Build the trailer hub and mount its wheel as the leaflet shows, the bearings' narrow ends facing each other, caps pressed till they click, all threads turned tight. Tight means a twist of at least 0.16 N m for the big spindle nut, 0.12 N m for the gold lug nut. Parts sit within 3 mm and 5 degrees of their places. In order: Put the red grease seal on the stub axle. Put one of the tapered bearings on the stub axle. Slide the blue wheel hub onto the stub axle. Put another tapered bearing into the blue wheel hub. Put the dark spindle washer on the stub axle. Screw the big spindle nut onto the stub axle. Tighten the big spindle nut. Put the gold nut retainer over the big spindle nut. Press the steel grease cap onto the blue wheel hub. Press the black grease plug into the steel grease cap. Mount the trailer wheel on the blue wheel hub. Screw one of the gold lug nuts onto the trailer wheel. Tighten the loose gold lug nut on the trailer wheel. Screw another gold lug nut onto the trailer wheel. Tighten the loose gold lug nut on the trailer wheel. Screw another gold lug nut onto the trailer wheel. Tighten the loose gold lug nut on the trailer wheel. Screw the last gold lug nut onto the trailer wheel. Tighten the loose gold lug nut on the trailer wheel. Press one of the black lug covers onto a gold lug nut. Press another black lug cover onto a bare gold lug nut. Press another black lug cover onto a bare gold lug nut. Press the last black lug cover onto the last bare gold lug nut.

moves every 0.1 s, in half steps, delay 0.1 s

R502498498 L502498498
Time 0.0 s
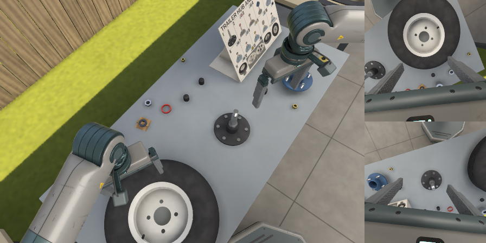C562 R557660352500600500411500455128e641607348 L453663289500600500411500455128e426610210

B503498501
B510495502
B520489504
B531484506
B539480508
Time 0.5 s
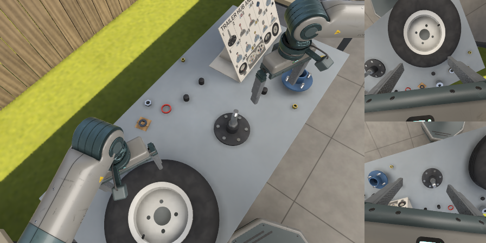C562 R555659358500600500411500454128e640607353 L453663294500600500411500454128e427611214

B545477510
B548475511
B550474511
B549475510
B546476510
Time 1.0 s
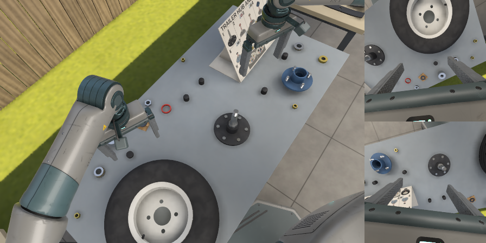C562 R550660386500600500413500451128e634607383 L449663318500600500413500451128e426611235

B542478509
B535482508
B526487506
B516491503
B507496501
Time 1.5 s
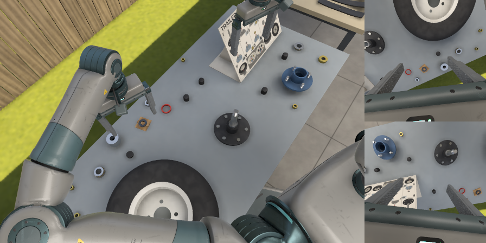C562 R545661408500600500414500448128e629607408 L446664337500600499414500448128e426610254

hold
hold
hold
hold
hold
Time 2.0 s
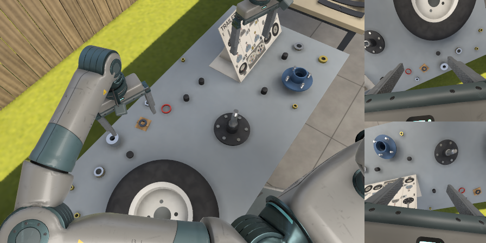C562 R544660407500600500414500448128e628607410 L446663336500600500415500448128e426611255

hold
hold
hold
hold
hold
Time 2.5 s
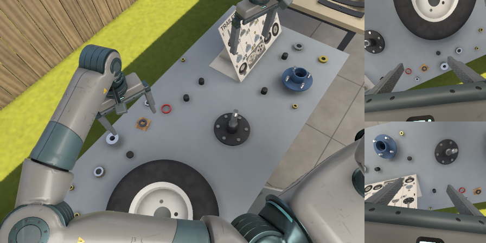C562 R544660408500600500414500448128e628607410 L446663337500600500414500448128e426611256

hold
R514502509 L506512512500500500460
R531506519 L508530526500502500460
R556512541 L515558551500502500460
R577520560 L521582570500504500474
R591524572 L524598585e506528585
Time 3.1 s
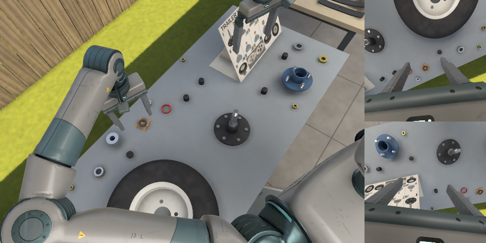C562 R548661411500600500414500448128e632609411 L447668341501600500414500449080e426612259

R591526570 L525604590e510530592
R574524553 L523604589502504502500
R550522534 L523604589
R525514516 L521606589502504500500
L521606589502504500500
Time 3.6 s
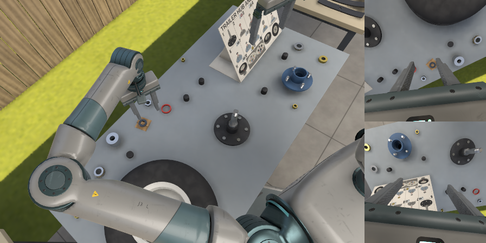C562 R565667424500600500414500448128e647616411 L451690360500600499413499451062e427619278

L521608589502504500500
L521606589502504500500e534556596
L521606589e539558593
L522606587502504500500e545564594
R500498498 L520610582e546570586
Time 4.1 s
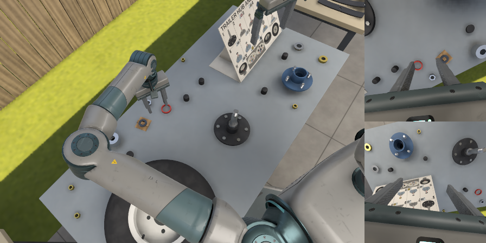C562 R566668425500600500414500448128e648616411 L456713379500600499412500453062e433630299

L518608576e549572583
L512592554504502501500
L508572530
L502542511
hold
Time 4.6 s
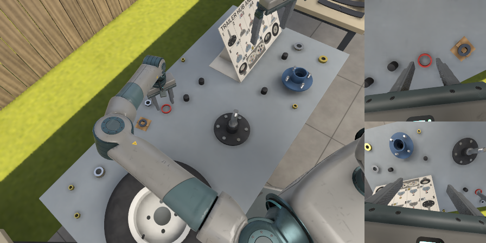C562 R566668426500600500414500448128e648616411 L459735394500600499411500455062e441643314

hold
hold
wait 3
R501496496 L501496496
R501496494
hold
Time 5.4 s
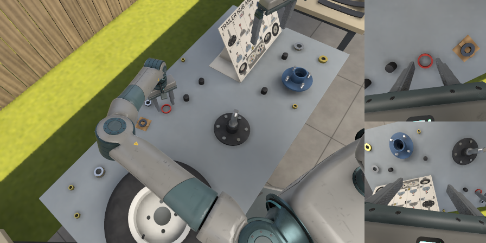C562 R566668425500600500414500448128e648616411 L459737394500600500411500455062e441645314

hold
hold
L500512500
L498524502
L500536500
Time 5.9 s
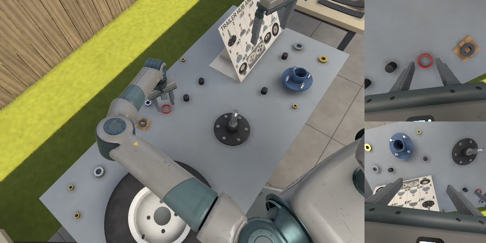C562 R566667425500600500414500448128e648616411 L459738394500600500411500455062e441645314

L500536500500500502500
L500524498
hold
L499502496500500500500
hold
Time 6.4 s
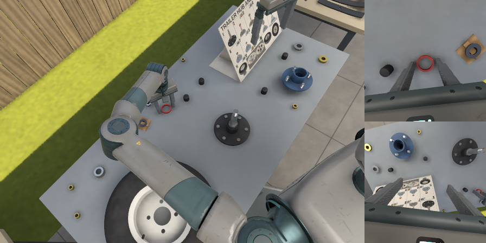C562 R566668425500600500414500448128e648616411 L459744395499600500411499455062e442649315

L500498498500500500473
L500498498
hold
hold
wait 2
L502480498
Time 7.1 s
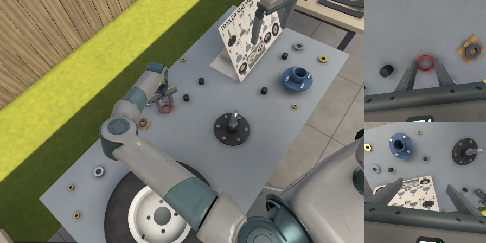C562 R566667425500600500414500448128e648616411 L459744394499600500411499455048e442649315

L507460495
L532436487
L558422472
L584420462
L600424457e504444499
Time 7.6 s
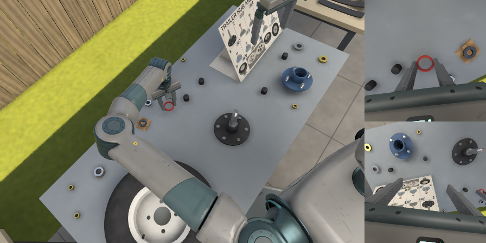C562 R566668425500600500414500448128e648616411 L465734392499600500411499455048e441643314

R500498498e496498499 L609430453
L611432453
L611434451
L611434451
L611436451
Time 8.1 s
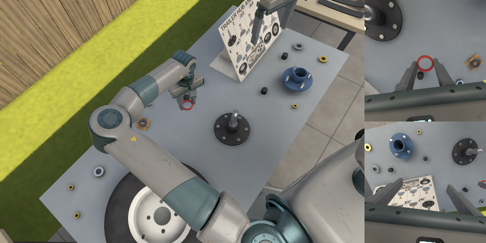C562 R566668425500600500414500448128e648616411 L488719383499600500411499455048e443631314

L611436451
L613436452e537452527
L614438450e541450528
L612438449e545450528
L611440451e548454531
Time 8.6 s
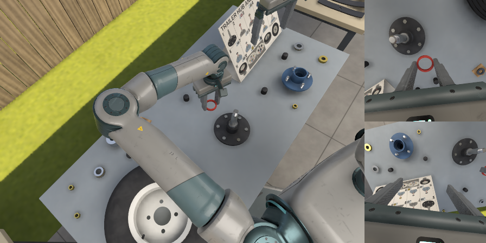C562 R566668425500600500414500448128e648616411 L512705373499600500411499455048e449621318

L605448454e550460532
L596460458e548466531
L569488466
L544510477
L519518488
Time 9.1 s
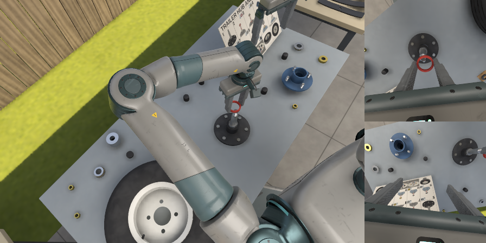C562 R566667425500600500414500448128e648615411 L532697365499600500411499455048e460611325

hold
hold
hold
hold
L501514496
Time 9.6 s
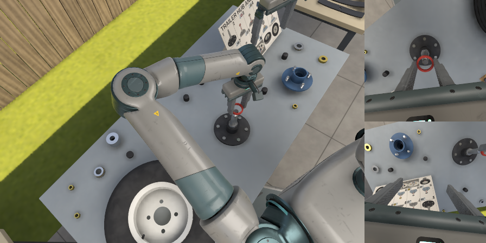C562 R566668425500600500414500448128e648615411 L534700365499600500411499455048e461613326

L498532498
L498554498
L498570498
L499582496e497550516
L501586496
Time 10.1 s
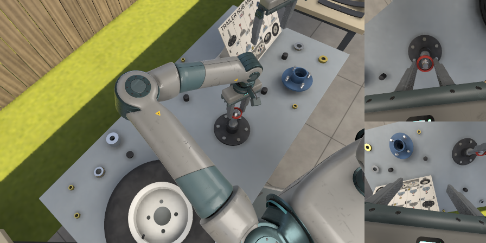C562 R566668425500600500414500448128e648615411 L534709365499600499411499455048e461618328

L498584498
L500580498
L498566498
L498552498
L500540498
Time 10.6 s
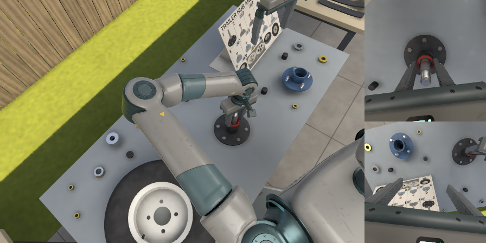C562 R566668425500600500414500448128e648615411 L534727365499600499411499455048e461629332

L500534498
L499530496
L499530496500500498500
L499524496
hold
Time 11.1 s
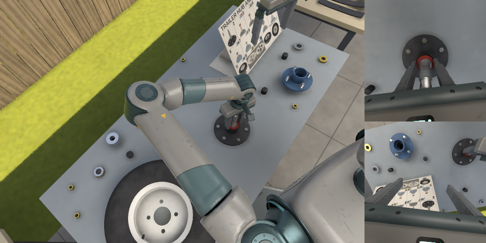C562 R566667425500600500414500448128e648615411 L534732365500600500411500455048e461634333

L499516496
L499510496
L499504496
L499500496
L499498496e502494500
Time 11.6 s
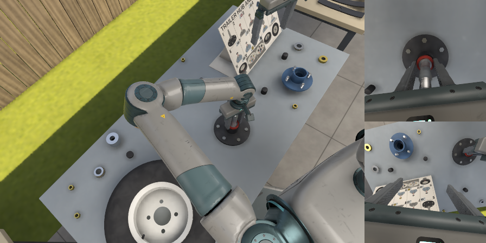C562 R566668425500600500414500448128e648616411 L534732365500600500410500455048e461634333

hold
hold
hold
L501498496500500500512
hold
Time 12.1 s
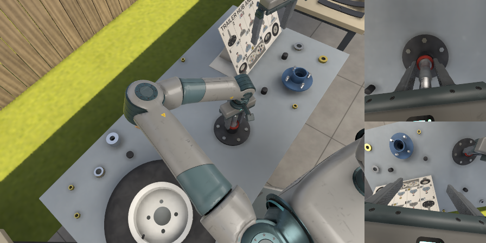C562 R566668425500600500414500448128e648616411 L534732365500600500411500455048e461633333

hold
hold
L498496500
L498480498
L498460498
L500428498
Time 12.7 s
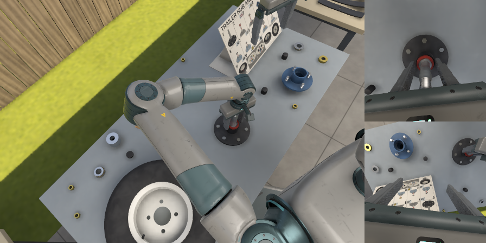C562 R566668425500600500414500448128e648615411 L534731365500600500411500455060e461632333

L500402498
L500384498
L499380496e497426475
L489386493e494430470
L476398488500498500500
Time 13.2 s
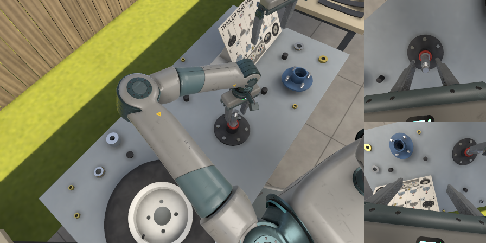C562 R566668425500600500414500448128e648615411 L534711365500600500411500455060e460620329

L443428479500494500500
L409462469498490500500
L384494462498488500500e416508416
L374514459500488500503e414518409
L372524457500486500500e419524406
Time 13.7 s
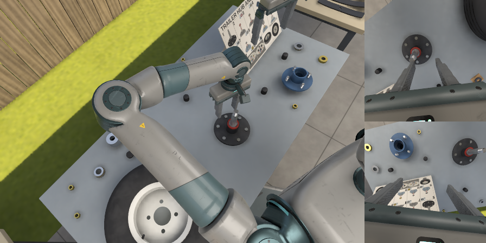C562 R566668425500600500414500448128e648616411 L521697361500600500413500451060e450612316

L372526457500486502500
L372526457500486502500
L372526459500486502500
L372528459500486500500e441534397
L372528459500486500500
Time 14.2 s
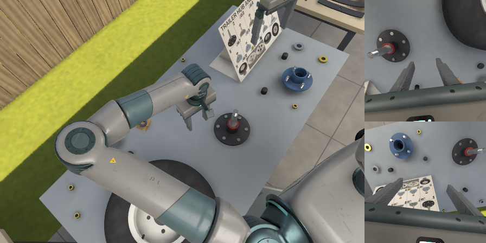C562 R566667425500600500414500448128e648616411 L493703352500600500418500443063e433619294

L374528459500488502500
L374528459500488502500
L374530459500486502500e468532405
L372530459500486502500
L372528459500486502500
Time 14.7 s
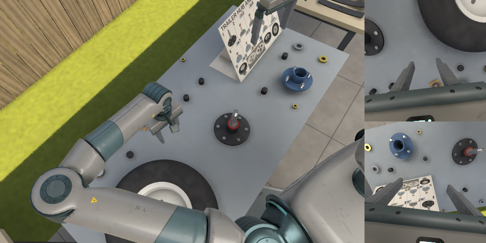C562 R566667425500600500414500448128e648616411 L466709343500600500424500435063e423626271

L374528459500488502500
L374528459500488502500e488528428
L374530459500486502500e492524437
L374530459502486502500e494524443
L376532460500486502500e495524448
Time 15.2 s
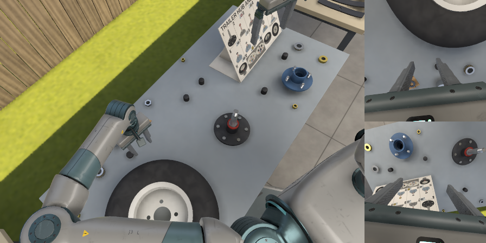C562 R566667425500600500414500448128e648616411 L438716334500600500431500428063e420632253

L376532460500486502500e497524458
L375532462500486502500e498522471
L375530462502488502500e499518477
L375530462502488502500
L380538461500488502500
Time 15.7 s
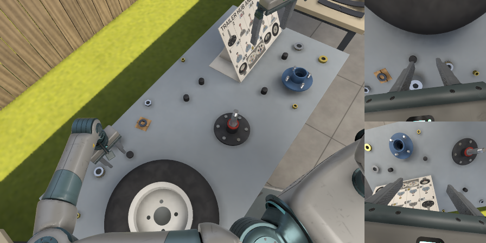C562 R566668425500600500414500448128e648616411 L411723326500600500439500421063e420637243

L389548463500488502500
L418550473500490502500
L450546485
L479530493
hold
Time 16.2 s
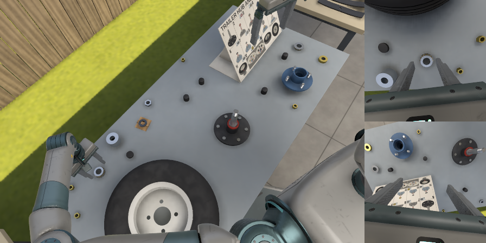C562 R565667425500600500414500448128e648616411 L390733319501600500445500417063e419642242

hold
hold
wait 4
L504496501
hold
L504496501
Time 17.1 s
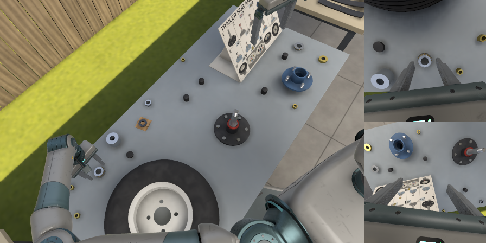C562 R565667425500600500414500448128e648616411 L389735319500600500445500417063e419643243

hold
hold
L502506500
L502516500
L502530500
L502540500
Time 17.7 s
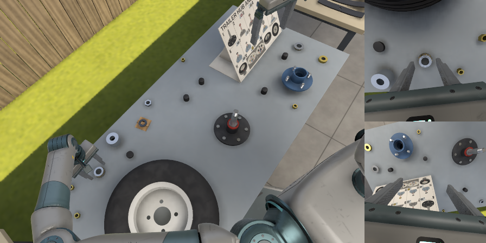C562 R565667425500600500414500448128e648616411 L389736319500600500445500417063e419643243

L502538500
L502530500502500500500
hold
L502506498
hold
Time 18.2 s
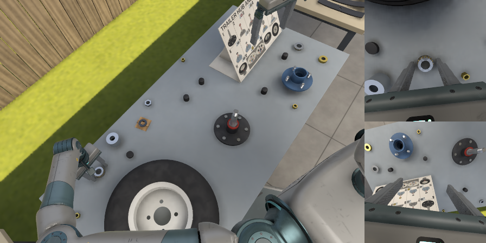C562 R565667425500600500414500448128e648616411 L389744319500600500445500417063e419646245

hold
L502498500500500500473
hold
hold
hold
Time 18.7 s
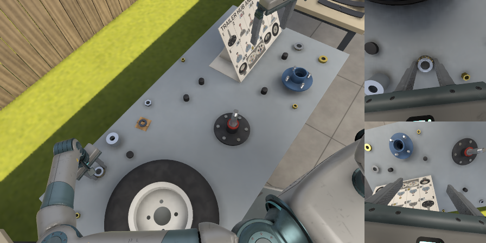C562 R565667425500600500414500448128e648616411 L389744319500600500445500417048e419647245

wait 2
L506480499
Re496500501 L516460503e500480500
L543438512
L575426521
L604432529
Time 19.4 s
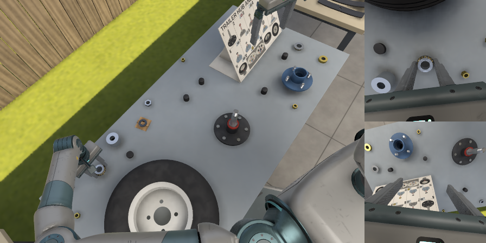C562 R565667425500600500414500448128e648615411 L393738321500600501445500417048e419644244

L620442533
L628452535
L629456537e501474531
L631456538e502474546
L633456538e503468550
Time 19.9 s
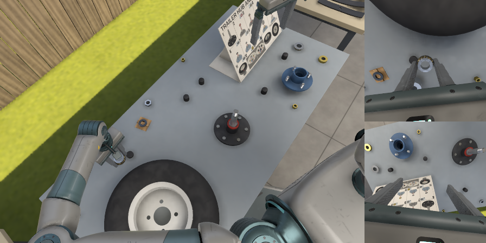C562 R565667425500600500414500448128e648615411 L418727329499600501445500417048e419639244

L631458536
L631458536
L631460538
L631460538
L631460538e517468588
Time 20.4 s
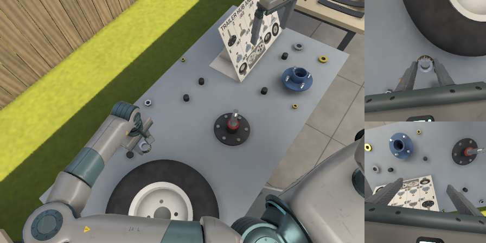C562 R566667425500600500414500448128e648615411 L446718337499600500445500416048e420633256

L631460536e522464593
L631460538e527464598
L631460538e533466602
L631460536e540466605
L631460536e548462607
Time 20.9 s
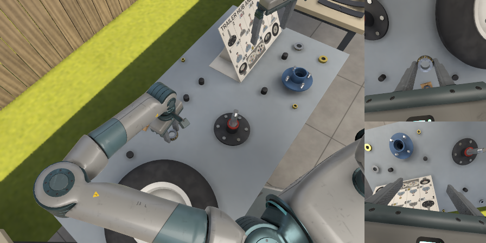C562 R566667425500600500414500448128e648615411 L473710346499600500445500416048e425625276

L629462535e554462606
L629462537e564464609
L631462538e569466606
L631462538e577468605
L631462536e580468600
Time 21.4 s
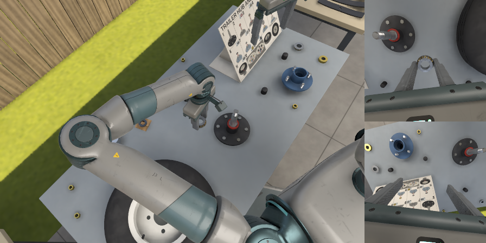C562 R566668425500600500414500448128e648615411 L501702355499600500445500417048e437616299

L629464535e585470595
L629472535e590476592
L622482533e589486586
L595502525e569500567
L562518516e547512547
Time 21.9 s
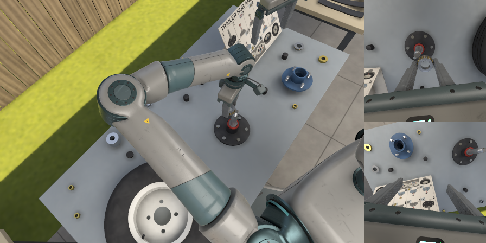C562 R566668425500600500414500448128e648615411 L528696363499600500445499416048e455610320

L532520505
L510512500
hold
hold
hold
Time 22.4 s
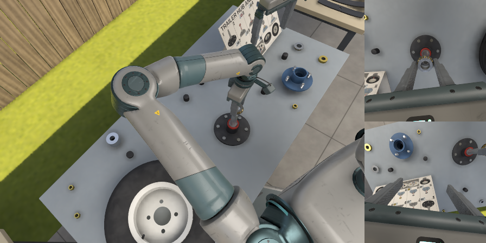C562 R566668425500600500414500448128e648615411 L534699365500600500445500417048e461611326

hold
hold
hold
L497498495
hold
L497498495
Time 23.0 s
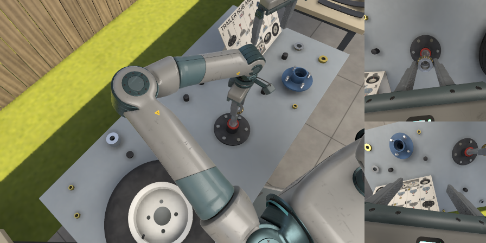C562 R566668425500600500414500448128e648615411 L534700365500600500445500417048e461611326

hold
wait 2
L498512498
L498528498
L498552498
L498566498
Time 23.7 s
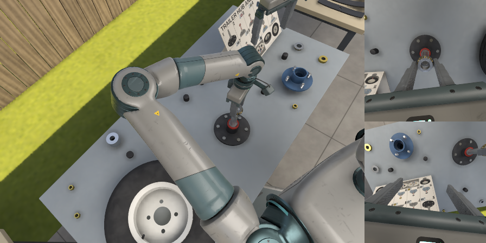C562 R566668425500600500414500448128e648615411 L534702365500600500445500417048e461612326

L498576498
L501580496e502550519
L501578496e502548517
L498572498e503546515
L498558498
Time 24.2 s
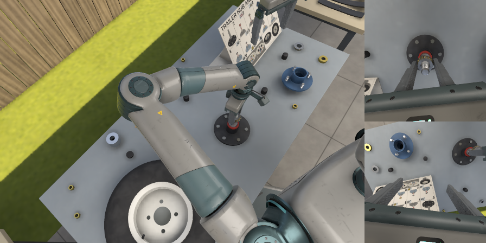C562 R566668425500600500414500448128e648615411 L534718365500600500445500416048e461622330

L498544498
L501534496
L500526498
L500516498
hold
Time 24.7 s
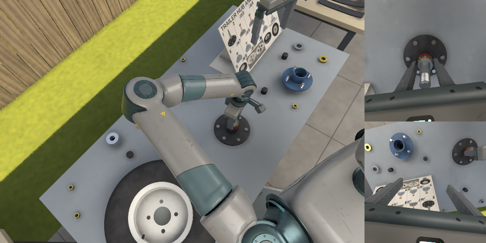C562 R566668425500600500414500448128e648615411 L534728365500600500445500417048e462629332

hold
hold
L498504498500500500512
hold
hold
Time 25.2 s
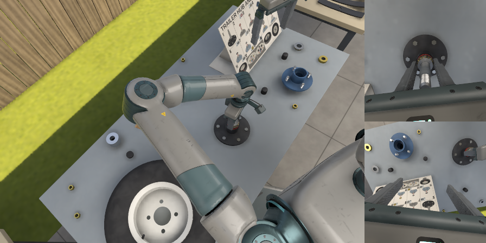C562 R566668425500600500414500448128e648615411 L534729365500600500445500417060e462630332

hold
R501498496500502500460 L499492496
R513510495500510500460 L499478496
R530526494500522500460 L500456498
R557552492500540500488 L500426498
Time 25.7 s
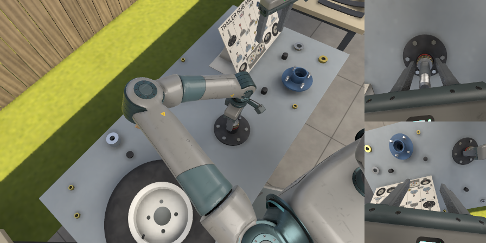C562 R567669425500600500413500451088e649616411 L533728364500600500445500417060e462630332

R578570489500556500500 L502398498e498436481
R595584486500566500500 L500380498e497424475
R602590486500572500500 L497378495e494426470
R602592486500574500500 L480394496e484442464
R602592486500574500500 L457418499e469460456
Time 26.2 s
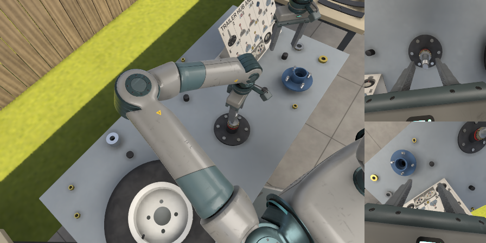C562 R585685424500600500400500493076e666624408 L533706365500600500445500417060e461616328

R599594487500572500500 L420454501e447486445
R599596487500572500500 L389482502e429508435
R597594487500570500500 L369498501e420522427
R591590488500566500500 L361504500e423524423
R568578491500548500500 L361506500e429524423
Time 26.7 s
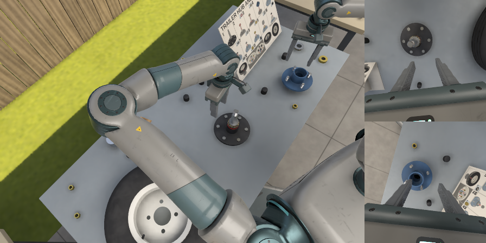C562 R606706422499600500411499545076e687635400 L514698365500600500445500417060e450613315

R543562493500530500500 L359508499
R520540494 L358510501
L358512501
L362512502
L373512500e465522445
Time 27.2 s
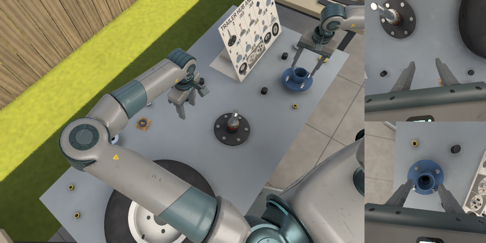C562 R614717421499600500420499561076e695641395 L483700366500600500445500417060e436619298

L404520499
L439528499
L469524499
hold
hold
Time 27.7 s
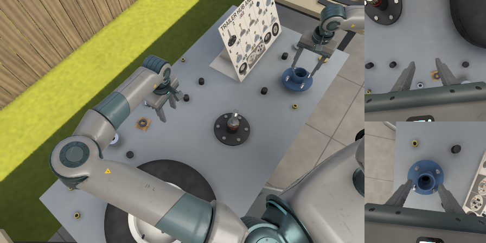C562 R614717421499600500420499561076e695641395 L467705366500600500445500417060e430623290

hold
hold
R498508498
R496520499500502498500
R497536497
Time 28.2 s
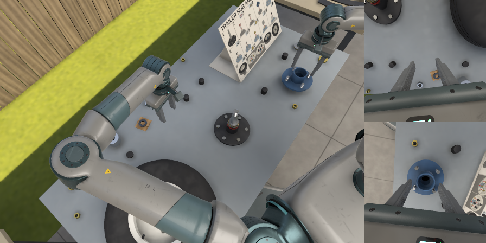C562 R614718421499600500420500560076e695641395 L467705366500600500445500417060e430624290

R497546497
R498544498
R500536498
R500522498
hold
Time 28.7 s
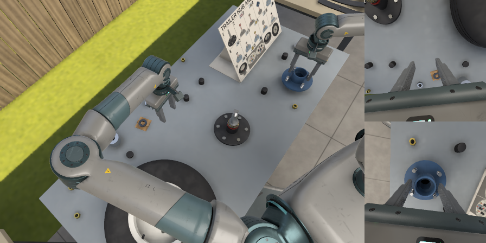C562 R613726421500600500421500561076e693644396 L467705366500600500445500417060e430623290

R498500498
hold
R498498498500500500473
hold
hold
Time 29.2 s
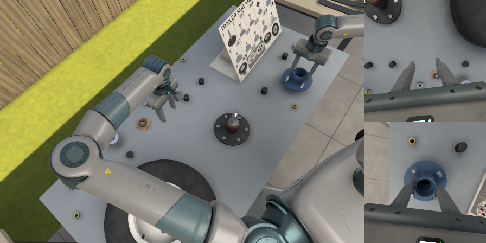C562 R613727421500600500421500561061e693644396 L467705366500600500445500417060e430623290

hold
R500498498
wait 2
R498478498
R493458494
R472428479e481472512
R445404461e469458522
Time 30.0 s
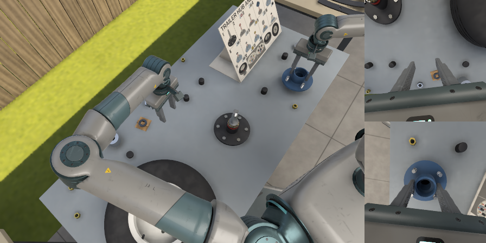C562 R613726421500600499421501561062e693644396 L467705366500600500445500417060e430624290

R419392441
R403402431
R395414427
R393424427502500502500
R396428425e396452544
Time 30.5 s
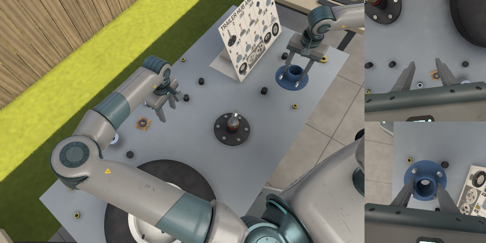C562 R598709410501600500421501561062e682636403 L467705366500600500445500417060e430623290

R394428423e388446541
R392430423e379444536
R392430423500502500500e372444531
R392430423e372440523
R392430425e370440514
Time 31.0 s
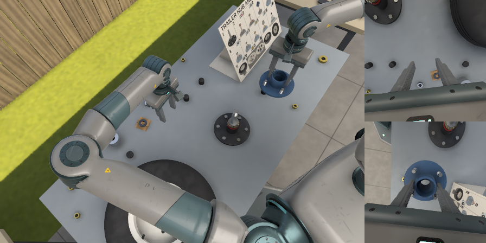C562 R576697394500600500421500562062e658625411 L467705366500600500445500417060e430623290

R394432423e370442506
R394434423502500502500e367442497
R394434423e369444489
R394436425e371446481
R398442426e376454476
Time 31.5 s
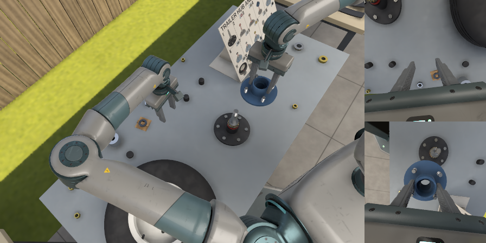C562 R553685378500600500422500562062e630613412 L467705366500600500445500417060e430623290

R407454432e385462472
R430480447e414482481
R458504466e443500489
R483510484e472508498
R499502496500502500500e490506500
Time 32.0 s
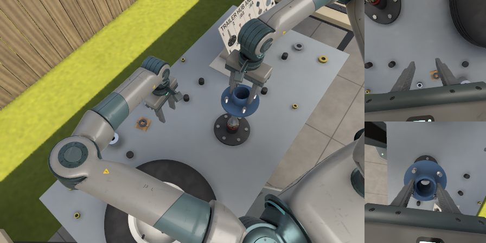C562 R534680365500600500422500562062e608606407 L466705365500600500445500417060e430623290

Re498502500
hold
hold
hold
hold
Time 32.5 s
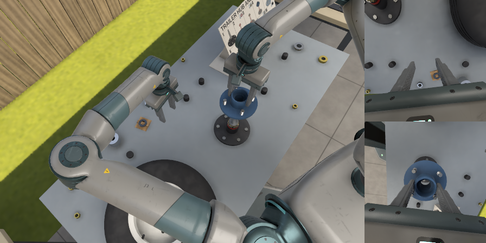C562 R534682365500600500422500563062e607607407 L467705366500600500445500417060e430623290

hold
R504488499
hold
R504488499
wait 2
R502504498e499508504
R502522498e494520507
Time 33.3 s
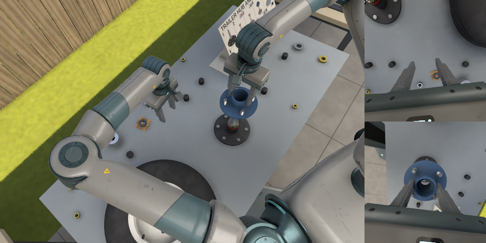C562 R534682365500600500422500563062e607607408 L467705366500600500445500417060e430623290

R503548497e492532510
R503564497e487542511
R503574497e485548513
R502578498e485550513
R503576497e485550511
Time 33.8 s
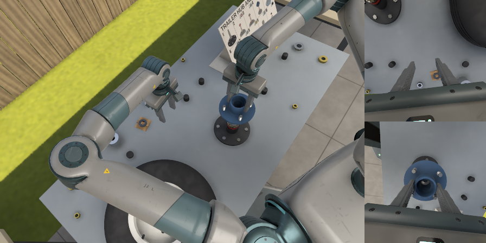C562 R534694365500600500422500563062e605615410 L467705366500600500445500417060e430623290

R503570497e486550509
R505554497e492542508
R502538498e493530505
R504526499e495522503
R502518498e494516501
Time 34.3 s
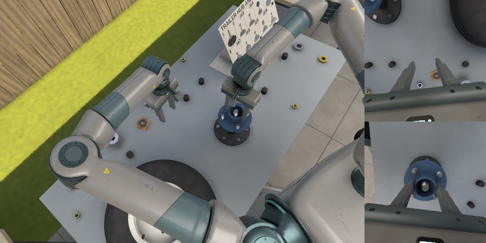C562 R534711365500600500422500563062e602625412 L467705366500600500445500417060e430623290

R504508499e498512502
Re498504500
Re502502500
Re502500500
hold
hold
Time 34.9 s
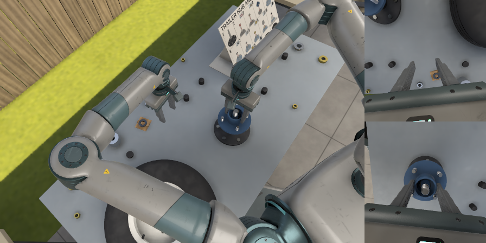C562 R534714365500600500422500563062e601627412 L467705366500600500445500417060e430623290

R504506499500500500511
hold
hold
hold
R502490498e502490498 L502498498
R502470498
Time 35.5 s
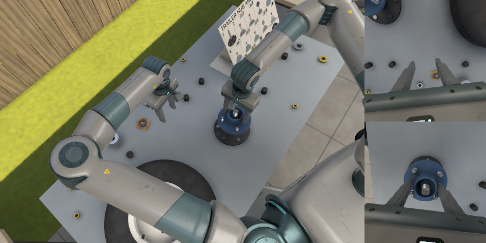C562 R534715365500600500422500563073e601628412 L467705366500600500445500417060e430623290

R502442498
R502414498
R514408511
R533422534
R558452562500502500500e590484512
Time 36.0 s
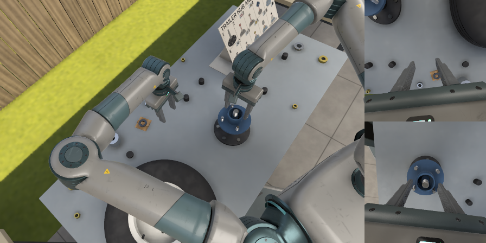C562 R535703365500600500422500563073e604619411 L467705365500600500445500417060e430624290

R577486585e613504517
R589510596500502500489e623522517
R592524601500502500500e626534514
R592526601e623538507
R592528603e619538500
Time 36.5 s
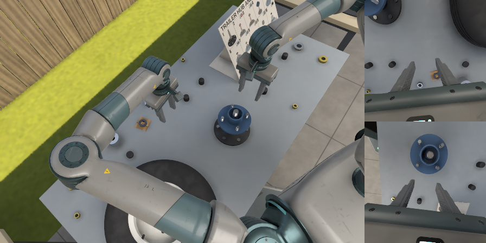C562 R549699383500600500423500564062e627620414 L467705366500600500445500417060e430623290

R592526601500502498500e614536495
R592526603e609534490
R592528603502504500500e598534485
R592530601
R592530601
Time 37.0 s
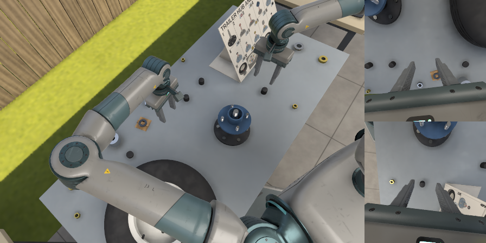C562 R568706405500600499424500565062e653628413 L467705366500600500445500417060e430623290

R590530600
R590530600500502498500
R590530600e556520480
R590528600
R590528602502502498500
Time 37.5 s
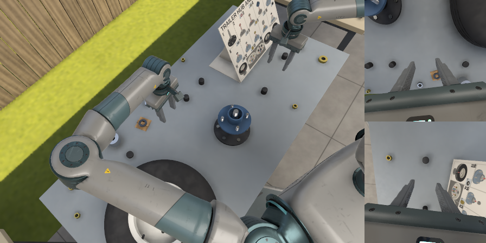C562 R588713428500600499425500566062e670635409 L467705366500600500445500417060e430623290

R590528600
R590530600502502500500
R590532600502502500500
R590532602
R588532600502502498500e500514500
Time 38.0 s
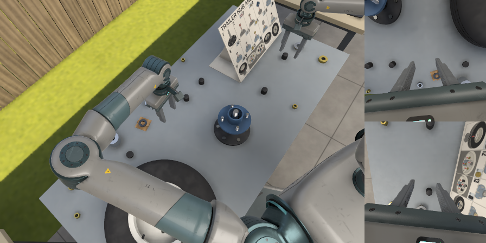C562 R607720450499600499426500567062e679639405 L467705366500600500445500417060e430624290

R588530600502504498500e488512508
R587534597
R581542594
R568550579
R547550554
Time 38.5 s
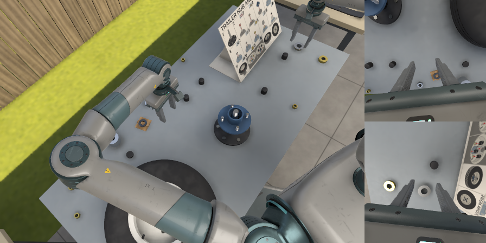C562 R626728472499600499427500568062e677643406 L467705366500600500445500417060e430623290

R524540530
hold
R500506502
hold
hold
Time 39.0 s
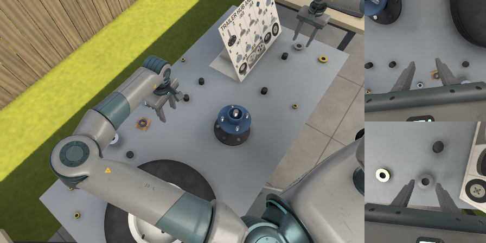C562 R632735480500600499427500568062e674647408 L467705366500600500445500417060e430623290

hold
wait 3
R497494495
hold
hold
hold
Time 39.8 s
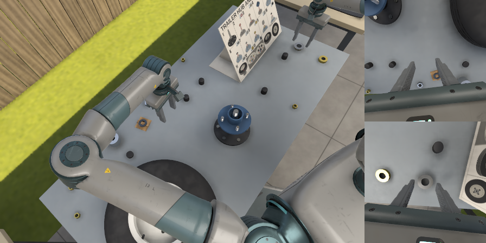C562 R632735479500600500427500568062e674647408 L467705366500600500445500417060e430623290

R497510495
R497524495
R497532495
R499532496
R498520498
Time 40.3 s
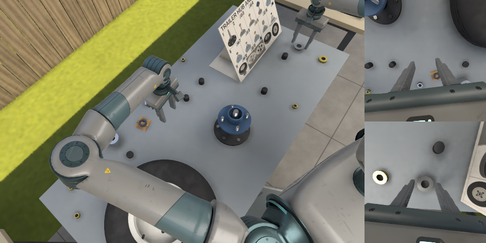C562 R631739479500600500427500568062e674649408 L467705366500600500445500417060e430623290

R499510496
R498500498
hold
hold
R498496498500500500474
hold
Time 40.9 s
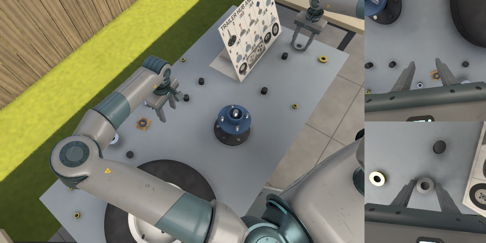C562 R631742479500600500427500568062e673650408 L467705366500600500445500417060e430623290

hold
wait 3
R497478495
R492460488
R473438465
R450428440e519464490
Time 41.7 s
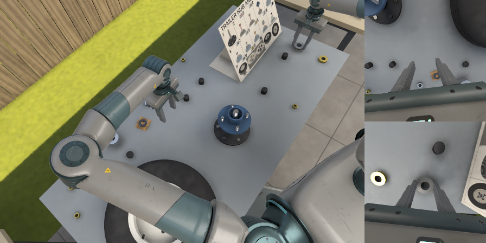C562 R631739479500600500427500568048e674649408 L467705366500600500445500417060e430623290

R430432417e519462490
R419442404
R416452399
R414456399
R413458396
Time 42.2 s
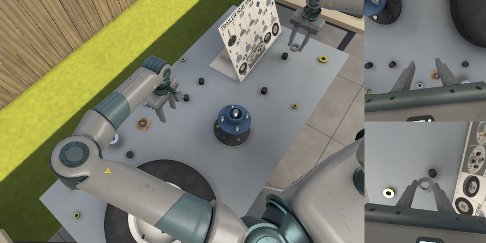C562 R617727463500600501427500568048e679642405 L467705366500600500445500417060e430623290

R413456396e484478507
R411456396e473478512
R411458396e466474515
R411460394
R411460394
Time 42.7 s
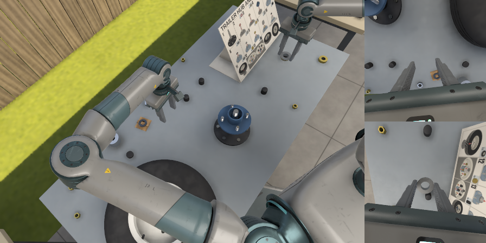C562 R599718441500600501427500568048e676638406 L467705366500600500445500417060e430623290

R413460396
R413460396e431470524
R413460396
R413458396
R413460396
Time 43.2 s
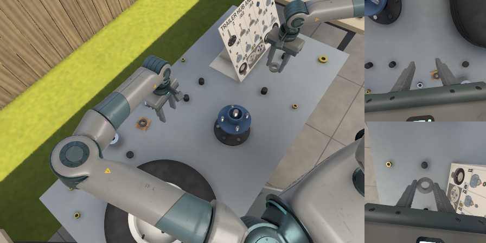C562 R580710419500600500427500568048e664631411 L467705366500600500445500417060e430623290

R412460398
R413460396e398466516
R413462396e393460511
R413462396e388458506
R413464396e383462500
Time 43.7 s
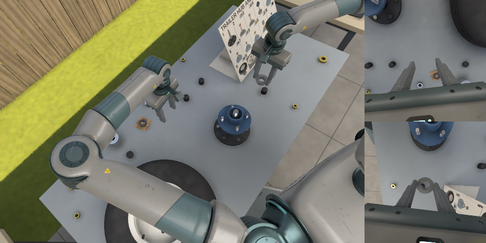C562 R561702397500600500427500568048e644624414 L467705366500600500445500417060e430623290

R413462396e379460493
R413464396
R414470397
R419482402
R439502425
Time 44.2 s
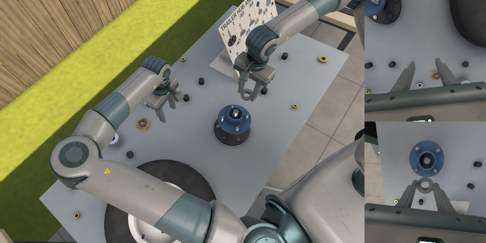C562 R542695375500600500427500568048e617615412 L467705366500600500445500417060e430623290

R460518450
R481520475
hold
hold
hold
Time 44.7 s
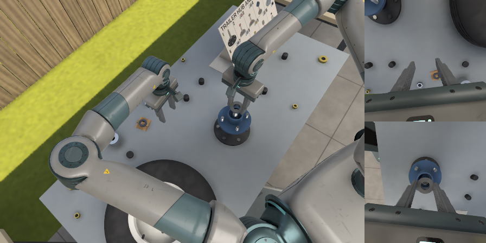C562 R533697364500600500427500568048e604615410 L467705366500600500445500417060e430623290

hold
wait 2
R504498501
R506500501
hold
hold
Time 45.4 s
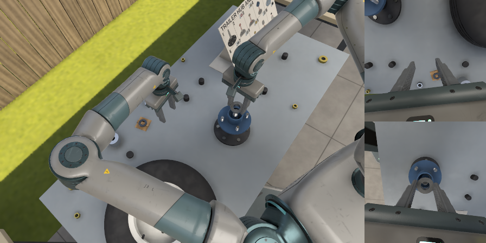C562 R534697365500600500427500568048e604615410 L467705365500600500445500417060e430623290

hold
R502514498
R502532498
R502546498e492526506
R502548498
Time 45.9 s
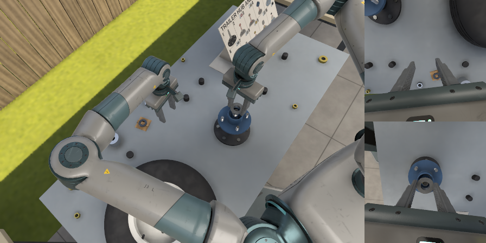C562 R534701365500600500427500568048e604617410 L467705365500600500445500417060e430623290

R502540498
R502532498
R502520498
R502508498
hold
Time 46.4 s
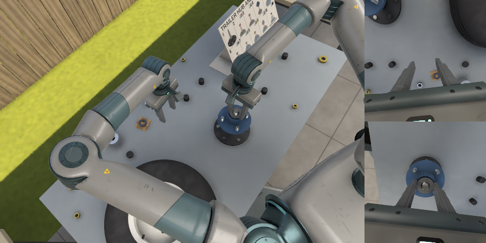C562 R534708365500600500427500568048e602622411 L467705366500600500445500417060e430623290

hold
R502500498500500500512
hold
hold
hold
R502490498 L496502501500500500494
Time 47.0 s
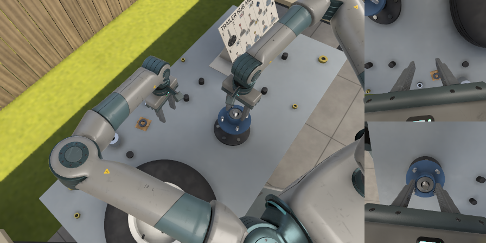C562 R534708365500600500427500568060e602622411 L467705365500600500445500417060e430623290

R502472498 L485510503
R508450502 L465526509
R517432508 L443546516
R540438521 L425560522
R571462540e590484510 L415568524500502500500
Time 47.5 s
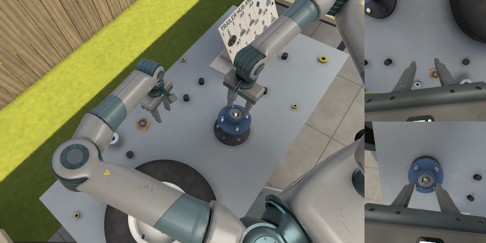C562 R535700366500600500427500568060e605618411 L460711367500600500445500417054e429626290

R598486557e620498515 L412572525
R612498566 L410572527
R618502567 L410572527
R618504567 L412570525
R618506567 L428566521502502502500
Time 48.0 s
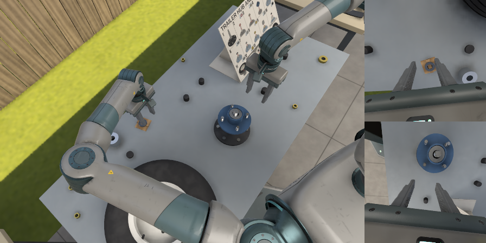C562 R556697379499600500427500568060e629617413 L440727373501600499444500417054e428637291

R620506568e645528483 L452554512e510532519
R620508568e641530474 L476538507
R620510568e641532466 L491518502
R617512565e630538461 L498506500
R611514564e620538457
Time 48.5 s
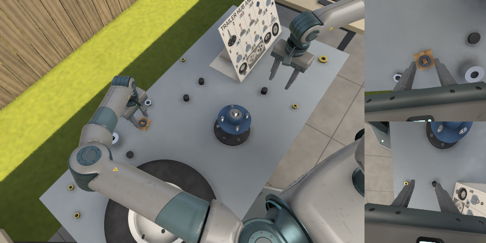C562 R581699394499600500427500568060e662624410 L432736375500600500443500418054e429643294

R593518554e595534462
R564528537
R535528518
hold
hold
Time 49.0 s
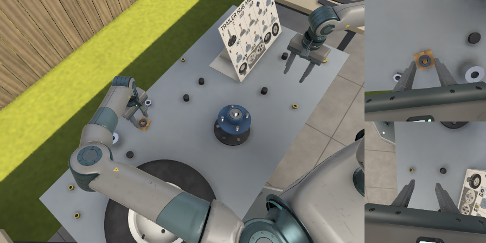C562 R596705403500600499427500568060e681631403 L432736375500600500443500418054e429644294

hold
hold
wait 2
R498498498 L502498498
hold
R499498496
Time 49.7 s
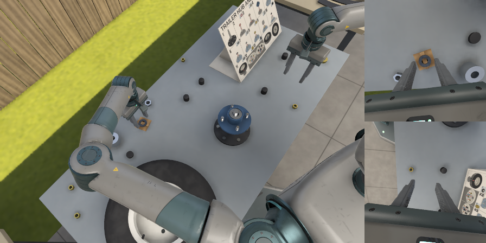C562 R596705403500600500427500568060e681632403 L432736375500600500443500418054e429644294

hold
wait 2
L500510498500504500500
L500522500500508500500
L500534500
L500534498
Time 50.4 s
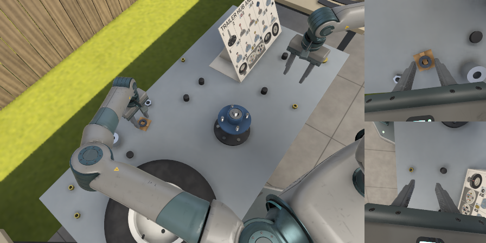C562 R596705403500600500427500568060e681632403 L432739376500600500441500419054e429645294

L500522498
hold
hold
R500498498
L500498498500500500473
hold
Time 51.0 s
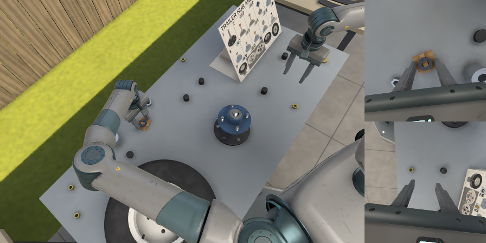C562 R596705403500600500427500568060e681632403 L432742376500600500441500420054e430647295

hold
hold
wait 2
L503480497
L511460496
L541436493
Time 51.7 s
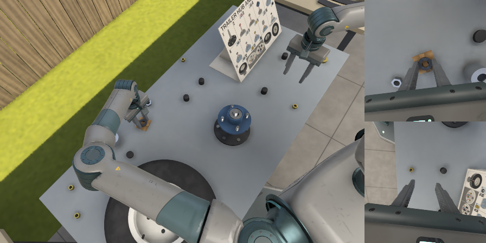C562 R596705403500600500427500568060e681632403 L432741376500600500441500420038e430647295

L574424488
L603424486e504450501
L620432484500498500500e510454512
L629440482e514456520
L631442480498498498500e517460524
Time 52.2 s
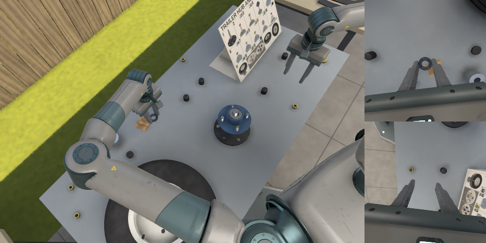C562 R596705403500600500427500568060e681632403 L450727374499600500441500419038e429638294

L631444480498498498500e520464529
L631446480e525460534
L631446482500498498500
L631446482
L631446480498498498500
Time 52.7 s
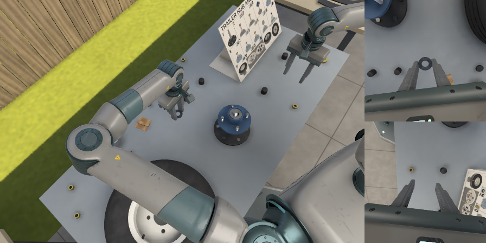C562 R596705403500600500427500568060e681632403 L478715371499600501442500418038e434628299

L631446480498498500500
L631448480498496500500
L633448481e558456560
L631448480500498498500e565454560
L631450480500498498500
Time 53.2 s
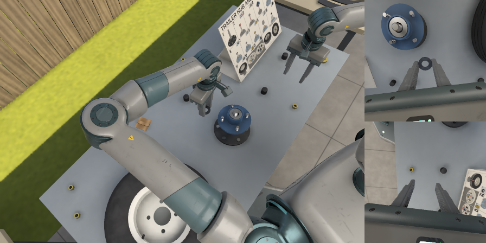C562 R596705403500600500427500568060e681632403 L507704368499600500444499417038e444619311

L627456481
L619468482
L591492486
L558514490
L528520494
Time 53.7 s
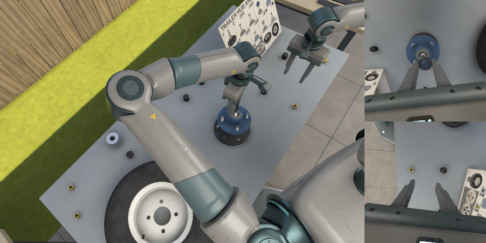C562 R597705403500600500427500568060e681632403 L532698365499600500445500417038e459611324

hold
hold
hold
hold
L498510498
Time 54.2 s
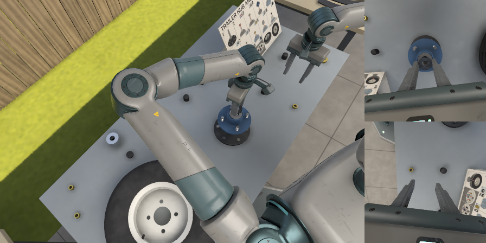C562 R596705403500600500427500568060e681632403 L534700364500600500445500417038e461613326

L498524500e503510507
L496532499500498500500e502516509
L498532500
L498530498
L501526496502500500500
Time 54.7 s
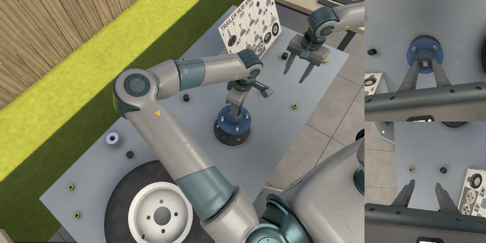C562 R596705403500600500427500568060e681631403 L534705365500600500445500416038e461615327

L500516498
hold
hold
hold
L500500498500500498512
hold
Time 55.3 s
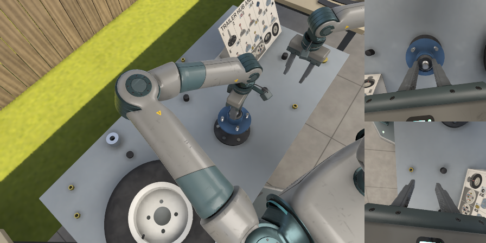C562 R596705403500600500427500568060e681631403 L534708365499600500445500416038e461617328

hold
hold
L498488498
L498470498
L492450500
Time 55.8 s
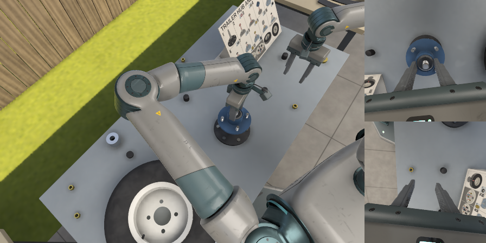C562 R596705403500600500427500568060e681631403 L534708365500600500445500416050e461617328

L481434504
L456446513500498500500
L424476526
L398508537500496500500e451520462
L383528546500496500500
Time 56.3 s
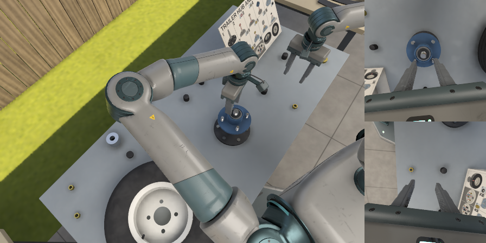C562 R597705403500600500427500568060e681631403 L527698367500600500446500416050e457613323

L379536547500494500493
L377538546
L377540546502496502500
L377542546502496502500
L377542546502496502500e475536482
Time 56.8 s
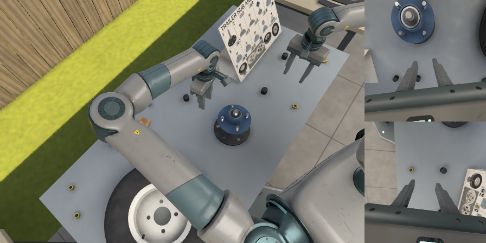C562 R596705403500600500427500568060e681631403 L502705377501600499448500414043e446621315

L379542547502494502500
L377542546
L379542545502494500500
L379542545
L379544547502496500500
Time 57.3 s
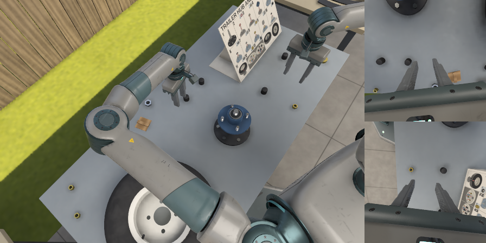C562 R596705403500600500427500568060e681632403 L476715388500600499451500413043e441630312

L379544547502496502500
L379546547502496502500
L381548545502496502500
L388554543502496502500
L410558535502496502500
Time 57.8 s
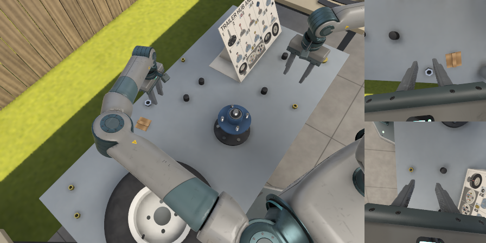C562 R596705403500600500427500568060e681632403 L449725398501600499454500411043e442640314

L439556523
L470542514
L488522506
hold
L500500498
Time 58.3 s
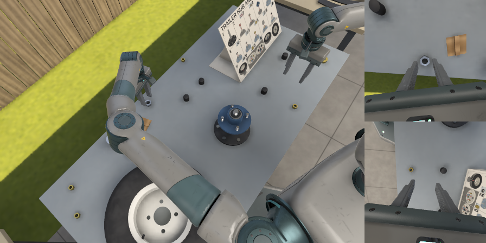C562 R596705403500600500427500568060e681632403 L436736403500600499456500410043e446649320

hold
hold
L500514498
L500528498
L500540498
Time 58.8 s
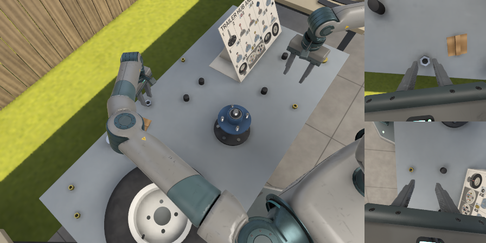C562 R596705403500600500427500568060e681632403 L436736403500600500456500410043e446650320

L500538498
L500526498
hold
hold
L501498496
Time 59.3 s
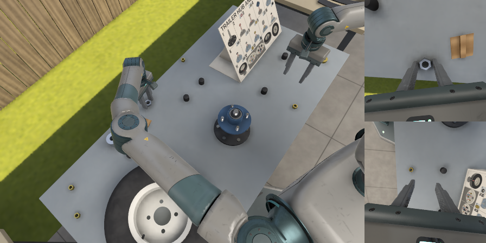C562 R596705403500600500427500568060e681632403 L436743403500600500456500410043e447654321

L501498496500500498473
hold
hold
hold
hold
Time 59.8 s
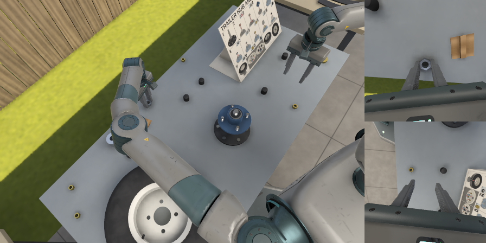C562 R596705403500600500427500568060e681632403 L437743403500600500456500410029e447654321

hold
L501482496
L508462494500496500500
L532438485500488500500e486454489
L559424474500478500500
L586426462500468500500
L603434453500462500500
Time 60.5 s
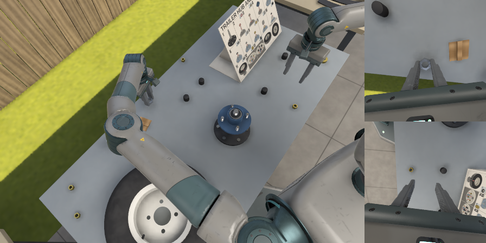C562 R596705403500600500427500568060e681632403 L441735402500600500461500408029e445647318

L611442451498458498500
L612446449498458498500
L614446450498458498500
L614446450498456500500e505446495
L616446450498456500500
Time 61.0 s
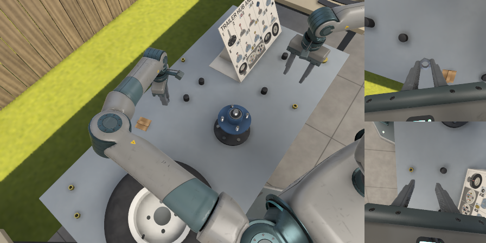C562 R596705403500600500427500568060e681632403 L464723392500600501490500401029e441635312

L616448450498456498500
L616450450500456498500
L616448450500456498500
L616448450498456498500
L616448450498458498500e536448522
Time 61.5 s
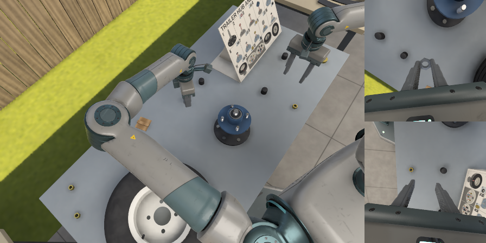C562 R596705403500600500427500568060e681632403 L488712383499600501522501403029e444623313

L616450450498458500500
L616450450500456500500
L616452450500456500500
L614452450500456498500
L609460451498458498500e559450530
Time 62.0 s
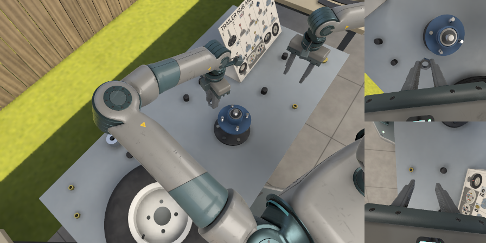C562 R596705403500600500427500568060e681632403 L514701373499600500552501415029e453611318

L600472455498462498500
L575496466500472498500
L548516476500482500500
L521518488
L508512494
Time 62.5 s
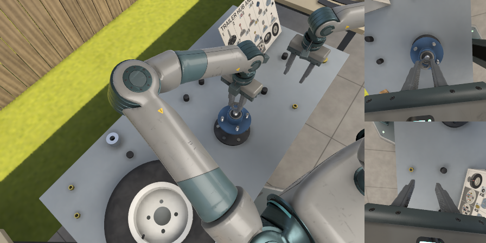C562 R597705403500600500427500568060e681631403 L533697365500600500572501430029e464603324

L501502496500498498500
hold
hold
hold
L498508498
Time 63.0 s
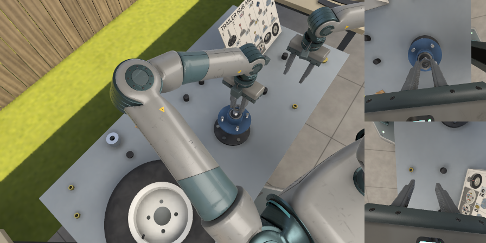C562 R596705403500600500427500568060e681631403 L534699365500600500573500432029e464604325

L496518499
L497530497
L498536498
L498534498
L500528498
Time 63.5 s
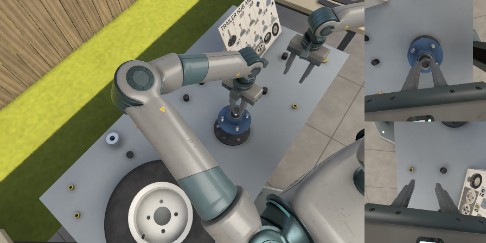C562 R596705403500600500427500568060e681631403 L534703365500600500573500432029e464606326

L500516498
hold
hold
hold
L500502500500548500500e497512503
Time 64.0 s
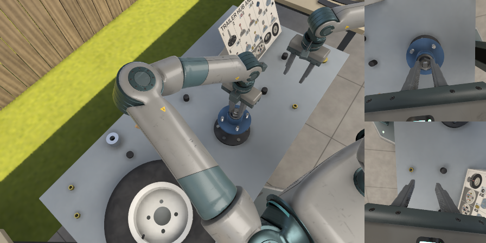C562 R596705403500600500427500568060e681631403 L534707365500600500573500432029e464609327

L500502500500598500500
L500502500500634500500
L500502500500644500500e487536505
L500502500500646500500
L500502500500648500500
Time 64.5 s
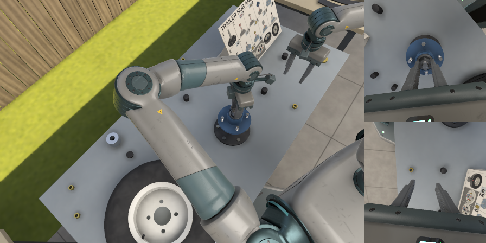C562 R596705403500600500427500568060e681632403 L534707365500600500506500400029e462613327

L500502500500648500500e487534503
L500502498500648500500
L500502498500648500500e493528505
L500502498500648500500
L500502498500648500500
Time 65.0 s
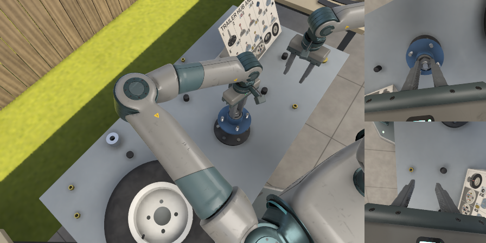C562 R596705403500600500427500568060e681632403 L534707365500600500414500448029e460619328

L500502500500646500500e491528502
L500502500500644500500
L500502500500640500500
L500500500500604500500
L500500500500558500500
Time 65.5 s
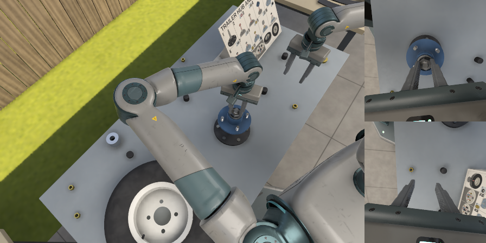C562 R596705403500600500427500568060e681632403 L534707365500600500412500548029e458625328

hold
hold
hold
hold
L500502500500498500514
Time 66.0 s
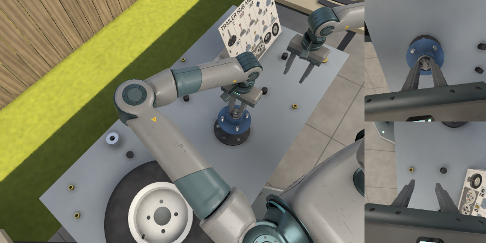C562 R596705403500600500427500568060e681632403 L534707365500600500421500562029e458626329

L500502498500494500500
L498502498500476500500e502496500
L497500495500452500500
L497500495500418500500
L499498496500390500500e502484498
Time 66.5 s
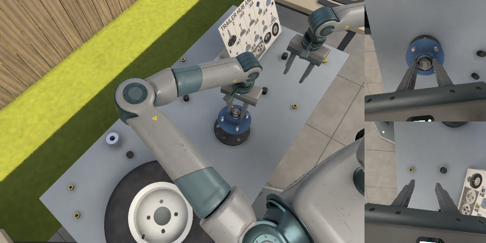C562 R596705403500600500427500568060e681632403 L534707365500600500411500546043e458625329

L500498498502370500500
L500498498502362500500e505474497
L501498496500360500500
L499498496500360498500
L499498496500360498500e507478497
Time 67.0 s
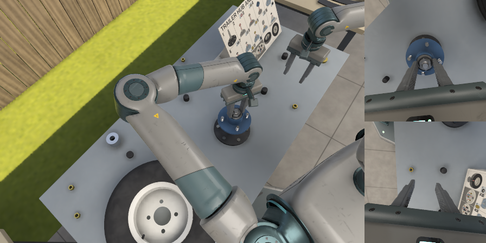C562 R596705403500600500427500568060e681632403 L534707365500600500411500454043e460621328

L498498498500360500500
L498498498500360500500
L500500498500360500500e509474498
L500498498500360500500
L500498498500360500500
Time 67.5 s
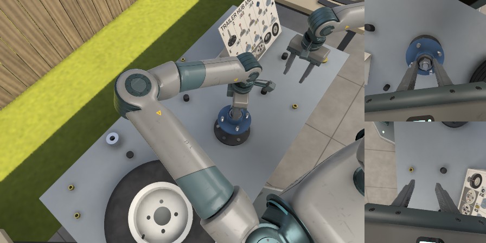C562 R596705403500600500427500568060e681631403 L534708365500600500495500400043e461616328

L498498498502360500500
L498498498502360500500e513468497
L499498496502360500500
L501498496500360500500
L501498496500360500500e517464496
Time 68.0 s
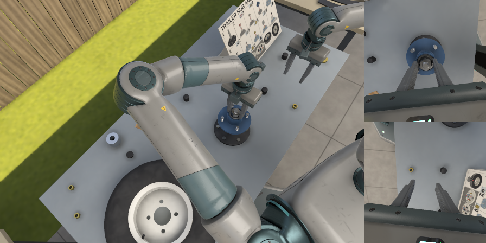C562 R596705403500600500427500568060e681631403 L534707365500600500584500445043e464609327

L498498498500360500500
L498498498502360500500
L498498498502360500500
L498498498500360500500e528460496
L500498498500360500500
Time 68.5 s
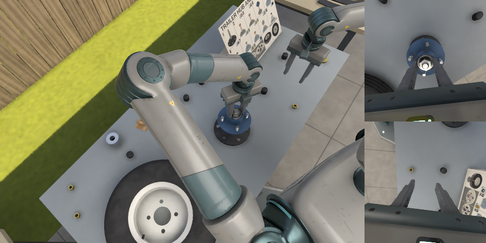C562 R596705403500600500427500568060e681632403 L534707365500600500590500544043e469601326

L500498498500360500500
L500498498502368500500
L498498498502402500500
L498498498500444500479
L499500496500480500500
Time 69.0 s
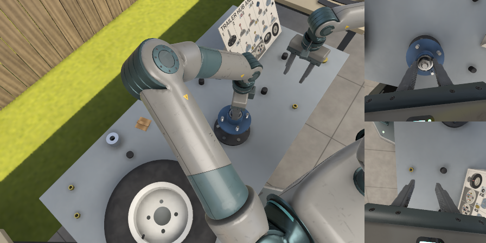C562 R597705403500600500427500568060e681632403 L534707365500600500520500598042e476592325

L500498498500508498500
L500498498500554500500
L500498498500598500492
L498498498500630500500e466544507
L498498498500642500500
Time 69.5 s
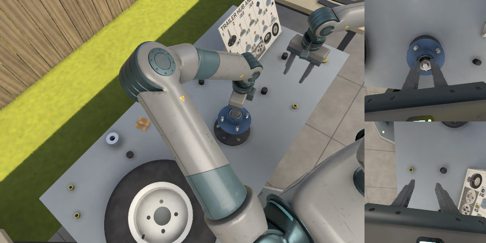C562 R596705403500600500427500568060e681632403 L534707365500600500549500587030e474594325

L498498498500646500500
L498498498500646500500
L498498498500646500500e474544506
L498498498500646500500
L498498498500646500500
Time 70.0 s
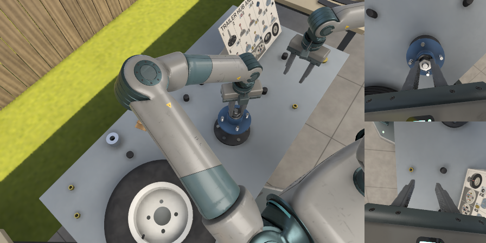C562 R596705403500600500427500568060e681632403 L534707365500600500600500498030e467603326

L498498498500646500500e481540504
L498498498500646500500
L498498498500646500500
L498498498500646500500e487534505
L498498498500646500500
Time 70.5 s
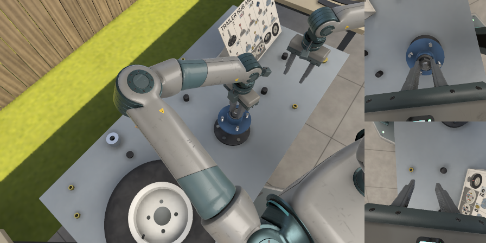C562 R596705403500600500427500568060e681632403 L534708365500600500545500411030e463612327

L498498498500646500500
L498498498500646500500e491530504
L498498498500646500500
L498498498500646500500
L498498498500646500500e497530505
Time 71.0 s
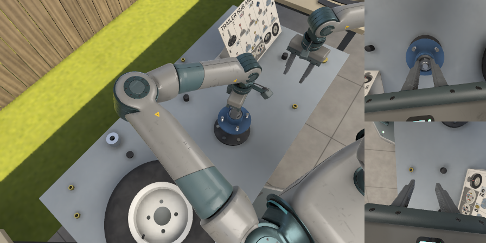C562 R596705403500600500427500568060e681631403 L534708365500600500443500418030e460618328

L498498498500646500500
L498496498500646500500
L498496498502646500500e497522503
L498496498502646500500
L498496498502638500500
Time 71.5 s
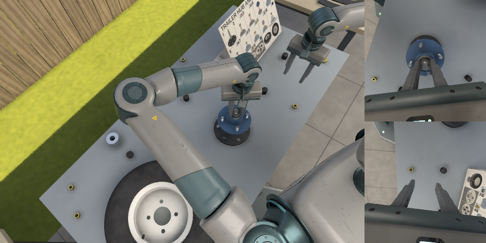C562 R596705403500600500427500568060e681632403 L534708365500600500401500512030e458624328

L498496498500598500500
L498496498500552500500
L498496498502520500500
hold
hold
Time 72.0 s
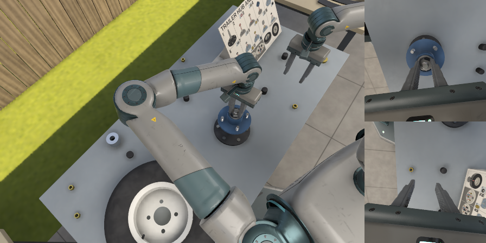C562 R596705403500600500427500568060e681631403 L534708365500600500421500562030e458627329

hold
L498496498502496500514
L498496498502484500500
L500498498500444500500e506488501
L500500498500402500500
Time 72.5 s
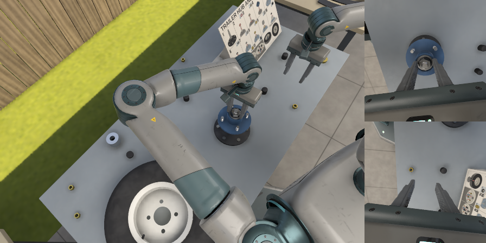C562 R596705403500600500427500568060e681631403 L533707365500600500418500557044e458627328

L500498498500372500500
L500498498500360500500e506478499
L499498496500356500500
L499498496500356500500
L499498496500356500500e507476497
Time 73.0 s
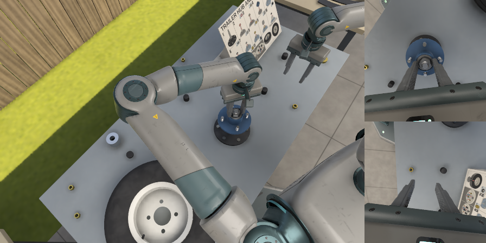C562 R596705403500600500427500568060e681631403 L534707365500600500406500467044e459622328

L500498498500356500500
L500498498502354500500
L500498498502354500500e509474498
L501498496500354498500
L498498498500356498500e511470496
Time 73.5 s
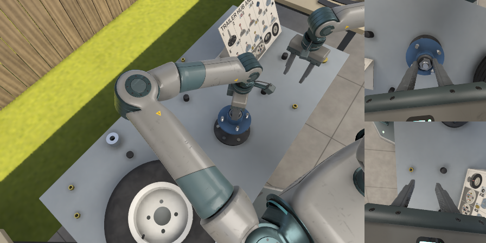C562 R596705403500600500427500568060e681632403 L534707365499600500484500401044e461617328

L498498498500356498500
L498498498500356500500
L498498498500354500500
L500498498500354500500e519466498
L498498498502354500500
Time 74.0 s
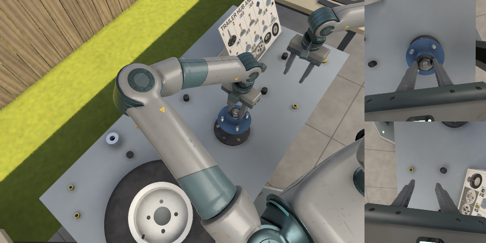C562 R596705403500600500427500568060e681632403 L534708365500600500579500439044e463610327

L501498496502356500500
L501498496500356500500e521462497
L498498498500356500500
L498498498500354500500
L500498498500354500500
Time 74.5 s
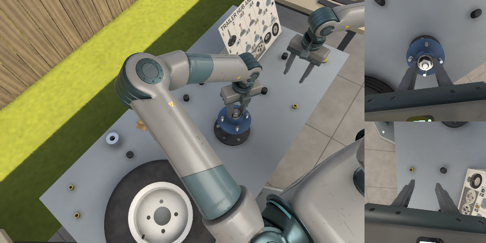C562 R596705403500600500427500568060e681632403 L534707365500600500591500541044e468602326

L499498496500356500500e537458498
L498498498500362500500
L498498498500400500500
L498498498500442500479
L498498498500480500500
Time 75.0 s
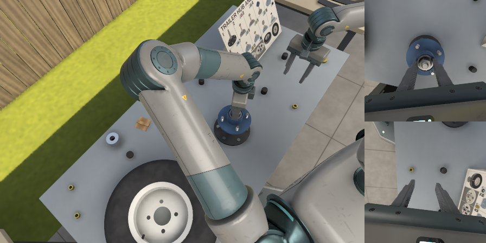C562 R597705403500600500427500568060e681631403 L534707365500600500521500598044e475593325

L498498498500506500500
L500498498500552500500
L500498498502598500500
L500498498500630500492
L500498498500642500500e466548507
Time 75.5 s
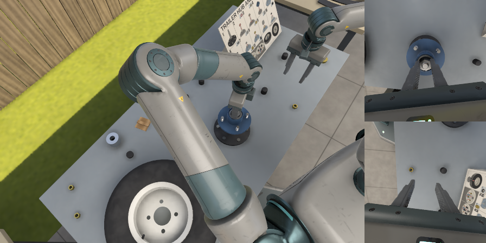C562 R596705403500600500427500568060e681632403 L534707365500600500549500587030e473594325

L500498498500646500500
L500498498500646500500
L498498498500646500500e476544507
L498498498500646500500
L498498498500646500500
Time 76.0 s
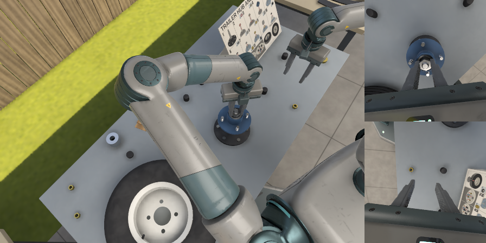C562 R596705403500600500427500568060e681632403 L534708365500600500600500499030e467604327

L498498498500646500500e481538504
L498498498500646500500
L498498498500646500500
L498498498500646500500e485534503
L498498498500646500500
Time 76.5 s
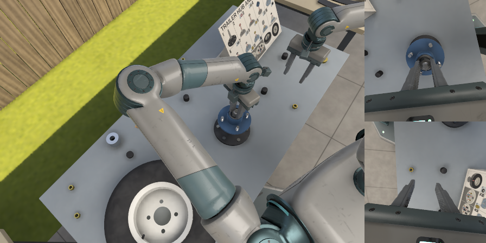C562 R596705403500600500427500568060e681632403 L534708365500600500546500411030e463612327

L498498498500646500500
L498496498500646500500e491530504
L498496498500648500500
L498496498500648500500
L498496500500646500500e493526503
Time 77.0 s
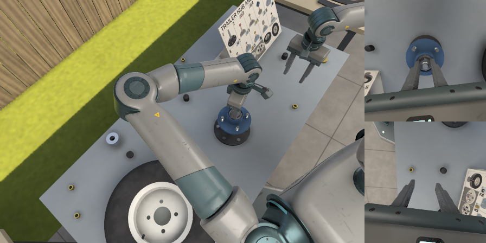C562 R596705403500600500427500568060e681632403 L534708364500600500443500418030e460619328

L498496500500646500500
L498496500500646500500
L498496500500646500500e497520503
L498496500500646500500
L498496500502638500500
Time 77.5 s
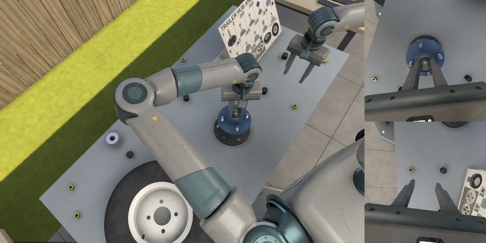C562 R596705403500600500427500568060e681632403 L534708364500600500401500512030e458624328

L500496500502598500500
L500496500502552500500
hold
hold
hold
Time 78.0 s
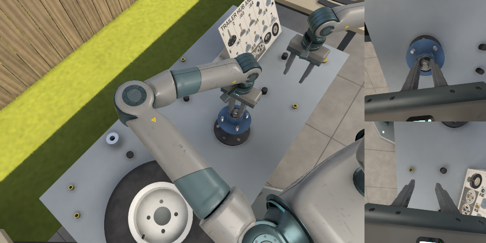C562 R596705403500600500427500568060e681632403 L534708364500600500421500561030e458627329

hold
L500496500500496500514
L500496500500486500500
L500496500502446500500e502484498
L499498496502402500500
L499498496500372500500
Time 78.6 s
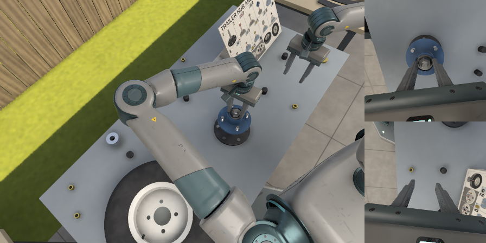C562 R596705403500600500427500568060e681632403 L534707365500600500415500553044e458627329

L499498496500360500500e506480499
L499500496500356500500
L500498498500354500500
L500498498500354500500e505474497
L501498496500354500500
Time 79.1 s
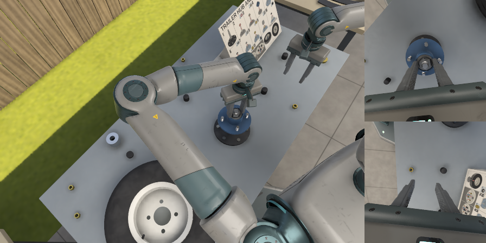C562 R596705403500600500427500568060e681632403 L534708365500600500410500457044e459622328

L501498496500356500500
L498498498502356500500
L498498498502356498500e509474496
L498498498502354498500
L499498496500354498500
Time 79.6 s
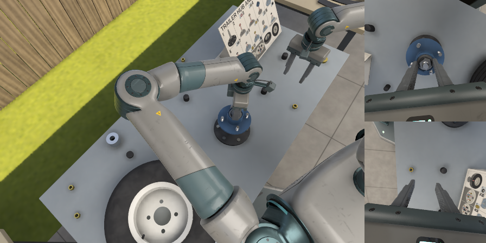C562 R596705403500600500427500568060e681632403 L534708365500600500495500400044e461616328

L501498496500354500500e513470499
L500498498500356500500
L500498498500356500500e519464498
L498498498500356500500
L498498498500354500500
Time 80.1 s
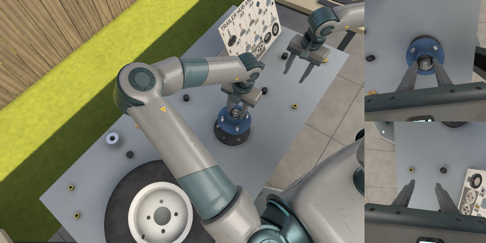C562 R596705403500600500427500568060e681632403 L534708365500600500585500448044e464609327

L498498498500354500500
L498498498502354500500e523460497
L498498498502356500500
L499498496500356500500
L501498496500356500500e534456495
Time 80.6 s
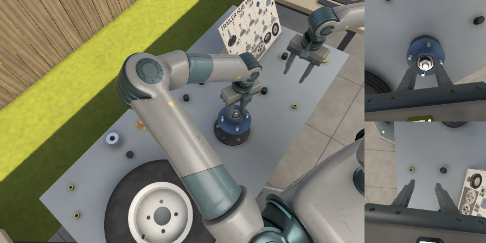C562 R596705403500600500427500568060e681631403 L533707365500600500586500551044e469601326

L500498498500362500500
L498498498500398500500
L498498498500442500479
L498498498500480500500
L498498498500508500500
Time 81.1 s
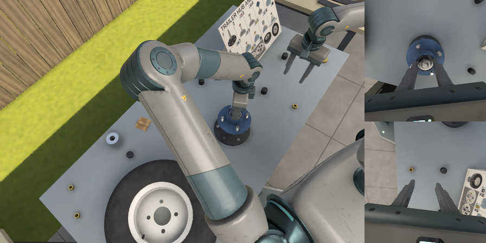C562 R597705403500600500427500568060e681632403 L534707365500600500518500598032e475593325

L500498498500552500500
L500498498500598500500
L500498498500630500492
L498498498500642500500e468546507
L498498498500646500500
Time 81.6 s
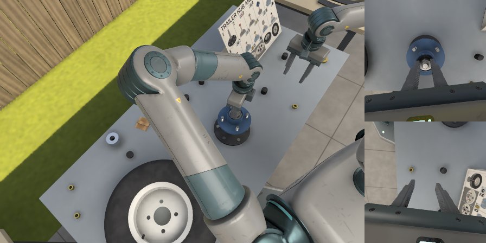C562 R596705403500600500427500568060e681632403 L534707365500600500558500582030e471597326

L498498498500646500500
L498498498500646500500e472542504
L498498498500646500500
L498498498500646500500
L498498498500646500500e481538504
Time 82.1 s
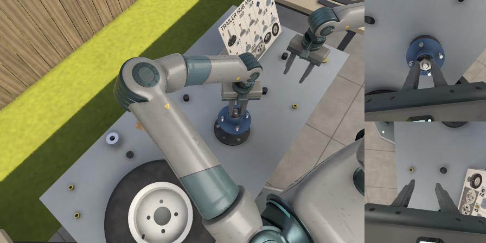C562 R596705403500600500427500568060e681632403 L534708365500600500599500488030e465606327

L498498498500646500500
L498498498500646500500
L498498498500646500500e487532503
L498498498500646500500
L498498498500646500500
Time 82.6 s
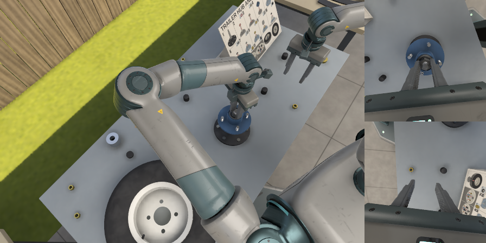C562 R596705403500600500427500568060e681632403 L534708365500600500536500407030e462614327

L498496498500648500500e491530504
L498496498500648500500
L498496498500648500500
L498496498500646500500e493526503
L498496498500646500500
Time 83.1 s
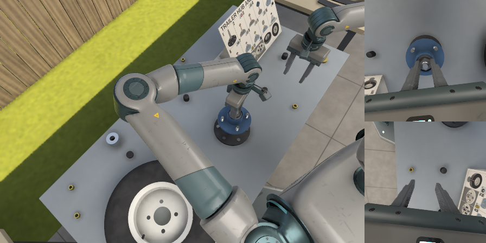C562 R596705403500600500427500568060e681631403 L534708365500600500434500425030e459620328

L498496498500646500500
L498496498500646500500e497522503
L498496498500646500500
L498496498500638500500
L498496498502598500500
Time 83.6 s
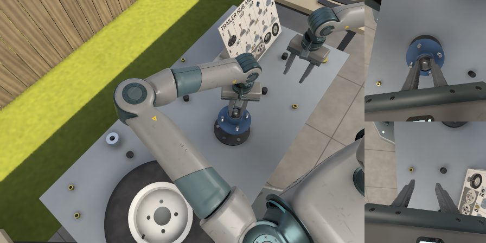C562 R596705403500600500427500568060e681632403 L534708365500600500403500523030e458625328

L498496498502552500500
hold
hold
hold
hold
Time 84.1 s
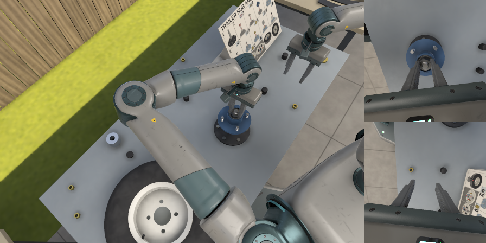C562 R596705403500600500427500568060e681632403 L534708365500600500421500562030e458628328

L498496498500496500514
L498496498500486500500
L500496498500446500500e506486501
L500498498500402500500
L500498498500372500500
L500498498502360500500e506480499
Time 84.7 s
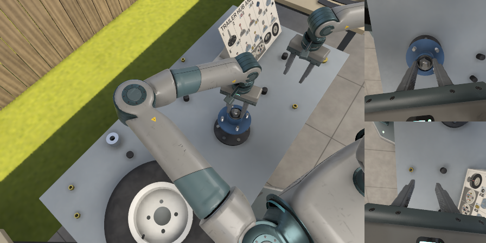C562 R596705403500600500427500568060e681632403 L533707365500600500408500538044e458626328

L498498498500356500500
L499500496500356500500e510476500
L501498496500356500500
L501498496500356500500
L500498498500354500500e507474497
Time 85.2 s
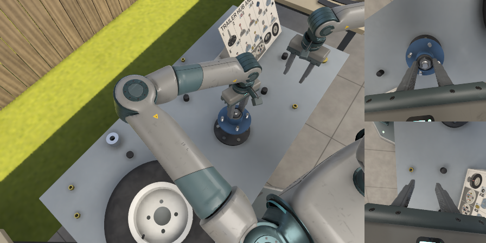C562 R596705403500600500427500568060e681632403 L533707365500600500421500439044e459621328

L498498498500354500500
L498498498500354500500
L499498496502356500500
L498498498502356500500e509470496
L500498498502356500500
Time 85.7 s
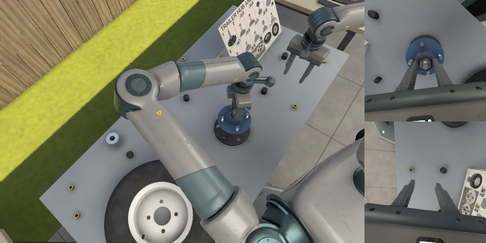C562 R596705403500600500427500568060e681632403 L534707365500600500517500401044e461615328

L500498498500354500500
L500498498500354498500e515468497
L498498498500354498500
L498498498502356500500
L499498496500356500500
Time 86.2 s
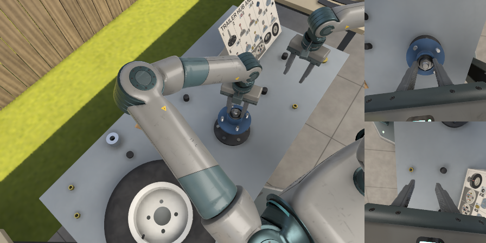C562 R596705403500600500427500568060e681631403 L534707365500600500595500468044e464608327

L501498496500356500500e525462497
L498498498500354500500
L498498498500354500500
L500498498500356500500
L498498498500362500500e535458498
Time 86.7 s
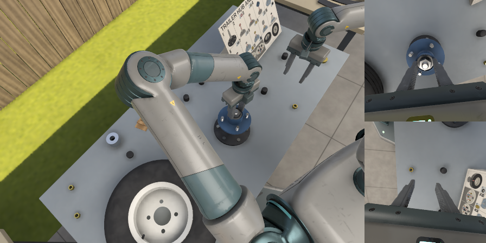C562 R596705403500600500427500568060e681632403 L534708365500600500573500568044e469599326

L498498498500400500500
L498498498500442500479
L501498496500480500500
L500498498502506500500
L500498498502552500500
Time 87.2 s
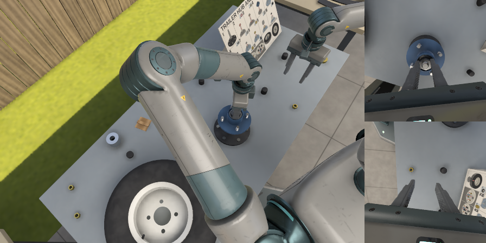C562 R596705403500600500427500568060e681631403 L534707365500600500516500599030e474593325

L500498498500598500492
L498498498500630500500
L498498498500642500500
L498498498500646500500e470546506
L498498498500646500500
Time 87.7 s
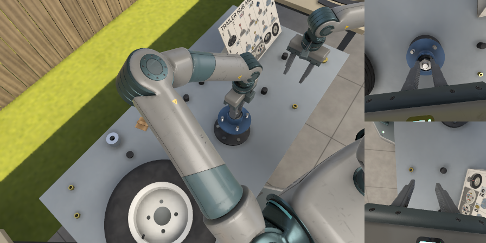C562 R596705403500600500427500568060e681631403 L534708365500600500574500568029e469600326

L498498498500646500500
L498498498500646500500e478542505
L498498498500646500500
L498498498500646500500
L498498498500646500500e485536505
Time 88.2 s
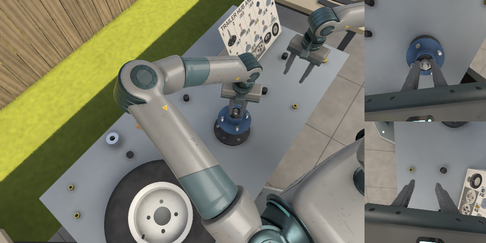C562 R596705403500600500427500568060e681631403 L534708365500600500594500467029e464608327

L498498498500646500500
L498496498500646500500
L498496498500646500500e489532504
L498496498500646500500
L498496498500646500500
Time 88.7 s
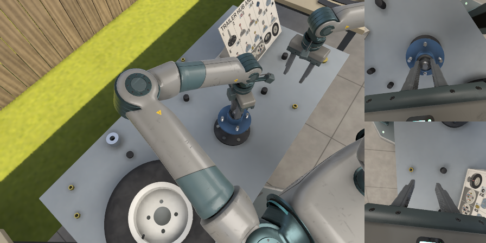C562 R596705403500600500427500568060e681631403 L534708365500600500515500401029e461616328

L498496498500648500500e493526503
L498496498500648500500
L498496498500646500500
L498496498500646500500e495524503
L498496498500646500500
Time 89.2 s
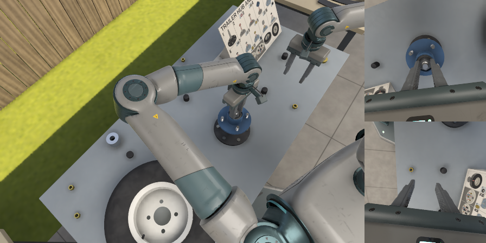C562 R596705403500600500427500568060e681632403 L534708365500600500420500441029e459622328

L498496498500646500500
L498496498500646500500e497520503
L498496498502638500500
L498496498502598500500
L498496498500554500500
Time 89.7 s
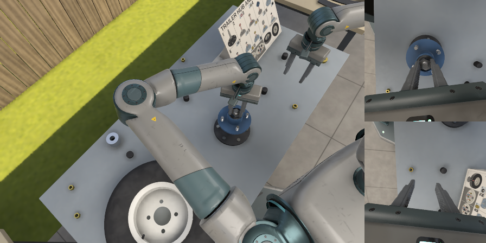C562 R596705403500600500427500568060e681631403 L534708365500600500409500542029e458626328

hold
hold
hold
hold
L498496498502494500514
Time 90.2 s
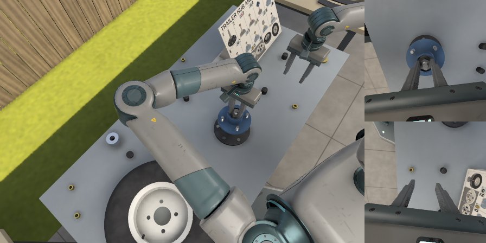C562 R596705403500600500427500568060e681631403 L534708365500600500422500562029e458628329

L498496498502484500500
L500498498500444500500
L501498496500402500500e508486502
L501498496500372500500
L501498496500360500500e508476500
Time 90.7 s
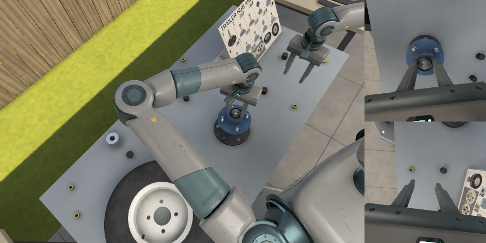C562 R596705403500600500427500568060e681631403 L533708365500600500408500539043e458626328

L500498498500356500500
L498498498500356500500
L498498498500354498500e505478497
L498498498500354498500
L499498496500354500500
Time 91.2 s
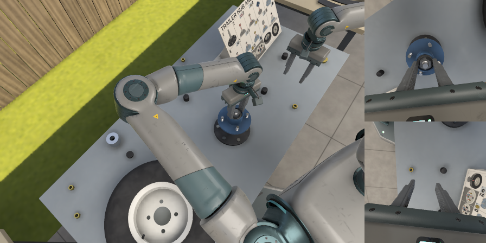C562 R596705403500600500427500568060e681631403 L534707365500600500421500439043e459621328

L501498496500356500500e509474498
L500498498500356500500
L500498498500356500500
L498498498500354500500
L498498498502354500500e511470496
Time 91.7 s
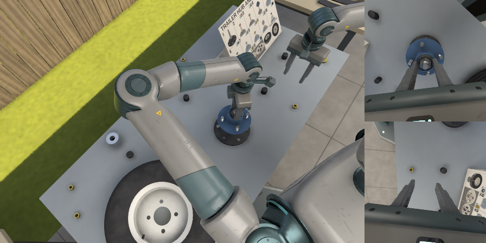C562 R596705403500600500427500568060e681632403 L534707365500600500516500401043e461615328

L498498498502356500500
L500498498502356500500e515464497
L501498496500356500500
L498498498500354500500
L498498498500354500500e519464496
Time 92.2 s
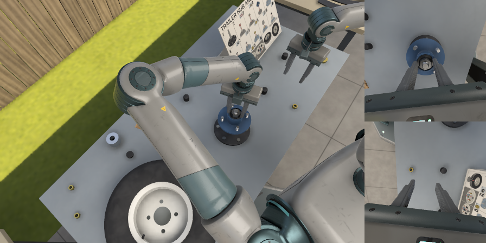C562 R596705403500600500427500568060e681631403 L534707365500600500595500467043e464608327

L498498498502354500500
L501498496502356500500
L501498496500356500500e528460496
L501498496500356500500
L498498498500362500500
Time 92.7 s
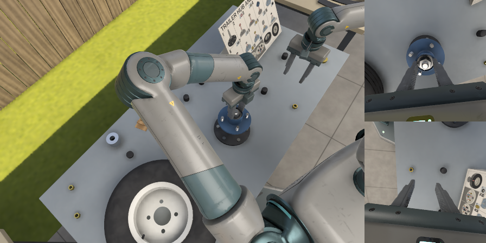C562 R596705403500600500427500568060e681632403 L534707365500600500573500568043e469600326

L498498498502398500500
L498498498500442500479
L498498498500480500500
L498498498500508500500
L498498498500552500500
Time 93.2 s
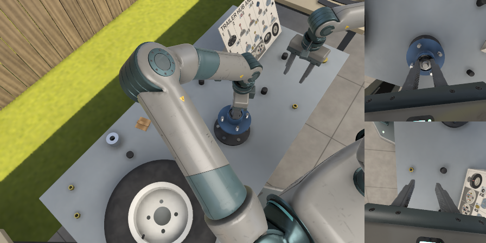C562 R596705403500600500427500568060e681632403 L534708365500600500516500599030e474594325

L498498498500598500500
L498498498500630500492e470544508
L498498498500642500500
L498498498500646500500
L498498498500646500500e474544506
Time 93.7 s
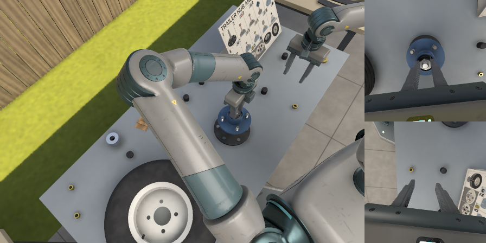C562 R596705403500600500427500568060e681632403 L534708365500600500574500568029e469600326

L498498498500646500500
L498498498500646500500
L498498498500646500500e483540504
L498498498500648500500
L500498498500648500500
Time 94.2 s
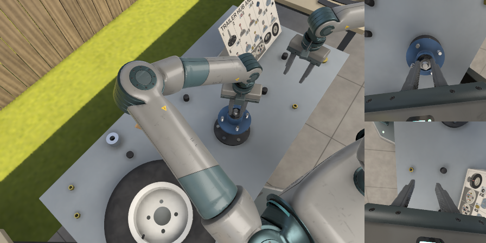C562 R596705403500600500427500568060e681631403 L534708365500600500594500467029e464609327

L500496498500648500500e487534505
L500496498500646500500
L500496498500646500500
L498496498500646500500e493532505
L498496498500648500500
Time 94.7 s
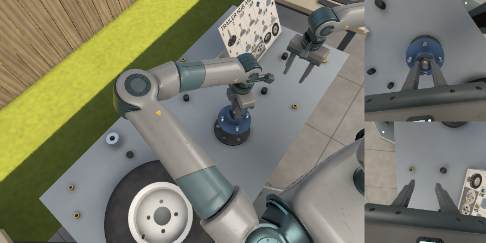C562 R596705403500600500427500568060e681631403 L534708365500600500514500401029e461616328

L498496498500648500500e495524503
L498496498500648500500
L498496498500648500500
L498496498500640500500
L498496498500600500500e501516504
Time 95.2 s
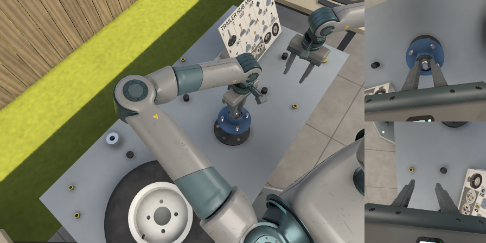C562 R596705403500600500427500568060e681632403 L534708365500600500419500441029e459622328

L498496498500556500500
hold
hold
hold
hold
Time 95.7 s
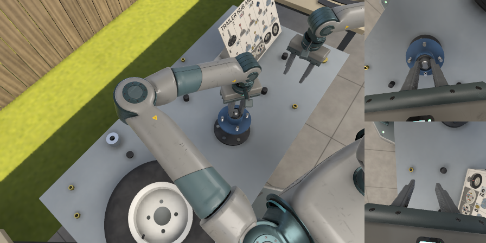C562 R596705403500600500427500568060e681632403 L534708365500600500402500479031e458624328

L499496496500506500512
hold
hold
hold
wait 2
R505500503500500500494 L501490496
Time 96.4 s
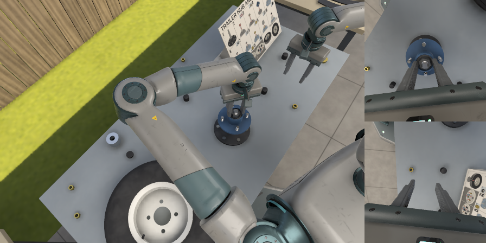C562 R596705403500600500427500568060e681632403 L533707365500600500402500481043e458624328

R517506514 L500472498
R538514531 L490452498
R562524551 L474442498
R581532567 L443450499
R592536576 L408472500
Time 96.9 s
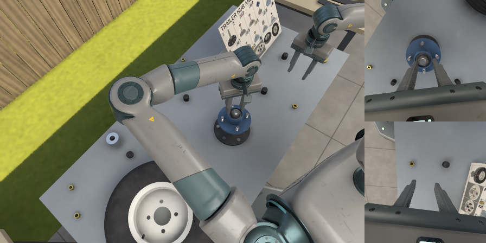C562 R604708410500600499427500568054e686634400 L531700365500600500402500481043e457620326

R595538581e559526458 L379492502e428508429
R595538581e550522460 L363504500e425514422
R595536581e545522465 L359506499
R597536581e536518469 L361504500
R597538581 L360506502502500502500
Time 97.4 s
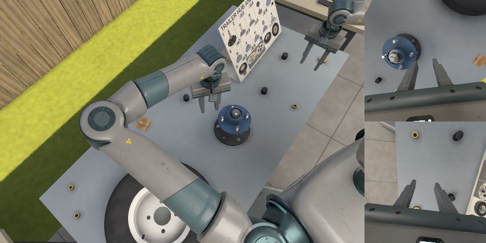C562 R623717428499600499427500568054e699641391 L505699365501600500402501481043e443621311

R597538581 L360510502
R595538581 L360512502
R595540581 L365512500
R593542578 L385516501e472518453
R590546575 L418524500
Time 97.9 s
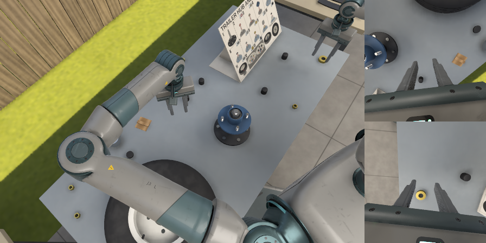C562 R644726446499600499427500568054e704644387 L476701366501600500402501481043e432627294

R572548561 L455526498
R547550539 L480520498
R522538519
R507520506
R502506500
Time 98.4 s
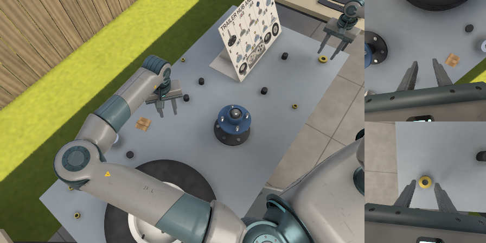C562 R656736456500600499427500568054e703646388 L467705366500600500402500481043e429630290

hold
hold
R497512497
R497526495
R497536495
R499536496
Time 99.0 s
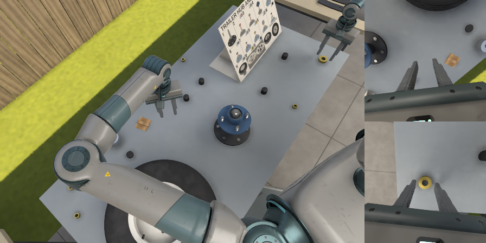C562 R656738456500600500427500568054e702647389 L467705366500600500402500481043e429630290

R499524496
hold
R498502498502500500500
R498498498
hold
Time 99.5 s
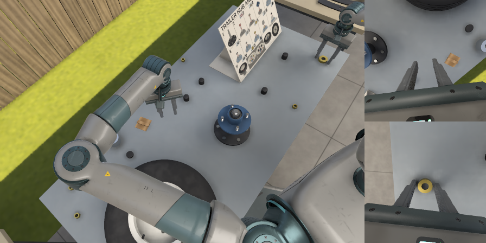C562 R656744456500600500427500568054e702648389 L467705366500600500402500481043e429629290

R500496498500500500474
hold
hold
hold
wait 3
R497478495
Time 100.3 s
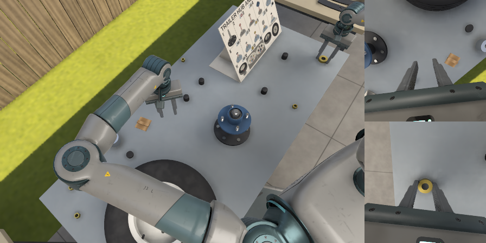C562 R656744456500600500427500568040e702648389 L467705366500600500402500481043e429629290

R488460489
R465438472
R437430451
R414434436e496482501
R400444424e488478510
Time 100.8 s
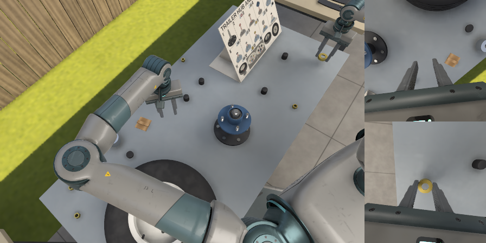C562 R649734451500600501427499568040e703647388 L467705366500600500402500481043e429630290

R393452421
R391456418
R392458416
R392458416
R391458418
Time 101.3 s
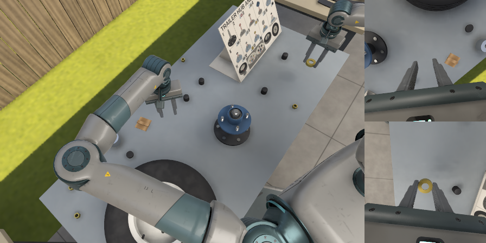C562 R627724434500600501427500568040e700643391 L467705366500600500402500481043e429630290

R389458418e443474545
R389460418e436470547
R390460416e423466550
R392460416
R392460416
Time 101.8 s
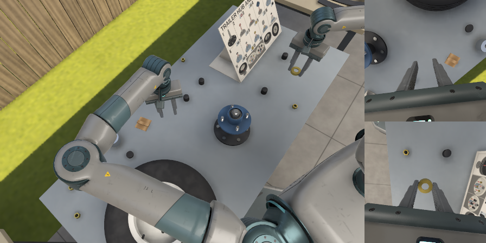C562 R603716417500600501427500568040e688638400 L467705366500600500402500481043e429630290

R391460418
R391460418e391464547
R391460418e380460543
R391460418e375460538
R392462416e372458531
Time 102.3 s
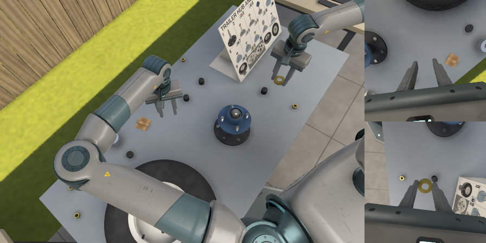C562 R580708400500600500427500568040e666630410 L467705366500600500402500481043e429629290

R392462416
R392464416
R391464418
R391464418e359464499
R391464418e361462491
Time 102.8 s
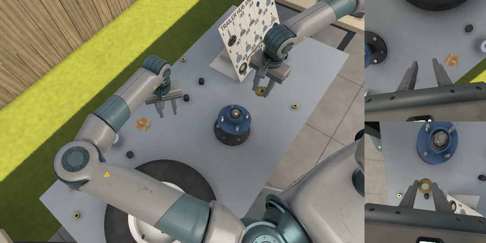C562 R557700382500600500427500568040e637621414 L467705366500600500402500481043e429630290

R393470419e360468483
R399482422e367478479
R421502439
R448518460
R476520478
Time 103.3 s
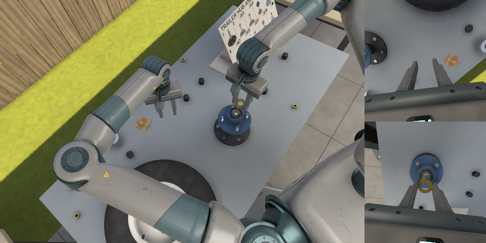C562 R536697366501600500427500568040e608614410 L467705366500600500402500481043e429629290

hold
hold
R502500498
hold
hold
hold
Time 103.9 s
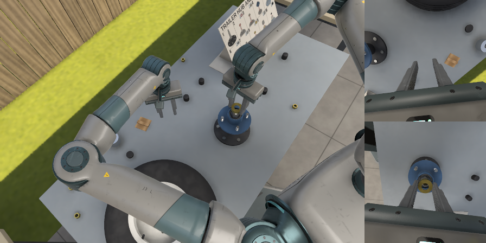C562 R533699365500600500427500568040e604616410 L467705366500600500402500481043e429629290

hold
R504498499
hold
R504498501
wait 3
R503516497
R503530497
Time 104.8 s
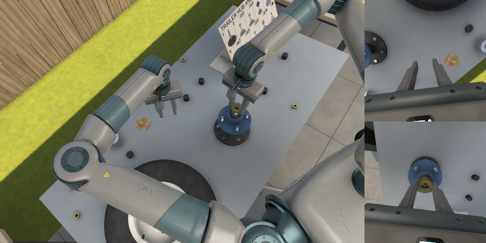C562 R534699365500600500427500568040e604616410 L467705366500600500402500481043e429629290

R503540497
R500538498
R502536498
R502530498
R502520498
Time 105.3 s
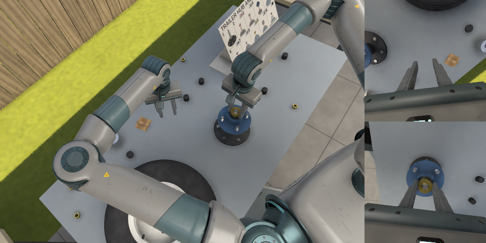C562 R534707365500600500427500568040e602621411 L467705366500600500402500481043e429629290

R502508498
R502506498
R502502498
hold
hold
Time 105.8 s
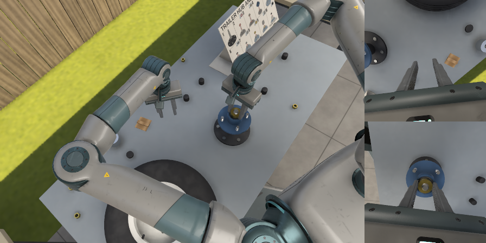C562 R534708365500600500427500568040e602622411 L467705366500600500402500481043e429630290

hold
R502502498500500500511
hold
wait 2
R502490498 L495500497500498500526
R502474498 L480504496500494500500
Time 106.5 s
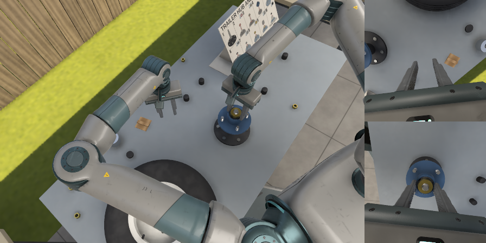C562 R534708365500600500427500568051e602622411 L467705366500600500402500481043e429629290

R501450506 L453512490500488500500
R500432516e520460494 L423520485500480500500
R501430543 L400526482500472500500
R499442578 L388530479500468500500
R498458608 L382534478500466500500
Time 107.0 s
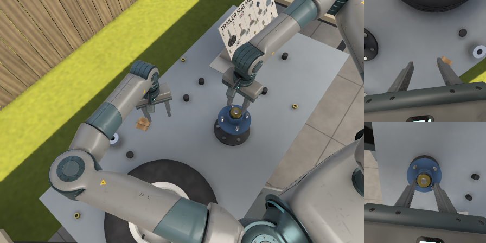C562 R534699367500600500427500568051e605616411 L456708364500600500404500471069e426632284

R499466625 L382534480500466502500e485520458
R500468629 L380534479500466502500
R500468629 L380532479500468502500
R498468629e520500502 L380532477500468502500
R497472631e510502502 L382536478502468502500
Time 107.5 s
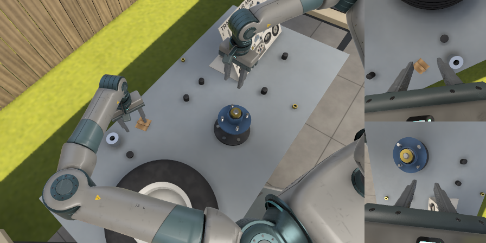C562 R532691393500600499427501568051e615617413 L430716359501600500414500448069e423637275

R498474629 L384536478502468502500
R499476623 L388538479502468502500
R500486602 L409538484500474502500
R500502572 L441540489500482502500
R501514539 L471532493
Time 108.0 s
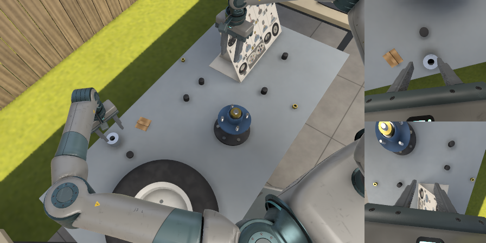C562 R531685419500600499427501568051e616618413 L405724355501600500429500430069e422642272

R502512517
hold
L502498498
hold
hold
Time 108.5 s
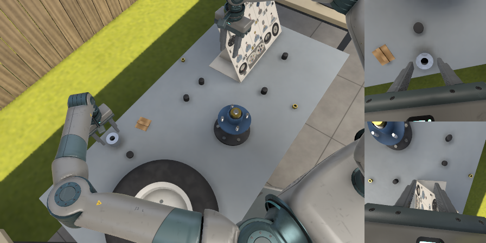C562 R531687425500600500427500568051e616620413 L401729354500600500431500427069e422645272

hold
hold
L506496501
hold
hold
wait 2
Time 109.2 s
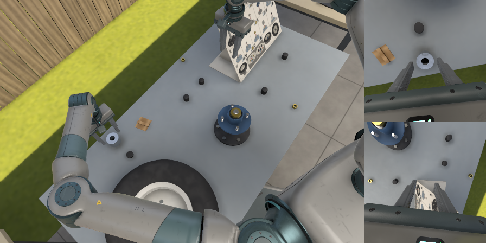C562 R531687425500600500427500568051e616620413 L401729354500600500431500427069e422645272

L502508500
L502520500
L502536500
L502544500
L502544498
L502534498
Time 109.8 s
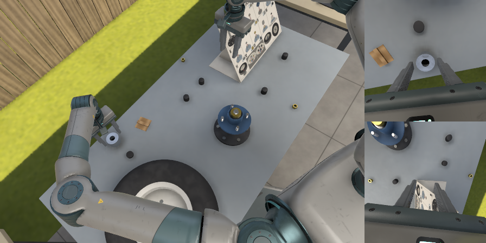C562 R531687425500600500427500568051e616620413 L401734354500600500431500427069e422647273

L502520498
L502508498
hold
hold
L502498498500500500473
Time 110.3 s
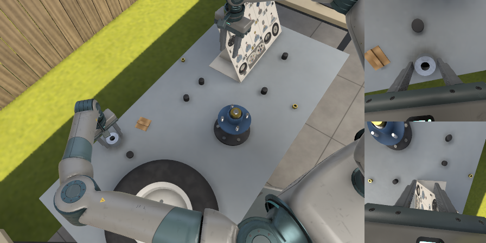C562 R531687425500600500427500568051e616620413 L401739354500600500431500427069e422650274

hold
hold
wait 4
L506480499
L514460501e500478502
L540438503e499468496
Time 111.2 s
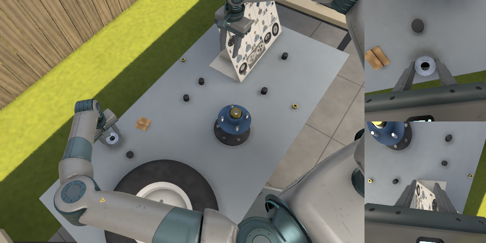C562 R531687425500600500427500568051e616620413 L401739354500600500431500427056e422650274

L571426504e499462494
L601430506e500462498
L620440506
L628448506
L630452506
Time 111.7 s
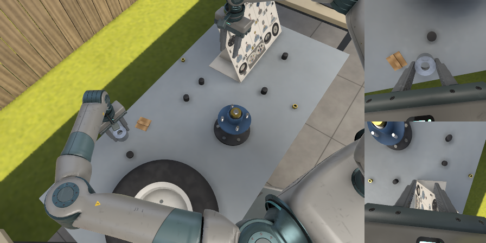C562 R531687425500600500427500568051e616620413 L416726356499600500431499427056e422642272

L632454507
L631452509500500498500
L632454507e514474540
L632454507e517468545
L632456507e521470554
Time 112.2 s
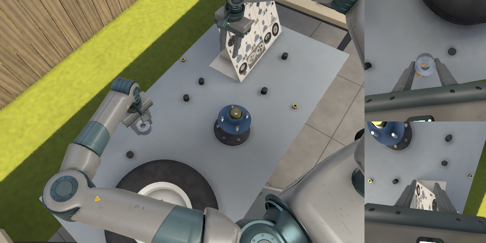C562 R531687425500600500427500568051e616620413 L443716358499600500431500427056e423636276

L632458507e524470559
L632458507
L632456507
L632456507
L630456506
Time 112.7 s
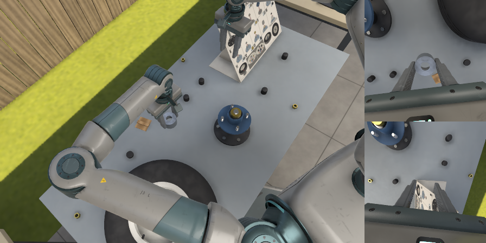C562 R531687425500600500427500568051e616620413 L471708360499600500431500427056e428629287

L630458506e550462579
L630458506
L632460507
L632460507
L632458507
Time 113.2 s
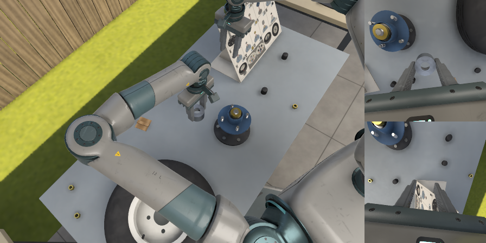C562 R531688425500600500427500568051e616620413 L499699362499600500431500427056e438621304

L630460506e575464576
L628468506e579468575
L620480504e578478571
L592500502e561496557
L559516501e539506537
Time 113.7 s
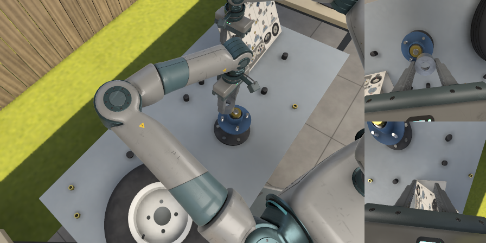C562 R531687425500600500427500568051e616620413 L526692364499600500431499427056e455614321

L529518500
hold
hold
L501500496
hold
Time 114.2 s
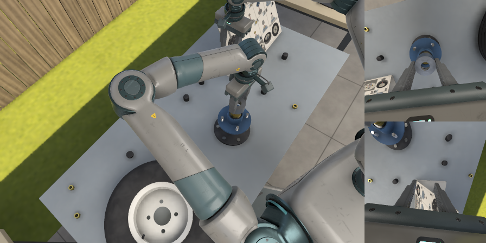C562 R531688425500600500427500568051e616620413 L534695365500600500431500427056e460614326

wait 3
L497498495
hold
L497498495
hold
hold
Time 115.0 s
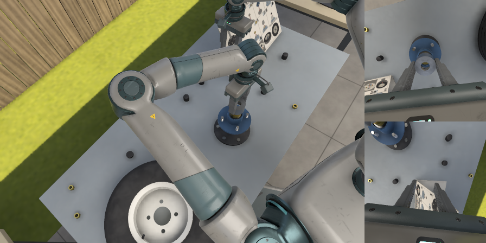C562 R531687425500600500427500568051e616620413 L534695365500600500431500427056e460614326

hold
L500512498
L502526498
L502544498
L500550498
L500544498
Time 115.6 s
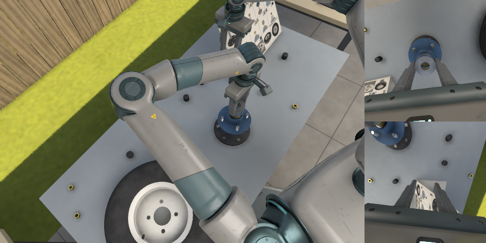C562 R531687425500600500427500568051e616620413 L534699365500600500431500427056e459617327

L500534498
L500528498
L500526498
L500526498
hold
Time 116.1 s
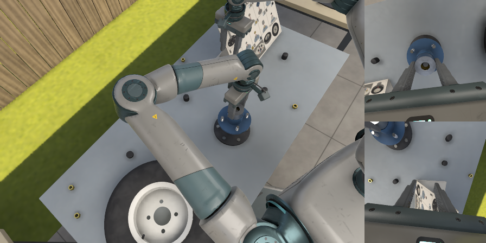C562 R531687425500600500427500568051e616620413 L534705365500600500431500427056e459621328

hold
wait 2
L500514498
L500508498
L500500498
L500494498
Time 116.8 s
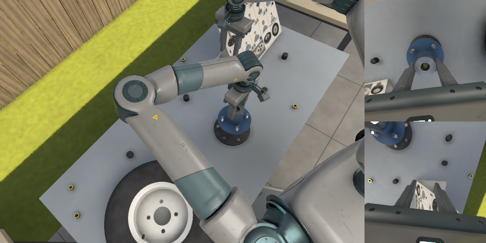C562 R531688425500600500427500568051e615620413 L534706365500600500432500427056e459622328

hold
hold
hold
L500494498500500500511
hold
hold
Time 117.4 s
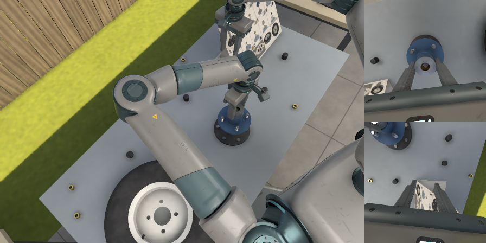C562 R531687425500600500427500568051e616620413 L534706365500600500432500427057e459621328

hold
L501490496
L501472496
L493452496
L479436493e487462475
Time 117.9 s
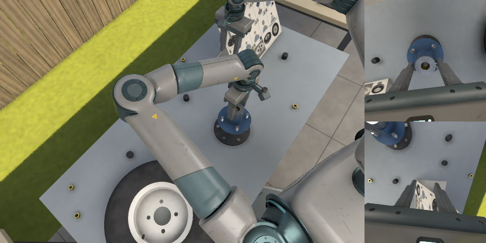C562 R531688425500600500427500568051e616620413 L534703365500600500432500427067e459620328

L452444487
L419472478
L390504471
L374526468
L370534469498500500479e414536409
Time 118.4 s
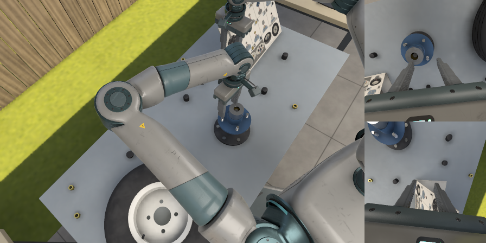C562 R531687425500600500427500568051e616620413 L522695362500600501432500427067e450616318

L372536467e421536406
L374538468e429538406
L374540468e435540406
L372542467e441540405
L372542469e447542406
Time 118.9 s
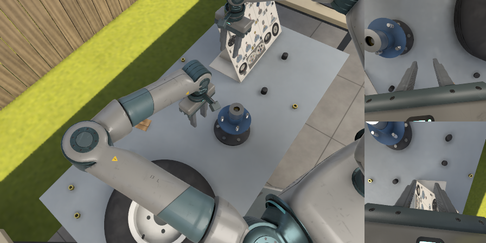C562 R531687425500600500427500568051e616620413 L494703355501600500431500427046e433624297

L372544467e455540408
L374544468e462536412
L374542470
L374542470
L374542470
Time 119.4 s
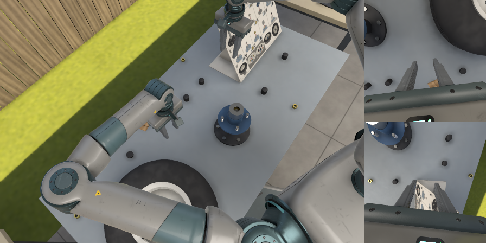C562 R531687425500600500427500568051e616620413 L467713349501600500431500427046e424632276

L376544470502500502500
L376546468e487530440
L376544468e490524444
L378548469e493524457
L383554472
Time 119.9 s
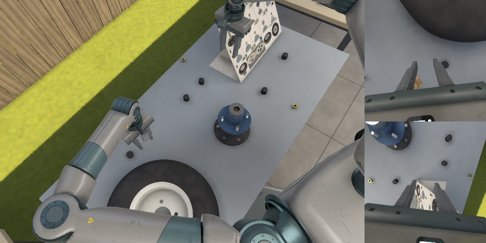C562 R531687425500600500427500568051e616620413 L439723342501600500431501427046e420639260

L405558477
L436556484
L467542491
hold
L498506500
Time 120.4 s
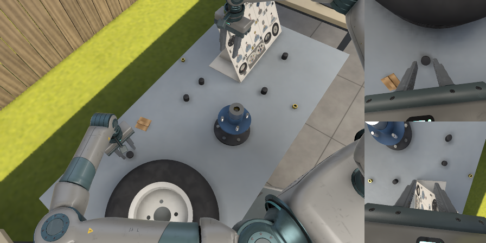C562 R531687425500600500427500568051e616620413 L421735337501600500431500427046e419645255

hold
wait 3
L504496501
L506496501
L506496501
hold
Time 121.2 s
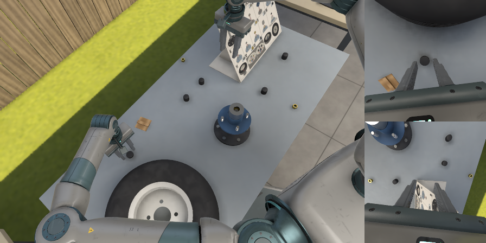C562 R531687425500600500427500568051e616620413 L420736337500600500431500427046e419645255

hold
hold
L502510500
L502524500
L502534500
L502534500
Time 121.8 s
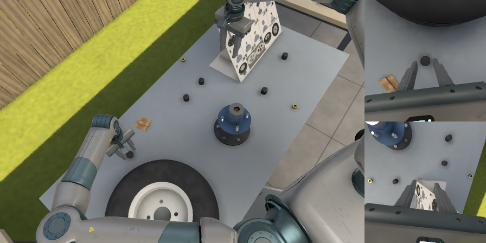C562 R531687425500600500427500568051e616620413 L420738338500600500431500427046e419646255

L502524500
hold
hold
hold
L502496498500500500473
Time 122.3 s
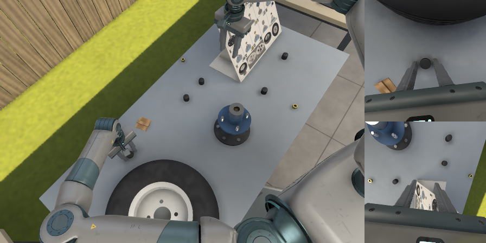C562 R531687425500600500427500568051e616620413 L420743338500600500431500427046e419648256

hold
hold
hold
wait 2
L506480499
L512462501
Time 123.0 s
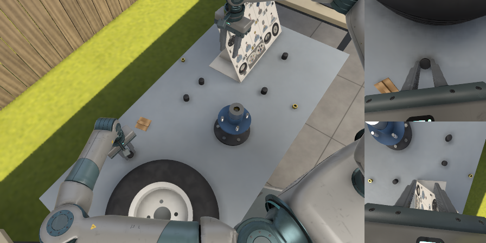C562 R531687425500600500427500568051e616620413 L420743338500600500431500427030e419648256

Re494506501 L538438506e500472508
L565426512e502464517
L594428521
L609436524
L619444525
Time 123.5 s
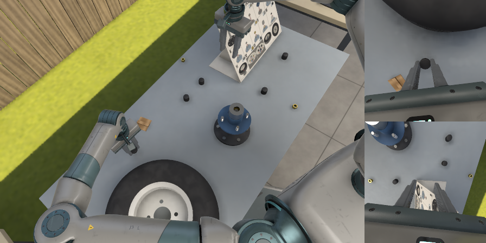C562 R531687425500600500427500568051e616620413 L429731340500600501432500427030e419643257

L621446525
L621448525e514470567
L623446528
L623446526
L623448526
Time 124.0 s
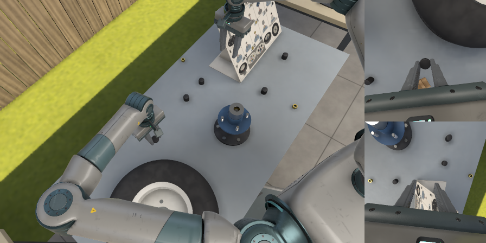C562 R531687425500600500427500568051e616620413 L454720346500600500432500427030e422636269

L623450526
L623450526e537462590
L623450526
L623448526
L623450526
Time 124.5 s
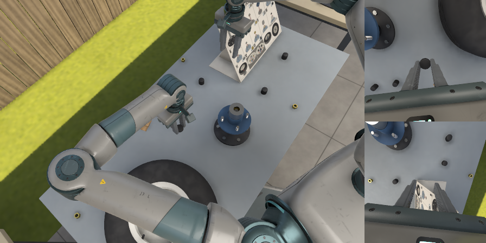C562 R531688425500600500427500568051e615620413 L480709352500600500432500427030e428629287

L623450526
L623452526e565462593
L623454526e572458590
L623452526
L623454526
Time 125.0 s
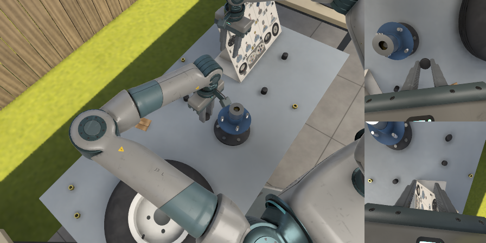C562 R531687425500600500427500568051e616620413 L507699358500600500431500427030e441620307

L619462525
L612474523
L585498515
L553514510e539506537
L526518504e518506518
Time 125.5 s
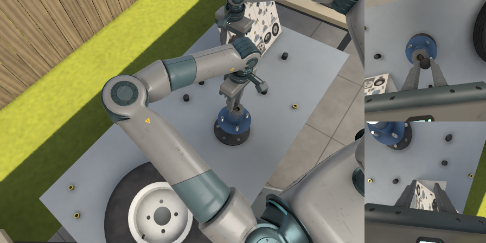C562 R531687425500600500427500568051e616620413 L531692364499600500431499427030e458614324

Le506506508
hold
hold
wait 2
L499500496
L497500495
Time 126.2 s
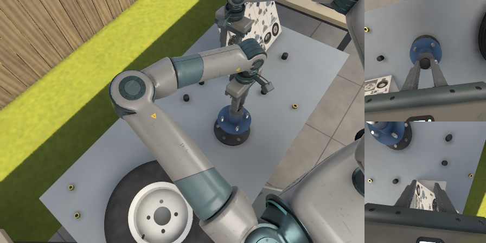C562 R531687425500600500427500568051e616620413 L534695365500600500431500427030e460614326

L497500495
hold
hold
hold
L499510496
L499520496
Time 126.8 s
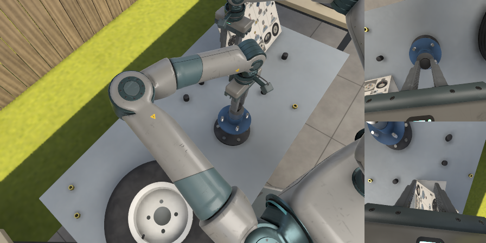C562 R531687425500600500427500568051e616620413 L534695365500600500431500427030e460615326

L499526496
L500524498
L500524498
L501526496
hold
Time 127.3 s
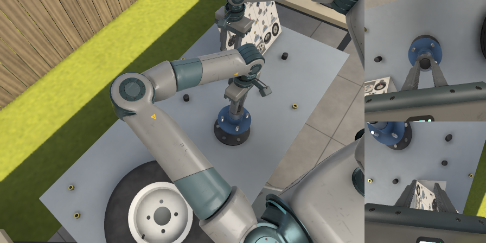C562 R531687425500600500427500568051e616620413 L534699365500600500431500427030e459617327

hold
L499526496
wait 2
L499518496
L499510496
L498502498
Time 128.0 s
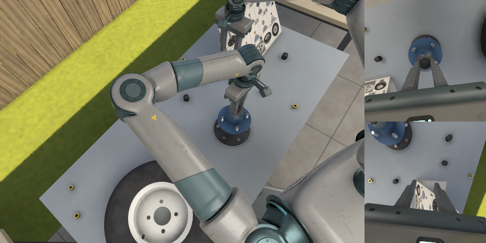C562 R531687425500600500427500568051e615621413 L534699365500600501431501427030e459618327

L498496498
L498494498
hold
hold
L498494498500500500512
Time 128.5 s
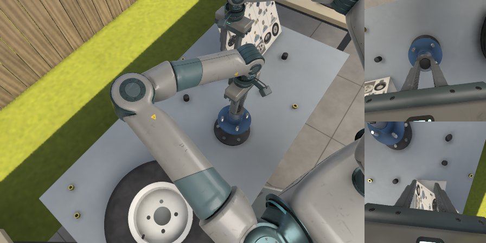C562 R531687425500600500427500568051e616620413 L534699365500600500431500427030e459618327

hold
hold
hold
L501496496
L501484496
L500468498
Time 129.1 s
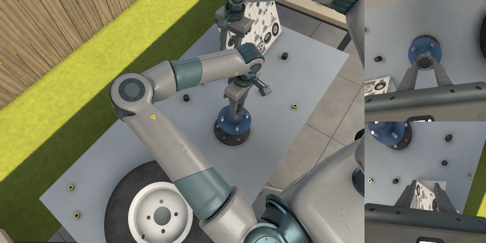C562 R531687425500600500427500568051e616620413 L533698365500600500431500427042e459617326

L500458498
L500456498
L501468496
hold
L500494498
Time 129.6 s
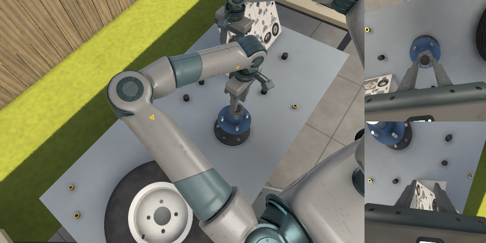C562 R531687425500600500427500568051e616620413 L534691365500600500431500427042e459613325

hold
hold
hold
B499500503
B497500513
B495500528
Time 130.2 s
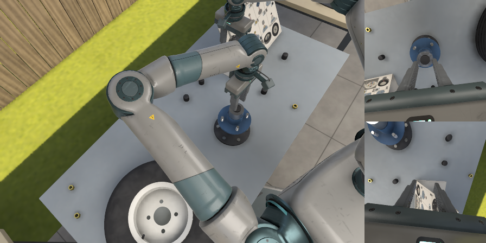C562 R531688425500600500427500568051e615620413 L533691365500600500432500427042e459613325

B492499542
B490499553
B488499562
B486499568
B486499571
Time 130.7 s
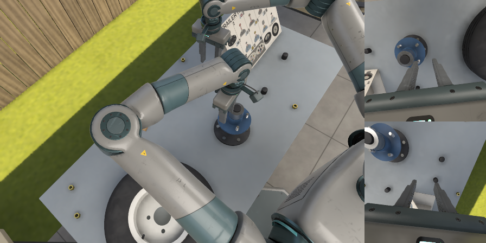C562 R507687409500600500416500555051e593620412 L520691351500600500445500417042e454613299

B486499571
B487499568
B488499562
B490499552
B492500540
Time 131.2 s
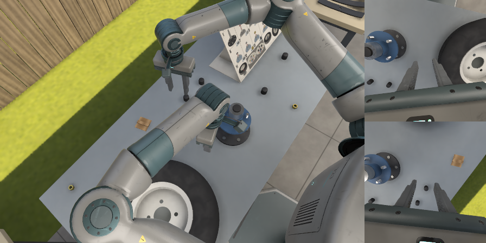C562 R477687378500600500405500531051e559620403 L505691324500600500468500405042e454613257

B495500527
B498500513
hold
hold
hold
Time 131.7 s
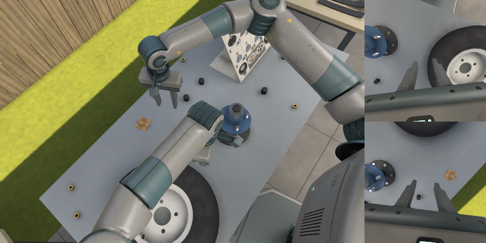C562 R469687366500600500403500523051e548620398 L501691315500600500477500403042e457613244

hold
hold
hold
hold
L488500491500490500540
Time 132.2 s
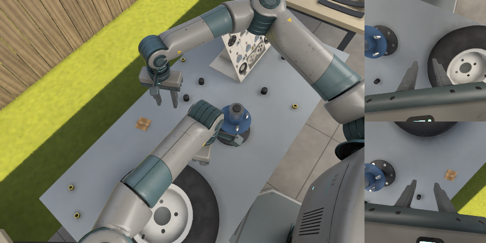C562 R469687366500600500403500523051e548620398 L501691315500600500477500403042e457613244

L469504481500478500540
L443508463500460500540
L419512449500444500540
L401516439500430500540
L394516435500424500510e477510401
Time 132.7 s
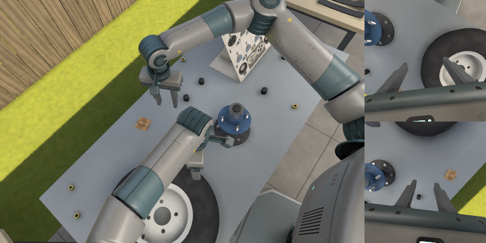C562 R469687366500600500403500523051e548620398 L493692311500600500497500400118e454614236

L392518435500424500500
R503498495500500500540 L392516435500424502500
R508500483500498500540 L392516435500424502500
R514504464500496500540 L392516435500422502500
R524510431500492500538 L392516435500422502500e495514423
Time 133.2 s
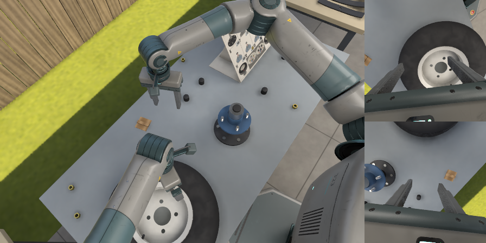C562 R469688365500600500403500523090e548620398 L470696297501600500551500414128e450617215

R532516403500490500500 L392516435500424502500e498512428
R538518384500488500500 L392516435500424502500e500514434
R540520378500488500500 L392518435500424500500e501518443
R540520376500486500500 L391520437500424500500
R541520374498486500500 L393520437500424502500
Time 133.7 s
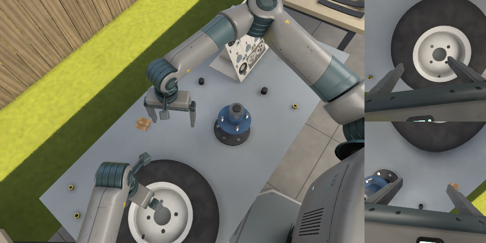C562 R476691346500600500401500516128e545620395 L446700283501600500590500456128e450620198

R542522374498486500500 L399528440500428502500
R542520374498486500500 L409534447500436502500
R544520377500486500500 L435540461500454502500
R542520376500486500500e446496441 L462538477500472502500
R542522376498488500500e443500434 L486526491
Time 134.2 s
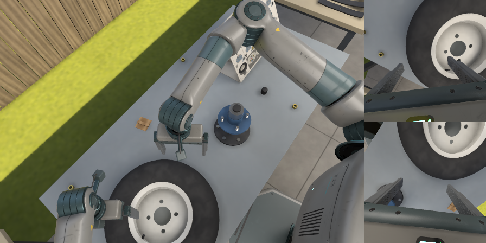C562 R484696319500600501400500505128e535619386 L425707270501600500600499505128e450625190

R544522379498488500500e442500428
R544524377498486500500
R544526379498486500500
R541532382498488500500
R536538393500488500500
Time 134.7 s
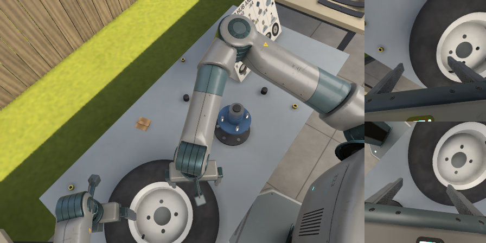C562 R493701292500600500400500496128e523619370 L423710269500600500599500510128e450627189

R527542424
R518542455
R508530481498498500500
hold
hold
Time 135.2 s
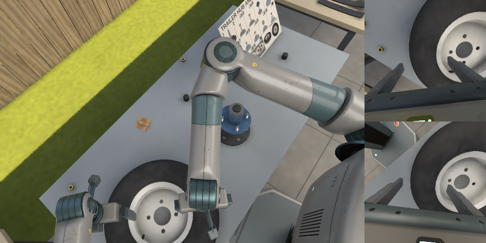C562 R498710277500600501400500490128e515623358 L423710269500600500599500510128e450627189

hold
hold
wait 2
L503498503
R504498501
hold
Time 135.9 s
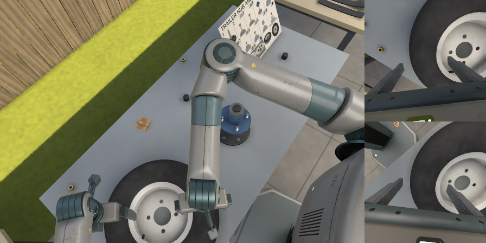C562 R498710277500600500401500490128e515624358 L423710269500600500599500510128e450627189

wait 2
R502510502 L504508501
R502522502 L504520501
R502538502 L503538503
R502548500 L502548502
R502556500 L502556500
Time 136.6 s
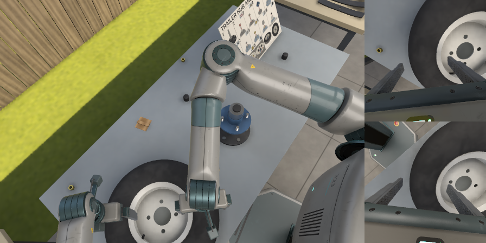C562 R498714277500600500401500490128e514626358 L423713269500600500600500510128e449628190

R502556500e492536498 L504556501e495524513
R504550501e494530499 L504550501
R504540501 L504540501
R504526501
L502510500
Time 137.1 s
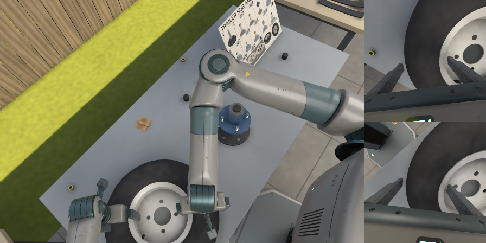C562 R498725277500600500401500490128e513633357 L423725269500600500599500510128e448633192

hold
hold
hold
R502498500500500502462 L504496501500500500462
hold
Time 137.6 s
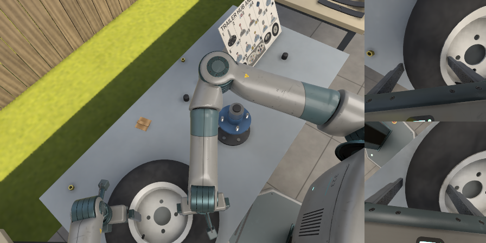C562 R498727277500600500401500490128e513634357 L423727269500600500599500510128e448634192

hold
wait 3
R503488503500498500500 L504488499500498500500
R502480509500494500500 L506478493500494500500
R499474522500482500500 L507474479500482500500
R496470536500470500500 L510470463500470500500
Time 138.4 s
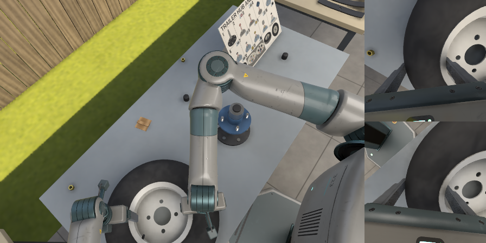C562 R498727278500600500401500488106e513634357 L423727269500600500599500512107e448634191

R494470544500464502500 L516468454500464500500
R492474545500462502500 L519470453500462502500
R488480546500462502500 L520474455500462502500
R484482546500462502500 L522480458500462500500
R480484545500462502500 L524480458500462500500
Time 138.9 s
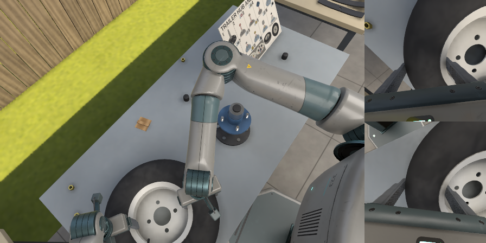C562 R495725288501600500408501461106e517634365 L426725259500600500592500538107e450633182

R478482544500462502500 L528480459500462500500
R476482542500462502500 L530478459502462502500
R475482539500462502500 L533478462502462502500
R473482537500462502500 L535478465502462502500e517490463
R469470536500462502500e513494517 L536468465500462500500
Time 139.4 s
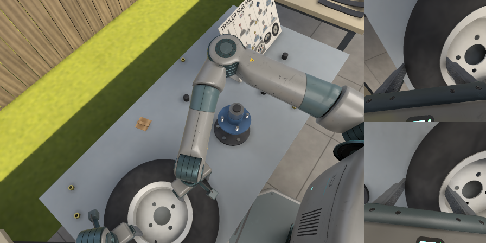C562 R489725297501600500423501436106e521635372 L432725249500600500577500564107e454633172

R468470534500462502500e510494512 L538468468500462500500
R464472533500462502500e506494508 L540468470500462500500
R465480529500460502500e503502505 L543478471502462500500
R461482526500460502500e502502502 L545480473500462500500
R460480524500462502500e497506497 L546480476502462500500
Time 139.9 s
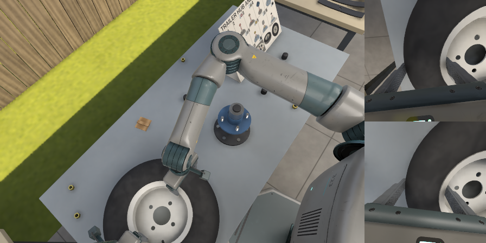C562 R481724305501600500445501417106e523635376 L440724242500600500555500583107e458632163

R460480522500462502500e495506495 L548480478500462500500
R459480519499462504500e492506490 L549480482502462500500
R457482517499460504500e489506485 L551480485500462500500
R454480512499460504500e486504480 L552480487502460500500
R455480510500460502500e484506478 L552480489502460500500
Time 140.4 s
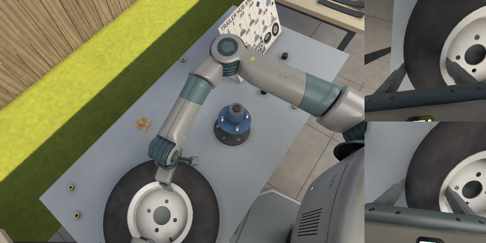C562 R471724309501600500471500404106e523637375 L450724237500600499529501596107e461632157

R454480506500460502500e481504473 L551482493502462498500
R454482504500462502500e480506471 L552482495502462498500
R454484502499462504500e480508471 L553486500502462498500
R457490499499462504500e482508471 L551490501502462500500
R470496497499472504500e481514473 L538498502502472498500
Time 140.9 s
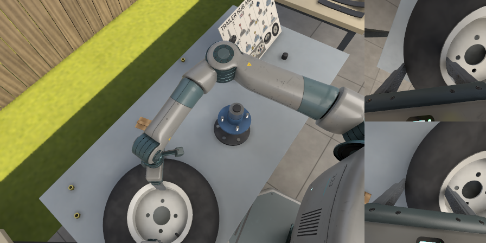C562 R460724311501600500500500400106e519639371 L460724236499600499500501600107e462632155

R482500496499482504500e489508483 L524502503502484498500
R494498499e494502490 L512500503502492498500
hold
L505486503
hold
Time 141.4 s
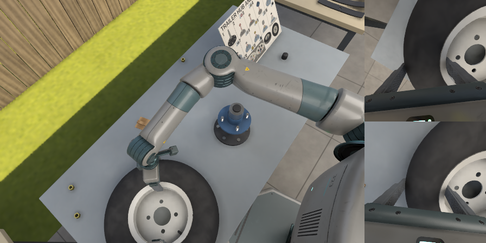C562 R457726311501600500510500401106e518641368 L464726236500600500490500600107e462634155

hold
R502486498500498502500 L505500503500498500522
hold
hold
hold
L503490497
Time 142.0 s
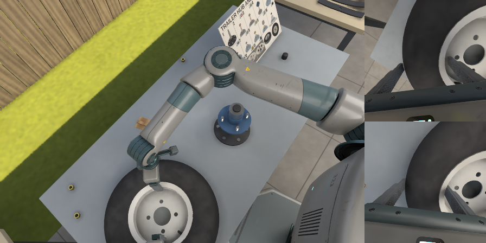C562 R457726311501600500510500401106e517641368 L464727236500600500489500599128e462634155

L502470498
L502442500500502500500
L502414502
L493410515500518500500
L473428537500546500500
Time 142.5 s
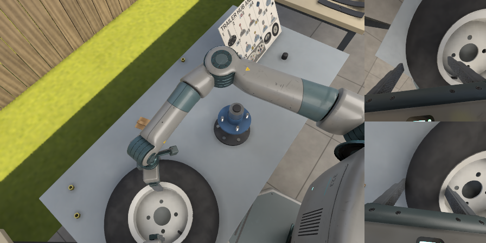C562 R457726311501600500510500401106e517641368 L464717236500600500490500600128e463632154

L452454559500572500500e472468559
L438474574500592500500e464474578
L431482581500602500500e462480588
L428486584500606502500
L428488584502608502500
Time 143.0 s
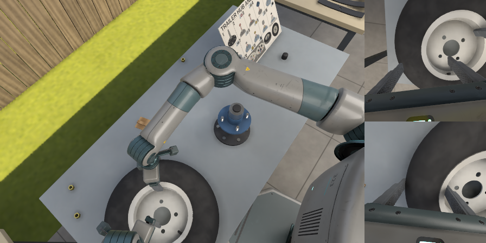C562 R457726311500600500510500401106e517641368 L452709250501600500547500588128e458625165

L427488586502608502500
L427490586502608502500e470506590
L427492588502608500500e472506596
L428494591502606500500e475506601
L430494595502604502500
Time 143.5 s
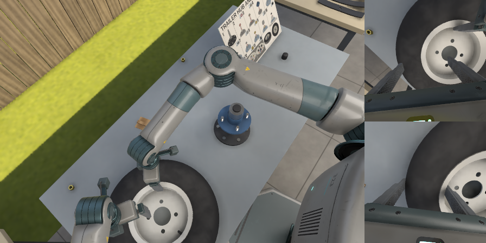C562 R457726311500600500510500401106e517641368 L435707268501600500596499528128e451625184

L440500585502588502500
L459514563502562502500
R504500499500498502522 L478520534502536502500
L493514515
R506506501
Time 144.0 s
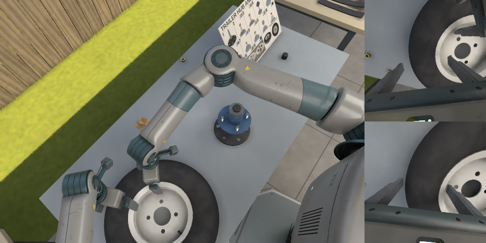C562 R456726310499600500511500401128e517640368 L424710282501600500597499477128e448628200

hold
R503492503
R503472503
R504442501
R506414499500502500500
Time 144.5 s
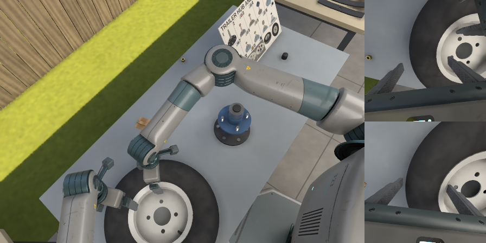C562 R457724311500600500511500401128e518640368 L424710283500600500597500476128e447629201

R521412488500516500500
R548430470500542500500
R569458450500568500500
R581474432500586502500
R581484422500598500500e495464478
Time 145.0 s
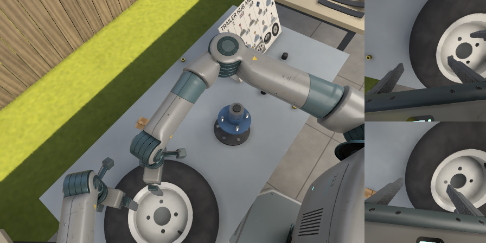C562 R464710305499600500484500401128e519630369 L424710282500600500597500476128e447629201

R576488415498604500500e487464464
R571492411498606498500e483468455
R565494410497608497500e481472449
R566494408497608497500e480470442
R570494407498608500500 L502496500
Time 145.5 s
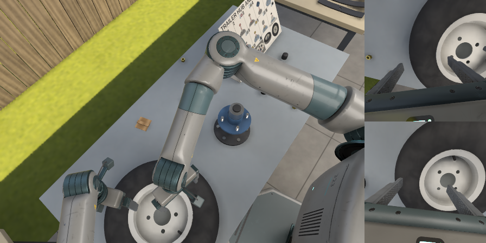C562 R480708286499600501420500440128e517622361 L424710282500600500597500476128e447629201

R574494406498608500500
R579492405498606500500
R570498417498594500500
R552512442498568500500
R532518466498542500500
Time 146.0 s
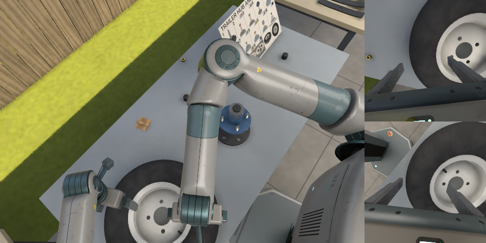C562 R495708267500600500401499511128e514613346 L424710282500600500597500476128e447629201

R518514485
R507506495
hold
R502500500500500500500
hold
hold
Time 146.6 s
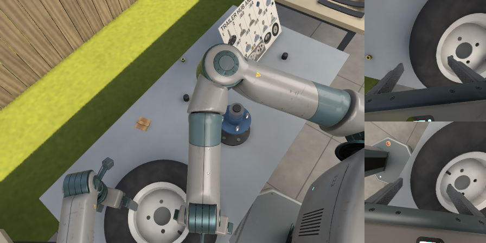C562 R497710264500600500403500524128e513613343 L424710282500600500597500476128e447629201

R502508500 L504508501
R502520500 L504520501
R502536498 L504536499
R500548498e490526492 L502548498
R502554500 L502556498
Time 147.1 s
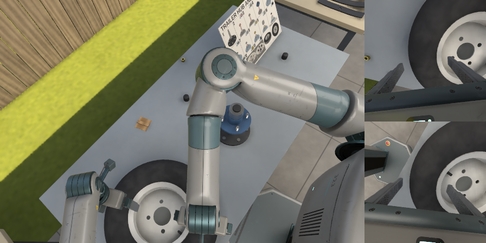C562 R497714264500600500403500524128e512615342 L424714282500600500597500476128e447630201

R502556500 L502556500
R504550501 L504550501
R502542500 L503542503
R504528501 L504526501
L502512500
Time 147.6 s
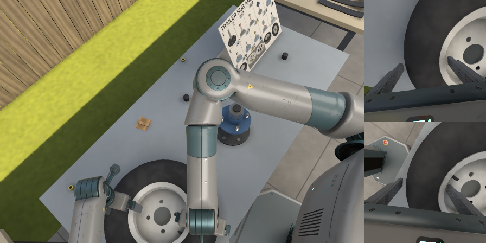C562 R497726264500600500403500524128e510622340 L424726282500600500597500476128e446637202

hold
hold
R502498500500500500462 L502498500500500500462
hold
hold
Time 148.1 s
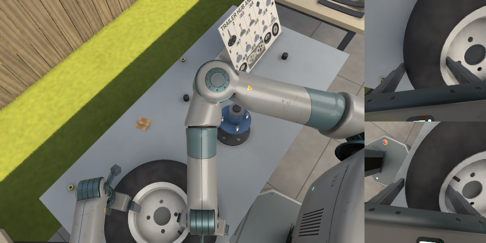C562 R497727264500600500403500524107e509623340 L424727282500600501597500476107e446638203

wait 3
R502488500 L504486499
R504474501 L504474501
R508452510500498500500 L508450502498498500500
R516428520500494502500 L513426505498496500500e504458509
R528412539502490502500 L524406513500490502500e506448510
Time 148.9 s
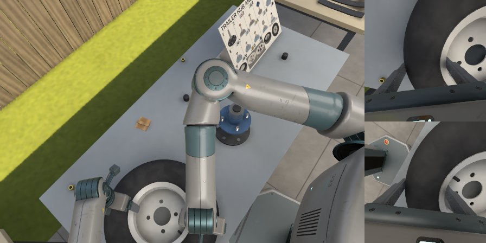C562 R497725265501600499403501522107e510622341 L424726282501600500597499477107e446637202

R541398556501486504500 L535404518502486502500
R550406569502482502500 L543416520500482502500
R548416576502480502500 L542424522500480502500
R547428582501478504500e555460586 L542422522502478502500
R549432585501478504500e560462587 L544424522501478504500
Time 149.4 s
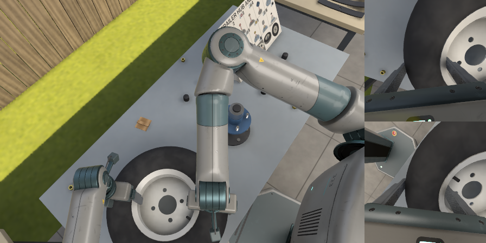C562 R506709278502600500400502510107e517612354 L431710286501600499600499490107e448628204

R551432585501478504500e566464589 L549426521502478502500
R553434586500478502500e572470590 L552430522500478502500
R550434587500478502500e578476591 L553432520500478500500
R546434586500478502500e583478588 L552432522500478500500
R545434584500478502500e588480585 L553434520502478500500
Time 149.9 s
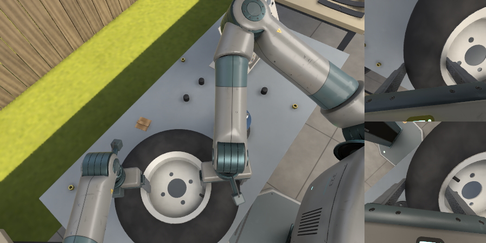C562 R515698296500600500400500490107e531605373 L440698290500600499600500509107e449619206

R544434586500478502500e592482582 L555432520502478500500
R542434585500478502500e597488581 L557432519502478500500
R542434585500478502500e601494580 L559432521502478500500
R540436585500478502500e604500577 L559434521500478500500
R538436586500476502500e607504573 L561434522500478500500
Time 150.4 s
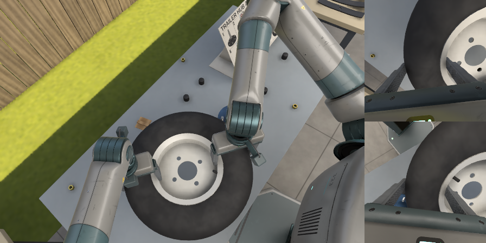C562 R524687315500600500404500472106e549602391 L451687295500600500596500528107e452611210

R538438588500476502500e608508567 L563438520502476500500
R537440590500476502500e609512561 L565440521502476500500
R535442590500476502500e610520559 L567442521502476500500
R535446590500474502500e609526555 L570446524502474500500
R534452594500474502500e608530549 L572452526502474500500
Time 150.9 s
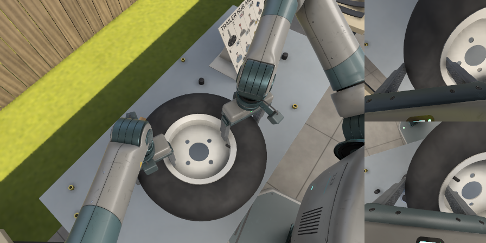C562 R531677335500600500412500452106e572604406 L464677300500600499588500547107e455602215

R532458593500474502500e605534544 L575458529502474500500
R532464595500474502500e602538539 L577464530502474500500
R530470595500472502500e597542534 L581470530502472500500
R528476594500472500500e590546530 L583478531502472500500
R526482594500472500500e585542523 L583484531502472500500
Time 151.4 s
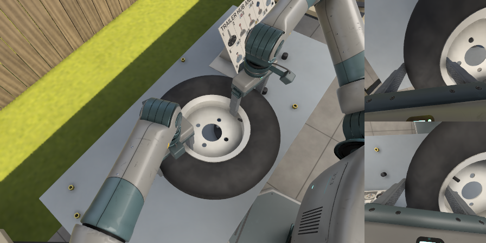C562 R537672356500600500425500434106e594612416 L480672307500600499575501566107e461594224

R523488591500472500500e576544519 L585490533502472500500
R519492590500470500500e570542516 L585494533502470500500
R517498588500470500500e565542512 L589500534502470500500
R515502587500470500500e559538509 L591504535502470500500
R514506585500470500500e552538507 L590508537502470500500
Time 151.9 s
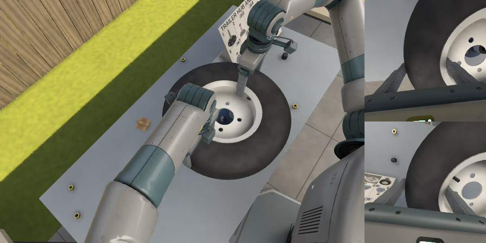C562 R541674377500600500444500417106e611622420 L498674316500600499556501583107e468587237

R510510582500468500500e546536506 L592512537502468500500
R509514578498468500500e540530503 L592516537500468500500
R506520573498470500500e534528502 L588522536500470500500
R503528562500474500500e526526502 L580530534502474500500
R501536551500478500500e520526502 L567538529502478500500
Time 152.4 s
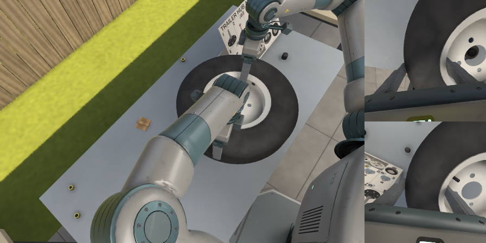C562 R543681395500600500467500406106e622630421 L517681325500600499533501594107e478583253

R499534533500484500500e510522502 L547536517502486500500
R498524516e503518503 L529526509500492500500
R497506503e498506502 L515508499
Re496500501
R499484494 L504486493
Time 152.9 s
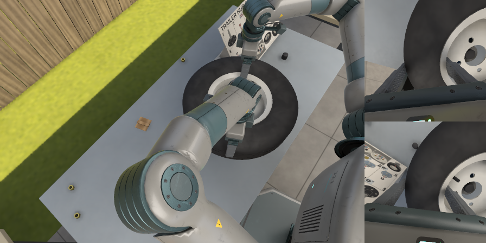C562 R543690402499600500477500403106e625636421 L525690329501600499523501597107e484584264

hold
hold
hold
R497486493500502500500 L504490493
R496494491 L504496491502502502500
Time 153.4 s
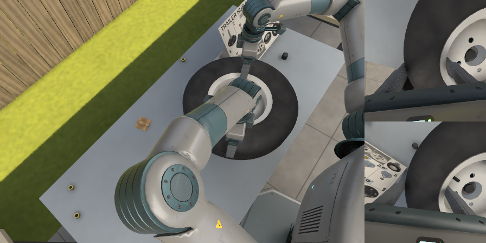C562 R543690402499600500477500403106e626636421 L525690329501600499523501597107e484585264

R496506491 L505508489
R498516491 L504518491
R499526494 L504528493500502500500
R499532494 L503534495
R499534496e498508502 L503536495
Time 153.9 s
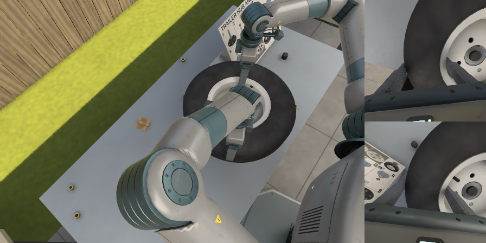C562 R543696401499600500478500402106e625637421 L525696328500600500522500598107e484586266

R499532494e498508502 L503534495
R501524494e496508501 L503526495
R501514494e498506502 L506516493
R501502494e496502501 L503504495
Re496498501 L503494495
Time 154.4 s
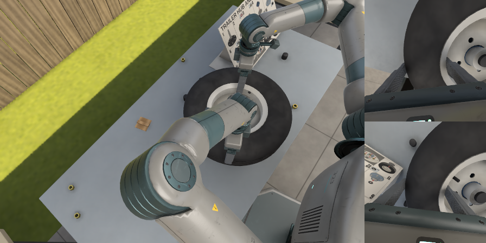C562 R543706401499600500478500402106e626640421 L525706328500600500522500598107e483591270

L503486495
hold
hold
hold
R501490494 L503492495
R502498492 L504500493
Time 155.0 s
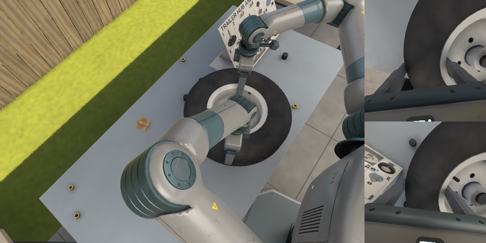C562 R543706401499600500478500402106e626640422 L525706328501600500522500598107e483591270

R502508492 L504512493
R501516494 L504518493
R501520494 L503522495
R501520496 L505522495
R501516496 L503518495
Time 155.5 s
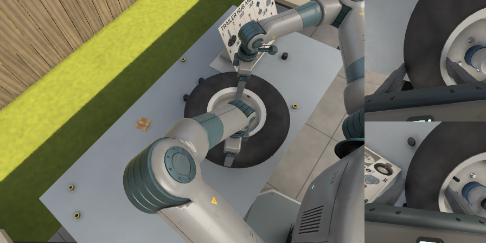C562 R543713401499600500478500402106e626642422 L525713328500600500522500598107e483594273

R501510494 L505512495
R501500494 L503502495
L503502495
hold
hold
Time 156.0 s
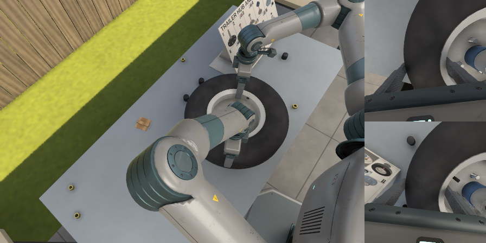C562 R543715401499600500478500402106e625643422 L525715328500600500522500598107e483596275

L503512495500504500522
hold
L504512493
hold
R501514494498502500522 L499488494
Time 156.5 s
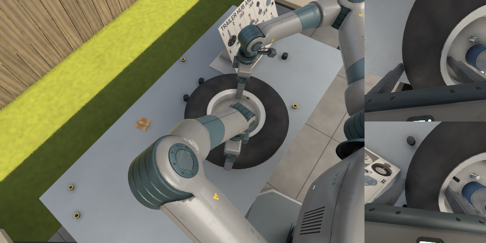C562 R543715401499600500478500402106e625643422 L525717328500600500523500597128e483597276

L499470496
R503504495 L499442496
R505474497 L500412498
R505440497500502500500 L488406489
R503410497e498470498 L464426478
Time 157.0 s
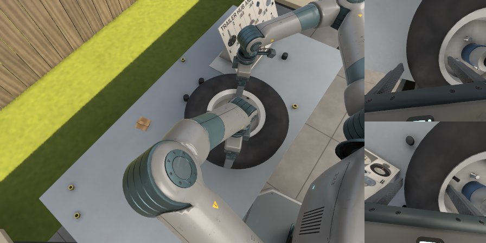C562 R543714401499600499478499403128e625644422 L525707328500600500523500597128e483593272

R488402506502508500500 L431456462
R462412522502516502500 L399482449
R435440543501528504500 L380492442
R416472557503538505500 L374496439
R405494567503544507460 L375498437
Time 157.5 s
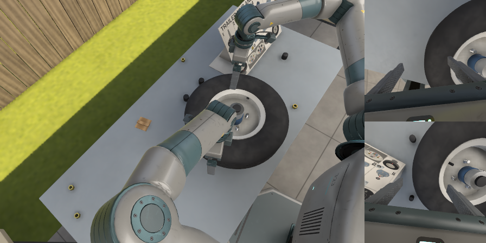C562 R536698406497600500467499406128e622638422 L507699319500600500524500597128e474590255

R400502570505546507460e421488503 L375502435
R397508573506546508460 L378506434
R395514575508546508460 L379510434
R394528579508544510462 L398520442
R396540581510542510500 L427526459
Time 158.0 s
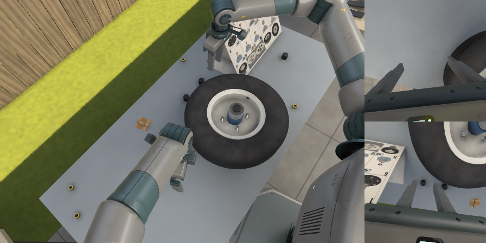C562 R514699421494600505437500422034e605636422 L481701306500600500524500597128e462595233

R401552584510540508500 L460526477
R410560589512538509500 L484516490
R422568593512536509500 L495506495
R433570600512536509500e418530482
R440572603513534507500
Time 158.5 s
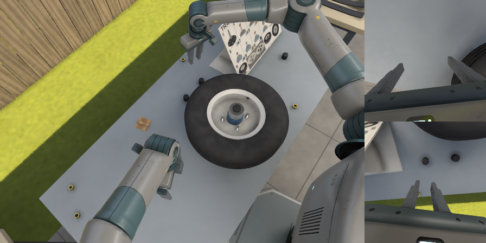C562 R493712440491599513418500443032e586640420 L473705302500600500524500597128e458599227

R447572607513534507500
R452574606515534505500
R456578603515532505500
R464574586513526505500
R478566561509516504500
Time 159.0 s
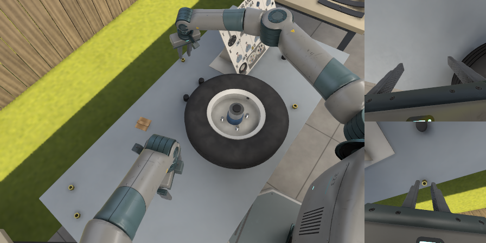C562 R482728462492597523406500466032e567649413 L473705302500600500523500597128e458599227

R490548535506508501500
R497526516
hold
hold
R503498497502500500500
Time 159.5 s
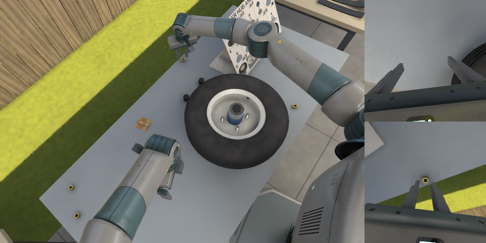C562 R479736469492596526404500471032e557656408 L473705302500600500523500597128e458599227

hold
hold
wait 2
R501494496
R501494494 L499500496
R499494494
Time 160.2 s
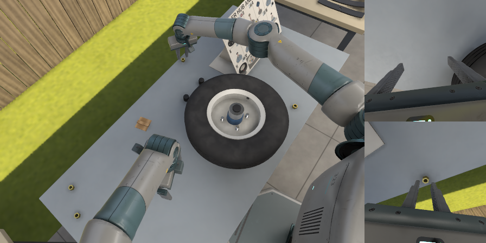C562 R479736469492596526404500471032e557656408 L473705302500600500523500597128e458599227

R501494494
L501498496
hold
hold
R503510497
R505524497
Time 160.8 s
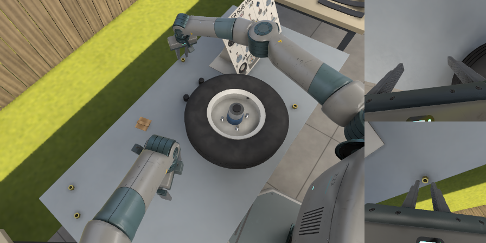C562 R479736469492596526404500471032e557656408 L473705301500600500523500597128e458599227

R505536495
R505536495
R503524495
hold
R501500496
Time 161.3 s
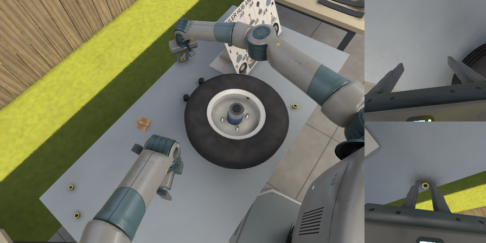C562 R480742469492596526404500471032e557659407 L473705301500600500523500597128e458599227

hold
R501496496500500500479
hold
hold
hold
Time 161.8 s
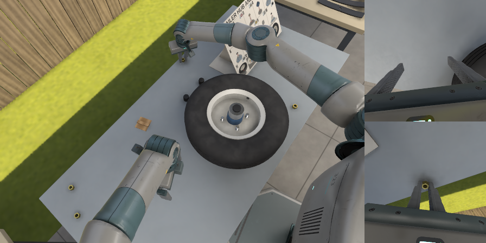C562 R479743469492596526404500471018e556660407 L473705301500600500523500597128e458599227

hold
R503496497500500500492
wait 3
R504478491
R506458481502502500500
R515430458500512500500
R525412432500522500500
R533408407500532500500 L501498496
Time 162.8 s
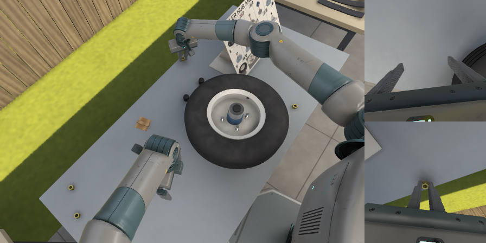C562 R480738466493596527404500473018e560656410 L473705301500600500523500597128e458599227

R538410394500540500500
R542416386498544500500
R542418384498544500500
R540418384498544500500
R540416384498546498500
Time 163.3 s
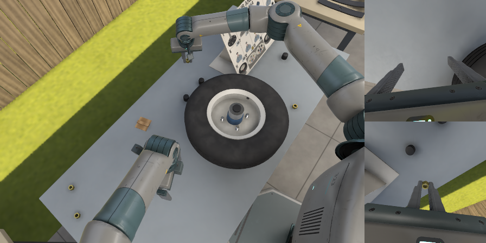C562 R488719445499596528400499500018e573643416 L473705301500600500523500597128e458599226

R541418382498546498500
R544422379498546498500e495454493
R546430377498546498500
R547436373498548500500
R550446370498548500500
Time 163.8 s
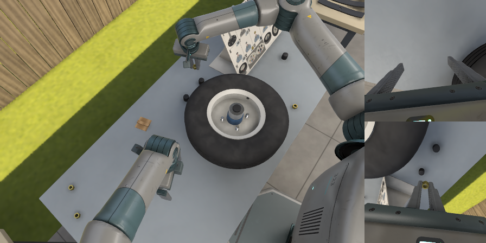C562 R497703421508596527406499533018e576633416 L473705301500600500523500597128e458600226

R551456366498546500500
R553466362497546497500e481456485
R553474362497546497500e475454482
R554478360498546498500e473458482
R556482361498546500500e473474484
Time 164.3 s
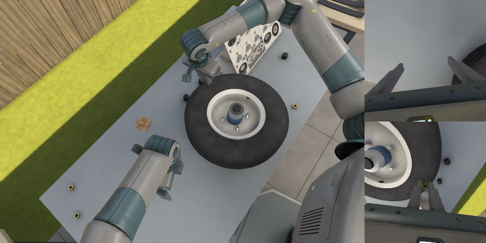C562 R508694393516596522422499562018e574625414 L473705301500600500523500597128e458599227

R555486363498544500500e469480483
R555496373496542499500e469486483
R546512404498532498500
R534526440498522498500
R519524469
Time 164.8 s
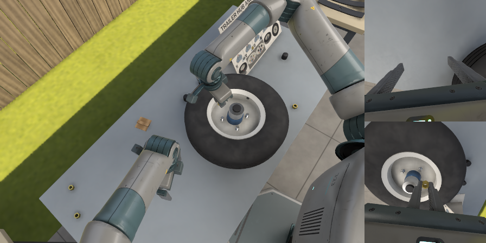C562 R519693367522596516444499583018e569620411 L473705301500600500523500597128e458599227

hold
hold
hold
hold
hold
hold
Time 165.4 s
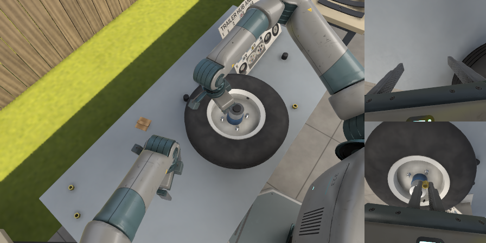C562 R522696363524596514448500586018e568622410 L473705301500600500523500597128e458599227

R500500500
hold
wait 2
R502514498
R504532499
R504554501
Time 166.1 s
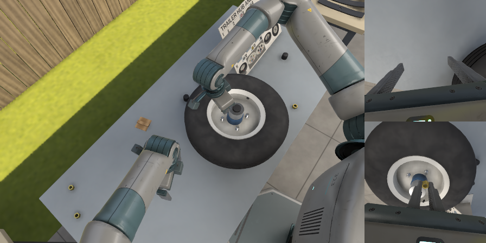C562 R521697364524596514448500586018e568622411 L473705301500600500523500597128e458599227

R502566500
R502560498
R500544498
R500526498500500502500
R501520496
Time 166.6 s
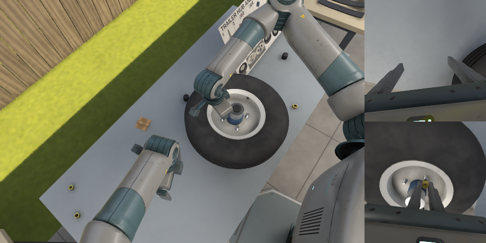C562 R522709364524596514448500586018e566630412 L473705301500600500523500597128e458599227

R502518498
R500520498
R502524498
R502524498
R502516498
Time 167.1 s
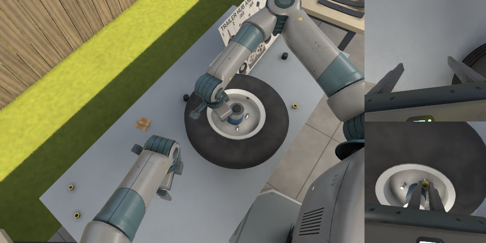C562 R522714364523596514448500586018e566633412 L473705301500600500523500597128e458599227

hold
hold
hold
R503504497500546500500e507498504
R503504497500584500500
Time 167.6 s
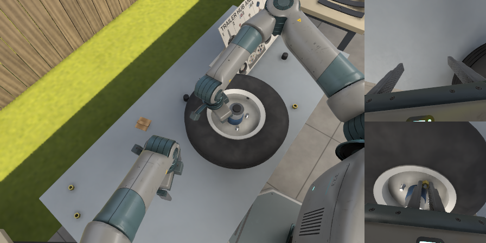C562 R522715364523596514448500586018e566634412 L473705301500600500523500597128e458599227

R503504497500582500500
R503504497500552500510
R502504498500520500507
R500502498500502502500
R489500493497478514500
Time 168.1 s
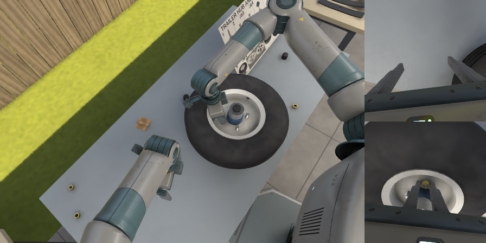C562 R522716364527596503488500599027e569634413 L473705301500600500523500597128e458600227

R482504490494454525500
R484504488493420523500
R494500490495392513500e500502500
R502498490499374504500e491496496
R504498491502374502500e495494497
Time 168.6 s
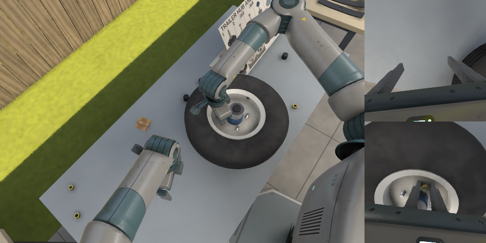C562 R519717362514599507450501587025e571635414 L473705301500600500523500597128e458599226

R506498493500406500500e502496500
R505498495500446500486
R502498498500482500500
R500498500500506500500
R498498502500550500500
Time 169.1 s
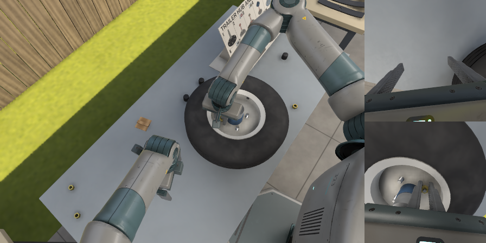C562 R520717361506599514409500542018e571634414 L473705301500600500523500597128e458599227

R495498505500592500492
R494498507500622500500e498506500
R496498507500632500500e509502504
R498498508500636500500e515502505
R500498508500636500500e526502510
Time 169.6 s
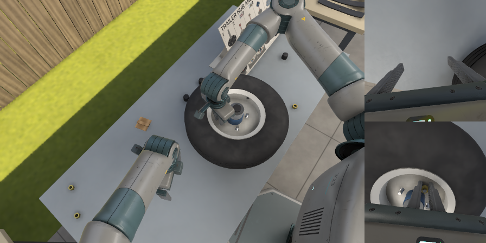C562 R519717362513599507451500587018e571635414 L473705301500600500523500597128e458599227

R502498509500636500500
R505498507500636498500
R507498506500636498500
R509498504500630500500e550506515
R508498502500596500500e539498511
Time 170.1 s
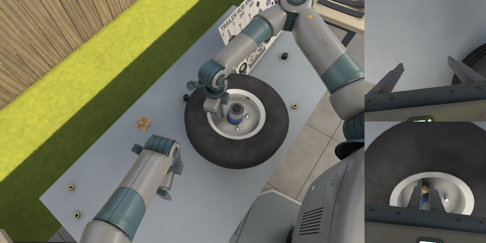C562 R519717365513599492548500588018e579636417 L473705301500600500523500597128e458599227

R505498497500556500510e518498504
R503498497500520498507
R499498496500494500500
R497498495500450500500
R496498491500408500500
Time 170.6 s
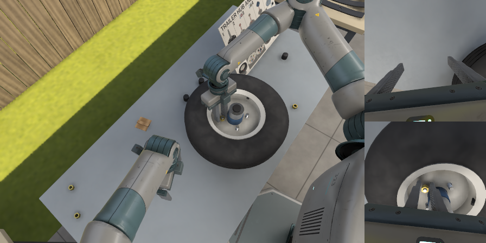C562 R520717365509599488580500561025e584636419 L473705301500600500523500597128e458599227

R496498489500378500500e446498484
R497498487500368500500e445494481
R499498487500364500500
R501496488502364500500
R505498489502364500500
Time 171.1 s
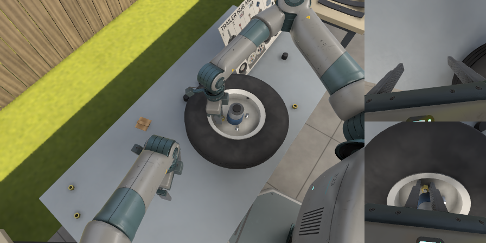C562 R519717363515599498510500599025e575635416 L473705301500600500523500597128e458600227

R507498489502364500500e476498490
R507498489500364500500e487498495
R508498492500370500500e497494497
R506498493500406500500
R505498497500446500486
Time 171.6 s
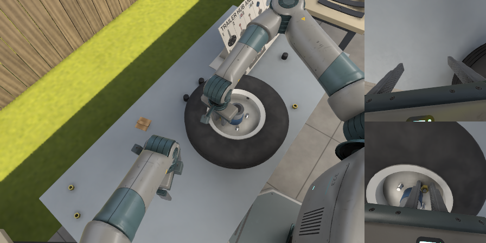C562 R520717361509599512421500562025e570635414 L473705301500600500523500597128e458599227

R502498498500482498500
R500498500500506498500
R497498503500552500500
R495498505500594500492
R494498507500626500500e498506500
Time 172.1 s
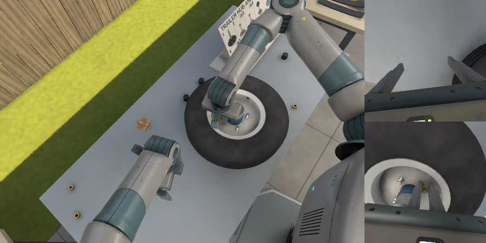C562 R520717361508599513413500549018e570634414 L473705301500600500523500597128e458600226

R496498509500636500500e509504504
R500498510500640500500e517502506
R502498509500640500500e528504510
R504498509500640500500e534504512
R506498508500640498500
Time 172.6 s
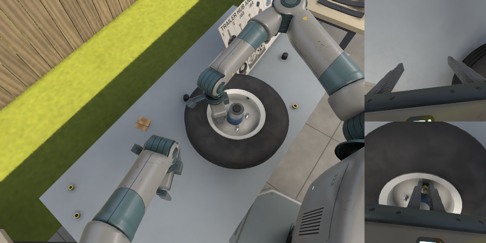C562 R518717363515599501491500600018e573635415 L473705301500600500523500597128e458599227

R509498506500640498500
R509498504500632498500
R508496500500594498500
R507496497500550498500
hold
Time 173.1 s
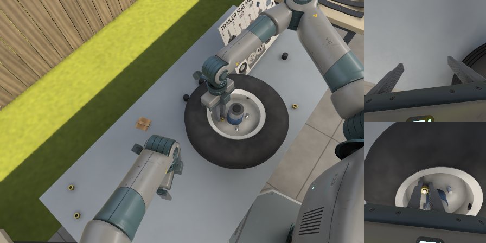C562 R519717366509599488576500565018e583636419 L473705301500600500523500597128e458599227

hold
hold
hold
R504496493498496500510
R502496492498486500508
R500498492500450500500e471494491
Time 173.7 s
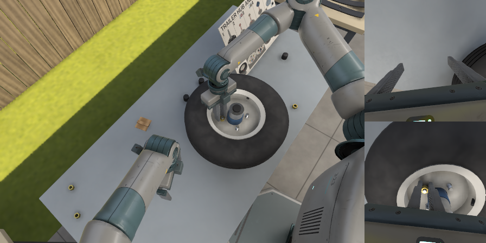C562 R520717366509599488581500559026e585637419 L473705301500600500523500597128e458599227

R496498491500408498500
R494498490502380498500
R494498488500368500500
R499498487500366500500e453496483
R503498488500364500500e460494485
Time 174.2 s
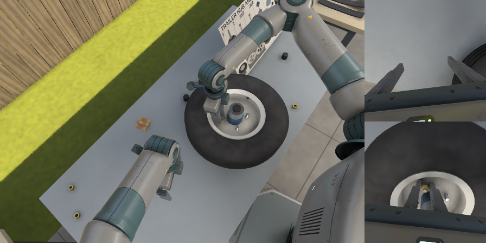C562 R519717364515599495530500595026e577636416 L473705301500600500523500597128e458599227

R505498489502364500500e470494489
R505498489500364500500e476498490
R507498489500364500500e487500495
R508498490500370500500e495498497
R506498493500404500500
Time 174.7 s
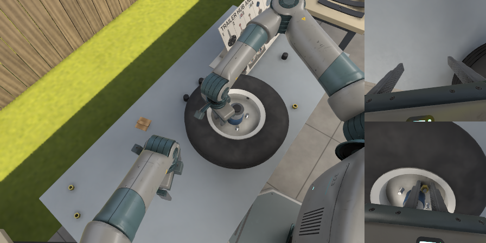C562 R519717362512599510435500576026e571635414 L473705301500600500523500597128e458599227

R505498495500446500485
R502498498500482500500
R500498498500508500500
R498498502500550500500
R495498505500592500500
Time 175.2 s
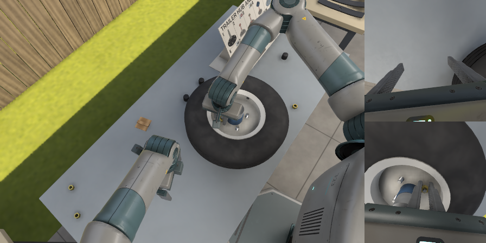C562 R520717361506599514410500543018e571634414 L473705301500600500523500597128e458600227

R494498507500622500492e498506500
R496498507500632500500e509500504
R498498508500636500500
R500498508500636500500
R502498509500636500500
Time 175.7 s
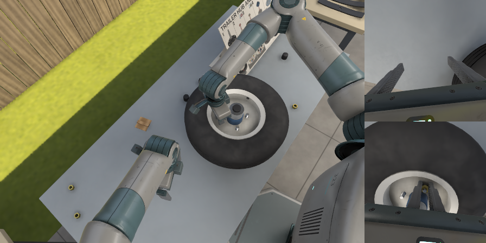C562 R519717363515599504470500595018e572635415 L473705301500600500523500597128e458600227

R505498507500636500500e538504513
R507498506500636500500
R509498504500628500500
R508498502500594500500
R505498497500554498510
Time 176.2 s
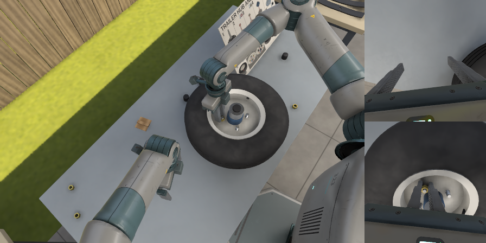C562 R519717365511599490564500576018e582636418 L473705301500600500523500597128e458599227

R503498497500520498507
R501498494500494500500
R499498494500450500500e473496492
R497498493500408500500
R496498491500378500500
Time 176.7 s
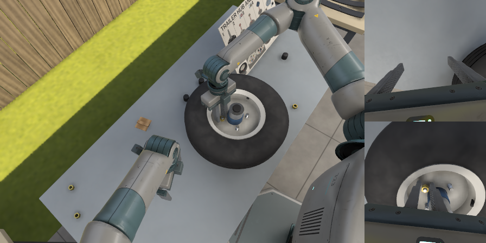C562 R520717365510599488575500566025e583636418 L473705301500600500523500597128e458600227

R496498489500368500500e445498481
R497498487500364500500e449498482
R501496486500364500500e456498484
R503498486500364500500e464498486
R505498489500364500500e477494491
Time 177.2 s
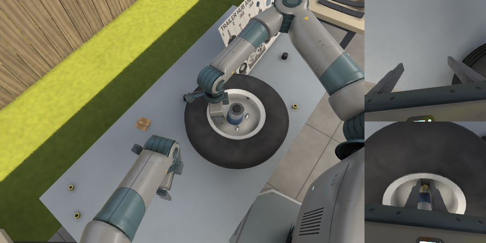C562 R519717363515599501490500599025e573636415 L473705301500600500523500597128e458599227

R506498491500364500500
R508498492500370500500
R508498494500406500500
R505498495500446500486
R503498497500482500500
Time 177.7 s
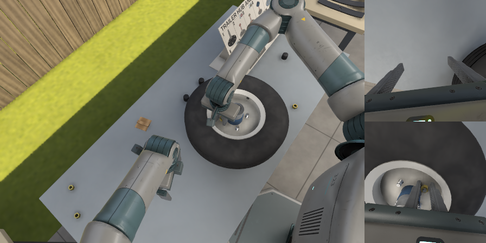C562 R520717361508599513413500550025e571635414 L473705301500600500523500597128e458600226

R500498500500506500500
R498498502500550500500e496496499
R495498503500594500492
R494498507500624500500
R494498507500636500500
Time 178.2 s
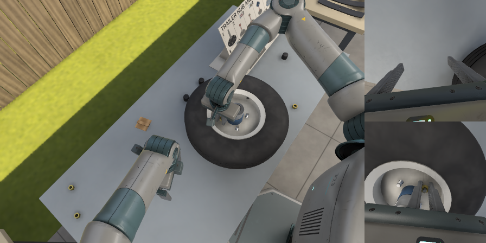C562 R520717361510599512422500563018e571635414 L473705301500600500523500597128e458599227

R498498508500638500500e515504505
R500498508500638500500e523502507
R502498509500638500500e534502512
R505498507500638500500e540506513
R507498506500638500500
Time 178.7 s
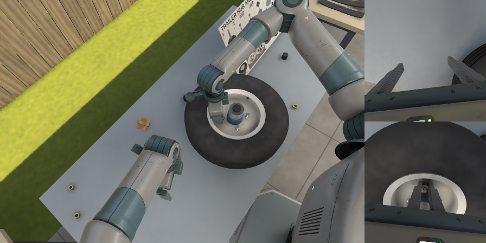C562 R519717364515599498512501599018e575636416 L473705301500600500523500597128e458599227

R507496504500630500500
R506496501500592500500
R505496497500548500500
hold
hold
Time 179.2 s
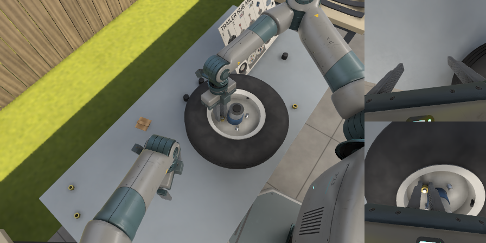C562 R520717366509599488580500560018e584637419 L473705301500600500523500597128e458599227

hold
hold
R501496494500496500510
R499496494500484500507
R497498493500448500500e471494491
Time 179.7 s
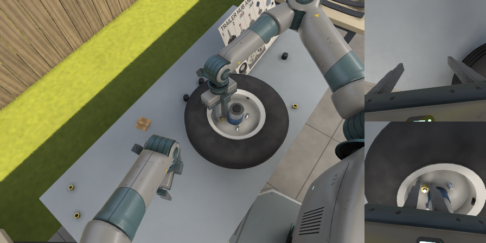C562 R520717365509599487581500559027e585637419 L473705301500600500523500597128e458599227

R495500493500408500500
R496498491500378500500
R496498489500368500500
R499498487500364500500e451496483
R501498488502364500500
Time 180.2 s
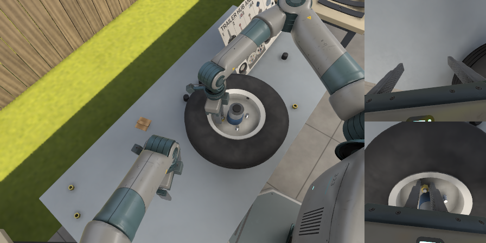C562 R519717364515599496520501598025e577636417 L473705301500600500523500597128e458600227

R505498489502364500500
R505498489502364500500
R507498489500364500500e487496495
R508498490500370500500
R508498494500406500500
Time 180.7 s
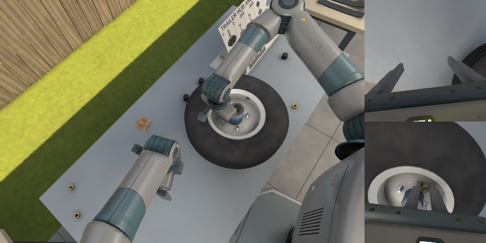C562 R519717362510599511427500569025e571636414 L473705301500600500523500597128e458600227

R505498495500446500486
R500498498500482498500
R500498498500506498500
R498498502500550500500
R495498503500592500492e496502499
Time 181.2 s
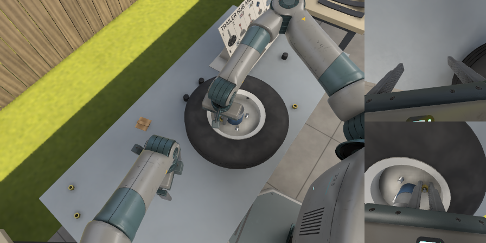C562 R520717361507599514411500545018e571635414 L473705301500600500523500597128e458599227

R495498505500622500500
R494498507500632500500
R496498507500634500500e519506508
R498498508502636500500e524502510
R502498509502636500500e532502511
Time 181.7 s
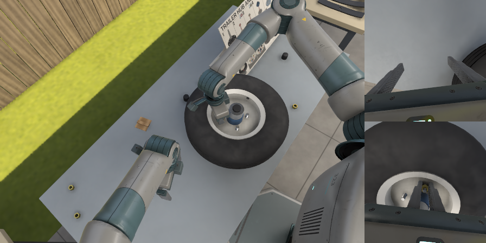C562 R519717363515599503480501598018e572636415 L473705301500600500523500597128e458599227

R505498507500636500500e540504513
R507498506500634500500
R507498506500628500500
R506496501500594500500
R504496499500554500510
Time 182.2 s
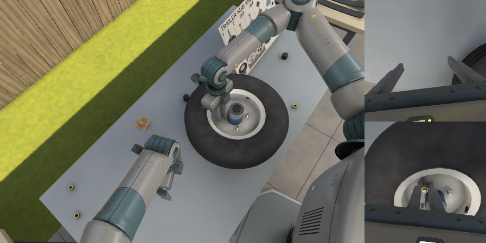C562 R519717365511599489570501571018e582637418 L473705301500600500523500597128e458599227

R503496497500520500507
R501496496500494500500
R497498495500450500500e471496491
R495500493502408500500
R494498488502378500500
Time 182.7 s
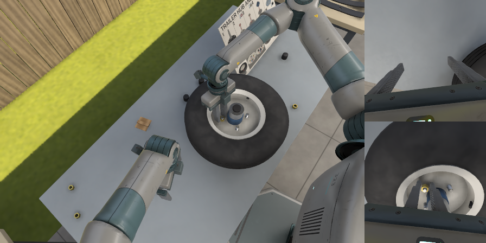C562 R519717365511599489570501572025e584637419 L473705301500600500523500597128e458599227

R497498487502368500500e443498481
R499498487500364500500e451496483
R501498488500364500500e458496485
R505498489500364500500e466498486
R505498489502364500500e476496490
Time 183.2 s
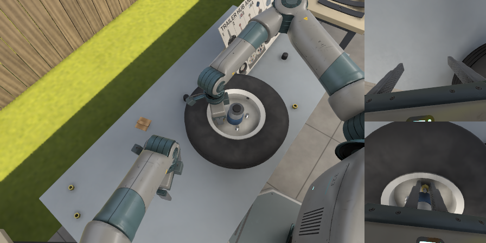C562 R519717363515599503479500598025e573636415 L473705301500600500523500597128e458599227

R507498489502364500500
R508498492500370500500
R508498494500406498500
R505498497500446498486
R503498497500482500500
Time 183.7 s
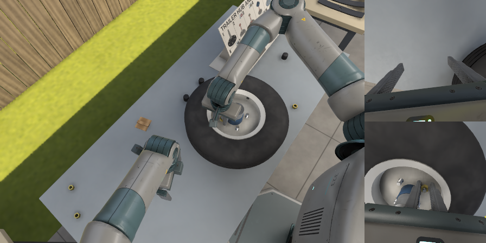C562 R520717361507599514411500546025e571636414 L473705301500600500523500597128e458600227

R500498498500508500500
R498498502500550500500e496500499
R495498503500594500500
R495498505500624500492e500500500
R494498507500634500500
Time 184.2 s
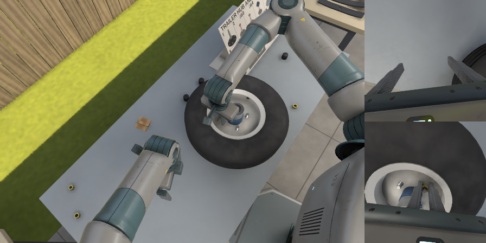C562 R519717362511599511429500570018e570636414 L473705301500600500523500597128e458599227

R498498508500636500500
R500498508500638500500e526504510
R502498509502638500500
R505498507500638500500
R507498506500638500500
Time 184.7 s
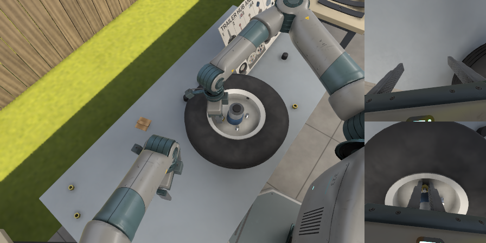C562 R519717364515599496522500597018e575636416 L473705301500600500523500597128e458599227

R507498504500630500500e552504516
R506498501500592500500e537500510
R504498499500548500500
hold
hold
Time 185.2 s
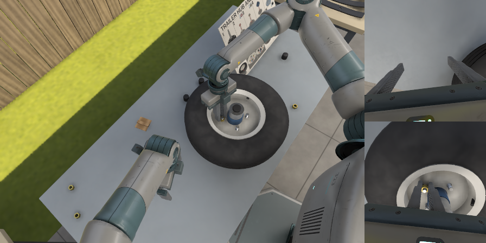C562 R520717365509599487581501559018e584637419 L473705301500600500523500597128e458599227

hold
R501498496500500500500
hold
R501498494500498500510
R501498494500494500507
R499498494500468500500
R497498493500428500500
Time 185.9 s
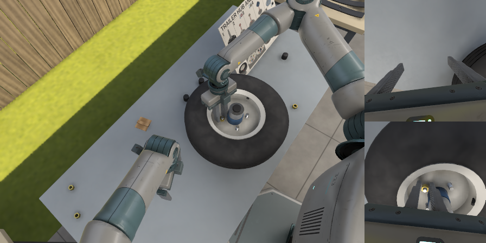C562 R520717365509599487580501561025e584637419 L473705301500600500523500597128e458599227

R496498491502392500500e448496484
R494498488502372500500
R496496489502366500500
R499496487500364500500
R503498488500364500500e462496485
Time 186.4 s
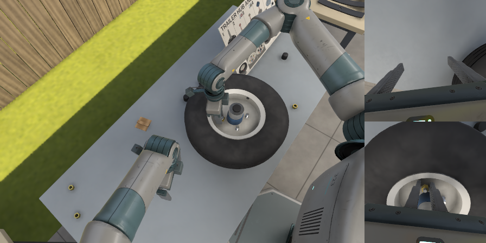C562 R519717363515599498510500600025e576636416 L473705301500600500523500597128e458600227

R505498489500364500500
R506498491500364500500
R508498490500364500500
R508498492502386500500e498500500
R505498495502426500500e500496500
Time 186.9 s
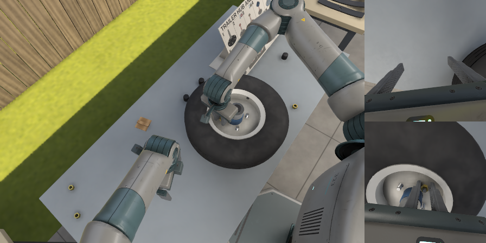C562 R520717361509599512421500561025e571636414 L473705301500600500523500597128e458600227

R503498497500466500486
R500498498500492500500
R498498500500528500500
R496498501500572500500
R495498505500608500492e496504499
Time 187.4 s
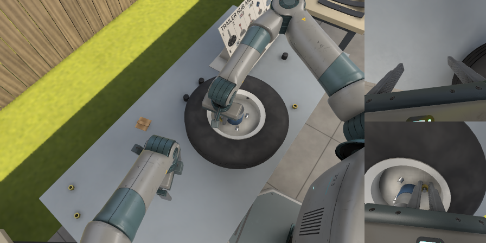C562 R520717361507599514413500550018e571635414 L473705301500600500523500597128e458600227

R494498507500628500500
R496498507500634500500
R498498508500636500500e523506509
R500498508500636500500e530500511
R503498507500636500500e536502512
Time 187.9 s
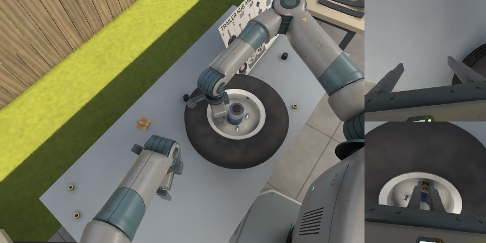C562 R519717363515599501490500599018e573637415 L473705301500600500523500597128e458599227

R505498507500636500500
R507498506500636500500
R507498504500614500500e543502512
R506498501500574500500
R503498497500534500510
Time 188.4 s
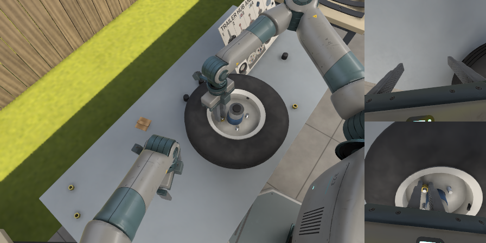C562 R520717365510599488575501566018e583637419 L473705301500600500523500597128e458599227

R501498496500508498507
R499498496500472500500
R497498493500428500500
R496498491502390500500
R496498489502372500500e441496481
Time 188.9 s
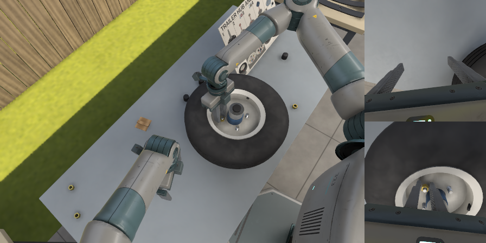C562 R519717365512599489564501577025e582637418 L473705301500600500523500597128e458599227

R497498487502366500500e447492482
R499496487500364500500e454494484
R503496488500364500500e462498485
R505498489500364500500e474496490
R507498489500364500500
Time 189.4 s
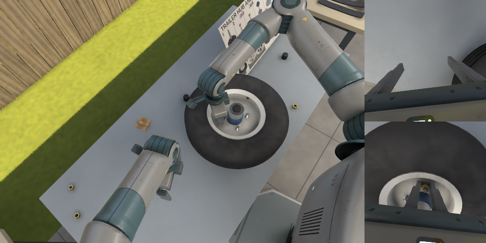C562 R519717363515599505470500595025e572636415 L473705301500600500523500597128e458599227

R508498490500364500500
R506498491500386500500
R505498495500426500500
R503498497500466500486
R502498498500492500500
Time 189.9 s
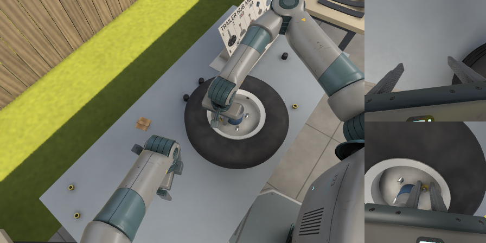C562 R520717361507599514410500544021e571636414 L473705301500600500523500597128e458600226

R500498502502528500500
R495498503500572500500e493496496
R495498505500610500492
R494498507500632500500
R496498507500638500500
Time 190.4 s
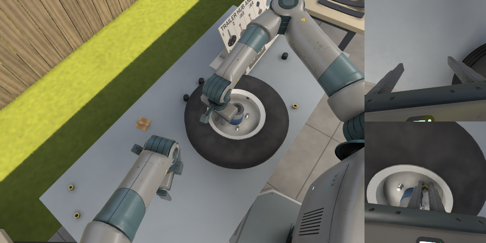C562 R519717362512599509435500576018e571636414 L473705301500600500523500597128e458600227

R500498508500638500500e519504506
R502498509500638500500e530502511
R505498507500638500500e538500513
R506498508500638500500
R509498506500638500500
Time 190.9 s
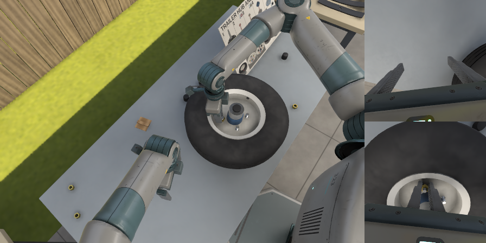C562 R519717364514599495532500595018e576636416 L473705301500600500523500597128e458599227

R508498502500614498500
R506498499500570498500
hold
hold
hold
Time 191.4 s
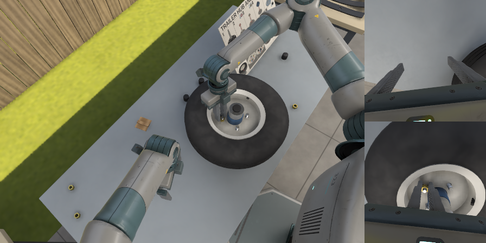C562 R520717366509599488581500559018e584637419 L473705301500600500523500597128e458599227

hold
R501498494498496500510
R501498494498484500507
R498498491500448500500e475496494
R496498491502408500500e456494488
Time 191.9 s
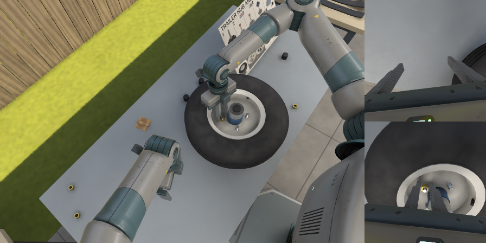C562 R520717365510599487578500563025e584638419 L473705301500600500523500597128e458600227

R494498488502378500500e444492483
R496498489500366500500
R499498487500364500500
R501498488500364500500
R505498489500364500500e470498489
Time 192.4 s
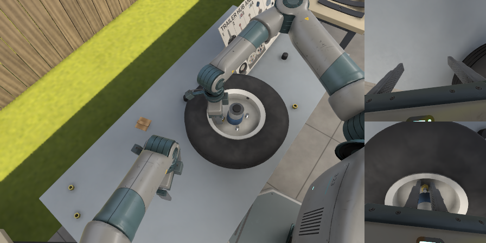C562 R519717363515599500500500600025e575637416 L473705301500600500523500597128e458600227

R505498489500364500500e476494490
R507496489500364500500e487496495
R508498490502372500500e493498496
R508498494502406500500e500500500
R505498497500446500486e504496501
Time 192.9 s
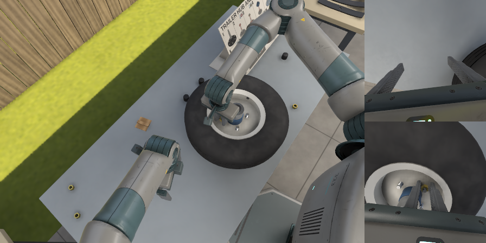C562 R520717361508599513416500555025e571636414 L473705301500600500523500597128e458599227

R502498498500480500500
R500498498500506500500
R498498502500546500500
R495498503500582500500
R495498505500608500492
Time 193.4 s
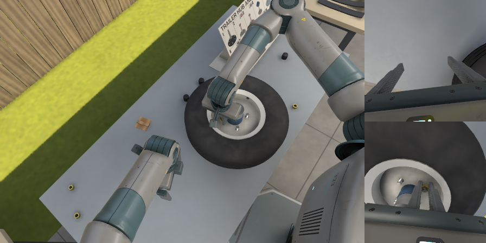C562 R520717361508599513416500554018e571635414 L473705301500600500523500597128e458600226

R495498505500618500500e503508503
R497498505500620500500
R499498506500620500500e521500509
R501498506500620500500
R503498507500620500500
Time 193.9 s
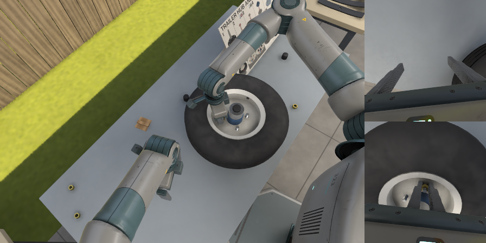C562 R519717363515599502488500599018e572637415 L473705301500600500523500597128e458599227

R505498507500620500500
R505498505500614500500
R503498503500582500500e529498509
hold
hold
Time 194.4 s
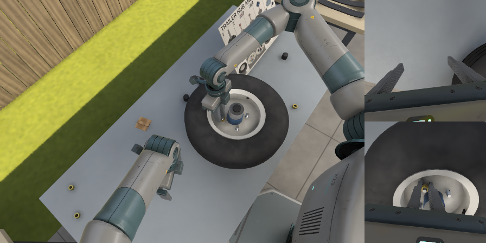C562 R519717365512599490560501580019e581638418 L473705301500600500523500597128e458599227

hold
hold
R503498495500502500510 L500478498
R503496495500502500507 L500460498
R503484497 L500444498
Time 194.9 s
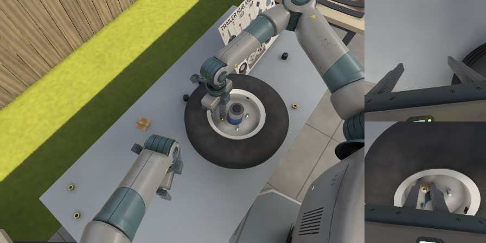C562 R519717365512599490562501578029e581637418 L473704301500600500523500597128e458599226

R500466498 L503444497e512474490
R500438498 L502460498
R500414498 L500478498
R500398498
R500396498
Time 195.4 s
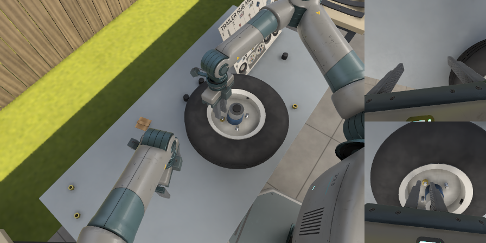C562 R519706365511599490563501578026e582633418 L473695301500600500523500597128e460594224

R502414498
R502436498
R502464498
hold
hold
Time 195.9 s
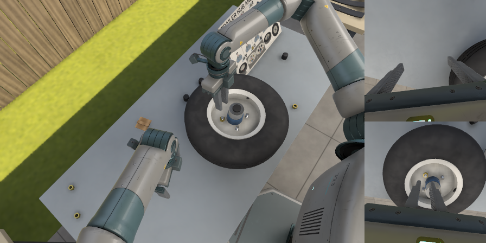C562 R519691365512599490563501578026e584625417 L473695301500600500523500597128e460594224

hold
R501498496
B501500493
B504500479
B506500464
B508500452
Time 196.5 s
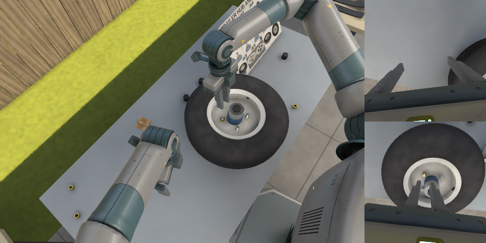C562 R522691367511599490565500576026e587625417 L474695305500600500526500597128e459594228

B510500442
B511500434
B511500430
L503498497 B512499428
B512499429
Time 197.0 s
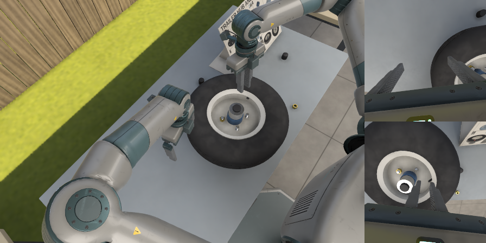C562 R544691384509599487580500559026e620625418 L484695334500600500547500588128e452594263

B511500434
B509500442
B508500452
B506500465
B503500479
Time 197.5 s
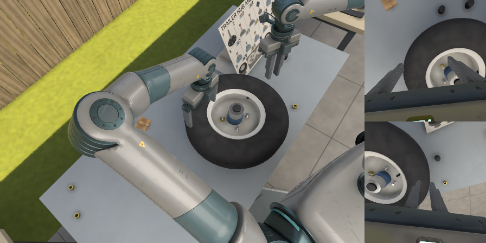C562 R572691396505599485592501539026e653625412 L501695362500600500566500575128e453594300

hold
hold
hold
hold
hold
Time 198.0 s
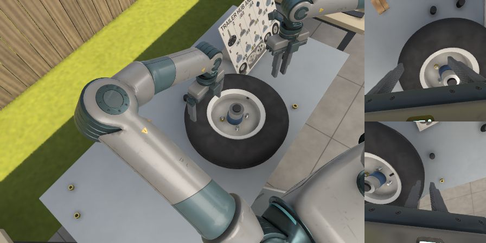C562 R576691397505599485593501536026e658625410 L504695365500600500569500572128e454594305

R515510497502496500506 L486500491
R531524497504490501500 L468502478
R559548495505482503500 L437504459
R577568493509474504500 L414508446
R585588486509468504500 L397510438
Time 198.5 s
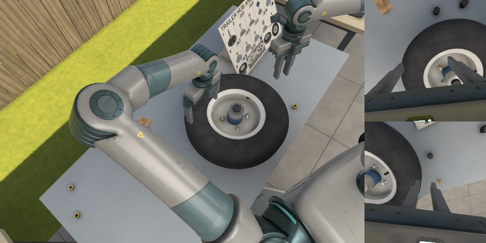C562 R581695397505599487591501540032e662628409 L499696363500600500569500572128e451595301

R582600480511462505500 L390510434e435524407
R576610474509460506500 L388512432e436530402
R570612471509458506500 L388512432e432552399
R568612470509460506500 L388514432e435562397
R562608471509462506500 L388516434e443560397
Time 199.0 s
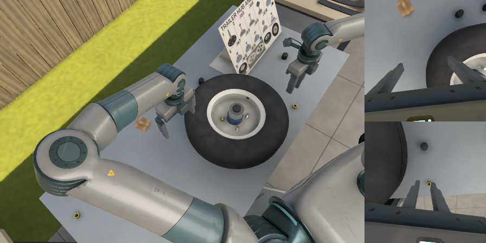C562 R598717394503600495577501563032e680640403 L477698349500600500569500572128e436601280

R546590478507472506500 L392516435e450568401
R530568484503482503500 L399516438e459564407
R514540493 L424524454
R505518495500496500500 L453528471
L478522487
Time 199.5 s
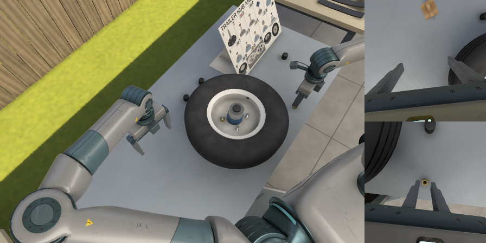C562 R607735390500600500563500577032e689649398 L455702336501600500569499572128e426615258

hold
hold
hold
hold
hold
hold
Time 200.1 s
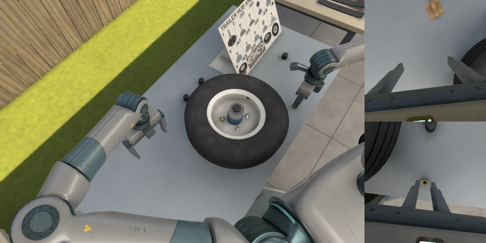C562 R607736390500600500563500578032e690649398 L452705335500600500569500572128e425617256

L502500498
R502500500 L504500499
hold
L502498498
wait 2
R501512496
R499524494500502500500
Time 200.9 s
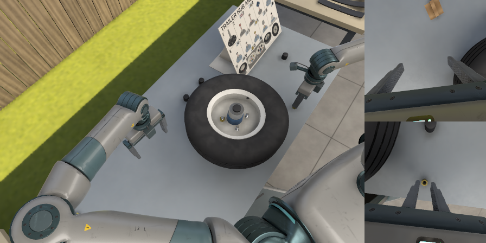C562 R607736390500600500563500578032e690650398 L452705335500600500569500572128e425617257

R499534494
R499534496
R501524496
hold
R500502498
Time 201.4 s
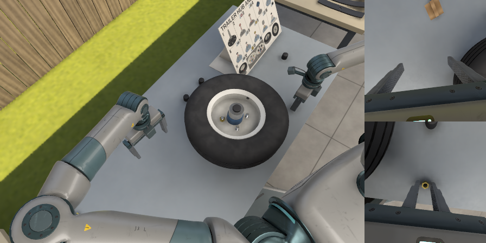C562 R607742389500600500564500577032e688652399 L452705335500600500569500572128e425617257

hold
R500500498502500502479
hold
hold
R502498498500500500500
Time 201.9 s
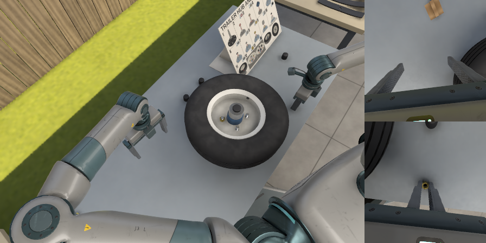C562 R607743389500600500564500577018e689653398 L452705335500600500569500572128e425617257

hold
hold
hold
R498482498e497486503
R497462497500496500500
R487430493500486500500
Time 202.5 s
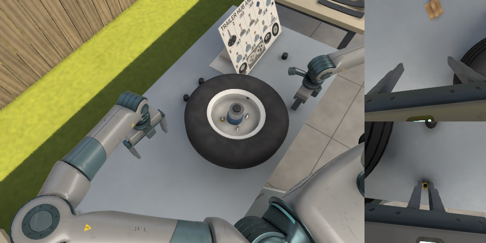C562 R607742389500600500564500577018e689652398 L452705335500600500569500572128e425617257

R476404488500474498500
R463388483500460498500
R455382480498452498500e453440528
R451380479498446500500e445436527
R451380479498444500500e443430524
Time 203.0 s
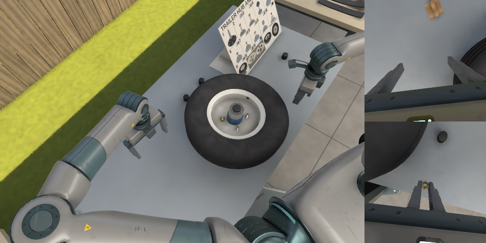C562 R602723387500600500546500589018e684643401 L452705335500600500569500572128e425617257

R444386475500442500500
R433396471500442500500
R415416467500444500500
R398438461500446500500
R386462458500450500500e357460536
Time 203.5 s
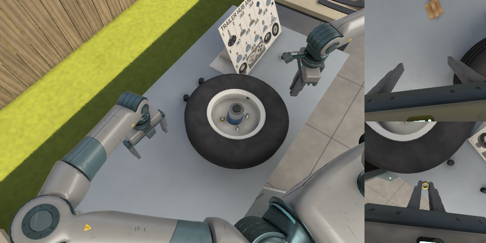C562 R588700382500600500506500600018e669629407 L452705335500600500569500572128e425617257

R381476457500452500500e350464528
R379482454500452502500
R379482456500452502500
R382486457500454502500
R392494459500458502500
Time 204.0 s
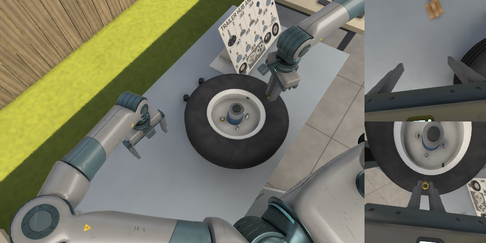C562 R563694373501600500469500595018e637622412 L452705335500600500569500572128e425617257

R421510468500468502500
R451522481500480502500e443512499
R479520491
hold
hold
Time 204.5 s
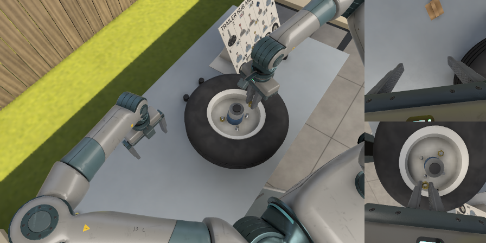C562 R547696367501600500449500586018e618622412 L452705335500600500569500572128e425617257

hold
hold
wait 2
R506498499
hold
hold
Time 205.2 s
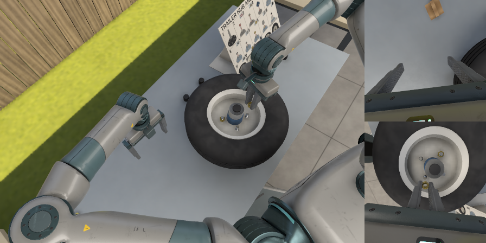C562 R547696366500600500449500586018e618622412 L452705335500600500569500572128e425617256

hold
R500514498
R501532496
R501556496
R500568498
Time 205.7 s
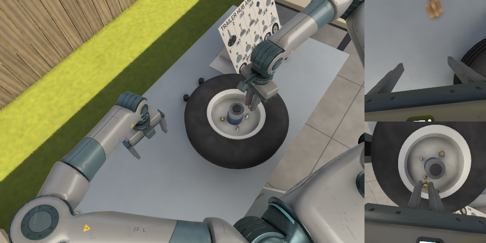C562 R547700366500600500449500586018e617624412 L452705335500600500569500572128e425617257

R502560498
R502546498
R502528498
R502520498
R502518498
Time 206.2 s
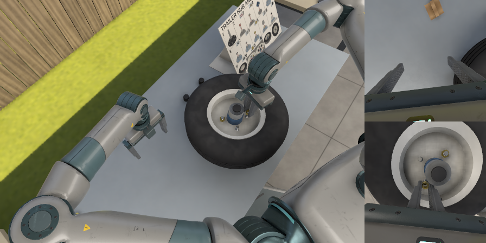C562 R547710366500600500449500586018e616632414 L452705335500600500569500572128e425617257

R502522500
R502524500
R502522500
R502516498
hold
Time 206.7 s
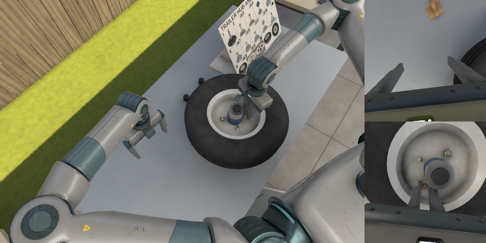C562 R547715366500600499449501586018e615635414 L452705335500600500569500572128e425617257

hold
hold
R502502498500544502500e504500501
R502502498500582502500
R502502498500582500500
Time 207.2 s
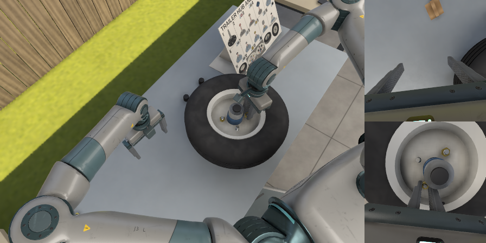C562 R547716366500600500460500592018e615636414 L452705335500600500569500572128e425617257

R502502498500552500510
R502502498500522500507
R504502499499502504500
R512502503498478518500
R517504506495454532500e602530511
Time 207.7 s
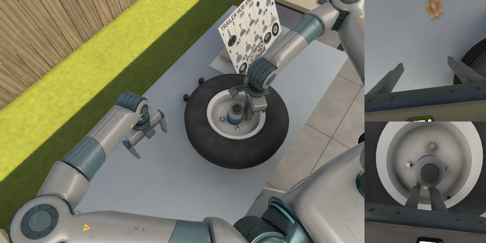C562 R547716366499600499487500599025e616636414 L452705335500600500569500572128e425617257

R517504508491426529500e593526504
R508500508494404517500
R499498506497388505500
R493498505500380502500
R493500503500398500500
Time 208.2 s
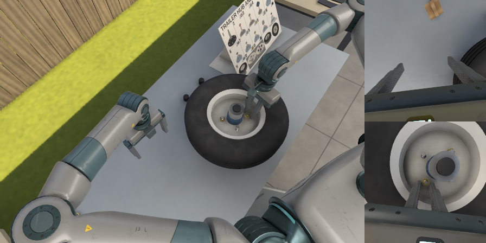C562 R548717368488599489432500573025e630640416 L452705335500600500569500572128e425617256

R498500502500432500500e482504500
R502498500500468500486
R504498499500492500500
R504498499500526500500
R507498495500566500500
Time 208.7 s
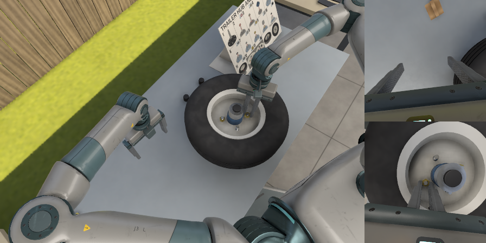C562 R547717368493599486410500543018e627641416 L452705335500600500569500572128e425617257

R508498494500598500492e516492500
R508498492500614500500
R508498492500618500500
R506498491500618500500
R504498491500618500500
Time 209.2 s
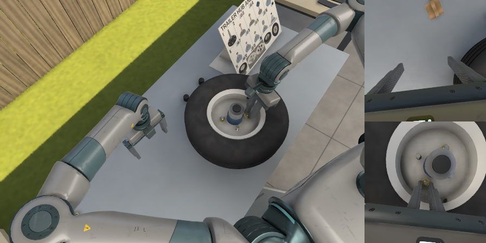C562 R549717367485599494462500592018e630640416 L452705335500600500569500572128e425617257

R502498490500620500500e465532500
R500498490500622500500e457548501 Le501502506
R498498491500624500500
R498498491500624500500
R497498493500610502500
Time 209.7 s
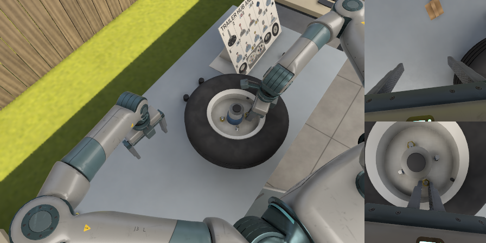C562 R548717365487599508548500588018e622646415 L452705335500600500569500572128e425617257

R497498495500576502500
R500498498500540502510
R502498500500512502507
R504498501500484500500
R506498501500442500500e530484503
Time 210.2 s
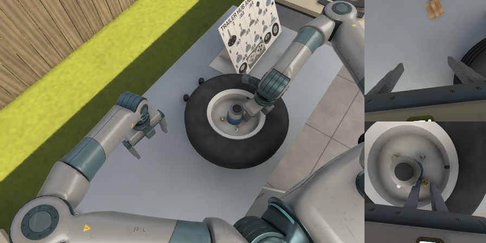C562 R548717365491599513580500560025e615648415 L452705335500600500569500572128e425617257

R505498503500408500500e548474505
R507498506500388500500
R506498508500382502500e563490504
R506500508500380502500e557494502
R504498509500382502500e545496500
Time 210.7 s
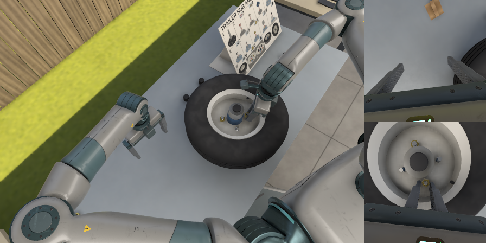C562 R549717366485599504523500597025e624644416 L452705335500600500569500572128e425617256

R500500508500382500500
R498500508500382500500
R497496505500380500500
R497498505500378502500
R497498505500382502500e484502500 Le501500504
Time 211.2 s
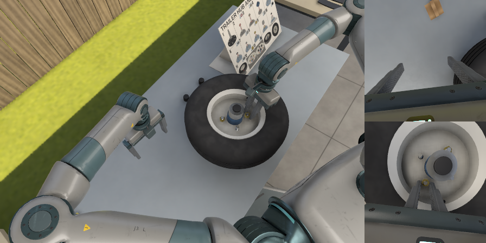C562 R548717368488599490439500579025e630644416 L452705335500600500569500572128e425617257

R497500503500412500500
R498498500500450500486
R500498498500482500500
R502498498500506500500
R505498497502546500500
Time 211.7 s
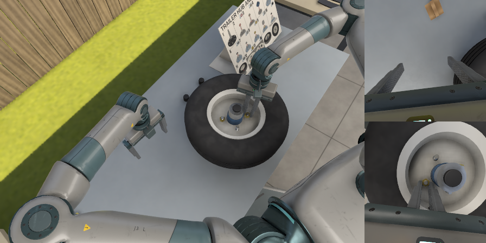C562 R547717368494599485409500542018e628644416 L452705335500600500569500572128e425617257

R508498494502586500492
R508498492500610500500
R508498492500618502500e507496497
R506498491500620502500e498494500
R504498491500618500500e484496500
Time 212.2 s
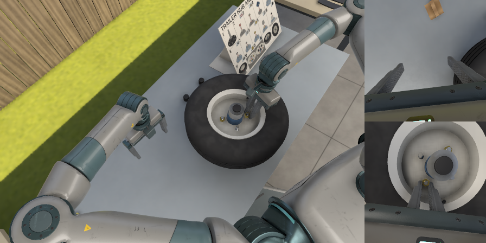C562 R549717367486599493454500589018e630644416 L452705335500600500569500572128e425617256

R502498490500618500500e475514503
R500498490500618500500
R498498489500620502500
R496498491500622502500
R495496493500624502500e440508495
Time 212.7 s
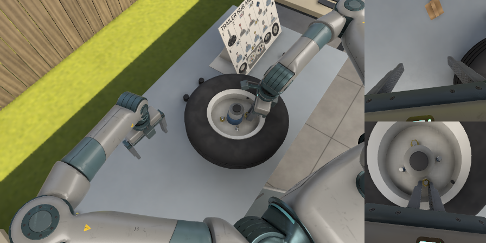C562 R549717365486599507540500592018e624646416 L452705335500600500569500572128e425617257

R495496495500600502500
R498496498500560502500
hold
hold
hold
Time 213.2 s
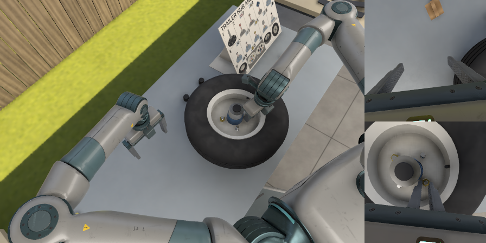C562 R548717364491599513581500559018e615647415 L452705335500600500569500572128e425616257

hold
R502496500500496500510
R502496500500486500507
R505498503500452500500e530492505
R507500504500416500500e544478504
R509500506500392500500e556478504
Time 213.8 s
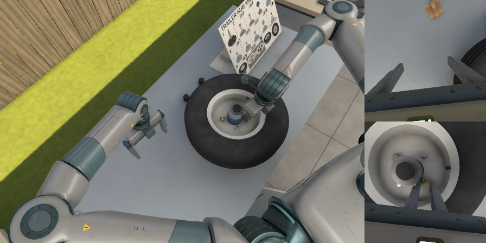C562 R548717364490599512575500566025e616646415 L452705335500600500569500572128e425616257

R506498508500384502500e563488504
R505496507500382502500e557494502
R502498509500382502500
R502498509500380500500
R500498508500380500500
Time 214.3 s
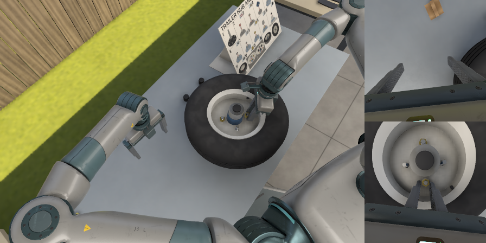C562 R549717366485599500502500600025e627643416 L452705335500600500569500572128e425617256

R498498508500380502500e509502498
R497498505500380502500e500502500
R497498505500380502500
R497498503500404500500
R498500502500438500486
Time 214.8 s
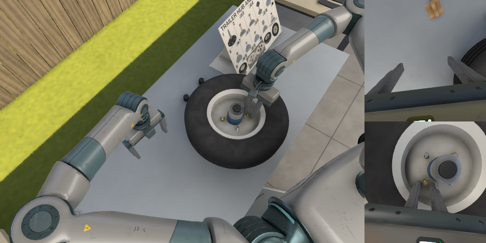C562 R548717368490599488424500564025e630644416 L452705335500600500569500572128e425617256

hold
R502498498502496500500
R505498497502534500500
R508498494500574500492e515492499
R508498492500604502500
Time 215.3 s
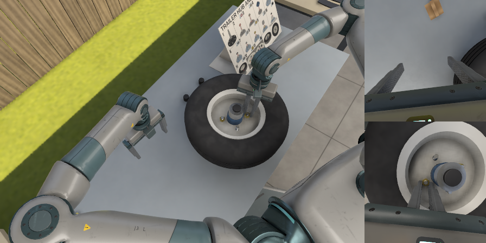C562 R548717368493599486412500547018e628644416 L452705335500600500569500572128e425617257

R508498492500616502500
R506498491500618500500
R504498491498618500500
R502498490498618500500
R500498490500618500500
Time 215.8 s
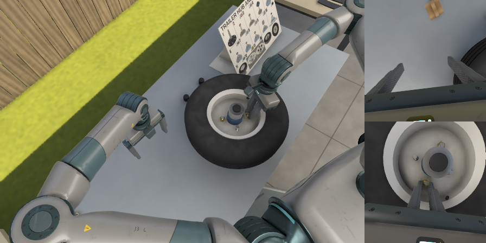C562 R549717367485599496474500596018e629643416 L452705335500600500569500572128e425617256

R498498489500618500500
R498498491500620502500
R496498491500622502500
R495498493500608502500
R497498497500572502500
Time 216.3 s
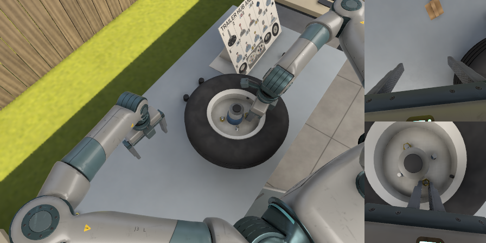C562 R549717365488599509558500582018e619645415 L452705335500600500569500572128e425617257

R498498500500536502510
R500498500500510502507
R504498501500480500500
R505498503500438500500e534484504
R507498506500404500500e554476506
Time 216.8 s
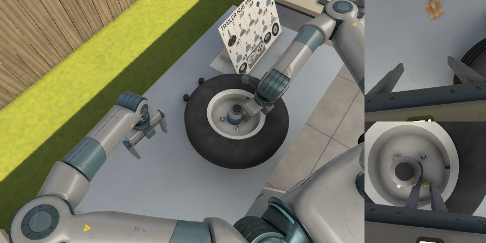C562 R548717364490599512578500562025e615646415 L452705335500600500569500572128e425617257

R506498508500386500500e560480505
R509500506500382500500e557490502
R505498507500382502500e553498502
R502498509500382502500
R500498508500382502500
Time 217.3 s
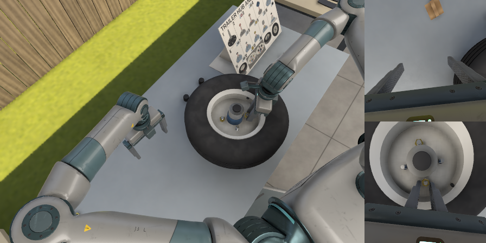C562 R549717366485599502512500599025e626642416 L452705335500600500569500572128e425617256

R501500506500382500500
R499498506500380500500e500500498
R497498505500378500500 Le501500506
R495498505500386500500
R495498503500416502500
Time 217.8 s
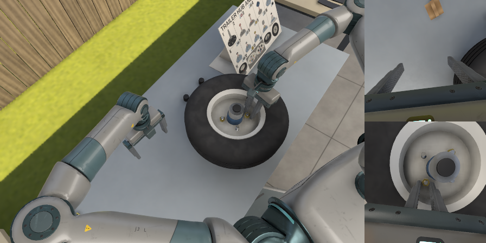C562 R548717368489599489431500572025e630643416 L452705335500600500569500572128e425617256

R500500500500452500486
R502498500500484500500
R502498498502510500500
R505498497502548500500
R507498495500584500492
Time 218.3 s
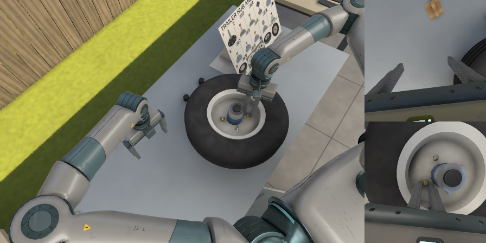C562 R547717368493599486410500544018e628643416 L452705335500600500569500572128e425617257

R508498494500608500500
R508498492500618500500
R506498491500620500500e498496502
R504498491500618502500e484494498
R502498490500616500500e471502500
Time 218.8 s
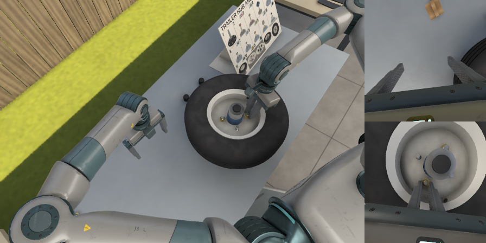C562 R549717367486599494463500593018e630643416 L452705335500600500569500572128e425616257

R500498490500618500500e461516500
R500498490500620500500
R498498491500622502500
R495498493500624502500
R497496495500600500500
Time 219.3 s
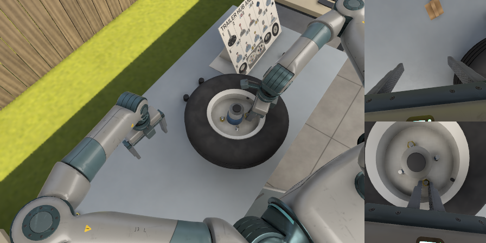C562 R549717365487599507548500588018e621645415 L452705335500600500569500572128e425617256

R498496498500560500500
hold
hold
hold
hold
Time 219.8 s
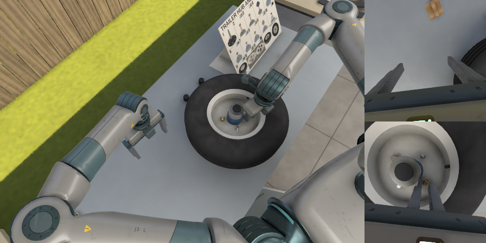C562 R548717364491599512581500559018e615646415 L452705335500600500569500572128e425617256

R502496500502496500510
R504496501502486500507
R505496503500452502500e527488500
R507496506500416502500e549482503
R506496508500392502500e559484503
R506496510500382500500e562492506
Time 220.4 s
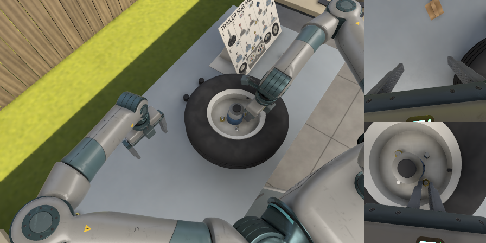C562 R548717365488599510566500576018e618644415 L452705335500600500569500572128e425617256

R506498510500380500500e553500502
R505500507500382500500e547500502
R503500507500382502500
R499498506500382502500
R499498506500380502500
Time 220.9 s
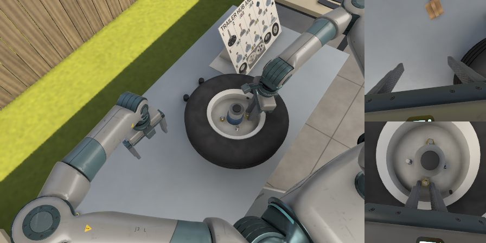C562 R549717367485599497484500599025e629643416 L452705335500600500569500572128e425617256

R497498505500378500500e496504501
R496498507502378500500
R495498505502404500500
R498500502500440502486
hold
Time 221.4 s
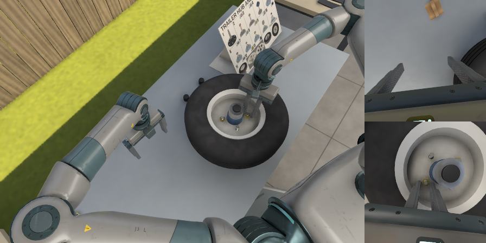C562 R548717368492599487415500552025e628644416 L452705335500600500569500572128e425617256

R502498498500496500500
R505498497500532500500
R507498495500574500500e516490500
R508498494500604500500
R508498492500616500500
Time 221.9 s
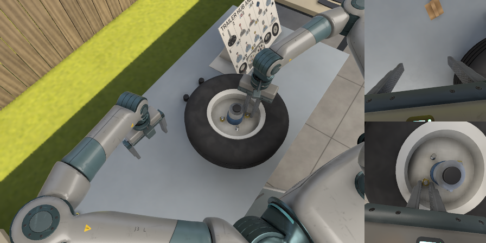C562 R548717368491599487418500557020e629644416 L452705335500600500569500572128e425617256

R506498491500618500500
R504498491500618500500
R502498490500618500500e475496501
R500498490500618500500e463508500
R500498490500620500500e455514500
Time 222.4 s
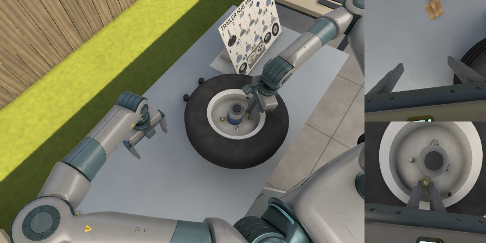C562 R549717366484599499490500600020e628643416 L452705335500600500569500572128e425617256

R498498491500620500500e447516498
R496498491500622500500e439508497
R497498493500606502500e448504494
R497498495500572502500
R500498498500536502510
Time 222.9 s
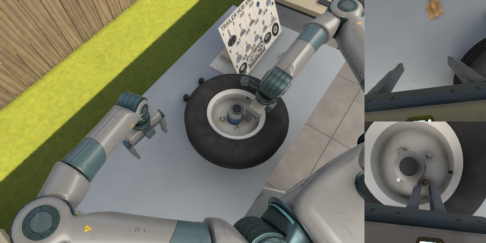C562 R548717364489599511570500571020e617645415 L452705335500600500569500572128e425617256

R502498500500510500505
R503498503500480500500
R505498503500440500500e534486504
R507498504500404502500
R507498506500386502500e561486503
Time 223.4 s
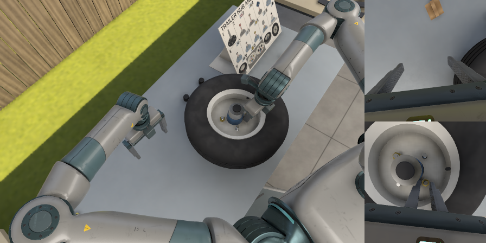C562 R548717365490599511572500569025e617644415 L452705335500600500569500572128e425617257

R506496508500382502500e561492503
R505498507500382500500
R503500507500382500500
R501500506500380500500
R500498508500380502500
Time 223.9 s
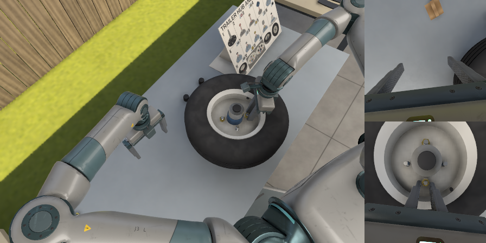C562 R549717366485599499495500600025e628643416 L452705335500600500569500572128e425617257

R498498508500380502500e508504500
R496498507500380502500e490500498
R495498505502386500500
R495498503502416500500
R500498500500452500486
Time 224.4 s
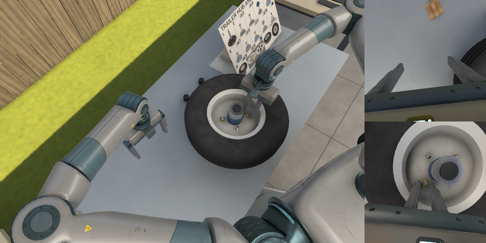C562 R548717368491599487420500560025e629643416 L452705335500600500569500572128e425617256

R502498498500484500500
R502498498500510500500
R505498497500548500500
R507498495500584502500
R508498494500610502500e518496500
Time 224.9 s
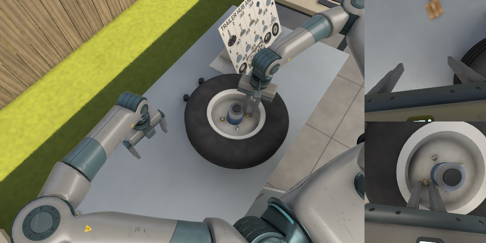C562 R548717368492599487413500550021e628644416 L452705335500600500569500572128e425617256

R508498492500618500500e504490499
R506498491500620500500
R504498491500618500500
R502498490500616500500
R500498490500618500500
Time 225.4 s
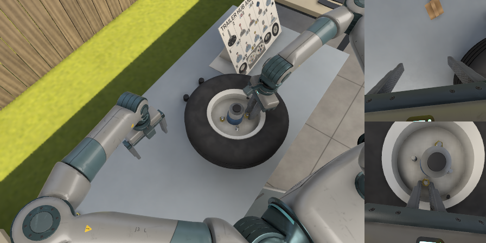C562 R549717367485599497480500598021e629642416 L452705335500600500569500572128e425617256

R500498492500620502500
R498498491500622502500
R495498493500624502500
R497498495500600500500
R498498498500560500500
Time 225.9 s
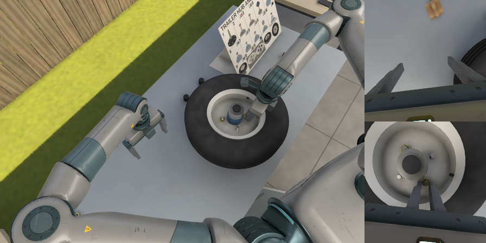C562 R548717365488599510563500578021e618644415 L452705335500600500569500572128e425617256

hold
hold
hold
hold
R502498500500496500510
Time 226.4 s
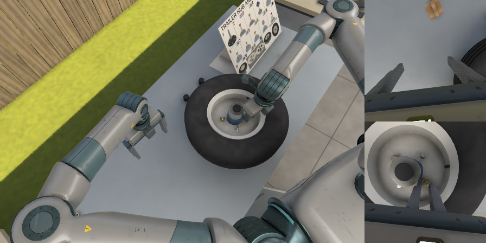C562 R548717364491599513581500558021e614645414 L452705335500600500569500572128e425617256

R504498501500486500505
R503498503500452502500e530486503
R505498503500416502500
R507498506500392500500e562486508
R509498506500382500500e557492502
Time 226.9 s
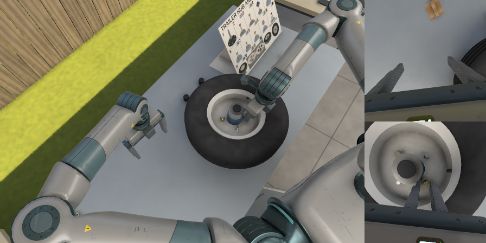C562 R548717365488599510565500576026e618643415 L452705335500600500569500572128e425617256

R506498508500382500500e556496504
R505500507500382500500e547500502
R500498508500382502500
R500498508500380502500
R498498508500380502500
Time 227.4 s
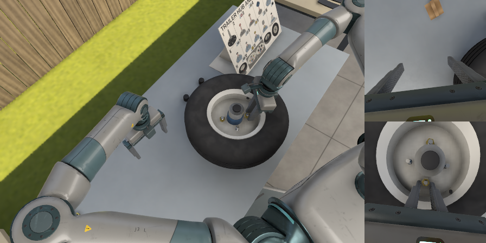C562 R549717367485599498484500599026e629642416 L452705335500600500569500572128e425617256

R497498505500380500500e498506502
R495500505500380500500
R495498503500402500500
R498498502500438500485
hold
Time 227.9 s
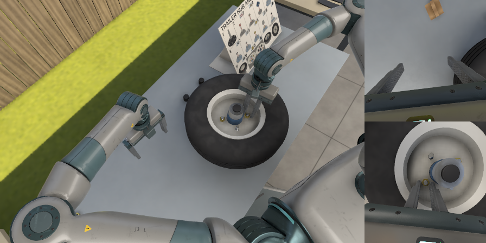C562 R548717368492599486415500552026e628643416 L452705335500600500569500572128e425617256

R502498498502498502500
R505498497502534500500e506492499
R507498495500574500500
R508498494500602500500
R508498492500614500500
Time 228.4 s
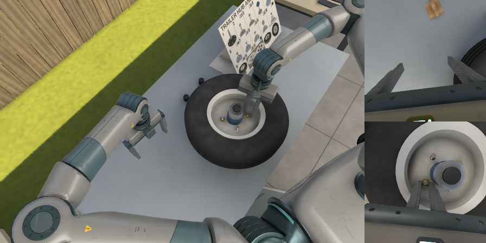C562 R548717368491599488418500558021e629643416 L452705335500600500569500572128e425618256

R506498491500618500500
R504498491500620502500e488494499
R504498491500620502500e478494499
R502498490500618502500e466510498
R500498490500618500500
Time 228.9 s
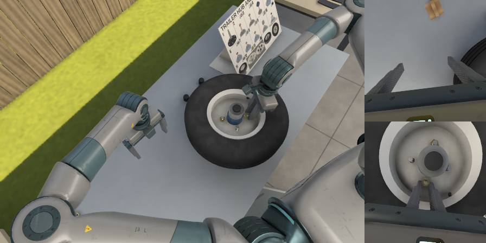C562 R549717366484599499491500600021e628642416 L452705335500600500569500572128e425617256

R498498491500620500500
R498498491500622502500
R497498493500606502500
R499498496500572502500
R500498498500536500510
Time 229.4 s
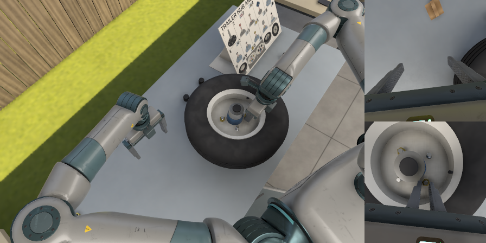C562 R548717364489599511570500571021e617644415 L452705335500600500569500572128e425617256

R502498500500510500505
R504498501500480502500e516490502
R505498503500438502500e536476502
R507498504500404502500
R507498506500386500500
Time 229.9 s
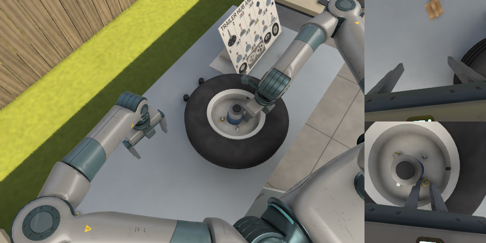C562 R548717365489599511572500569026e617643415 L452705335500600500569500572128e425617256

R507498506500382500500e558498505
R505498507500382500500e552496504
R502498509500382502500
R500500508500382500500
R498498508500380500500
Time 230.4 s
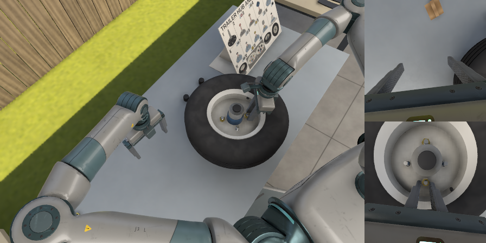C562 R549717366485599499495500600026e628641416 L452705335500600500569500572128e425617256

R496498507500380500500e502502500
R497498505500378502500e492502498
R497498505500386502500
R498498502500416502500
R498498500500452500485
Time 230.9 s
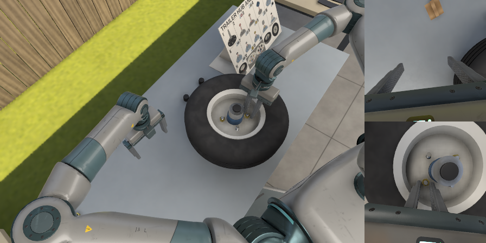C562 R548717368491599487419500559026e629642416 L452705335500600500569500572128e425618256

R502500498500484500500
R504500499502510500500
R507500497500550500500
R507500495500584500500
R508500494500608500500e516494502
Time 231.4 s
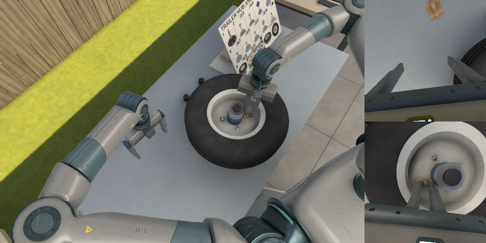C562 R548717368492599486414500550021e628643416 L452705335500600500569500572128e425618256

R508500492500616500500e502490498
R506500491500618500500e496492501
R504498491500618500500e482496500
R504498491500618500500e471498500
R502498490500618500500e459512499
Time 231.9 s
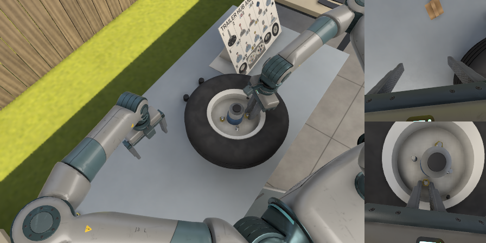C562 R549717367485599497479500598021e629641416 L452705335500600500569500572128e425617256

R500498490500620500500
R498498491500622500500
R496498491500624500500
R497498493500600502500
R499498496500560502500
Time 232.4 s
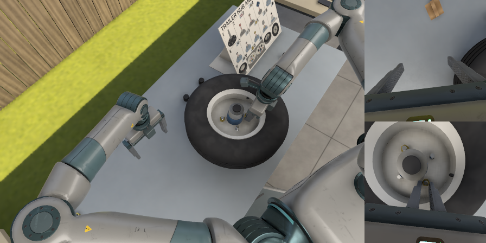C562 R548717365488599510563500578021e618643415 L452705335500600500569500572128e425617256

hold
hold
hold
hold
R502498500500496500510
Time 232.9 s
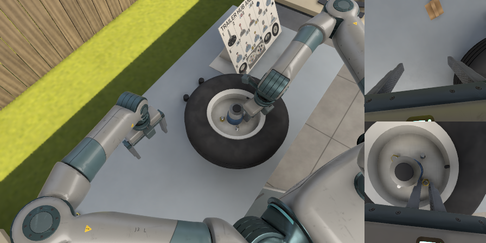C562 R548717364491599513581500559021e614644414 L452705335500600500569500572128e425617256

R504498501500486500505
R504498501500452502500e528490502
R505498503500418502500e550478505
R507498506500392500500
R508498508500384500500
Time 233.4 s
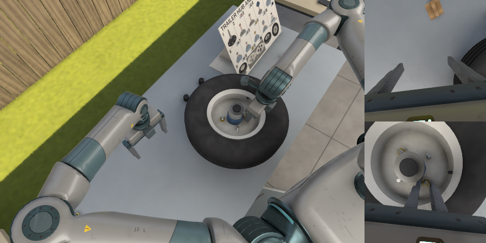C562 R548717365487599509559500581026e618642415 L452705335500600500569500572128e425617256

R506498508500382500500e553496502
R502498509500382502500e545500500
R500498508500380502500e537502500
R499498506500380500500e522504501
R499500506500380500500
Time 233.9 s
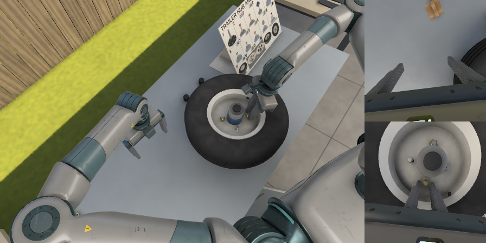C562 R549717367485599496475500597026e629641416 L452705335500600500569500572128e425617256

R497500505500380500500
R497498505500380500500e489506502
R497498503500402500500
R498498502500438502485
hold
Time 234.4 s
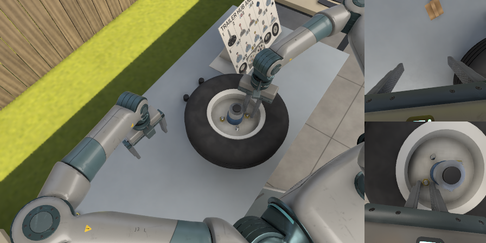C562 R548717368493599486412500548025e628642416 L452705335500600500569500572128e425617256

R502498498500498500500
R505498497500534500500
R507498495500572500500
R508498494500602500500e515496499
R508498492500614500500e512490501
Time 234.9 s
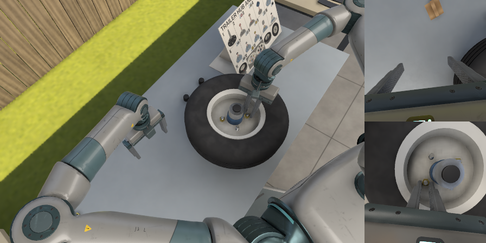C562 R548717368490599488423500564020e629642416 L452705335500600500569500572128e425617256

R506498491500618500500e498490500
R503498488500616502500e486498499
R502498490498616500500e476500499
R500498490498616502500e466500496
R498498489500616502500e457498499
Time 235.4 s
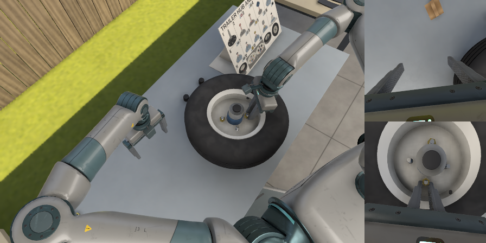C562 R549717366485599500498500600018e628641415 L452705335500600500569500572128e425617256

R496498491500618502500e448500496
R495498493500598502500e455504498
R497498497500562502500
hold
hold
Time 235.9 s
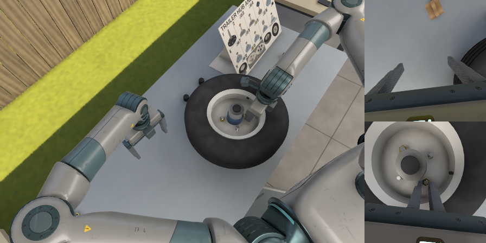C562 R549717364488599510562500579018e619640415 L452705335500600500569500572128e425617256

hold
hold
R500498502500500500510
R500498502500500500507
hold
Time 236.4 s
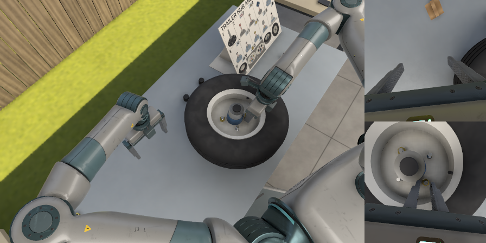C562 R548717365488599510563500577027e618640415 L452705335500600500569500572128e425617256

R500498500500496502500
R500500502500486502500
R499500504500456500500
R501500504500424500500e533498501
R503498505502400500500
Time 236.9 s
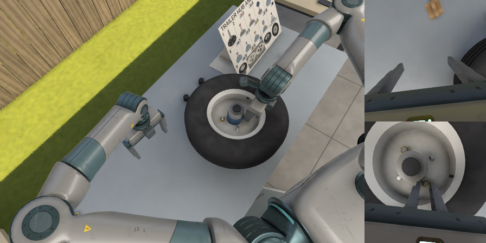C562 R548717365487599508551500586025e620641415 L452705335500600500569500572128e425617256

R503498505500392502500
R503498505500388502500
R503500505500394500500e527500500
R502498502500420500500
R500498500500452500500
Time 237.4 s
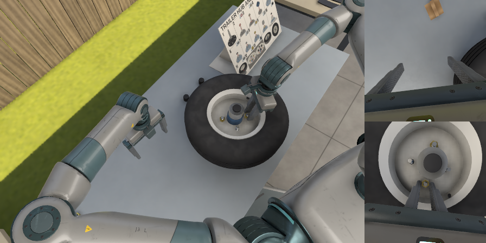C562 R548717367485599496476500597025e628641415 L452705335500600500569500572128e425618256

hold
R502498498500494500486
hold
hold
hold
R502498498500506500492
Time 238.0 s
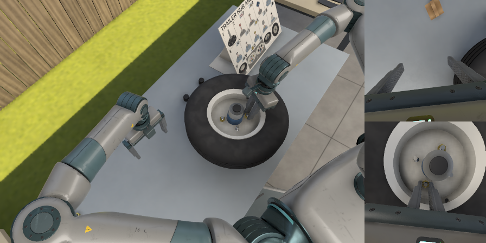C562 R548717367486599494462500593018e629640415 L452705335500600500569500572128e425618256

R502498498500538500500
R503498497500570500500
R503498497500564500500
R502498498500538500500
hold
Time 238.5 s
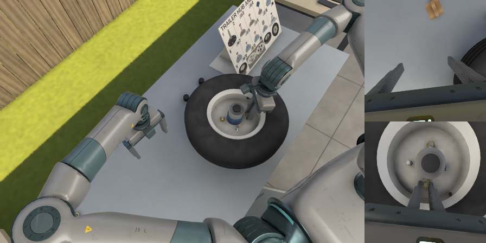C562 R548717366485599499493500600018e627641415 L452705335500600500569500572128e425618256

hold
hold
hold
R502498498500538500500
R503498497500570500500
R503498497502568500500
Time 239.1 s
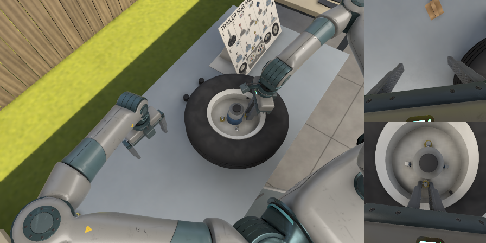C562 R548717366485599500501500600018e626641415 L452705335500600500569500572128e425618256

hold
hold
hold
hold
hold
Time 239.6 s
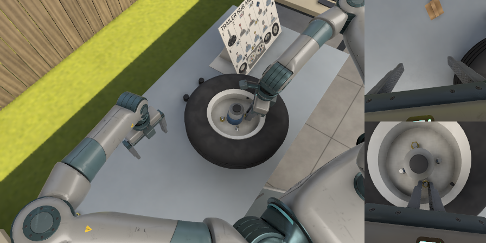C562 R548717366485599505530500595018e623641415 L452705335500600500569500572128e425618256

R502498498500540500500e482492498
R501498496500572500500
R501498496500568500500
R502498498500540500500
R502498498
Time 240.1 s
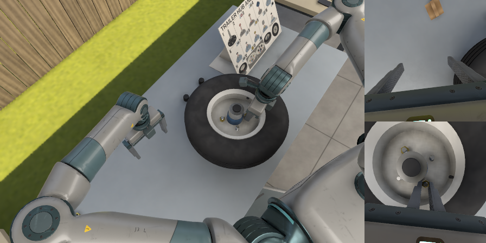C562 R547717365487599509557500582019e619640415 L452705335500600500569500572128e425617256

hold
hold
hold
R502498498500504502510
R502498498500504502506
hold
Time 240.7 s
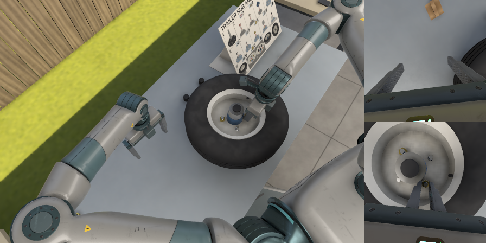C562 R547717365488599509560500580029e619640415 L452705335500600500569500572128e425617256

R502498500500502500500
R502490500 L493500496500500500460
R502472498 L477504491500500500460
R502446498 L449512480500500500460
R502416498 L418520471500500500460e484548453
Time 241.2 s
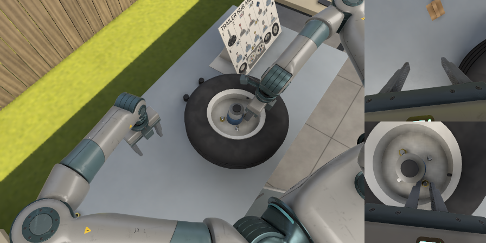C562 R548715365488599509561500579025e619639415 L450706334500600500569500572083e425618255

R504396499 L394526462500500500460
R508388502 L381530457500500500479
R525408516498500498500e545440492 L377530456
R550442542e579470495 L376530458
R573474566497500495500e611500500 L376530458
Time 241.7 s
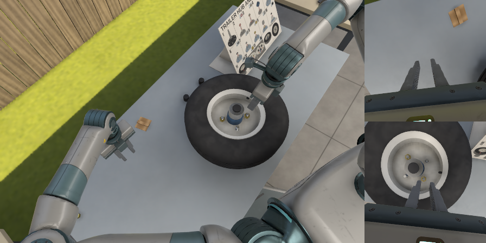C562 R549694367488599509561500579025e623626413 L426712326501600500569499572032e422628243

R588496585495500495500e630524498 L376530458
R592504592495500495500e633534493 L377530456
R594510595495500493500e632532487 L375530456
R596512595495500493500 L374530458
R595512597497500493500 L374532458
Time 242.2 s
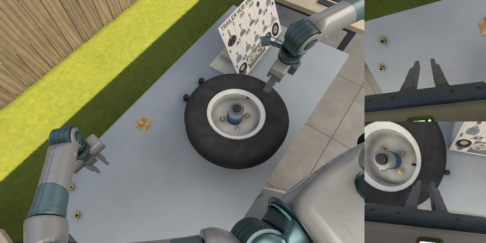C562 R567694386491599506561501579025e650629412 L399719316501600500569499572032e422634236

R595514597497500493500 L376534458
R595514597497502493500 L378534458e496520528
R596516595495502493500 L380536459e495520540
R596516595 L384542462e497524549
R594520595497500495500 L405548468501502504500e494530552
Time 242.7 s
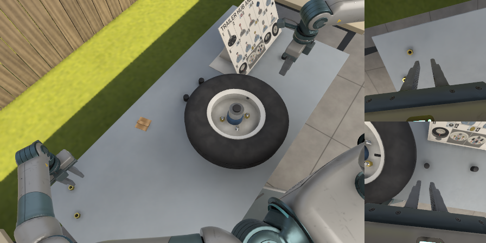C562 R587697407496600502561501579025e673635406 L372727307501600500569499572032e421639239

R590522592497500493500 L437550480
R576528574 L467540491
R551536548499500496500
R529534525
hold
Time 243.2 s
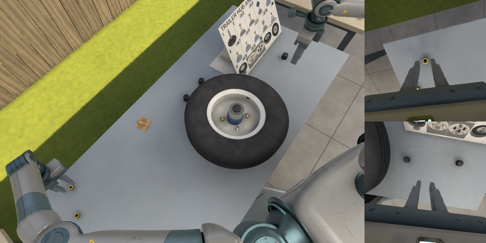C562 R602703423499600500561501579025e685640401 L361736303500600500570500572032e420644246

hold
R502500500
hold
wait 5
L502510500
L502524498
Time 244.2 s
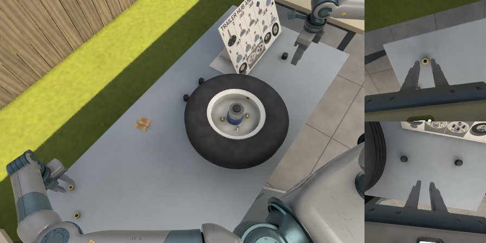C562 R603705424500600500561500579025e685641401 L361736303500600500570500572032e420644246

L502536498
L502536498500500500500
L502524498
hold
hold
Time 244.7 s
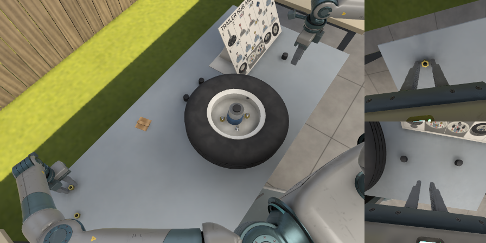C562 R603705424500600500561500579025e685641401 L361742303500600500570500572032e420647248

hold
L502498498500500500479
hold
hold
hold
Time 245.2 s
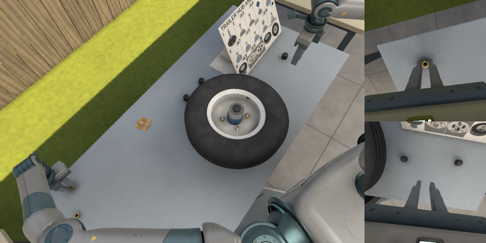C562 R603705424500600500561500579025e685641401 L361743303500600500570500572018e420647248

hold
L502498498500500500492
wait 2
L506480501
L515462505
L542440515500502500500
R502498498 L572430528
L598432538500504500500
L613442546500506500500e502464480
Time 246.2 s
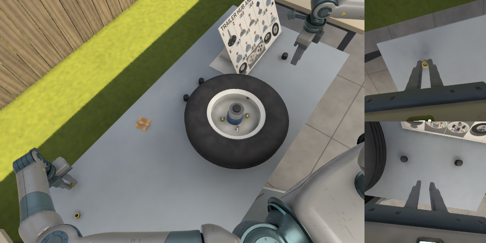C562 R603705424500600500561500579025e685641401 L367735306500600500570500571018e420643243

L620452549500506498500e502470490
L624456550500506498500e502472498
L626458551e503474507
L626458551500504498500e502474517
L626458551500506498500e503472525
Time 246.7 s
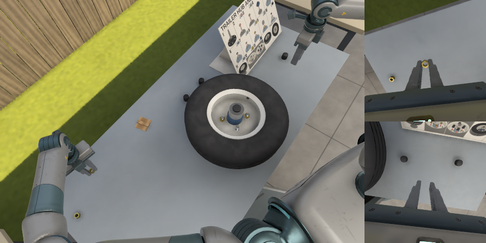C562 R603705424500600500561500579025e685641401 L392725317499600500573501568018e421636239

L624458550
L624460548498506498500
L624460550498506498500
L626460551500506498500
L626460551500506498500e509464561
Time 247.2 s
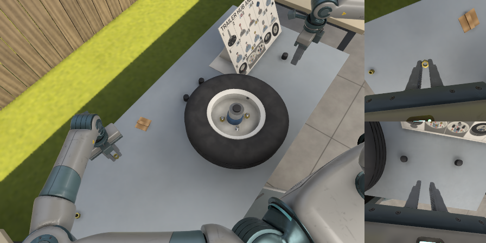C562 R603705424500600500561500579025e685641401 L418716328499600500576501565018e422630245

L624460550500506498500
L624460550
L624462550500504500500
L624462550500506500500e524460587
L624462548e529458591
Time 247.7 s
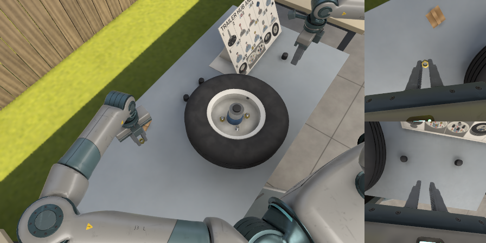C562 R603705424500600500561500579025e685641401 L444708340499600500578501562018e424622259

L624462550500506498500e533458591
L624462550500506498500e538460595
L626466549500506498500e544462598
L626468549e550466599
L626472549500504498500e555468601
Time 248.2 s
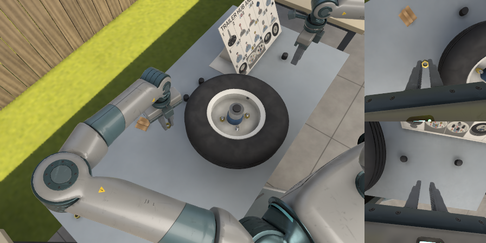C562 R603705424500600500561500579025e685641401 L471700352499600500581501559018e431613279

L626474549500506498500
L626476549500506498500
L626478549502506498500
L626480549502506500500
L626480549502506500500e587478595
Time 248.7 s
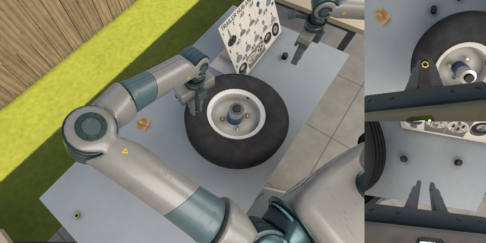C562 R603705424500600500561500579025e685641401 L498695363500600499583501556018e444606300

L627482547500506498500e590484592
L627490547e593490588
L619502545500504498500
L593516535
L561526522
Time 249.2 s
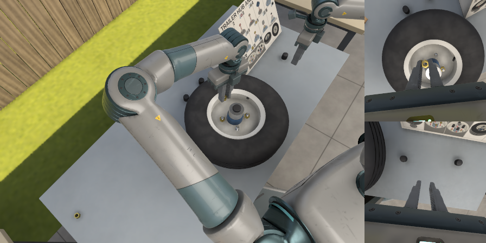C562 R603705424500600500561500579025e685641401 L525692374500600499585501553018e463602320

L531522509502502498500
hold
hold
hold
hold
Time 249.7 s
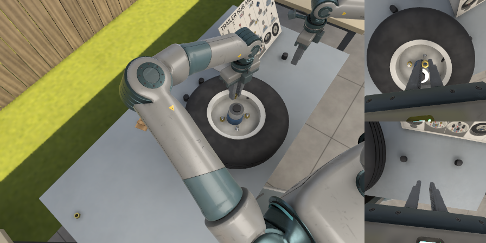C562 R603705424500600500561500579025e685641401 L533696377500600500586500552018e469604326

hold
L498498498
L497498497
L495498495
hold
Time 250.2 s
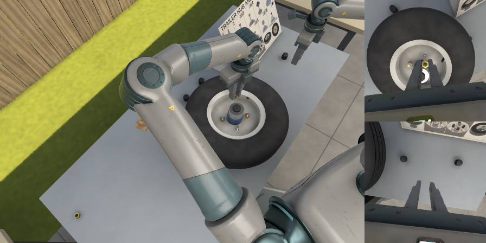C562 R603705424500600500561500579025e685641401 L533696378500600500586500551018e469604326

hold
hold
L498514498
L500532498
L500556498
L500566498
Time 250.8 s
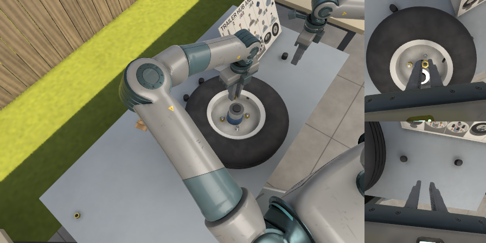C562 R603705424500600500561500579025e685641401 L532699377500600500586500552018e469606326

L500560498
L498544498
L498528498
L499520496
L501518496
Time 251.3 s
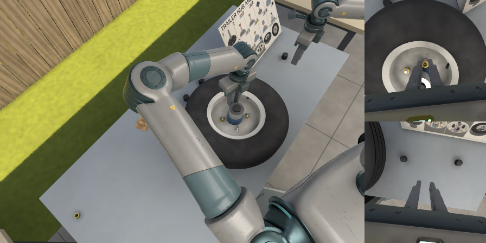C562 R603705424500600500561500579025e685641401 L532710377500600500586500551018e469612329

L500520498
L498524498
L498524498
L498516498
hold
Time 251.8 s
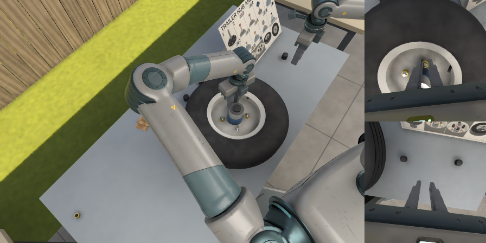C562 R603705424500600500561500579025e685641401 L532715377500600500586500551018e469615331

L498504498
hold
hold
L498504498500544500500
L498504498500582500500e495520503
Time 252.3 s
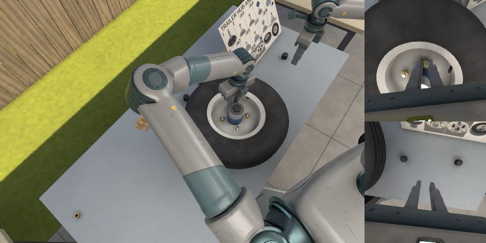C562 R603705424500600500561500579025e685641401 L532716377500600500586500550018e469616331

L498504498500582500500
L498504498500552500510
L498504498500522500507
L498502500498502500500
L497500505484478497500
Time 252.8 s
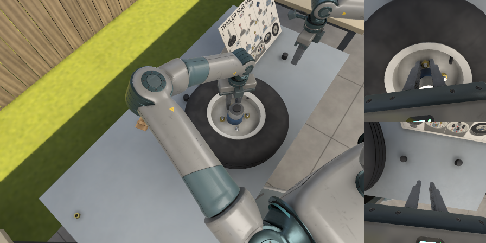C562 R603705424500600500561500579025e685641401 L532716377500600500599500512025e468618331

L495502511471454493500
L493502511473420492500
L491500504483392492500
L491498494495374497500e477476476
L490496490500374500500
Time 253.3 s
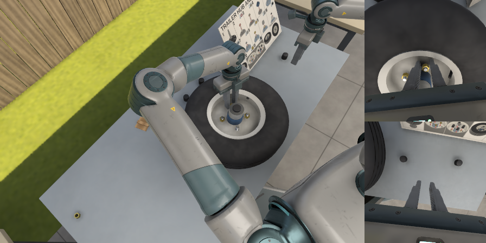C562 R603705425500600500561500579025e685641401 L531717380509599487581500558025e468622333

L494496490500406500500
L497498493500446500486
L498500498500480500500
L500498498500508500500
L502498500500550500500
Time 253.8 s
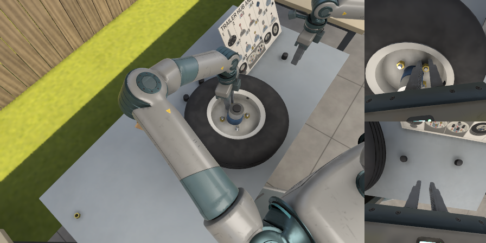C562 R603705424500600500561500579025e685641401 L530717378514599493542500591019e465616328

L505498503500592500500
L507498504500620500492
L510498502500632500500
L510498500500636500500
L511498498500636498500e536526531
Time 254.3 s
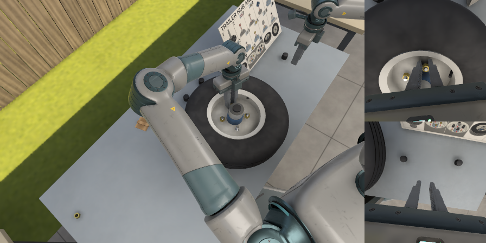C562 R603705424500600500561500579025e685641401 L531717380506599485592501540018e468622333

L509498496500636498500e533518526
L510498494500636500500e530512521
L508498492500636500500e521512515
L506498491498630500500e518510512
L504498493498596500500
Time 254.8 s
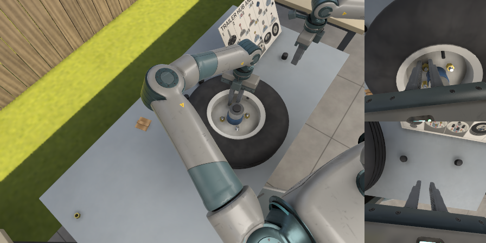C562 R603705424500600500561500579025e685641401 L534717379491599487582501443018e475625338

L501498494498554500510
L499498496500518500507
L498498498500492500500
L498498500500450500500
L496498501500408500500
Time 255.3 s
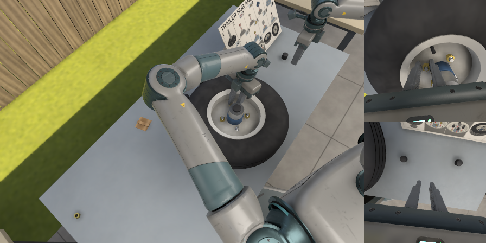C562 R603705424500600500561500579025e685641401 L534717379487599490563500422025e476625338

L491498502500380500500
L489498502500368498500e480496487
L488498499500364498500
L488498497500364500500
L489498495500364500500
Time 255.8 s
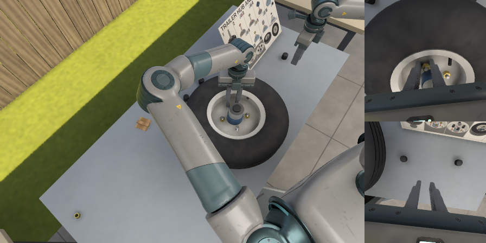C562 R603705424500600500561500579025e685641401 L532717380500599484600500501025e472625336

L491498494500364500500
L492498492500364500500
L492498490500372500500e476462470
L496498491500406500500e486466479
L497498493500446500486e496482491
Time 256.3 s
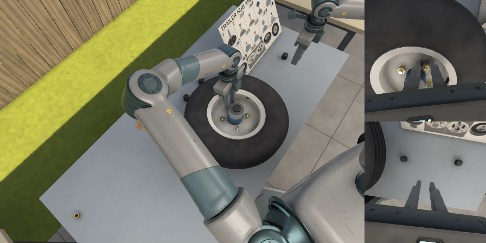C562 R603705424500600500561500579025e685641401 L530717379513599491555500583025e465619330

L499498496500480500500
L500498498500506500500
L502498500500550500500
L505498503500594500492
L507498504500624500500
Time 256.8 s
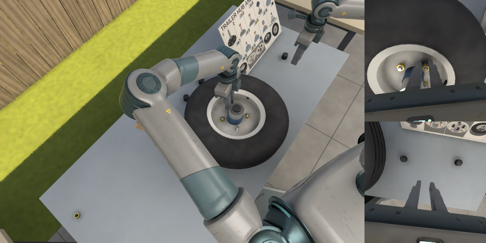C562 R603705424500600500561500579025e685641401 L530717379513599491556500583018e465617329

L510498502500636500500
L510498500500638500500
L511498498500638500500e538524531
L509498496500638500500e535516526
L510498494500638500500e530512521
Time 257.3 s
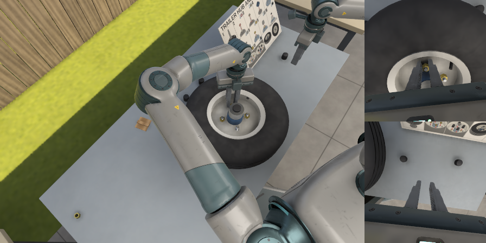C562 R603705424500600500561500579025e685641401 L532717380499599485600500498018e471624335

L508498492500638500500e523510515
L506498491500630500500e518510512
L504498493498592500500e509506506
L501498494498550500500
hold
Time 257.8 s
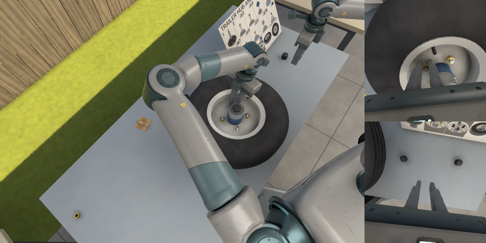C562 R603705424500600500561500579025e685641401 L534717379488599490562500421018e476626338

hold
hold
hold
L497498497500496500510
L497498497500484500507
L496498499500448500500
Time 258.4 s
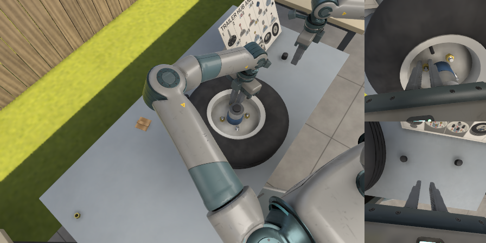C562 R603705424500600500561500579025e685641401 L534717379487599491559500419028e476626338

L496498501500408500500
L491498502500380500500
L489498502500368500500
L490498500500364500500e475488482
L488498497500364500500e472486479
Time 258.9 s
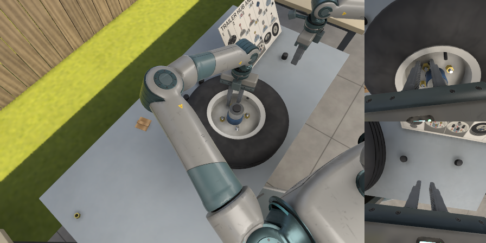C562 R603705424500600500561500579025e685641401 L533717380495599485595500470025e473626337

L489496495500364500500e469480475
L491496494500364500500
L492498492500364500500
L492498492500370500500
L496498491500406500500
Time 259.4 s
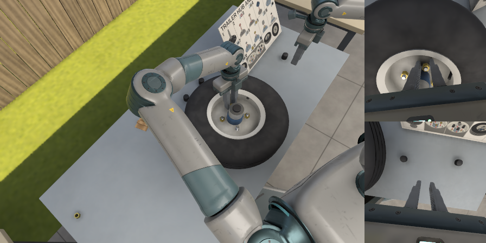C562 R603705424500600500561500579025e685641401 L531717379510599488576500565025e467621331

L497498493500446500486
L499498496500480500500
L500498498500506500500
L502498500500550500500
L503498503500592500500
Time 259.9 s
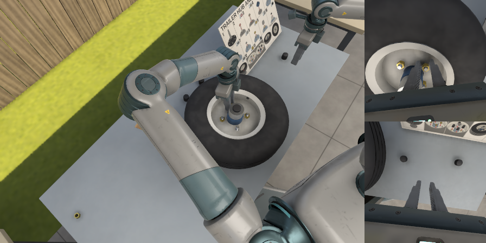C562 R603705424500600500561500579025e685641401 L530717378514599493543500590025e464617328

L507498504500622500500
L507498504500632500500
L510498500500636500492e538526533
L511498498500636498500e540520532
L509498496500636498500
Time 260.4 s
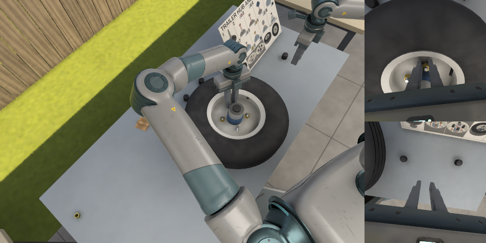C562 R603705424500600500561500579025e685641401 L532717380504599485595501530018e470624334

L510498494500636498500
L508498492500636500500
L506498491500630500500
L504498493500594500500
L501498494500554500510
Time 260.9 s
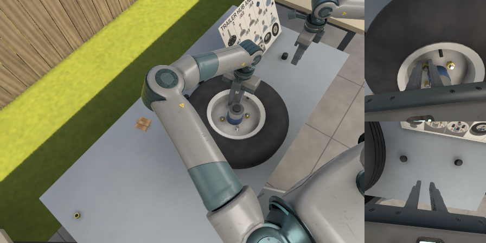C562 R603705424500600500561500579025e685641401 L534717379490599488576500435018e475626338

L499498496500518500507
L498498498500494500500
L498498500500450500500
L495498503500408500500e497498497
L491498502500378500500
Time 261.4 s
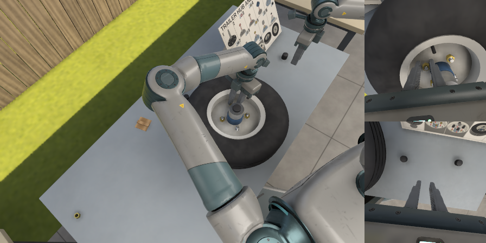C562 R603705424500600500561500579025e685641401 L534717379488599490566500425025e475627338

L489498502500368500500
L488498499500364500500
L488498497500364500500e472486479
L489498495500364500500
L491498494502364500500
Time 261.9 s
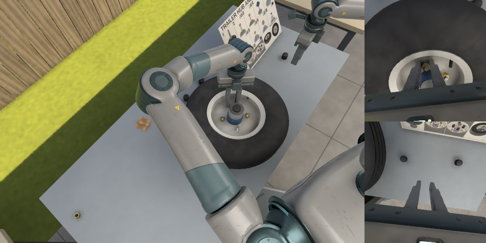C562 R603705424500600500561500579025e685641401 L532717380501599484599500511025e471625335

L492498492502364500500
L492498490500370500500
L495496493500406498500
L497498493500446498486
L498498498500480500500
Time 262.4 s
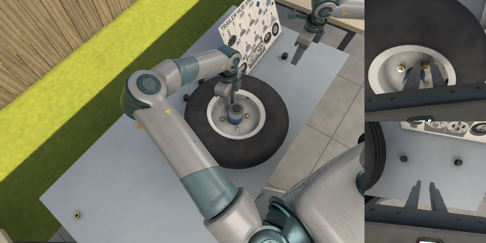C562 R603705424500600500561500579025e685641401 L530717378513599492550500587025e464619329

L500500498500506500500
L504498501500550500500
L505498503500594500500
L507498504500624500492e531534534
L510498502500636500500
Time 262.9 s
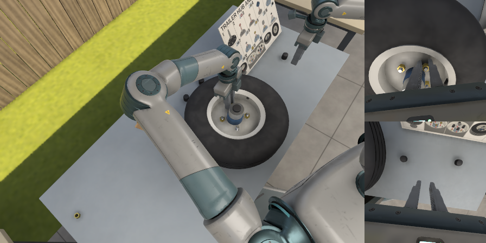C562 R603705424500600500561500579025e685641401 L530717379512599490562500578018e465620330

L510498500500638500500
L511498498500638500500
L511498496500638498500
L510498494500640498500
L508498492500640500500e523510515
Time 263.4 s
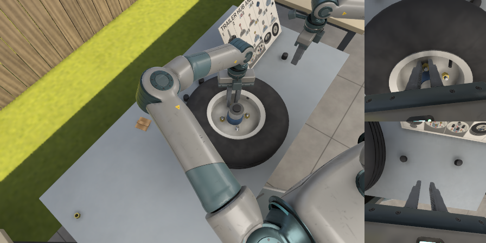C562 R603705424500600500561500579025e685641401 L533717380498599485599501489018e472625336

L506498491498632500500e520506513
L504498493498592500500
L501498494498548500500
L499498496
L498498498500504500500
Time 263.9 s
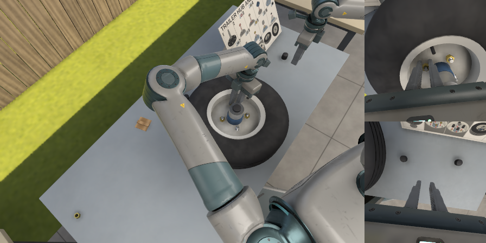C562 R603705424500600500561500579025e685641401 L534717379487599491560500420018e475626338

hold
hold
L497498497500496500510
L497498497500486500507
L494498499500448500500
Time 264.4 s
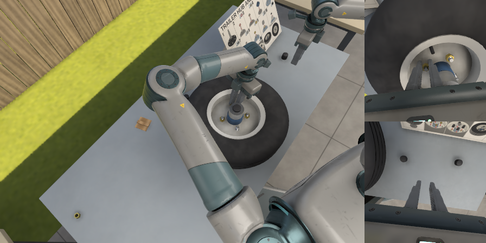C562 R603705424500600500561500579025e685641401 L534717379488599491560500420028e475626338

L494498501500408500500
L493498503500380500500
L491498502500368500500e486494491
L490498500500364500500
L488498497500364500500
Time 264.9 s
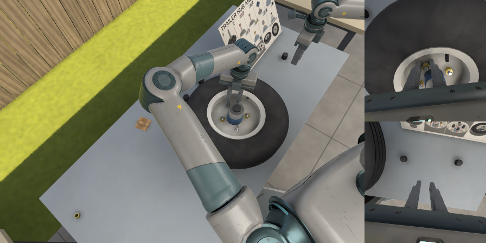C562 R603705424500600500561500579025e685641401 L533717380497599485598500480025e473626337

L489498495500364500500
L491496494500364500500
L492498492500364500500
L492498490500370500500e474464470
L494498492500406500500
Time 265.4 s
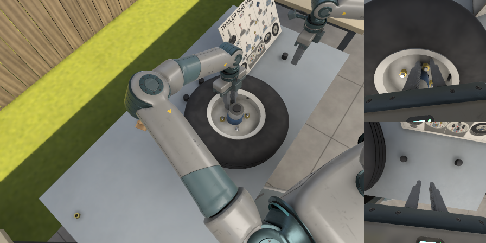C562 R603705424500600500561500579025e685641401 L531717379511599489569500573025e466622331

L497496493500446500486
L501498496500480500500
L500498498500506500500
L502500500500550500500
L505500503500592500500
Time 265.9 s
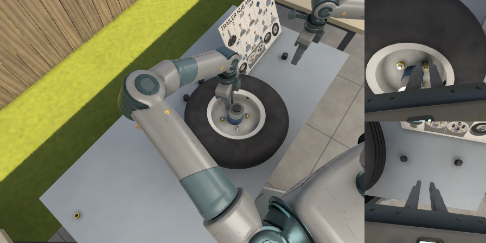C562 R603705424500600500561500579025e685641401 L530717378514599493545500589018e464618328

L507500504500622500492
L510500502500632500500
L510498500500636500500
L511498498500636498500
L509498496500638498500e533520526
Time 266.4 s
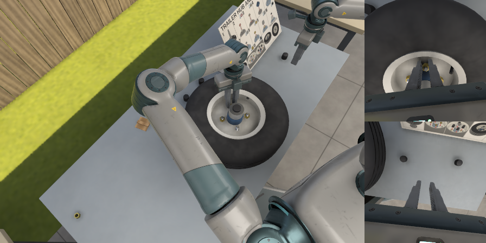C562 R603705424500600500561500579025e685641401 L532717380503599485598501521018e469624334

L510498494500638498500e530512521
L508498492500638500500e523508515
L506498491500630500500e518508512
L504498493498594500500
L501498494498554500510
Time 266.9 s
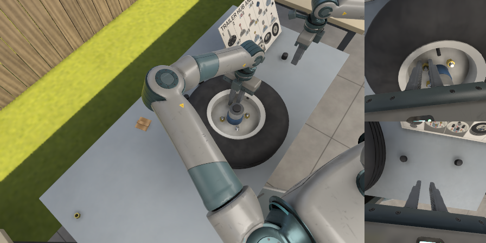C562 R603705424500600500561500579025e685641401 L534717379489599489571501429018e475626338

L499498496498518500507
L498498498500494500500
L496498499500450500500
L495498503500408500500
L491498502500378500500
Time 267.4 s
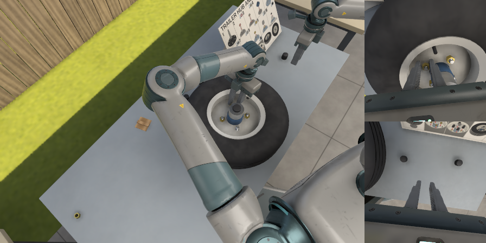C562 R603705424500600500561500579025e685641401 L534717379489599489572500430025e475627338

L489500502500368500500e480496487
L488498499500366500500e475490482
L490496498502364500500
L491498496500364500500
L491498494500364500500
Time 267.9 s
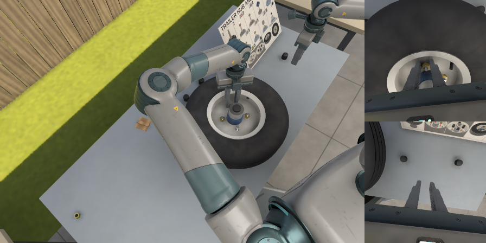C562 R603705424500600500561500579025e685641401 L532717380503599485598500520025e471625335

L490498492500364500500
L492498490500370500500
L494496490500406500500
L497498493500446500486e494482490
L498498498500480500500
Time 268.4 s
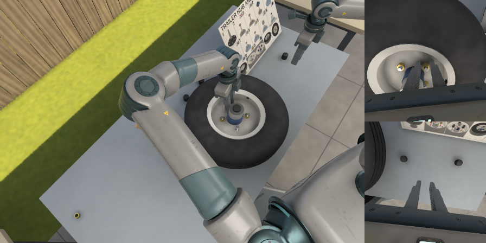C562 R603705424500600500561500579025e685641401 L530717378514599493546500589025e464620329

L500498500500506500500
L504498501500550500500
L505498503500594500500
L507498504500624500492
L510498502500636500500
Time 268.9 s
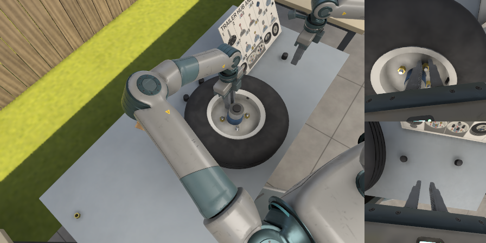C562 R603705424500600500561500579025e685641401 L531717379511599489570500572018e465621330

L510498500500638500500
L511498498500638500500e537522529
L509498496500638500500e537516527
L510498494498638500500e532512522
L508498492498638500500e523510515
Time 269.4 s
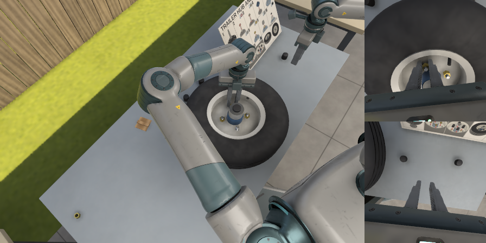C562 R603705424500600500561500579025e685641401 L533717380496599485598501478018e472626337

L506498491498630500500e514506509
L504498493498592500500
L501498494498550500500
hold
L498498498500504500500
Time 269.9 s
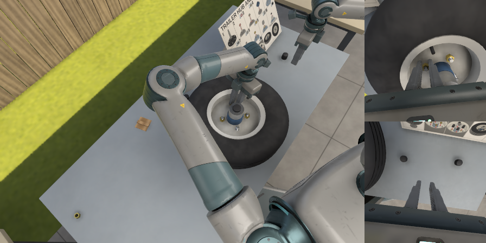C562 R603705424500600500561500579025e685641401 L534717379487599491559500419018e476627339

hold
hold
L497498497500496500510
L497498497500486500507
L496498499500448500500
L494498501500408500500
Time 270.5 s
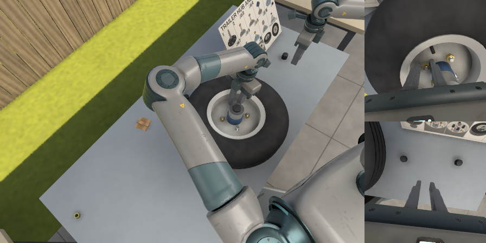C562 R603705424500600500561500579025e685641401 L534717379487599490561500420028e475627339

L491498502500378500500
L491498502500368500500
L490498500500364500500e473492482
L488498497502364500500e470482477
L489496495502364500500
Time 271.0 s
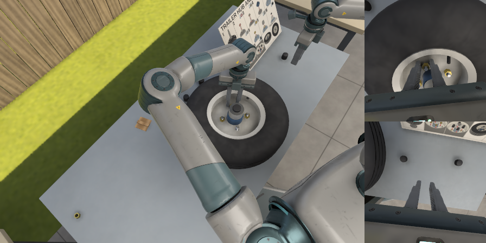C562 R603705424500600500561500579025e685641401 L533717380498599484600500490025e472627336

L491498494500364500500
L492496492500364500500
L492498490500372500500
L494498490500406500500
L497498493500446500486
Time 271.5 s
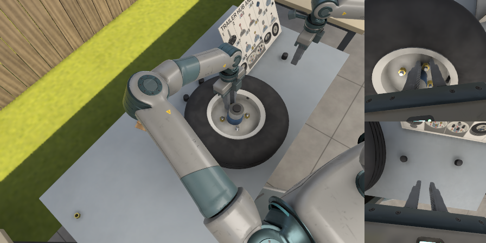C562 R603705424500600500561500579025e685641401 L531717379512599490562500579025e465621330

L498498498500480500500
L500498500500506500500
L502498500500550500500
L505498503500592500500
L507498504500622500492
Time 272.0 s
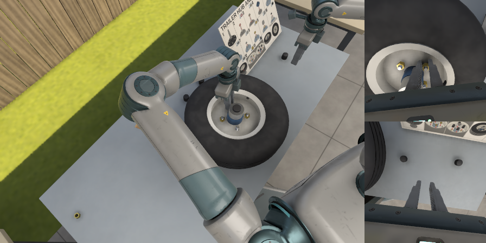C562 R603705424500600500561500579025e685641401 L530717379513599492550500587018e464620329

L509498504500632500500e537532535
L510498502500634498500e540524533
L510498500500636498500
L509498496500636498500
L510498494500636498500
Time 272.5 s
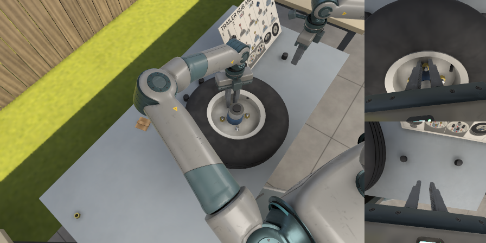C562 R603705424500600500561500579025e685641401 L532717380501599484599501510018e471625335

L508498492500636498500
L506498491498630500500
L504498493498594500500
L501496494498554500510
L499496496500518500507
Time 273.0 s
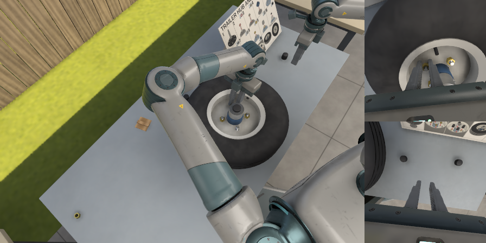C562 R603705424500600500561500579025e685641401 L534717379488599490566500425018e475628338

L498496498500494500500
L498498500500450500500e502498500
L496500501498408500500
L491498502500378500500
L489498502500368500500
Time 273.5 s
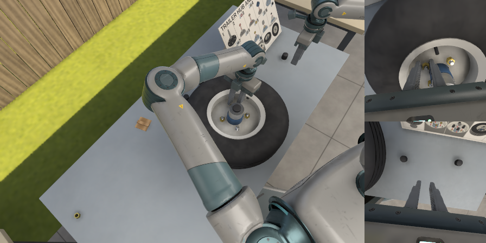C562 R603705424500600500561500579025e685641401 L534717379490599488577500436025e475627338

L488498499500364500500e473492482
L488498497500364500500e472486479
L491498496500364500500
L491498494500364500500
L492498492502364500500
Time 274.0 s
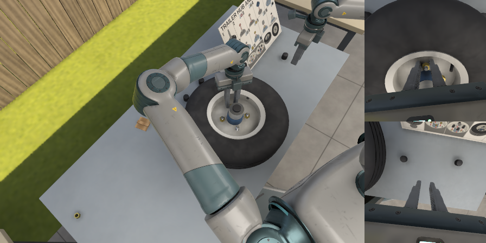C562 R603705424500600500561500579025e685641401 L532717380505599485595500530025e469625334

L492498490500370500500
L494498490500406500500
L495498493500446500486
L498498498500480500500
L500498498500506500500
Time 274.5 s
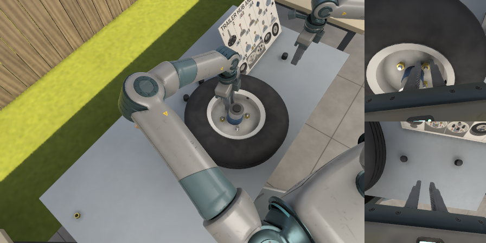C562 R603705424500600500561500579025e685641401 L530717378514599493544500590019e463620328

L502498500500550500500
L505498503500594500492
L507498504500624500500e533534534
L510498502500634500500e539528535
L510498500500638500500
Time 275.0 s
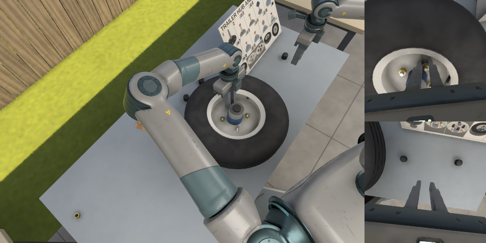C562 R603705424500600500561500579025e685641401 L531717379510599488577501564018e466623331

L511498498500638498500
L509498496500638498500
L510498494500638500500
L508498492498638500500
L506498491498632500500e520506513
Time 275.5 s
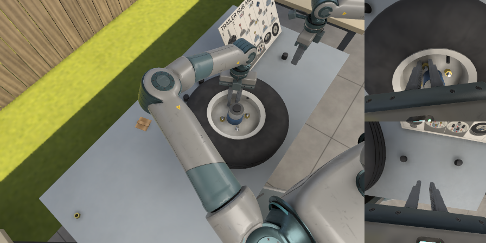C562 R603705424500600500561500579025e685641401 L533717380494599486595501468018e473627337

L504498493498592500500
L501498494498550500500
hold
hold
L498498498500500500500
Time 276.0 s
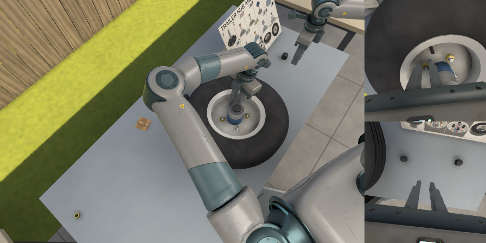C562 R603705424500600500561500579025e685641401 L534717379487599491558500419018e475628339

hold
L498498498500496500510
L497498497500492500507
L496498499500468500500
L496498501500428500500
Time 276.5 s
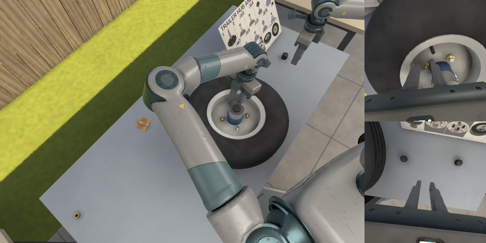C562 R603705424500600500561500579025e685641401 L534717379487599490561500420028e475628339

L493498503500392500500
L491498502500372500500
L490498500500366500500e477492485
L488498497502364500500
L488496497502364500500
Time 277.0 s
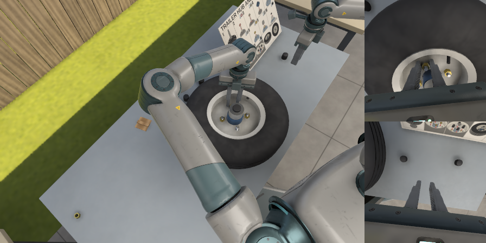C562 R603705424500600500561500579025e685641401 L532717380498599484599500490025e472628337

L491498494500364500500
L492498492500364500500
L492498492500364500500
L492498492500386500500e477466472
L495498493500424500500e487478483
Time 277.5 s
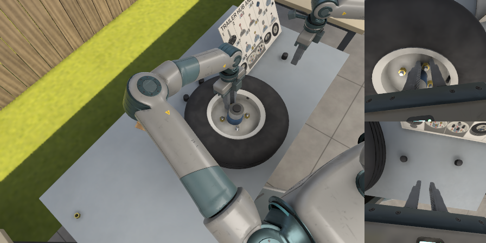C562 R603705424500600500561500579025e685641401 L531717379512599490562500579025e465623331

L499498496500464500486
L501498496500492500500
L500498500500526500500
L502498502500564500500
L505498503500596500500
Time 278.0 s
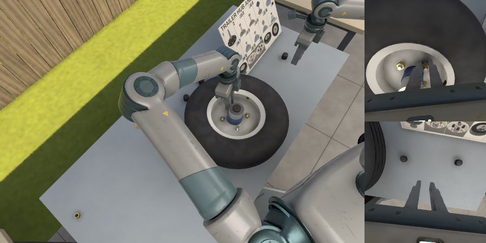C562 R603705424500600500561500579025e685641401 L530717378513599492549500587018e463620328

L505498503500614500492
L507498504500620498500
L508498502500620498500
L508498500500620500500e535514526
L509498498500620500500
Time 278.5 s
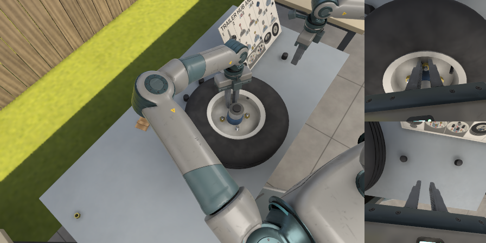C562 R603705424500600500561500579025e685641401 L532717380503599484598500521018e469626334

L509498496500620500500
L508498494500620498500
L505496495500600498500
L503496495500562500500
hold
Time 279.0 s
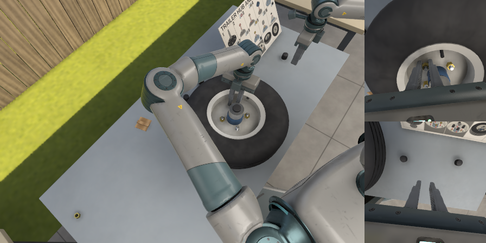C562 R603705424500600500561500579025e685641401 L534717379491599488582500443019e474628338

hold
hold
hold
L499496496498502500510
L499496496498502500507
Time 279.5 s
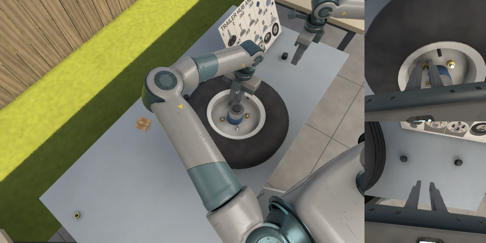C562 R603705424500600500561500579025e685641401 L534717379490599488578500438020e474628338

L498498498500502500500
hold
L500490498
L501470496
L499440496
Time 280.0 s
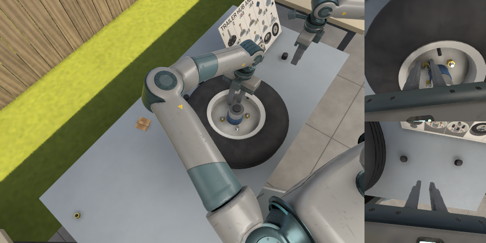C562 R603705424500600500561500579025e685641401 L534716379490599488578500437026e474628338

L498410498
L495394495
L488392491500498500500e495438476
L463414475500496500500e469448462
L430444456500492498500e438466445
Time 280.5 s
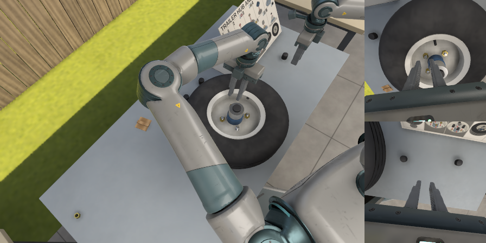C562 R603705424500600500561500579025e685641401 L533697379490599488578500437026e474618335

L403478439500488498500e409486428
L387500430502486498500
L384512425502486498506
L384516423502486498500
L384516423500486498500
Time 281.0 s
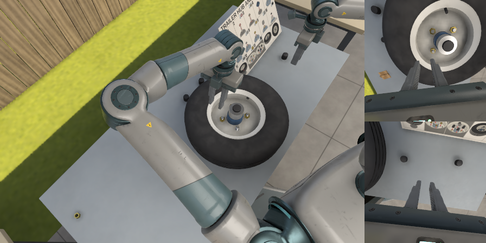C562 R603705424500600500561500579025e685641401 L512694366492599489583500444032e456613319

L382516424500486498500e411518394
L382516424500486498500
L382516424502486500500
L384516423502486500500
L384520423502486500500
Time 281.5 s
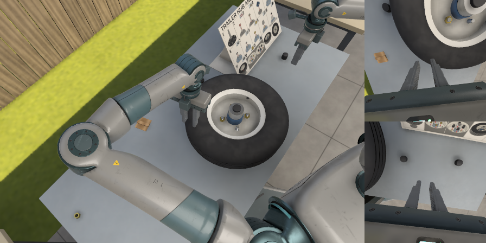C562 R603705424500600500561500579025e685641401 L487698350495599490589500453032e436618295

L384522423502486498500e444532373
L386526423502486498500e453532373
L386526423502488498500
L386528425502488500500
L386530425502486500500
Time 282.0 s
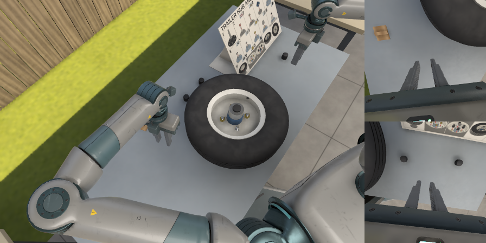C562 R603705424500600500561500579025e685641401 L462703333497600492593499462032e425625267

L386530425502486500500
L386530425502486500500e490536387
L386530425504486501500e497536393
L388530426504486501500e502534398
L388530426504486501500e506534407
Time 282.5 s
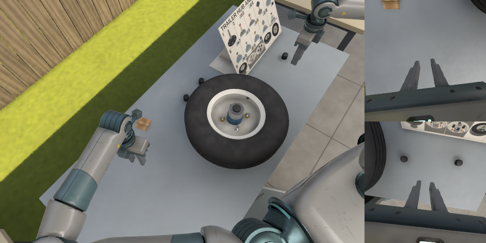C562 R603705424500600500561500579025e685641401 L437710317499600494596500472032e421634241

L388532426502486500500
L388532426502486500500
L388532426502486500500
L388534426504486501500
L388532426504486501500
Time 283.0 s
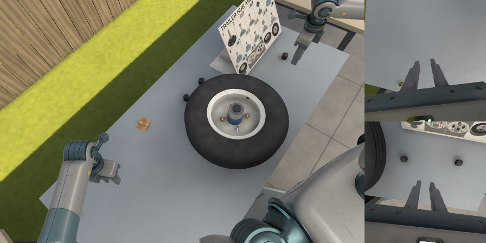C562 R603705424500600500561500579025e685642401 L413717301500600496598499483032e424641221

L388532426503486503500
L388532426502486502500
L388534426503486503500e509508477
L389538426504488501500
L394546431504488501500
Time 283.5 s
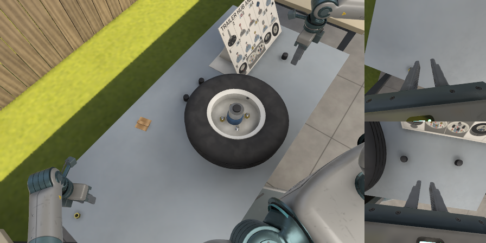C562 R603705424500600500561500579025e685642401 L389725285501600498600499493032e426646212

L413552442502490502500
L439552460502492502500
L466540478
L486522491
hold
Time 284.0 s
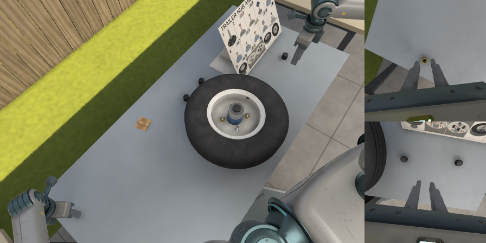C562 R603705424500600500561500579025e685641401 L374735275501600500600499499032e426647211

hold
hold
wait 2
L504496501
L506496501
L506496501
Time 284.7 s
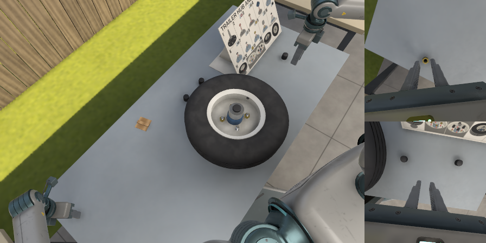C562 R603705424500600500561500579025e685641401 L373736275500600500600500499032e426648212

hold
hold
hold
L502512498
L500526498
L500536498
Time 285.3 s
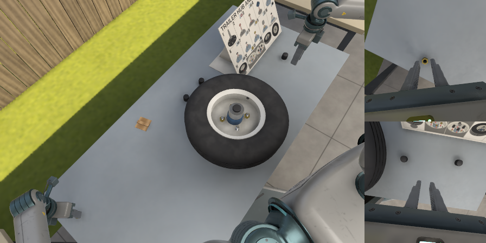C562 R603705424500600500561500579025e685641401 L374737276500600500600500499032e426648212

L500534500
L502524500
L502510500
hold
hold
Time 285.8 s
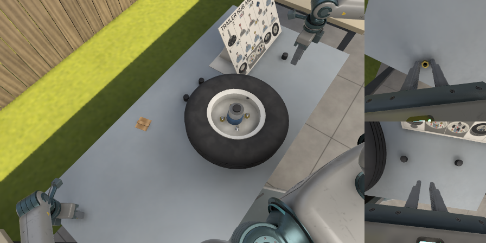C562 R603705424500600500561500579025e685641401 L374743276500600500600500499032e426649213

L502498498500500500479
hold
hold
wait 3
L506480501
L513460505
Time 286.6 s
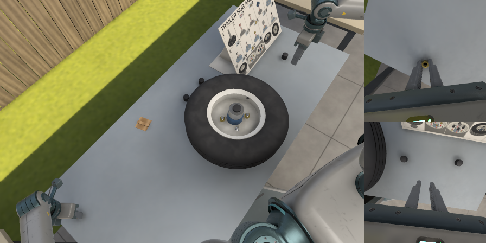C562 R603705424500600500561500579025e685641401 L374743276500600500600500499018e426649213

L541438517500496500500
L573428531500492500500
L601432543500490500500
L616442551498490500500
L624452552498490500500
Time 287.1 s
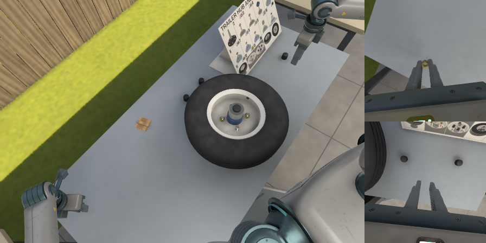C562 R603705424500600500561500579025e685641401 L386731281499600500600501503018e427648209

L625456555500488498500
Re498500500 L625456555500488498500e494484517
L627456555500488498500e490482528
L627456555500488498500e489474539
L627458553498488498500e485474550
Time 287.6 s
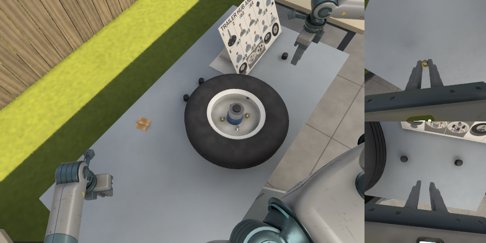C562 R603705424500600500561500579025e685641401 L412721294499600500599501512018e427646210

L627458555498488498500
L627460555498488498500
L627462555500488498500
L627462553500488498500
L627462553500488498500e487458593
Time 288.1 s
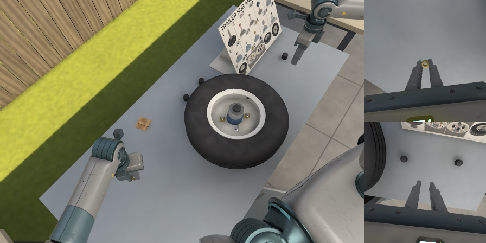C562 R603705424500600500561500579025e685641401 L439713306499600499598501521018e424640221

L627460555500488498500
L627460555500488498500
L627460555500488498500
L627462555500488498500e510446629
L627462555500488498500e519446635
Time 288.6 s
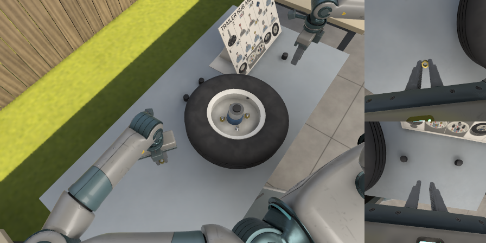C562 R603705424500600500561500579025e685641401 L465705319499600499595501530018e422631244

L625466555500488498500e529444638
L627468555500488498500e538448640
L627472555500488498500e550450642
L627476555500488498500e559452640
L627476555500488498500
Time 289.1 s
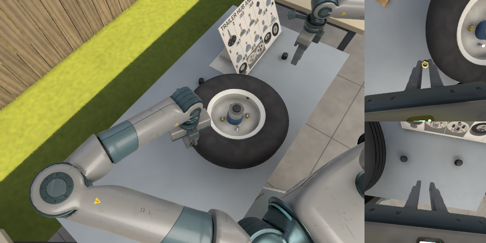C562 R603705424500600500561500579025e685641401 L492698331500600499592501538018e428619274

L627478557502488498500
L627476557502488498500
L627476557502488498500
L627484557502488500500e601468617
L619494553502488500500e599476606
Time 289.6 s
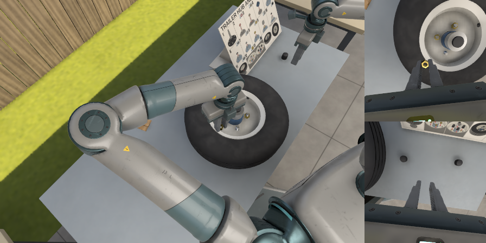C562 R603705424500600500561500579025e685641401 L519693344500600499589500546018e444609303

L593510541500490498500e580492581
L562522526500494498500e551508556
L530522511
hold
hold
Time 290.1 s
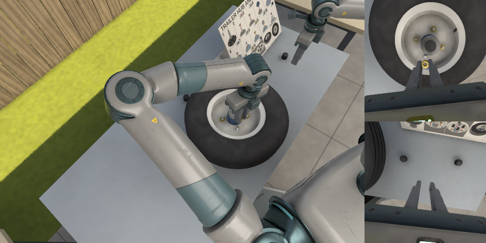C562 R603705424500600500561500579025e685641401 L535696352500600499586501551018e460607319

hold
hold
hold
hold
hold
L495500495
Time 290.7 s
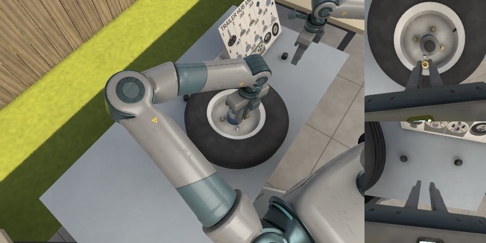C562 R603705424500600500561500579025e685641401 L535696352500600500586500551018e460607320

hold
hold
hold
L499500496
L499514496
L501530496
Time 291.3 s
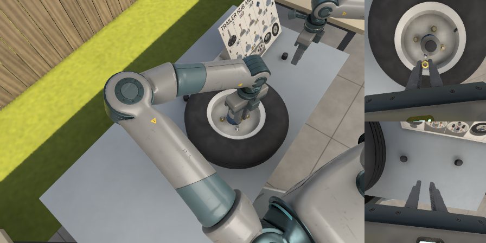C562 R603705424500600500561500579025e685641401 L535697352500600500586500551018e460608320

L501554496
L500566498
L501560496
L500544498
L499528496
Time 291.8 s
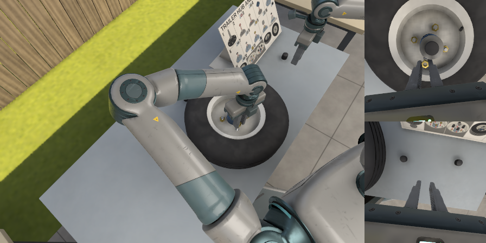C562 R603705424500600500561500579025e685641401 L535707352500600499586500551018e460614323

L498520498
L500518498
L500520498
L499524496
L499524496
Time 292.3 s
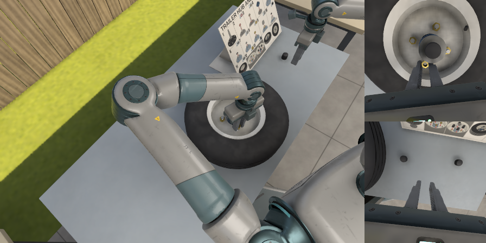C562 R603705424500600500561500579025e685641401 L535713352500600500586500551018e460618325

L499516496
hold
hold
hold
L499504496500544500500e500506502
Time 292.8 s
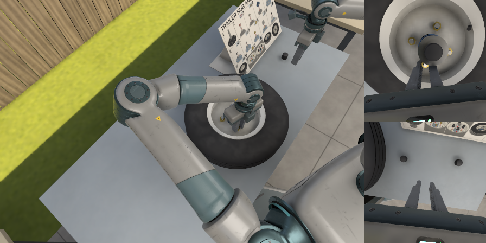C562 R603705424500600500561500579025e685641401 L535716352500600500586500551018e459620325

L499504496500582500500
L499504496500580500500
L499504496500552500510
L499504496500522500507
L499502496504502501500
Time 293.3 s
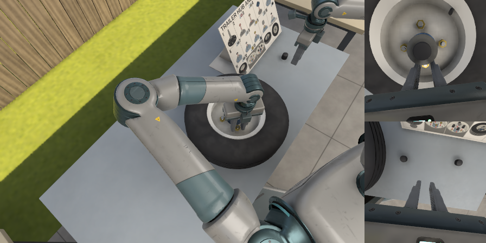C562 R603705424500600500561500579025e685641401 L535716352500600500599500513028e459621325

L502498490518478504500
L506500483531452507500
L508500483529420509500e534478520
L508500492517392506500e544488530
L508498502505374503500e546494533
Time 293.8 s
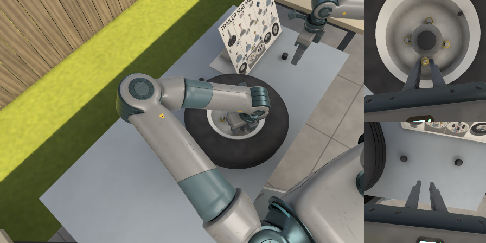C562 R603705424500600500561500579025e685641401 L536717350494599513591500542025e462619327

L505498505502374500500e541496528
L503498503500406500500
L502498500500446500486
L500498498500480500500
L499500496500506500500
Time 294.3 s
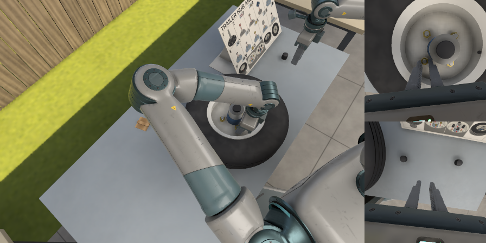C562 R603705424500600500561500579025e685641401 L537717351486599507543500590019e469618332

L495500493500550500500
L494500490500592500492
L492500490500620500500e459504472
L490498490500632500500e453502465
L490498492500632500500e450502460
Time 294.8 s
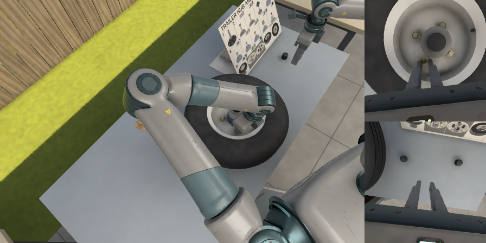C562 R603705424500600500561500579025e685641401 L536717350491599513582500557018e466618330

L489498493500628500500e448504458
L489498495500624500500e450506458
L488498497500622500500e452508458
L490498500500620500500e459510464
L490498500500618500500e468512470
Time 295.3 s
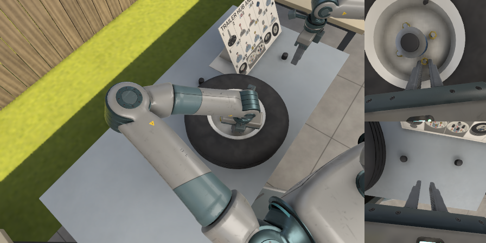C562 R603705424500600500561500579025e685641401 L534717350505599515595500468018e455619321

L492498500500608500500e476512478
L494498501502578500500
L496498499502544500510
L497498497500514500507
L499498496500490500500
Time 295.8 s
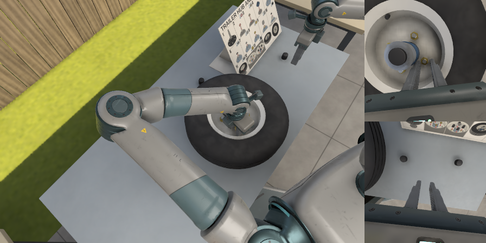C562 R603705424500600500561500579025e685641401 L533717351513599509560500420026e450621316

L501498496500454500500
L505498495500420500500e519490517
L508498494500398500500
L508500494500390500500e526516530
L508500494502386502500e516570538
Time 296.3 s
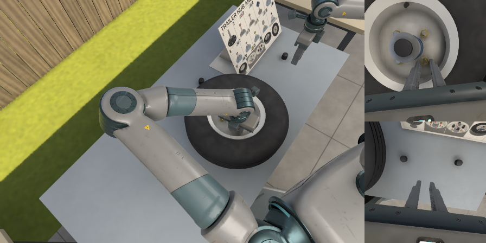C562 R603705424500600500561500579025e685641401 L534717350507599514589500455025e452619318

L509500496502378500500e513602542
L509498498500372500500e525584545
L508498502500368500500e537542543
L510498502500366500500
L510498502502364500500
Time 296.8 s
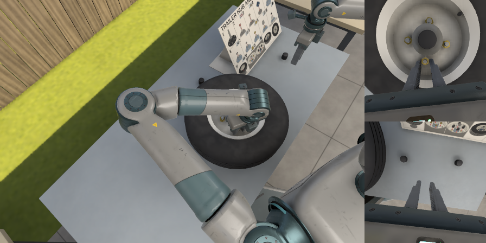C562 R603705424500600500561500579025e685641401 L536717350493599513590500543025e457633327

L505498503502376502500
L502498502502412502500
L500498500500454500486
L500498498500486500500
L497498495500514500500e498498498
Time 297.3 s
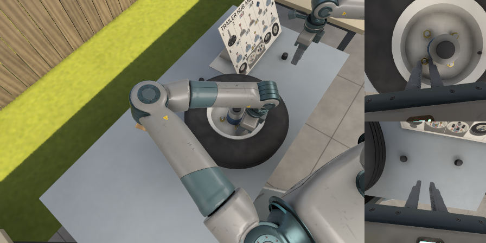C562 R603705424500600500561500579025e685641401 L537717351486599506542500591019e465634333

L495498493500560500500
L494498490500600500492e466494476
L492498490500626500500e454494465
L490498490500634500500e453500461
L489498493500634500500e452488457
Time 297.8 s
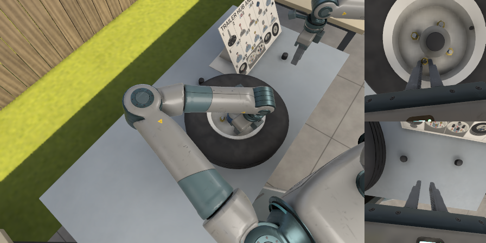C562 R603705424500600500561500579025e685641401 L536717350492599513585500553018e461634330

L489498493500630500500e453486455
L489498495500626500500e457488455
L488498497500624500500e457496455
L490498500500620500500e462500461
L492498500500618500500e470504469
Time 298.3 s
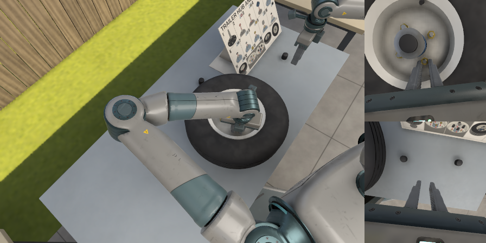C562 R603705424500600500561500579025e685641401 L534717350506599514593500462018e451632321

L492498500500602500500e477506476
L494498499500568500500
hold
hold
hold
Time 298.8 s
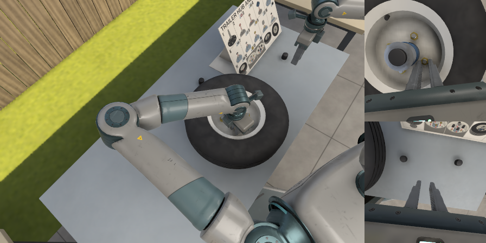C562 R603705424500600500561500579025e685641401 L533717351513599509559500419018e447632316

hold
L499498496500496500510
L499498496500486500507
L501498496500456500500
L505498495500424500500
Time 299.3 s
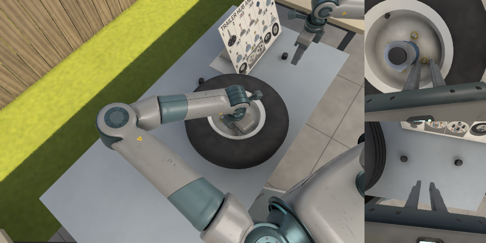C562 R603705424500600500561500579025e685641401 L533717350513599510563500422025e447632316

L508498494500398502500
L508498494500388500500e527534533
L508498494500382500500e531552538
L507500495500380500500e536546541
L509500498502376500500
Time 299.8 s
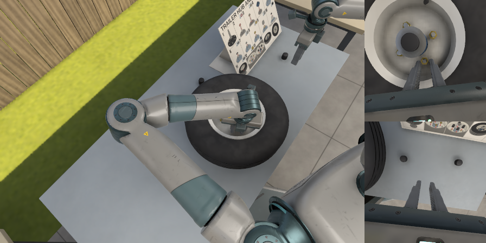C562 R603705424500600500561500579025e685641401 L535717350502599515599500487025e451636321

L508498500502372500500e550506544
L510498500502368500500e548500542
L507498504500364500500e545498537
L505498503500372500500e542506532
L503498503500408500500
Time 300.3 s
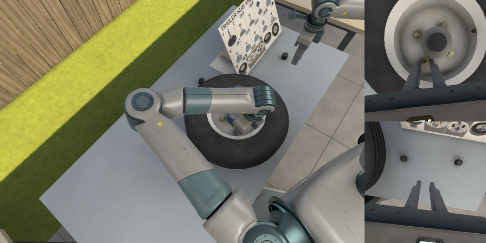C562 R603705424500600500561500579025e685641401 L537717351489599510568500574025e460639330

L502500500500450500486
L500500498502484500500
L499498496500510500500
L495498493500554500500
L494498490500596500500
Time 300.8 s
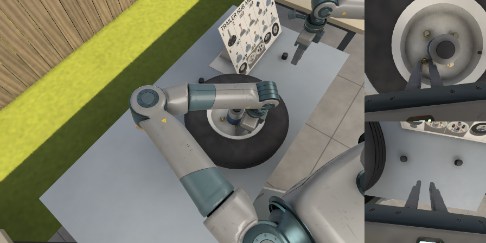C562 R603705424500600500561500579025e685641401 L537717351486599507546500589018e464640333

L492498490500624500492e462498469
L490498490500632500500e455494461
L490498492500630500500e448492456
L489498493500628500500e455482455
L489498495500624500500e457484455
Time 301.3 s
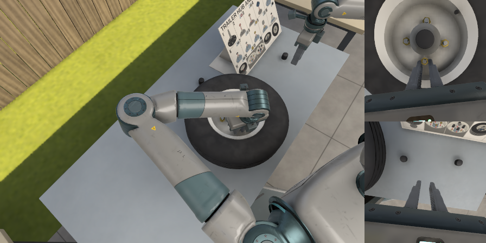C562 R603705424500600500561500579025e685641401 L536717350497599515598500520018e456639327

L488498497500622500500e457488455
L490498500500620500500e464496461
L490498500500620500500e471498467
L492498500500606500500e475502474
L494496501500572500500
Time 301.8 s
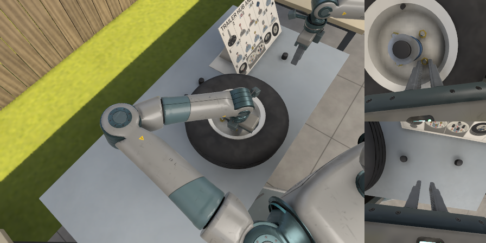C562 R603705424500600500561500579025e685641401 L534717350510599512577500436018e448637318

L496496499500538500510
L497496497500512500507
L499498496502484500500
L503500495502444500500
L506500493500410500500
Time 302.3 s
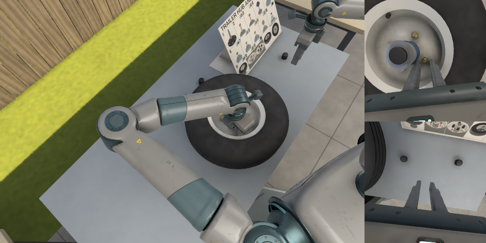C562 R603705424500600500561500579025e685641401 L533717351512599510564500423025e446637316

L508498494500390500500e523512528
L508498494500384500500e529514533
Re498494502 L510498494500380500500
L509498496500378500500
L508498500500374500500
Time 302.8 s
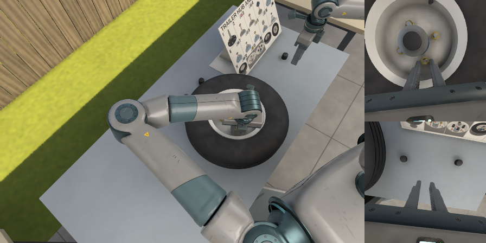C562 R603705424500600500561500579025e685641401 L535717350501599515600500494025e451638322

L508500500500370500500
L508500502502366500500e552506542
L507498504502364500500e549504538
L505498503502386500500e535500526
L504498501500426500500
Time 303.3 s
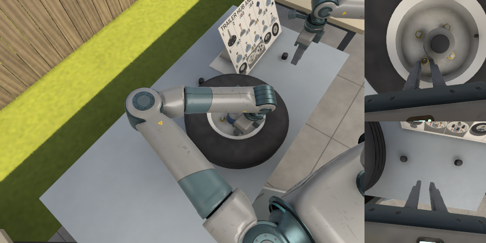C562 R603705424500600500561500579025e685640401 L537717351488599510561500579025e461639331

L500498498500466500486
L500498498500492500500
L497498495500528500500
L494498490500572500500
L492498490500610500500e469500475
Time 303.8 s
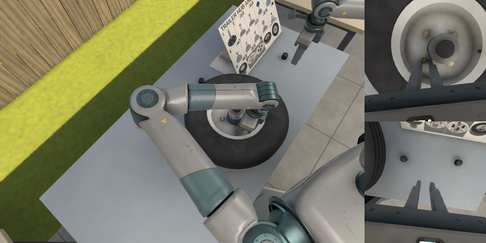C562 R603705424500600500561500579025e685641401 L537717351487599508550500587018e463639333

L490498490500630500492e455496463
L490498492500636500500e452494458
L489498493500634502500e450480456
L489498495500630502500e454484457
L488498497500626500500e457488455
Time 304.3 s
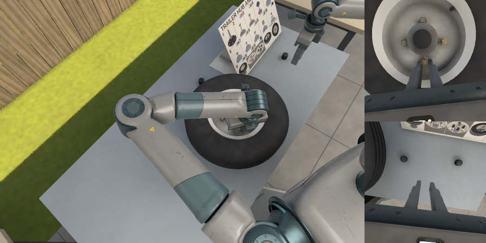C562 R603705424500600500561500579025e685641401 L535717350499599515599500511018e455638326

L490498500500622500500e456496457
L490498500502620500500e467500464
L491498502502618500500e476502472
L494498501502592500500
L496498499502554500500
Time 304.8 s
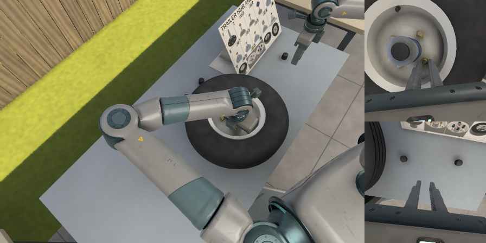C562 R603705424500600500561500579025e685641401 L533717350511599511571500430018e447637317

hold
hold
L499498496500502500500
hold
hold
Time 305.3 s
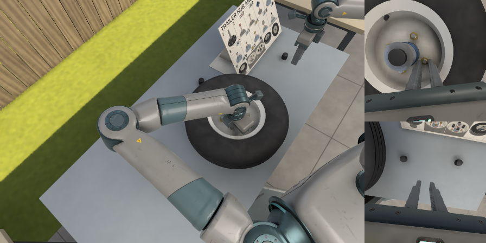C562 R603705424500600500561500579025e685641401 L533717351513599509559500419018e446637316

hold
L499498496500496500510
L499498496500486500507
L501498494500454500500
L505498495500420500500
L508498494500394500500
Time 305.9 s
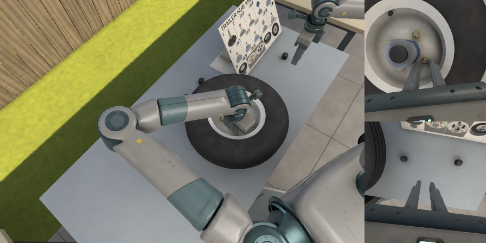C562 R603705424500600500561500579025e685641401 L533717350511599511570500429025e446637316

L508498494500384500500e531516534
L507498495502382500500e538514539
L509498496502380500500
L509498498500376500500e546504543
L508498500500370500500e552502544
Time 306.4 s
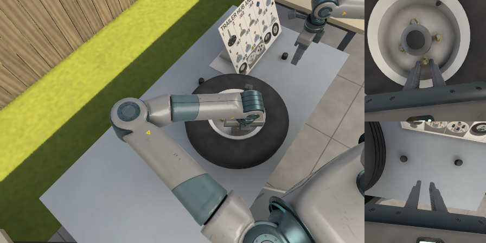C562 R603705424500600500561500579025e685640401 L535717350499599516600500506025e452639323

L508498502500366500500e552502542
L507498504500364500500e545502537
L507500504500376500500
L504500501500414500500
L502498498500454500486
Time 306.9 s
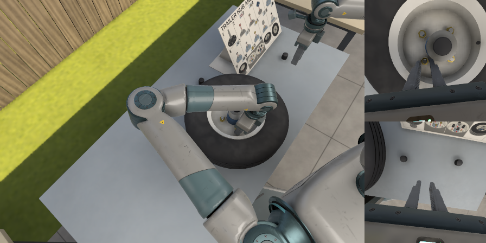C562 R603705424500600500561500579025e685641401 L537717351487599508553500585025e462639332

L498498498502486500500
L497498495500514502500
L495498493500558500500
L494498490500598500492
L490498490500624500500e456494466
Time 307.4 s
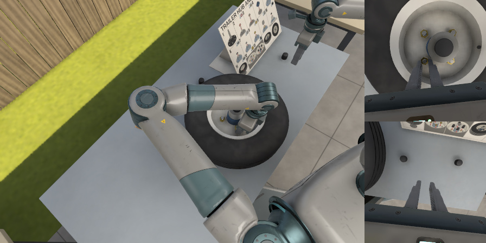C562 R603705424500600500561500579025e685641401 L537717351488599509558500581018e463639333

L490498492500632500500e453494461
L489498493500632500500e448490456
L489498495500628500500e451480454
L488498497502624500500e457482455
L490498498502620500500
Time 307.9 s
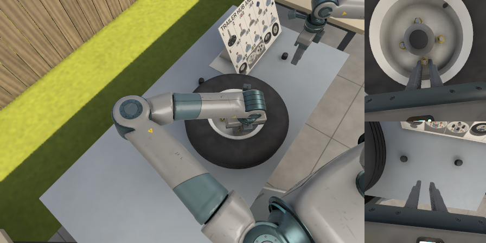C562 R603705424500600500561500579025e685641401 L535717350500599515600500500018e454638324

L490498500502620500500
L491496502500620500500
L491496502500602500500e481500477
L494496501502570500500
L496496499502534500510
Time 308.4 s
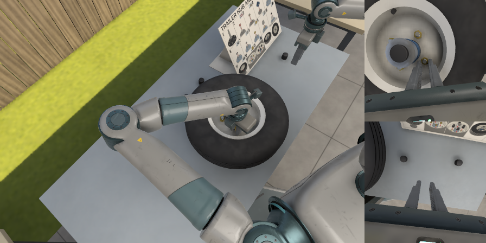C562 R603705424500600500561500579025e685641401 L533717351512599510567499426018e447637317

L498496498502508500507
L501498496500480500500
L503500495500442500500
L506500493500408500500
L508498494500390500500e524512528
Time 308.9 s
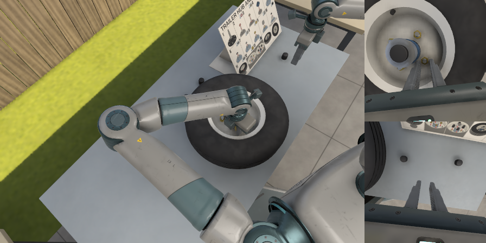C562 R603705424500600500561500579025e685641401 L533717350511599511574500433025e446637317

L508498494500382500500
L507498495500380500500
L507498495502378500500
L509498498502374500500e551504546
L510498500500370500500e552498544
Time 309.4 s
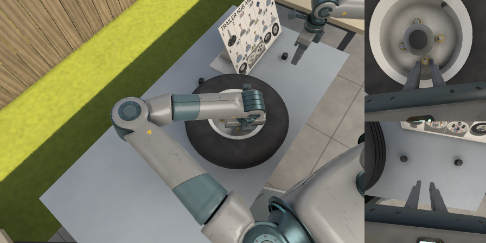C562 R603705424500600500561500579025e685641401 L535717350498599515599500514025e453639324

L509498504500366500500
L507500504500364500500
L505498503500388500500
L502498500500428500486
L500498498
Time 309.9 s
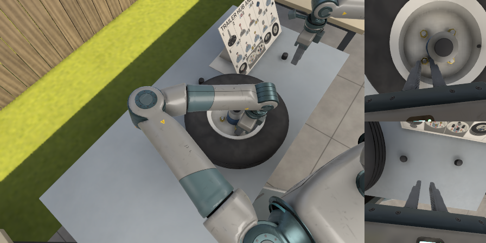C562 R603705424500600500561500579025e685641401 L537717351487599507549500587025e463639332

L498498498500496500500
L497498493500534500500
L494498490500578500500e479494483
L492498490502614500492e465492472
L490498490502632500500e459494464
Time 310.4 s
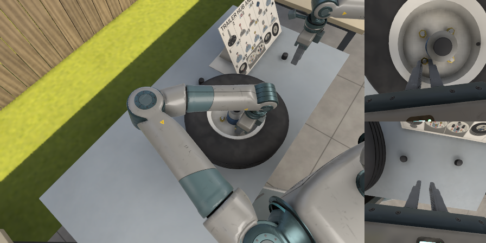C562 R603705424500600500561500579025e685641401 L537717351488599510564500577018e462640332

L490498492500634500500e452494458
L489498493500632502500e450480456
L489498495500630502500e456482457
L488498497500626500500e459492456
L490498498500624500500e458498458
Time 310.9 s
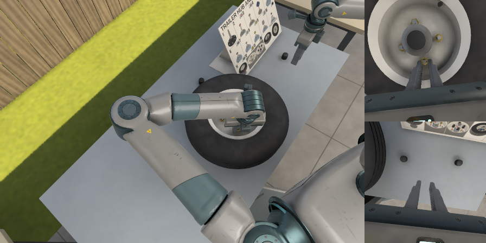C562 R603705424500600500561500579025e685641401 L535717350502599515600500491018e453637324

L490498500502620500500e467502464
L491498502502618500500e476502472
L494498501502590500500
L496498499500552500500
hold
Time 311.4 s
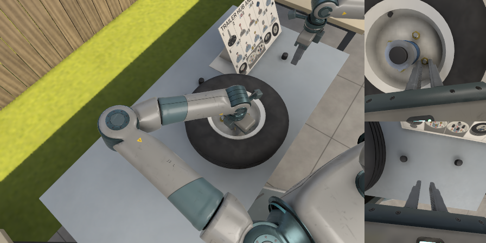C562 R603705424500600500561500579025e685641401 L533717351512599509562500422018e446637316

hold
hold
hold
L499498496500496500510
L499498496500486500507
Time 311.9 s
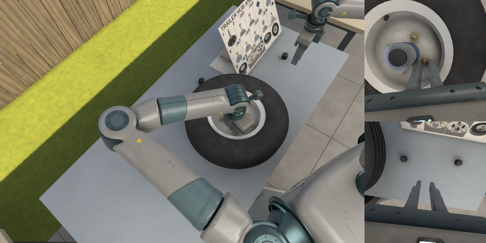C562 R603705424500600500561500579025e685641401 L533717351513599509558500419021e446637316

L501498494502454500500
L503498495502420500500
L508498494500394500500
L508498494500384500500e529514533
L510498494500380500500e534512538
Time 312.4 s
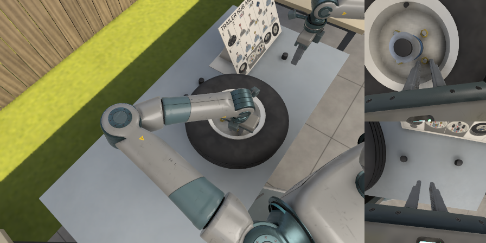C562 R603705424500600500561500579025e685641401 L534717350507599514589500455025e448637318

L509498496500378500500
L509498498500376500500
L508498500500372500500
L508498502500368500500e552504542
L507500504502364502500e547498539
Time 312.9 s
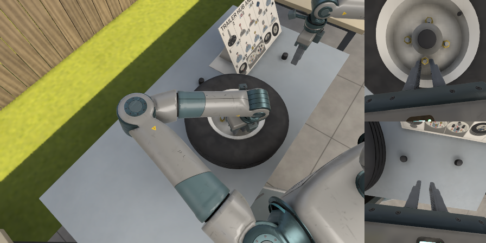C562 R603705424500600500561500579025e685641401 L536717350494599514590500543025e456639327

L507500504502376502500
L503498503502412500500
L502496500500454500486
L498498498500486500500
L497500495500514500500
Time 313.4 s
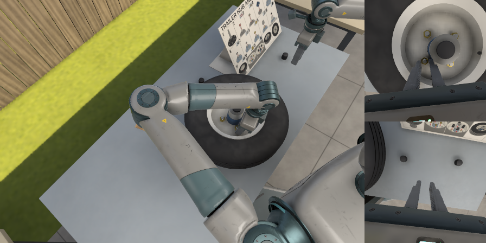C562 R603705424500600500561500579025e685641401 L537717351486599506542500591019e464639333

L495500493500558500500
L494500490500598500500e470500479
L492500490500624500492e456496468
L490500492500632500500
L489500493500632500500
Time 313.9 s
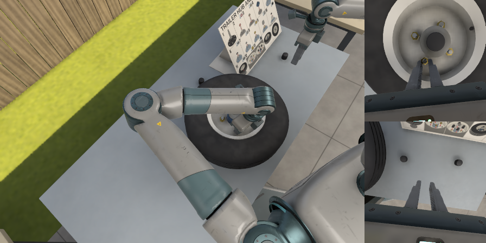C562 R603705424500600500561500579025e685640401 L536717350492599513584500554018e460638330

L489498493500628500500e455488455
L489498495500624500500e459482456
L488498497500620500500e459484456
L490498500500620500500e466492462
L492498500500618500500
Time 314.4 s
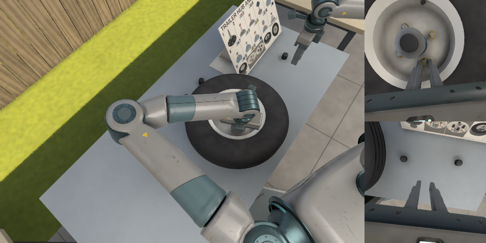C562 R603705424500600500561500579025e685641401 L534717350506599515594500465018e450637321

L492498500500602500500
L494498501500570500500
L497498497500536500510
L498498498500510500507
L499498496500478500500
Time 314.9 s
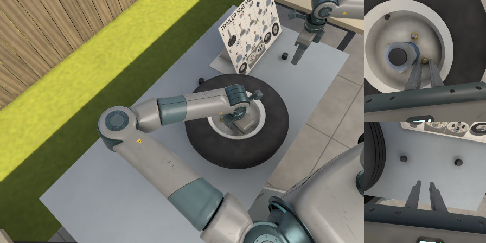C562 R603705424500600500561500579025e685641401 L533717351513599509559499420028e446637316

L503498495502440502500
L506498493502408502500
L508498494500390500500
L508498494500382500500
L509500496500380500500
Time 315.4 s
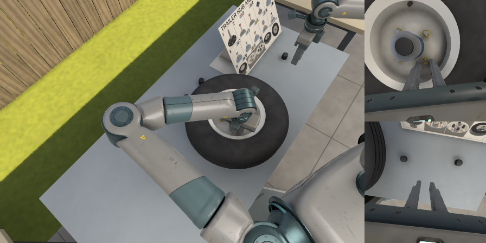C562 R603705424500600500561500579025e685641401 L534717350506599514592500461025e448637319

L509498498502378500500
L508498500502374500500
L508498500500370500500
L508500502500366500500e547502539
L507500504500364500500
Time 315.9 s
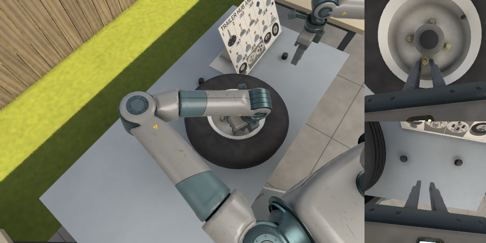C562 R603705424500600500561500579025e685641401 L536717350492599513586500550025e457639328

L505498503502388500500
L504498501502428500486
hold
L499498496500494500500
L497498493500532500500
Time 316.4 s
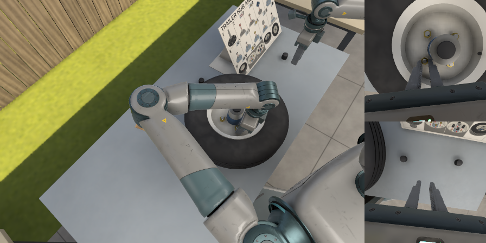C562 R603705424500600500561500579025e685641401 L537717351486599507542500591018e464639333

L494498490500578500492
L492498490500614500500e463498471
L490498490500632500500e455496463
L490498492500636500500e454494459
L489498493500634500500e451480454
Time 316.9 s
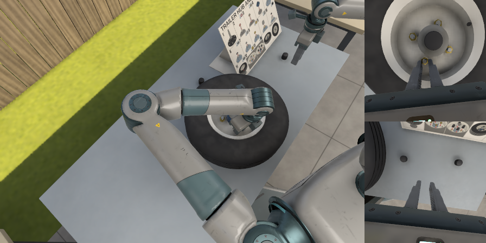C562 R603705424500600500561500579025e685641401 L536717350493599514588500547018e459639329

L489498495500630500500e451482452
L488498497500624500500e459490456
L490498500500622500500e464502461
L490498500500620500500e465502464
L491498502502616500500e474504472
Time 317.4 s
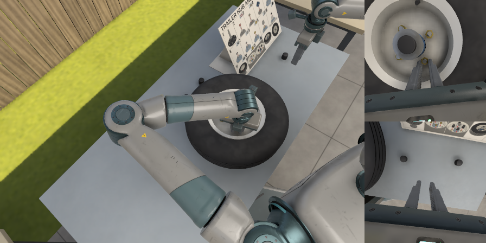C562 R603705424500600500561500579025e685641401 L534717350507599513590500456018e449636320

L494498501502588500500
L496498499502552500500
hold
hold
hold
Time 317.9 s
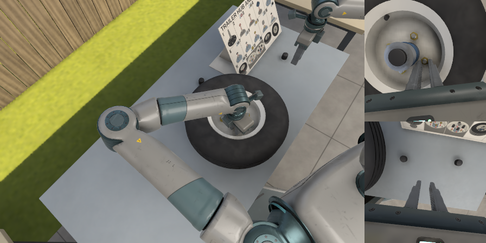C562 R603705424500600500561500579025e685641401 L533717351513599509559500419018e446637316

hold
L499498496500496500510
L499498496500486500507
L501496494500454500500
L504498493500418500500
L508498494500394500500
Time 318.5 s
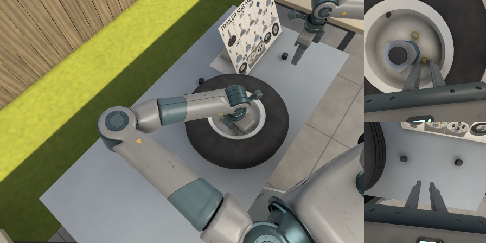C562 R603705424500600500561500579025e685641401 L533717350512599510566500425025e446637316

L508498494502384500500
L509498496502382500500
L509498496500380500500
L509498498500376500500
L508498500500370500500
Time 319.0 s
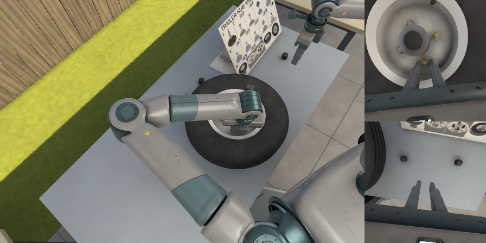C562 R603705424500600500561500579025e685641401 L535717350501599516600500497025e452638323

L508500502500366500500e548504542
L507500504500364500500e547502537
L507498504500376502500
L503498503502414502500
L502498500502454500486
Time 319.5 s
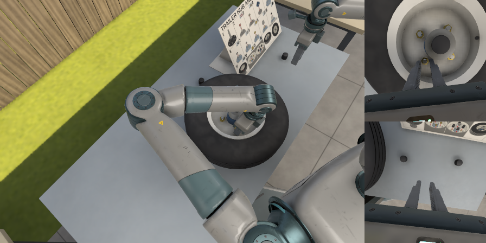C562 R603705424500600500561500579025e685641401 L537717351488599509559500581025e462639332

L498498498502486500500
L499498496500512500500
L495498493500552500500
L494498490500588500492
L492498490500610500500e461496471
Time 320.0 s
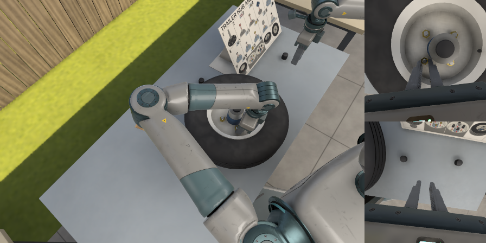C562 R603705424500600500561500579025e685641401 L537717351486599508551500586018e463639333

L492498490500618500500
L490498492500622500500
L489498493500622500500
L489498495500622500500e451500454
L488498497500622502500e454498457
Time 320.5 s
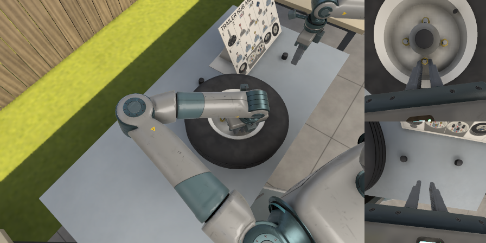C562 R603705424500600500561500579025e685641401 L535717350497599516598500518018e454639325

L490498498500622502500e460496460
L490498500500610500500e471502467
L494498499500574500500
hold
hold
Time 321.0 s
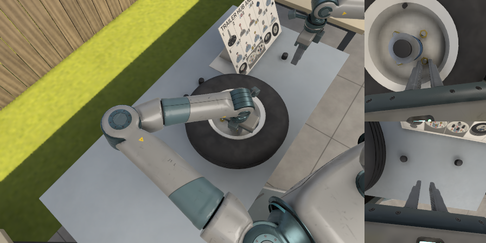C562 R603705424500600500561500579025e685640401 L534717350510599512582499442019e447639318

L498498498
hold
L498498498500504500510
L498498498500504500507
hold
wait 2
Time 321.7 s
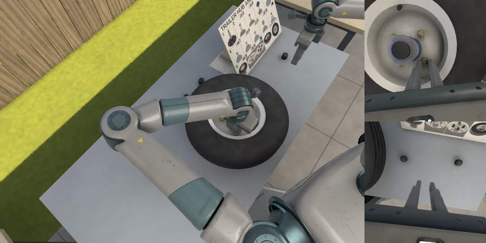C562 R603705424500600500561500579025e685640401 L534717350510599512578500438019e447639317

hold
hold
L500484498
L500464498
L500432498
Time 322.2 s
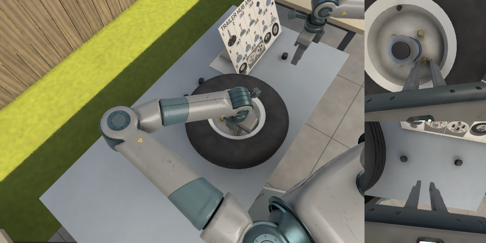C562 R603705424500600500561500579025e685640401 L533716350510599512578500437026e447638317

L498404498
L494390501500504500500
L484392507500508502500e495430474
L461420526500522502500e487458468
L435454553497538503500
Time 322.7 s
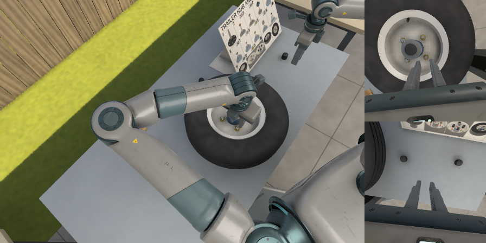C562 R603705424500600500561500579025e685640401 L532698351510599512577500436026e446626314

L414486575495550503500
L402500589495558505515
L399508592497560505500
L399508594498562508500
L399512594500562508500e507524516
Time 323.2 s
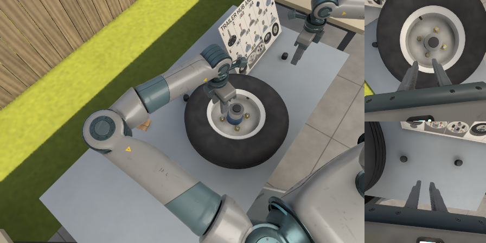C562 R603705424500600500561500579025e685641401 L515693366511599505550499413041e442629309

L397514596500562508500
L397516596500562508500
L397518596502562509500
L405532594502560509500
L418556590504558509500
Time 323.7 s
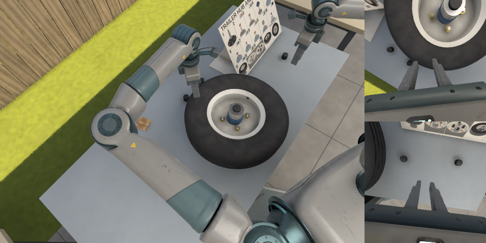C562 R603705424500600500561500579025e685640401 L493696387507600499506499400041e445634314

L444586578504552509500
L467610564504546509500
L489626549504538509500
L504632538505530507500
L509616525503520505500
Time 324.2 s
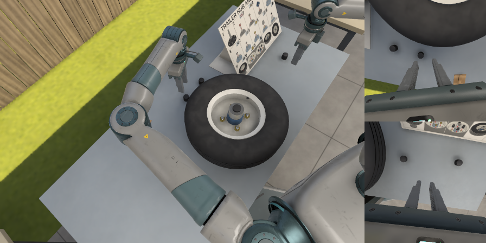C562 R603705424500600500561500579025e685640401 L482714403502600499470499405041e452645323

L510592512503512503500
L505556505
hold
hold
hold
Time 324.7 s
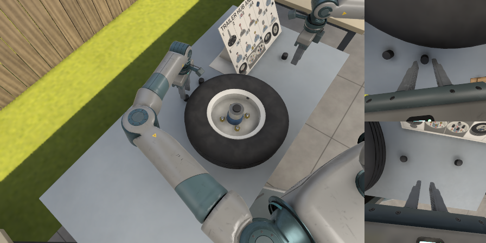C562 R603705424500600500561500579025e685640401 L483732407500600500461500408041e455655326

L501500496500500500500
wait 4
L500496498
hold
hold
hold
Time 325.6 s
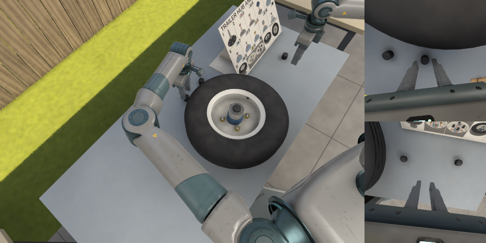C562 R603705424500600500561500579025e685640401 L483732407500600500461500408041e455655326

L500508498
L500518498
L500532498
L500538498
L500536498
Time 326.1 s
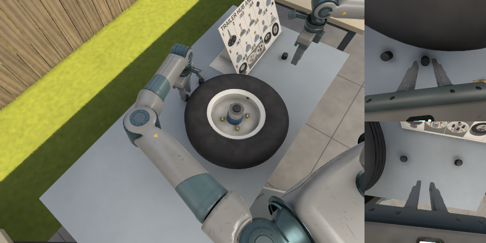C562 R603705424500600500561500579025e685640401 L483736407500600500461500408041e456656327

L498530498
L498518498
hold
hold
hold
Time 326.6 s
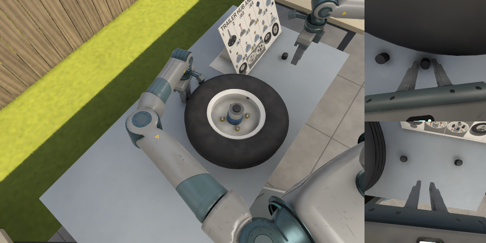C562 R603705424500600500561500579025e685640401 L483741407500600500461500408041e457660327

L501498496500500500473
hold
hold
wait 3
L498480498
L499460496
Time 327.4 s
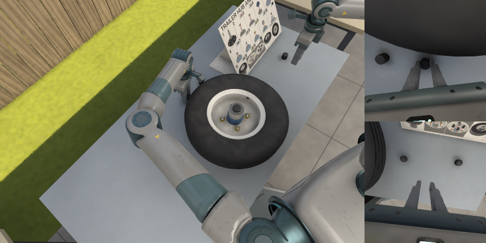C562 R603705424500600500561500579025e685640401 L483741407500600500461500408027e457660327

L498426491502496500500
L498402483502490500500e484440490
L497382477500486502500
L498372473500482502500
L501372469500482502500
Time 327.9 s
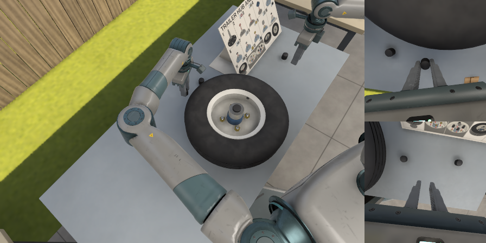C562 R603705424500600500561500579025e685640401 L483723405499600501466500406027e454650325

L504372466500480500500
L518382455500480500500
L533394442498478500500
L557422427498476500500
L574448416498476500500
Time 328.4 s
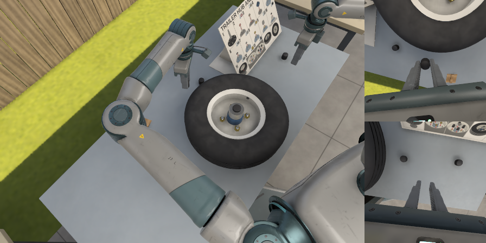C562 R603705424500600500561500579025e685640401 L487698396498600501481500402027e449635320

L588474411498476498500
L592488408498478498500e496482489
L595494406498478498500
L595496406498478498500
L594498408499478496500
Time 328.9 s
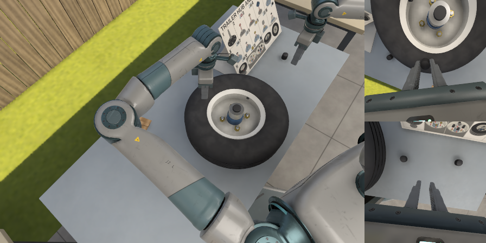C562 R603705424500600500561500579025e685641401 L506693378498600501498501400027e448629316

L587504413499480496500
L566516433498486498500
L545524457498490498500
L523522479
L508512490
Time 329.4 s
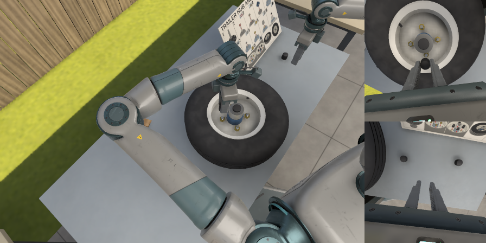C562 R603705424500600500561500579025e685641401 L521695364499600500510500400027e449628318

hold
hold
hold
hold
L500514498
L498532498
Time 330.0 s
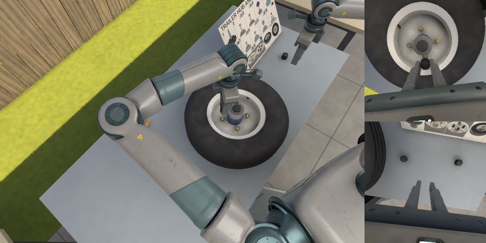C562 R603705424500600500561500579025e685641401 L521697363500600500510500401027e449629318

L498554498
L498566500e497538505
L498560498
L500544498
L501530496
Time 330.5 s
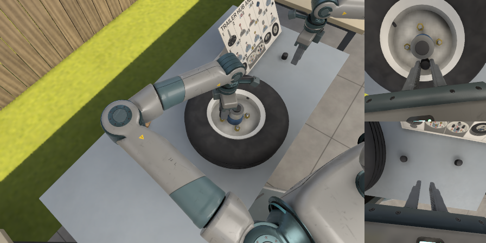C562 R603705424500600500561500579025e685641401 L521707364500600500510500401027e449635319

L501522496
L498518498
L498518498
L498520498
L498524498
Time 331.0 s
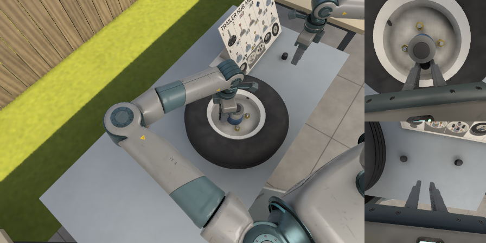C562 R603705424500600500561500579025e685641401 L521713364500600500510500401027e449639320

L500524498
L500526498
L500526498
hold
hold
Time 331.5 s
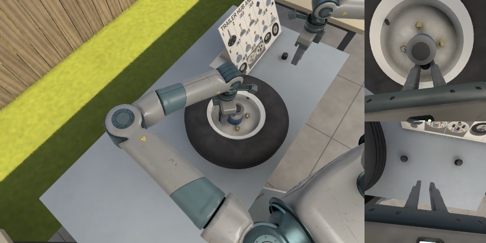C562 R603705424500600500561500579025e685641401 L521715363500600500511500401027e449640320

hold
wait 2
L500516498
L500510498
L500502498
L500496498
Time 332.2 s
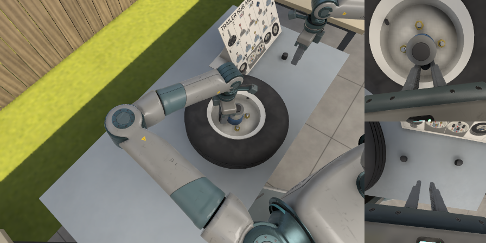C562 R603705424500600500561500579025e685641401 L521715363500600500510500401027e449641320

L500494498
hold
hold
L500494498500500500511
hold
hold
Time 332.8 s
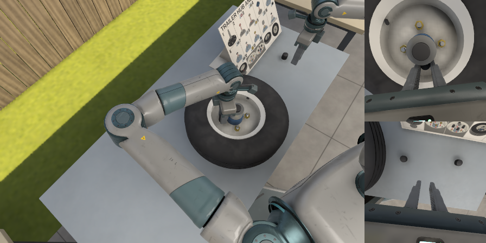C562 R603705424500600500561500579025e685641401 L521715363500600500510500401027e449640320

hold
L499496496
L499480496
L498458498
L500424498
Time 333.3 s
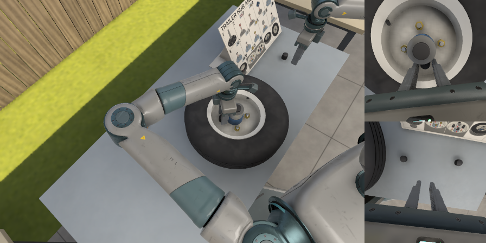C562 R603705424500600500561500579025e685641401 L521713363500600500510500401038e449640320

L498402500
L493396513500504500500e508434494
L487412530500508500500e511448498
L475448564500514500500
L466484597500520500500
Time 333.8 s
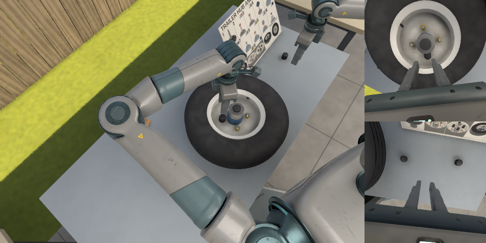C562 R603705424500600500561500579025e685641401 L520694367500600500508500400038e450628319

L457506618500524500500
L453512627500526500503
L453514629502528500500
L453516629502528502500
L453520629503528503500
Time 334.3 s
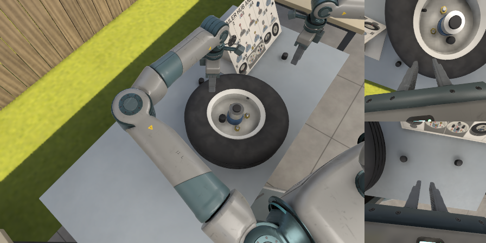C562 R603705424500600500561500579025e685641401 L511695393501600499489499401041e456631326

L453524629503528503500
L458540622504526501500
L469560612502524500500
L482588590504522501500
L494610570504518501500
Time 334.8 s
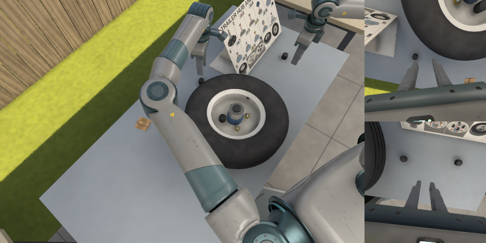C562 R603705424500600500561500579025e685641401 L502703419501600499471499404041e471638338

L502626554503516503500
L505626542503512503500
L504608530502510502500
L502580517502506500500
L501546506
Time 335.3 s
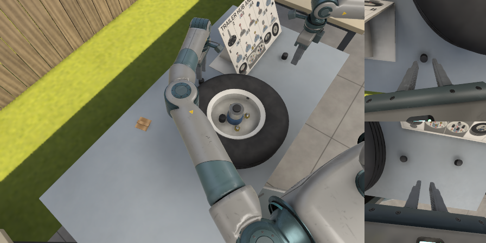C562 R603705424500600500561500579025e685641401 L502728430500600499461499408041e485652346

L500520500
L499506496
hold
hold
hold
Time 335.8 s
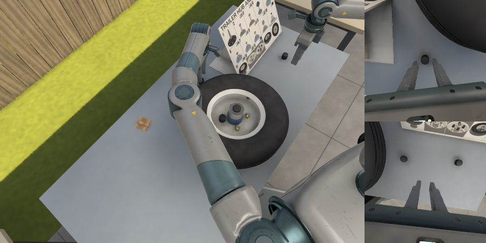C562 R603705424500600500561500579025e685641401 L502732430500600500460500408041e487656347

L501514496
L503530497
L503544497
L501544496
L501532496
hold
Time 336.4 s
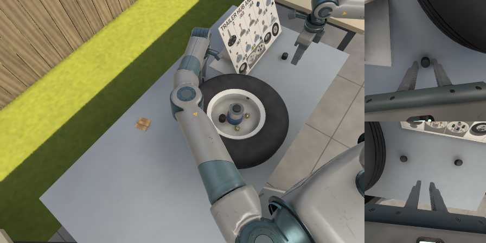C562 R603705424500600500561500579025e685641401 L503739431500600500460500408041e489660347

hold
L499498496
L499498496502500500473
hold
hold
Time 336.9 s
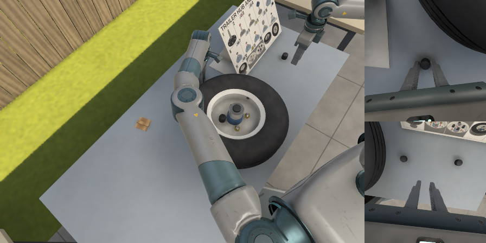C562 R603705424500600500561500579025e685641401 L503741430500600500460500408027e489661347

L499498496500500500500
hold
hold
hold
L501480496
L501458494
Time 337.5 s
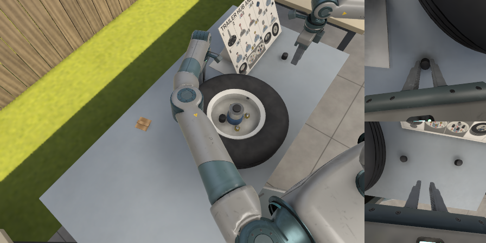C562 R603705424500600500561500579025e685641401 L503741430500600500460500408027e489661347

L507422487500496500500
L513394476500494500500
L520378467500490500500
L526370465500488500500
L530370466500486500500
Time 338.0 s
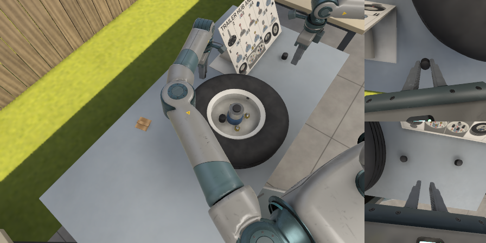C562 R603705424500600500561500579025e685641401 L505722427499600501464501407027e483651345

L535372465498484500500
L543384452498482500500
L552400434498480500500
L560424413500480500500e465448474
L566448396498478500500e465456474
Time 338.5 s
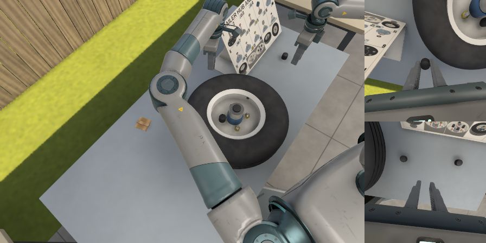C562 R603705424500600500561500579025e685641401 L514698418499600501476500403027e478636341

L569468386498478498500e463470473
L569482382498478498500
L570490380498478498500
L570494378498480498500
L570494378497480497500
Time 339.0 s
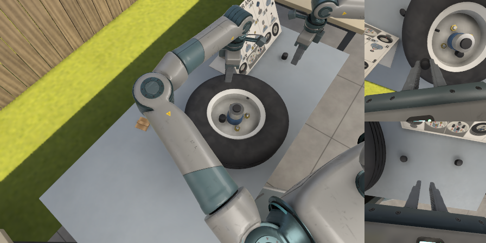C562 R603705424500600500561500579025e685641401 L529692395499600501492501400027e469629335

L570496378498478498500
L567502382498478498500
L562510389498480498500
L545522416497486497500
L528532447498490500500
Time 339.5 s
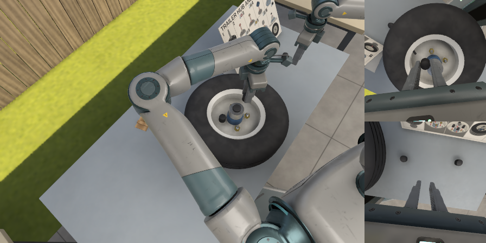C562 R603705424500600500561500579025e685641401 L544692370500600501507501400027e467625333

L514528474498496500500
hold
L501504494
hold
hold
hold
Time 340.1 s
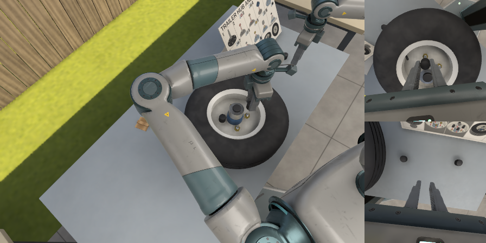C562 R603705424500600500561500579025e685641401 L547697366500600500510500401027e468627334

L498514498
L498530498
L498552498
L500564498e500540508
L501560496e499532506
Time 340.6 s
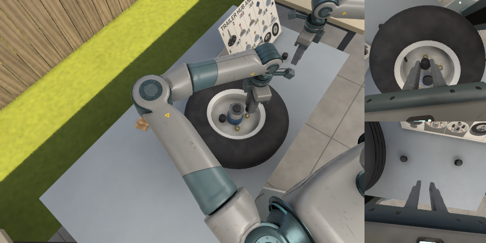C562 R603705424500600500561500579025e685641401 L546702366500600500510500401027e468630335

L501546496e497526503
L499530496
L498520498
L498518498
L498518498
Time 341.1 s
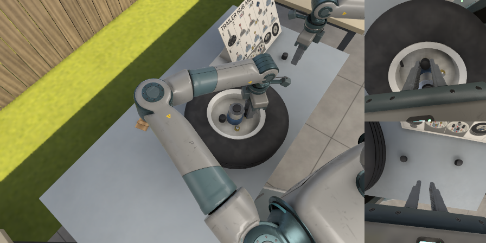C562 R603705424500600500561500579025e685641401 L547711366500600500510500401027e468636335

L500520498
L500522498
L501524496
L499526496
L498524498
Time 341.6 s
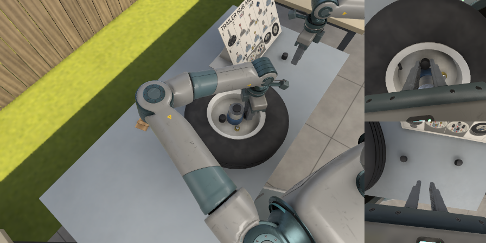C562 R603705424500600500561500579025e685641401 L547715366500600500510500401027e468638336

hold
hold
L498518498
L498510498
L498502498
L498496498
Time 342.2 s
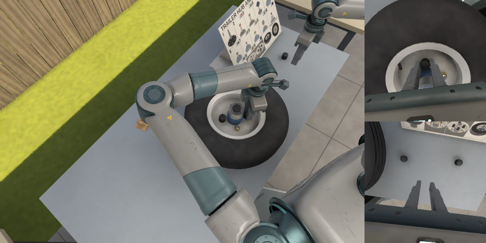C562 R603705424500600500561500579025e685641401 L547715366500600500510500401027e468639336

L498494498
hold
hold
L498494498500500500511
hold
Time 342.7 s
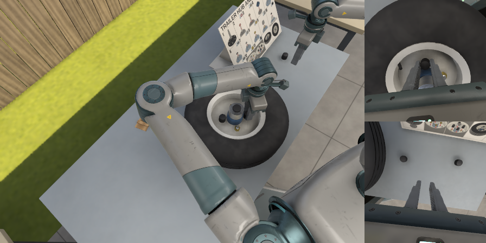C562 R603705424500600500561500579025e685641401 L547715366500600500510500401027e468638336

hold
hold
R500500500500500500515 L501496496
R502506511500508500500 L501480496
R505514526500516500500 L501460496
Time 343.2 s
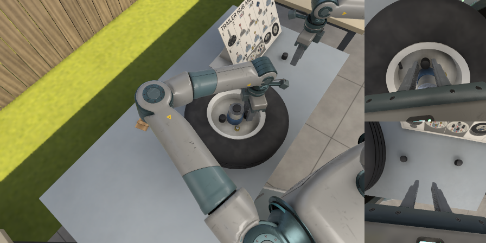C562 R603705424500600500562500579040e685641401 L546714366500600500510500401038e468638336

R511530552500532500500 L498428498
R516544575500544500500 L497404497
R518556592500554500500 L488392491
R521560599502558500500 L471396481
R520562601502560498500 L438422464
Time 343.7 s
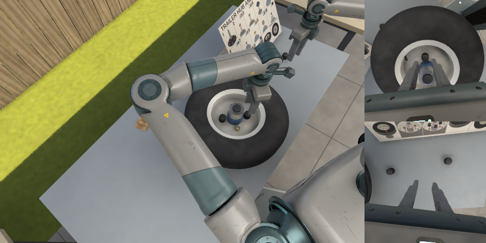C562 R606714439500600499581501559040e683644402 L546697366500600500510500401038e467629334

R520562601502560498500 L409450449e425474432
R519562599502560498500 L389470438e408490416
R520558593502556498500 L383478435e403496404
R515554569502542500500 L381482435e406504399
R511544543504526501500 L381484435e409508392
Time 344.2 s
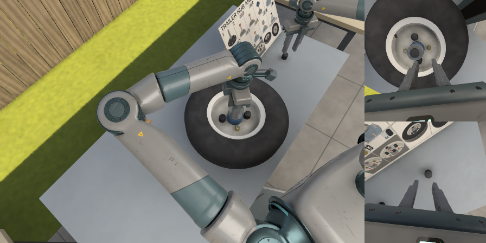C562 R610727460500600499598500519040e676649406 L525688355500600501510501401038e452623319

R504528519 L381486435e415512387
L382486433e420512380
L380486432
L380486432
L379488434
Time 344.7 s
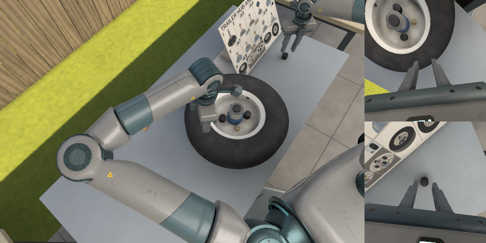C562 R611732464500600500599500511040e674651407 L500685341500600501510501401038e433624293

L379490434
L380490432
L382492433e470522370
L385498435
L396506442
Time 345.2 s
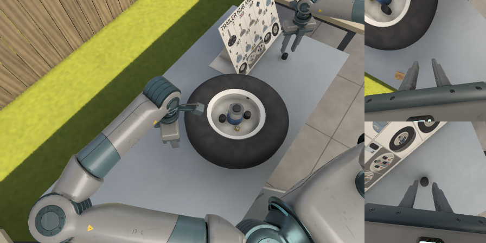C562 R611732464500600500599500511040e674651407 L474683327501600500510500401038e423630263

L424520456
L453530473
L478526487
hold
hold
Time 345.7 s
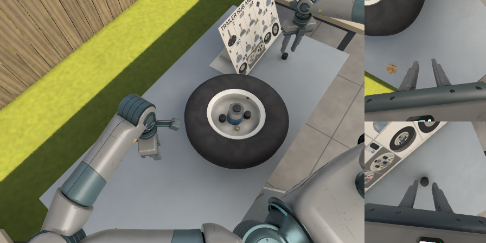C562 R611732464500600500599500511040e674651407 L461687320500600500510500401038e421636246

hold
hold
hold
R498496498 L502498500
hold
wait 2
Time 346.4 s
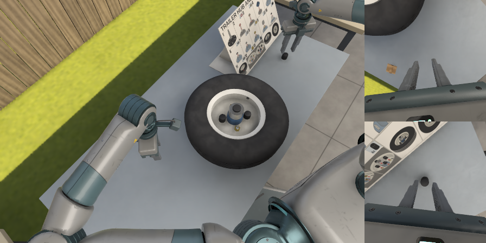C562 R611732464500600500599500511040e673651407 L462688320500600500510500401038e421636247

hold
R498506498
R499516496
R499530496
R498538498
R500538498
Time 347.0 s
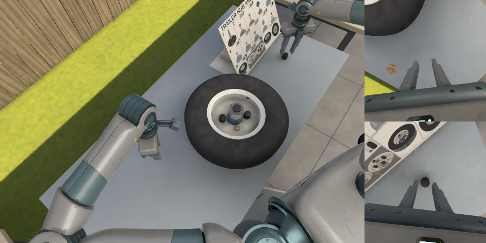C562 R610736463500600500599500511040e673652407 L462687320500600500510500401038e421636247

R500530498
R500516498
R500506498500500500500
hold
hold
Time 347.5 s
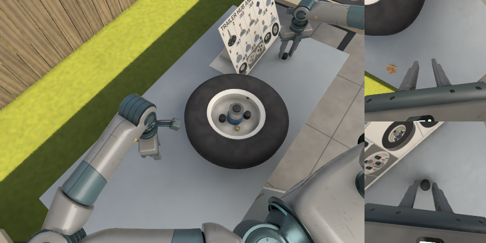C562 R610741463500600500599500511040e672655407 L462687320500600500510500401038e421636247

hold
R500498498500500500473
hold
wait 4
R498480498
R494460492
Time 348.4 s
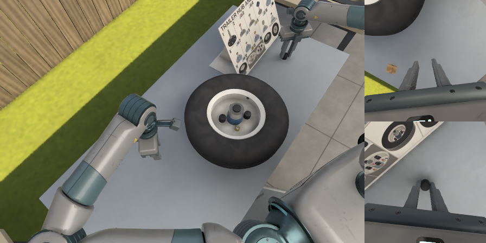C562 R610741463500600500599500511027e672655407 L462687320500600500510500401038e421636247

R479434477e500468502
R461420454
R441416435
R429422423
R422428417
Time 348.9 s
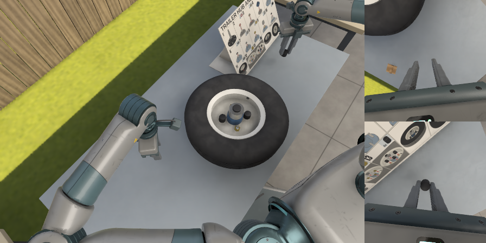C562 R605728457500600501599500511027e673649407 L462687320500600500510500401038e421636247

R421430415
R421432413
R421430415e458468515
R421432413e451466516
R419432412e445464516
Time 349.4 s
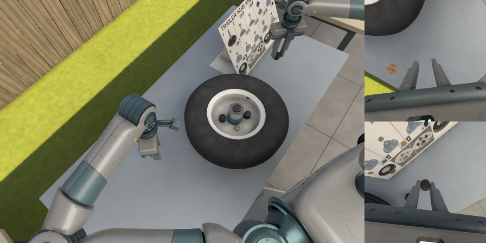C562 R588714440500600501599500511027e668643409 L462687320500600500510500401038e421636247

R419436412e437464517
R420438410
R418442410
R416448407
R417456406
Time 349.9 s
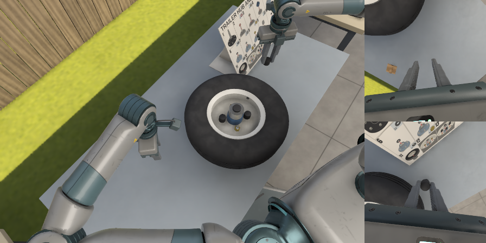C562 R570700421500600501599500511027e655635412 L461688320500600500510500401038e421636247

R415464403
R414474399500502500500e402470507
R414480399
R414484397
R416486397
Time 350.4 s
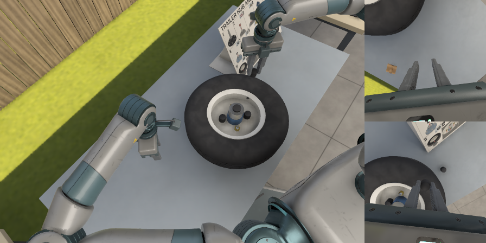C562 R552693400500600501599500511027e635628414 L461688320500600500510500401038e421636247

R418494402
R422504407498500502500
R440520429
R463530455
R486524479
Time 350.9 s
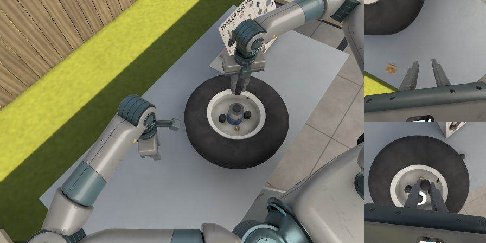C562 R534693380501600500599499511027e613626412 L461688320500600500510500401038e421636247

R498512491
hold
R502500498
hold
hold
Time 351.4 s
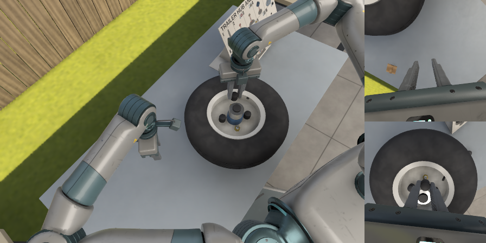C562 R532696377500600500599500510027e610628412 L461688320500600500510500401038e421636247

hold
hold
R506498501
hold
hold
hold
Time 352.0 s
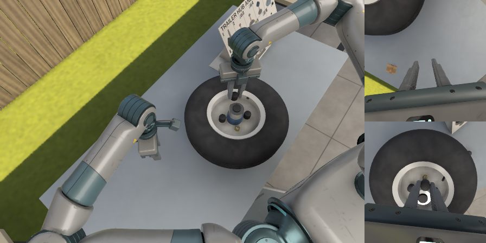C562 R533696377500600500599500510027e610628412 L461688320500600500510500401038e421636247

hold
R502514498
R502532498
R502554498e497530505
R504566501e497538505
R504560501e493532503
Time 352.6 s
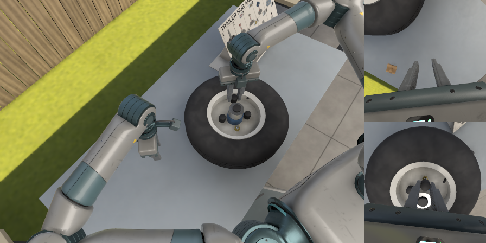C562 R533702377500600500599500510027e610630412 L461688320500600500510500401038e421636247

R502546498e497528503
R502530498
R502520498
R502518498
R502518498
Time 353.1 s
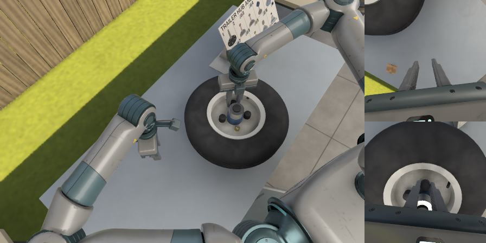C562 R533711377500600500599500511027e609636413 L461688320500600500510500401038e421636247

R502522500
R502524500
R502524500
R502524498
R502526498
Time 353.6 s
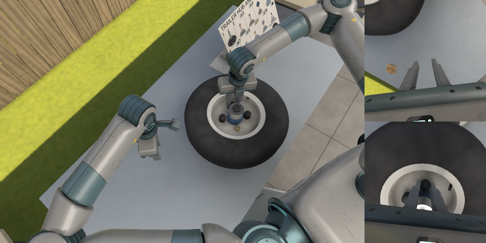C562 R533715377500600500599500510027e609638413 L461687319500600500510500401038e421636247

hold
hold
R504518499
R504510499
R504502499
R504496499
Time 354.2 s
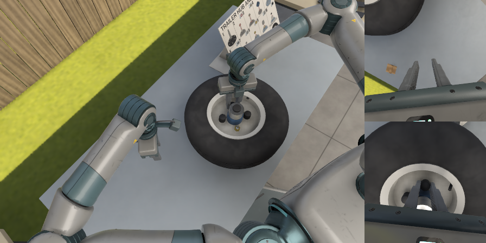C562 R533715377500600500599500510027e609639413 L461688320500600500510500401038e421636247

R502494498
hold
hold
hold
R502494498500500500511
hold
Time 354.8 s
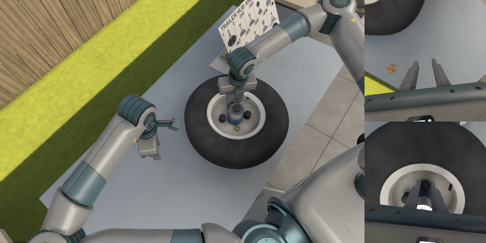C562 R533715377500600500599500510027e609638413 L461688320500600500510500401038e421636247

R504494499
R504482501
R504460501
R502428500
R504406501
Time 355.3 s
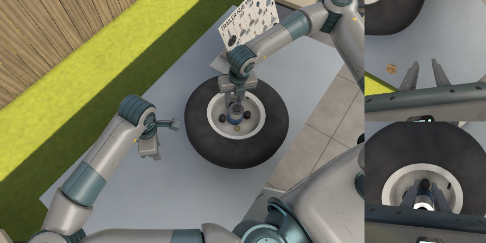C562 R533712377500600500599500510038e609637413 L461688320500600500510500401038e421636247

R513402507500492500500
R529416519502478500500
R554448543502456500500
R578480565504434501500
R595500581506420501500e616520512
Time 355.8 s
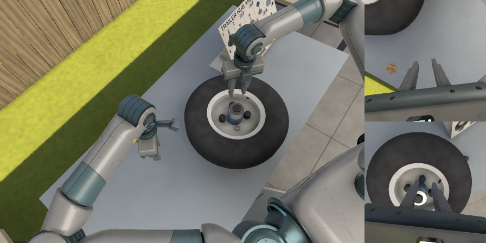C562 R536694381500600501598500522038e615627413 L461688319500600500510500401038e421636247

R604508587505412503503e628526506
R603512589505410503500
R604514587505408503500
R602516586505408505500
R600520584505408505500
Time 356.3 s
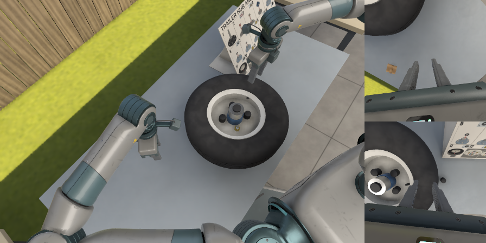C562 R557696399496600503566500575041e643633414 L461688320500600500510500401038e421636247

R594538574503406505500
R581560561503404507500e596544474
R558588535501408506500e568554480
R536610512503412507500e544560487
R516624491501420506500e522562493
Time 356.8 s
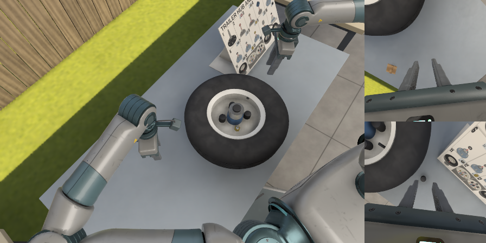C562 R575706414490599499503501600041e666643409 L462688320500600500510500401038e421636247

R508624483501430506500 L500500498
R502602482499450504500
R499574487500468502500
R498542491
hold
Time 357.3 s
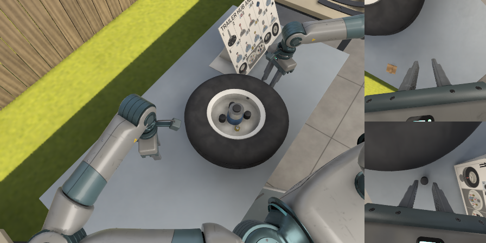C562 R577729413488599494458501591041e669654408 L461688320500600500510500401038e421636247

hold
hold
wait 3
R498498498
hold
hold
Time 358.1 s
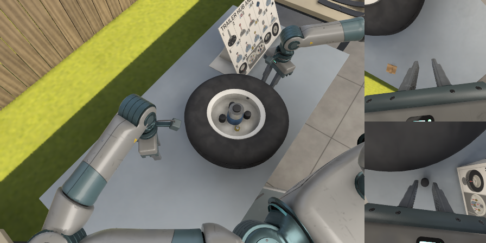C562 R576732412488599493455500589041e669656409 L461688320500600500510500401038e421636247

hold
R500506498
R501516496e496500501
R501530496
R500538498
R500540498
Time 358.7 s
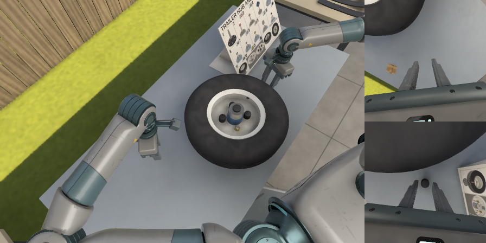C562 R576734412488599494455500589041e668656409 L461687320500600500510500401038e421635247

R502532498
R502516498502500502500
R502506498
hold
hold
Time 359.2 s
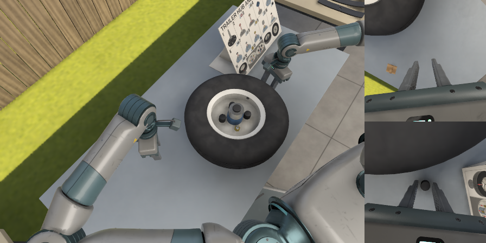C562 R576740412487599494455500589041e668659408 L461688320500600500510500401038e421635247

hold
R500498498500500500473
hold
hold
hold
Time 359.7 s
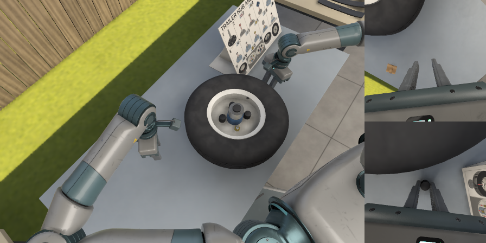C562 R576740412487599494455500589027e668659408 L461688320500600500510500401038e421635247

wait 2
R502480498500502500500
R504456499500506500500
R507420495500520498500
R510390490500536498500
R511370486500552498500
R512364482500562498500e513438495 Le500500502
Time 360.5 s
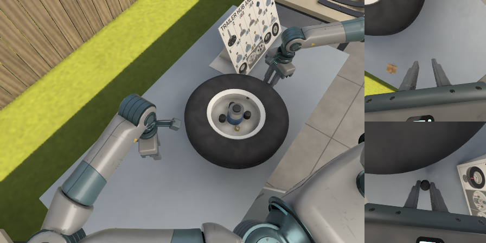C562 R577729411487599495465500593027e670654408 L461688320500600500510500401038e421635247

R509362477498570500500e507436497
R501366467498574500500e494430501
R481384447498578500500e465438511
R460408423498580498500e438440521
R439434406500578498500
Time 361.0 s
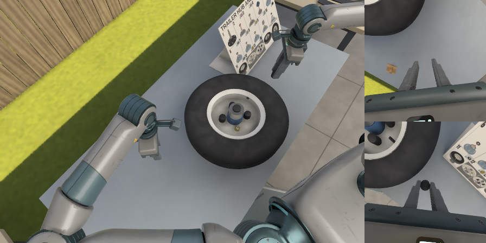C562 R578701406487599502515500599027e671640408 L462688320500600500510500401038e421635247

R427456397500576500500
R420472392500574502500
R418480389500572502500
R421484388500572502500e340448511
R421486388500570500500e334448502
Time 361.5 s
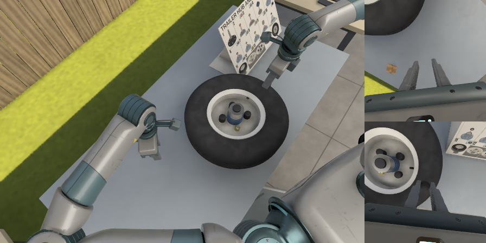C562 R562691384490599509565499576027e646629413 L461688320500600500510500401038e421635247

R418490389498570502500e331450487
R416494391500570502500e328454474
R412504398500570502500e332464464
R416516409500564502500e345478459
R437532435500548502500
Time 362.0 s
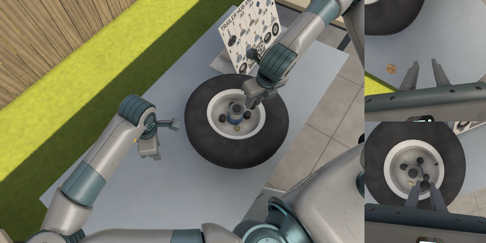C562 R544689361496599513594499533027e609618409 L461688320500600500510500401038e421635247

R459538462500530502500
R483530484500516502500
hold
hold
hold
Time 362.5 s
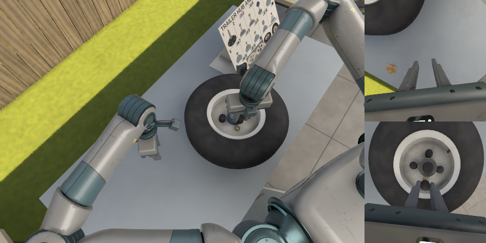C562 R535696352499599514599500510027e593619405 L461688320500600500510500401038e421635247

hold
R502514500
R502530500
R504554501
R504566499
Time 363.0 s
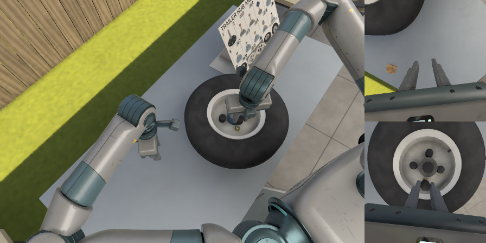C562 R535698352499599514599500510027e592620405 L461688320500600500510500401038e421635247

R504560499
R502546498
R502530498
R502522498
R502518498
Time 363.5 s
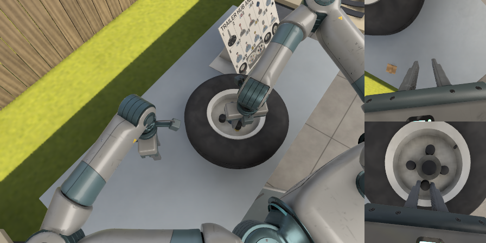C562 R535709352499599514599500510027e590629406 L461688320500600500510500401038e421635247

R502518498
R502520498
R502524498
R502526500
R502524500
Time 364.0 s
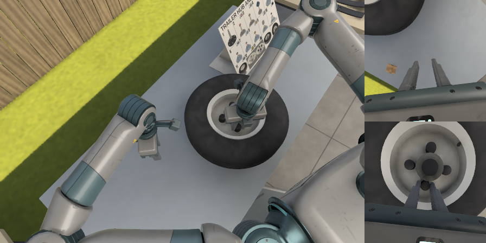C562 R535714352499599514599500510027e590632407 L461688320500600500510500401038e421635247

R502524500
hold
hold
hold
R502522500
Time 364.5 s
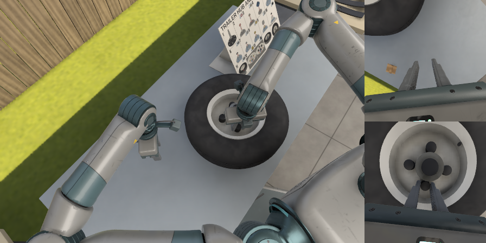C562 R535715352498599515599500510027e589633407 L461688319500600500510500401038e421635247

hold
R502518500
R502512500
R502504500e502500500
R502498500e504494501
R502494498
hold
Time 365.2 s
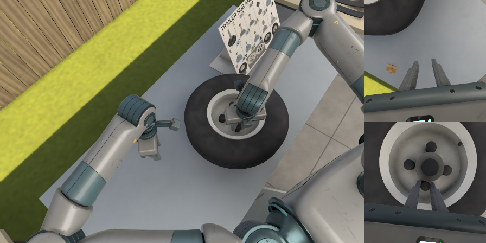C562 R535715352499599514599500510027e589632406 L461688320500600500510500401038e421635247

hold
hold
R500494498500500500511
hold
R502496498
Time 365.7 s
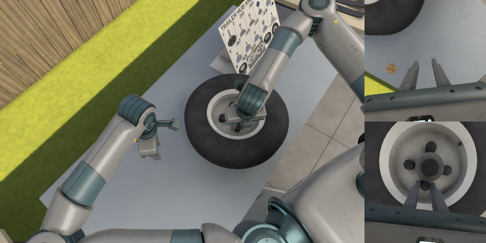C562 R535715352498599514599500510038e589632406 L461688320500600500510500401038e421635247

hold
R504490501
R504476501
R502450498
R502422498
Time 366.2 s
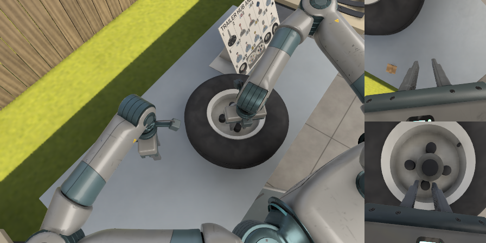C562 R535713352499599514599500510038e590630406 L461688320500600500510500401038e421635247

R503408495498500500500
R503408484496500499500
R506418462490500500500
R511428433482500498500
R512442421480500498532
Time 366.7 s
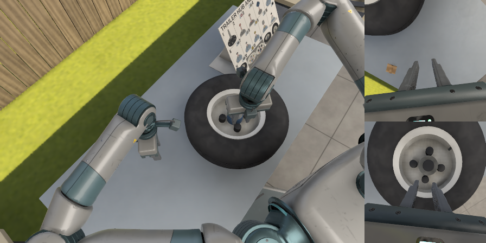C562 R535695350499599512599500510038e592619405 L461688320500600500510500401038e421635247

R511460431482500498500
R509478453486500499500
hold
hold
hold
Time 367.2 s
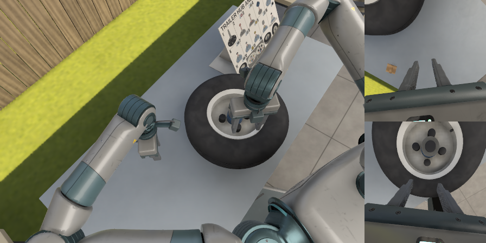C562 R537687338500600500599500510070e590617403 L461688320500600500510500401038e421635247

hold
hold
hold
hold
hold
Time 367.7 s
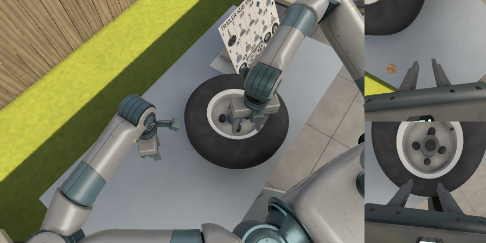C562 R537687337500600500599500510070e590617403 L461688320500600500510500401038e421635247

hold
R504500499
hold
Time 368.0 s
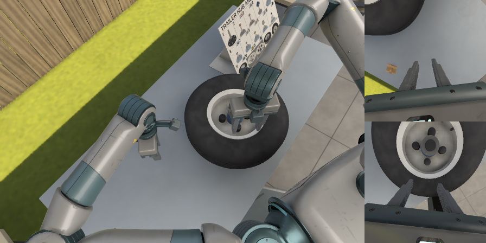C562 R537687338500600500599500510070e590617403 L461688320500600500510500401038e421635247

hold
hold
hold
hold
hold
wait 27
done
